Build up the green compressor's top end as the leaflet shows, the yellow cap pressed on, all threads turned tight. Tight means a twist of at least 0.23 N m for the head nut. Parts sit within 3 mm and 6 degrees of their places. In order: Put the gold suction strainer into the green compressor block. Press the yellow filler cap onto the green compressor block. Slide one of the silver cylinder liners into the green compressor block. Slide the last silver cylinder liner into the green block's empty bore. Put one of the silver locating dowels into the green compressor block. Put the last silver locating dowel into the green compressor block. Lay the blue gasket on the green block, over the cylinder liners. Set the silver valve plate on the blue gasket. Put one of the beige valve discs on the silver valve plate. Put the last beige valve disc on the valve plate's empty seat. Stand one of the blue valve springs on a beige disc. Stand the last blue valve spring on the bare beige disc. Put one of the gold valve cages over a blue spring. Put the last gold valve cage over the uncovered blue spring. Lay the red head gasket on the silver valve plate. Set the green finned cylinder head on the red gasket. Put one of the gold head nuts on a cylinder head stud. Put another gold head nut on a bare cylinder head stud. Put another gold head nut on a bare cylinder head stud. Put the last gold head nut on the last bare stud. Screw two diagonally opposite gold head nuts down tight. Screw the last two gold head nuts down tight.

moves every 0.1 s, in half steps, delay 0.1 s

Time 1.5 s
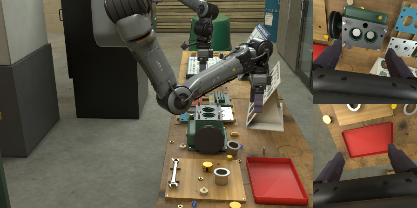C520 R591625589500600500509500600094e515601551 L551625688500600500509500600094e512528743

hold
R503506492500498496500
R506518477499494488500
R510536459498490480500
R514550442499486472500
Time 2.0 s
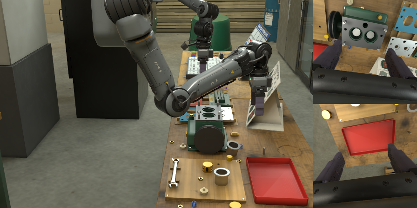C520 R592628586506600500506500600094e513602549 L551625688500600500509500600094e512528743

R519558430500484464500
R520562425502482462500
R520560425502482462500
R519556430502484462500
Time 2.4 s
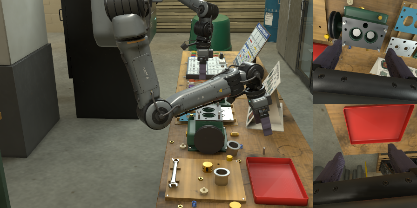C520 R596640572529596502495500600094e499607537 L551625687500600500509500600094e512528743

R516548442503486468500
R512534459504488477500
R508520477502494486500
R503508490
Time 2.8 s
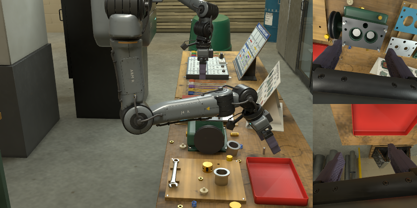C520 R600650559550586509483500599094e485609533 L551625688500600500509500600094e512528743

hold
hold
hold
Re504498483
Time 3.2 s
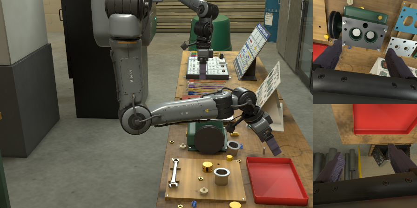C520 R600651559551585509483500599094e483609532 L551625688500600500509500600094e512528743

Re513496456
Re522492439
Re525488437
Re530484438
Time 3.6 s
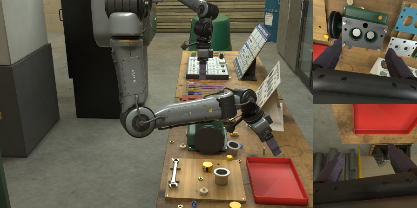C520 R600651558552585508484500599094e486608524 L551625687500600500509500600094e512529743

Re534480438
Re536476440
Re540472441
R500500502e544468443
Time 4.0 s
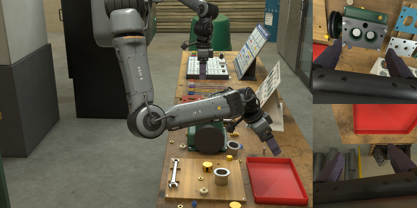C520 R600651558552585508484501599094e494604510 L551625688500600500509500600094e512528743

Re547464447
Re547458449
Re549456452
Re550454456
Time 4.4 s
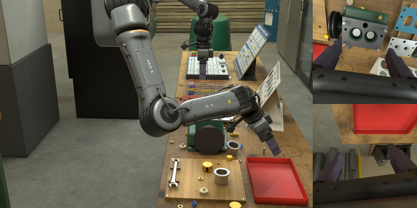C520 R600651559552585508483501599094e504595498 L551625688500600500509500600094e512528743

Re552450460
Re553446466
Re551446472
Re550446477
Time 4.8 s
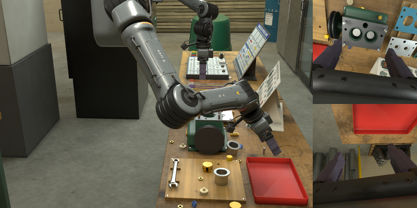C520 R600651559552585508483500599094e516584489 L551625687500600500509500600094e512528743

Re550446483
R500500500e551442486
Re551440492
Re550440497
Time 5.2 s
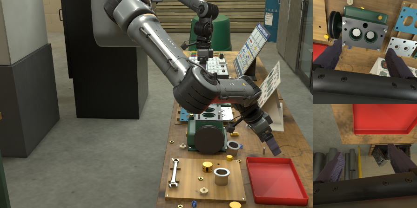C520 R600651559552585508483500599094e527572485 L551625687500600500509500600094e512528743

Re549442503
Re549440509
R500500500e537454508
Re517478504
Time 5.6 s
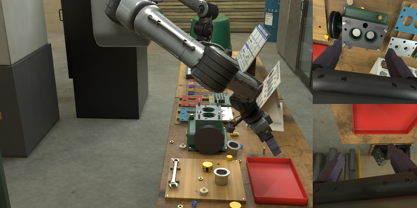C520 R600651559552585509483500599094e538559486 L551625688500600500509500600094e512528743

hold
hold
hold
R500480500
R500458500
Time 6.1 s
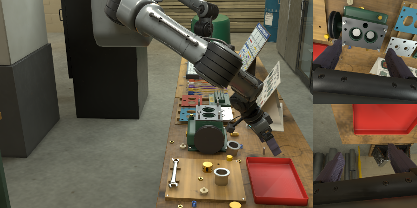C520 R600651559552585509483500599094e540556487 L551625688500600500509500600094e512528743

R502438498
R502424500e504466485
R500418500e509460489
R500418500e509462493
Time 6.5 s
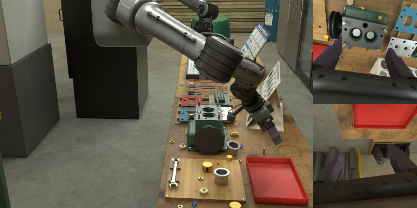C520 R600638558552585509483500599094e540551484 L551625688500600500509500600094e512528743

R500420500e509462491
R500422500
R502434500
R500450500
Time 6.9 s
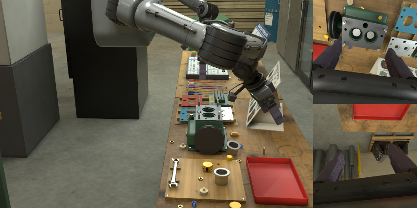C520 R600620558552585509483500599094e542543482 L551625687500600500509500600094e512528743

R500474500
R500492502
hold
hold
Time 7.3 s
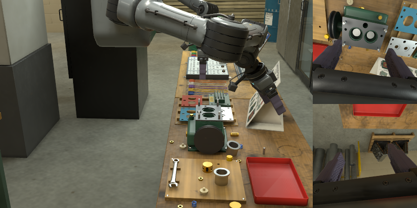C520 R600613558551585509483500599094e543540482 L551625687500600500509500600094e512528743

B500501501
B500506507
B499517519
B497530533
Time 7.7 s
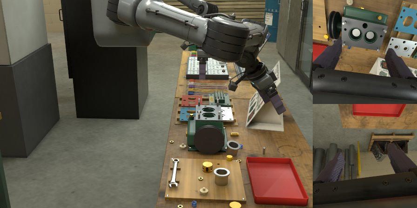C520 R600613559551585509483500599094e544540484 L551625688500600500509500600094e511528744

B496542546
B495551556
R500500502 B494557563
B494561568
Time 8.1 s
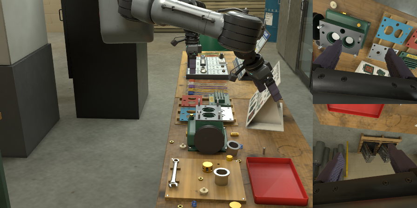C520 R604613594550585516469500595094e558540511 L538625715500600500495500600094e491528765

B493562570
B493561569
B493557565
B494551558
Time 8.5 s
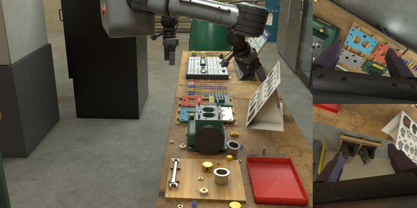C520 R600613650545585526450500587094e574540558 L510625754500600500474500597094e454528792

B496543549
B497534538
B498522525
B499510511
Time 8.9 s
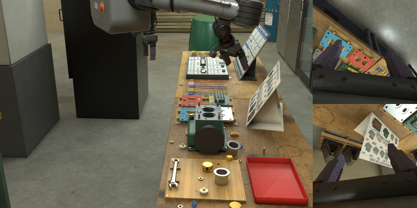C520 R590613689541585533437500578094e578540594 L485625777500600500459500591094e424528806

hold
hold
hold
hold
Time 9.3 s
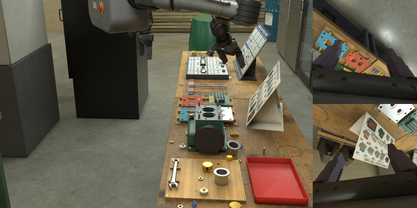C520 R589613692540585533436500577094e578540598 L482625779500600500458500591094e420528807

hold
R500504500 L500504500
R500516500e500514500 L500516500e500516500
R500528500e500528500 L500528500e498530500
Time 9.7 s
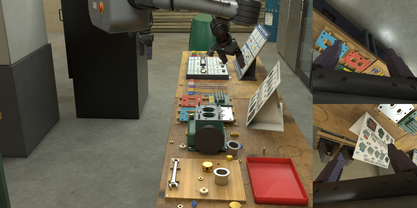C520 R589613693540585533436500577094e578540598 L482625779500600500458500591094e420529807

R500538498e500538500 L500538500e500536500
R500546500e500544500 L500546500e502540500
R500552500e498550500 L502552500e502546500
R500546500e498546500 L498548498e500542500
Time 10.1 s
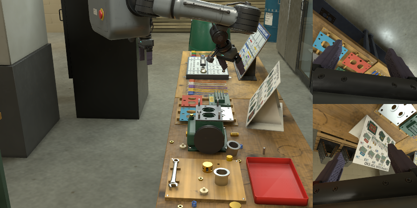C520 R589622693540585533436500577094e578548598 L482634780500600500457500591094e420536807

R500538500e500538500 L500538500e500538500
R500540500e500538500 L502538502e500540500
R500538500e500540500 L500538500e498540500
R500538500e500540500 L498538500e498540500
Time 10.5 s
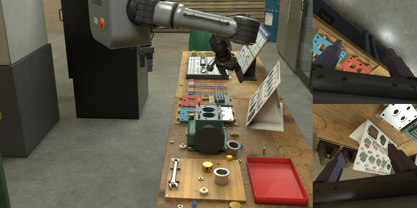C520 R589632693540585533436500577094e578557598 L482644780500600500458500591094e421546807

R500538500e500540500 L500538500e498540500
R500542500e500542500 L500542500e500542500
R500544500e500542500 L500544500e500542500
R500540500e500540500 L500540500e500540500
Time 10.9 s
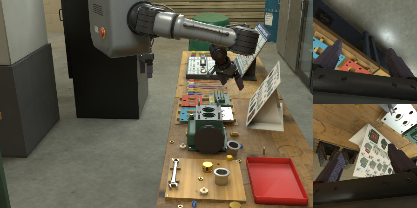C520 R589639693540585533436500577094e578566598 L482651780500600500457500591094e420555807

R500538500e500540500 L500538500e500540500
R500542500e500542500 L500542500e500542500
R500538500e500540502 L500540500e498542500
R500528500e502534502 L500528500e496540498
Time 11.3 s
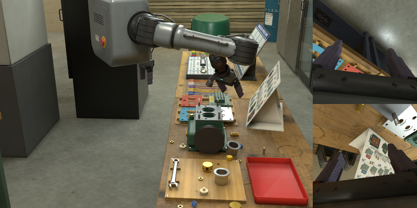C520 R589650693540585533436500577094e578576598 L482662780500600500458500591094e420564807

R500516500e500524502 L500516500e496524496
R500506500e500508500
hold
hold
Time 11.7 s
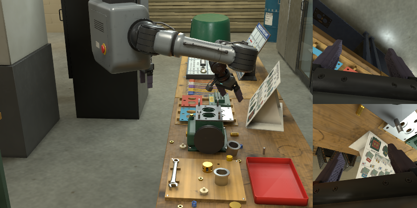C520 R588654693540585534436500577094e578581598 L481666779500600500457500591094e420569807

hold
hold
R500506502498488500460
R502510504498472502460
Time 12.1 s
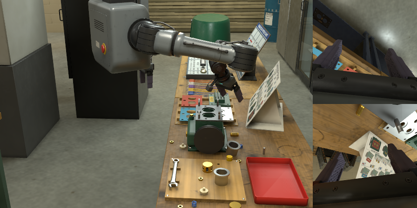C520 R588654693540585534435500576094e578581598 L481666780500600500457500591094e420569807

R503516506496456504460
R505520508493444507500
R505522510492434505460
R505524508492430503469e502490502
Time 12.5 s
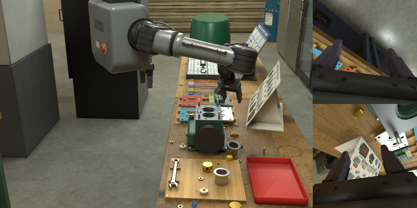C520 R589658694522588541412500547060e577581593 L481666779500600500458500591094e420569807

R505526506490428503500e508484519
R505524506490426503500
R506524503490426501500
R506528501490426497500 L500500500
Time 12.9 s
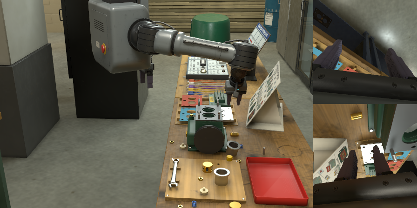C520 R590664696497591540400500493036e578579597 L482666779500600500458500591094e420569807

R506532503490426497500
R508538501489426495500
R510546501491424493500e506486592
R512552501491424493500
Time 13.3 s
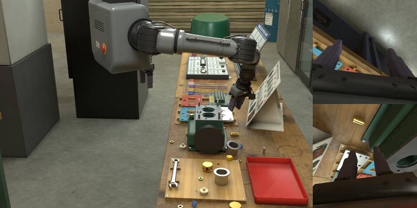C520 R592670696482594528416500446036e580577612 L482666779500600500458500591094e420569807

R514556500493422491500
R512558501495422490500
R514560499495426488500
R514562500497432488500
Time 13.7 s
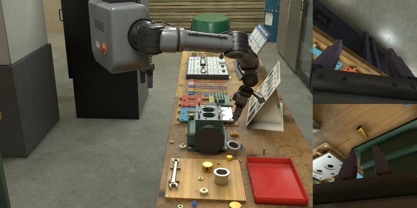C520 R595684696476597508467500405036e578577633 L482666779500600500457500591094e420569807

R508556501499454492500
R504546500500480496500
R502526498500494498500
R500508500
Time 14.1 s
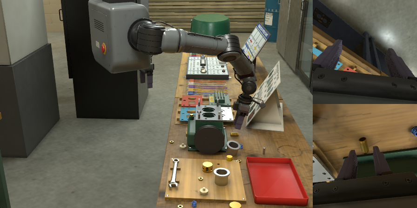C520 R597695696479598501496500400036e573583646 L481666779500600500458500591094e420569807

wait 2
R500500500
hold
R500508500
R496524502500498500500
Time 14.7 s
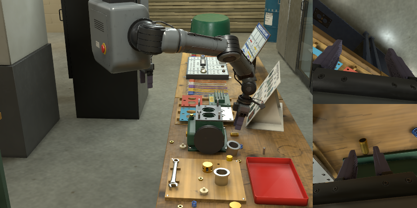C520 R597695696479598501496500400036e572584647 L481666779500600500458500591094e420569807

R492538503500496500500e484540516
R490544503e480546516
R490542501
R494530501
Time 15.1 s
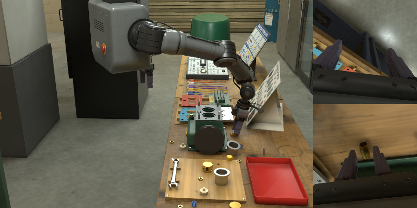C520 R595703697479598500498500400036e569591650 L481666780500600500457500591094e420569807

R498516500
R500506500
hold
hold
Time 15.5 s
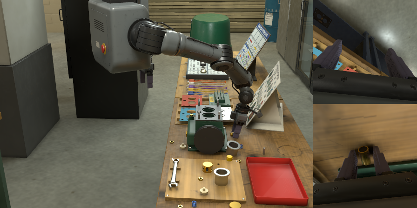C520 R594707697479598500497500400036e567594651 L482666779500600500458500591094e420569807

R500502500500500500464
hold
hold
hold
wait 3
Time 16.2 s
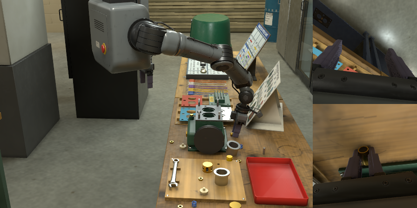C520 R595707697479598501497500400019e567594651 L482666779500600500457500591094e420569807

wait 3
R498478500500498500500
R496452500500496502500
R494420505500484504500
R487398509498470504500
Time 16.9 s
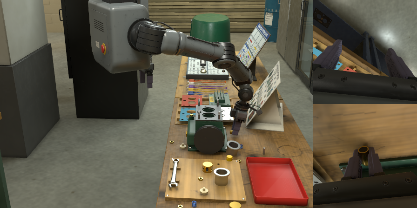C520 R594702697479598500499500400019e570590649 L481666779500600500457500591094e420569807

R477386514500462502500
R471386511500458496500
R464392504504460481500e523414455
R460400502511462469500e521420435
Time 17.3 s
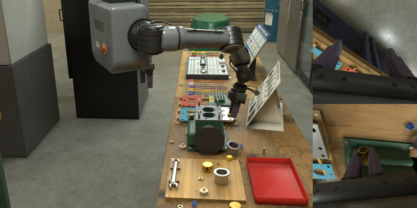C520 R590678699481598495526500403019e575571645 L482666780500600500457500591094e420569807

R460416500514468464500
R462434500516474466500
R460462500520474466500
R460486500524474461500
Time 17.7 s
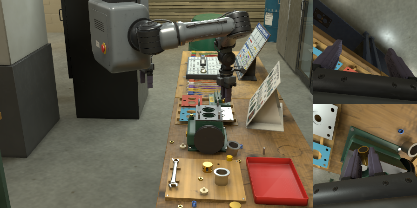C520 R581659699507600504549500413019e579556632 L481666779500600500458500591094e420569807

R458500499528478459500
R458502499532480458500
R456502499536482458500
R456500499538484460500e507532489
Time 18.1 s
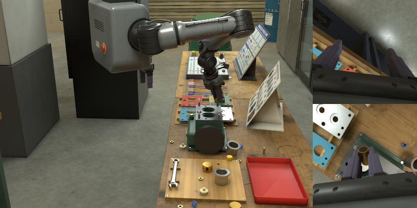C520 R572658699534590527563499423019e580555625 L481666779500600500457500591094e420569807

R464500498531488467500e503530494
R476498499522490476500e501516494
R480498500518492482500e497488512
R480498498518494484500e491464543
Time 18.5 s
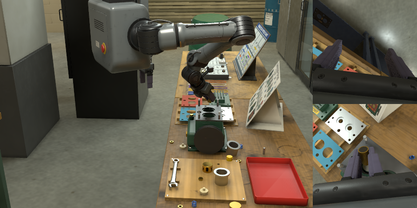C520 R564658699550570550571500429019e580561623 L481666779500600500457500591094e420569807

R488496497513496489500e492468539
Re499494506
R500498502e505516475
Re509532457
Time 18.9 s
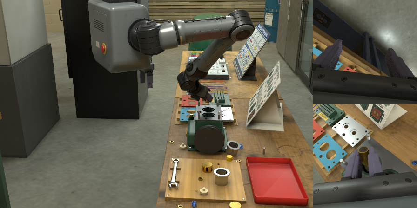C520 R561657698554561557573500431019e579557628 L482666780500600500458500591094e420569807

Re506532461
Re503528470
Re500532466
Re500538462
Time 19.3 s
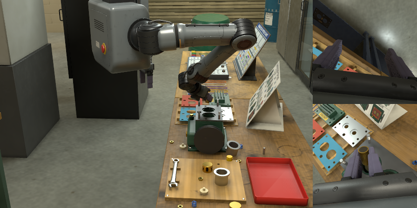C520 R561657698554561557573500431019e581565619 L481666779500600500458500591094e420569807

Re500538466
Re499540468
Re494540466
Re492542467
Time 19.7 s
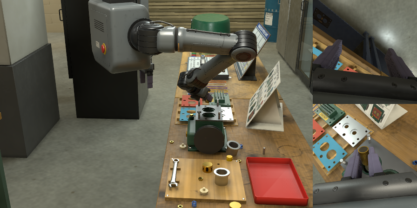C520 R561657698554561557573500431019e580574609 L482666779500600500457500591094e420569807

Re488546465
Re486548467
Re485546469
Re480550468
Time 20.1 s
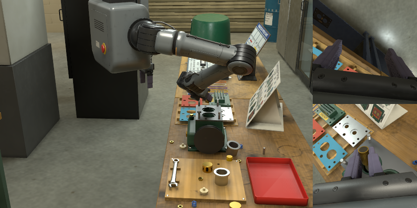C520 R561657698554562557573500431019e578585601 L482666779500600500457500591094e420569807

Re476552468
Re475550471
Re473548473
Re471548473
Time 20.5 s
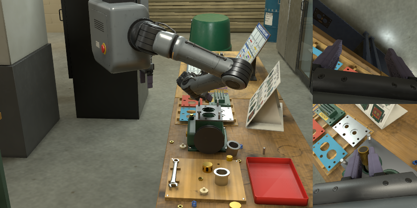C520 R561657698554562557573500431019e572596593 L481666779500600500457500591094e420569807

Re467548475
Re465546476
Re461546478
Re460546480
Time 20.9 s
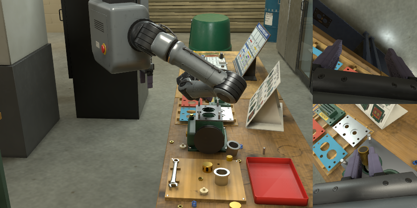C520 R561657698554562558573500431019e565607587 L481666779500600500457500591094e420569807

R498500500502498498500e460544484
R488498499511496491500e470538497
R480498498518492484500e472536503
R477498496520492480500e470532499
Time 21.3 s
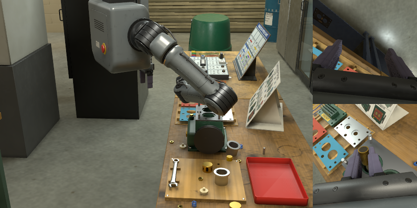C520 R560657698554558561574501433019e557616584 L482666779500600500458500591094e420569807

R475498497524492477500e469528493
R467502495529490475500e467526489
R463508494532490476500e469524489
R471522495524492483500
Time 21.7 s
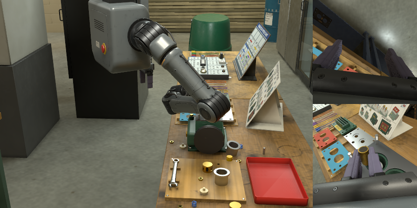C520 R554657697558536573579500438019e551622582 L482666780500600500457500591094e420569807

R484530500513494491500
R494518501
R498506500
hold
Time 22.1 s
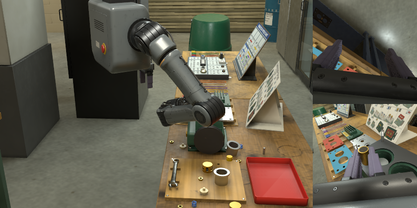C520 R550661697557522579581500442019e547625582 L481666780500600500457500591094e420569807

hold
R500506500
R500514498502500500500
R500516498502500498500
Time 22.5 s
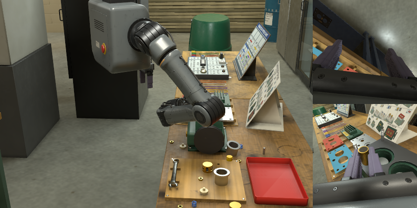C520 R550662697557522579581500442019e547625582 L481666779500600500457500591094e420569807

R498514500
R500510500
hold
hold
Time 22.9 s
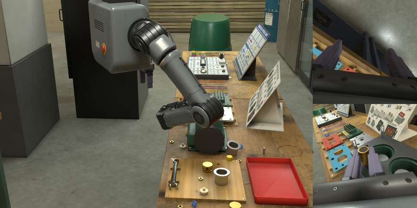C520 R550665696557521579581500442019e546626582 L481666779500600500457500591094e420569807

R500502500500500500513
hold
hold
hold
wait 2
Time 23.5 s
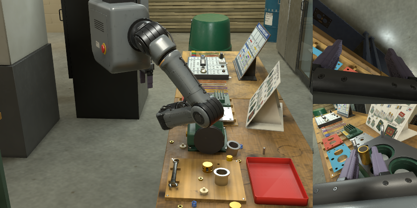C520 R550665696557521580581500442032e546626582 L481666779500600500458500591094e420569807

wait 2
R500476500
R502452500498500500506
R508444503492502505500
R515446506487502511500e526476501
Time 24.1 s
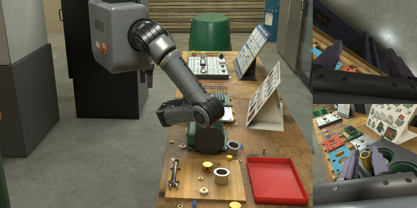C520 R549662696557521580581500442032e547625581 L481666779500600500458500591094e420569807

R526468513474504521500
R536492514465504526500
R527500511472502521500
R516500502483502514500
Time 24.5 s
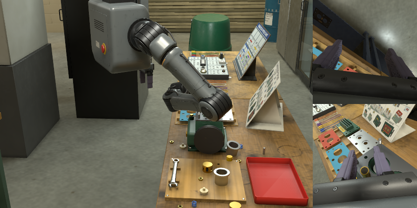C520 R555653699554543572580500440038e554619582 L481666780500600500457500591094e420569807

R506504503489502511500
R507502505489502509500e525470503
R509500505489500509500
R510500503489500509500
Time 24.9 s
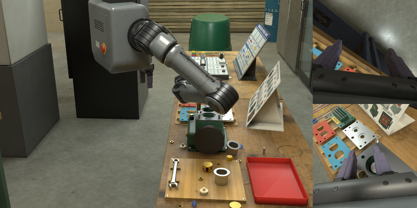C520 R558653700551555566579500438038e560612583 L481666779500600500458500591094e420569807

R506502503489500509500
R504502504489500509500e502498500
R505504506489500509500
R508502503489500507500
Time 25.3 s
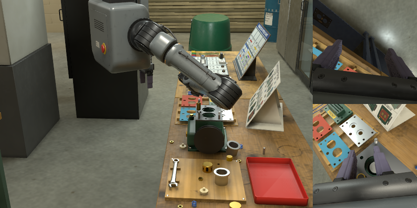C520 R559653701548563561578500438038e561609582 L481666779500600500458500591094e420569807

R508506499489502509500
R508506499489502509500e484542542
R510506501489502509500e492534553
R510506503489502509500e500526560
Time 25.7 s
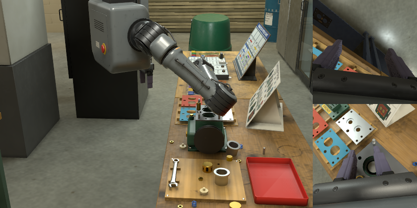C520 R562653702544571555578500437038e558617588 L481666779500600500457500591094e420569807

R506506503489500509500e511512563
R507502505489500509500e534478557
R508502503487500509500e556440550
R514504502481502512500e574404556
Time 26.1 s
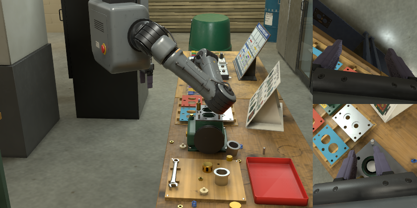C520 R563654702540576550577501436038e561619600 L481666779500600500458500591094e420569807

R521504504476504519500e575388562
R525500505474504523500e557394560
R523500506471504525500e541398562
R521498506463506532500e530392577
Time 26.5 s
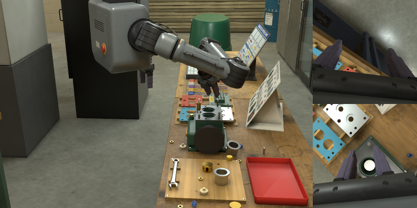C520 R568654703530588535576500435038e575597612 L482666780500600500458500591094e420569807

R519494506460508538500e519390584
R512490503460510540500e505398588
R496484496462514538500e493410583
R473478491466516536500e488424574
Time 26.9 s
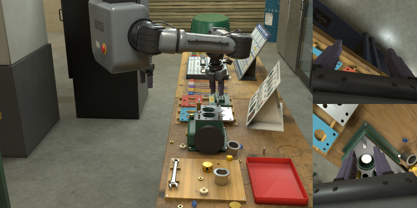C520 R572653704506600506571500430038e579574630 L482666779500600500457500591094e420569807

R452476483479518526500e488436538
R431478473496516504500e501440488
R420484466507512489500e505444467
R423492472511510487500e500448478
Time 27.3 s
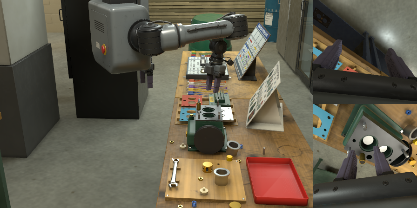C520 R563648701490599492562499421038e577558637 L482666780500600500458500591094e420570807

R440506480509508489500e495462494
R464524486505506493500e495482507
R483530492504502496500
hold
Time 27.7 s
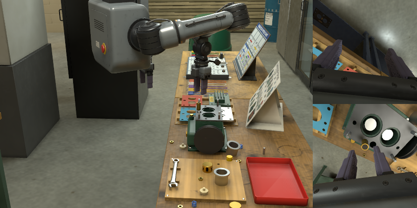C520 R550650696499600498556499417038e577550636 L481666779500600500458500591094e420569807

R498504500
hold
hold
R498512500
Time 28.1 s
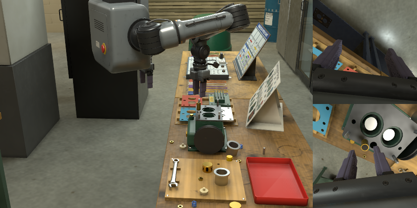C520 R549652695500600499556499417038e577551636 L481666779500600500457500591094e420569807

R496526498502500500500
R496534496
R498538496
R500532500
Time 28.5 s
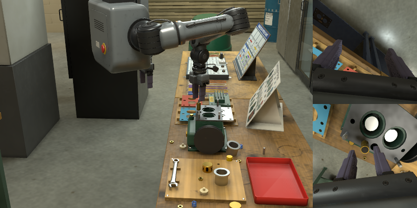C520 R548658695500600500556500417038e577554636 L481666779500600500458500591094e420569807

R500522500
R500510500
hold
hold
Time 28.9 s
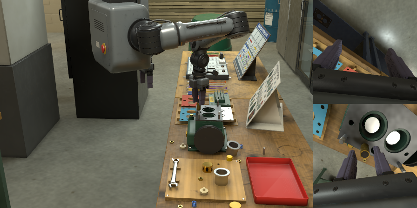C520 R548662695500600500557500417038e577558637 L481666779500600500458500591094e420569807

R500500500500498500462
hold
hold
hold
hold
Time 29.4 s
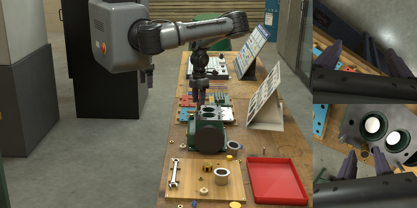C520 R548662695500600500557500418031e577558637 L481666779500600500458500591094e420569807

hold
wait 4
R500500498
hold
hold
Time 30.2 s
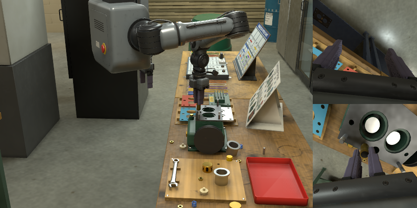C520 R548662695500600500557500418019e577558637 L481666779500600500457500591094e420569807

hold
R500478498500506500500
R502458496500514500500
R502462486500540500500
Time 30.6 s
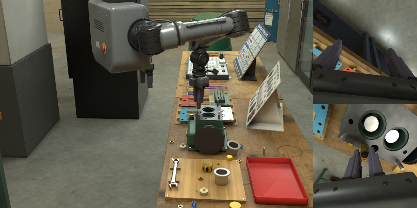C520 R548659694500600500554500416019e578557636 L481666780500600500458500591094e420569807

R502478478498568500500e504494477
R497490474498578500500e504502479
R499500474498572500500
R500518482498550500500
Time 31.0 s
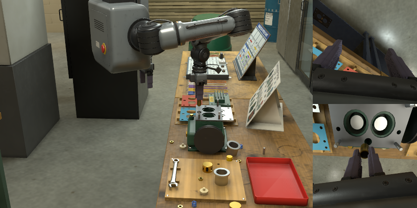C520 R548654689500600499508499400019e579555631 L481666779500600500457500591094e420569807

R499532492498526500500
R498524498500510500500
hold
hold
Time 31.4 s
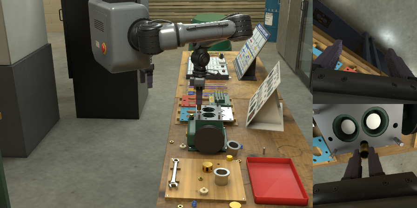C520 R548659688499600499490499401019e579559630 L481666780500600500457500591094e420569807

R502500500
R502502500
R502508500502500500500
R502514502
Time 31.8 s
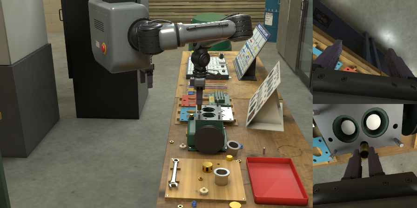C520 R548659688499600499490499401019e579560629 L481666779500600500458500591094e420569807

R502516502502500498500
R500516500
hold
hold
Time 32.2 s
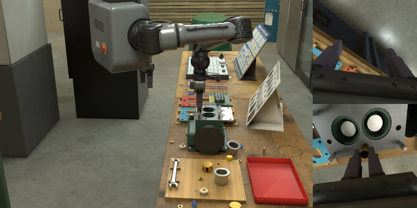C520 R548663688500600500490500401019e580562629 L481666780500600500457500591094e420569807

R502500500
hold
R502504500500500500500
R502518500
R500534498
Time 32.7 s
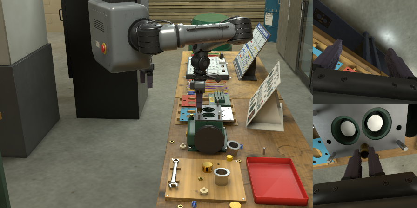C520 R549663688500600500490500401019e580562629 L481666779500600500458500591094e420569807

R500536498
R500528498
hold
R502504500
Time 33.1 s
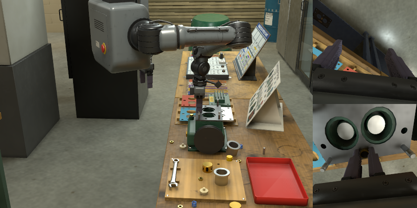C520 R548670688500600500490500401019e579567630 L481666780500600500457500591094e420569807

hold
hold
R500502500500500500510
hold
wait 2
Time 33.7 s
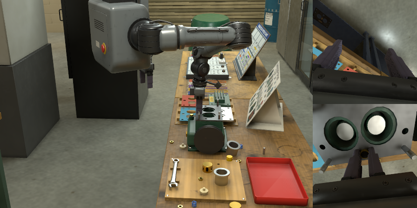C520 R548670688500600500490500401019e579567630 L482666779500600500458500591094e420569807

hold
hold
hold
hold
R502482496500500500515
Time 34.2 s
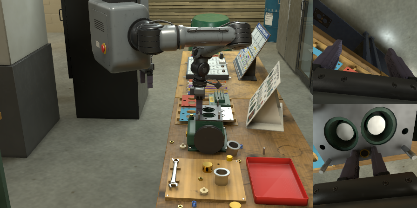C520 R549670688500600500490500401029e579567630 L482666779500600500458500591094e420569807

R505460491500498500500e502466486
R514446478500494500500
R520444460500490500500
R526458443500484502500
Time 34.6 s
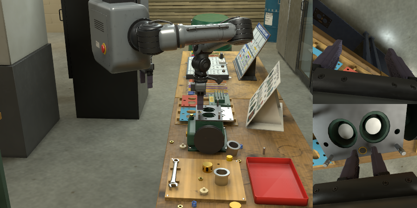C520 R550663685500600500492500400029e580561627 L481666780500600500458500591094e420569807

R533476430500482502500
R539490417498480500500
R544498407498476500500e489488397
R546510403500474500500e481494393
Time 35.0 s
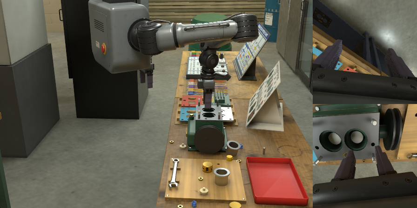C520 R557656670500600500505500400044e580556608 L482666779500600500458500591094e420569807

R546520403500474500500
R544536405498476500500
R541552411498478500500
R536568420500480500500e473544433
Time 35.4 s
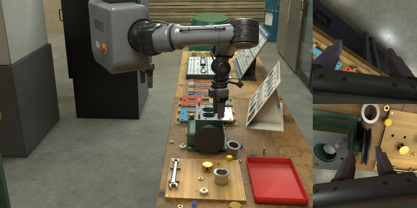C520 R568661649499600499525500403044e575557585 L481666779500600500458500591094e420569807

R533578428500482500500e476548444
R526584441500484500500e478552462
R519582456500488500500e486550479
R511568475500494498500e493540495
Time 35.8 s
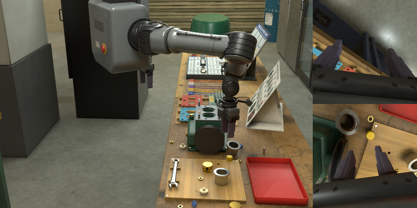C520 R575678633499600499538500408044e570568572 L481666779500600500458500591094e420570807

R505552489
R502528498
R502506500500498500500
hold
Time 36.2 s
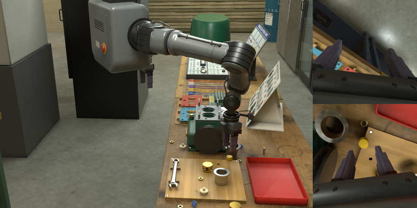C520 R576689629499600499541499409044e569574572 L481666780500600500457500591094e420569807

hold
R500516504502500498500
R502534504
R502546504502500500500
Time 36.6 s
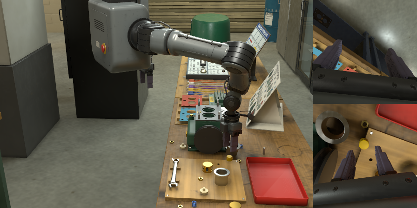C520 R577691630500600499541499409044e569575573 L482666779500600500458500591094e420569807

R502550504502500500500
R500542500
R500528500
R500512500
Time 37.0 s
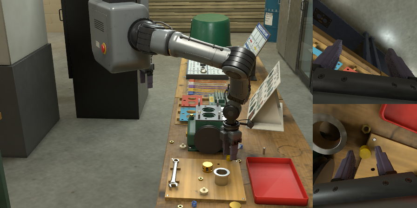C520 R577701630500600500542500409044e570580576 L481666780500600500457500591094e420569807

hold
hold
R500500498500500500460
R500500500500500500460
R500500500500500500460
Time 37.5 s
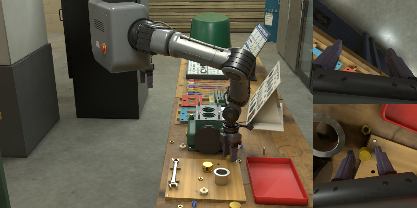C520 R577702630500600500541500409044e570581576 L481666779500600500458500591094e420569807

hold
R500500500500500500460
hold
hold
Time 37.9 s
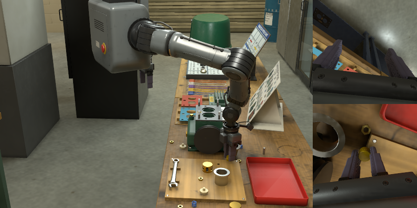C520 R577702630500600500541500409025e570581576 L481666779500600500457500591094e420569807

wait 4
R500480500
R498456504
R495428513500502500500e498464484
R490410523500504500500e501456488
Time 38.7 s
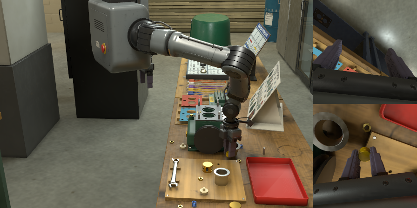C520 R577696631500600500541500409025e570579575 L481666779500600500458500591094e420569807

R486400534500506500500e504454496
R480400542498510500500
R476406553498512500500
R471414565498514502500
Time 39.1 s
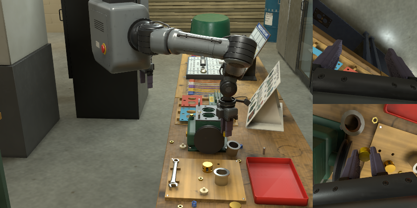C520 R573674639501600500536500407025e571569574 L482666779500600500457500591094e420569807

R464426576498514502500
R461438585500516500500e531468585
R456456593500518500500e533464599
R452470598500520502500e527464616
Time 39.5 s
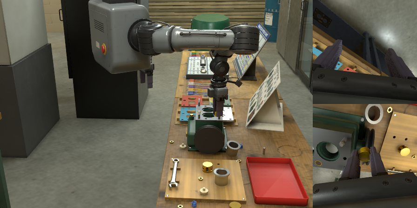C520 R565658656501600500525500403025e576562587 L482666779500600500458500591094e420570807

R453486602500522502500e519480621
R451498602500522500500e511498622
R451500602500520500500e501498623
R451500602500520502500e487484626
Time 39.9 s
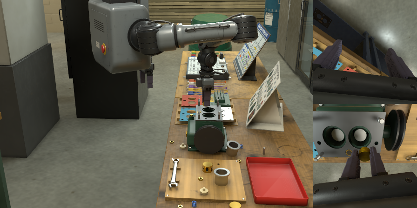C520 R555656675500600500510500401025e581558614 L482666779500600500458500591094e420569807

R454502595500520502500e482490611
R457504589500518500500
R465510570500514500500
R475518551502510500500
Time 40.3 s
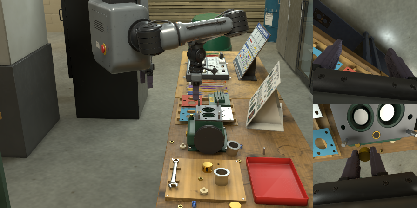C520 R544656699500600499494499400025e577557639 L481666779500600500458500591094e420570807

R487530528502506500500
R495534511
R500522502
hold
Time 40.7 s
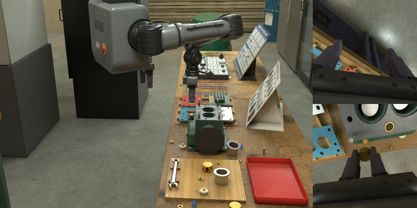C520 R541663704500600499490499400025e574562647 L481666779500600500458500591094e420570807

hold
hold
R498522498
R498544498
R496556498
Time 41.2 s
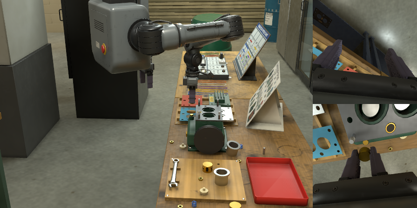C520 R541665704500600500490500400025e574564647 L482666779500600500457500591094e420570807

R498554498e497530506
R500546498e495524509
R500534500
R500524502
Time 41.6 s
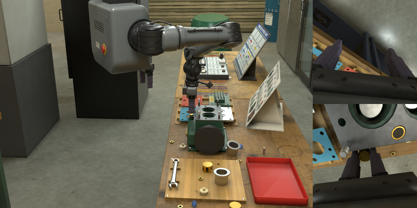C520 R541676703500600499491499400025e573571649 L481666779500600500457500591094e420569807

R500520500
R500518498
R500518500
hold
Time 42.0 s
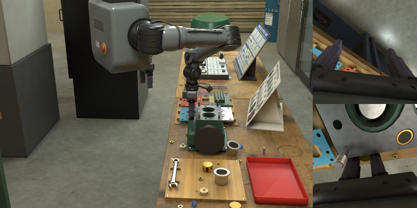C520 R541680704500600500491500400025e573574649 L481666779500600500458500591094e420569807

hold
hold
R500506500
R500498500
R500496500
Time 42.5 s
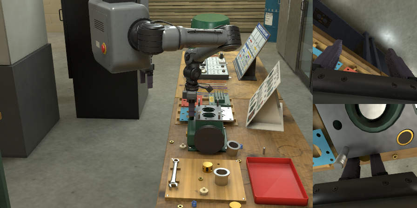C520 R541680704500600500491500400025e573574649 L482666779500600500458500591094e420569807

hold
hold
R500496500500500500510
hold
hold
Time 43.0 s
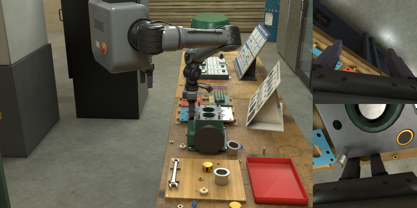C520 R541680704500600500491500400025e573574649 L481666779500600500458500591094e420569807

hold
hold
hold
R500480500500500500540
R500456500500502500540
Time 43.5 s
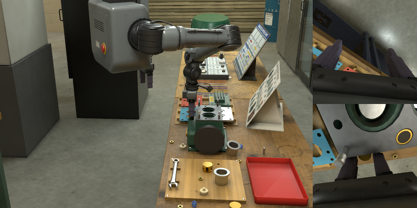C520 R541680704500600500491500400035e573573649 L481666779500600500457500591094e420569807

R502430498500502500528
R504416496e508442483
R509424489500504502500e509444475
R514442480500506502500e511462467
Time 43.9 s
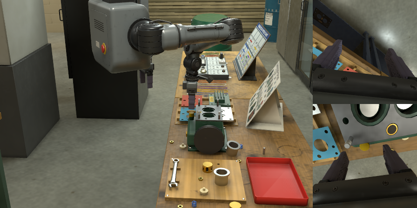C520 R541666703500600500490500401075e575564646 L481666779500600500458500591094e420569807

R525464467500510504500
R535484452503514506500
R547496433503520508500
R558498419503526510500
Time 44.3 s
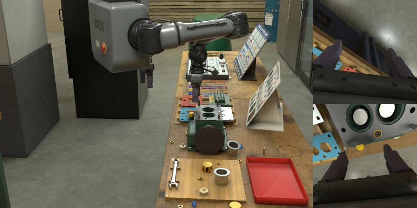C520 R545657698498600501483501401077e578559635 L481666780500600500458500591094e420569807

R563498415505528510500
R565498413507528509500e496498368
R565500411507528509500
R565502413507528507500
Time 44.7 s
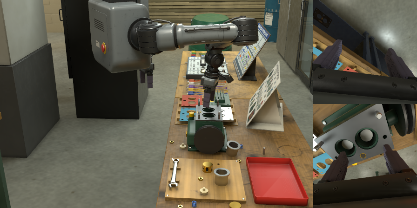C520 R560656678491599507462503408077e580559606 L482666779500600500458500591094e420569807

R563514415507526507500
R561530417507526507500
R558548421507526507500e468522423
R553560430507522505500
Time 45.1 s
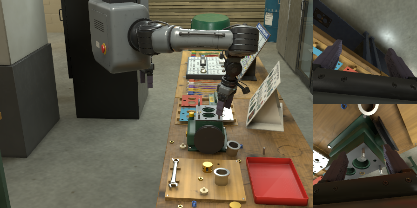C520 R575660658487598515443505418077e574563581 L482666779500600500458500591094e420569807

R546560441504518504500
R535556454504516502500
R521550472504510502500
R511544487502504500500
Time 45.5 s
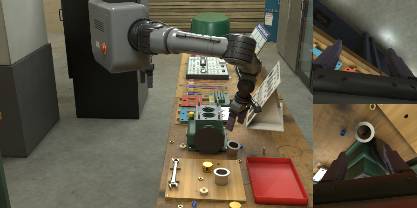C520 R585673645486597521431506427077e569568571 L482666779500600500457500591094e420569807

R506526497
hold
hold
hold
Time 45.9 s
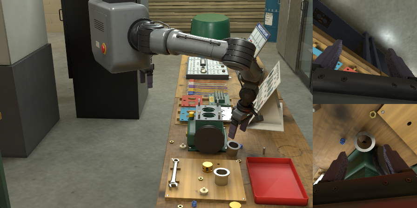C520 R586679643486597522430506429077e569571572 L481666779500600500458500591094e420569807

R496516504500494500500
R495536509500486500500
R493548513500486500500
R492554515502490500500e513522531
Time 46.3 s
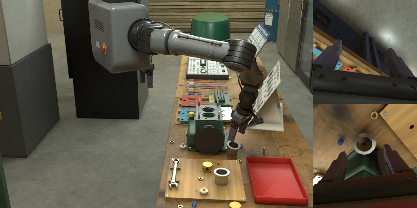C520 R586684645485597521435506424077e570573574 L481666779500600500457500591094e420569807

R493548511e511518525
R495536509500498500500
R496526504
R498520504
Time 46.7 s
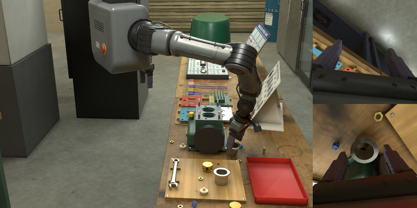C520 R584693647484596521438506422077e573577580 L481666779500600500458500591094e420570807

R498512502
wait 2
R500498500500500500460
R500500500500500500460
R500500500500500500460
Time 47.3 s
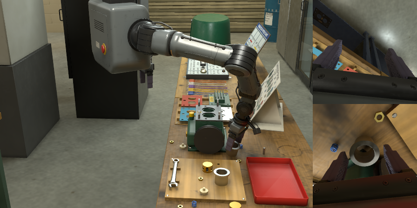C520 R584695647484596521438507422077e573579581 L482666779500600500458500591094e420570807

hold
R500500500500500500460
R500500500500500500490
R500500500500500500490
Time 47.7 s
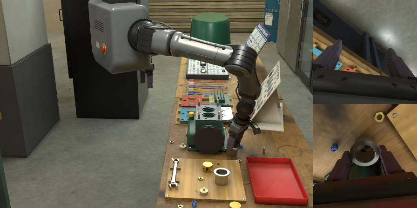C520 R584695648484596521438507422061e573579581 L481666779500600500458500591094e420570807

R500500500500500500490
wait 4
R502480500
R502454500
R502424502
R502404502
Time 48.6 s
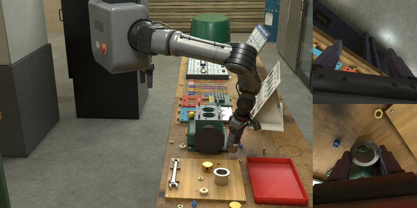C520 R584691648484596521438507422061e573577579 L481666780500600500457500591094e420570807

R500394504e491450473
R497394508500498500500e490450479
R490396521498492498500e498454496
R484402534496488496500e506456517
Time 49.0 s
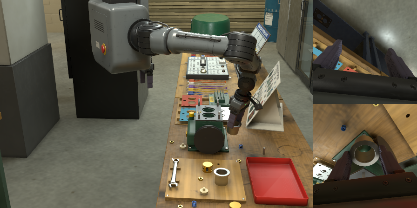C520 R584669648484597521438507422061e570566573 L481666779500600500458500591094e420570807

R477414547494484497500
R472424555493480495500
R467444570493476493500
R461466583491472491500
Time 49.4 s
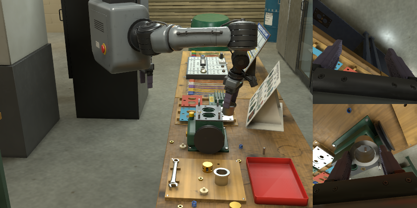C520 R578648660487598514450505414061e573557579 L481666779500600500458500591094e420569807

R455488591491468489500e531474619
R454504595491468489500e524480630
R456516593493468489500e514494631
R457524587495470488500e503502624
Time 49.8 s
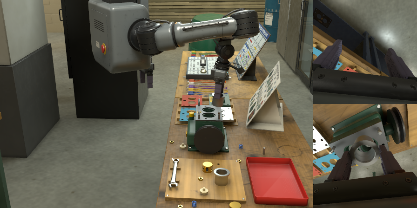C520 R569646677492600505469502405061e579552605 L481666779500600500457500591094e420569807

R465528572497476490500
R476530553497482492500
R485532530497488494500
R494532515
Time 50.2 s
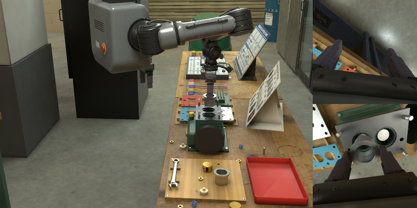C520 R561653694499600500489500401061e579554628 L481666779500600500457500591094e420569807

R499520506
hold
R500498500
hold
R500500500
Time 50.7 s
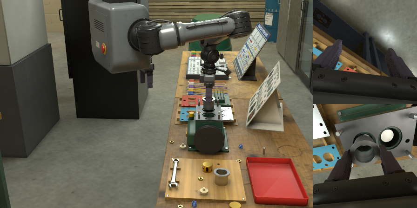C520 R560657695500600500490500400061e579557632 L481666779500600500458500591094e420569807

R502508500
R502516500500500502500
R500512500
hold
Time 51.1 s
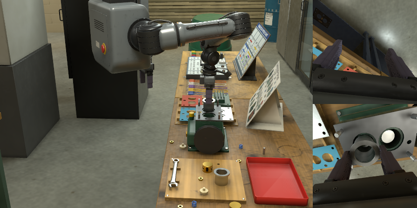C520 R560659695499600500490500400061e579558632 L481666779500600500457500591094e420569807

hold
R502498500
hold
R502498500
hold
hold
R502498502
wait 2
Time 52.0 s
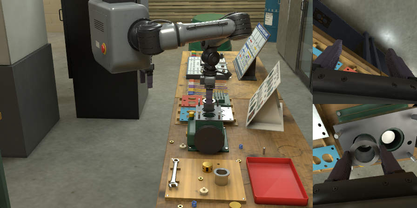C520 R561660695499600500490500400061e579558632 L481666779500600500458500591094e420569807

hold
R498498500
hold
R498498500
hold
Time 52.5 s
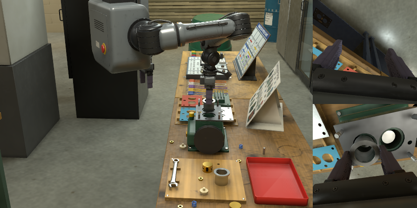C520 R561660695499600500490500400061e579558632 L481666779500600500458500591094e420569807

hold
hold
R500506500
R500510500
R500506500
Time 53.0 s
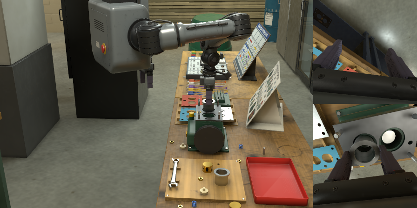C520 R560661695499600500490500400061e579559632 L481666779500600500458500591094e420569807

hold
hold
R500512500
R500524500
R500532500
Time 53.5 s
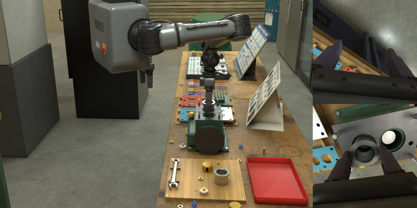C520 R560662695499600500490500400061e579560632 L481666779500600500458500591094e420569807

R500530500
R500524500
R500516500
hold
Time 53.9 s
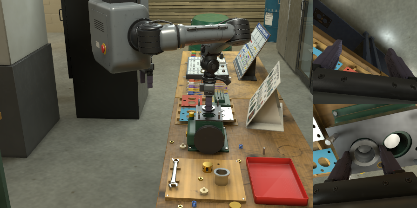C520 R560669695499600500490500400061e579565633 L481666779500600500457500591094e420569807

R500500500
hold
hold
R500500500500500500510
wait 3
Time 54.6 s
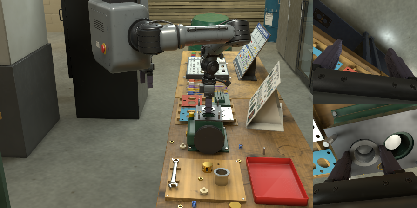C520 R560670695499600500490500400061e579565633 L481666779500600500458500591094e420569807

hold
hold
hold
hold
R502482496500500500509
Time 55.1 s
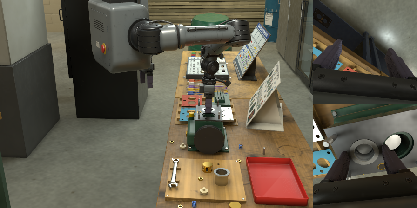C520 R560670695499600500490500400071e579565633 L481666779500600500458500591094e420569807

R501464488
R501464468e506468465
R500474448
R500478424
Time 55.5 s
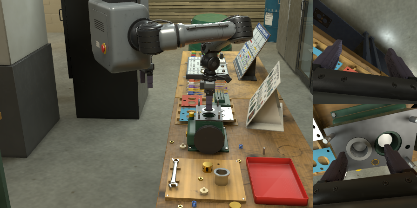C520 R560664690499600500490500400080e580561629 L482666780500600500457500591094e420569807

R500480405
R501478395
R498480392e490478388
R498486392
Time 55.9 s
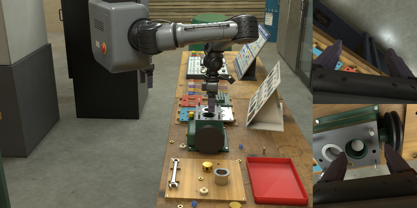C520 R561659669499600500490500400080e580557609 L482666779500600500458500591094e420569807

R500494389
R500508389
R500520391
R499528394
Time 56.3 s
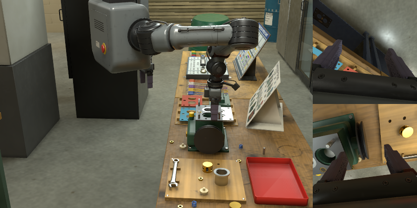C520 R561659645499600501490500400080e574557583 L482666779500600500458500591094e420569807

R499530394
R498530392
R501532393e407540397 Le502500500
R501532393e396538411
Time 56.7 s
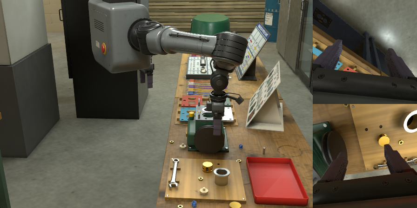C520 R561666621499600500490500400080e559563558 L482666779500600500458500591094e420569807

R501530393498500498500
R501530395
R501530399
R499530416
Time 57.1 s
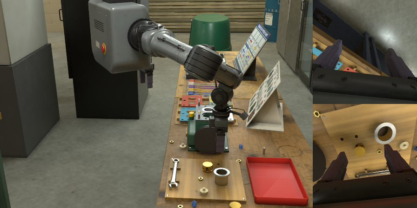C520 R561673597499600500490500400080e537570540 L481666779500600500458500591094e420569807

R499530438
R500534462
R502536482e510492501
R501524494
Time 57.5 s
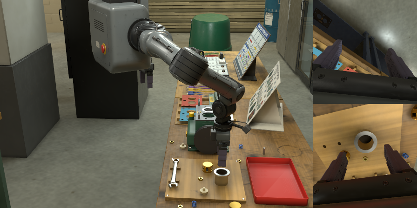C520 R561680585500600500490500400080e525570535 L481666779500600500457500591094e420569807

hold
hold
hold
R502514500
R502528500
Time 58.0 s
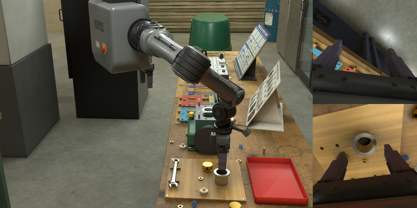C520 R561682585500600499490499400080e527569535 L481666779500600500458500591094e420569807

R502536500502498500500
R502540500
R500534500
R500522500
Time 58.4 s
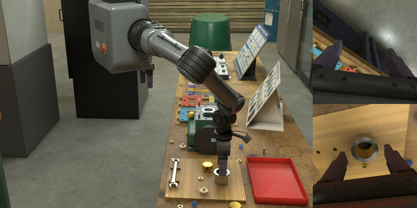C520 R562690584500600500491500400080e532570537 L481666779500600500458500591094e420569807

R500510500
hold
hold
R500500500500500500460
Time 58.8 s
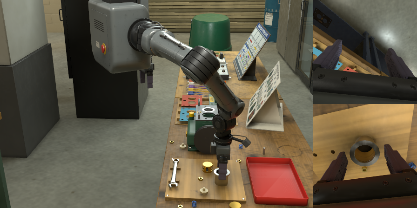C520 R562693585500600500491500400080e534571538 L481666779500600500458500591094e420569807

R500500500500500500460
R500500500500500500460
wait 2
R500500500500500500460
R500500500500500500490
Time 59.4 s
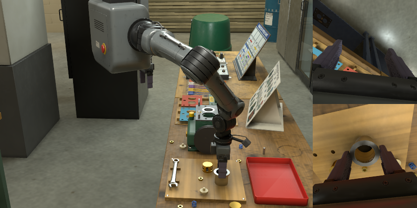C520 R562693585500600500491500400061e534571538 L481666779500600500458500591094e420569807

R500500500500500500490
R500500500500500500490
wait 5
R500478504
R501456510
R501450528
R500450552
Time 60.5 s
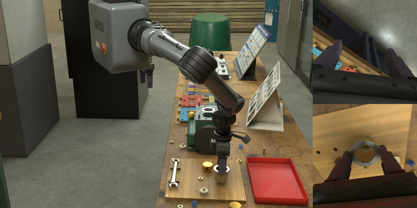C520 R562688586500600500491500400061e532570537 L481666779500600500458500591094e420569807

R500448578
R500446597
R499444605
R497442607
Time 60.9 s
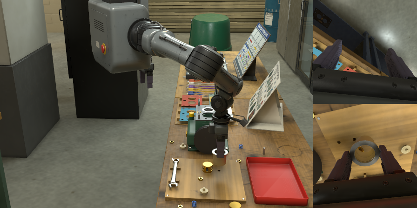C520 R561677602500600500491500400061e540570541 L481666779500600500457500591094e420569807

R497442607
R499444605
R499444607
R497444607e582458608 Le502500500
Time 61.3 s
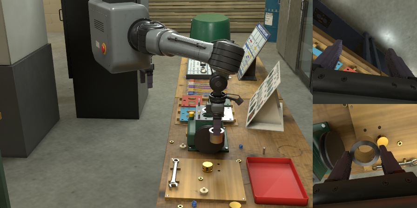C520 R561664625500600500491500400061e559569557 L481666779500600500458500591094e420569807

R497446607e573430617
R499446605e555426623
R499448601e538440613
R498454597e523442606
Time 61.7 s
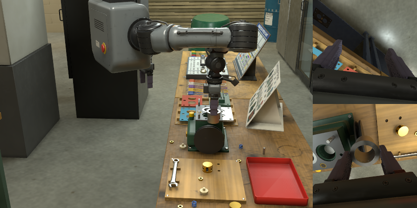C520 R560652649500600500491500400061e574557583 L482666780500600500457500591094e420569807

R498476591e517460601
R499500585e514490591
R498524573e511514581
R498540559e507524570
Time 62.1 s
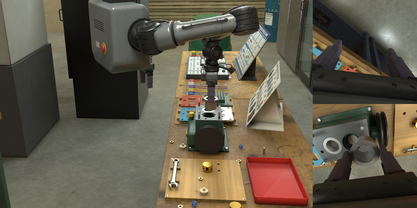C520 R559646667500600500491500400061e579549605 L482666779500600500458500591094e420569807

R500546536
R502540516
R500522504
R500506500
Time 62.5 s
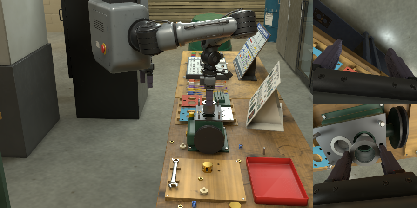C520 R559656678500600500491500400061e580554616 L481666780500600500458500591094e420569807

hold
hold
R502510500
R502520500
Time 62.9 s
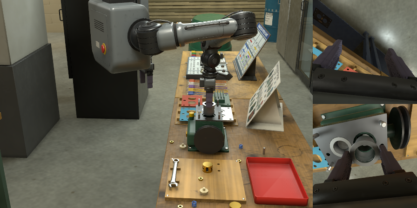C520 R559657678500600500491500400061e580555616 L481666779500600500458500591094e420569807

R500514500
hold
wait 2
R500498502
hold
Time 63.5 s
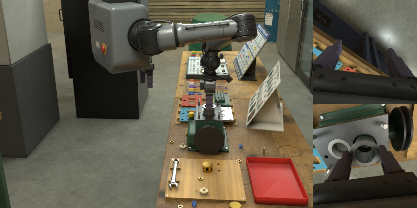C520 R559660678500600500491500400061e581557616 L481666779500600500457500591094e420569807

hold
R502498500
hold
hold
R500498500
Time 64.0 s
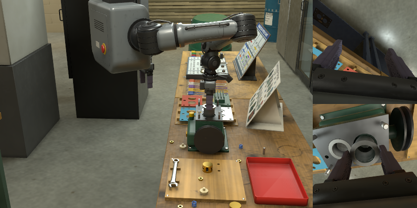C520 R559660678500600500491500400061e581557617 L481666779500600500458500591094e420569807

R500502500
R500508500
R500508500
hold
hold
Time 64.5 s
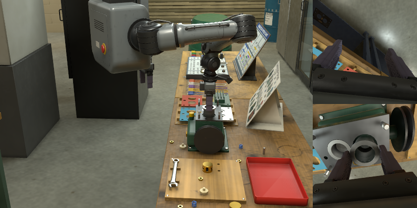C520 R559662678500600500491500400061e581558617 L481666779500600500457500591094e420569807

hold
R500510500
R500524500
R500530500
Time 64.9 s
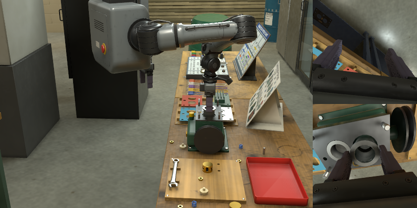C520 R559663678500600500491500400061e581559617 L481666779500600500458500591094e420569807

R500530498
R500524498
R500516500
hold
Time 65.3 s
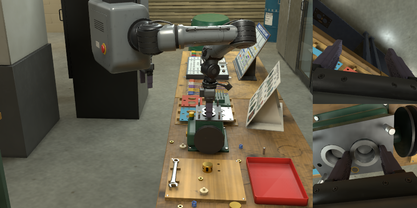C520 R559669678500600500491500400061e581563618 L481666779500600500457500591094e420569807

R500500500
hold
hold
R500500500500498500510
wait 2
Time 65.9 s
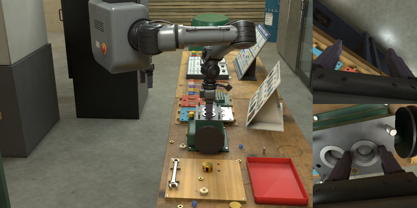C520 R559670678500600500492500400061e581564618 L481666779500600500458500591094e420569807

hold
hold
hold
hold
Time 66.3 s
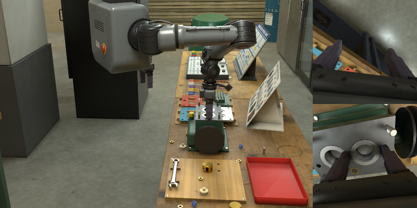C520 R559670678500600500492500400071e581564618 L481666779500600500458500591094e420569807

hold
R502478500500500500460
R506456497500502500460e499464490
R517444492500502500460e496456484
R531446485e495462472
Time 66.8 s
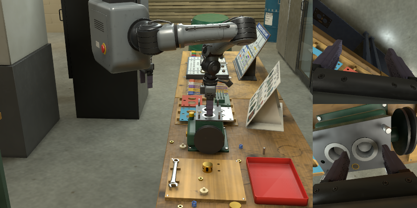C520 R560664678500600500491500400068e581560617 L481666779500600500457500591094e420569807

R546462477498500500467e498476458
R561484469e497490456
R578504461e497498452
R592518454e495502456
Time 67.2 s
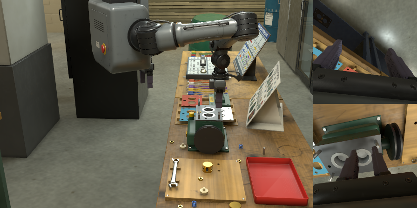C520 R569657673500600500491500400031e580555609 L481666779500600500458500591094e420569807

R595536452
R594550454
R590558454
R590562454
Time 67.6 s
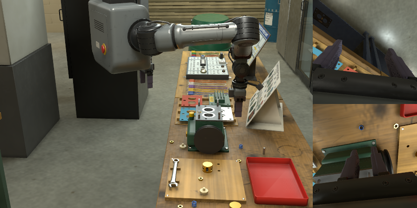C520 R593666662499600500491499400028e580558601 L482666779500600500458500591094e420570807

R590564454500502500500
R586562457
R577556464
R559552470e501544514
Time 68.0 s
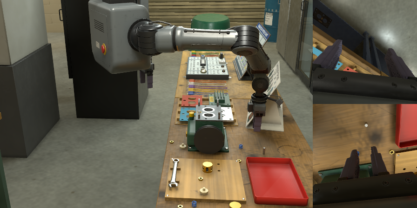C520 R612680652499600499490499400028e580566602 L482666779500600500458500591094e420570807

R536550482
R517546490
R506528497500500498500
hold
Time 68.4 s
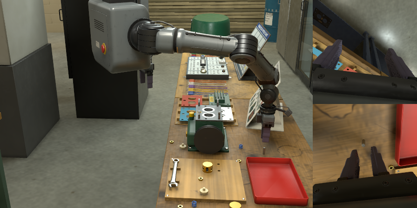C520 R619690648499600499490499400028e580574605 L481666780500600500457500591094e420569807

R500500502
hold
R498502502
R500516502
R502530504502498500500
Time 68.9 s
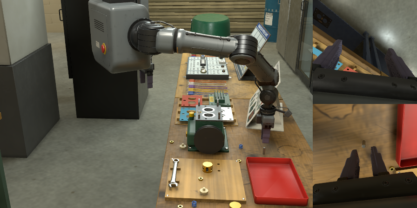C520 R619691649500600499490499400028e580575605 L481666779500600500458500591094e420569807

R500542504
R500548502
R500540500
R500526500
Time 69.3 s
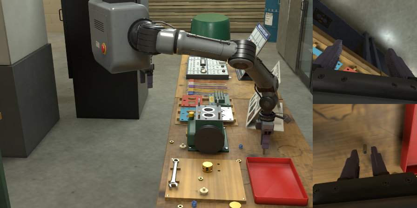C520 R619699649499600500491500400028e579581609 L481666779500600500457500591094e420569807

R500512500
hold
hold
R500500500500500498472
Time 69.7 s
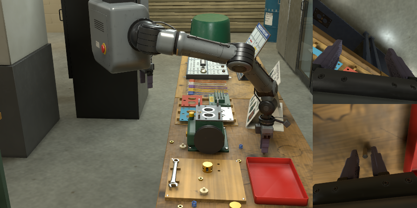C520 R619703649500600500491500400028e579584610 L481666779500600500458500591094e420569807

hold
R500500500
hold
hold
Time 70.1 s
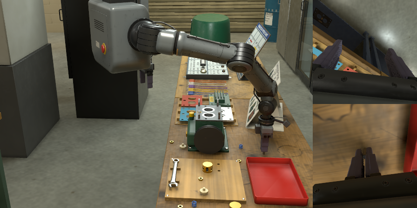C520 R619703649501600500491500400009e579584610 L481666779500600500458500591094e420569807

hold
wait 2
R498478502
R493456507
R484448518
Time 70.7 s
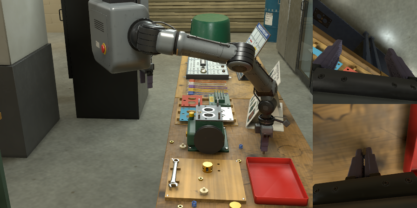C520 R619701650501600500491500400008e579582609 L481666780500600500457500591094e420569807

R467448532
R447446550
R436442563e505464508
R431440566e506464517
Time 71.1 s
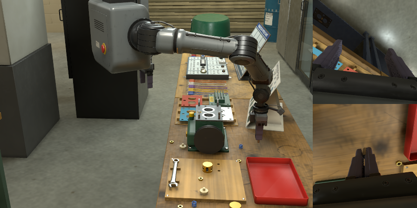C520 R612689657501600500491500400008e580575606 L481666779500600500457500591094e420569807

R429438568
R427438570
R429438570
R429438570
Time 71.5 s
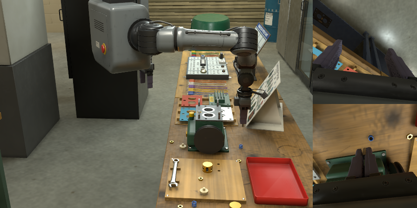C520 R596675671501600500491500400008e581568610 L482666779500600500458500591094e420569807

R427440570e499470550
R423448573e496476561
R422456575e495482565
R422468575e492486571
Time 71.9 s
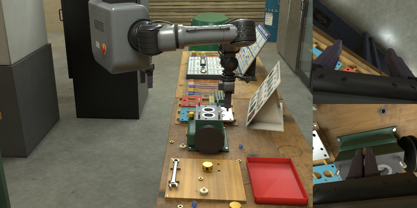C520 R580662687501600500491500400008e581562621 L482666779500600500458500591094e420570807

R424480575e483472584
R432496564e480482579
R449506548
R469522529
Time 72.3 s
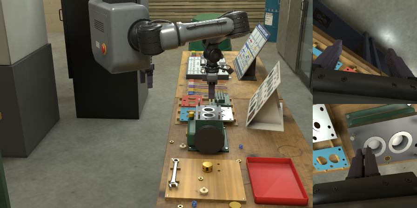C520 R563658703501600500491500400008e577558638 L481666780500600500457500591094e420569807

R485532514
R494522505
hold
hold
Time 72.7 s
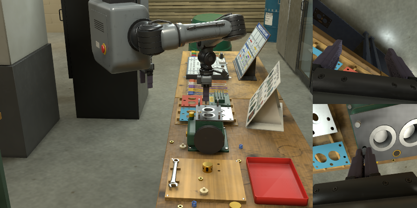C520 R558663707500600500491500400008e576562643 L481666779500600500458500591094e420569807

hold
hold
R500510500
R498520502500500502500
R498522502
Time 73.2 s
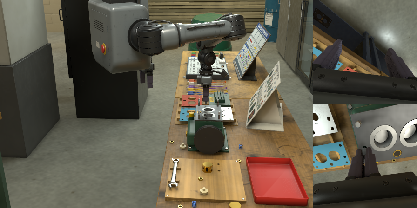C520 R558663707500600500491500400008e576562643 L482666779500600500458500591094e420569807

R500520500
R500520500
R500518500
R500512500
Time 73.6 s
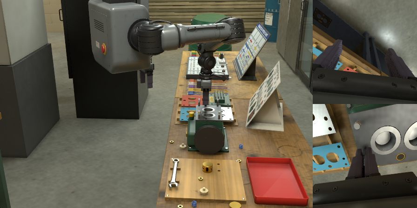C520 R558668707500600500491500400008e576565644 L481666779500600500457500591094e420569807

hold
hold
R500502498500500500510
hold
hold
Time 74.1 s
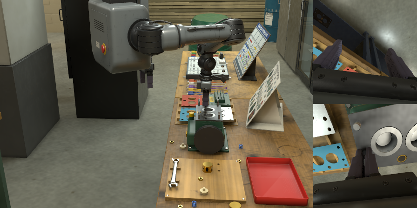C520 R558669707500600500491500400008e576566644 L482666780500600500457500591094e420569807

hold
hold
R500500502
hold
hold
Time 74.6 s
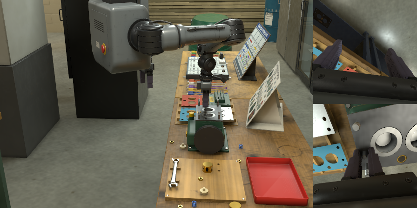C520 R558670707500600500491500400018e576566644 L482666779500600500458500591094e420569807

hold
R500486500
R500470500
R500456500
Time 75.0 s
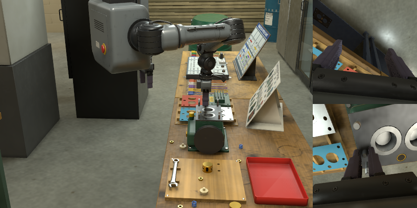C520 R558669707500600500491500400018e576566644 L481666779500600500458500591094e420569807

R500450500
R502454500e498466498
R500466500
R500482500
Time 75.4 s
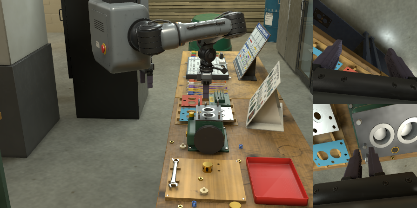C520 R558658707500600500491500400018e576559642 L481666779500600500457500591094e420569807

R500494500
hold
hold
B501499500
B508495499
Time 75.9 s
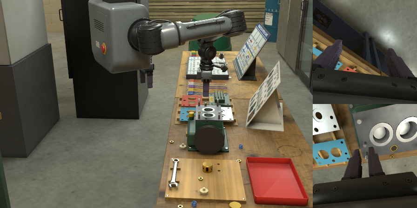C520 R558656707500600500491500400018e576557642 L481666779500600500458500591094e420569807

B520488499
B533481499
B542476499
B546473499
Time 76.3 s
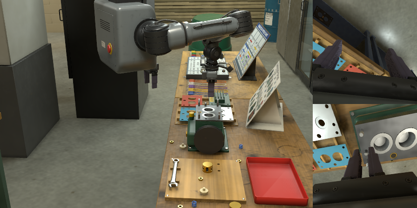C520 R567656706500600500491500400018e585557641 L491666779500600500458500591094e430569806

B544474499
B537478499
B526485499
B512494499
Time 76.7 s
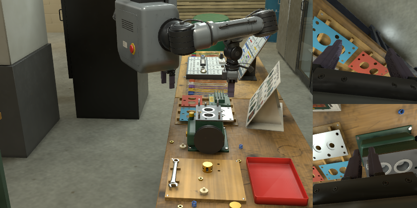C520 R590656703500600500491500400018e607557639 L514666776500600500458500591094e452569805

hold
hold
hold
hold
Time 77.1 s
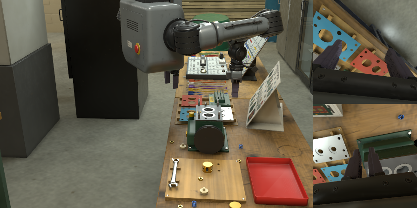C520 R593656703499600500491500400018e610557638 L517666776500600500458500591094e456569805

hold
hold
R497502492504514504540
R496506482511530507540
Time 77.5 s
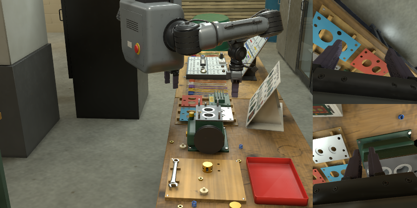C520 R593656703500600500491500400018e610557638 L517666776500600500458500591094e456569805

R493510471517548508540
R492512465523564510540
R492512461525572509540
R491512457523576512537e505536395
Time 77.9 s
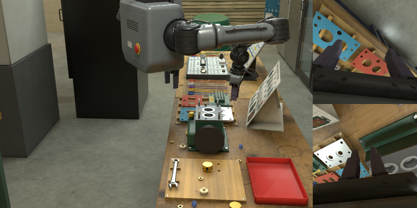C520 R592658698496599514456511411033e614564622 L517666776500600500458500591094e456569805

R489512457518576520500e497534400
R489514455511576531500e490532411
R488512459508568541500
R486510461509560549500
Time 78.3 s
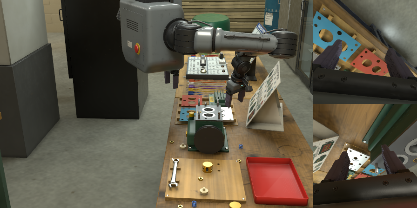C520 R590661688494595529413509452070e614571601 L517666776500600500458500591094e456569805

R486508463513556549500
R488508461515554549500
R487510457504550552500
R485512455488546558500
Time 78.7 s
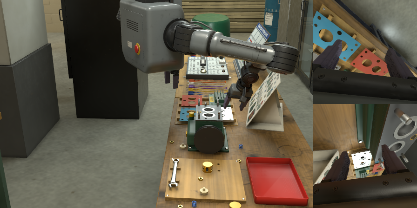C520 R587663680476586544403476494070e607579578 L517666776500600500458500591094e456569805

R486508461480540560500
R484506463479534563500e493504489
R486504465483534562500
R488504467485536562500
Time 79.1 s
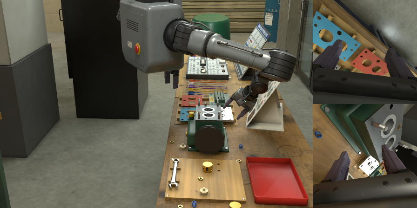C520 R583665670453576545427438528070e604581571 L517666776500600500458500591094e456569805

R486512465476532561500
R486520463464526558500
R488524465451518553500
R488526463445512550500
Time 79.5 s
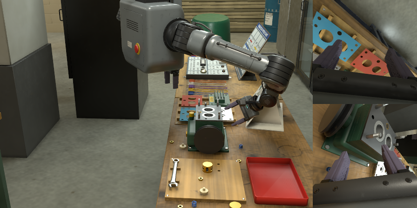C520 R581667662433558546471423556070e602586570 L517666776500600500458500591094e456569805

R488524463441510549500e525516562
R488524461439510547500e525516568
R492524463436508539500e524518574
R490526463433504535500e523510584
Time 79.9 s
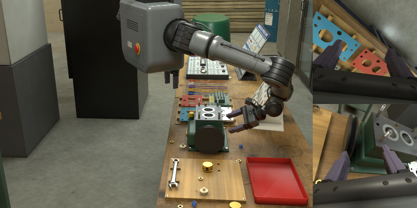C520 R578673654417547529503451587070e606590582 L517666776500600500458500591094e456569805

R488522467441500534500e525504602
R491522473453496533500e519504619
R496532482472496521500e507516604
R499546492489496509500e492530577
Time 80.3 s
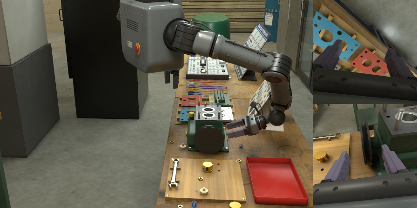C520 R576677647407534514512491599070e611592604 L517666776500600500458500591094e456569805

R500552496498498504500
R498552498
R498548500
R500542500
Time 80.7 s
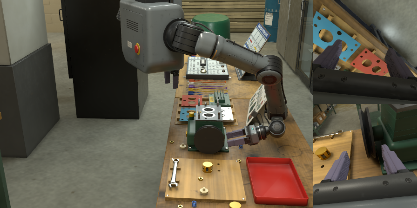C520 R576688645404528510510500599070e608599618 L517666776500600500458500591094e456569805

R500524500
R500508500
hold
hold
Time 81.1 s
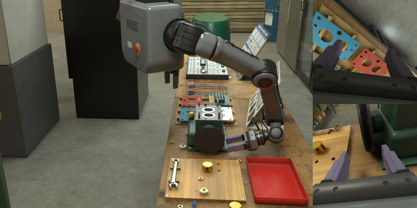C520 R576694646404528509510500600070e605604622 L517666776500600500458500591094e456569805

hold
hold
R500500500
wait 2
R482506504
R464514506
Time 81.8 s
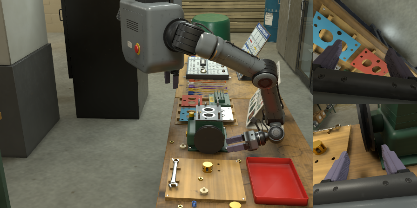C520 R576694646405528509510500600070e605604622 L517666776500600500458500591094e456569805

R452516507
R450516505
R452514505
R452514505
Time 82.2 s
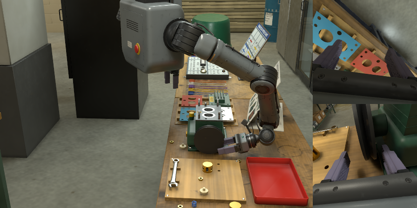C520 R565698647404528509510500600070e604608616 L517666776500600500458500591094e456569805

R458512504
R466510504
R474508503
R480506502
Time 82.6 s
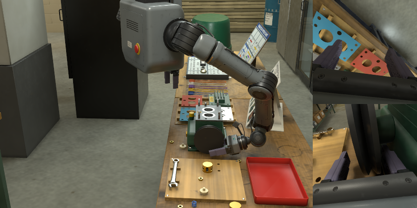C520 R557700648404528509510500600070e602612611 L517666776500600500458500591094e456569805

R490502497
R497500492
hold
R502500498
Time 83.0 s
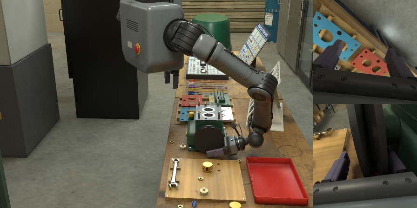C520 R555701647405528509510500600070e601613608 L517666776500600500458500591094e456569805

R508500497
R514500497
R518500496
R516500496
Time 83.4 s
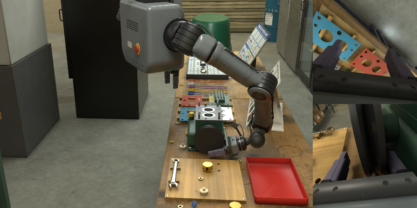C520 R557701647405528510510500599070e601612610 L517666776500600500458500591094e456569805

R510500497
hold
hold
hold
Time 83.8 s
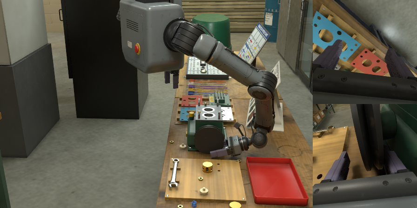C520 R558701647405528510510500599070e602612611 L517666776500600500458500591094e456569805

hold
R500500502
R497500506
R485500508
R475500507
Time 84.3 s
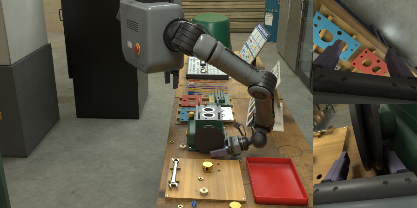C520 R558701647405528509510500599070e601612612 L517666776500600500458500591094e456569805

R482500500
R493500495
hold
R502500496
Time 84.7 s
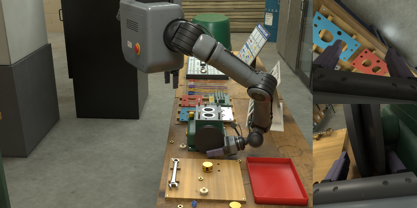C520 R554701647404528509510500600070e601613609 L517666776500600500458500591094e456569805

R510500495
R520500496
R524500495
R522500496
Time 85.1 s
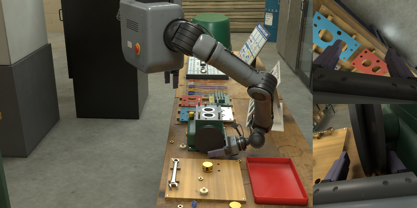C520 R557701647404528510510500599070e601612610 L517666776500600500458500591094e456569805

R522500496
R522500496
R514500497
hold
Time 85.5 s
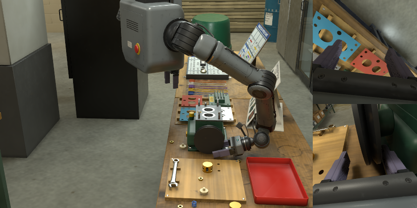C520 R562701646405528510510500599070e602612614 L517666776500600500458500591094e456569805

hold
hold
hold
R500500502
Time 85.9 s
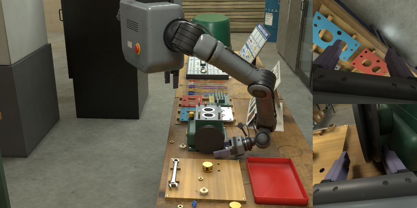C520 R562701646405528510510500599070e602611615 L517666776500600500458500591094e456569805

R497500506e503494506
R485500508e503496494
R475500507
R468500503
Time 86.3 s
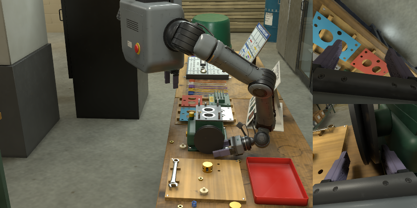C520 R561701647404528509510500600070e602611614 L517666776500600500458500591094e456569805

R468498503
R480500500
R494500497
R499500494
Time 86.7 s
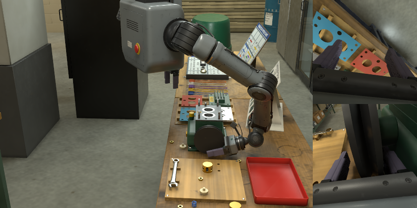C520 R554701648404528509510500600070e601612609 L517666776500600500458500591094e456569805

R501500494
R511500493
R521500492
R527500491
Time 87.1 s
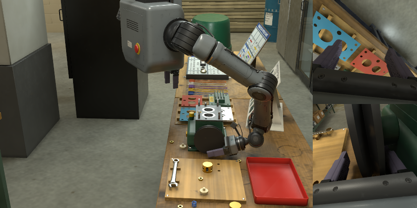C520 R555701648404528510510500600070e601612610 L517666776500600500458500591094e456569805

R527500491
R527500493
R528500495
R524500495
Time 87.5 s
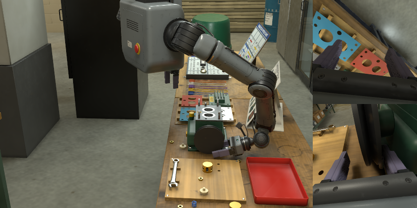C520 R561701647404528510510500599070e602611614 L517666776500600500458500591094e456569805

R520500496
R516500496
R514500497
R508500497
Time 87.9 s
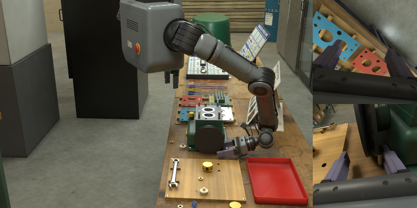C520 R566701646404528510510500599070e602610618 L517666776500600500458500591094e456569805

hold
hold
R504500498
R506500497
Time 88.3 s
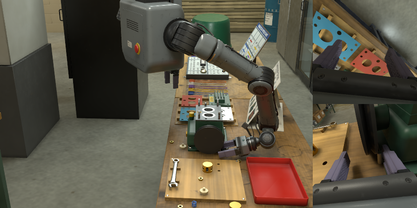C520 R567701646405528510510500599070e602610619 L517666776500600500458500591094e456569805

R506500497
R506500499
R504500502
R500500504
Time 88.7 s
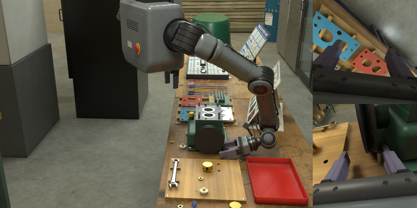C520 R568701646405528510510500599070e602610621 L517666776500600500458500591094e456569805

R501500506
hold
R500500502
hold
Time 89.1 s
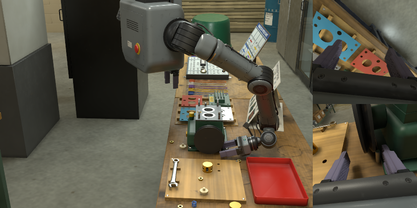C520 R569701647404528509510500600070e602610622 L517666776500600500458500591094e456569805

hold
R516494498
R532486497500498498460
R536484500499498490460
R532486503498496480460
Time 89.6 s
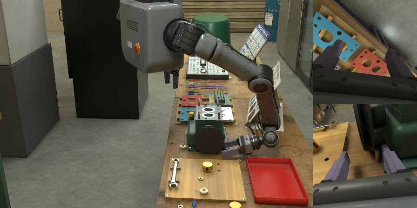C520 R572699646405529509509500600070e603608623 L517666776500600500458500591094e456569805

R523490504497492468500
R519494508497492456460
R521494512497492450465e518454408
R522494514498490448500e515452434
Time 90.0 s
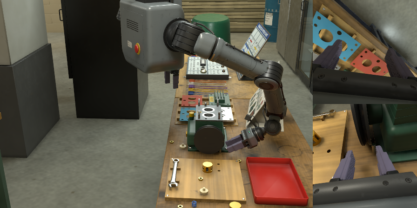C520 R577697647414550504505500600040e607601609 L517666776500600500458500591094e456569805

R522494516501490450500
R520496514501492454500
R509498513500494464500
R499500512501496474500
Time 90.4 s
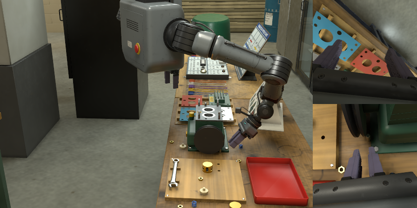C520 R582696650435576499498500600019e610592597 L517666776500600500458500591094e456569805

R489504511500498484500
R485506506
R488504503500498498500
hold
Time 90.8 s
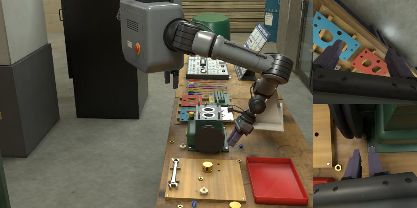C520 R580696653450586497496501600019e610592596 L517666776500600500458500591094e456569805

hold
hold
R490508501
R480514502
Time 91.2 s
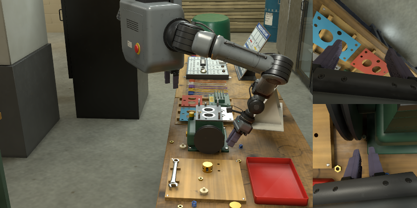C520 R580697653450587497495501600019e610592596 L517666776500600500458500591094e456569805

R476514503
R480514502
R482514500
R480514498
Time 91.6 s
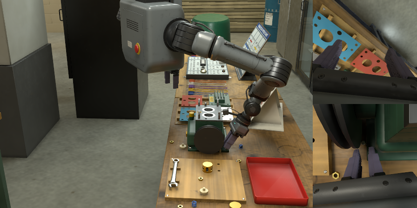C520 R576700653450587497496500600019e609594597 L517666776500600500458500591094e456569805

R476516499
R474518499
R474516499
hold
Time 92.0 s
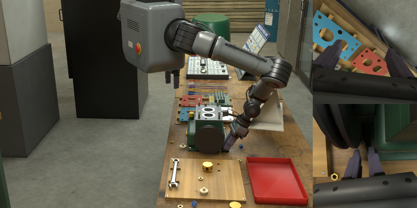C520 R576701654451587499497500600019e608596596 L518666776500600500458500591094e456569805

hold
R482506498498502502500
R488502497498506502500
R496496496498508500500
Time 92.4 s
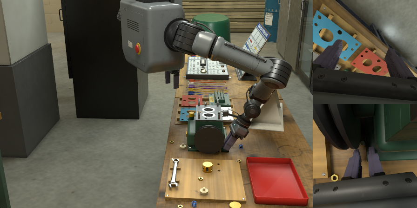C520 R576701654450586500499500600019e608596596 L518666776500600500458500591094e456569805

R504492496498508500500
R506494495
hold
hold
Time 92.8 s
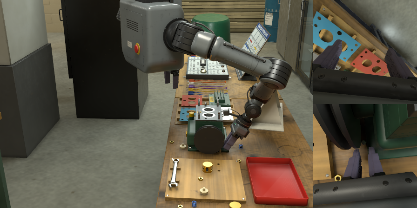C520 R576700653450586501504501600019e608595593 L517666776500600500458500591094e456569805

hold
R500500500500502500497
hold
R500500500500500500500
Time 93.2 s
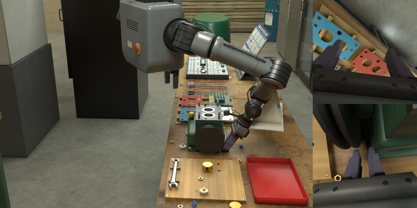C520 R576700653450586502505501600019e608595593 L517666776500600500458500591094e456569805

R500498500500496504500
R498496500501492506500
R490498503500494504500
R484502502
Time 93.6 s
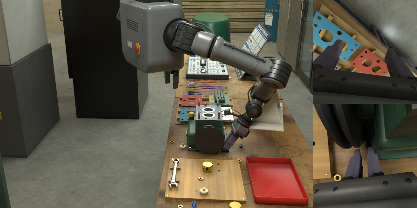C520 R576700653447585500501500600016e608595594 L517666776500600500458500591094e456569805

R486506500
R492510501
R494512501
R494510501
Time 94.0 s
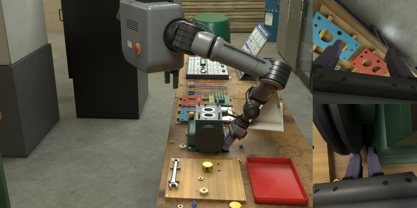C520 R574701653447585500501501600016e608596595 L517666776500600500458500591094e456569805

R496506500
hold
hold
R500500500500500500484
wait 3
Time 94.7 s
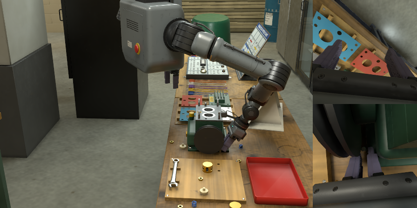C520 R573702653447585500501500600016e607597595 L517666776500600500458500591094e456569805

hold
hold
hold
hold
R504492500
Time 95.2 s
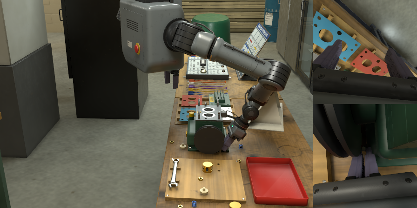C520 R573702653447585500501500600008e607597595 L517666776500600500458500591094e456569805

R510484499
R518472498
R524462499
R526452497500492502500
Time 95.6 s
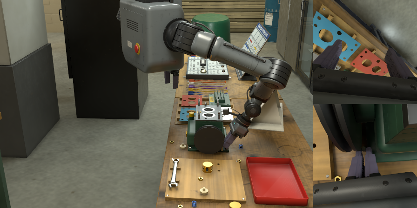C520 R575699653447585500501500600008e608595594 L517666776500600500458500591094e456569805

R524444497500480502500e518458516
R520428498500458500500
R512410499500440500500e527432562
R496396504498440500500e526410574
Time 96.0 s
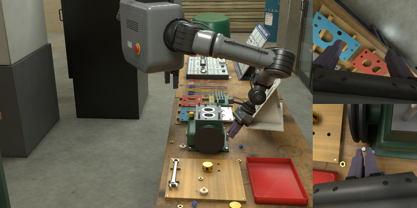C520 R580683652448585489478500598008e611586597 L517666776500600500458500591094e456569805

R481390506498446500500e520394572
R469398509498456500500e509396565
R462412516498464502500e499418562
R449436532498470502500e494436573
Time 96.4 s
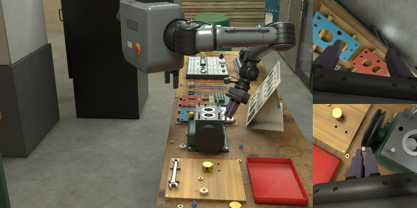C520 R577663654456585472446500584008e615565611 L517666776500600500458500591094e456569805

R439460547500476502500e489460582
R435482551500482502500e485490582
R437498551500488500500e486508576
R450516542500492500500e487520564
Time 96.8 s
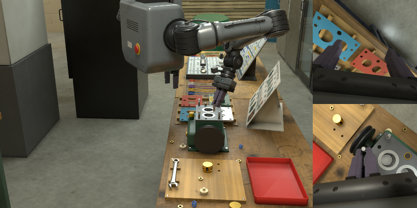C520 R564653663462585463431500572008e613556628 L517666776500600500458500591094e456569805

R467532530500494500500
R483540514
R494540505
R500524500
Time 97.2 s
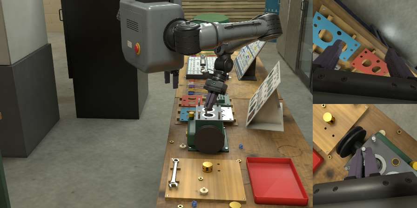C520 R556659669464584461428501569008e610561640 L517666776500600500458500591094e456569805

hold
R500500500
hold
R500502500
R502510498502500502500
R502516496
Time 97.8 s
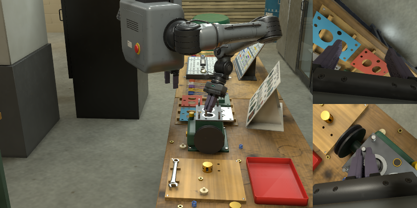C520 R556662669464585461428501569008e610564640 L517666776500600500458500591094e456569805

R500518496
R500520500
R500520500
R500518498
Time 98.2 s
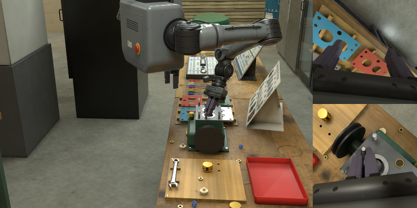C520 R556666669463585462428499569008e610566640 L517666776500600500458500591094e456569805

hold
hold
R500502500500500500510
hold
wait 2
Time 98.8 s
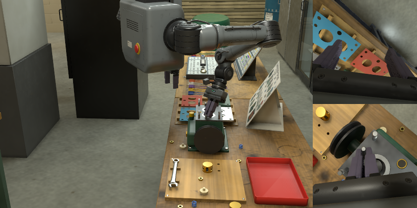C520 R556668669463585462428499569008e610568640 L517666776500600500458500591094e456569805

hold
hold
hold
hold
R502482496 L506502495500516500460
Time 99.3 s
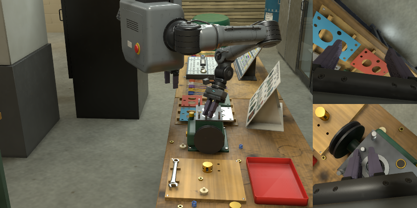C520 R556668669463585462428499569018e610568640 L517666776500600500458500591094e456569805

R504462496500500498500e505470491 L511506493500536500460
R511448491502500498500e506456479 L517508488500560500460
R520448482504500496500 L519510486500578500500
R535458466507500493500 L522512484500584500500
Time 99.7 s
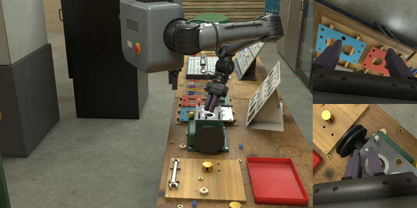C520 R558660668464586463428499569018e611562638 L520667774500600500492500600093e459569805

R549474450511500491500 L522514484500588500460
R560494441513500487500 L524514481500590500461
R566510437513500487500e506478409 L522512482500590500500
R569524430515498486500 L522512484500590500500e541502504
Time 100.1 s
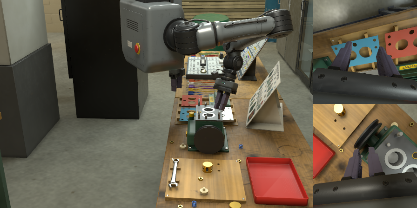C520 R567655658470591470428499569018e614555621 L524670771500600500549500587054e468571807

R573532426516498484500 L524512483500590500500e543500503
R576532425516500482500 L524512483500590500500e540504502
R576532425516500482500e479522376 L522514484500592500500e540508500
R576532425516500482500e468538369 L522514484500590500500e538506502
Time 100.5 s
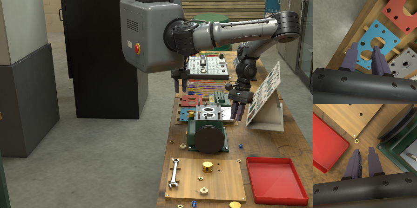C520 R586662641483597483427499569018e613553597 L530673767499600500596501527032e477572807

R576534425514500484500e454546368 L522512484500590498500e538502496
R573532428514500484500e442548373 L522512484500590498500
R567530432514500484500e438540390 L524512483500590500500
R555524446511500487500 L522514482500590500500
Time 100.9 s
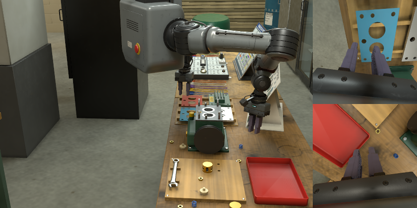C520 R602670624494600495427499569018e604563568 L535676763500600500591500459032e485573807

R540516463507500491500 L524512483500592500500
R520508484503500494500 L523512486500592500500
R506502495 L524512483500590500500
L522514484500586500500e539500492
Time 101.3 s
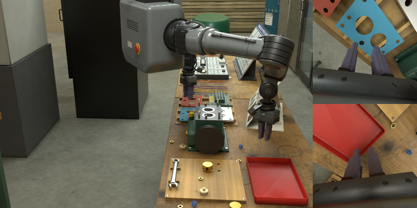C520 R610673618500600499427501569018e596566557 L540679759500600500543500409032e494574806

L521518486500580500500e537498492
L513530491500556498500
L508540495500528498500
L500528498500510500500
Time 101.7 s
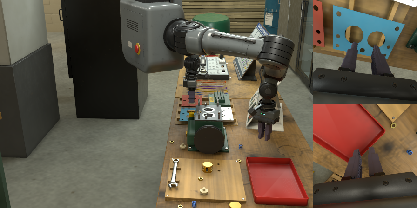C520 R610673618500600499427501569018e595566556 L544683757500600500496500400032e502575804

hold
hold
hold
hold
L502516500
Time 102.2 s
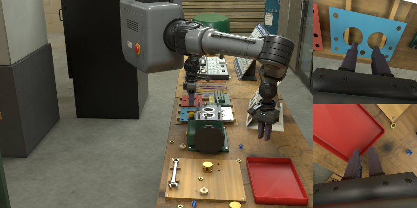C520 R609673618500600499427501569018e595566556 L544687757500600500491500400032e503577803

L502532500
L498546498
L498552498
L498546498
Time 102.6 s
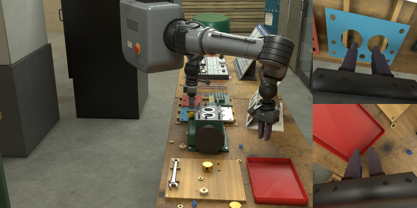C520 R609673618500600499427501569018e595566556 L545693757500600500491500400032e504581802

L500532500
L500522502
L500518502
hold
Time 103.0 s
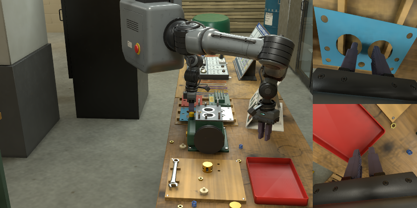C520 R609673618500600499427501569018e595566556 L544701757500600500491500400032e506585801

L500502498
L500500500502502500468
hold
L500500500500500500500
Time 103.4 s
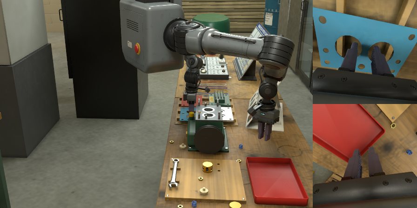C520 R609673618500600499427501569018e595566556 L544702757500600500491500400032e506586800

hold
hold
hold
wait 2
L500478498
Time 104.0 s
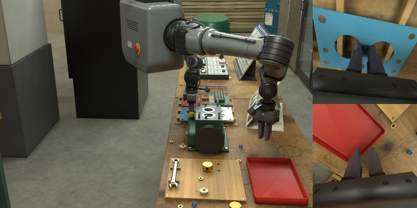C520 R609673618500600499427501569018e595566556 L544702757500600500491500400016e506586800

L501452494e497472508
L504426481e501460510
L507410467e513456505
L509400457
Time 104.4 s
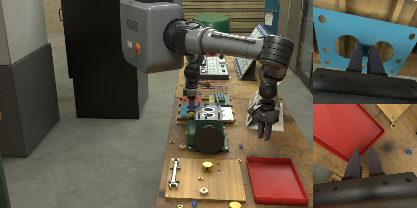C520 R609673618500600499427501569018e595566556 L545695755500600500491500400016e506581802

L513396450
L513398448
L512402444e548446483
Re500498498 L513416438e563430469
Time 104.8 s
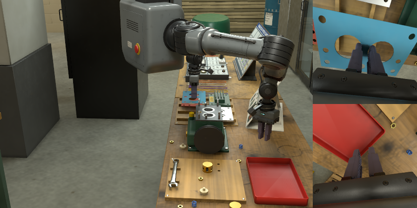C520 R609673618500600499427501569018e595566556 L547670744501600500491500400016e512571801

L516434428e574432460
L519458413e588444440
L522480401e596468423
L523494393e595492413
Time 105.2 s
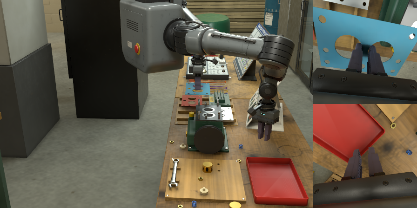C520 R609673618500600499427501569018e596566557 L551655729500600501491501400016e528557791

L524496387498500500500e588500404
Re495506494 L526496385e579492397
L523498391e567480392
L518502408e549488410
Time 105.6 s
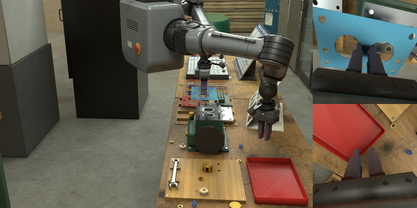C520 R610672618500600499427501569018e595567556 L556654704500600501491500400016e549555770

L515508430e533506432
L511520457e521518455
L506532479e512522479
L501522492
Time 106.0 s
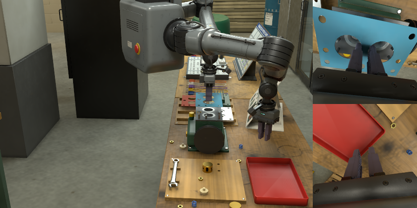C520 R609672618500600499427501569018e595567556 L560656688500600500491500400016e557555754

L500506498
hold
hold
L498508500
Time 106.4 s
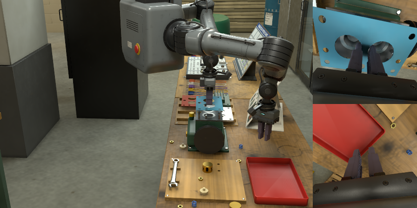C520 R609672618500600499427501569018e595567556 L560659687500600500491500400016e558557752

L498516500502500502500
L500518500
L502514500500500500500
hold
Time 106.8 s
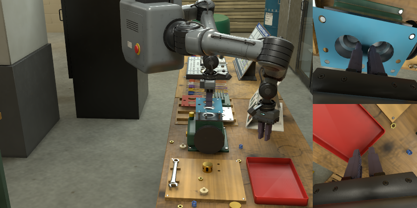C520 R609673618500600499427501569018e595567556 L560662687499600501491501400016e558559751

L500502502
hold
hold
L500510500
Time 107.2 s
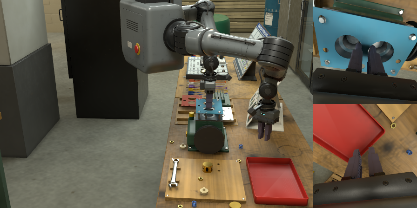C520 R609673618500600499427501569018e595567556 L560663687500600501491501400016e558560752

L500522500
L500526500
L500524502
L500520502
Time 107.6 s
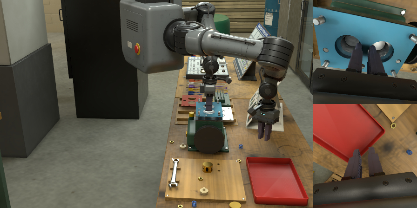C520 R609673618500600499427501569018e595567556 L560668687499600501491501400016e559563751

L500516502
L500508502
hold
hold
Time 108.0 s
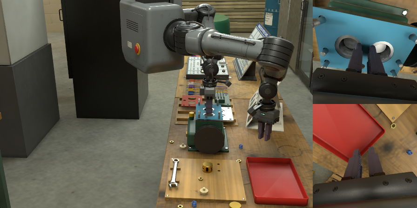C520 R609673618500600499427501569018e595567556 L560670687499600500491500400016e559565751

L500500502500500500510
L500500502500500500509
hold
hold
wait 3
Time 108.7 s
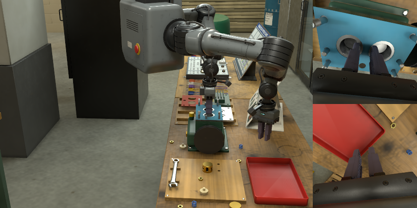C520 R609673618500600499427501569018e595567556 L560670687499600500491500400025e559565751

hold
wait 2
L500480502500500500520
L503460510
L511450529
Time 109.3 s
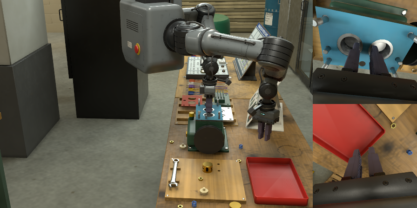C520 R609673618500600499427501569018e595567556 L560667687500600500491500400025e559564751

L519450546
L527460565
L531474581
L536490593e457478569
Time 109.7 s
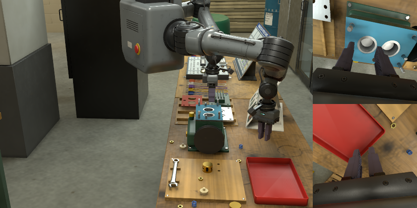C520 R609673618500600499427501569018e595567556 L564658697500600500491500400045e554556761

L539504600e455486567
L541518600e458500559
L539532598e461512552
L536546595e468520542
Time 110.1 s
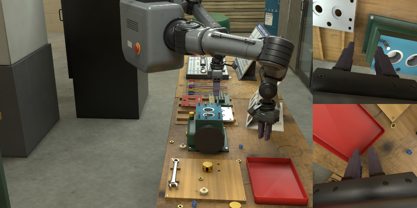C520 R609673618500600499427501569018e595567556 L573660721499600500491500400045e544553776

L536554593e475524531
L536556591500500498500
L533556585
L528554573
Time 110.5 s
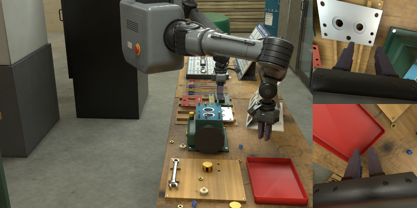C520 R609673618500600499427501569018e595568556 L581672742500600500491500400045e538559783

L522550556
L514546535
L506542515
L503526506
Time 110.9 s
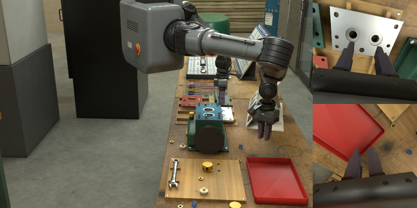C520 R609673618500600499427501569018e595567556 L585683753500600500491500400045e537565785

hold
L500500500
hold
hold
hold
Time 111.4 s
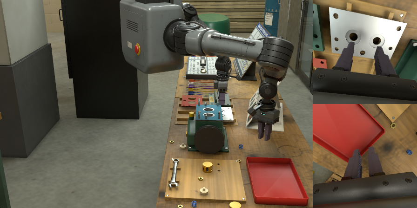C520 R609673618500600499427501569018e595567556 L585685753500600500491500400045e537568784

L500514500e496524502
L500532500e494546503
L498548498
L498554498
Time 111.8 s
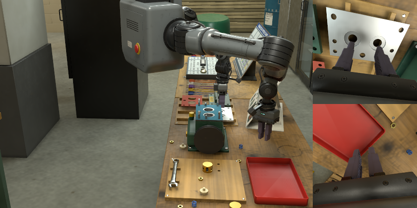C520 R609673618500600499427501569018e595567556 L585690753500600500491500400045e536572785

L500544498
L500532500
L500522500
L500516500
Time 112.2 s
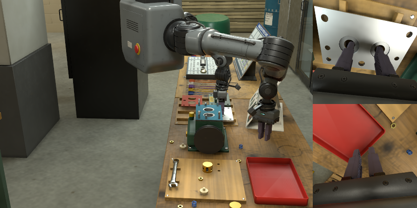C520 R609673618500600499427501569018e595567556 L585699753500600500491500400045e538579782

L500510500
hold
hold
L502500500500500500460
L502500500500500500460
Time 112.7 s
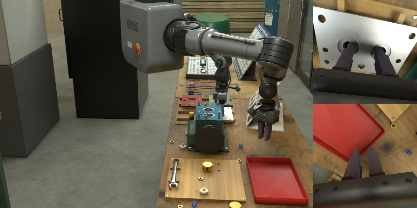C520 R609673618500600499427501569018e595567556 L585700753500600500491500400045e538581782

L500500500500500500460
hold
L500500500500500500463
hold
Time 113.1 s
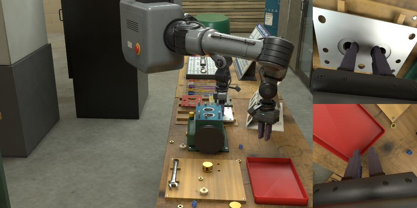C520 R609673618500600499427501569018e595567556 L585700753500600500491500400035e538581782

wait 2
L500478498
L498452496
L500418486
R504498504502500500500 L497386474
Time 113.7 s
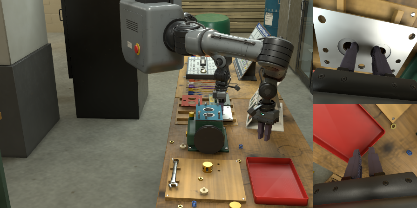C520 R609673617500600499427501569018e595567556 L584697752499600500491500400034e537579783

L492378459
Re502500500 L487384453e497436506
L485388449e498434500
L486388449e498434498
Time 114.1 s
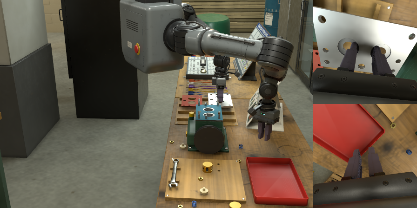C520 R609672618500600500427500569018e595567555 L581675744499600500491500400034e535566786

L482402444e503446492
L479422432e514464480
R500502500 L471448417e527482469
L466470405e538492458
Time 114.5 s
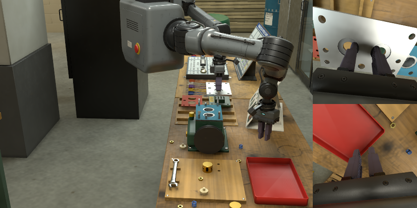C520 R609672618500600500427500569018e595567556 L577657733500600500491500400034e537555784

L463482395e546490445
L460486394e549492436
L462486393e552490420
L463490397e549478412
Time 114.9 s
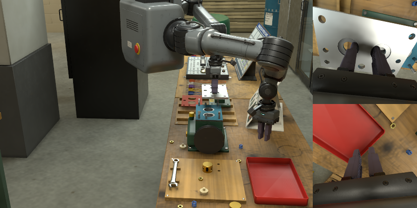C520 R609673618500600500427500569018e595567556 L569652712500600500492500400034e547554772

L469494415e538488422
L475498436e526496445
L486510461
L496520480
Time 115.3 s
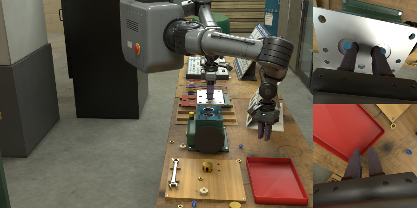C520 R609673618500600500427500569018e595567556 L561653689500600500491500400034e556553756

L499512494
L500498500
hold
hold
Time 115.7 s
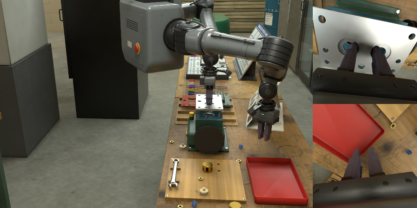C520 R609673618500600500427500569018e595567556 L560657687500600500491500400034e558556753

L502498500
L502506500
L502508502
L502504502
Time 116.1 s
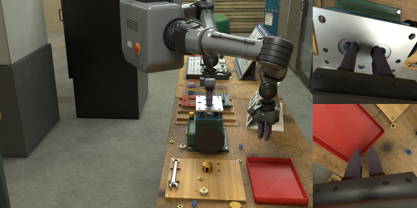C520 R609673618500600500427500569018e595567556 L560660687500600500491500400034e558558753

hold
L500492500
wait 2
L502502500
L502514502
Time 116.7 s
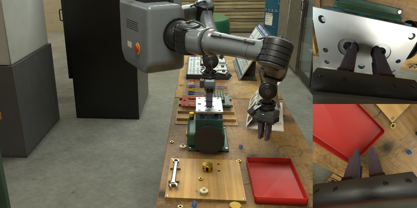C520 R609673618500600500427500569018e595567556 L560661687500600500491500400034e558559753

L500518502
L502516502
L502512502
L500506502
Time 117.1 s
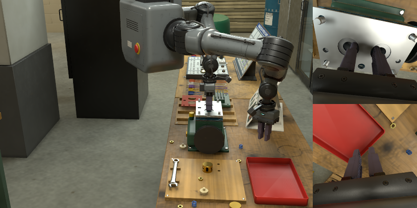C520 R609673618500600500427500569018e595567556 L560666687500600500491500400034e558563752

L502500502
L502494502
hold
hold
L502502502500500500510
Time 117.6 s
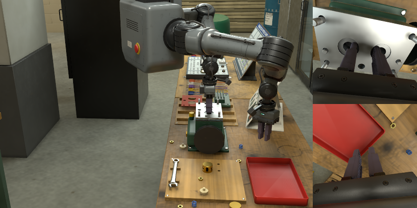C520 R609673618500600500427500569018e595567556 L560668687500600500491500400034e559564752

hold
hold
hold
hold
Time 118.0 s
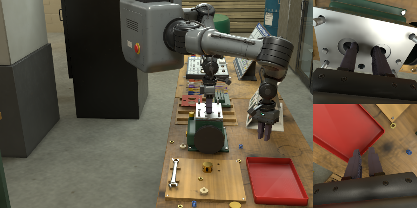C520 R609673618500600500427500569018e595567556 L560668687500600500491500400034e559564752

hold
L498502500
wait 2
L498482502
L497462510
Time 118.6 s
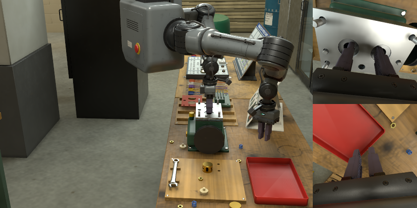C520 R609673618500600500427500569018e595567556 L560668687500600500491500400044e559564752

L497456528
L493462549
L490468574e463464568
L488478592
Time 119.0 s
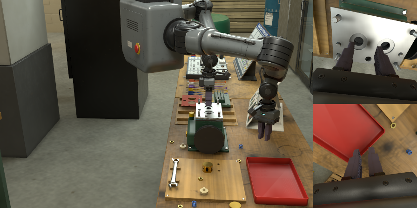C520 R609673618500600500427500569018e595567556 L559660693500600500491500400044e555558759

L487490604
L488504610
L488516610
L485528608e424506575
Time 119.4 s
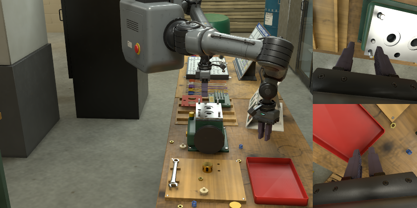C520 R609673618500600500427500569018e595567555 L557657712500600500491500400044e541554779

L487538604
L489542602
L488542598e414540560
L488540594
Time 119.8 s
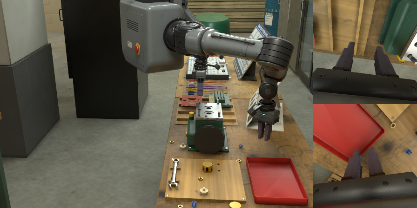C520 R609673618500600500427500569018e595567555 L554664736500600500491500400044e524557794

L490532574
L493520551e460518518
L499510524e475514511
L499504508
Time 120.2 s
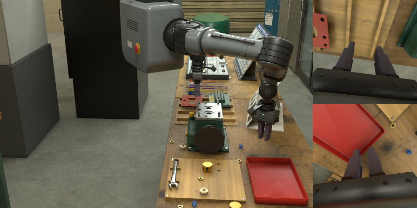C520 R609673618500600500427500569018e595567556 L551672755500600500491500400044e510563802

hold
hold
B499501499
B495506494
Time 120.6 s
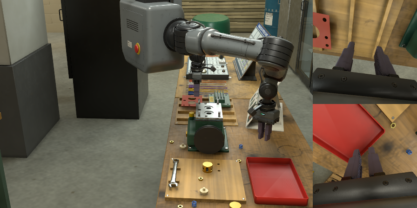C520 R609673618500600500427500569018e595567556 L551673756500600500491500400044e509564802

B488515483
B481526471
B474536460
B469543453
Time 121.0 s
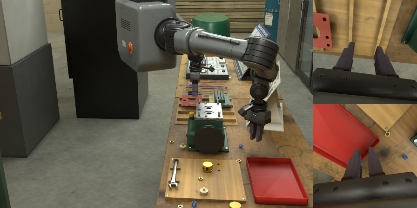C520 R597672615500600500432500573018e582567554 L548673757500600500484500401044e509564805

B466548448
B466550446
B466549447
B469544452
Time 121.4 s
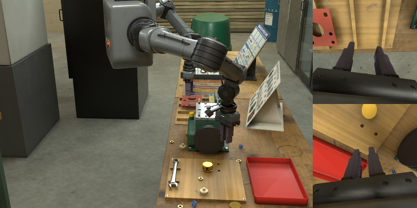C520 R570673613500600500443500582018e543567555 L541673761500600500471500404044e509564814

B473537458
B479529467
B486520478
B493509490
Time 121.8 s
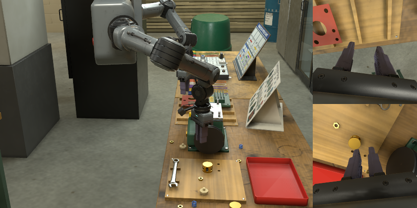C520 R543673615500600500455500589018e510567561 L535673766500600500458500409044e511564822

hold
hold
hold
hold
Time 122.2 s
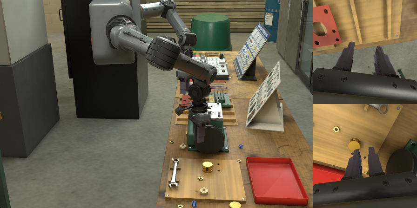C520 R542672615500600500456500590018e506567562 L535673765500600500457500410044e511564823

hold
hold
R500504484500484500510
R501506468500462500500
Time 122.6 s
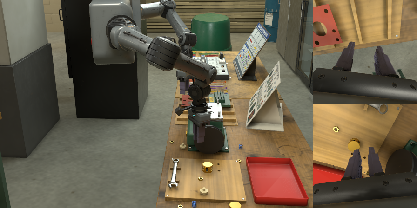C520 R542673615500600500456500590018e506567562 L535673765500600500457500410044e511564823

R500510448500440500500
R501514432500424500500
R500516422500414500500
R501516419500410500500
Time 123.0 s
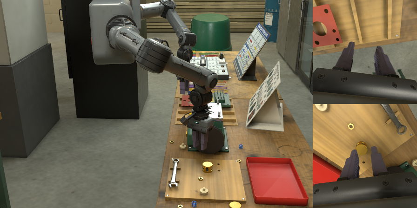C520 R542675602500600500418500557028e499568558 L535673766500600500457500410044e511564823

R503518419500408500500
R502518421500408500500
R501516419498408500500
R501516419498410500500
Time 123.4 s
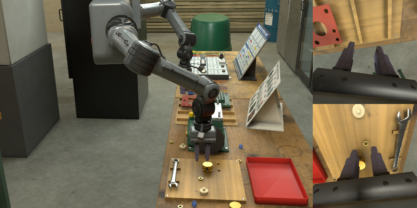C520 R542679584500600500400500490028e489569555 L535673766500600500457500410044e511564823

R502518425500414498500
R501522434500422498500
R501532456500448500500
R502540478500474500500
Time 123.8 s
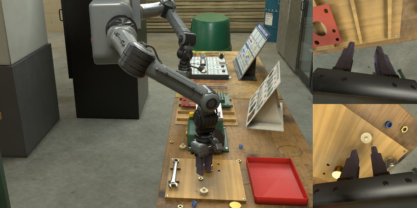C520 R543683570500600500421500439028e485570554 L535673765500600500457500410044e511564823

R501528492
R498508498500498500500
hold
hold
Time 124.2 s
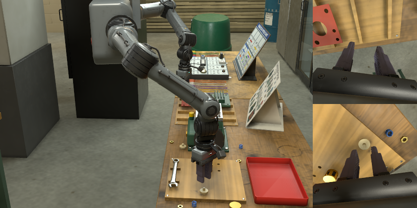C520 R543689567500600500429500430028e488571555 L535673766500600500457500410044e511564823

R502500502
hold
R500508500
R500522500
R502536502500498500500e515514506
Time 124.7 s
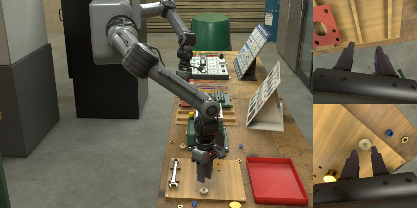C520 R543689567500600500429500430028e488571555 L535673766500600500457500410044e511564823

R502546502
R500544500
R500530498
R500518498
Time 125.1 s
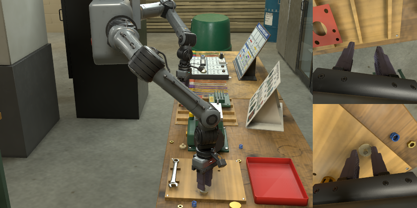C520 R543698567500600500429500429028e493574557 L535673766500600500457500410044e511564823

hold
hold
R500500500500500500472
hold
hold
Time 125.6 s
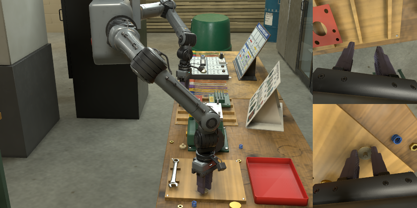C520 R543701567500600500429500429028e495575557 L535673766500600500457500410044e511564823

hold
hold
hold
hold
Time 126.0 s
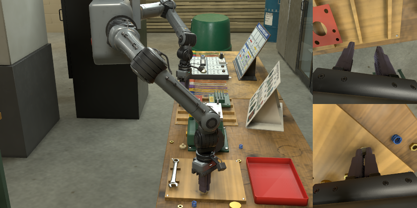C520 R543701567500600500429500429008e495575557 L535673766500600500457500410044e511564823

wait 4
R502500500
hold
hold
hold
R500478504
R501458510500498500500
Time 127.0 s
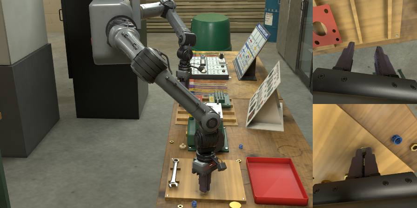C520 R544701567500600500429500429008e495575557 L535673766500600500457500410044e511564823

R503454528500496500500
R508460551500492500500
R513462579500488500500
R515460599500486500500
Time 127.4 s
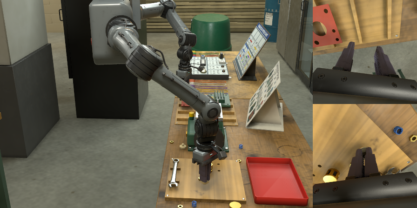C520 R544691573501600500432500427008e491573556 L535673765500600500457500410044e511564823

R517458607500484500500
R518458609500482502500
R516460609500482502500e561490526
R516458611500484500500
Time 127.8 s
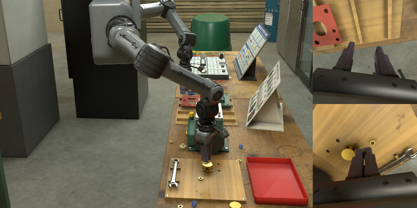C520 R548682596500600500441500419008e499572559 L535673765500600500457500410044e511564823

R518458611500484500500
R516460611500482502500
R516458611500482502500
R518458609500484500500e577486562
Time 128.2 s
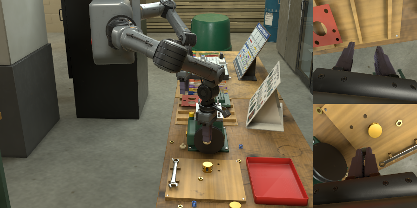C520 R551673621500600500453500412008e514570567 L535673766500600500457500410044e511564823

R518458611500484500500e578482572
R516460611500482500500e575482578
R516464613502482502500e570470587 Le500502500
R518468613502482502500e565464596
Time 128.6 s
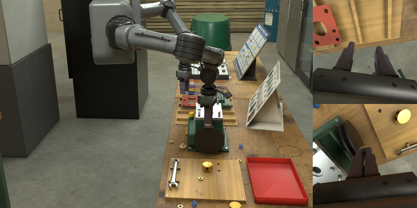C520 R555663646501600499465499406008e531567583 L535673766500600500457500410044e511564823

R518476615500482500500e559476600
R517486617500482500500e552486605
R517490617500482500500e542476614
R518492611500484500500e532478609
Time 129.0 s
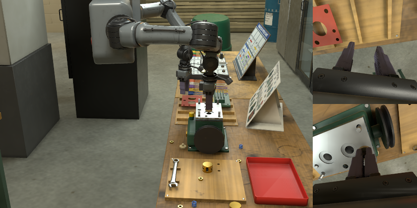C520 R558658671500600500478499402008e544561606 L535673766500600500457500410044e511564823

R514496591500486500500e520494590
R510504573502488498500e512502571
R507522546502492498500
R502532522
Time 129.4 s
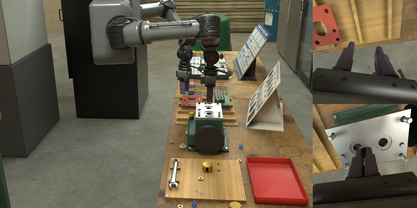C520 R561658692500600499489499401008e549559627 L535673766500600500457500410044e511565823

R501522506
hold
hold
hold
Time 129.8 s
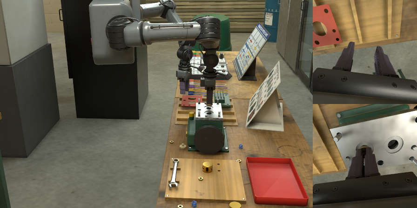C520 R562662695501600500490500400008e550561630 L535673766500600500457500410044e511565823

R498510502500500502500
R496520502
R496522500
R498518500
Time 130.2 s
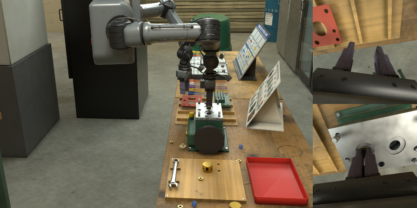C520 R561665696500600500490500400008e550563631 L535673766500600500457500410044e511565823

R500512500
hold
hold
R500502500500500500510
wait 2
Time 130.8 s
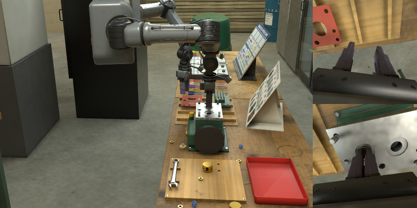C520 R561666696500600500490500400008e550564631 L535673765500600500457500410044e511565823

hold
hold
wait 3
R500480500
R500460498
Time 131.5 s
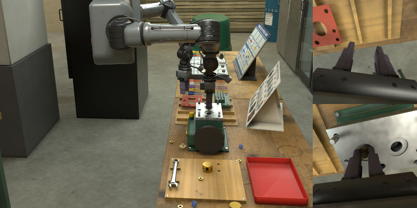C520 R561666696500600500490500400018e550564631 L535673766500600500457500410044e511565823

R498456496500508500503
R491466493500520500500
R482480486500544500500e497478486
R471494477500568500500e496484480
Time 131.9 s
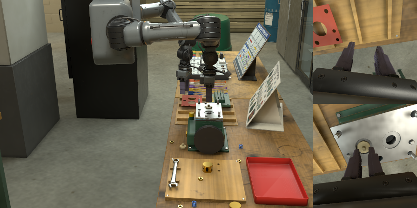C520 R560658695500600500483500401018e549560628 L535673766500600500457500410044e511565823

R467500471500584500500e496502466
R462502468500590500500
R465502470500592500500e494502466
R463502470500592500500e493494473
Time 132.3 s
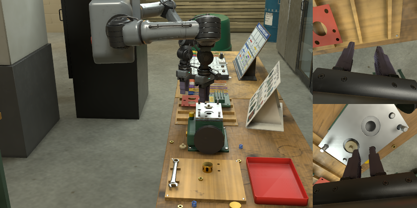C520 R554657690500600500437500423021e549560621 L535673766500600500457500410044e511564823

R462500468500592500500e493502469
R462502468500592502500e492504467
R465502470500592502500e492492479
R465504470498592500500e494496479
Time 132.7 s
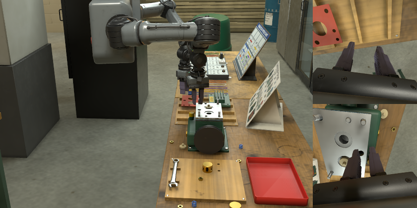C520 R545658682501600500400501491021e547559614 L535673765500600500457500410044e511564823

R462504468500592500500e491508471
R463512470500592500500
R464534468500592500500
R465552470500588500500
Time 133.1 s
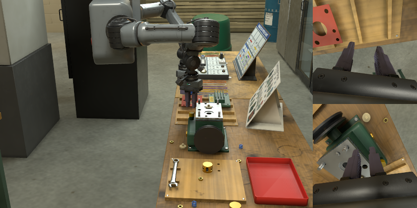C520 R537659675501600500418501558021e545561609 L535673765500600500457500410044e511564823

R471552477500568502500
R480544484500548500500e495532490
R487540487500540500500
R487538489500538500500e488548485
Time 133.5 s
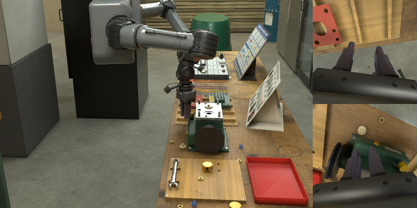C520 R531670669500600499459501591021e544571604 L535673766500600500457500410044e511564823

R485546488500536500500e473586469
R485570490500532500500e469594473
R489590489500526500500
R495580494500514498500
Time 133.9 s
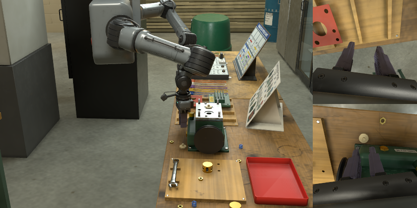C520 R528682667500600500486500599021e539586600 L535673765500600500457500410044e511565823

R500554498
R500526500
R500508500
hold
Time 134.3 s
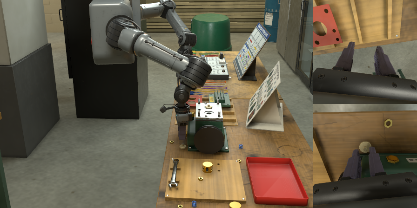C520 R527694666500600499492501600021e536594600 L535673766500600500457500410044e511565823

hold
R492506499
R486514500502498502500
R490520499
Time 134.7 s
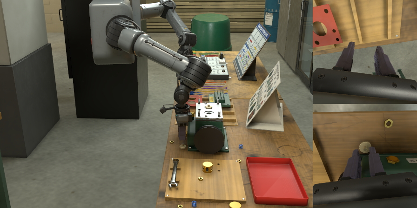C520 R526695666501600499492501600021e536595600 L535673766500600500457500410044e511565823

R500526498
R508528501
R508526501
R508522501
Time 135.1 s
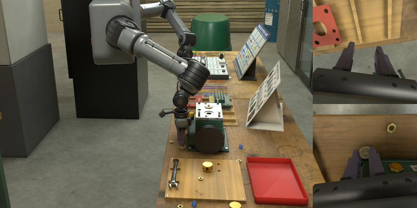C520 R526701666500600500491500600021e534598600 L535673766500600500457500410044e511565823

R506516501
R504508502
hold
R500500500
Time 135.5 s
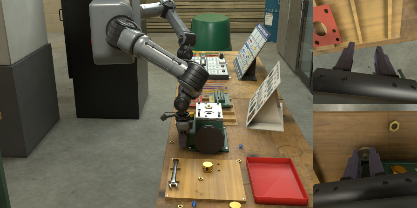C520 R527704666500600500491500600021e534600600 L535673766500600500457500410044e511565823

R498500500500500500479
hold
R500500500
hold
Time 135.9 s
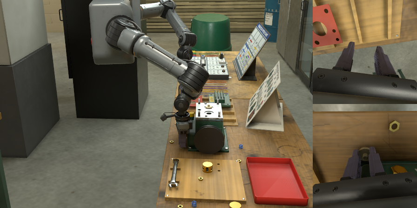C520 R527704666500600500491500600021e534600600 L535673766500600500457500410044e511565823

hold
hold
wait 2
R498488504
R497474508e508486503
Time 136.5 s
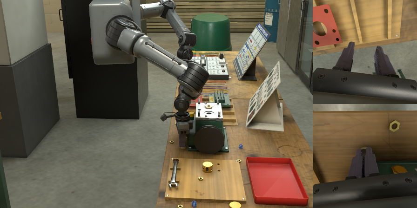C520 R527704666500600500491500600008e534600600 L535673766500600500457500410044e511565823

R497456506e512474501
R498442502e512468495
R500438498e509470493
R500440500500500500500e503482490
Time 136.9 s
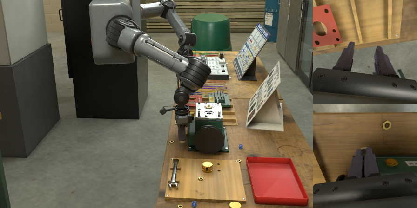C520 R527695667500600501491499600008e536595600 L535673766500600500457500410044e511564823

R500440504e478528480
R508434503500494500500e474536479
R523420504500486500500e508474495
R537404510498480500500e540416514
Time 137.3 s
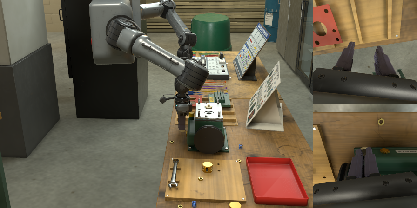C520 R527683668500600501490499600008e533597596 L535673766500600500457500410044e511564823

R544398515498476500500e545390523
R544410515498472500500e537380524
R550428517498466500500e527386527
R563452521500460500500e517396530
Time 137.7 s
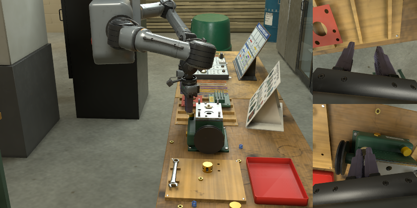C520 R535662670500600501474500597008e541575600 L535673766500600500457500410044e511565823

R575480526500454500500e515414543
R577504524500452500500e513444545
R567518521500458500500e512478539
R550528517500468498500
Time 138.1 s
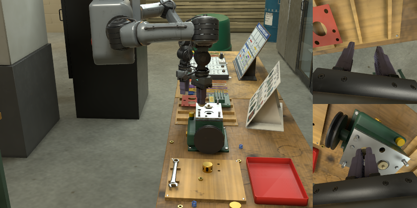C520 R549654675500600500445500584008e545556609 L535673765500600500457500410044e511565823

R527538509500482498500
R510532503
R502514502502498500500
R502504500
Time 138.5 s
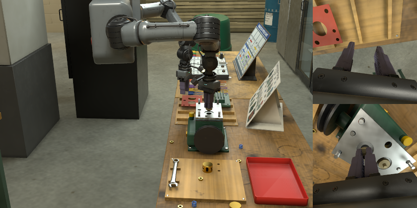C520 R558661678500600500429501571008e547559614 L535673766500600500457500410044e511564823

hold
R500500500
R498504500
R500514500498500500500
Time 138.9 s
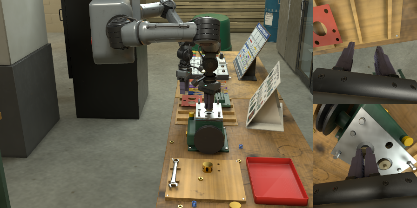C520 R559662678500600500429500570008e547559613 L535673766500600500457500410044e511564823

R500522500
R500522500
R500516498
R500506500
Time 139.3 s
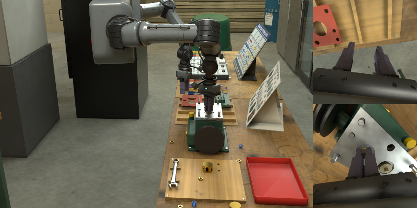C520 R559666678500600499429501570008e547562615 L535673766500600500457500410044e511564823

hold
hold
R500504500500500500510
hold
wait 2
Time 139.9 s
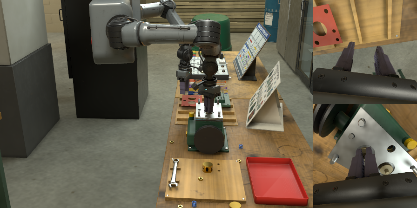C520 R559666678500600500429500570008e547562615 L535673765500600500457500410044e511564823

hold
hold
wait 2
R500482500500500500516
R500462500
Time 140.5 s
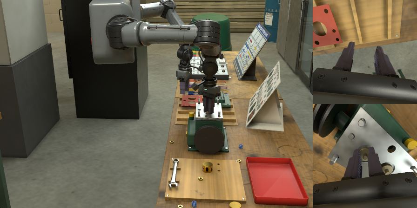C520 R559666678500600500429500570018e547562615 L535673765500600500457500410044e511564823

R508450497500492500500
R517452494500480500500e495464492
R535464488500460500500e494460499
R550480483500440500500
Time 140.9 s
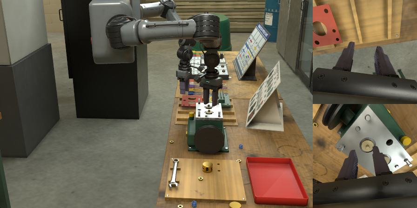C520 R561656677500600500421500562034e546556613 L535673766500600500457500410044e511564823

R560492477500426500500
R568498477500420500500
R572516474498416500500e504488518
R568532475500418500500e509500529
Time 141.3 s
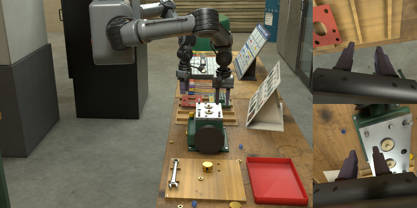C520 R573654673500600500402500517034e545551613 L535673765500600500457500410044e511565824

R560556477500428500500e511522527
R550578483500438498500e513554523
R543594485500444498500e513568523
R541598486500450500500e511576529
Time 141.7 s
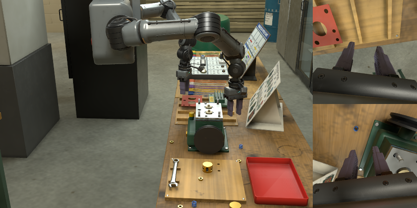C520 R588669668500600500409500458034e548556619 L535673766500600500457500410044e511565823

R539598486500456500500e505586530 Le504496500
R529592487500462498500e501578528
R517572492500476498500e496562523
R506554499500490500500e494552515
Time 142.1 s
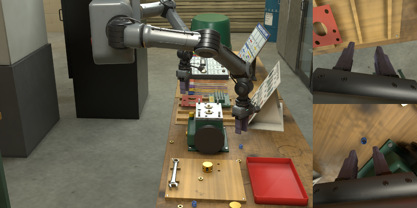C520 R596689665500600499427499431034e549573626 L535673766500600500457500410044e511564823

R502528500e494528505
R500508500500500498500
hold
R500500500
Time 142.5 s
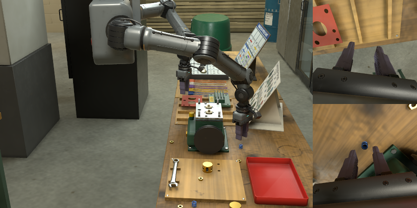C520 R596694665500600499429500430034e548581628 L535673766500600500457500410044e511564823

R500504500
R500516502
R500532502502498500500
R498544502
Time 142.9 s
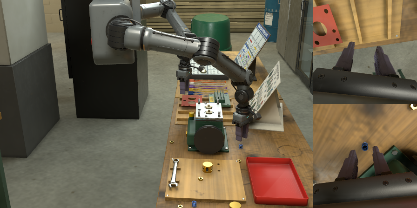C520 R596697665500600500429500430034e548582629 L535673765500600500457500410044e511564823

R500548498
R502540500
R500528500
R500514500
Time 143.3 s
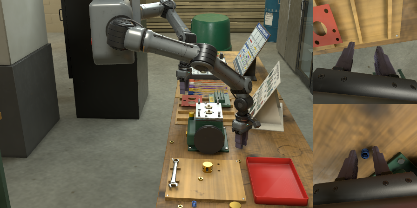C520 R596706665500600500429500429034e547589633 L535673766500600500457500410044e511564823

hold
hold
R500500500500500500466
hold
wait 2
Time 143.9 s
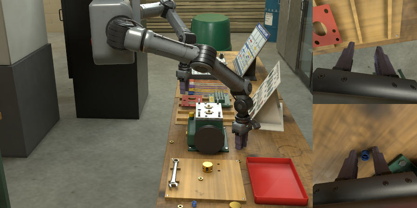C520 R596707665500600500429500429034e546590634 L535673766500600500457500410044e511564823

hold
hold
hold
hold
R498478500
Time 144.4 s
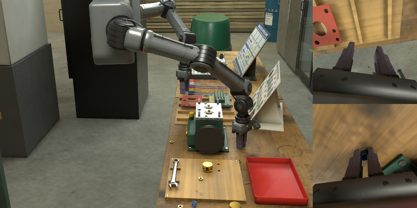C520 R596707665500600500429500429016e546590634 L535673766500600500457500410044e511564823

R496452502500498500500
R489426511500492500500
R478410520500488502500
R469398527500484502500
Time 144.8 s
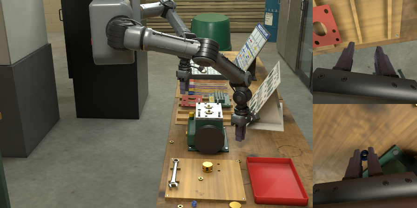C520 R594695667501600500432501426016e548583628 L535673765500600500457500410044e511564823

R465396530500480502500
R461398532498478502500
R456404539498476502500
R445418548500470502500
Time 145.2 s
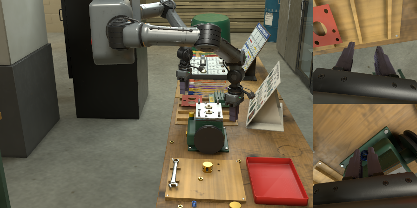C520 R586672673500600500444500417016e549567622 L535673765500600500457500410044e511564823

R434434557500462502500
R425452566498456500500
R423466569498456500500
R434478559500462502500
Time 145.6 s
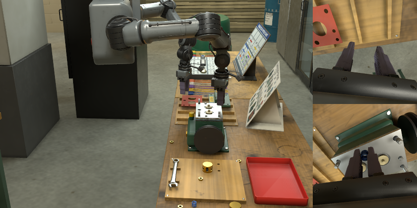C520 R571659686501600500471500404016e549557624 L535673766500600500457500410044e511564823

R449490546500472502500e502482534
R467510528500482500500e503498524
R483526514500490500500e503516514
R492522505e503516506
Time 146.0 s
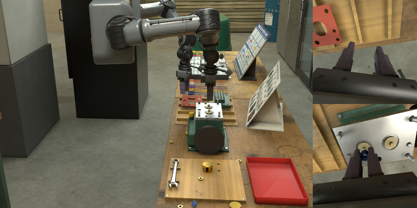C520 R561658695500600499490500400016e549554631 L535673766500600500457500410044e511564823

R498508502e500504504
hold
hold
R500508500
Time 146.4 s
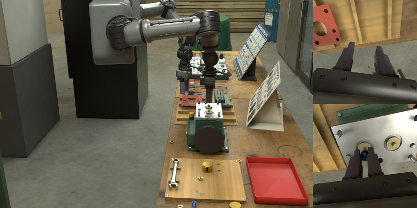C520 R561660695500600499491500400016e549556632 L535673766500600500457500410044e511564823

R500516500502500500500
R498518502
R500516500
R500516500
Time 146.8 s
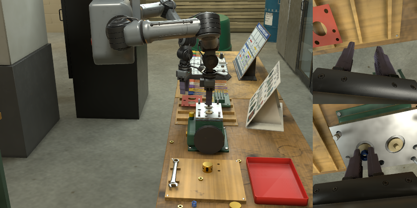C520 R561663696500600500491500400016e550558632 L535673765500600500457500410044e511564823

R500514500
R500508500
hold
hold
R500502500500500500510
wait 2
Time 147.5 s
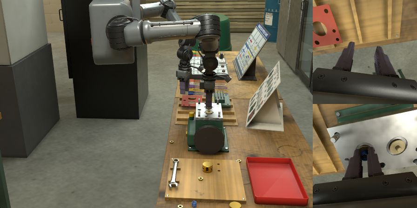C520 R561666696500600500491500400016e550560632 L535673766500600500457500410044e511564823

hold
hold
hold
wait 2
R500480500500500500508
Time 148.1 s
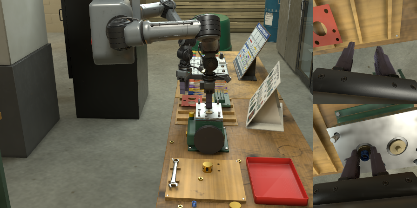C520 R561666696500600500491500400026e550560632 L535673766500600500457500410044e511564823

R500460496
R498456482500504500500
R492464465500510500500
R488480441500516500500
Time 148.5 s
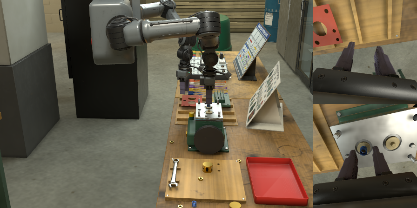C520 R560659694500600500490500401034e549556629 L535673766500600500457500410044e511564823

R484496421500522500500
R480502406500526500500e479496414
R479506394498530500500e470492405
R478512388500532500500
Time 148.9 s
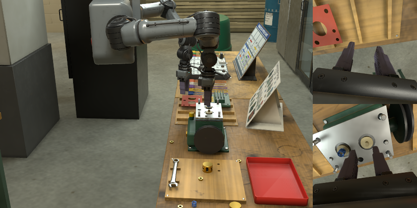C520 R557657678501600501474501403034e546554613 L535673766500600500457500410044e511564823

R476520388500532502500
R476524390500530500500
R478528392498530500500
R476530392498530500500
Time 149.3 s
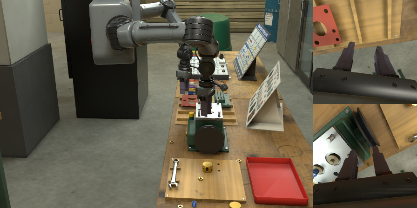C520 R552661653501600501451501413034e536556590 L535673765500600500457500410044e511564823

R476530392500530500500
R476530392500530500500e417532420
R478530392500530500500
R478530392500530500500e407528436
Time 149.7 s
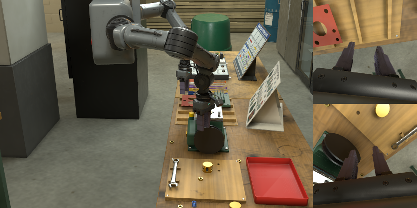C520 R547667629501600500432501426034e519562571 L535673765500600500457500410044e511564823

R478530392500530500500e406526448
R476528392498530500500
R478528392498530500500
R478530392500532500500
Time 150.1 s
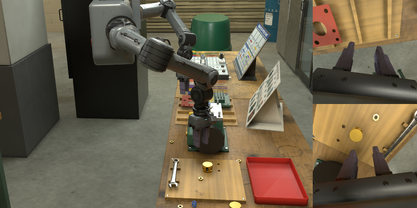C520 R543673607500600500419501442034e498568558 L535673765500600500457500410044e511564823

R478530392500532500500
R476530392500530500500
R479530394500530500500
R479528394498530500500
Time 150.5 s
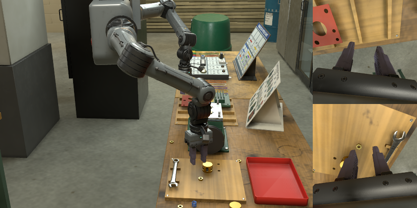C520 R538681580500600500406500466034e483570553 L535673766500600500457500410044e511564823

R479526398498528500500
R483528413500524498500
R487530433500518498500
R492534459500512500500
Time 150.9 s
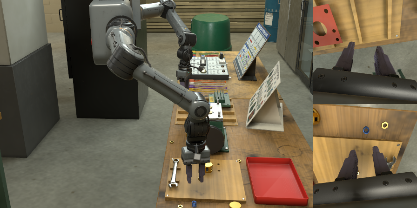C520 R534687558500600500401500486034e476570552 L535673765500600500457500410044e511564823

R496538480
R499526494
hold
hold
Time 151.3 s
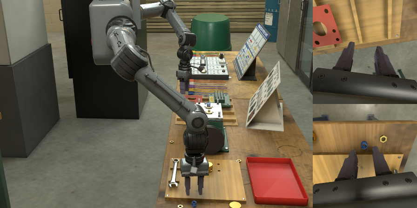C520 R532694552500600500400500491034e480572553 L535673766500600500457500410044e511564823

hold
R502516502
R502534500
R500544500
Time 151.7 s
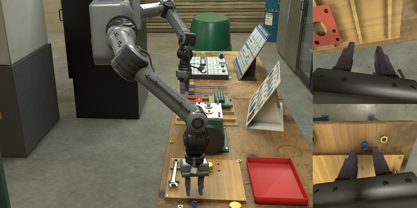C520 R533695552500600500400500491034e481572553 L535673765500600500457500410044e511564823

R500546500
R500540500
R500528500
R500512500
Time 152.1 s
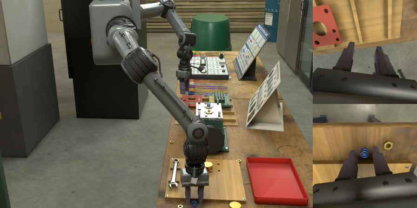C520 R533705552500600500400500491034e488575555 L535673766500600500457500410044e511564823

R500502500e496506500
hold
R498502498500502500466
hold
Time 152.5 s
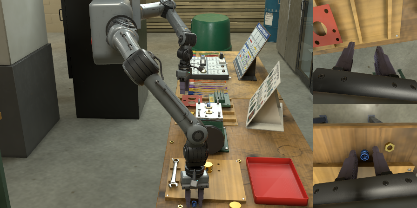C520 R532707552500600500400500491034e488576555 L535673766500600500457500410044e511564823

hold
hold
hold
hold
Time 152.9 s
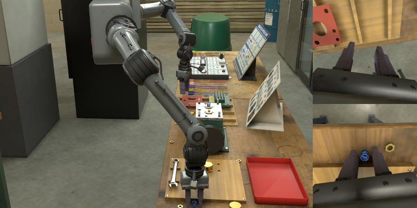C520 R533707552500600500400500492026e488576555 L535673766500600500457500410044e511564823

hold
hold
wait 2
R500478502
R502458504
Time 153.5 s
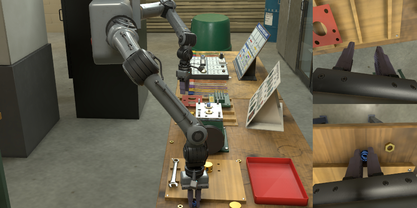C520 R532706552500600500400500492015e488576555 L535673766500600500457500410044e511564823

R503450514500496500500
R505450532500494502500
R512458557500492502500
R518466576500488500500
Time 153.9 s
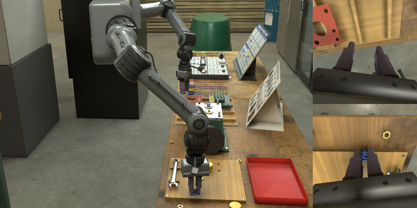C520 R534695557500600500401500489015e482572553 L535673765500600500457500410044e511564823

R520466592500484500500
R523462602500484500500
R523462604500484500500
R523462604500484502500
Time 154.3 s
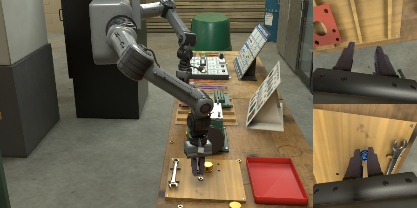C520 R538687578501600499403501478015e484572554 L535673766500600500457500410044e511564823

R523460604502484502500
R523460604502482500500e558498520
R521462604500482500500e567498525
R523462604500484500500e576498534
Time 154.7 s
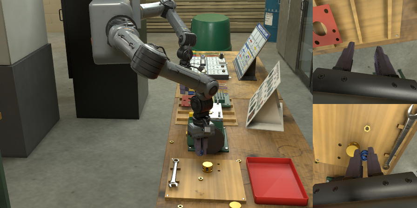C520 R543678602501600500406501465015e495572557 L535673765500600500457500410044e511564823

R523462604500484500500
R523460604500484500500
R523460604500484502500
R523460606500482502500
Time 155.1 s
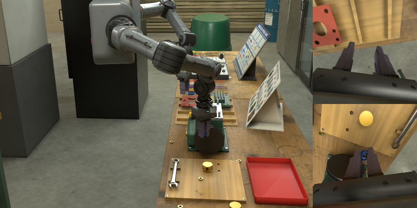C520 R548669625501600500411501454015e511571566 L535673765500600500457500410044e511564823

R523460606500482500500e584474571
R523462606502484500500e583450580
R523462604502484500500
R523462604500482500500e567450595
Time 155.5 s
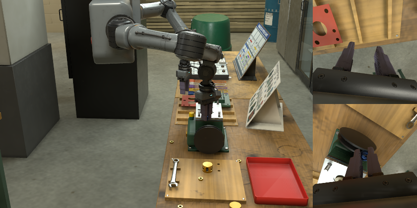C520 R553660648501600500418501442015e530566582 L535673766500600500457500410044e512564823

R521468602500484500500e557448599
R523476600500484500500e546468594
R517492585500486502500e535490579
R513506567502490500500e525504562
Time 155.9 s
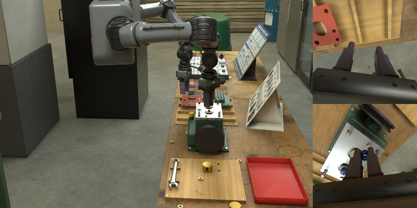C520 R558654671500600500426500432015e542557603 L535673765500600500457500410044e511564823

R508524539502494500500
R506532519
R503524506500498500500
hold
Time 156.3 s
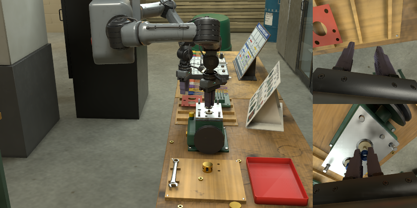C520 R559660679500600500429500430015e546559613 L535673766500600500457500410044e511564823

R500500500500500498500
hold
hold
R500508500500500502500
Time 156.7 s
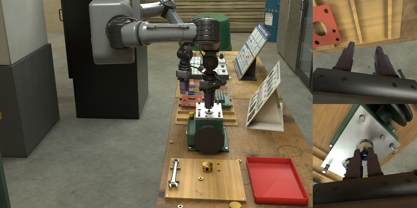C520 R559660679501600500429501429015e547560613 L535673766500600500457500410044e511564823

R500518498
R498520498
R498516500
R500516500
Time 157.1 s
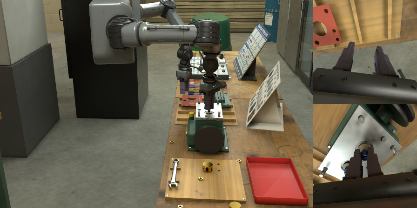C520 R559663679500600500429500429015e547562613 L535673766500600500457500410044e511564823

R500516500
hold
R500502500
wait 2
R500502500500500500510
hold
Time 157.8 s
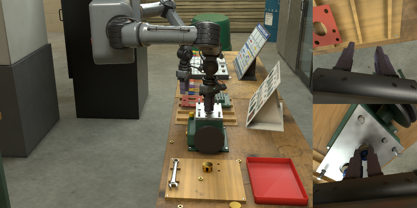C520 R559665679500600500429500429015e547564614 L535673765500600500457500410044e511564823

hold
hold
hold
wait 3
R500480500500500500535
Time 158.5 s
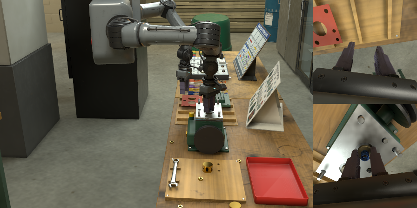C520 R559666679500600500429500429025e547564614 L535673766500600500457500410044e511564823

R500460496
R498456480500494500500
R496466462500488500500
R491482439498484500500
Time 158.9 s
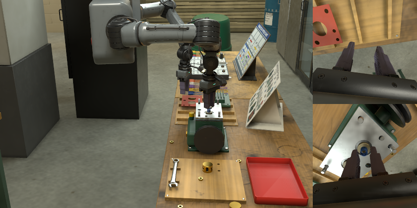C520 R559659677500600501431500428031e546560611 L535673766500600500457500410044e511564823

R489498419498478500500e471486433
R487514401500472500500e459494420
R486526391500470500500e450502413
R484538391500470502500
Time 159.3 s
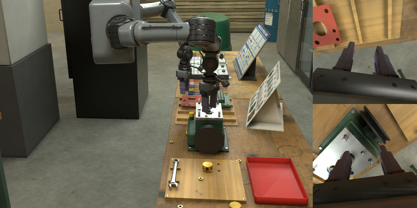C520 R557658660500600500444500417060e539557596 L535673766500600500457500410044e511564823

R486546393500470500500
R487550395500470500500
R485550395500470500500e434534431
R487550395500470500500e433534437
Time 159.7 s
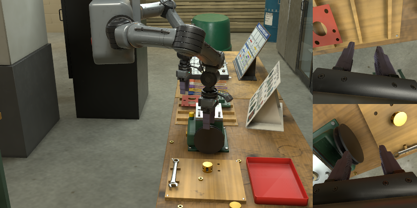C520 R554668636500600500464500407060e527561578 L535673766500600500457500410044e511564823

R487550399500472500500e432536445 Le502502500
R489546415498476498500e443532460
R491544433498480498500e463518476
R496544458500488498500
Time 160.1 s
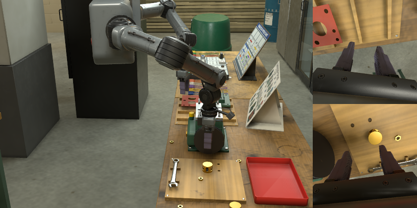C520 R551678614500600500484500401060e513569566 L535673765500600500457500410044e511564823

R498542480500494500500
R499526494
hold
hold
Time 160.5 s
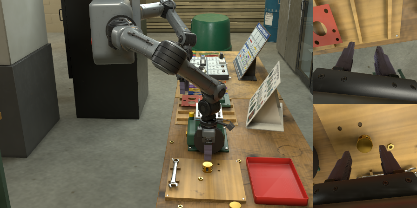C520 R551687608500600499491499400060e511571565 L535673766500600500457500410044e511564823

hold
R500518500
R500538500502500500500
R500550500e507528507
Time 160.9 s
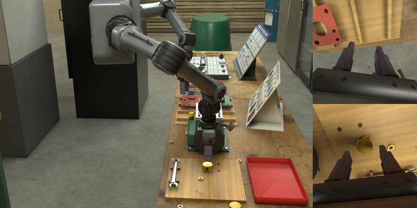C520 R551688608500600499491499400060e512572566 L535673765500600500457500410044e511564823

R500552500e507534509
R500542500
R500530500
hold
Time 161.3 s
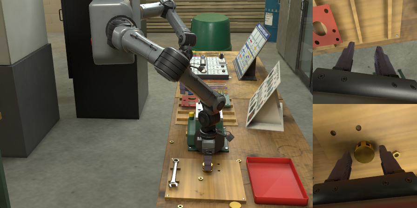C520 R551699608500600500491500400060e514578568 L535673766500600500457500410044e511564823

R500504500
hold
R500500500500500500460
R500500500500500500460
R500500500500500500460
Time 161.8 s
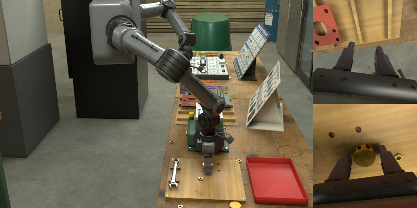C520 R551701608500600500491500400060e514579569 L535673766500600500457500410044e511564823

hold
R500500500500500500460
R500500500500500500460
R500500500500500500490
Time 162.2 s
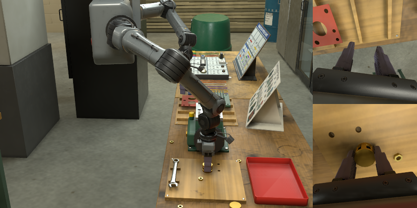C520 R551701608500600500491500400041e514579569 L535673766500600500457500410044e511564823

R500500500500500500490
R500500500500500500490
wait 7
R500478502
R501458506
R504444522
R506438542
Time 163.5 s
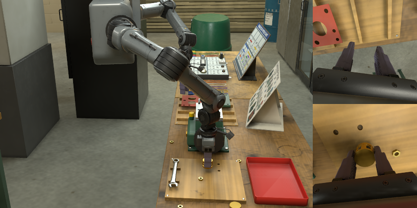C520 R551695609500600500491500400041e513577567 L535673765500600500457500410044e511564823

R509432563
R510428577
R511426581e544474532
R509426584e548468537
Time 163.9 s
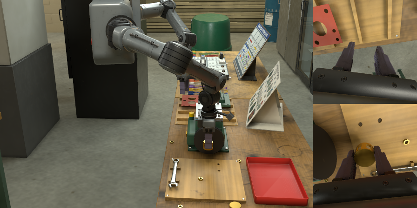C520 R553679623500600500491500400041e517573569 L535673766500600500457500410044e511564823

R511430587
R512436591
R512444595
R513450601e560466576
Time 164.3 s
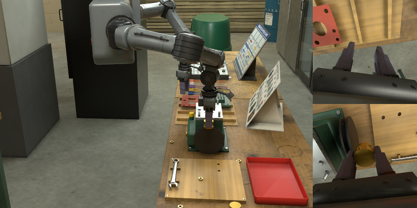C520 R555664643500600500491500400041e528567579 L535673766500600500457500410044e511564823

R511458603e560460586
R513464605e554462595
R514474607e547462600
R514484609e541476602
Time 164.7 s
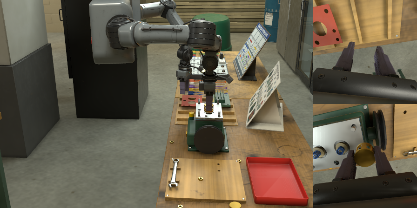C520 R557656663500600500491500400041e541559598 L535673766500600500457500410044e511564823

R511494605e533492603
R513500601
R511508579500500500500
R506514558
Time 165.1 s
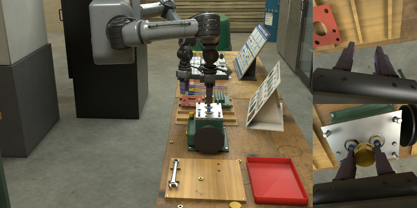C520 R560655689500600500491500400041e548556621 L535673766500600500457500410044e511564823

R504526534
R502532516
R502522504
hold
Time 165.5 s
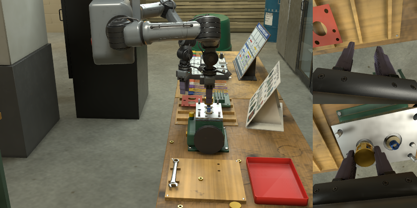C520 R561660696500600500491500400041e550560630 L535673766500600500457500410044e511564823

hold
hold
R500510500
R500522500
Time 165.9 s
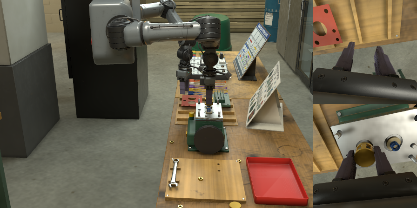C520 R561661695500600500491500400041e550561630 L535673766500600500457500410044e511564823

R500524500
R500518502
R500510502
hold
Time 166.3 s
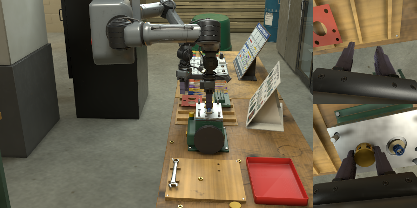C520 R561665696500600500491500400041e550564631 L535673766500600500457500410044e511564823

hold
R500502498500500500510
hold
hold
hold
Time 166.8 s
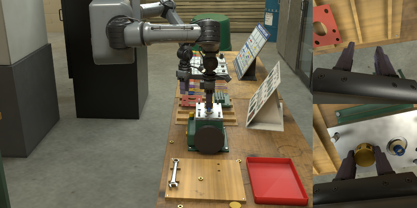C520 R561665696500600500491500400041e550564630 L535673766500600500457500410044e511564823

hold
R500500500
hold
hold
R500478500500500500509
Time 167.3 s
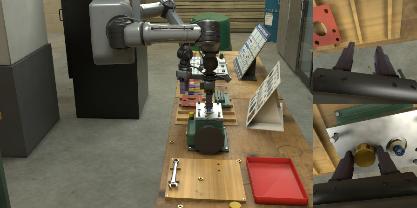C520 R561666695500600500491500400051e550564630 L535673766500600500457500410044e511564823

R500456498
R502452484
R500460466
R502478443
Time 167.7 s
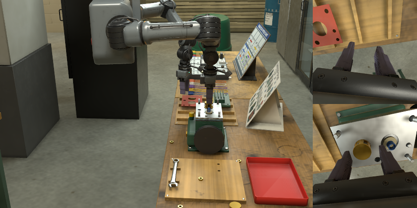C520 R561657693500600500491500400060e549560628 L535673766500600500457500410044e511564823

R504496421e485484431
R503504399
R504504387
R503506381
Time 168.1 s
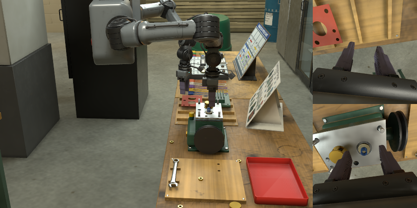C520 R562656674500600500491500400060e546557612 L535673766500600500457500410044e511564823

R503508381
R504512383
R505520381e447502421
R504524383
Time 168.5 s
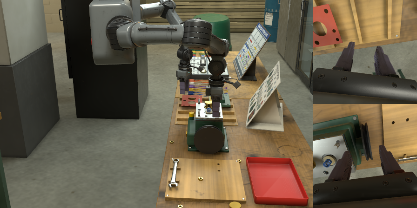C520 R563658648500600500491500400060e536557590 L535673766500600500457500410044e511564823

R504528385
R504530385
R506530383
R506530385
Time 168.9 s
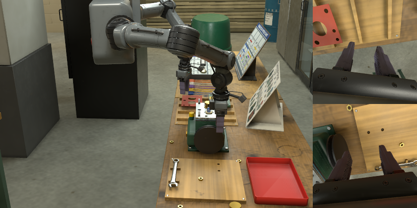C520 R564664622500600500491500400060e523560575 L535673766500600500457500410044e511564823

R504530385
R504528385
R504530383e455526471 Le502500500
R506530383e463530476
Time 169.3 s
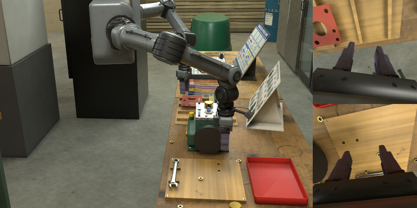C520 R565671596500600500491500400060e512563565 L535673766500600500457500410044e511564823

R506528385e472518485
R506528385e483508492
R504530385
R506528387
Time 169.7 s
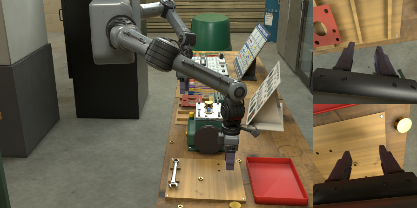C520 R567678570500600500491500400060e505568562 L535673766500600500457500410044e511564823

R504528389
R504528405498500498500
R504528427
R503536455
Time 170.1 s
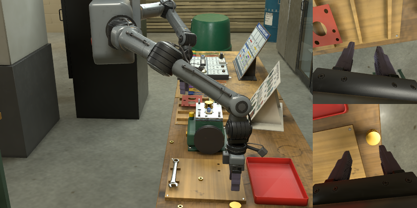C520 R568684547500600500491500400060e508572563 L535673765500600500457500410044e511564823

R502540478
R499526492
hold
hold
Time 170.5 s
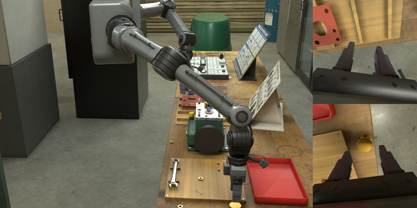C520 R568690543500600500491500400060e511576566 L535673766500600500457500410044e511564823

hold
R502520502
R502540502502500500500
R500552502
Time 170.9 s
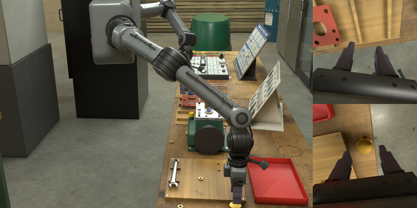C520 R568693543500600500491500400060e512577567 L535673765500600500457500410044e511564823

R500554500
R500544500
R502530500
R502514500
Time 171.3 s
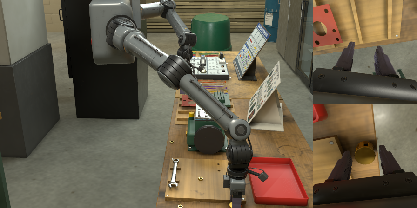C520 R568704543500600500491500400060e516586572 L535673766500600500457500410044e511564823

R500504500
hold
R500500500500500500460
R500500500500500500460
R500500500500500500460
hold
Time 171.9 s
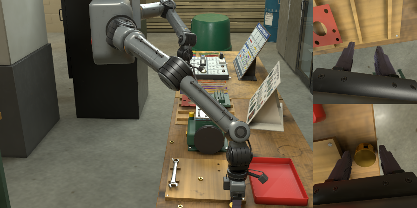C520 R568705543500600500491500400060e517587573 L535673766500600500457500410044e511564823

R500500500500500500460
R500500500500500500460
hold
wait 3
R500478504
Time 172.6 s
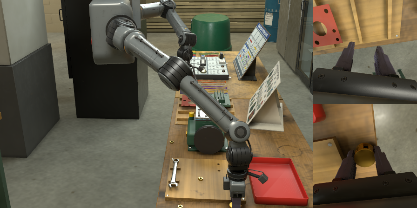C520 R568705543500600500491500400041e517587573 L535673766500600500457500410044e511564823

R499458510
R499454526
R497460549
R496462577
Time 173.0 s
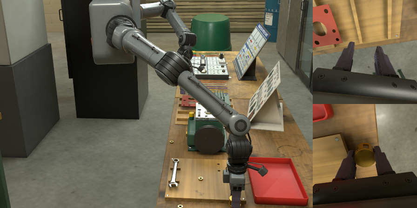C520 R568698546501600500491500400041e513581568 L535673765500600500457500410044e511564823

R496462597
R495460605
R494460609
R494460609
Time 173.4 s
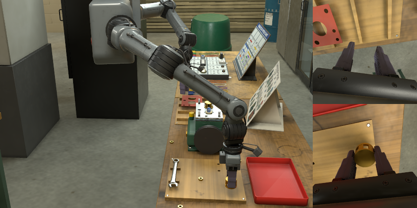C520 R567689565501600500491500400041e508574564 L535673766500600500457500410044e511564823

R494460609
R494460609
R494460609
R496460611
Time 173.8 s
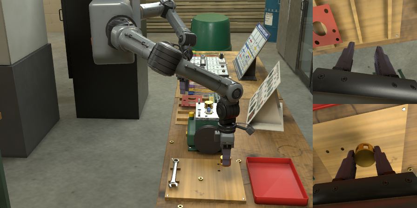C520 R566681587501600500491500400041e508572564 L535673766500600500457500410044e511564823

R496460609e539486524
R494460609
R494460609
R494460611
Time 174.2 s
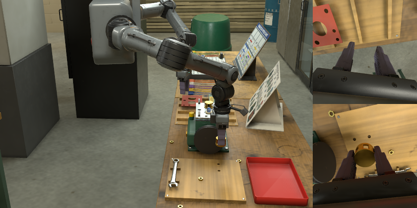C520 R564671614501600500491500400041e516569569 L535673766500600500457500410044e511564823

R494460611
R494460609e563478560
R496460609
R496460611e561452582
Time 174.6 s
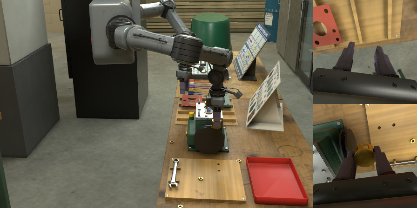C520 R562662639500600500491500400041e528567580 L535673766500600500457500410044e511564823

R492466612e558448588
R493474607e550468591
R493486603e542472594
R495500587500500500500e533482583
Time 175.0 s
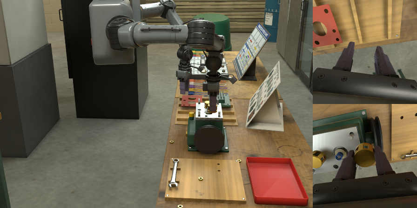C520 R561655663500600500491500400041e541558599 L535673765500600500457500410044e511564823

R497512565
R498526538
R500534516
R500522504
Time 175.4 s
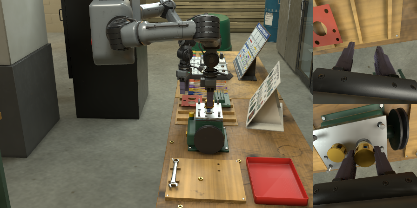C520 R560658678500600500491500400041e546558613 L535673766500600500457500410044e511565823

hold
R500500500
hold
R500502500
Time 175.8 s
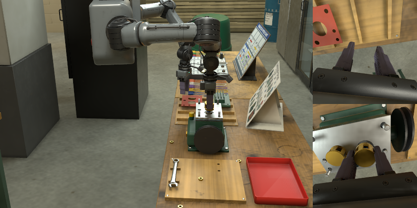C520 R560661679500600500491500400041e547560614 L535673766500600500457500410044e511565823

R500512498
R498522498
R498522498
R498518500
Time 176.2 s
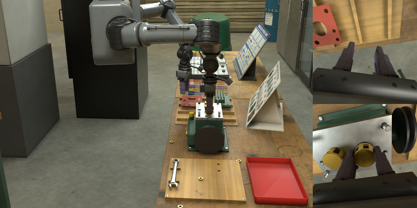C520 R559664679500600500491500400041e547561614 L535673766500600500457500410044e511565823

R500510500
hold
hold
R500502500500500502510
hold
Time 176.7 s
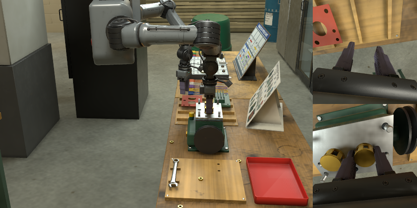C520 R559666679500600500491500400041e547563614 L535673766500600500457500410044e511565823

hold
hold
hold
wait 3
R500480500 L501504512500486498470
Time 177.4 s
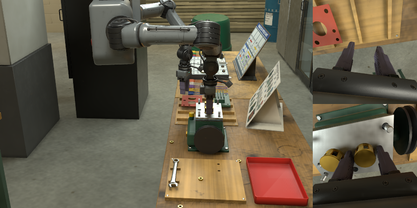C520 R559666679499600500491500400051e547563614 L535673766500600500457500410044e511565823

R500458498 L501506526500468496500
R497452486 L501510542497450494500e461504532
R491460471 L502514556497434492500
R487478451 L503516564499426490500
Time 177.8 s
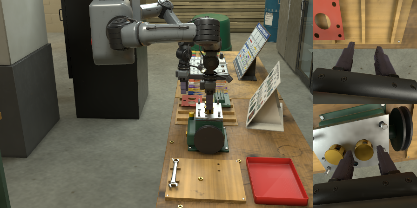C520 R559659677500600500491500400051e546559612 L535674771502600500478500402042e506566828

R481498432 L503516566501422490500
R474508410e464496423 L501516568503420490500
R471516397 L502516570505420491500
R470524393 L502516570505420491500
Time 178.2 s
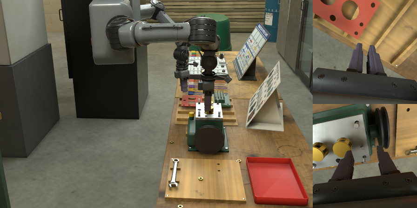C520 R555657663500600500491500400051e540557598 L536678786509599504537500407014e494568835

R470534393 L500516570507420491500
R469538395 L498516571509422493500e492502505
R471540397 L499516568510424495500
R473540400 L501518562508428497500
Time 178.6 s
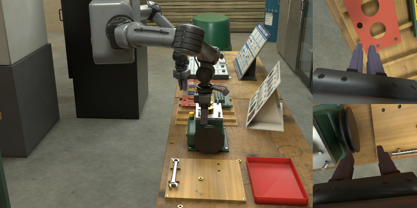C520 R549663639499600500491500400051e526560577 L535681802509598515584500446014e489570837

R474538406500500498500 L498524555508436497500
R478530424 L498532536506458499500
R484520447 L500536516504482500500
R495510472 L501524506502494500500
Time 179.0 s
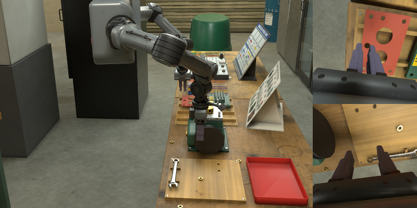C520 R543671619500600501491501400051e510565564 L535687813502597523599500488014e491573836

hold
hold
hold
L500520498
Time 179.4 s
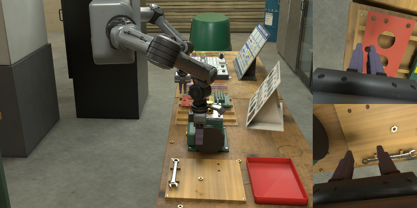C520 R542673615500600500491500400051e507566562 L535690814502597524600500491014e492574835

L500538498500502498500
L500542496
L500538498e503528494
L500530500e500524496
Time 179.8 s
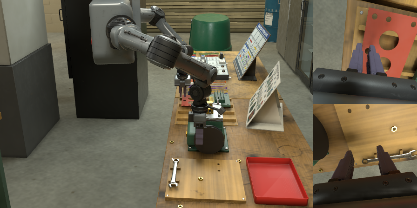C520 R542673615500600500491500400051e507566562 L535696813503597524600500490014e494577834

L498522500e504512496
L500510500
hold
L500500500
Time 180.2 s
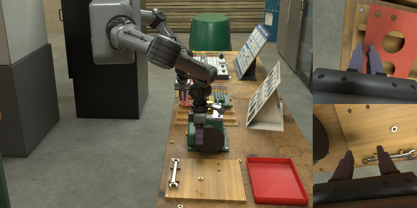C520 R542673615500600500491500400051e507566562 L535701813503597524600500490014e495581833

L500500500500500500486
hold
L500500500
hold
hold
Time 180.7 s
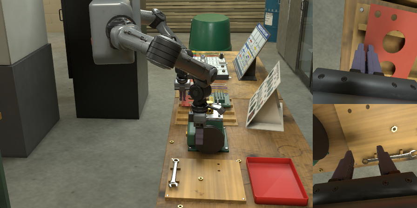C520 R542673615500600500491500400051e507566562 L535701813503597524600500490007e495581833

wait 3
L500480498
L501458492
L503450475
R500500500 L503452455
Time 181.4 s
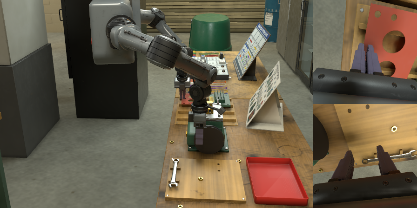C520 R542673615500600500491500400051e507566562 L535697813503597524600499490007e493579834

L506452429
L508452409
L509452398e568490457
L509450396e575480450
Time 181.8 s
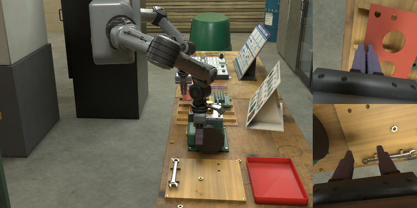C520 R542673615500600500491500400051e507566562 L536686798503597524600499490007e499577831

L509448396e584464435
L507448395e588446422
Re500502500 L509448394e583438411
L509448396e574434402
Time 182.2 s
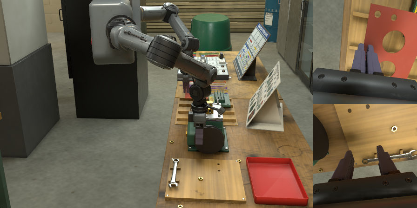C520 R542673615500600500491500400051e507566562 L538674775503597524600499490007e518569817

L509448396e562434399
L509448394e549440398
L509452392498500502500e539440391
L509458392e529448392
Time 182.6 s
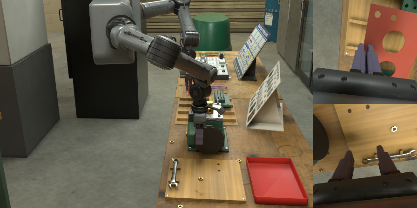C520 R542673615500600500491500400051e507566562 L540663752503597524600499490007e532555795

L508468388e520456389
L510478386e516474386
L510486384e510492390
L510490384e502494391
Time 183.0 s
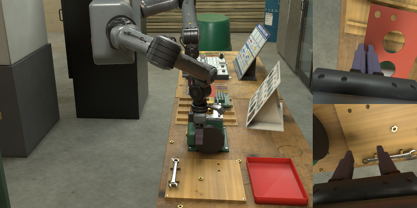C520 R542673615500600500491500400051e507566562 L543655727502597524600500490007e537545770

L510490386e492486386
L510490390e487494395
L508496407e487508417
L504504429
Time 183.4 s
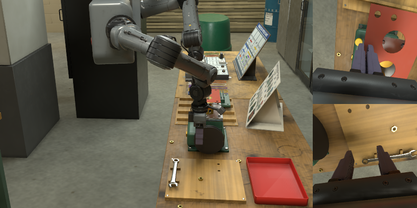C520 R542673615500600500491500400051e507566562 L545653705502597524600500490007e536544745

L503518457
L502530478e502534480
L501522492e503526492
Le502510498
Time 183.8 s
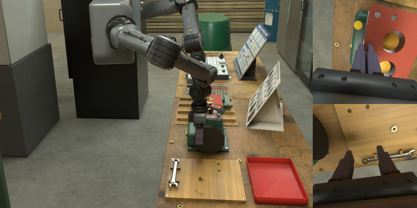C520 R542673615500600500491500400051e507566562 L546657691502597524600500490007e535549735

hold
hold
L500508500502498500500
L498514500502498498500
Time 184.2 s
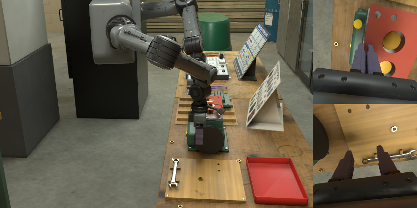C520 R542673615500600500491500400051e507566562 L546658690502597523600500490007e536550735

L498510498
hold
hold
hold
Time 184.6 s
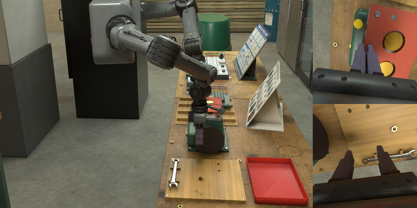C520 R542673615500600500491500400051e507566562 L546660690503597524600499491007e536552734

hold
L500508500
L500514500
L500510500
hold
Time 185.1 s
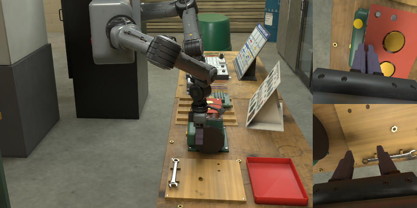C520 R542673615500600500491500400051e507566562 L546661690503597524600499491007e536553734

hold
L500512500
L500524502
L500524500
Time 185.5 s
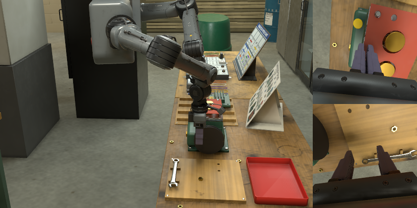C520 R542673615500600500491500400051e507566562 L546663690503597524600499491007e536554734

L500518500
L500510500
hold
hold
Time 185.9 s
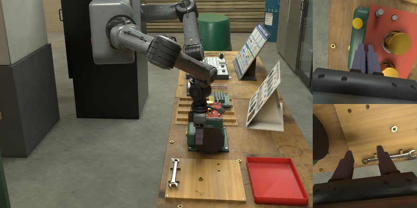C520 R542673615500600500491500400051e507566562 L546667690503597524600499491007e536556733

hold
L500502500500500500510
L500502500500500500507
hold
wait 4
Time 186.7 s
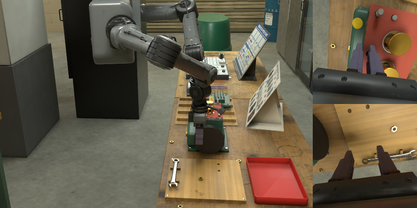C520 R542673615500600500491500400051e507566562 L546667690503597524600500491014e536557733

hold
L500478500500500500540
L500456502500500500540
L505450513500500500540
L511456529498500500540
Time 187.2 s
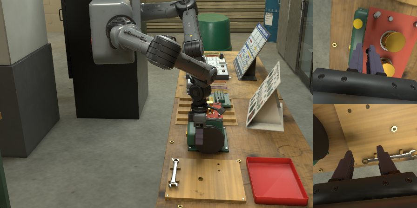C520 R542673615500600500491500400051e507566562 L546661691503597524600499491014e536554734

L519474550496500500540e508470555
L528492569496500502540e509478569
L536500589496500502539e509484587
L541504602494500501500e507488602
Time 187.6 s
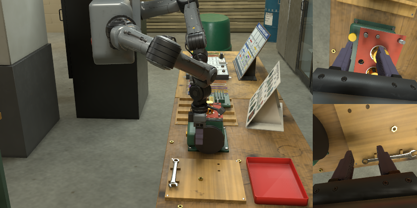C520 R542673615500600500491500400051e507566562 L551656703502598521600500491054e537547746

L542510610494500501500e501492604
L542516610494500501500e495496599
L542520606494500501500e490502594
L542522606494500501500e486508594
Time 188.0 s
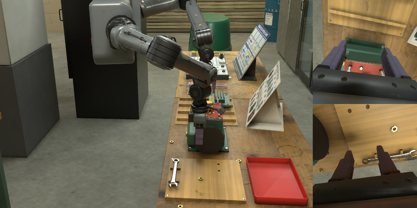C520 R542673615500600500491500400051e507566562 L560659728502599517600500491076e538545768

L542524606492500501500e482526596
L542524608494500501500e478540597
L542524606494500501500e473540589
L542524606494500501500e471546582
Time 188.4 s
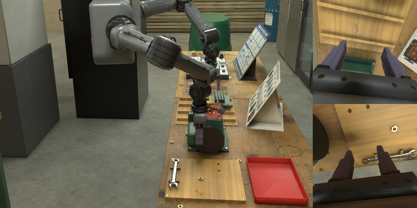C520 R542673615500600500491500400051e507566562 L569664751501599512600500491076e534551789

L542524608494500501500
L542524608494500499500
L542524606494500499500e473532547
L541522604494500501500
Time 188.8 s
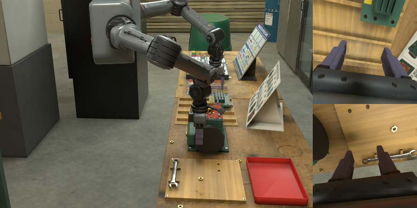C520 R542673615500600500491500400051e507566562 L577669773501600507600500491076e527558804

L542522606494500501500
L543522602494500499500e491532511
L533524587496500500500e498538500
L525526566496500500500e505530489
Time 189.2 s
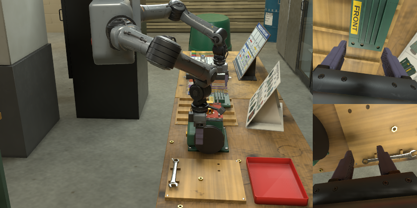C520 R542673615500600500491500400051e506566562 L587674799500600502600500491076e524566810

L516534538e509530487
L508538519e505534487
L503526506
hold
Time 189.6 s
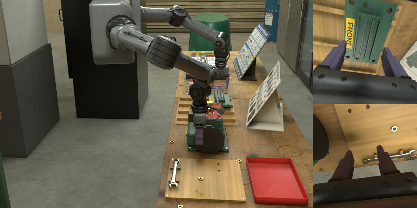C520 R542673615500600500491500400051e507566562 L590682806499600500600501491076e525573807

hold
L500500502
hold
L500502500
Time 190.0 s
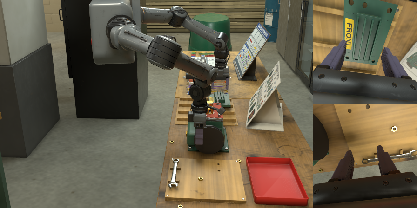C520 R542673615500600500491500400051e507566562 L590682807500600500600500491076e526574806

L500516498
L498532498
L498544498500498500500
L500550500
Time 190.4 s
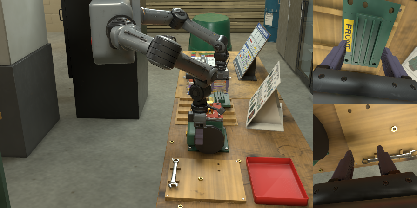C520 R542673615500600500491500400051e507566562 L590687806500600500600500491076e526577805

L500544500
L500534500
L500526500
L500520500
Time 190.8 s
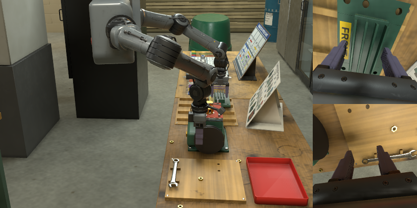C520 R542673615500600500491500400051e507566562 L590696806500600500600500491076e527584801

hold
hold
L500500500
L500500500500500500460
L500500500500500500460
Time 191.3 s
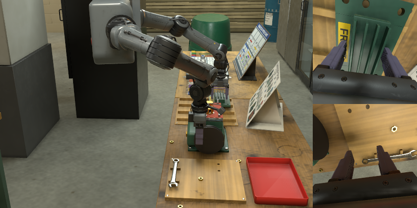C520 R542673615500600500491500400051e507566562 L590698806500600500600500491076e527586799

L500500500500500500460
hold
L500500500500500500460
L500500500500500500460
L500500500500500500490
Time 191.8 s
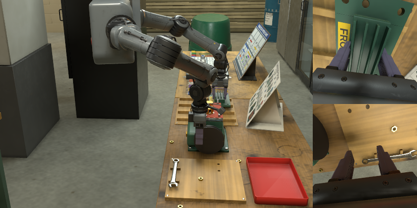C520 R542673615500600500491500400051e507566562 L590698806500600500600500491058e527586799

L500500500500500500490
L500500500500500500490
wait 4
L500480498
L499458492
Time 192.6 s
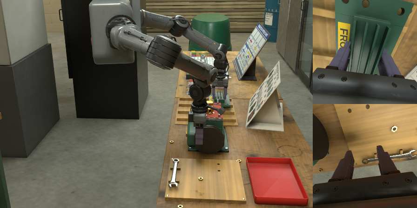C520 R542673615500600500491500400051e507566562 L590698806500600500600500491058e527586799

L500444478
L494438458
L485440431
L478444412e494454517
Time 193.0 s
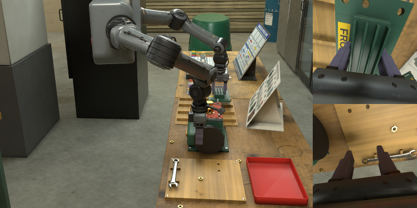C520 R542673615500600500491500400051e507566562 L588687799500600501600500492058e526578805

L477444402e503460506
L477442400e504464498
L477442400
L477442400
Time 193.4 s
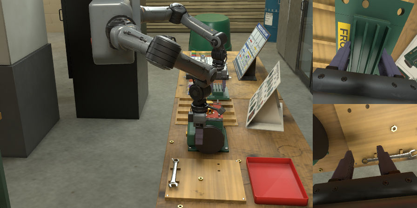C520 R542673615500600500491500400051e507566562 L582675777500600501600500492058e525570807

L475442398
L475442398
Re502500500 L477444398e522474461
L477444398e523466455
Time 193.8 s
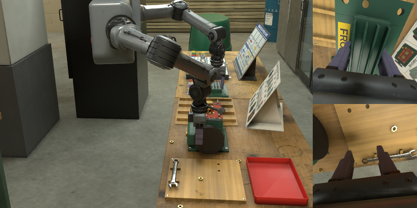C520 R542673615500600500491500400051e507566562 L577663755500600500600500492058e528565803

L477446396e524458445
L475452394e524462439
L472464392e524472427
L472474390e522468421
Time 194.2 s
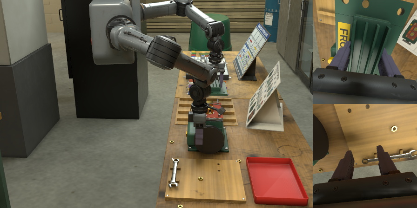C520 R542673615500600500491500400051e507566562 L571653731500600500600500492058e534557791

L472482388e519480417
L472484388e517496412
L472484388498502500500e512500410
L474486392e504482407
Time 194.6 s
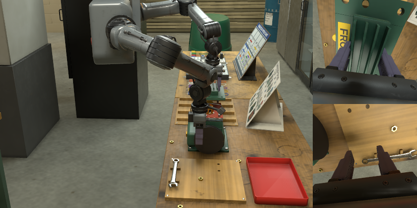C520 R542673615500600500491500400051e507566562 L565650707500600501600500491058e539554772

L478492410e499482416
L483498433e497494436
L492512459
L498524480
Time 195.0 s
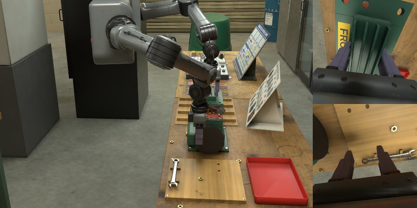C520 R542673615500600500491500400051e507566562 L560650688500600500600500491058e539552754

L499516492
hold
hold
hold
hold
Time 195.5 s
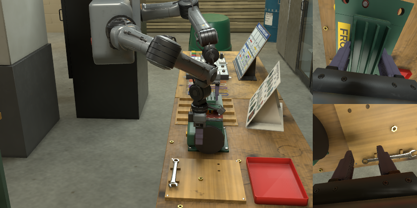C520 R542673615500600500491500400051e507566562 L560654687500600500600500491058e539555751

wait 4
L502504500
L502512500502500500500
L500514500
L500510498
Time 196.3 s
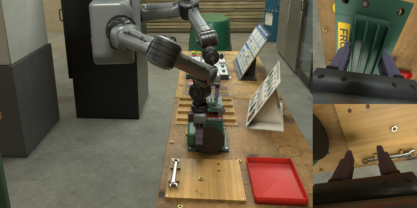C520 R542673615500600500491500400051e507566562 L560656687500600500600500491058e540556751

L502504500
hold
hold
hold
L502506500
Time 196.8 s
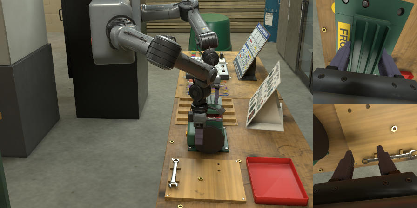C520 R542673615500600500491500400051e507566562 L560658687500600501600500491058e540557750

L502518502
L500518500
L500512500
hold
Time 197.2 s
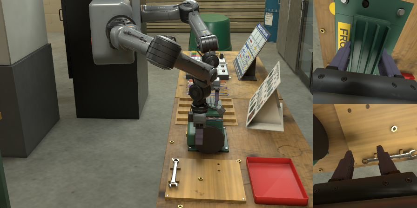C520 R542673615500600500491500400051e507566562 L560662687500600501600500491058e540560749

hold
L502502500500498500513
hold
hold
hold
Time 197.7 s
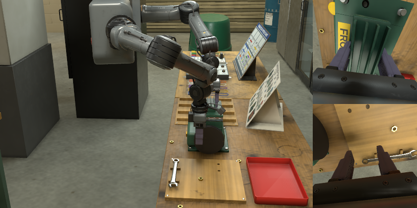C520 R542673615500600500491500400051e507566562 L560663687500600501600500491058e540561749

hold
hold
hold
hold
R500510480498504500487 L500476500
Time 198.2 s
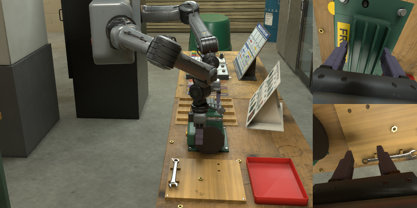C520 R542673615500600500491500400051e507566562 L560663687500600501600500492071e540561749

R499524456498506500500 L500452500
R499540432500510500500e455524479 L499440506e498458514
R499550414500512500500 L498444516e496454523
R499552416500512500500 L496462537e499468542
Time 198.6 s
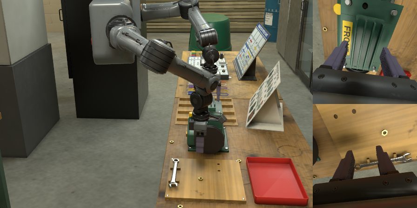C520 R542679604500600500485500401041e502569560 L560653688500600501600500492071e539555751

R501548432500510498500 L496486561
R499548458 L493502587
R500546480500502500500 L491508608
R501528494 L490512618
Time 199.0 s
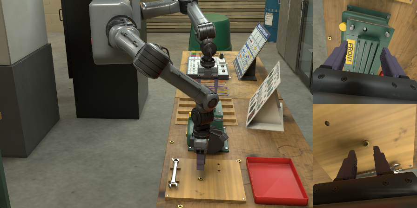C520 R542689591500600500480500402038e497572558 L559650700500600500600500492071e539551764

L490514618e477496607
L489516618e470496600
R498500500 L490516618e463498603
L490518618e458502595
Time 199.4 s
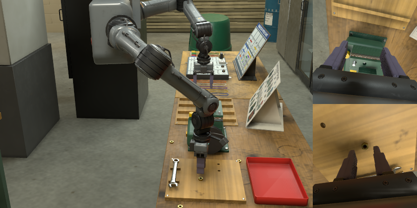C520 R542693590500600500479500402038e498573559 L556653730500600500600500491071e534550788

L491518620500500500500e450500594
L490516616
L490516610
L491514587
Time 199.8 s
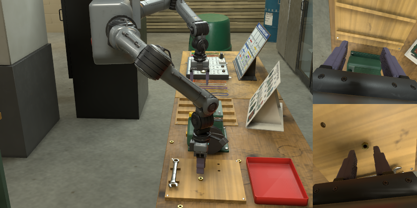C520 R542693590500600500479500402038e498573558 L554657756500600500600500491071e523551809

L494508557
L499504528
hold
hold
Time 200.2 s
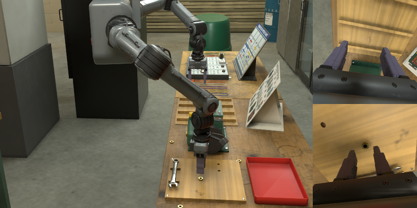C520 R542693590500600500479500402038e498573558 L553659767500600500600500491071e515553818

L500500500
R500502500
R500514500
R500526500502502498500e502518504
R500536500
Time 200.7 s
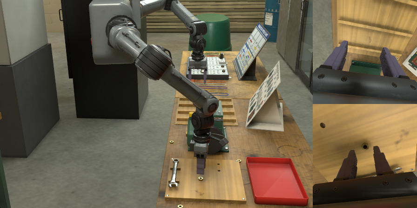C520 R542694590500600500479500402038e499573559 L553659767500600500600500492071e515553818

R498542496
R500534500
R500522500
R500510500
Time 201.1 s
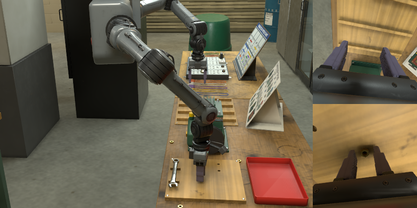C520 R542702590500600500479501402038e501578560 L553659767500600500600500492071e515553818

R500502500
hold
R500500500500500500463
hold
hold
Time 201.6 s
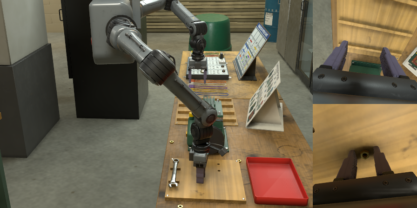C520 R542704590501600500478501402038e501578561 L553659767500600500600500492071e515553818

hold
hold
hold
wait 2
R502478502
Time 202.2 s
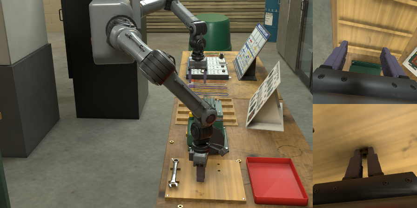C520 R542704590501600500478501402016e501578561 L553659767500600500600500492071e515553818

R503458508500498500500
R509450525500494500500
R513450547500488502500
R520446570500482502500
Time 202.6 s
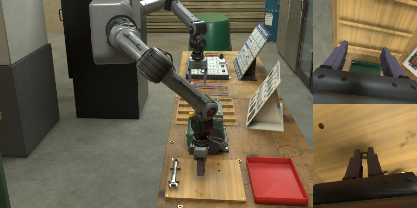C520 R543698592501600500480501402016e499576559 L553659766500600500600500492071e515553818

R523444586500478500500
R526442592498478500500e555484526
R526440594498478500500e566480537
R528440596500476502500
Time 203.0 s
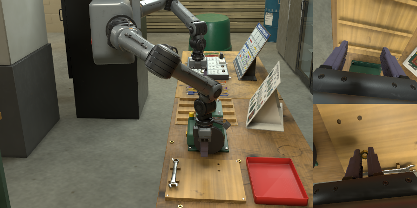C520 R548684611501600500496500400016e508573563 L553659767500600500600500492071e515553818

R526442596500476502500
R526440596500476500500
R526440596500476500500
R526440596500476502500
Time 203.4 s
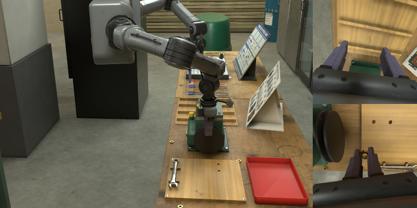C520 R553670632501600500514500401016e522569574 L553659767500600500600500492071e515553818

R527440598500476502500e564456574
R529442598500476500500e561442584
R529448599500476500500e554442587
R529460603500474500500e549452597
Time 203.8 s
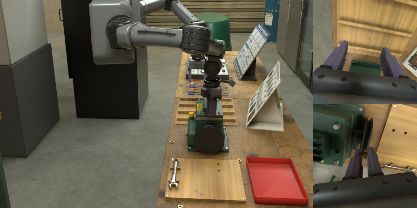C520 R559657653500600500532500405016e536560590 L553659767500600500600500492071e515552818

R528472608500474500500e543470602
R530484609500474500500e537486605
R532494611502472500500e530494607
R530498609502472500500
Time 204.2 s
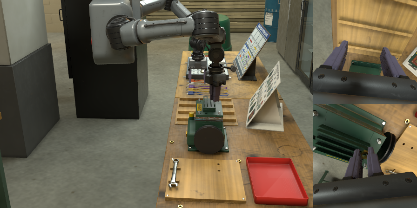C520 R565650674500600500548500412016e546553613 L553659767500600500600500492071e515553818

R527498606500474500500
R524502588500478500500
R519510566502482500500
R512522539502490498500
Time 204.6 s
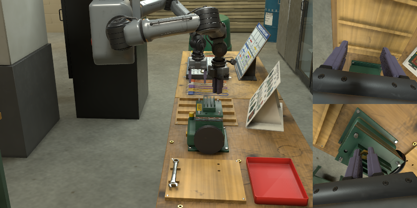C520 R572650700499600500567500426016e549553636 L553659767500600500600500492071e515553818

R506530519500496498500
R503522508
hold
hold
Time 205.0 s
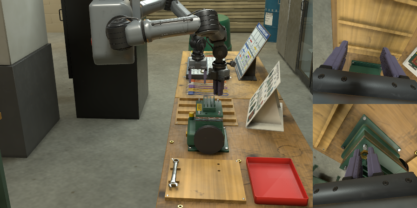C520 R573655706500600500570500429016e549557643 L553659767500600500600500492071e515553818

hold
R498514498502500500500
R498526498502500498500
R498526498
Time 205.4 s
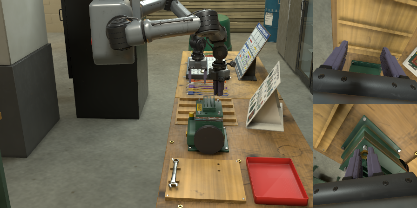C520 R573656706500600500570500429016e549557642 L553659767500600500600500492071e515553818

R500522500
R502520502
R500516500
R498510500
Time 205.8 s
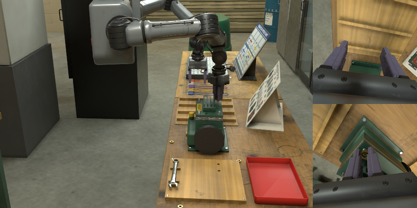C520 R573661706501600501570500429016e550560643 L553659767500600500600500492071e515553818

hold
hold
hold
R500502498502540500500
R500502498502580500500
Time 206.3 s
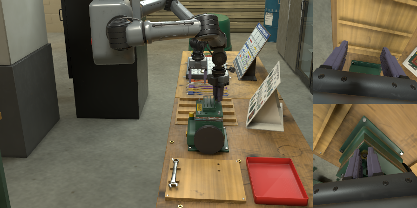C520 R573662706501600501570500429016e550561643 L553659767500600500600500492071e515553818

R500502498500594500500
R500502498500596500500e500510500 Le500498500
R500502498500598500500e500502502
R500502498500596500500e500498504
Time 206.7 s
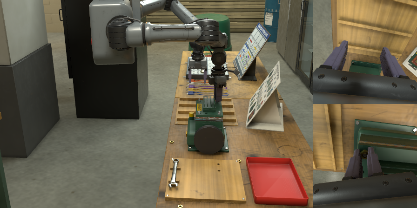C520 R573662706502600500511500401016e550565641 L553659767500600500600500492071e515553818

R500502498500594500500e498500502
R500502498500596500500e500496504
R500502498500596500500e500504502
R500502498500588500500e500496504
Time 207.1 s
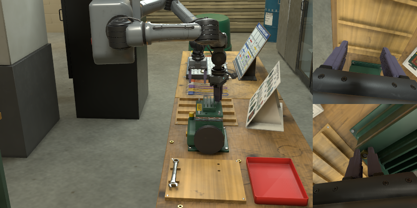C520 R573662706501600499441500419016e550565642 L553659767500600500600500492071e515553818

R500502498500556500500
hold
hold
hold
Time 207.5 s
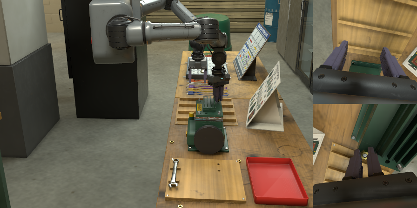C520 R573662706501600499413500451016e550564643 L553659767500600500600500492071e515552818

R500502498500500500510
R500502498500500500507
hold
hold
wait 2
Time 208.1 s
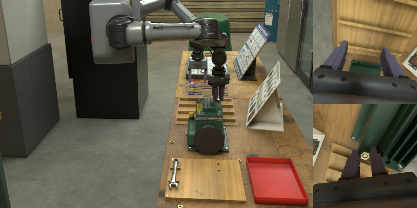C520 R573663705501600499413500451025e550564643 L553659767500600500600500492071e515552818

hold
hold
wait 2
R500476500500500500515e500478498
R500452500e498454498
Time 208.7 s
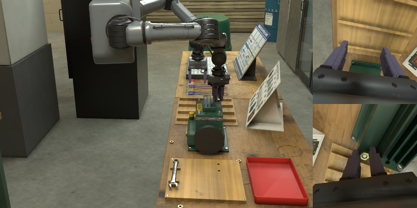C520 R573663705501600499413500451023e550565643 L553659767500600500600500492071e515552818

R496440498e496440496
R485442494
R464458486
R445478476e496472464
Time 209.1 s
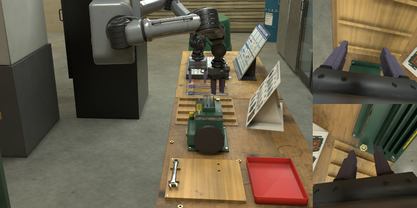C520 R572651705501600499413501451038e549554641 L553659767500600500600500492071e515553818

R422492466e494466460
R403500460500498502500e495480452
R397508457e497498452
R401516458e498508462
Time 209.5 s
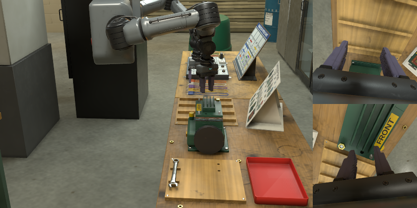C520 R555648698501600499413500450038e548548632 L553659767500600500600500492071e515552818

R412538463
R424564470
R435584473e508574495
R439596474e506584495 Le500500500
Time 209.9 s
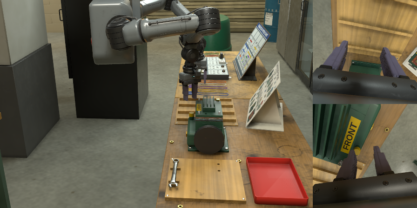C520 R538654690501600499413500450038e549554626 L553659767500600500600500492071e515553818

R441600476e504582500
R443600478502500500500e498578502
R447600477e494576503
R453594479
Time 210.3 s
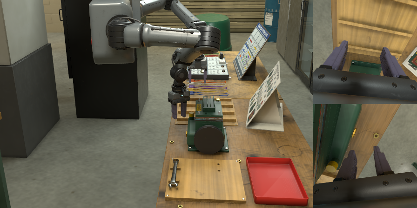C520 R523679684500600500413500450038e549572626 L553659767500600500600500492071e515552818

R470576487
R487556493
R498530498
R500508500
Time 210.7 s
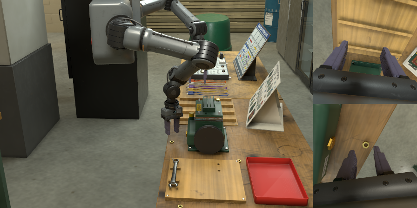C520 R516696681501600500413500450038e547586627 L553659767500600500600500492071e515552818

hold
hold
R500512500500502502500
R498526500500504502500
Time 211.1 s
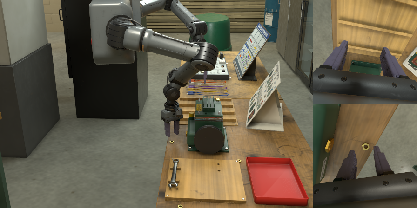C520 R516697681500600500413500450038e547587627 L553659767500600500600500492071e515552818

R498536498500504500500e489534493
R498540498e484544486
R498534498500502500500e487534487
R500522500
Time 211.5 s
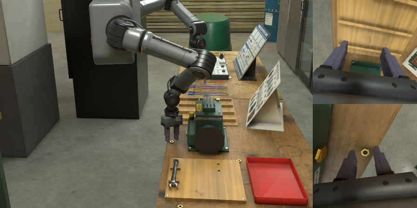C520 R515705680500600500412500452038e544594625 L553659767500600500600500492071e515553818

R502510502
hold
hold
R500500500500500500462
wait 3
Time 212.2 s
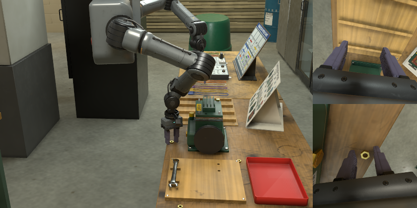C520 R515707680500600500412500453038e543596625 L553659767500600500600500492071e515552818

hold
hold
hold
hold
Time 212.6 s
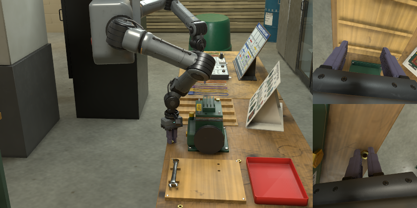C520 R515707681500600500412500453016e543596625 L553659767500600500600500492071e515552818

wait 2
R500478502500498500500
R504450504500494500500
R517424512500484500500
R531408523500470500500
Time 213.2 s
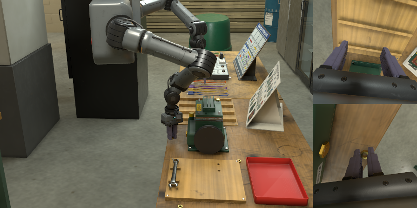C520 R516700681500600500414500449016e545593625 L553659767500600500600500492071e515552818

R546402533500454500500e523414524
R555402540500444500500
R559404544498442500500
R559406546498440500500
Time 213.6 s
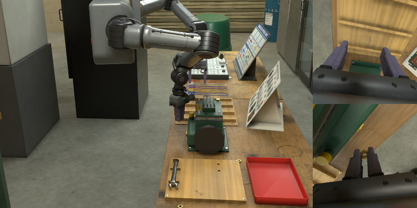C520 R526678689500600500437500422016e549575628 L553659767500600500600500492071e515552818

R562408550500436500500
R563412548500436500500e499422524
R564422549500434500500e495428531
R561434548500436500500e493442531
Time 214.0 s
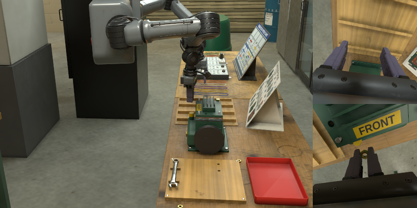C520 R540658700500600500481500402016e550558634 L553659767500600500600500492071e515552818

R550460539500448500500e493462531
R535486528502464500500
R518512514502480500500
R506528503
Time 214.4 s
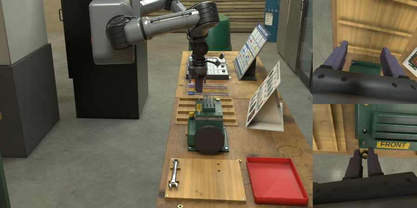C520 R550651708500600500516501401016e548549641 L553659767500600500600500492071e515553818

R500522500
R500508500
hold
R500500500
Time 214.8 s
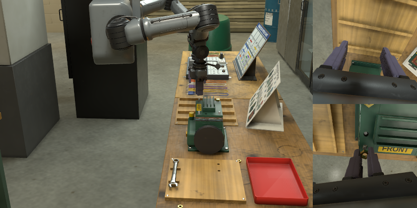C520 R550655708500600501518500402016e549551642 L553659767500600500600500492071e515552818

R498502500
R500514500
R500524500
R500526500
R500524500498500498500
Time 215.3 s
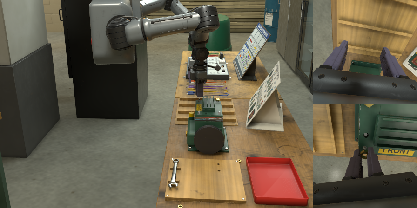C520 R550658708500600501518501402016e549553642 L553659767500600500600500492071e515552818

R500520500
R500516500500500500500
hold
R500502500
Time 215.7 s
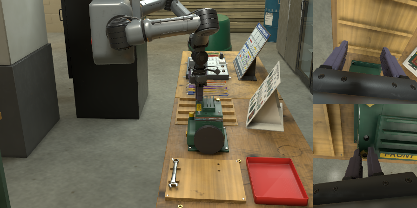C520 R550662708501600500518500402016e549556644 L553659767500600500600500492071e515552818

hold
hold
R500502500500542500500
R500502500500582500500
R500502500500594500500
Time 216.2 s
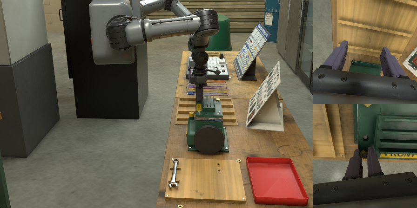C520 R550662708500600500505500400016e549557643 L553659767500600500600500492071e515552818

R500502500500596500500e503524490
R500502500500598500500
R500502500500598500500
R500502500500596500500e502510496
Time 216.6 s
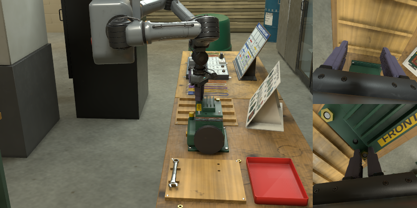C520 R550662708500600499437500422016e550563641 L553659767500600500600500492071e515552818

R500502500500596500500e500494502
R500502500500596500500e502500500
R500502500500588500500e500498500
R500502500500554500500
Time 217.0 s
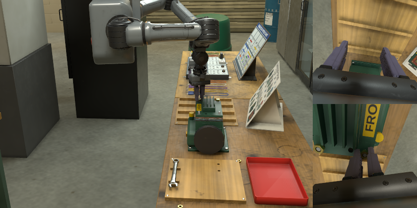C520 R550662708500600499401500485016e550564641 L553659767500600500600500492071e515552818

R500502500500518500500
R500502500500504500500
hold
hold
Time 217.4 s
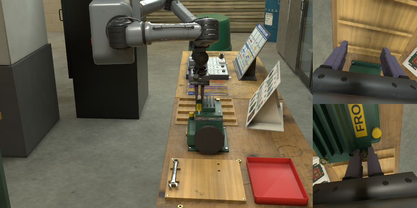C520 R550662708500600500400500510016e550564641 L553659767500600500600500492071e515553818

R500502500500498500510
R500502500500498500507
hold
hold
hold
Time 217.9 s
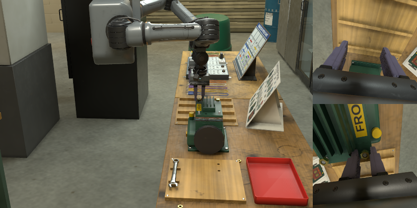C520 R550663708500600500400500509026e550564641 L553659767500600500600500492071e515553818

hold
hold
hold
R500478500e498466504
R500458500e496442504
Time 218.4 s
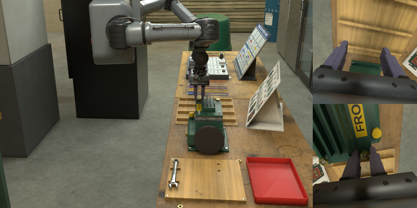C520 R550663708500600500400500509023e550564641 L553659767500600500600500492071e515553818

R502452498e496450498
R503456492500502500500
R512468477500506500500
R522484457500510500500
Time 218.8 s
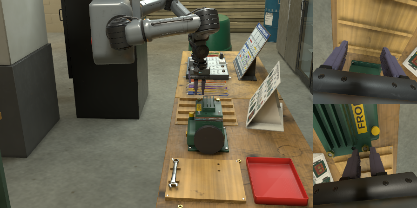C520 R550653707500600500400500510023e549554640 L553659767500600500600500492071e515552818

R533494434500514500500
R543498415500516500500
R550500404500518500500
R552500402500520500500e483494417
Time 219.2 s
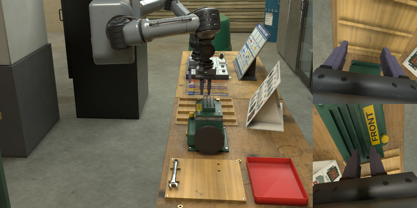C520 R558651693500600500402500520023e549553626 L553659767500600500600500492071e515552818

R550500400500522500500e480494426
R550504400500522500500e478500430
R550516402500520500500e479510440
R547532409500518500500e480516446
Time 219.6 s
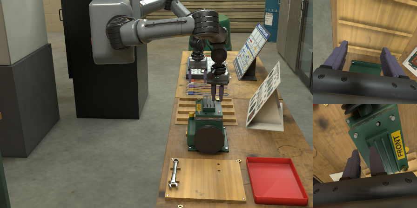C520 R569651671500600500406500535023e544552609 L553659767500600500600500492071e515552818

R541550417500518500500e486530459
R540566423500516498500e488546467
R535582432500514498500 Le500494500
R530588438500514500500
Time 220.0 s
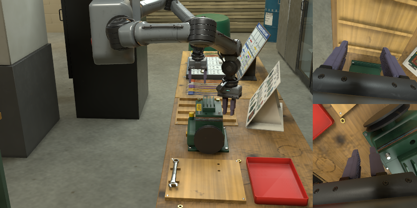C520 R579662652500600500412500547023e541559599 L553659767500600500600500492071e515553818

R530590444500512500500
R528592447500512498500
R525588451500510498500
R522580457500508500500
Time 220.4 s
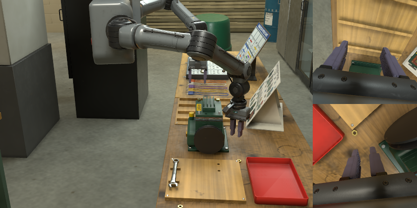C520 R585679641499600500416499555023e541571598 L553659767500600500600500492071e515552818

R514566476
R507548491500502498500
R502526498
hold
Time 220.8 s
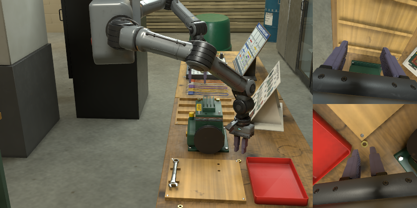C520 R589697633499600500419499559023e541580601 L553659767500600500600500492071e515552818

R500500500
hold
hold
hold
R500514500
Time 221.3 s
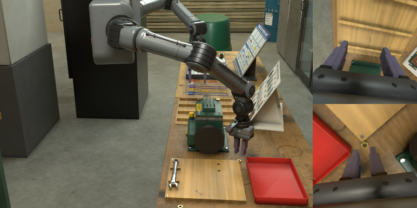C520 R589697633500600500420500559023e541581601 L553659767500600500600500492071e515552818

R498530502
R498536502
R500534502
R500528500
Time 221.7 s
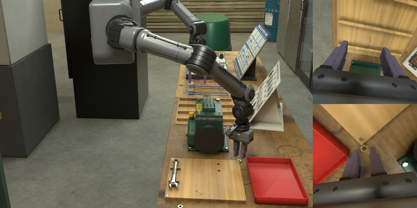C520 R589703633500600500420500559023e541585603 L553659767500600500600500492071e515552818

R500522500e503506514
Re503500508
hold
hold
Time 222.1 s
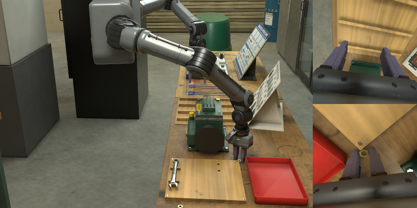C520 R589707634500600500419500559023e541587606 L553659767500600500600500492071e515552818

R500500498500500500477
hold
hold
hold
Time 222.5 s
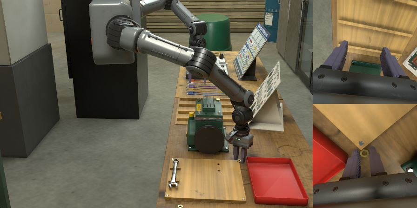C520 R589707633500600500420500559023e541587606 L553659767500600500600500492071e515552818

hold
hold
hold
hold
R501488506
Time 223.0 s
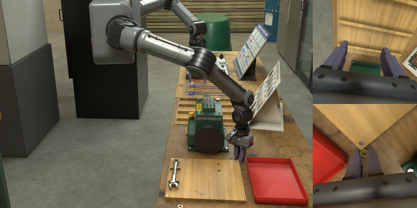C520 R589707633500600500420500559016e541587606 L553659767500600500600500492071e515552818

R501474510
R499454510500496500500
R495440509500488500500
R486428522500470500500
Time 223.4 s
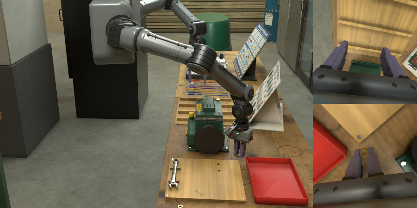C520 R589700635500600500418500557016e541583604 L553659767500600500600500492071e515552818

R476422537500452502500
R469414548500436502500e508428497
R466406554500428500500
R464402558498424500500
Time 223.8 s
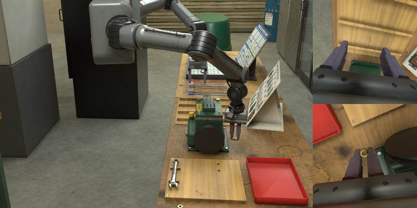C520 R583681643501600500402501520016e542570600 L553659767500600500600500492071e515552818

R462404560498422502500
R462408562500418502500
R462414562500416502500e501430526
R464430556500422502500e501438532
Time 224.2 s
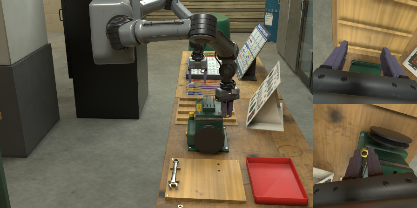C520 R575660657501600500408501460016e542554602 L553659767500600500600500492071e515552818

R469450550500434500500
R478486535500456500500
R488516519500476502500
R495518509500488502500
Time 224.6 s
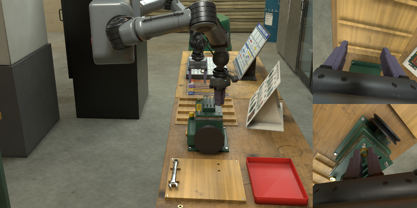C520 R569653666500600500433500425016e542545608 L553659767500600500600500492071e515552818

hold
hold
R502514500500502498500
R502528502500500496500
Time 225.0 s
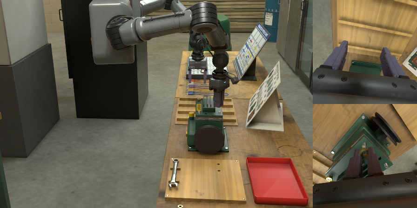C520 R568655666500600500436500423016e543546609 L553659767500600500600500492071e515552818

R502528502
R500524500
R500520498
R500516500
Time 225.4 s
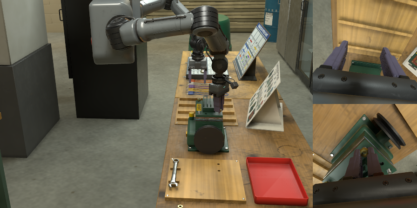C520 R569661667501600500436501423016e544549610 L553659767500600500600500492071e515552818

R500510500
hold
hold
R502502500500530500500
R502502502500560500500e502514502
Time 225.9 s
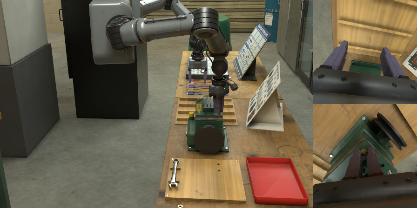C520 R569662667501600500436501423016e545551610 L553659767500600500600500492071e515552818

R502502502500568500500
R502502500500564500500
R502502500500542500500
hold
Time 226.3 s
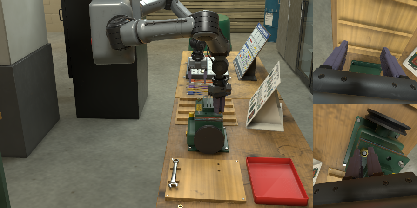C520 R569662667501600499408500460016e545554609 L553659767500600500600500492071e515552818

hold
hold
R500502500500500500510
R500502500500500500507
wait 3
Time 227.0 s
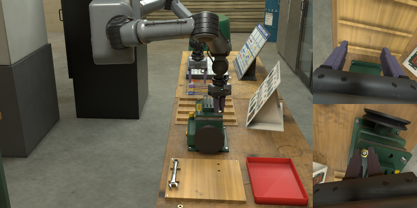C520 R569662667501600499406500466016e545554609 L553659767500600500600500492071e515552818

hold
hold
hold
R500480500500500500507
R500460498
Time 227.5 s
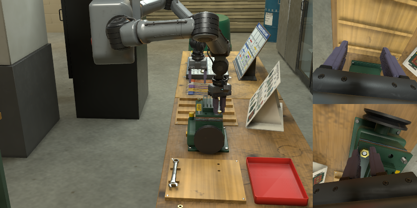C520 R569662667501600499406500466023e545555609 L553659767500600500600500492071e515552818

R497456486500498500500e488468485
R489466473500496500500
R481488458500494500500
R475510440500490500500
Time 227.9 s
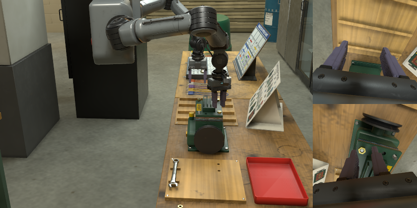C520 R567654663501600499407501464030e542549605 L553659767500600500600500492071e515552818

R465524421500486500500
R460530410500484500500
R457534402500484502500e441548404
R457534400500484502500e431552403
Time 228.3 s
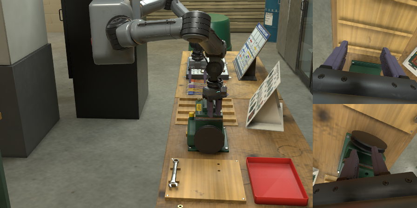C520 R560659645501600500411501454030e535551590 L553659767500600500600500492071e515552818

R455534400500484500500e425542416
R457532402500484500500e417540422
R457534400500484500500
R457532400500482500500e409532437
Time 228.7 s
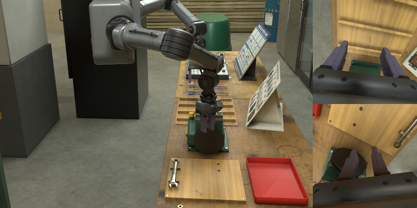C520 R551667622500600500417500444030e518562570 L553659767500600500600500492071e515552818

R457532402498482500500
R457534400498484500500
R459534402500484500500
R457534402500484500500
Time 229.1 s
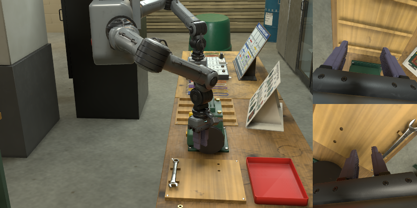C520 R541674600500600500426500433030e497567558 L553659767500600500600500492071e515552818

R457532402500482500500
R457532400500482500500
R459532400500484500500
R457532400500484500500e445498492
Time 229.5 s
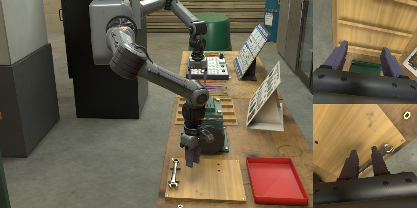C520 R533681581500600500434500425030e479570553 L553659767500600500600500492071e515552818

R457532402500484500500
R460532406498484500500
R467530421498486498500
R476530442500490498500
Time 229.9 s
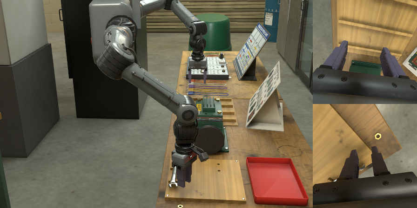C520 R523689557500600500445500417030e469570552 L553659767500600500600500492071e515552818

R484536463500494500500
R494538483
R497524494
hold
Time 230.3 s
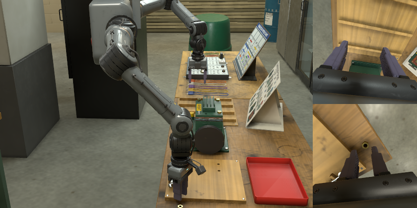C520 R520696550500600500448500415030e471570552 L553659767500600500600500492071e515552818

hold
hold
hold
hold
R500514500
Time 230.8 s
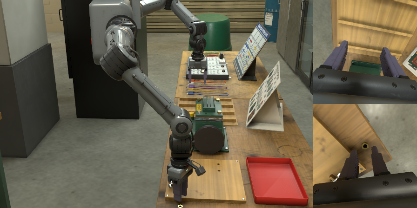C520 R520696550500600500448500415030e471570552 L553659767500600500600500492071e515552818

R500530500
R500540502
R502542500
R500534498500498500500
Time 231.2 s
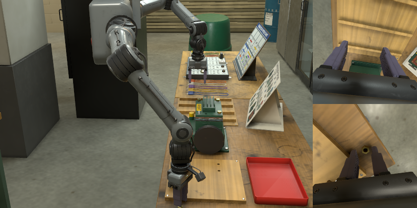C520 R520702550500600500448500415030e476572552 L553659767500600500600500492071e515552818

R500522500
R500512500
hold
R500500500
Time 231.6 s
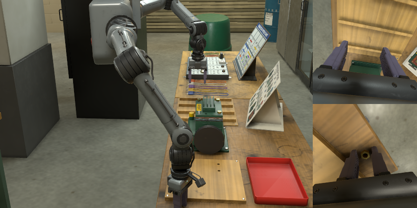C520 R520708550500600500449500414030e481574553 L553659767500600500600500492071e515552818

R500500500500500500470
hold
hold
hold
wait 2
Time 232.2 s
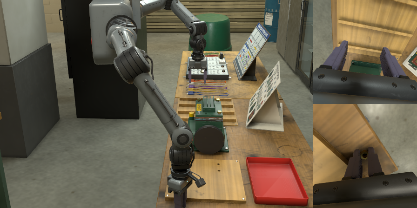C520 R520708550500600500449500414016e481574553 L553659767500600500600500492071e515552818

hold
hold
R500478502
R503458510500498500500
R505452526500492500500
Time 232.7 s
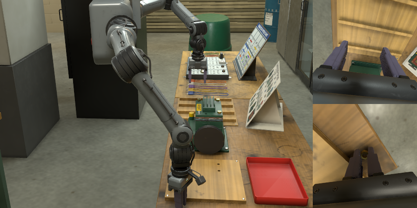C520 R520704550500600500449500414016e480573553 L553659767500600500600500492071e515552818

R511454547500486500500
R516456571502480500500
R522456588502474500500
R523456598500470502500
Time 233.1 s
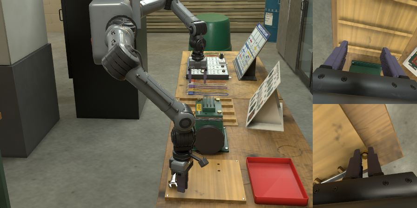C520 R522695560501600500458501409016e473570552 L553659767500600500600500492071e515552818

R525456604500468502500
R525456604500470500500
R523458604500470500500
R523458604500468500500
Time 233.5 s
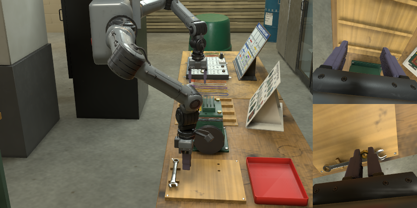C520 R528684585501600500483500402016e477570552 L553659767500600500600500492071e515552818

R525458604500468502500
R525458604500470502500
R525456604500470500500
R523456604502468500500
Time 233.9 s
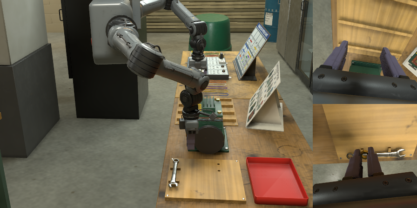C520 R533676606500600500504500400016e492571556 L553659767500600500600500492071e515552818

R523458604502468502500
R525458604500468500500
R525456606500468500500e602476566
R523456604500470500500e603456579
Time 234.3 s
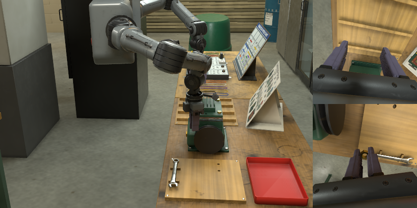C520 R538665632500600500531500405016e512571566 L553659767500600500600500492071e515552818

R525456602500470500500e594442590
R523458602500470502500e582444594
R523460598500470502500e566456591
R519468582500474500500e549456581
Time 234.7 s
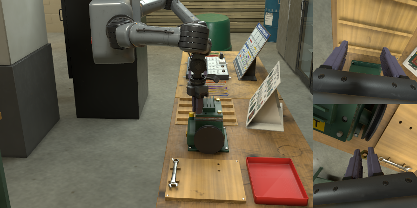C520 R544655655500600500553500415016e533560585 L553659767500600500600500492071e516552818

R515480563500480500500e533464565
R512504541502488500500e521490542
R504526522502494500500e513512523
R501520510
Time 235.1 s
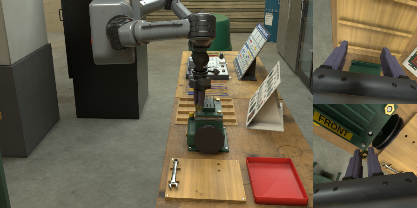C520 R546653667500600500563500423016e541554600 L553659767500600500600500492071e515552818

hold
hold
R502512500
R504526500
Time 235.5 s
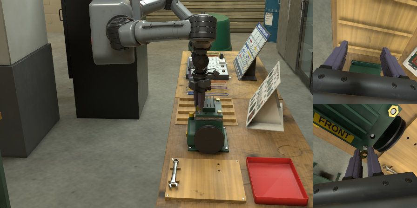C520 R547655668500600501564500423016e542555601 L553659767500600500600500492071e515552818

R504528500
R500522500
R500518500
R500516500
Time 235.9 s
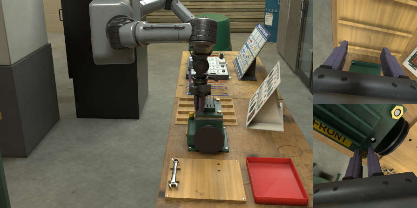C520 R547661668500600500564500423016e543558602 L553659767500600500600500492071e515552818

R502510500500500498500
hold
hold
R504502500500544498500
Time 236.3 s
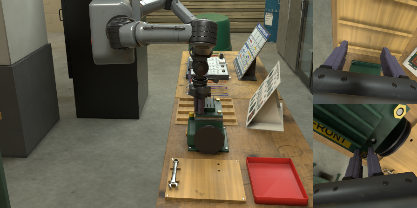C520 R547663668500600500564501423016e543560603 L553659767500600500600500492071e515552818

R504502500500588498500
R504502500500602498500e500512496
R504502500500602498500 Le500500500
R504502500500602500500
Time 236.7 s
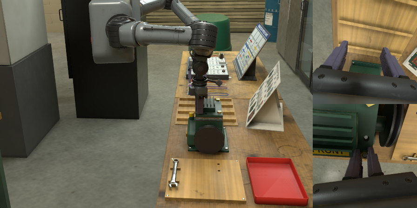C520 R547663668500600501507501400016e542562602 L553659767500600500600500492071e516551818

R504502500500604498500e500516500 Le498504500
R504502500498604498500
R504502500500596500500e502504502
R504502500500560500500
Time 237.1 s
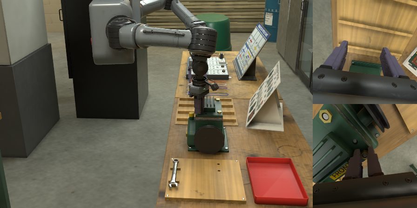C520 R547663668500600500435500424016e542565601 L553659767500600500600500492071e515552818

hold
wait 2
R504502500500500500510
R504502500500500500507
hold
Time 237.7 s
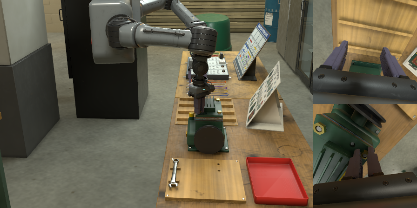C520 R547663668500600500423500436016e542565601 L553659767500600500600500492071e516551818

hold
hold
hold
hold
hold
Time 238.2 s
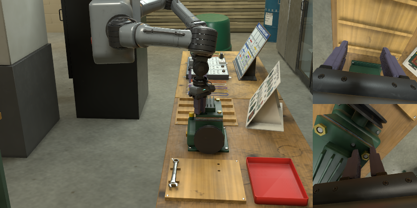C520 R547663668500600500423500436023e542565601 L553659767500600500600500492071e516551818

R500480500e500480502 L506498483500496500500e502500500
R500460500500498500500e500460502 L511494467500492500460e518504480
R500450498498484500500e498456500 L517492448500486500460e532498462
R500452500500464500500e496446504 L523490437500482500460
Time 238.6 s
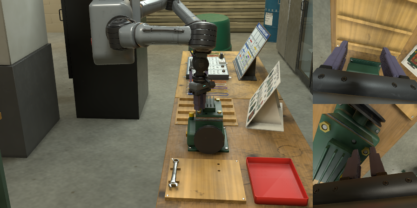C520 R547657668500600500425500434023e542561601 L554658762500600500600500496071e517552816

R500472502500442500500e497448508 L523492429500480502500
R502488500500424500500e499470506 L525488419500478500461
R500496500500416500500e498484504 L525488417500476500500
R500496500500416500500 L529486414500476500500
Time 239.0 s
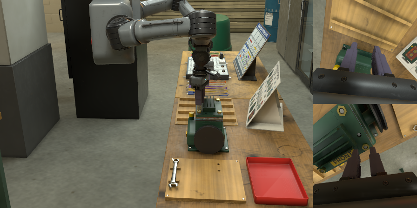C520 R547652668500600500464500407023e542552602 L560655745500600500599500512028e527552803

R500498500500416500500 L527488417500476500500
R500496500500414500500 L527488415500476500500
R500496500500414502500 L527488417500476500500
R500496500500416500500 L527488419500478500500
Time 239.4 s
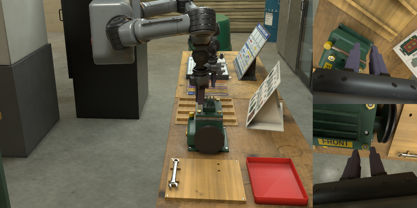C520 R547651668500600500529500404023e541549603 L566653726499600501595500531023e535553787

R502496502500416500500 L524490427500480498500
R500498502500416500500 L519496436498482498500e511502438
R500502502500422500500 L517502450498484500500
R500506500500434500500 L514506460500488500500
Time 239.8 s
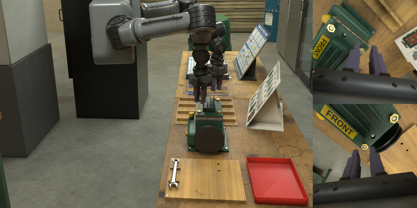C520 R547650668500600500576500435023e541547604 L571651712500600500590500544023e539554772

R500518500500458500500 L509516473500494500500
R500530500500480500500 L504524485500496500500
R500524500500492500500 L502518496
hold
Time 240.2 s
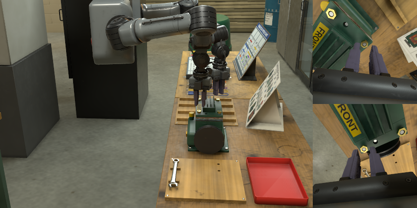C520 R547655668500600500594500465023e542548605 L573655706499600500587501550023e540557765

hold
hold
R498512500 L498512500
R496522498 L498524500
R496526498 L496526500
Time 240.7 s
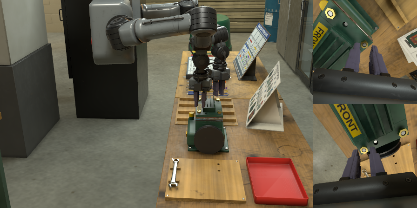C520 R547656668500600500594500465023e542549605 L573656706499600500587500550023e540558765

R498524500 L498524498
R498522500 L500522500
R498520498 L500520500
R500512498 L500512500
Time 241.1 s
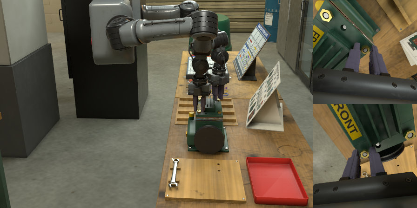C520 R547662668500600500594500465023e543553606 L573662706499600500587501550023e540562764

R502504500
hold
R500500500500500500477 L500500500500500498477
hold
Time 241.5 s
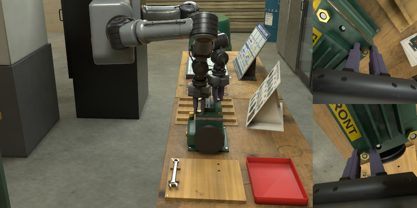C520 R547663668500600500594500465023e544554606 L573663705499600500587500550023e540563764

L500500500500500500500
hold
hold
hold
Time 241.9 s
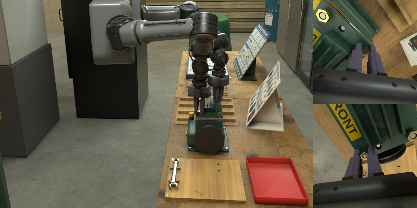C520 R547663668500600500594500465016e544554606 L573663706500600500587500550016e540563764

R500500502500506500500 L500500500500508500500
R500500502500542500500e500504500 L500500500500542500500
R500500502500580500500 L500500500500580500500e499474490
R500500502500596500500 L500500500500596500500
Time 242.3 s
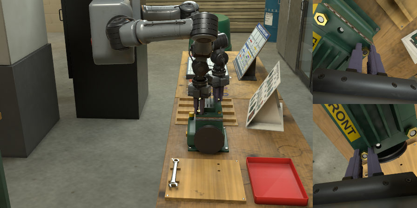C520 R547663668500600500591500459016e544555606 L573663706500600500590500544016e540562764

R500500500500600500500 L500500500500598500500
R500500500500600500500e499514492 L500500500500598500500e496466482
R500500500500600500500 L498500500500600500500
R500500500500600500500 L498500500500600500500
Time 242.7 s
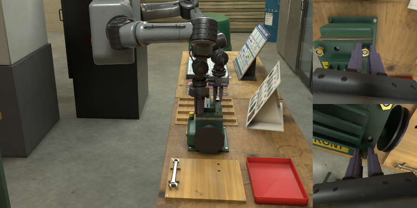C520 R546663668500600500532500405016e543558604 L573663706500600500593500464016e540555761

R500500500500598500500 L498500500502598500500e497480488
R500498500500598498500 L498500500500598500500e497486492
R500498500500600500500 L498500500500598500500e500496498
R500498500500600500500 L498500500500600500500e500502504
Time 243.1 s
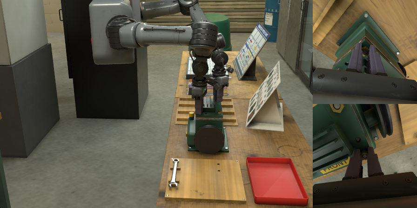C520 R547663668500600500458500409016e543562602 L573663706500600500543500410016e539551758

R500498500500598500500 L498498500500600500500e500498500
R500498500500598500500 L498498500500598500500e500500500
R500498500500600500500 L498498500500598500500e500502502
R500498500500600500500e500494502 L498498500500598500500e500500500
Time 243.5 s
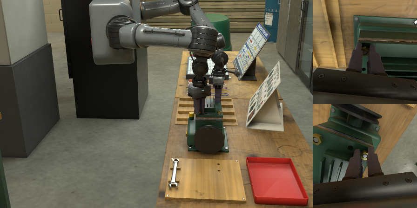C520 R547663668500600500407500463016e542565601 L573663706500600500468500405016e539551757

R500498500500598500500e503484508 L498498500500598500500e500498500
R500498500500598500500 L498498500500600500500e500500502
R500498500500598500500 L498498500500600500500e500500502
R500498500500600500500 L498498500500598500500e500500502
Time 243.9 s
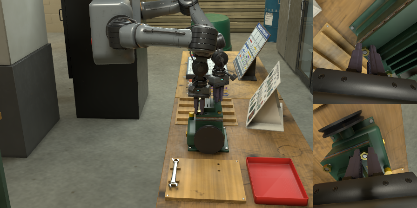C520 R547664668500600500404500529016e542565601 L573664705500600500417500445016e539551757

R500498500500600500500 L498498500500598500500e500500500
R500498500500598500500 L498498500500598500500e500500500
R500498500500592500500 L498498500500592500500e500500502
R500498500500558500500 L500498500500558500500
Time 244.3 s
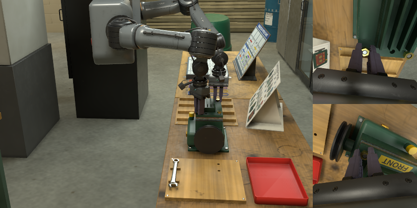C520 R547664668500600500459500591016e542568600 L573664705500600500404500527016e539551757

hold
hold
hold
hold
hold
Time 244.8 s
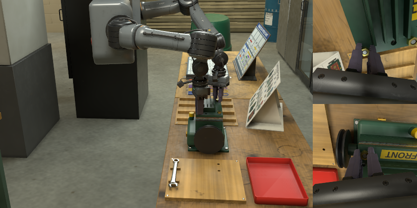C520 R547664668500600500483500599016e542569600 L573664705500600500414500550016e539551757

R498496500
hold
hold
R498496500500500500510 L500498500500500500510
R498496500500500500507 L500498500500500500507
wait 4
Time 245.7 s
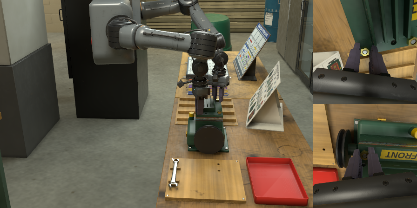C520 R547663668500600500483500599023e542569600 L573663705500600500414500550023e539550757

R500488500e502484504 L498488500
R500464500e502458504 L500466500e498490502
R502462500500476500500e500454504 L502462500500476500500e497484512
R502482500500434500500e500470504 L500480502500434500500
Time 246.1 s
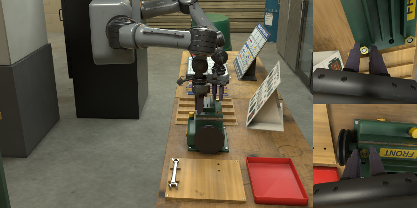C520 R546659668500600500483500599023e542564600 L573660705500600500414500550023e539549758

R498496500500404502500e501482506 L498496502500406500500
R498500500498396502500 L498502500500396500500
R500498500500396500500 L502498500500394500500
R500500500500396500500e500484504 L502500500500396500500
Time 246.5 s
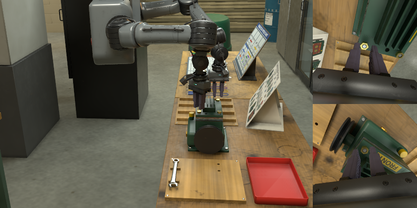C520 R546657668500600500428500569023e542559601 L573657706500600500401500489023e539552762

R500500498500396500500 L500502500500396500500
R500500500500396500500 L498500500500396500500
R502500500500394500500e503484506 L500498500500396500500e501520506
R502500500500394500500 L500500500500394500500e500502500
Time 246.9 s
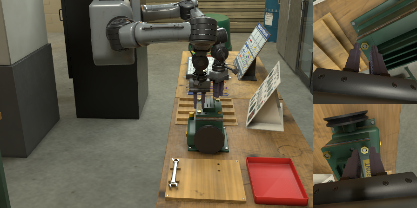C520 R546657668500600500400500496023e542557602 L573657705500600500439500421023e540559765

R502500500500396500500 L502502500500394500500e500496500
R498500500500396500500 L500502500500396500500e500500498
R500498502500394500500 L500498500500396500500e500500500
R500500500500394500500e500494502 L500500500500396500500e502504500
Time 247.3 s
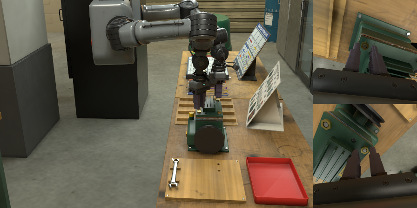C520 R547657668500600500434500425023e542553603 L573657706500600500515500401023e540560765

R500500500500396500500 L500500500500396500500e500496500
R500500500500396500500 L500500500500394500500e500498498
R500500500500396500500 L500500500500396502500e500496500
R500500500500396500500 L500500500500396500500
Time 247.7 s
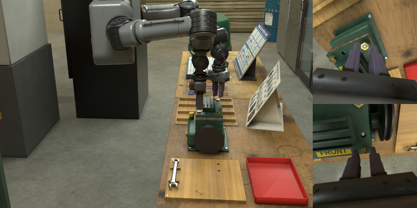C520 R547657668500600500508500400023e542551605 L573657706500600500582500442023e540560765

R498500500500394500500e501482508 L500500500500394500500e500502502
R500498500500394500500 L498500500500394500500e500494498
R502500500500396500500 L500498500500396500500e500498500
R500502498500396502500 L500500500500396500500e500502500
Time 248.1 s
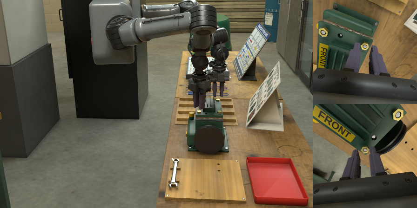C520 R547657668501600500578500437023e542547607 L573657706500600500598500519023e540560765

R498498500500396502500e500494504 L500500500500396500500e498502502
R500500500500396500500e500504498 L500500500500396500500e500498500
R500500500500396500500e499510494 L500500500500394500500e502502502
R500500500500394500500 L500500498500394500500
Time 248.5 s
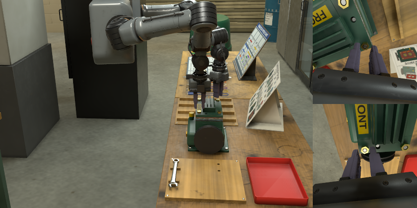C520 R547657668500600500599500512023e542545607 L573657706500600500555500584023e540560765

R500504500500418500500 L500504500500420500500
R500512500500462500500 L500512502500462500500
R500522500 L500522502
R500530500e508538495 L500530498
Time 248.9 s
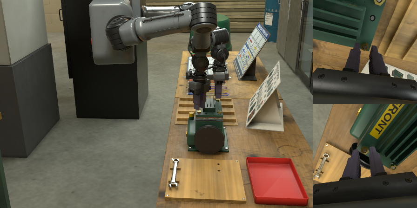C520 R547658668500600500577500564023e543546608 L573658706500600500500500600023e540564766

R500526500e505542489 L500526498
L500512500
hold
hold
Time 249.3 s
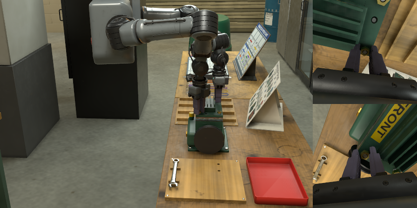C520 R546663668500600500577500564023e544553607 L573663705500600500500500600023e540567765

R500500500500500500477 L500500500500500500477
hold
hold
hold
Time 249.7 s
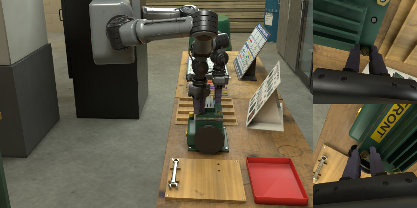C520 R547663668500600500577500564017e544552607 L573663706500600500500500600023e540567765

hold
hold
R500500500500524500500 L500500500498524500500e502488500
R500500500500566500500 L500500500498568500500
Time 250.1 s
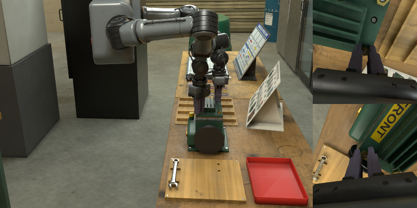C520 R547663668500600500577500564016e544552607 L573663706500600500500500600016e540567765

R500500500500596500500 L500500500500596500500
R500500500500604500500 L500500500500602500500e499470486
R500500500500604500500e497520490 L500500500500604500500
R500500500500604500500 L500500500500604500500
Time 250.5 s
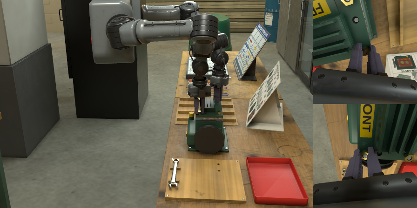C520 R547663668500600500600500505016e543556605 L573663706500600500560500580016e540561763

R500500500500604500500 L500500498500604500500
R500500500500604500500e500512496 L500500498500606498500
R500500500500606500500 L500500498500606500500
R500500500500606500500 L500500498500604500500
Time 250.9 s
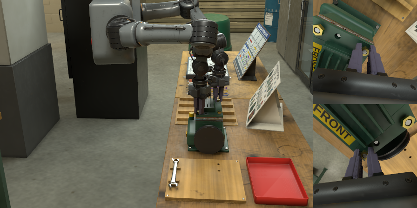C520 R547663668500600500573500432016e543560603 L573663706500600500599500512016e540555760

R500500500500604500500 L498500498500604500500e495482492
R500500500500604500500e498514496 L498500498500604500500e498498498
R498500500500604498500 L498500498500606500500e500504502
R498500500500604500500 L498500498500606500500e500498500
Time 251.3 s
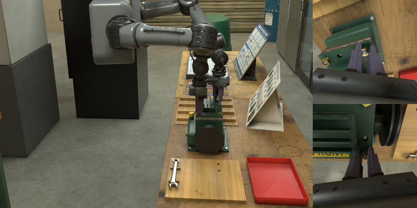C520 R547663668500600500501500400016e542564602 L573663706500600500578500437016e539551758

R498500500500604500500 L498500498500604500500e500498498
R500500500500604500500e502492504 L498498498500604500500e500500498
R500500500500606500500 L498498500500604500500e500500502
R500498502500606500500 L498498500500604500500e500500502
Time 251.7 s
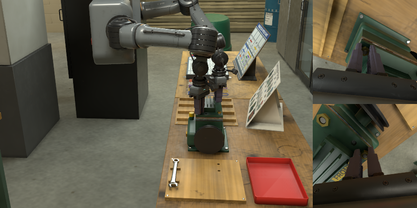C520 R547663668500600500429500429016e542565601 L573663706500600500508500400016e539551757

R500498502500604500500e500508498 L498498500500606500500e500502504
R500498502500604500500e502488502 L498498500500606502500
R500498502500606500500 L498498500500604502500e500496496
R500498502500606500500e500504498 L498498500500604500500e501504506
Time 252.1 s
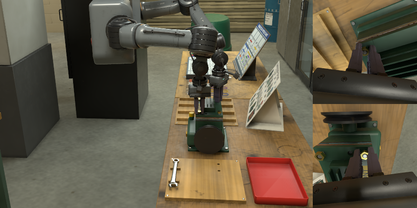C520 R547663668500600500400500502016e542565601 L573663705500600500434500425016e539550757

R500498502500604500500 L498498500500604500500e500504504
R500498502500604500500e500490502 L498498502500604500500e500498500
R500498502500606500500e500488502 L498498502500606500500e500500502
R500498502500604500500 L498498502500606500500e500498498
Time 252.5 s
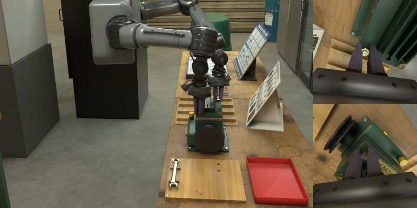C520 R547663668500600500433500574016e542565601 L573664705500600500400500496016e539551757

R500498500500580500500 L500498502500580500500e500500500
R500498500500538500500 L500498502500536500500
L500498502500508500500
hold
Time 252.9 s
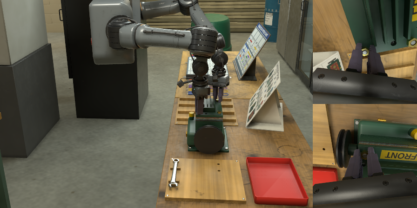C520 R547663668500600500482500598016e542566601 L573664705500600500413500549016e539551758

hold
R500498500500500500510 L500498502500498500510
R500498500500500500507 L500498502500498500507
hold
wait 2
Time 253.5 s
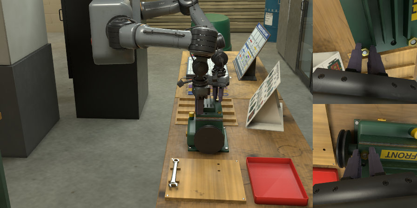C520 R547663668500600500483500599026e542566601 L573664706500600500414500551025e539551758

L500500500500500500500
R500488500 L500486498
R500466500 L500464500
R500462500500476500500 L502462500500476500500
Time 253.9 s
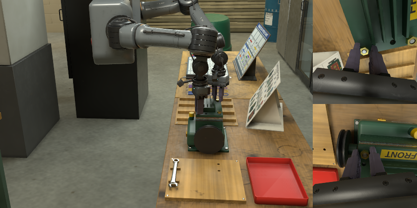C520 R546662668500600500483500599023e542565601 L573662706500600500414500551023e539550758

R502480500500434500500e500474498 L500482500500432502500
R500496500500406500500 L498496500500404502500
R500500500500396500500 L500500500500396500500
R500500500500394500500 L502500500502396500500
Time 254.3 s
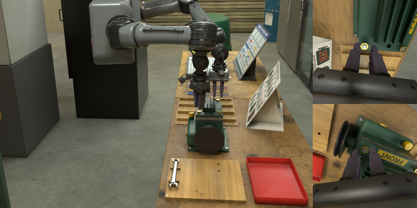C520 R547657668500600500452500588023e542561601 L573657705500600500402500519023e539550761

R500500500500396500500e501484506 L500500500502396500500
R500500500500396500500 L500502500500396500500
R500500502500396500500e503480506 L500502502500396500500
R500500500500396500500 L500500500500396500500
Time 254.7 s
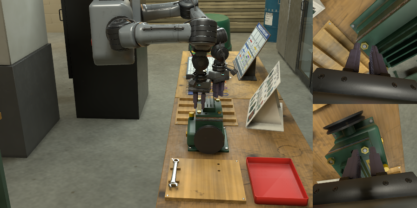C520 R547657668500600500401500516023e542558602 L573657705500600500425500434023e540558764

R502500498500396500500 L500500498500396500500e500512504
R498500500500394500500 L498502500500396500500e500500502
R500498500500394500500 L500498500500396500500e500496502
R502500500500396500500 L502498500500396500500e500494500
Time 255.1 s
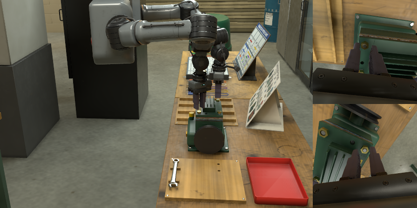C520 R546657668500600500420500440023e542554603 L573657705500600500495500400023e540560765

R500500500500396500500 L500500500500394500500e500500500
R498498500500396500500 L500500500500394500500e500496500
R500500500500396500500 L500502500500396500500
R500502500500396500500 L500500500500396500500e500498500
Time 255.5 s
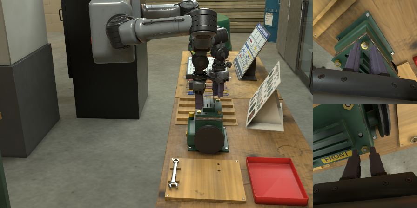C520 R547657668500600500488500401023e543550605 L573657706500600499569500427023e540560765

R500500502500394500500 L500498500500396500500
R500500500500394500500e497478510 L500498500500396500500e502500496
R500498500500396500500 L498502500500394502500e500496496
R500498498500396500500e498492502 L500500500500394502500e500498498
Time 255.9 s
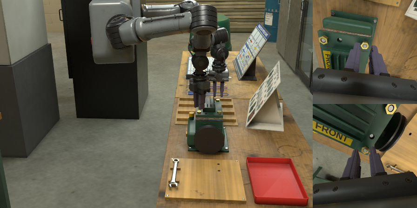C520 R547657668500600500563500423023e543547607 L573657706500600500600500499023e540560766

R500500500500394502500e499508494 L502500500500396500500e502496498
R500502500500396502500 L500500500500396500500e500502500
R500500500500396500500 L498500500500394500500e500500502
R500500500500394500500e500506496 L500500500500394500500e502504502
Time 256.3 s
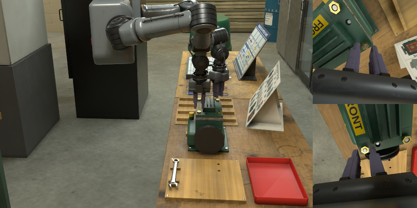C520 R546657668500600500600500492023e542546607 L573657705500600500570500571023e540560765

R500500500500394500500 L500500500500396500500
R500504498500420500500 L500504500500420500500
R500510500500462500500 L500512500500462500500
R500522500 L500522500
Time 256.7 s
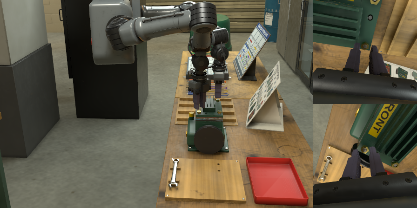C520 R547657668500600500579500561023e542546607 L573658705500600500504500600023e540563766

R500530500e508530501 L500530500
R500526500e506532495 L500526500
L500512500
R500504500
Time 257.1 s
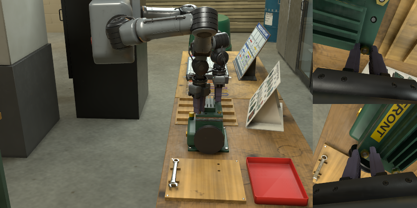C520 R547662668500600500577500564023e544551608 L573662706500600500500500600023e540567765

hold
R500500500500500500477 L500500500500500500477
L500500500
hold
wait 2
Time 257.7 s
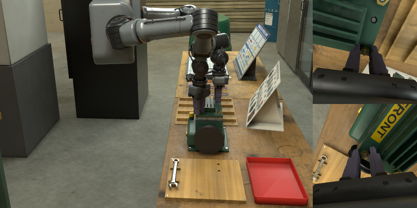C520 R546663668500600500577500564023e544551608 L573663706500600500501500600023e540567765

hold
hold
hold
hold
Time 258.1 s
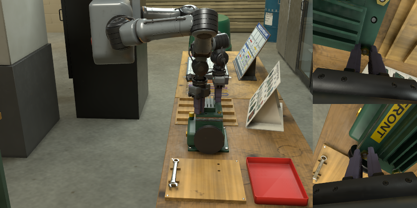C520 R547663668500600500577500564016e544551608 L573663706500600500501500600017e540567765

hold
R500500500500524500500 L500500500500524500500
R500500500500568500500 L500500500500566500500e501476494
R500500500500596500500 L500500500500596500500
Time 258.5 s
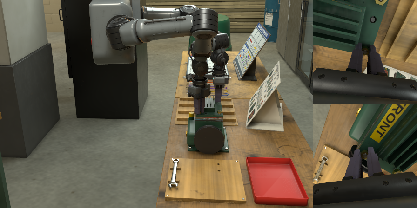C520 R547663668500600500578500562016e544552607 L573663706500600500503500600016e540567765

R500500500500604500500 L500500500500604500500
R500500500500604500500e499514490 L500500500500604500500e499470488
R500500500500604500500 L500500500500604500500
R500500500500604500500 L500500500500604500500e498470480
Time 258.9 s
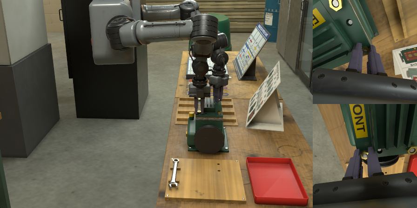C520 R547663668500600500599500485016e543556605 L573663706500600500575500567016e540560763

R500500500500604500500 L500500498500604500500
R500498500500604500500 L500500498500604500500
R500498500500606500500e497514494 L500500498500606500500e496470478
R500498500500606500500 L500500498500606500500e497480486
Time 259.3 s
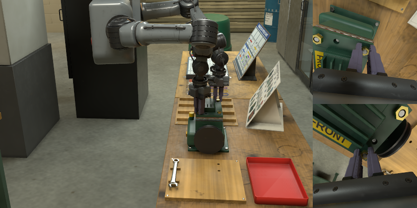C520 R547663668500600500558500419016e543560603 L573663706500600500600500493016e540554759

R500498500500604500500 L498500498500604500500e500498496
R498498500500604500500 L498500498500604500500
R498498500500604500500 L498500498500604500500e498492500
R498498500500604500500 L498500498500604500500e501504506
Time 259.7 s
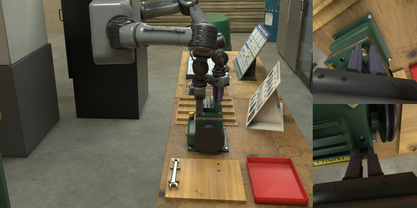C520 R547663668500600500481500402016e542564601 L573663706500600500563500423016e539550757

R498498500500604500500 L498500500500604500500e501504506
R500498502500604500500e503492506 L498500500500604500500e500500502
R500498502500606500500e503484508 L498500500500604500500e500500502
R500498502500606500500 L498500500500606500500e500498500
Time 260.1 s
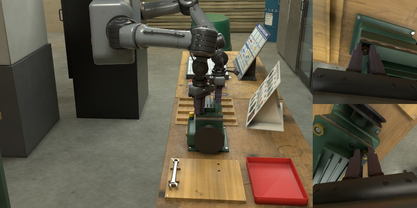C520 R547663668500600500417500445016e542565601 L573663706500600500489500401016e539551757

R500498502500604500500 L498498500500606500500e500498498
R500498502500604500500e500496502 L498498500500604500500e500500500
R500498502500604500500e503488506 L498498500500604500500e500502502
R500498502500606500500 L498498500500604500500e500502502
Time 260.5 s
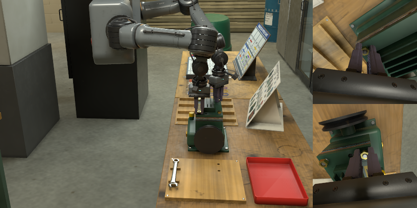C520 R547663668500600500402500522016e542565601 L573663705500600500420500440016e539550757

R500498502500606500500 L498498500500604500500e500500500
R500498502500604500500 L498498500500606500500e500498500
R500498502500604500500 L498498500500606500500e500498498
R500498502500582500500 L500498502502580500500e500500500
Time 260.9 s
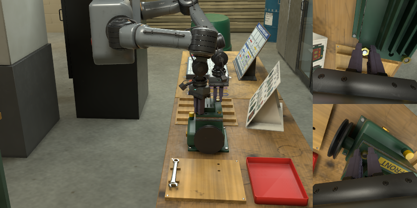C520 R547663668500600500440500580016e542567601 L573664705500600500400500506016e539551758

R500498500500538500500 L500498502502538500500
hold
hold
R500498500500500500510 L500498500500498500510
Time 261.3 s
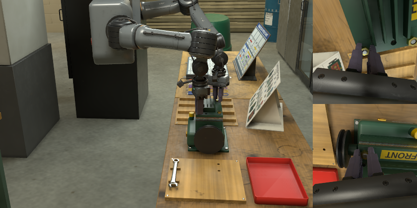C520 R547663668500600500483500599016e542568600 L573664705500600500414500551016e539551757

R500498500500500500507 L500498500500498500507
hold
hold
R500500500
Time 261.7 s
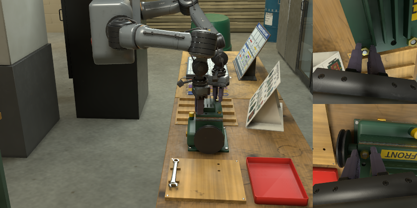C520 R547663668500600500483500599024e542568600 L573663705500600500414500550023e539551757

R500500500
R500496500 L500496500
R500476500e502474500 L500476500
R500460500500494500500e500450504 L500460500500492500500
R502470500500456500500e500458502 L502470502500456500500
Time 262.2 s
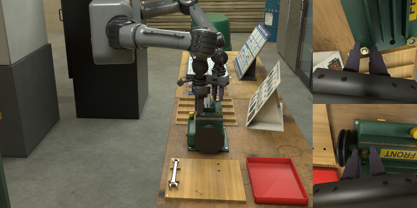C520 R546661668500600500483500599023e542566600 L573661705500600500414500550023e539549758

R500490500500416500500e500476500 L498490502500416502500
R498498502500398500500e500486504 L498498500500398502500
R500500500500396500500 L500502500500396500500
R500500500500396500500e501486506 L500502502500396500500
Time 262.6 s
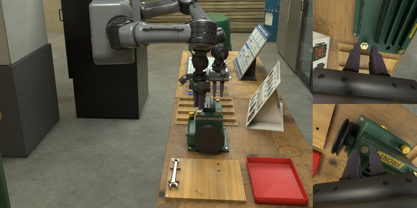C520 R547657668500600500435500576023e542559601 L573657705500600500400500499023e539551761

R500498500500396500500 L502498500500396500500
R502500500500394500500 L502500500500396500500
R500500500500394500500e501484508 L498502500500396500500
R500500500500396500500 L498500500500394500500e500514504
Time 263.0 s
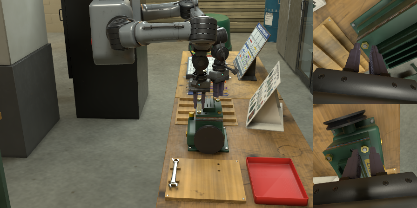C520 R547657668500600500400500506023e542556602 L573657706500600500431500427023e540558765

R500500500500396500500e500496502 L500500500500394500500e502504498
R500500500500396500500 L500500500500396500500e500498498
R500500500500396500500 L500500500500396500500e500496498
R500500500500394500500 L500500500500396502500e500498498
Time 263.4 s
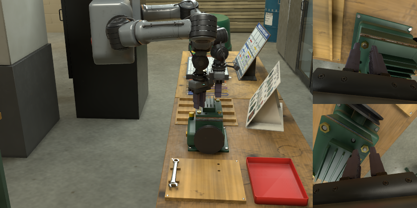C520 R547657668500600500426500432023e542554603 L573657706500600500505500400023e540560766

R500498500500394500500 L500500500500396500500e500502500
R500500498500396500500 L500500500500394500500e500504502
R500500500500396500500 L500500500500394500500e500498498
R500500500500394500500 L502500500500396500500e500498498
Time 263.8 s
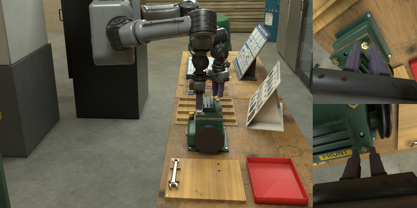C520 R547657668500600500488500401023e542551604 L573657706500600500568500427023e540560766

R500500500500394500500 L500500500500396500500e500500500
R500500500500396500500 L500500500500396500500e500502502
R500500500500396500500 L500500500500396502500e500496500
R500498500500396500500 L500500500500394500500e500498498
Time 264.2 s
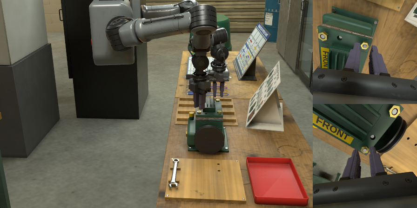C520 R547657668500600500564500423023e542547607 L573657706500600500600500499023e540560765

R500500500500396500500e502492504 L500500500500394500500e500500500
R500500500500396500500e501510492 L498500500500396500500e502504502
R500500500500394500500 L500500500500396500500e500502500
R498502498500394502500 L500502500500396500500
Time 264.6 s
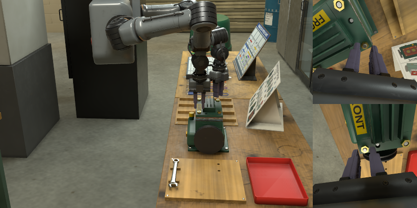C520 R547657668500600500600500502023e542546607 L573657706500600500563500578023e540560765

R500500500500402502500 L500500500500402500500e500516504
R502506500500440500500e502508500 L500508500500440500500
R500516500 L500516500500480500500
R498528500e507540493 L500526500
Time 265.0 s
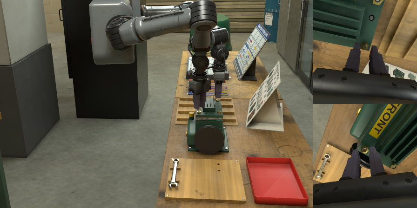C520 R547657668500600500577500563023e542545608 L573658706500600500502500600023e540563766

R500530502 L500530500
R500520500 L500520500
R500506500 L500506500
hold
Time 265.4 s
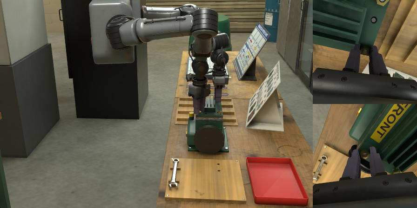C520 R546663668500600500577500564023e544551608 L573663706500600500501500600023e540566765

R500500500500500500477 L500500500500500500477
R500500500
hold
hold
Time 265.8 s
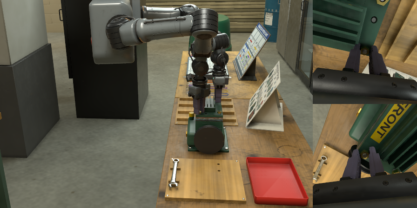C520 R547663668500600500577500564022e544551608 L573663706500600500501500600023e540566765

hold
hold
R500500500500508500500 L500500500500506500500
R500500500500544500500 L500500500500544500500
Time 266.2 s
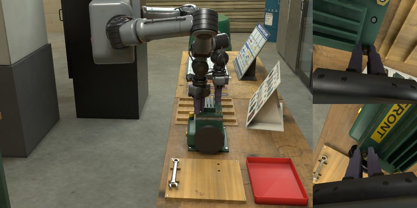C520 R546663668500600500577500563016e544551608 L573663706500600500501500600016e540566765

R500500500500584500500 L500500500500584500500
R500500500500602500500 L500500500500602500500
R500500500500604500500 L500500500500604500500e499468488
R500500500500604500500e497514492 L500500500500606500500
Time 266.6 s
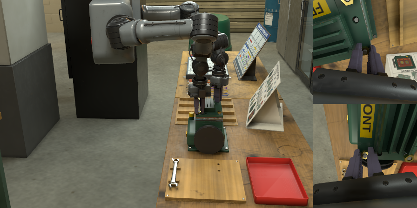C520 R547663668500600500600500505016e544555606 L573663706500600500560500580016e540563764

R500500500500604500500 L500500500500606500500
R500500500500604500500 L500498498500604500500
R500500500500606500500 L500498498500604500500e496464484
R500500500500606500500 L500498498500604500500
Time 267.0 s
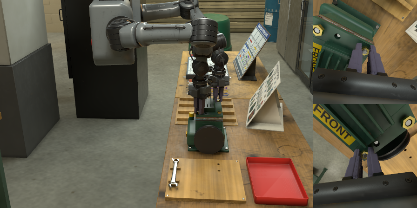C520 R547663668500600500573500432016e543559604 L573663706500600500599500512016e540556761

R498498500500604500500 L500498498500604500500
R498498500500604500500e500512496 L498498498500604500500e497488494
R498498500500604500500 L498498498500604500500e500498502
R498498500500606500500 L498498498500606500500e500498500
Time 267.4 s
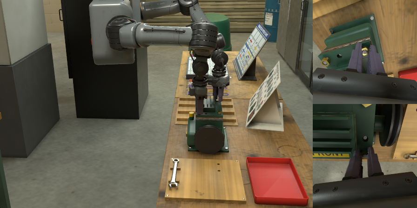C520 R547663668500600500502500400016e543562602 L573664706500600500578500437016e539551757

R498498500500604500500 L498498498500606500500e500498498
R498498500500604500500 L498498498500604500500e500500500
R498498502500604500500e500500502 L498498500500604500500e500500502
R498498502500604500500e502490504 L498498500500604500500e500502504
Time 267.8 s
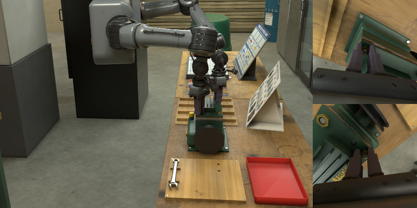C520 R547663668500600500429500430016e542565601 L573664706500600500509500400016e539551757

R498498502500606500500 L498498500500606500500e500498498
R498498502500606500500 L498498500500606500500e500498498
R500498502500604500500e500498500 L498498500500604500500e500500500
R500498502500604500500e502488504 L498498500500604500500e500500500
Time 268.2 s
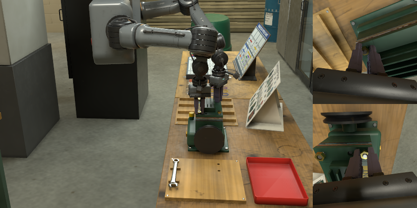C520 R547663668500600500400500503016e542566601 L573664705500600500434500425016e539551757

R500498502500606500500 L498498500500604500500e500498500
R500498502500606500500 L498498500500604500500e500500502
R500498502500604500500 L498498500500604500500e500502502
R500498502500604498500 L498498500500606500500e500498496
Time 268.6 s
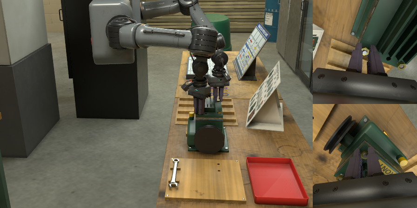C520 R546663668500600500433500574016e542566601 L573664705500600500400500496016e539551757

R500498502500596498500 L498498502500598500500e500498500
R500498502500560500500 L500498502500560500500
R502498502500522500500 Le500502502
hold
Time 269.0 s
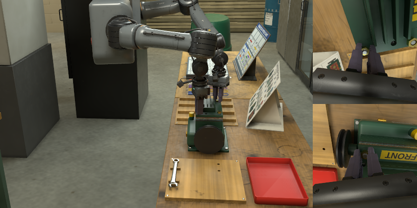C520 R546663668500600500483500599016e542569600 L573664705500600500414500550016e539550757

L500496500500500500500
hold
R500498500500498500510 L500496500500500500510
R502498500500498500507 L500496500500500500507
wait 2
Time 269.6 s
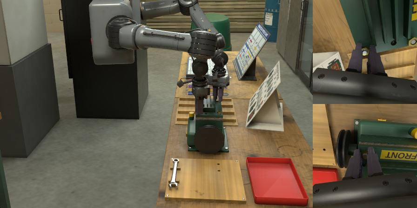C520 R546663668500600500483500599017e542569600 L573664705500600500414500551016e539551757

R498496500 L500496502
R498476500e502472500 L500478500
R500460500500494500500e500450504 L500460500500492500500
R502470500500456500500e500458504 L502468500500454500500
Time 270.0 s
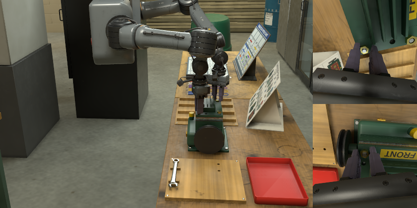C520 R546661668500600500483500599023e542566600 L573661706500600500414500551023e539549758

R498490500500416500500e500478504 L498490502502416500500
R498500500500398500500e501484506 L500500500502400500500
R500500500500396500500 L500502500500396500500
R500498500500396502500 L500500502500394500500
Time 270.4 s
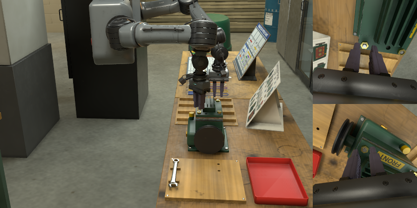C520 R547657668500600500435500576023e542559601 L573657705500600500400500499023e539551761

R500498500500396502500e501482506 L500500500500394500500
R502500500500394500500 L500502500500396500500
R500500500500394500500 L500500500500396500500
R500502500500396500500 L500500500500396500500e500512504
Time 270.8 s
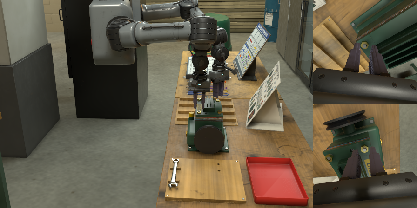C520 R547657668500600500400500506023e542556602 L573657706500600500431500427023e540558765

R500500500500396500500 L500500500500396500500e500500500
R500500500500396500500 L500500500500396500500e500496500
R500500500500396500500 L500500500500394500500e500500500
R500500500500394500500 L500500500500396500500e500498502
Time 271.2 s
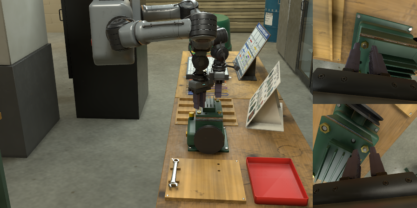C520 R547657668500600500426500432023e542553604 L573657706500600500505500400023e540560765

R500498498500394500500 L500500500500396500500e500500500
R500498500500396500500 L500500500500394500500e500502500
R500500500500396500500 L500500500500394500500e500498500
R500500502500396500500 L500500500500396500500e500500502
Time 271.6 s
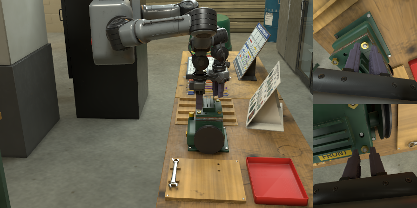C520 R547657668500600499498499400023e542549605 L573657705500600500576500435023e540560765

R500500500500394500500 L500500500500396500500e500502500
R500500500500394502500 L500500500500396500500e500504500
R500500500500396502500 L500500500500396500500e500498498
R500500500500396500500e502498500 L500500500500394500500e502498500
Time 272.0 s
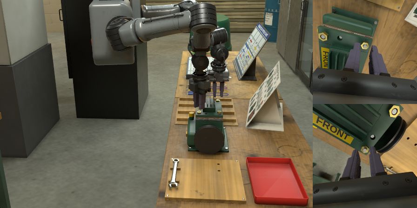C520 R547657668500600499571500429023e542546608 L573657706500600500600500509023e540560765

R500500500502396500500 L500498500500394500500e500496502
R500500500500396500500e499508494 L500500500498396500500e502502502
R498500498500394500500 L500500500498396500500e500500502
R500500500500394500500e500498500 L500500500500396500500
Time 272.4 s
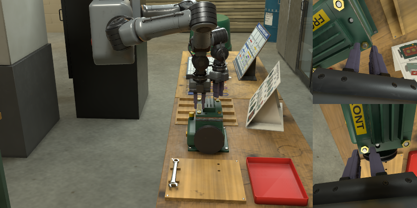C520 R547657668500600500600500502023e542546607 L573657705500600500563500578023e540560765

R502502500500402500500 L500502498500402500500e500522504
R498508500500440500500 L496510500500440502500
R500514500500480500500e504518498 L502514500500480500500
R500526500e505540491 L502526502
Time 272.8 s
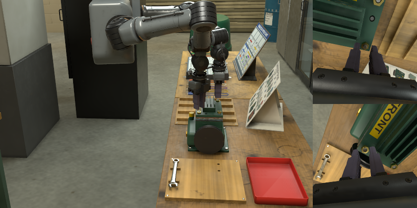C520 R546658668500600500577500563023e543545608 L573658705500600500502500600023e540563766

R500530500e506538495 L498530500
R500520500 L498520500
hold
L502500500
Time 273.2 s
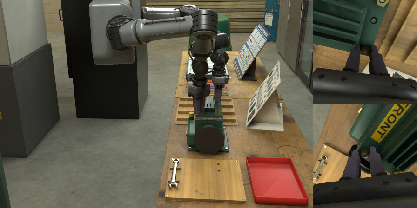C520 R546663668500600500577500564023e544552607 L573663706500600500500500600023e540567765

R500500500500500500477 L500500500500500500477
hold
L500500500
hold
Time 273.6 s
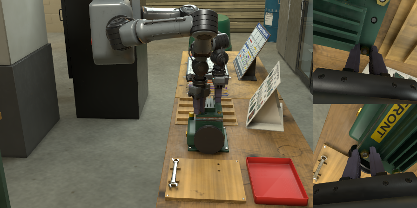C520 R547663668500600500577500564023e544552607 L573663706500600500500500600020e540567765

hold
hold
R500500500500508500500 L500500500500508500500
R500500500500546500500 L500500500500542500500
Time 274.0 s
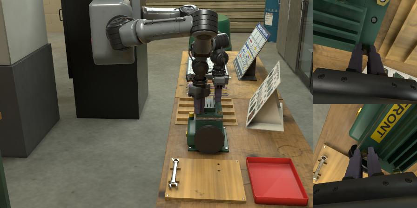C520 R547663668500600500577500563016e544552607 L573663706500600500501500600016e540567765

R500500500500586500500 L500500500500578500500e501478494
R500500500500602500500 L500500500500596500500
R500500500500604500500 L500500500500600500500e499468488
R500500500500606500500e499514492 L500500500500600500500
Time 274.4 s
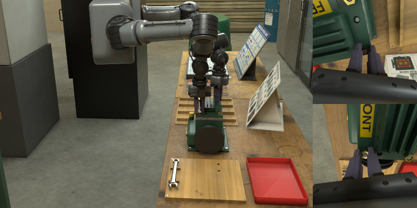C520 R547663668500600500600500505016e543555606 L573663706500600500557500582016e540563764

R500500500500606500500 L500500498500598500500
R500500500500606500500 L500500498500598500500
R500500500500606500500 L500500498500598500500
R500500500500606500500e497516494 L500500498500600500500
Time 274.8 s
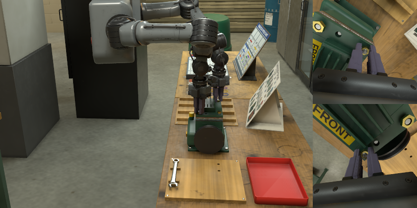C520 R547663668500600500572500431016e543559603 L573663706500600500598500520016e540556761

R500500500500606500500 L500500498500600500500e494470483
R500500500500606500500 L498500498500598500500e497480488
R500500500500606500500 L498500498500598500500e500496500
R500500500500606500500 L498500498500598500500
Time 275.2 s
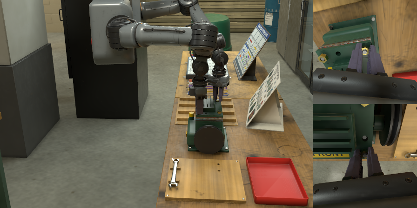C520 R547663668500600500499500400016e543562602 L573663706500600500585500447016e539551758

R500500500500606500500 L498498498500598500500e500500500
R500500500500606500500 L498498498500600500500e501504506
R500498500500606500500e502492504 L498498498500600500500e500500498
R500498500500606500500 L498498500500598500500e500498500
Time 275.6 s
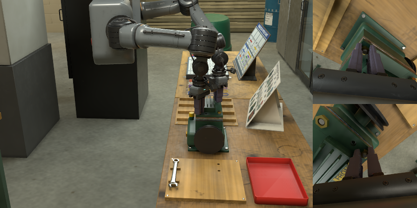C520 R547663668500600500426500432016e542566600 L573663706500600500525500403016e539551758

R500498500500604500500e500502502 L498498500500598500500e500502504
R500498500498606500500e502504502 L498498500500600500500
R500498500500600500500e503488506 L498498500500594500500e500500500
R500498500500564500500 L498498500500558500500
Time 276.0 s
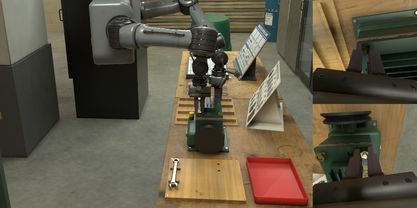C520 R547663668500600500400500504016e542566601 L573663705500600500453500412016e539550757

R500498500500524500500 L498498500500522500500
hold
hold
R500498500500504500510 L498498500502502502510
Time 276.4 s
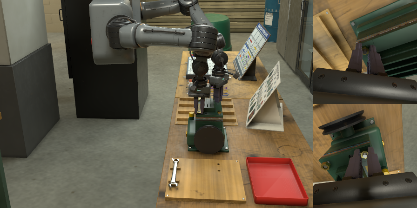C520 R547663668500600500402500522016e542564601 L573663705500600499439500421016e539551758

R500498500500504500504 L498498500502502502504
L498498500500502500500
hold
hold
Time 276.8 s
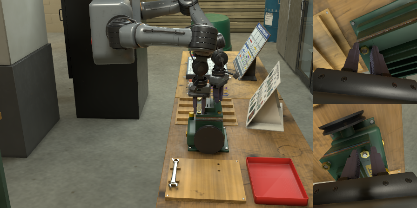C520 R547663668500600500403500523021e542564601 L573663706500600500439500421026e539551758

hold
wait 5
R500502500
hold
hold
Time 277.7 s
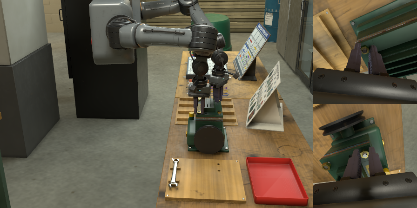C520 R547663668500600500403500523020e542564601 L573663705500600500438500421020e539551758

hold
R500478500500500500503 L500480500
R500454500500496500500 L500456500500500500503
R506446499500482500500e496454498 L500442500500492500500
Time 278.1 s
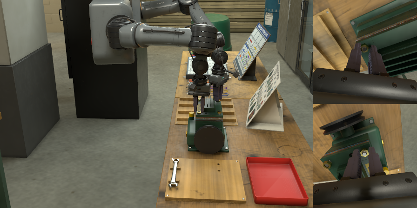C520 R546660668500600500403500523020e542563601 L573660705500600500438500421020e539550758

R508452501500462500500e497438506 L494442501500480500500
R514470500500438500500e497450508 L490458501500458500500
R518488498500418500500e498474504 L484478502500436502500
R520498498500410500500e499482506 L480492502500424502500
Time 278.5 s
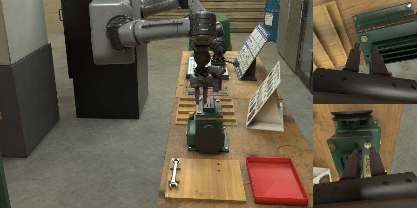C520 R549652668500600500401500486023e541552602 L571650706500600500459500409023e537543762

R520500498500408500500 L480498502500418500500
R520498498500408500500 L480502504500416500500
R520496498500408500500 L480500502500416500500
R522498498500408500500 L480502502500414500500
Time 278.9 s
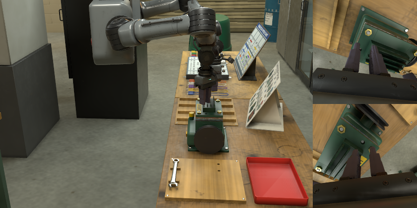C520 R553651667500600500427500432023e541549603 L567649706500600500512500401023e538548767

R520500498500408500500 L478500502500414502500
R520500498500406500500 L478500502500414502500e501508510
R522498498500408500500 L478500502500414500500e499494506
R522496500500408498500 L480500502500414500500e499502510
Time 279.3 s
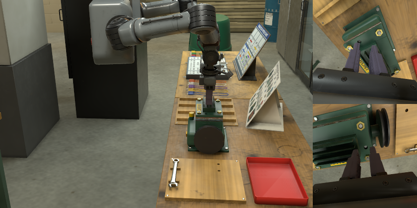C520 R558651667500600500499500400023e541547604 L562649707500600500576500435023e539552771

R518498500500406500500 L478502502500414502500e499500508
R520498498500408500500 L478500502500414500500e498496504
R522498498500408500500 L480500502500414500500e499500506
R520498498500408500500 L480500502500414500500e498494504
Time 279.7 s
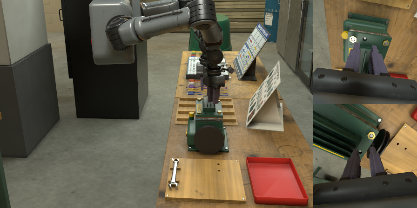C520 R562650667500600500557500418023e541543607 L558649707500600500599500488023e538551772

R520498498500408500500 L480500502500414502500e499496506
R520498498500408500500e500496504 L480500502500416502500e499502506
R520498500500408500500e502510498 L480502502500420500500e500496504
R518500500500414500500e504512498 L482506502500432500500e500500502
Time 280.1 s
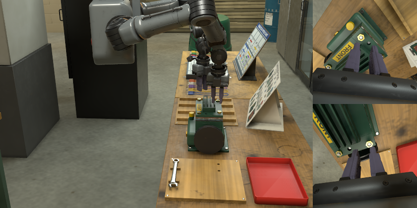C520 R567650666500600499597500475023e541540610 L553649708500600500586500551023e538551773

R516508498500424500500e502502502 L486512501500446500500
R510522499500448500500e505508508 L492526501500468500500
R506532499500474500500e508524503 L496534500500488500500
R502524500500490500500 L500522500
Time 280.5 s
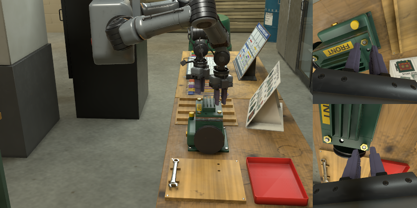C520 R570653666500600500595500531023e542542610 L550654708500600500558500581023e538553774

hold
hold
hold
R498512498 L498512500
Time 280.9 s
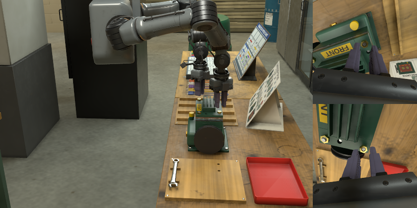C520 R570655666500600500594500534023e543544611 L550655708500600500558500582023e539555773

R496524496 L498524498
R494528497 L498528498
R498526498 L498524500
R500522500 L500522500
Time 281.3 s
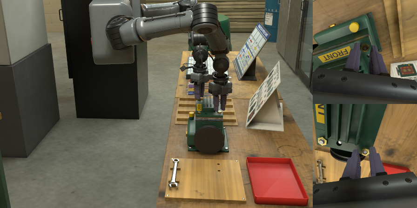C520 R569660666500600500594500534023e544547611 L550660708500600500558500582023e539558773

R500520500e504524496 L500520500
R500512500
R500504500 L500504500
hold
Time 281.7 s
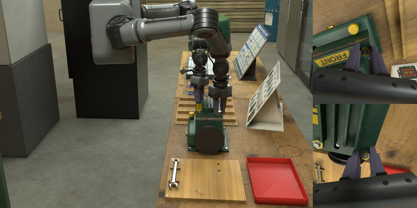C520 R569663666500600500594500534023e545551610 L550663708500600500558500582023e539561772

R500500500500500500477 L500500500500500500477
hold
hold
hold
hold
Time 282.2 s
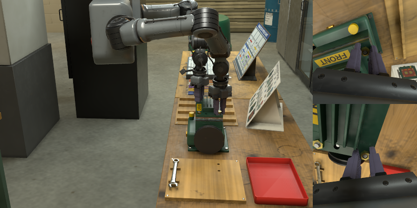C520 R569663666500600500594500534022e545551610 L550663708500600500558500582020e539561772

hold
R500500500500508500500 L500500500500506500500
R500500500500544500500 L500500500500544500500
R500500500500584500500 L500500500500584500500e499472488
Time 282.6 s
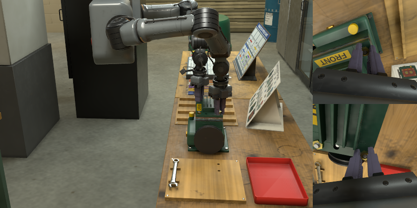C520 R570663666500600500595500531016e545551610 L550663708500600500559500580016e539561772

R500500500500602500500 L500500500500602500500
R500500500500604500500 L500500498500604500500
R500500500500604500500e499518488 L500500498500604500500e498468484
R500498500500604500500 L500500498500606500500
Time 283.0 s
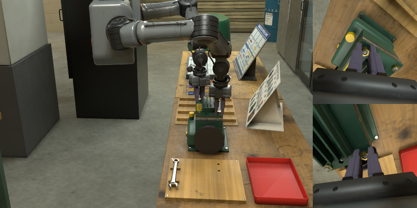C520 R569664666500600500592500462016e544557608 L550663708500600500598500522016e539555770

R500498500500604500500 L500500498500606500500
R500498500500606498500 L498498498500604500500e496470480
R500498500500606500500 L498498498500604500500
R500498500500604500500 L498498498500604500500e493466477
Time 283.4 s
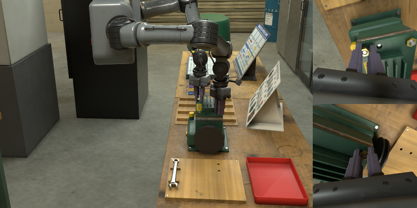C520 R569664666500600500536500407016e544562605 L550664708500600500583500445016e538548766

R500498498500604498500 L498498498500606500500
R500498498500604500500e499512494 L498498498500606500500
R500498498500604500500 L498498500500604500500e497488492
R500498498500606500500e500504498 L498498500500604500500e500502504
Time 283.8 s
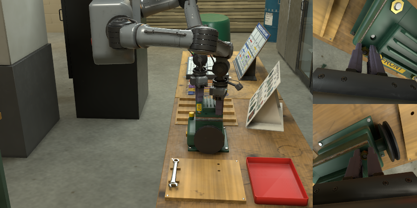C520 R569664666500600500458500409016e543566604 L550664708500600500518500402016e537542760

R500498498500606500500e500496500 L498498500500604500500e500502502
R500498498500604500500 L498498500500606500500e500502504
R500498498500604500500e500502498 L498498500500606500500
R500498498500604500500e500494502 L498498500500604500500e498496500
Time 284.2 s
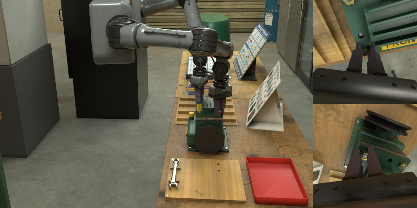C520 R569664666500600500409500458016e543567603 L550664708500600500450500414016e537542760

R500498498500606500500 L498498500500604500500e500502504
R500498498500606500500e500494502 L498498500500604500500e500502504
R500498498500604500500 L498498500500606500500e501502506
R500498498500604500500 L498498500500604500500e500500502
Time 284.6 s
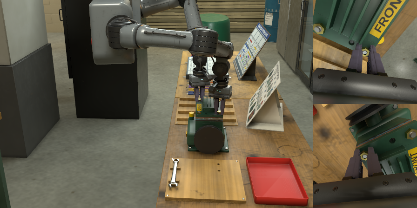C520 R570664666500600500411500546016e543567603 L550664708500600500401500486016e537542760

R500498498500604500500e500494502 L498498500500604500500e500500504
R500498498500604500500 L500498500500606500500
R500498498500606500500e500506498 L500498500500606500500e498496500
R498498498500598500500 L500498500500598500500
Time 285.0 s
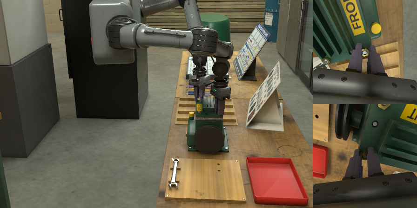C520 R570664666500600500471500596016e543567603 L550664708500600500422500562016e537541760

R498498498500560500500 L500498500500560500500
hold
hold
R498496498500500502500
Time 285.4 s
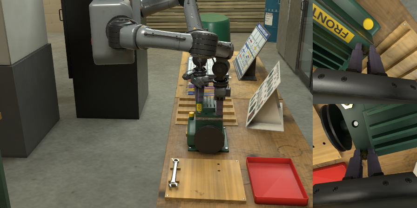C520 R570664666501600500518500598016e543569603 L550664708500600500458500591016e537540759

hold
hold
R498496498500498500510 L500496500500500500510
R498496498500498500507 L500496500500500500507
hold
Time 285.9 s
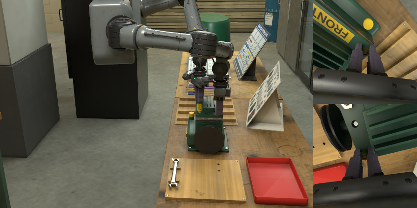C520 R570664666501600500518500598016e543569603 L550664708500600500458500591016e537540759

hold
hold
R500498500
R500498502 L500498500
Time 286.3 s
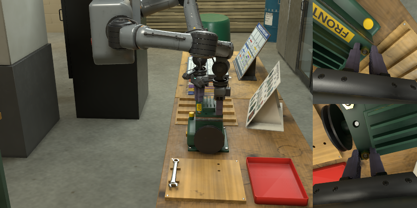C520 R569663665501600500518500598023e543569602 L550663708500600500458500591023e536540759

R500478502 L500478500
R500458500500492500500e499488494 L500460500500492500500
R502468498498456500500e502472500 L500470500500456500500
R500492500498416500500e505454510 L498490500500416500500
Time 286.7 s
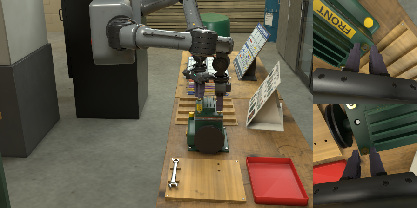C520 R570658666501600500511500599023e543567602 L550658708500600500452500588023e535537761

R498500502500398502500e503450512 L500500500500398500500
R500500500500396502500 L500500500500396502500
R500498498500396500500 L500500500500396502500
R500498500500396500500e503478510 L500500500500396500500
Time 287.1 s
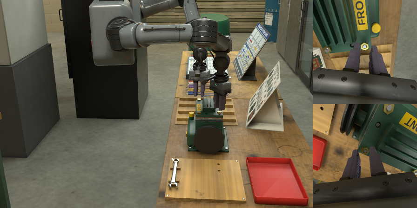C520 R569657666500600500439500579023e543559604 L550657708500600500404500530023e537542766

R500502500500396500500 L500502500500396500500
R502502502500396500500 L500500500500396500500
R498502500500394500500 L498502500500394500500
R498498500500394500500 L500500500502394500500
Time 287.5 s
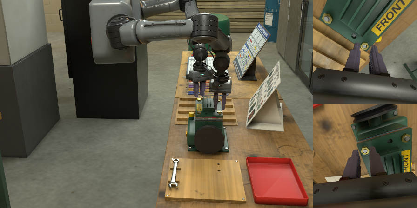C520 R570658666500600500401500511023e544555606 L550657708500600500412500452023e538548770

R500498498500396500500 L500500500500396500500
R502500500500396500500 L500500500500396500500
R500500500500394500500e499476512 L500500500500396500500
R500500500500396500500 L500500498500396500500e501522506
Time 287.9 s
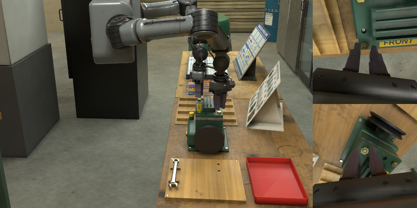C520 R569658666500600500423500436023e544551607 L550657708500600500474500403023e539555773

R500498500500396500500 L500500500500394500500e500512502
R500498500500396500500e499488506 L502498500500396500500e502498498
R500500500500396500500e500500502 L500500500500396500500
R500500500500396500500 L500500500500396500500e500496498
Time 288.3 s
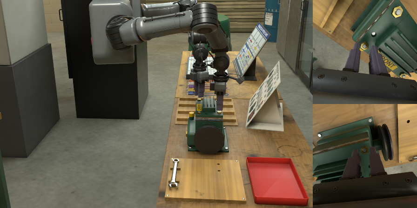C520 R569657666500600500493500400023e544547610 L550657708500600500552500414023e539558774

R500500500500394500500e500496502 L500500500500396500500e498494498
R502500500500394500500e499508494 L500500500500396500500e500504500
R500500498500396500500 L498500500500394502500e500500500
R500498500500396500500e500502498 L500498500500394500500
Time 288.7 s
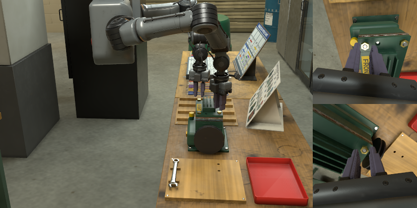C520 R569658666500600500567500426023e543547610 L550657708500600500598500478023e539559774

R500500502500396500500 L502500500500396500500e500496498
R498502500500394502500e500502500 L500502500500396500500e502496500
R500498500500394500500e500502498 L500500500500396500500e500504502
R502502498500404500500 L500500500500402500500e500498500
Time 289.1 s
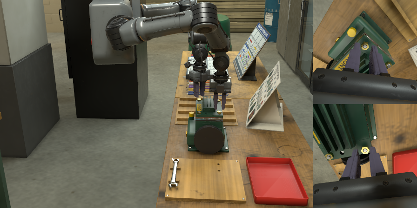C520 R569657666500600500600500498023e543546610 L550657708500600500584500555023e539558774

R500508500500440500500 L500508500500438500500
R500516502500480500500e504518498 L500516500
R500526500e505534489 L500526500
R500530498e506532495 L500530500
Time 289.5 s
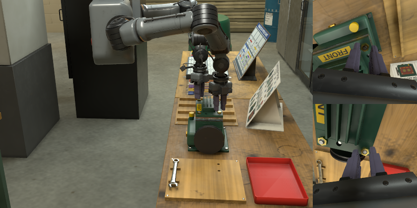C520 R570660666500600500594500534023e544548610 L550660708500600500558500582023e539559773

R500520500 L498520500
L500506500
hold
R500500500500500500477 L500500500500500500477
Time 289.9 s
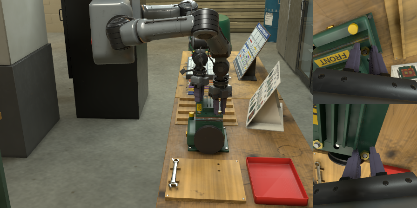C520 R570663666500600500594500533023e545552610 L550663708500600500558500582023e539562773

hold
hold
hold
hold
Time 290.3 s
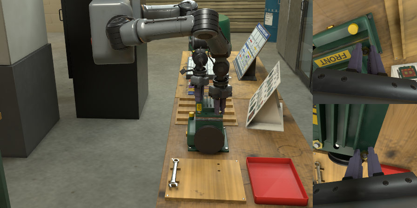C520 R570663666500600500594500534016e545552610 L550663708500600500558500582016e539562773

hold
R500500500500506500500 L500500500500506500500
R500500500500544500500 L500500500500544500500e499484494
R500500500500584500500 L500500500500584500500
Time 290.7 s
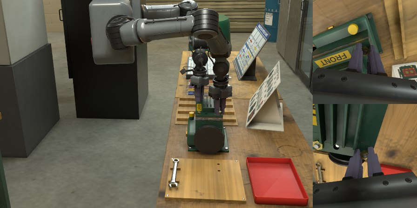C520 R570663666500600500596500527016e545552610 L550663708500600500563500578016e539562773

R500500500500602500500 L500500498500602500500
R500500500500606500500e499520488 L500500498500606500500e500468486
R500500500500604500500 L500500498500604500500
R500500500500604500500 L500500498500604500500
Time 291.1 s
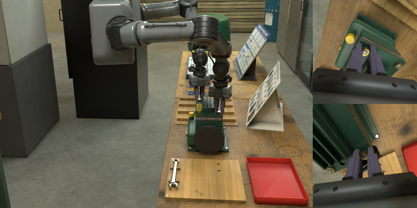C520 R569663666500600500588500453016e544557607 L550663708500600500599500512016e539556770

R500500500500606500500 L500500498500606500500e496466484
R500500500500606500500 L498500498500606500500
R500500500500604500500e499516490 L498500498500604500500
R502498500500604500500 L498498498500604500500
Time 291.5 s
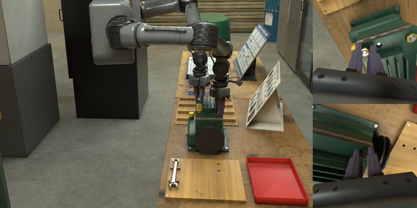C520 R569664666500600500526500404016e544563605 L550663708500600500577500436016e539549766

R502498500500604498500 L498498498500604500500e493468477
R502498498500606498500 L498498498500606500500
R502498498500604500500e498510496 L498498498500606500500e495480487
R502498498500604500500e500492502 L498498500500604500500e497490492
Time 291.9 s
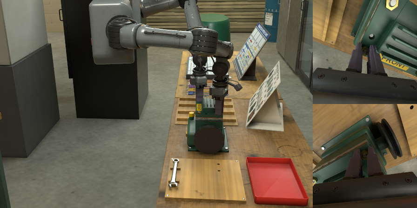C520 R569664666500600500449500414016e543567603 L550664708500600500507500400016e537543761

R502498498500606500500 L498498500500604500500e500500502
R500498498500606500500e500504498 L498498500500604500500e500502502
R500498498498604500500e500494502 L498498500500604500500e500500502
R500498498498604500500 L498498500500606500500e498494498
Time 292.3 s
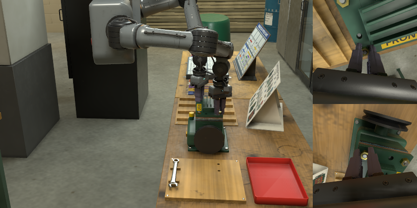C520 R569664666500600500403500478016e543567603 L550664708500600500434500425016e537542761

R500498498500604500500e500496500 L498498500500606500500e500500500
R500498498500604500500e500490502 L498498500500604500500e500502504
R500498498498606500500 L498498500500604500500e500500498
R500498498500606500500e500500500 L498498500502604500500e500502502
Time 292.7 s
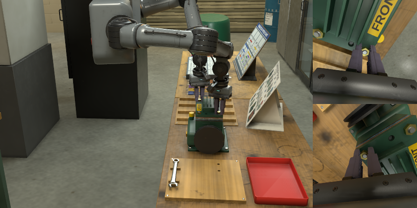C520 R570664666500600500416500554016e543566604 L550664708500600500400500496016e537542761

R500498498500604500500e500494500 L498498500500604500500e500502502
R498498498500604500500 L500498500500604500500e498494500
R498498498500604500500 L500498500500606500500
R498498498500598500500 L500498500500598500500
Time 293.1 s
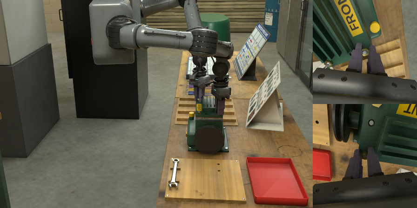C520 R570664666500600500481500598016e543567603 L550664708500600500428500569016e537542760

R498498498500560500500e498504496 L500498500500560500500
R498498498500520502500 L500498500500520500500e500498500
hold
hold
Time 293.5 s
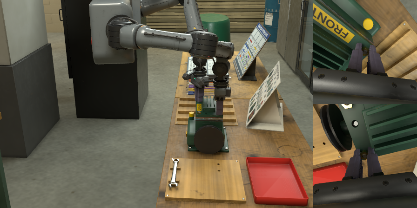C520 R570664666500600500518500598016e543570603 L550664708500600500458500591016e536539758

R498498498500500500510 L500498500500500500510
R498498498500500500507 L500498500500500500507
hold
hold
hold
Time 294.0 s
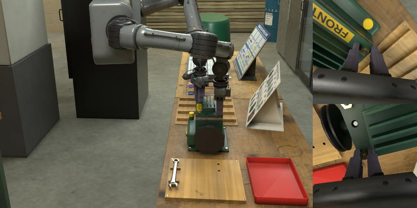C520 R570664666501600500519500598016e543570603 L550664708500600500458500591026e536539758

hold
R500496500 L500496500
R500476502 L500476500
R500460502500492500500 L500458500500492500500
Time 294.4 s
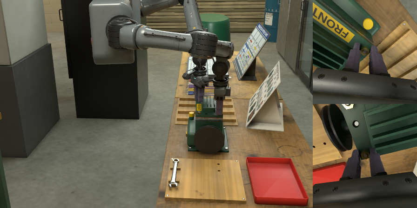C520 R569662666500600500518500598023e543569602 L550662708500600500458500591023e536539758

R500470500500454500500e504470500 L502470500500456500500
R500490500498416500500e505454508 L500490500500416500500
R500500500498398500500e506452517 L498500500500398500500
R500500500500396502500 L498502500500396500500
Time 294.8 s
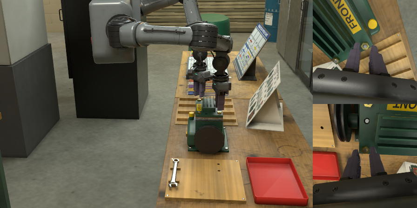C520 R570658666501600500475501597023e543562603 L550657708500600500424500565023e536537762

R500498500500396502500 L500500500500396500500
R500500500500394500500e501478508 L502500500500394500500
R500500500500394500500 L500500500500394500500
R500498500500396500500 L500500500500396500500
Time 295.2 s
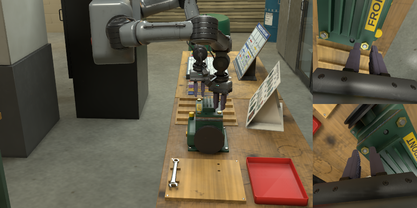C520 R569657666500600500413500549023e543557605 L550657708500600500401500489023e537544767

R500500500500396500500 L500500500500396500500e503524512
R500500500500394500500 L500500500500394500500
R500500500500394500500 L500500500500396500500
R500498500500396500500 L500500500500396500500
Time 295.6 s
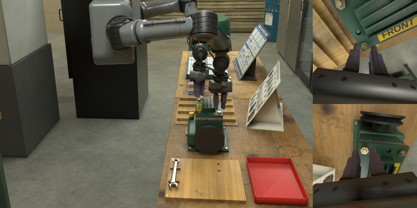C520 R569657666500600500404500471023e544553606 L550657708500600500439500421023e538550771

R500500500500396500500 L500500500500396500500
R500500502500396500500e500474514 L500500500500396500500e503522508
R500500500500396500500 L500502500500394502500
R500498500500396500500e499488506 L500500500500394500500e502518504
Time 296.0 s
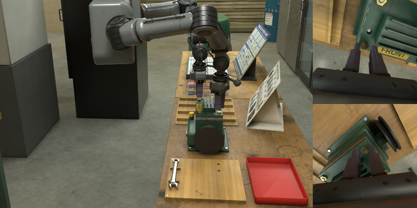C520 R569657666500600500455500411023e544549609 L550657708500600500514500401023e539556773

R500500498500394500500 L500500500500396500500e500500498
R500500500500394500500e500494502 L500500500500396500500
R500500500500396500500e500502498 L500500500500396500500e502500500
R500502500500396500500e499510494 L500500500500396500500e502496498
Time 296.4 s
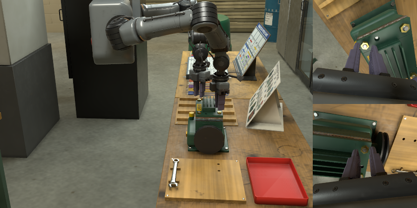C520 R569657666500600500533500406023e543546610 L550657708500600500581500442023e539559774

R500500500500396500500 L500500500500396500500e500502500
R500498500500396500500e500502498 L500500500500394500500e500496498
R502498500500394500500 L500500500500394500500
R500502498500396500500e500502500 L500500498500396500500e500496498
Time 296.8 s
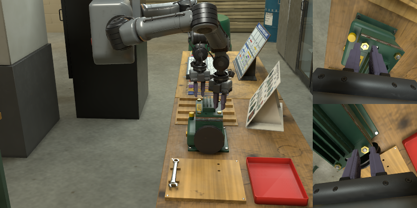C520 R569657666500600500591500458023e543547610 L550657708500600500598500518023e539558774

R500500502500396500500e500502500 L500500500500396500500e502494500
R500502500500402500500 L500500500500402500500
R500506500500440500500 L500508500498440500500
R500516500500480500500e504518500 L500516500500480500500
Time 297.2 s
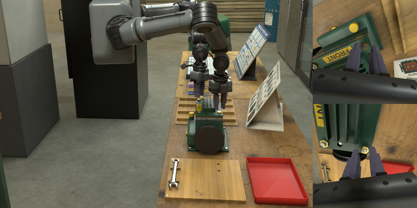C520 R570658666501600500595500530023e543546610 L550658707500600500560500580023e539559774

R500526500e505536493 L500526500
R500530498e506536499 L500530500
R500520500500500500500 L498520500
L500506500
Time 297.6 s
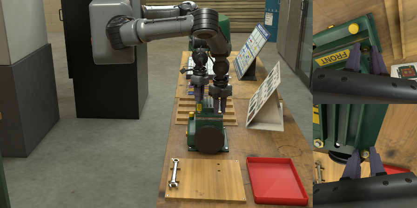C520 R569663666500600500594500534023e544551610 L550663708500600501558500582023e539563773

hold
R500500500500500500477 L500500500498500500477
hold
hold
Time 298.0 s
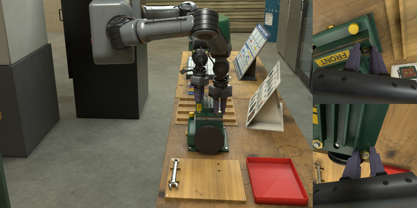C520 R570663666500600500594500534023e545552610 L550663708500600500558500582023e539564774

hold
hold
hold
hold
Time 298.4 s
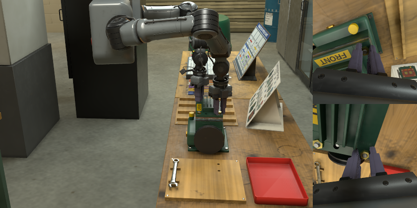C520 R570663666500600500594500534023e545552610 L550663708500600500558500582016e539564774

hold
R500500500500508500500 L500500500500508500500
R500500500500546500500 L500500500500544500500e499486492
R500500500500584500500e499518488 L500500500500584500500
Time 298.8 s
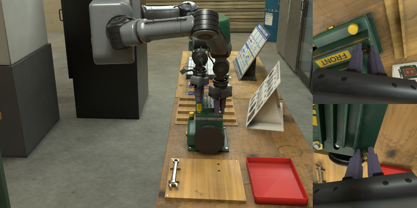C520 R570663666500600500596500527016e545552610 L550663708500600500563500577016e539564774

R500500500500600500500 L500500498500602500500
R500500500500604500500 L500500498502606500500
R500500500500606500500 L500500498500606500500
R500500500500606500500 L500500498500604500500e499468486
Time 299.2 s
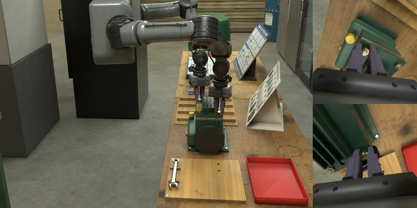C520 R569663666500600500588500453016e544557607 L550663708500600500599500511016e539558771

R500500500500606500500 L500500498500604500500
R500500500500604500500e499516490 L498500498500604500500
R500500500500604500500 L498500498500604500500
R500500500500604500500 L498500498500606500500
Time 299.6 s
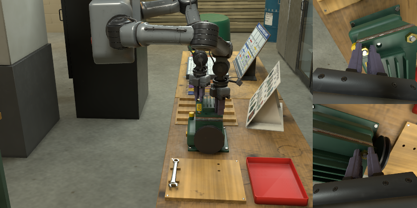C520 R569663666500600500527500404016e544562605 L550663708500600500577500437016e539551767

R500500500500606498500 L498500498500606500500e494470481
R500500498500606500500e499516494 L498500498500604500500
R500500498500604500500 L498498498500604500500
R500500498500604500500e502496500 L498498500500604500500
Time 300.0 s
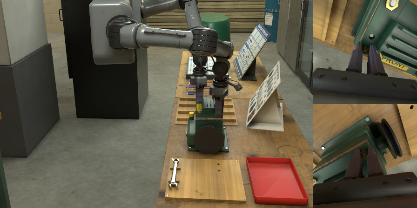C520 R569663666500600500449500414016e543567603 L550663708500600500508500400016e538545763

R500500498500604500500 L498498500500604500500e497486492
R500500498498604500500e500502500 L498498500500606500500e500500502
R500500498498606500500e500494502 L498498500500606500500e500500502
R500500498500606500500 L498498500500604500500e500502504
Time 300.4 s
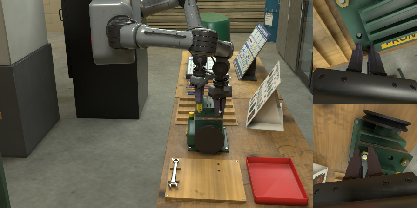C520 R569664666500600500405500467016e543567603 L550664708500600500441500419016e537542760

R500500498498604500500e500498502 L498498500500604500500
R500498498498604500500e502492502 L498498500500604500500e498494500
R500498498500604500500 L498498500500604500500e500502504
R500498498500606500500e500500500 L498498500500606500500e500502504
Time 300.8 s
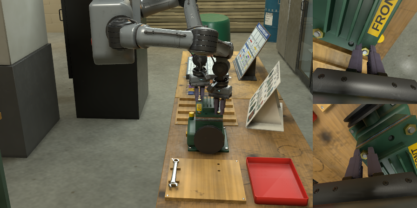C520 R570664666500600500416500554016e543566604 L550664708500600500400500496016e537541760

R500498498500606500500e500494502 L498498500500606500500e500502504
R500498498500604500500 L500498500500604500500e500498500
R498498498500604500500 L500498500500604500500
R498498498500598500500 L500498500502596500500
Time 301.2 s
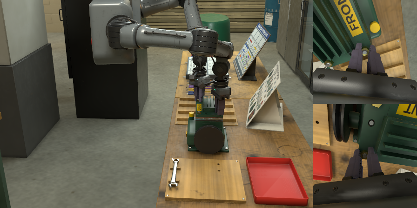C520 R570664666500600500481500598016e543567603 L550664708500600500428500570016e537542760

R498498498500560500500 L500498500502560500500
R498498498500520500500 L500498500500522500500
hold
hold
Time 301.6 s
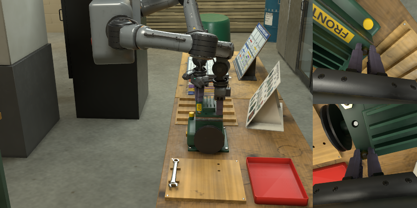C520 R570664666501600500518500598016e543570602 L550664708500600500459500591016e536539757

hold
hold
L500496500
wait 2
R498498498500498502510 L498496500500500500510
R498498498498498502507 L498496500500500500507
hold
R498498498500500500500
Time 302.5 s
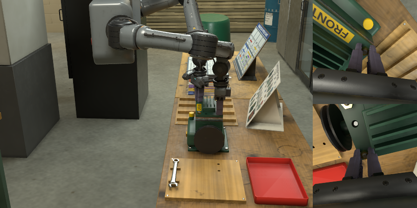C520 R570664666500600500518500598016e543570603 L550664708500600500459500591016e536539757

hold
hold
R502488502 L500488500
R500466502 L500466500
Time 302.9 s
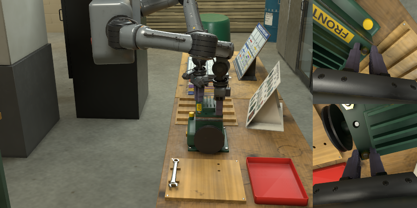C520 R569663665500600500519500598023e543570602 L550663708500600500459500591023e536538757

R500462500500474500500e502466498 L502462500500476500500
R500480500500432500500e502460504 L502480500500432500500
R500496500500404500500e503454512 L500496500500404500500
R500500500498396500500 L500500500500396500500
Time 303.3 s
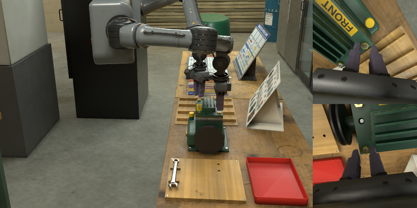C520 R570657666500600500494500600023e543564602 L550657707500600500438500578023e535536761

R500498500498396500500e503474512 L500500500500396500500
R500498500500396502500 L500500500500396500500
R500500500500396502500e501474506 L500502500500394500500
R500502500500394500500 L498500500500394502500
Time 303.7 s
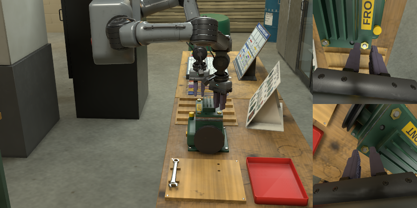C520 R570657666500600500424500565023e543557605 L550657708500600500401500510023e537542766

R500500500500394500500 L500500500500396500500
R500500500500396500500 L502500500500396500500e503522514
R500500500500396500500 L500500500500396500500
R500498500500396500500 L500500500500396500500
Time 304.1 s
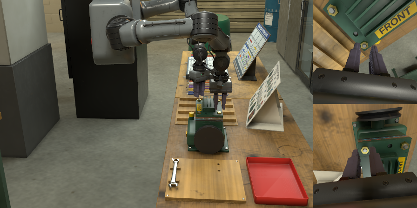C520 R569658666500600500400500491023e544553607 L550657707500600500424500435023e538549770

R498500500500396500500 L500500500500394500500
R500500500500394500500 L500500500500394500500
R500500500500394500500 L500500500500396500500e501522508
R500500500500396500500 L500500500500396502500
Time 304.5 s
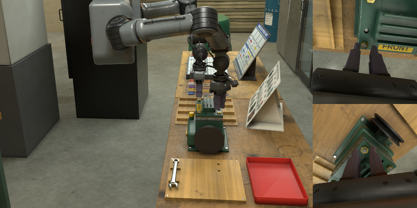C520 R569657666500600500430500428023e544549608 L550657708500600500485500401023e539555773

R500500500500396500500e500490504 L500500500500396500500
R500498500500396500500 L500500500500396500500e500500500
R500500500500396500500e500492504 L500502500500396500500
R500500500500394500500e502508498 L498500500500394502500e500496496
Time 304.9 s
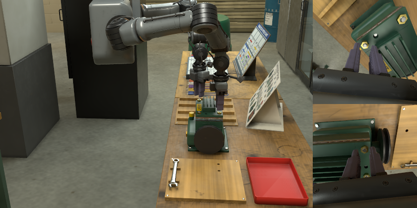C520 R569657666500600500503500400023e543546610 L550657708500600500560500420023e539558774

R502500500500394500500 L500500500500394502500e500494500
R500500500500396500500e500500500 L502500500500396500500e500500498
R500498500500396500500e500504496 L500500500500396500500e500498498
R500500500500396502500 L500500500500396500500
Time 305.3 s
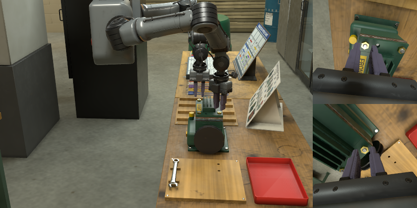C520 R570657666500600500575499433023e543546610 L550657708500600500599500488023e539558774

R500500500500396502500e500502500 L498500500500396500500e500502500
R500500500500394500500 L500498500500394500500e500494500
R500506498500418500500 L500504500500418500500
R500510500500462500500e502508498 L500512500500462502500
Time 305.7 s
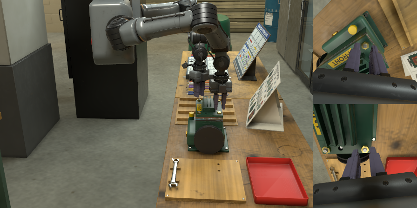C520 R569657666500600500598500518023e543546610 L550657708500600500570500571023e539558774

R500520500e505532491 L500522500
R500530500e505534493 L500530500
R500528500e504522498 L500526500
Re502510500 L500512500
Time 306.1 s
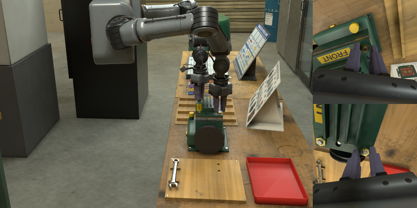C520 R570662666500600500594500534023e544551610 L550662708499600500558500582023e539562773

R500502502 L500502500
hold
R498500500500500500477 L498500500500500500477
L500500500
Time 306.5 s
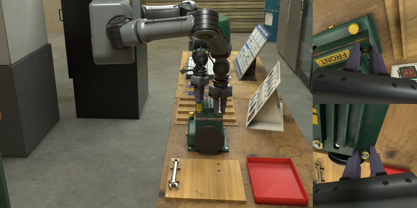C520 R570663666500600500594500534023e545552610 L550663707500600500558500582023e539563773

hold
hold
hold
hold
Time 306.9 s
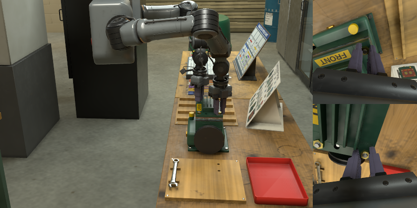C520 R570663666500600500594500534017e545552610 L550663708500600500558500582016e539563773

hold
hold
R500500498500524500500 L500500498500524500500
R500500498500566500500 L500500498500566500500
R500500498500596500500 L500500498500596500500e501474488
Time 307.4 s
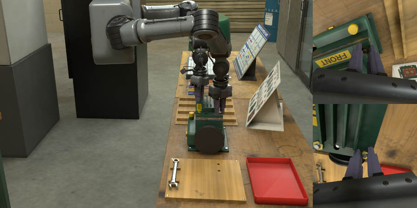C520 R570663666500600500596500527016e545553610 L550663708500600500564500577016e539562773

R500500500500604500500 L500500498500604500500
R500500500500604500500 L498500498500604500500e499466488
R500500500500604500500 L498500498500604500500
R500500498500606500500e497520490 L498500498500606500500
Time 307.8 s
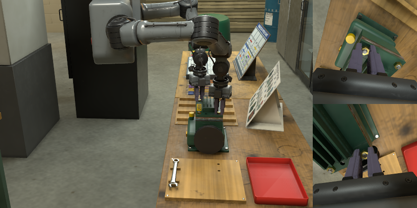C520 R570663666500600500588500453016e544558607 L550663708500600500599500512016e539556770

R500500498500606500500 L498500498498606500500e496466484
R500500498500604500500 L498500498498604500500
R500500498500604500500 L498500498500604500500
R500500498500606500500 L498500498500606500500
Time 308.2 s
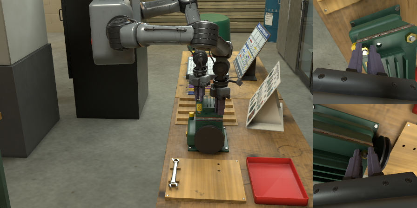C520 R569663666500600500527500404016e544562605 L550663708500600500577500437016e539549767

R500500498500606500500 L496500498500606500500e493466477
R500500498500604500500 L496500498500604500500
R500500498500604500500e502498500 L496500498500604500500
R500500498500604500500e502490504 L496500498500606500500e497488490
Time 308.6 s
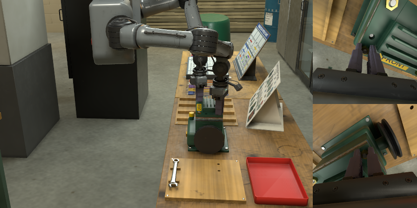C520 R569663666500600500449500414016e543568603 L550663708500600500508500400016e537543762

R500500498500606500500 L496498500500606500500e500500502
R500500498498606500500e500500502 L496498500500604500500e500500502
R500500498498604500500e500494502 L496498500500604500500e500502504
R500498498500604500500 L496498500500604500500
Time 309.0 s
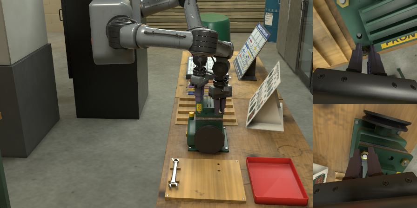C520 R570664666500600500403500478016e543567603 L550663708500600500433500425016e537542760

R500498498500604500500e500494502 L496498500500606500500e500500500
R500498498500604500500 L498498500500606500500e500500502
R500498498500604500500e500504500 L498498500500604500500e500500502
R500498498500606500500e502494502 L498498500500604500500e500502502
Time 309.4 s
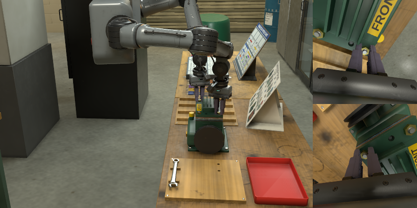C520 R570664666500600500416500554016e543567603 L550663707500600500400500497016e537541760

R500498498500606500500 L498498500500604500500e500500500
R500498498500604500500 L498498500500604500500e500502504
R500498498500604500500 L498498500500604500500e498496498
R500498498500580500500 L498498500500582500500
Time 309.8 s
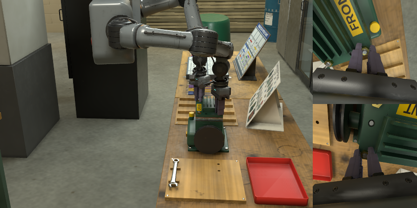C520 R570664666500600500481500598016e543568603 L550663708500600500428500569016e537542760

R500498498500538500500 L498498500500538500500
hold
hold
R500498498500498500510 L500498500502500500510
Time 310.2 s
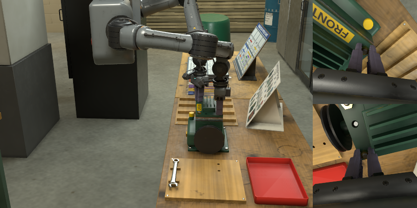C520 R570664666500600500518500598016e543570603 L550663708500600500458500591016e537540759

R500498498500498500507 L500498500502500500507
L500498500500498500500
hold
hold
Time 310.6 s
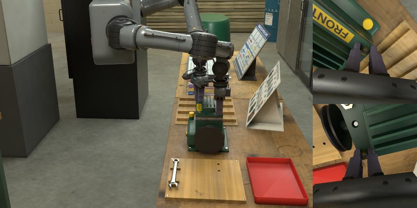C520 R570664666500600500518500598016e543570603 L550663708500600500459500591022e537540759

L500500500
R498496502 L500496500
R500476502 L500476500
R500460500500494500500 L500458500500492500500
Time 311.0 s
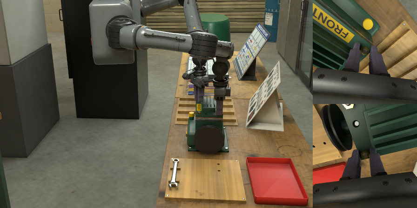C520 R569663666500600500518500598023e543570602 L550663708500600500458500591023e536540759

R500470500500456500500e502464500 L500470500500456500500
R500490500500416502500e503452514 L500492500500416500500
R500500500500398502500e503454514 L500500500500398500500
R498500500500396500500 L498500500500396500500
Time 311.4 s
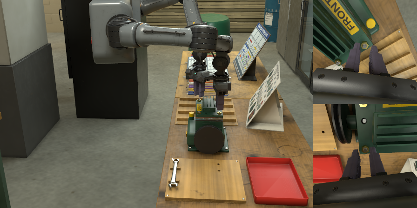C520 R570657666500600500485500599023e543562603 L550657707500600500430500572023e536538763

R500498500500396500500e503474512 L500498500500396500500
R502500500500394500500 L500502500500396500500
R502500500500394500500 L502502500500394500500
R498502500500396500500 L500502498500394500500
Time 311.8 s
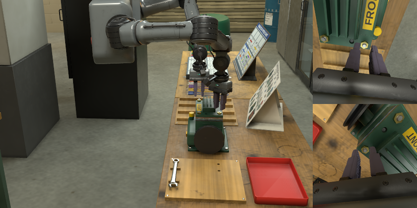C520 R570657666500600500418500557023e543556605 L550657708500600500400500500023e538544767

R498498502500396500500 L500498500500396500500
R500498500500396500500 L500500500500396500500
R500500500500396500500 L500500500500396500500
R500502498500394500500 L500500500500396500500e501522510
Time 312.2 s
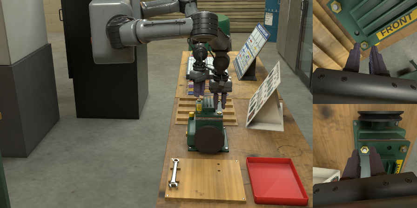C520 R569657666500600500402500481023e544553606 L550657708500600500431500428023e539552771

R502500500500394500500e499474512 L500500500500396500500
R500498500500396500500 L500500500500396500500
R500498500500396500500 L500500500500394500500
R500500500500396500500 L500500500500394500500e500502500
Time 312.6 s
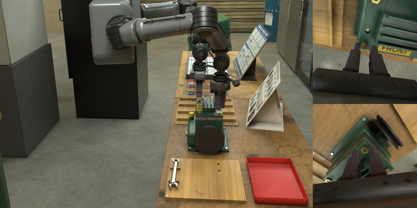C520 R570657666500600500446500416023e544548609 L550657708500600500504500400023e539557774

R500500500500394500500e500494502 L500500500500396500500e498494496
R500500500500394500500 L500500500500396500500e500496498
R500502500500396500500e500500500 L500500500500396502500e500498498
R500498502500396500500e499508494 L500500500500396500500e502500498
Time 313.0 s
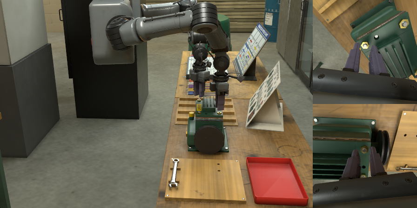C520 R569657666500600500524500403023e543546610 L550657708500600500575500434023e539558774

R500500500500396500500 L500500500500394500500e500496498
R500500500500396500500e500502498 L498500500500394500500
R500500500500396500500 L500500500500396500500e500502500
R500500498500394502500e500502498 L500500500500396500500e502498498
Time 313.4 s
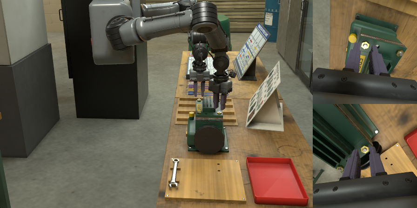C520 R570657666500600500586499449023e543547610 L550657708500600500600500508023e539558774

R502498500500394500500 L500498500500396500500
R500502500500404500500e500496504 L500502500500402500500e500498500
R498508502500440500500 L500510500500440500500
R500516500500480500500e504520498 L500516500500480500500e501500494
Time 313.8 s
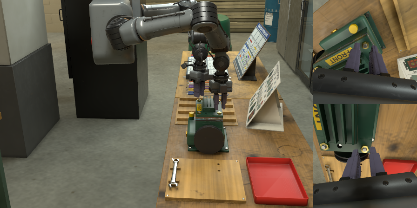C520 R570657666500600500597500525023e543546610 L550657708500600500565500576023e539559774

R500526498e505534493 L500526500
R500530498e506534499 L500530500
R500520500 L500520498
L500506500
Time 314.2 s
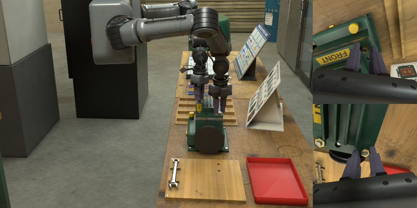C520 R569662666500600500594500534023e544551610 L550662708500600500557500582023e539560772

hold
R500500500500500500477 L500500500500500500477
L500500500
hold
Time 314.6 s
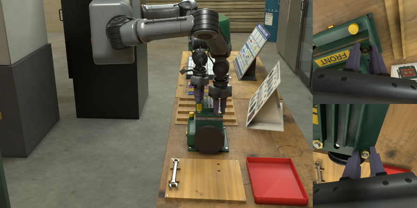C520 R569663666500600500594500534023e545552610 L550663707500600500558500582023e539561772

hold
hold
hold
R498500500500508500500 L498500498500508500500
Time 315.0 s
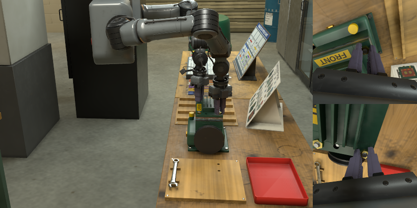C520 R570663666500600500594500534016e545552610 L550663708500600500558500582016e539561772

R498500500500544500500 L498500498500544500500
R498500500500584500500 L498500498500582500500
R500500500500602500500 L498500498500600500500e499468490
R500500500500606500500 L498500498500602502500
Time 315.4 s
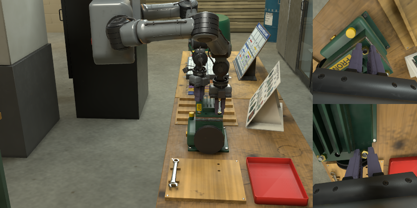C520 R569663666500600500600500491016e545555608 L550663708500600500586500551016e539559772

R500500500500606500500e499520490 L498500498500602502500
R500500500500606500500 L498500498500602500500
R500500500500606500500 L498500498500602500500e497468486
R502500500500606500500 L498498498500602500500
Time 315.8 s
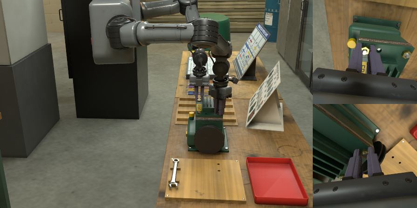C520 R569663666500600499562500421016e544560606 L550663708500600500597500475016e539553768

R502500500500606498500e499518490 L498498498500602500500
R502500500500606498500 L498498498500602500500
R502500500500606498500 L498498498500602500500e493468477
R502500498500606498500 L498498498500604500500
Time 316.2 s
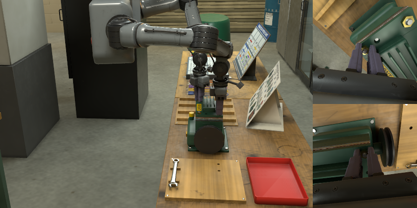C520 R569663666500600500485500401016e544564604 L550663708500600500551500414016e538546764

R502500498500606498500e498508496 L498498498500602500500e494482485
R502500498500606500500e500492500 L498498498500594500500e497492494
R502500498500606500500 L498498500500560502500
R502500498500606498500e500500498
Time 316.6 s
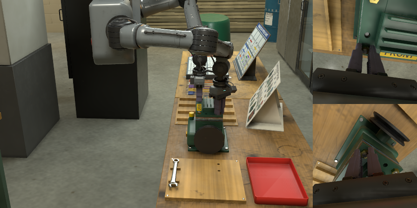C520 R569664666500600500424500435016e543567604 L550663708500600500488500401016e537542761

R500500498500606500500e500490500 L498498500500506500500
R500498496500604500500
R500498496498604500500e500500500
R500498496498598500500e502492504
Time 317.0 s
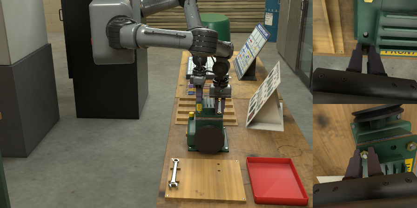C520 R570664666500600500401500510016e543567603 L550663708500600500478500402016e537542761

R500498496500562500500
R500498498500524500500
hold
hold
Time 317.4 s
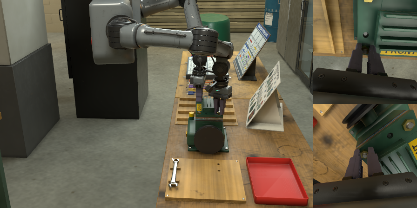C520 R570664666500600500416500554016e543567603 L550663708500600500478500402016e537542761

L498498498500534500500e500500498
L498498498500560500500e500504502
L498498500500546502500
hold
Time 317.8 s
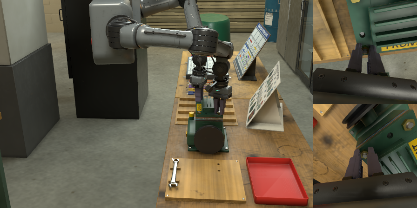C520 R570664666500600500416500554016e543567603 L550663708500600500455500411017e537542761

L500498498500506500500
hold
R498498498498502500510 L500498498500504500510
R500498498498502500504 L500498498500504500503
hold
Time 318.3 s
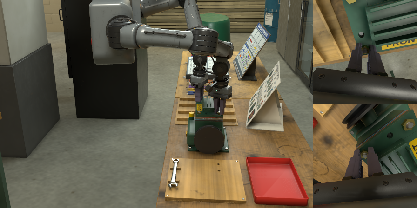C520 R570664666500600500416500554016e543567604 L550663708500600500452500412017e537542761

hold
hold
hold
R498500500
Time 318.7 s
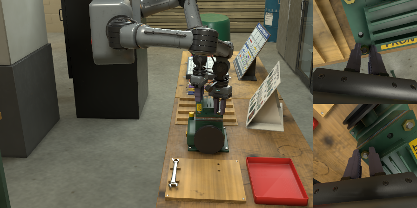C520 R570663666500600500416500555020e543567604 L550663708500600500451500413020e537542761

hold
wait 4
L500502500
hold
hold
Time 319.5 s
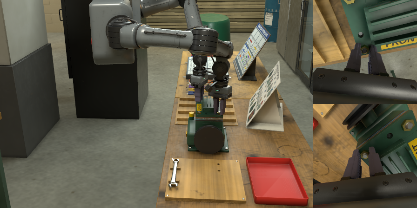C520 R569663666500600499416500555020e543567604 L550663708500600500450500413020e537542761

hold
R500480500 L498482500
R500458498e498464496 L498462502
R499452486e492446485 L503454508
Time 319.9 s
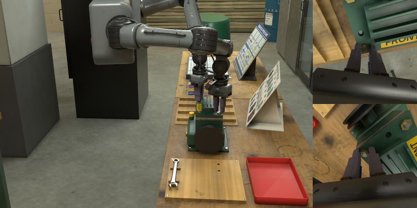C520 R569660666500600500416500555020e543566603 L549661708500600500450500413020e537541761

R495458470e485446475 L502458520
R488478449e475458458 L500474538
R486498429e468480443 L502492556
R482510407e456500426 L504506576e494508571
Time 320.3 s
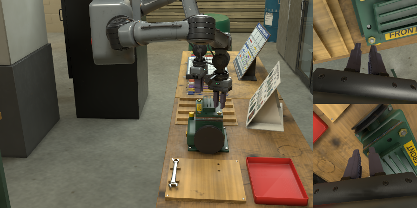C520 R568653657500600500416501555020e540555598 L550653714500600500450500413020e534534767

R478512392e443506416 L506510592e491530604
R476514388e432514413 L505512600e484550616
R476514386 L505512604e474546611
R478514388 L506512608e463542607
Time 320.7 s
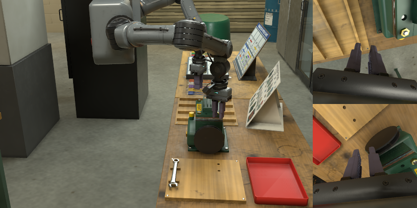C520 R563656633500600500416500555020e528556580 L551655735500600500450499413020e531540788

R479512396 L505512606e456542599
R483510417500500500500 L505512602e453534586
R490506443 L506512592e452532576
R495504470 L506508572e462528554
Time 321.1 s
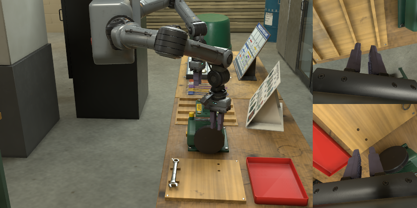C520 R560658614500600500416500555020e513559566 L552658755499600500450499413020e522549810

L503506550e473514533
L503502524e486508518
Le496502504
L500500500
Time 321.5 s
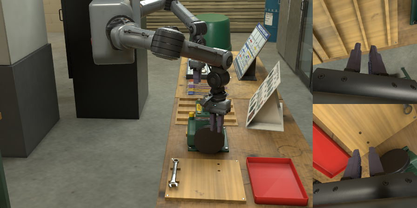C520 R559659610500600500416500555020e510559565 L552659767499600500450499413020e515553819

hold
hold
hold
hold
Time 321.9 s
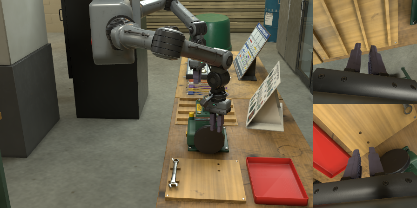C520 R559659610500600500416500555020e510560565 L552659767500600500450500413020e515553818

hold
hold
hold
hold
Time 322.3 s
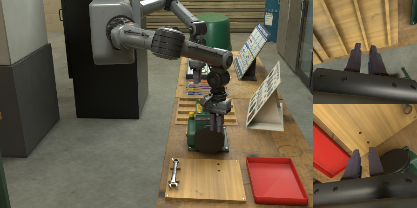C520 R559659610500600500416500555020e510560565 L552659767500600500450500413020e515553818

done
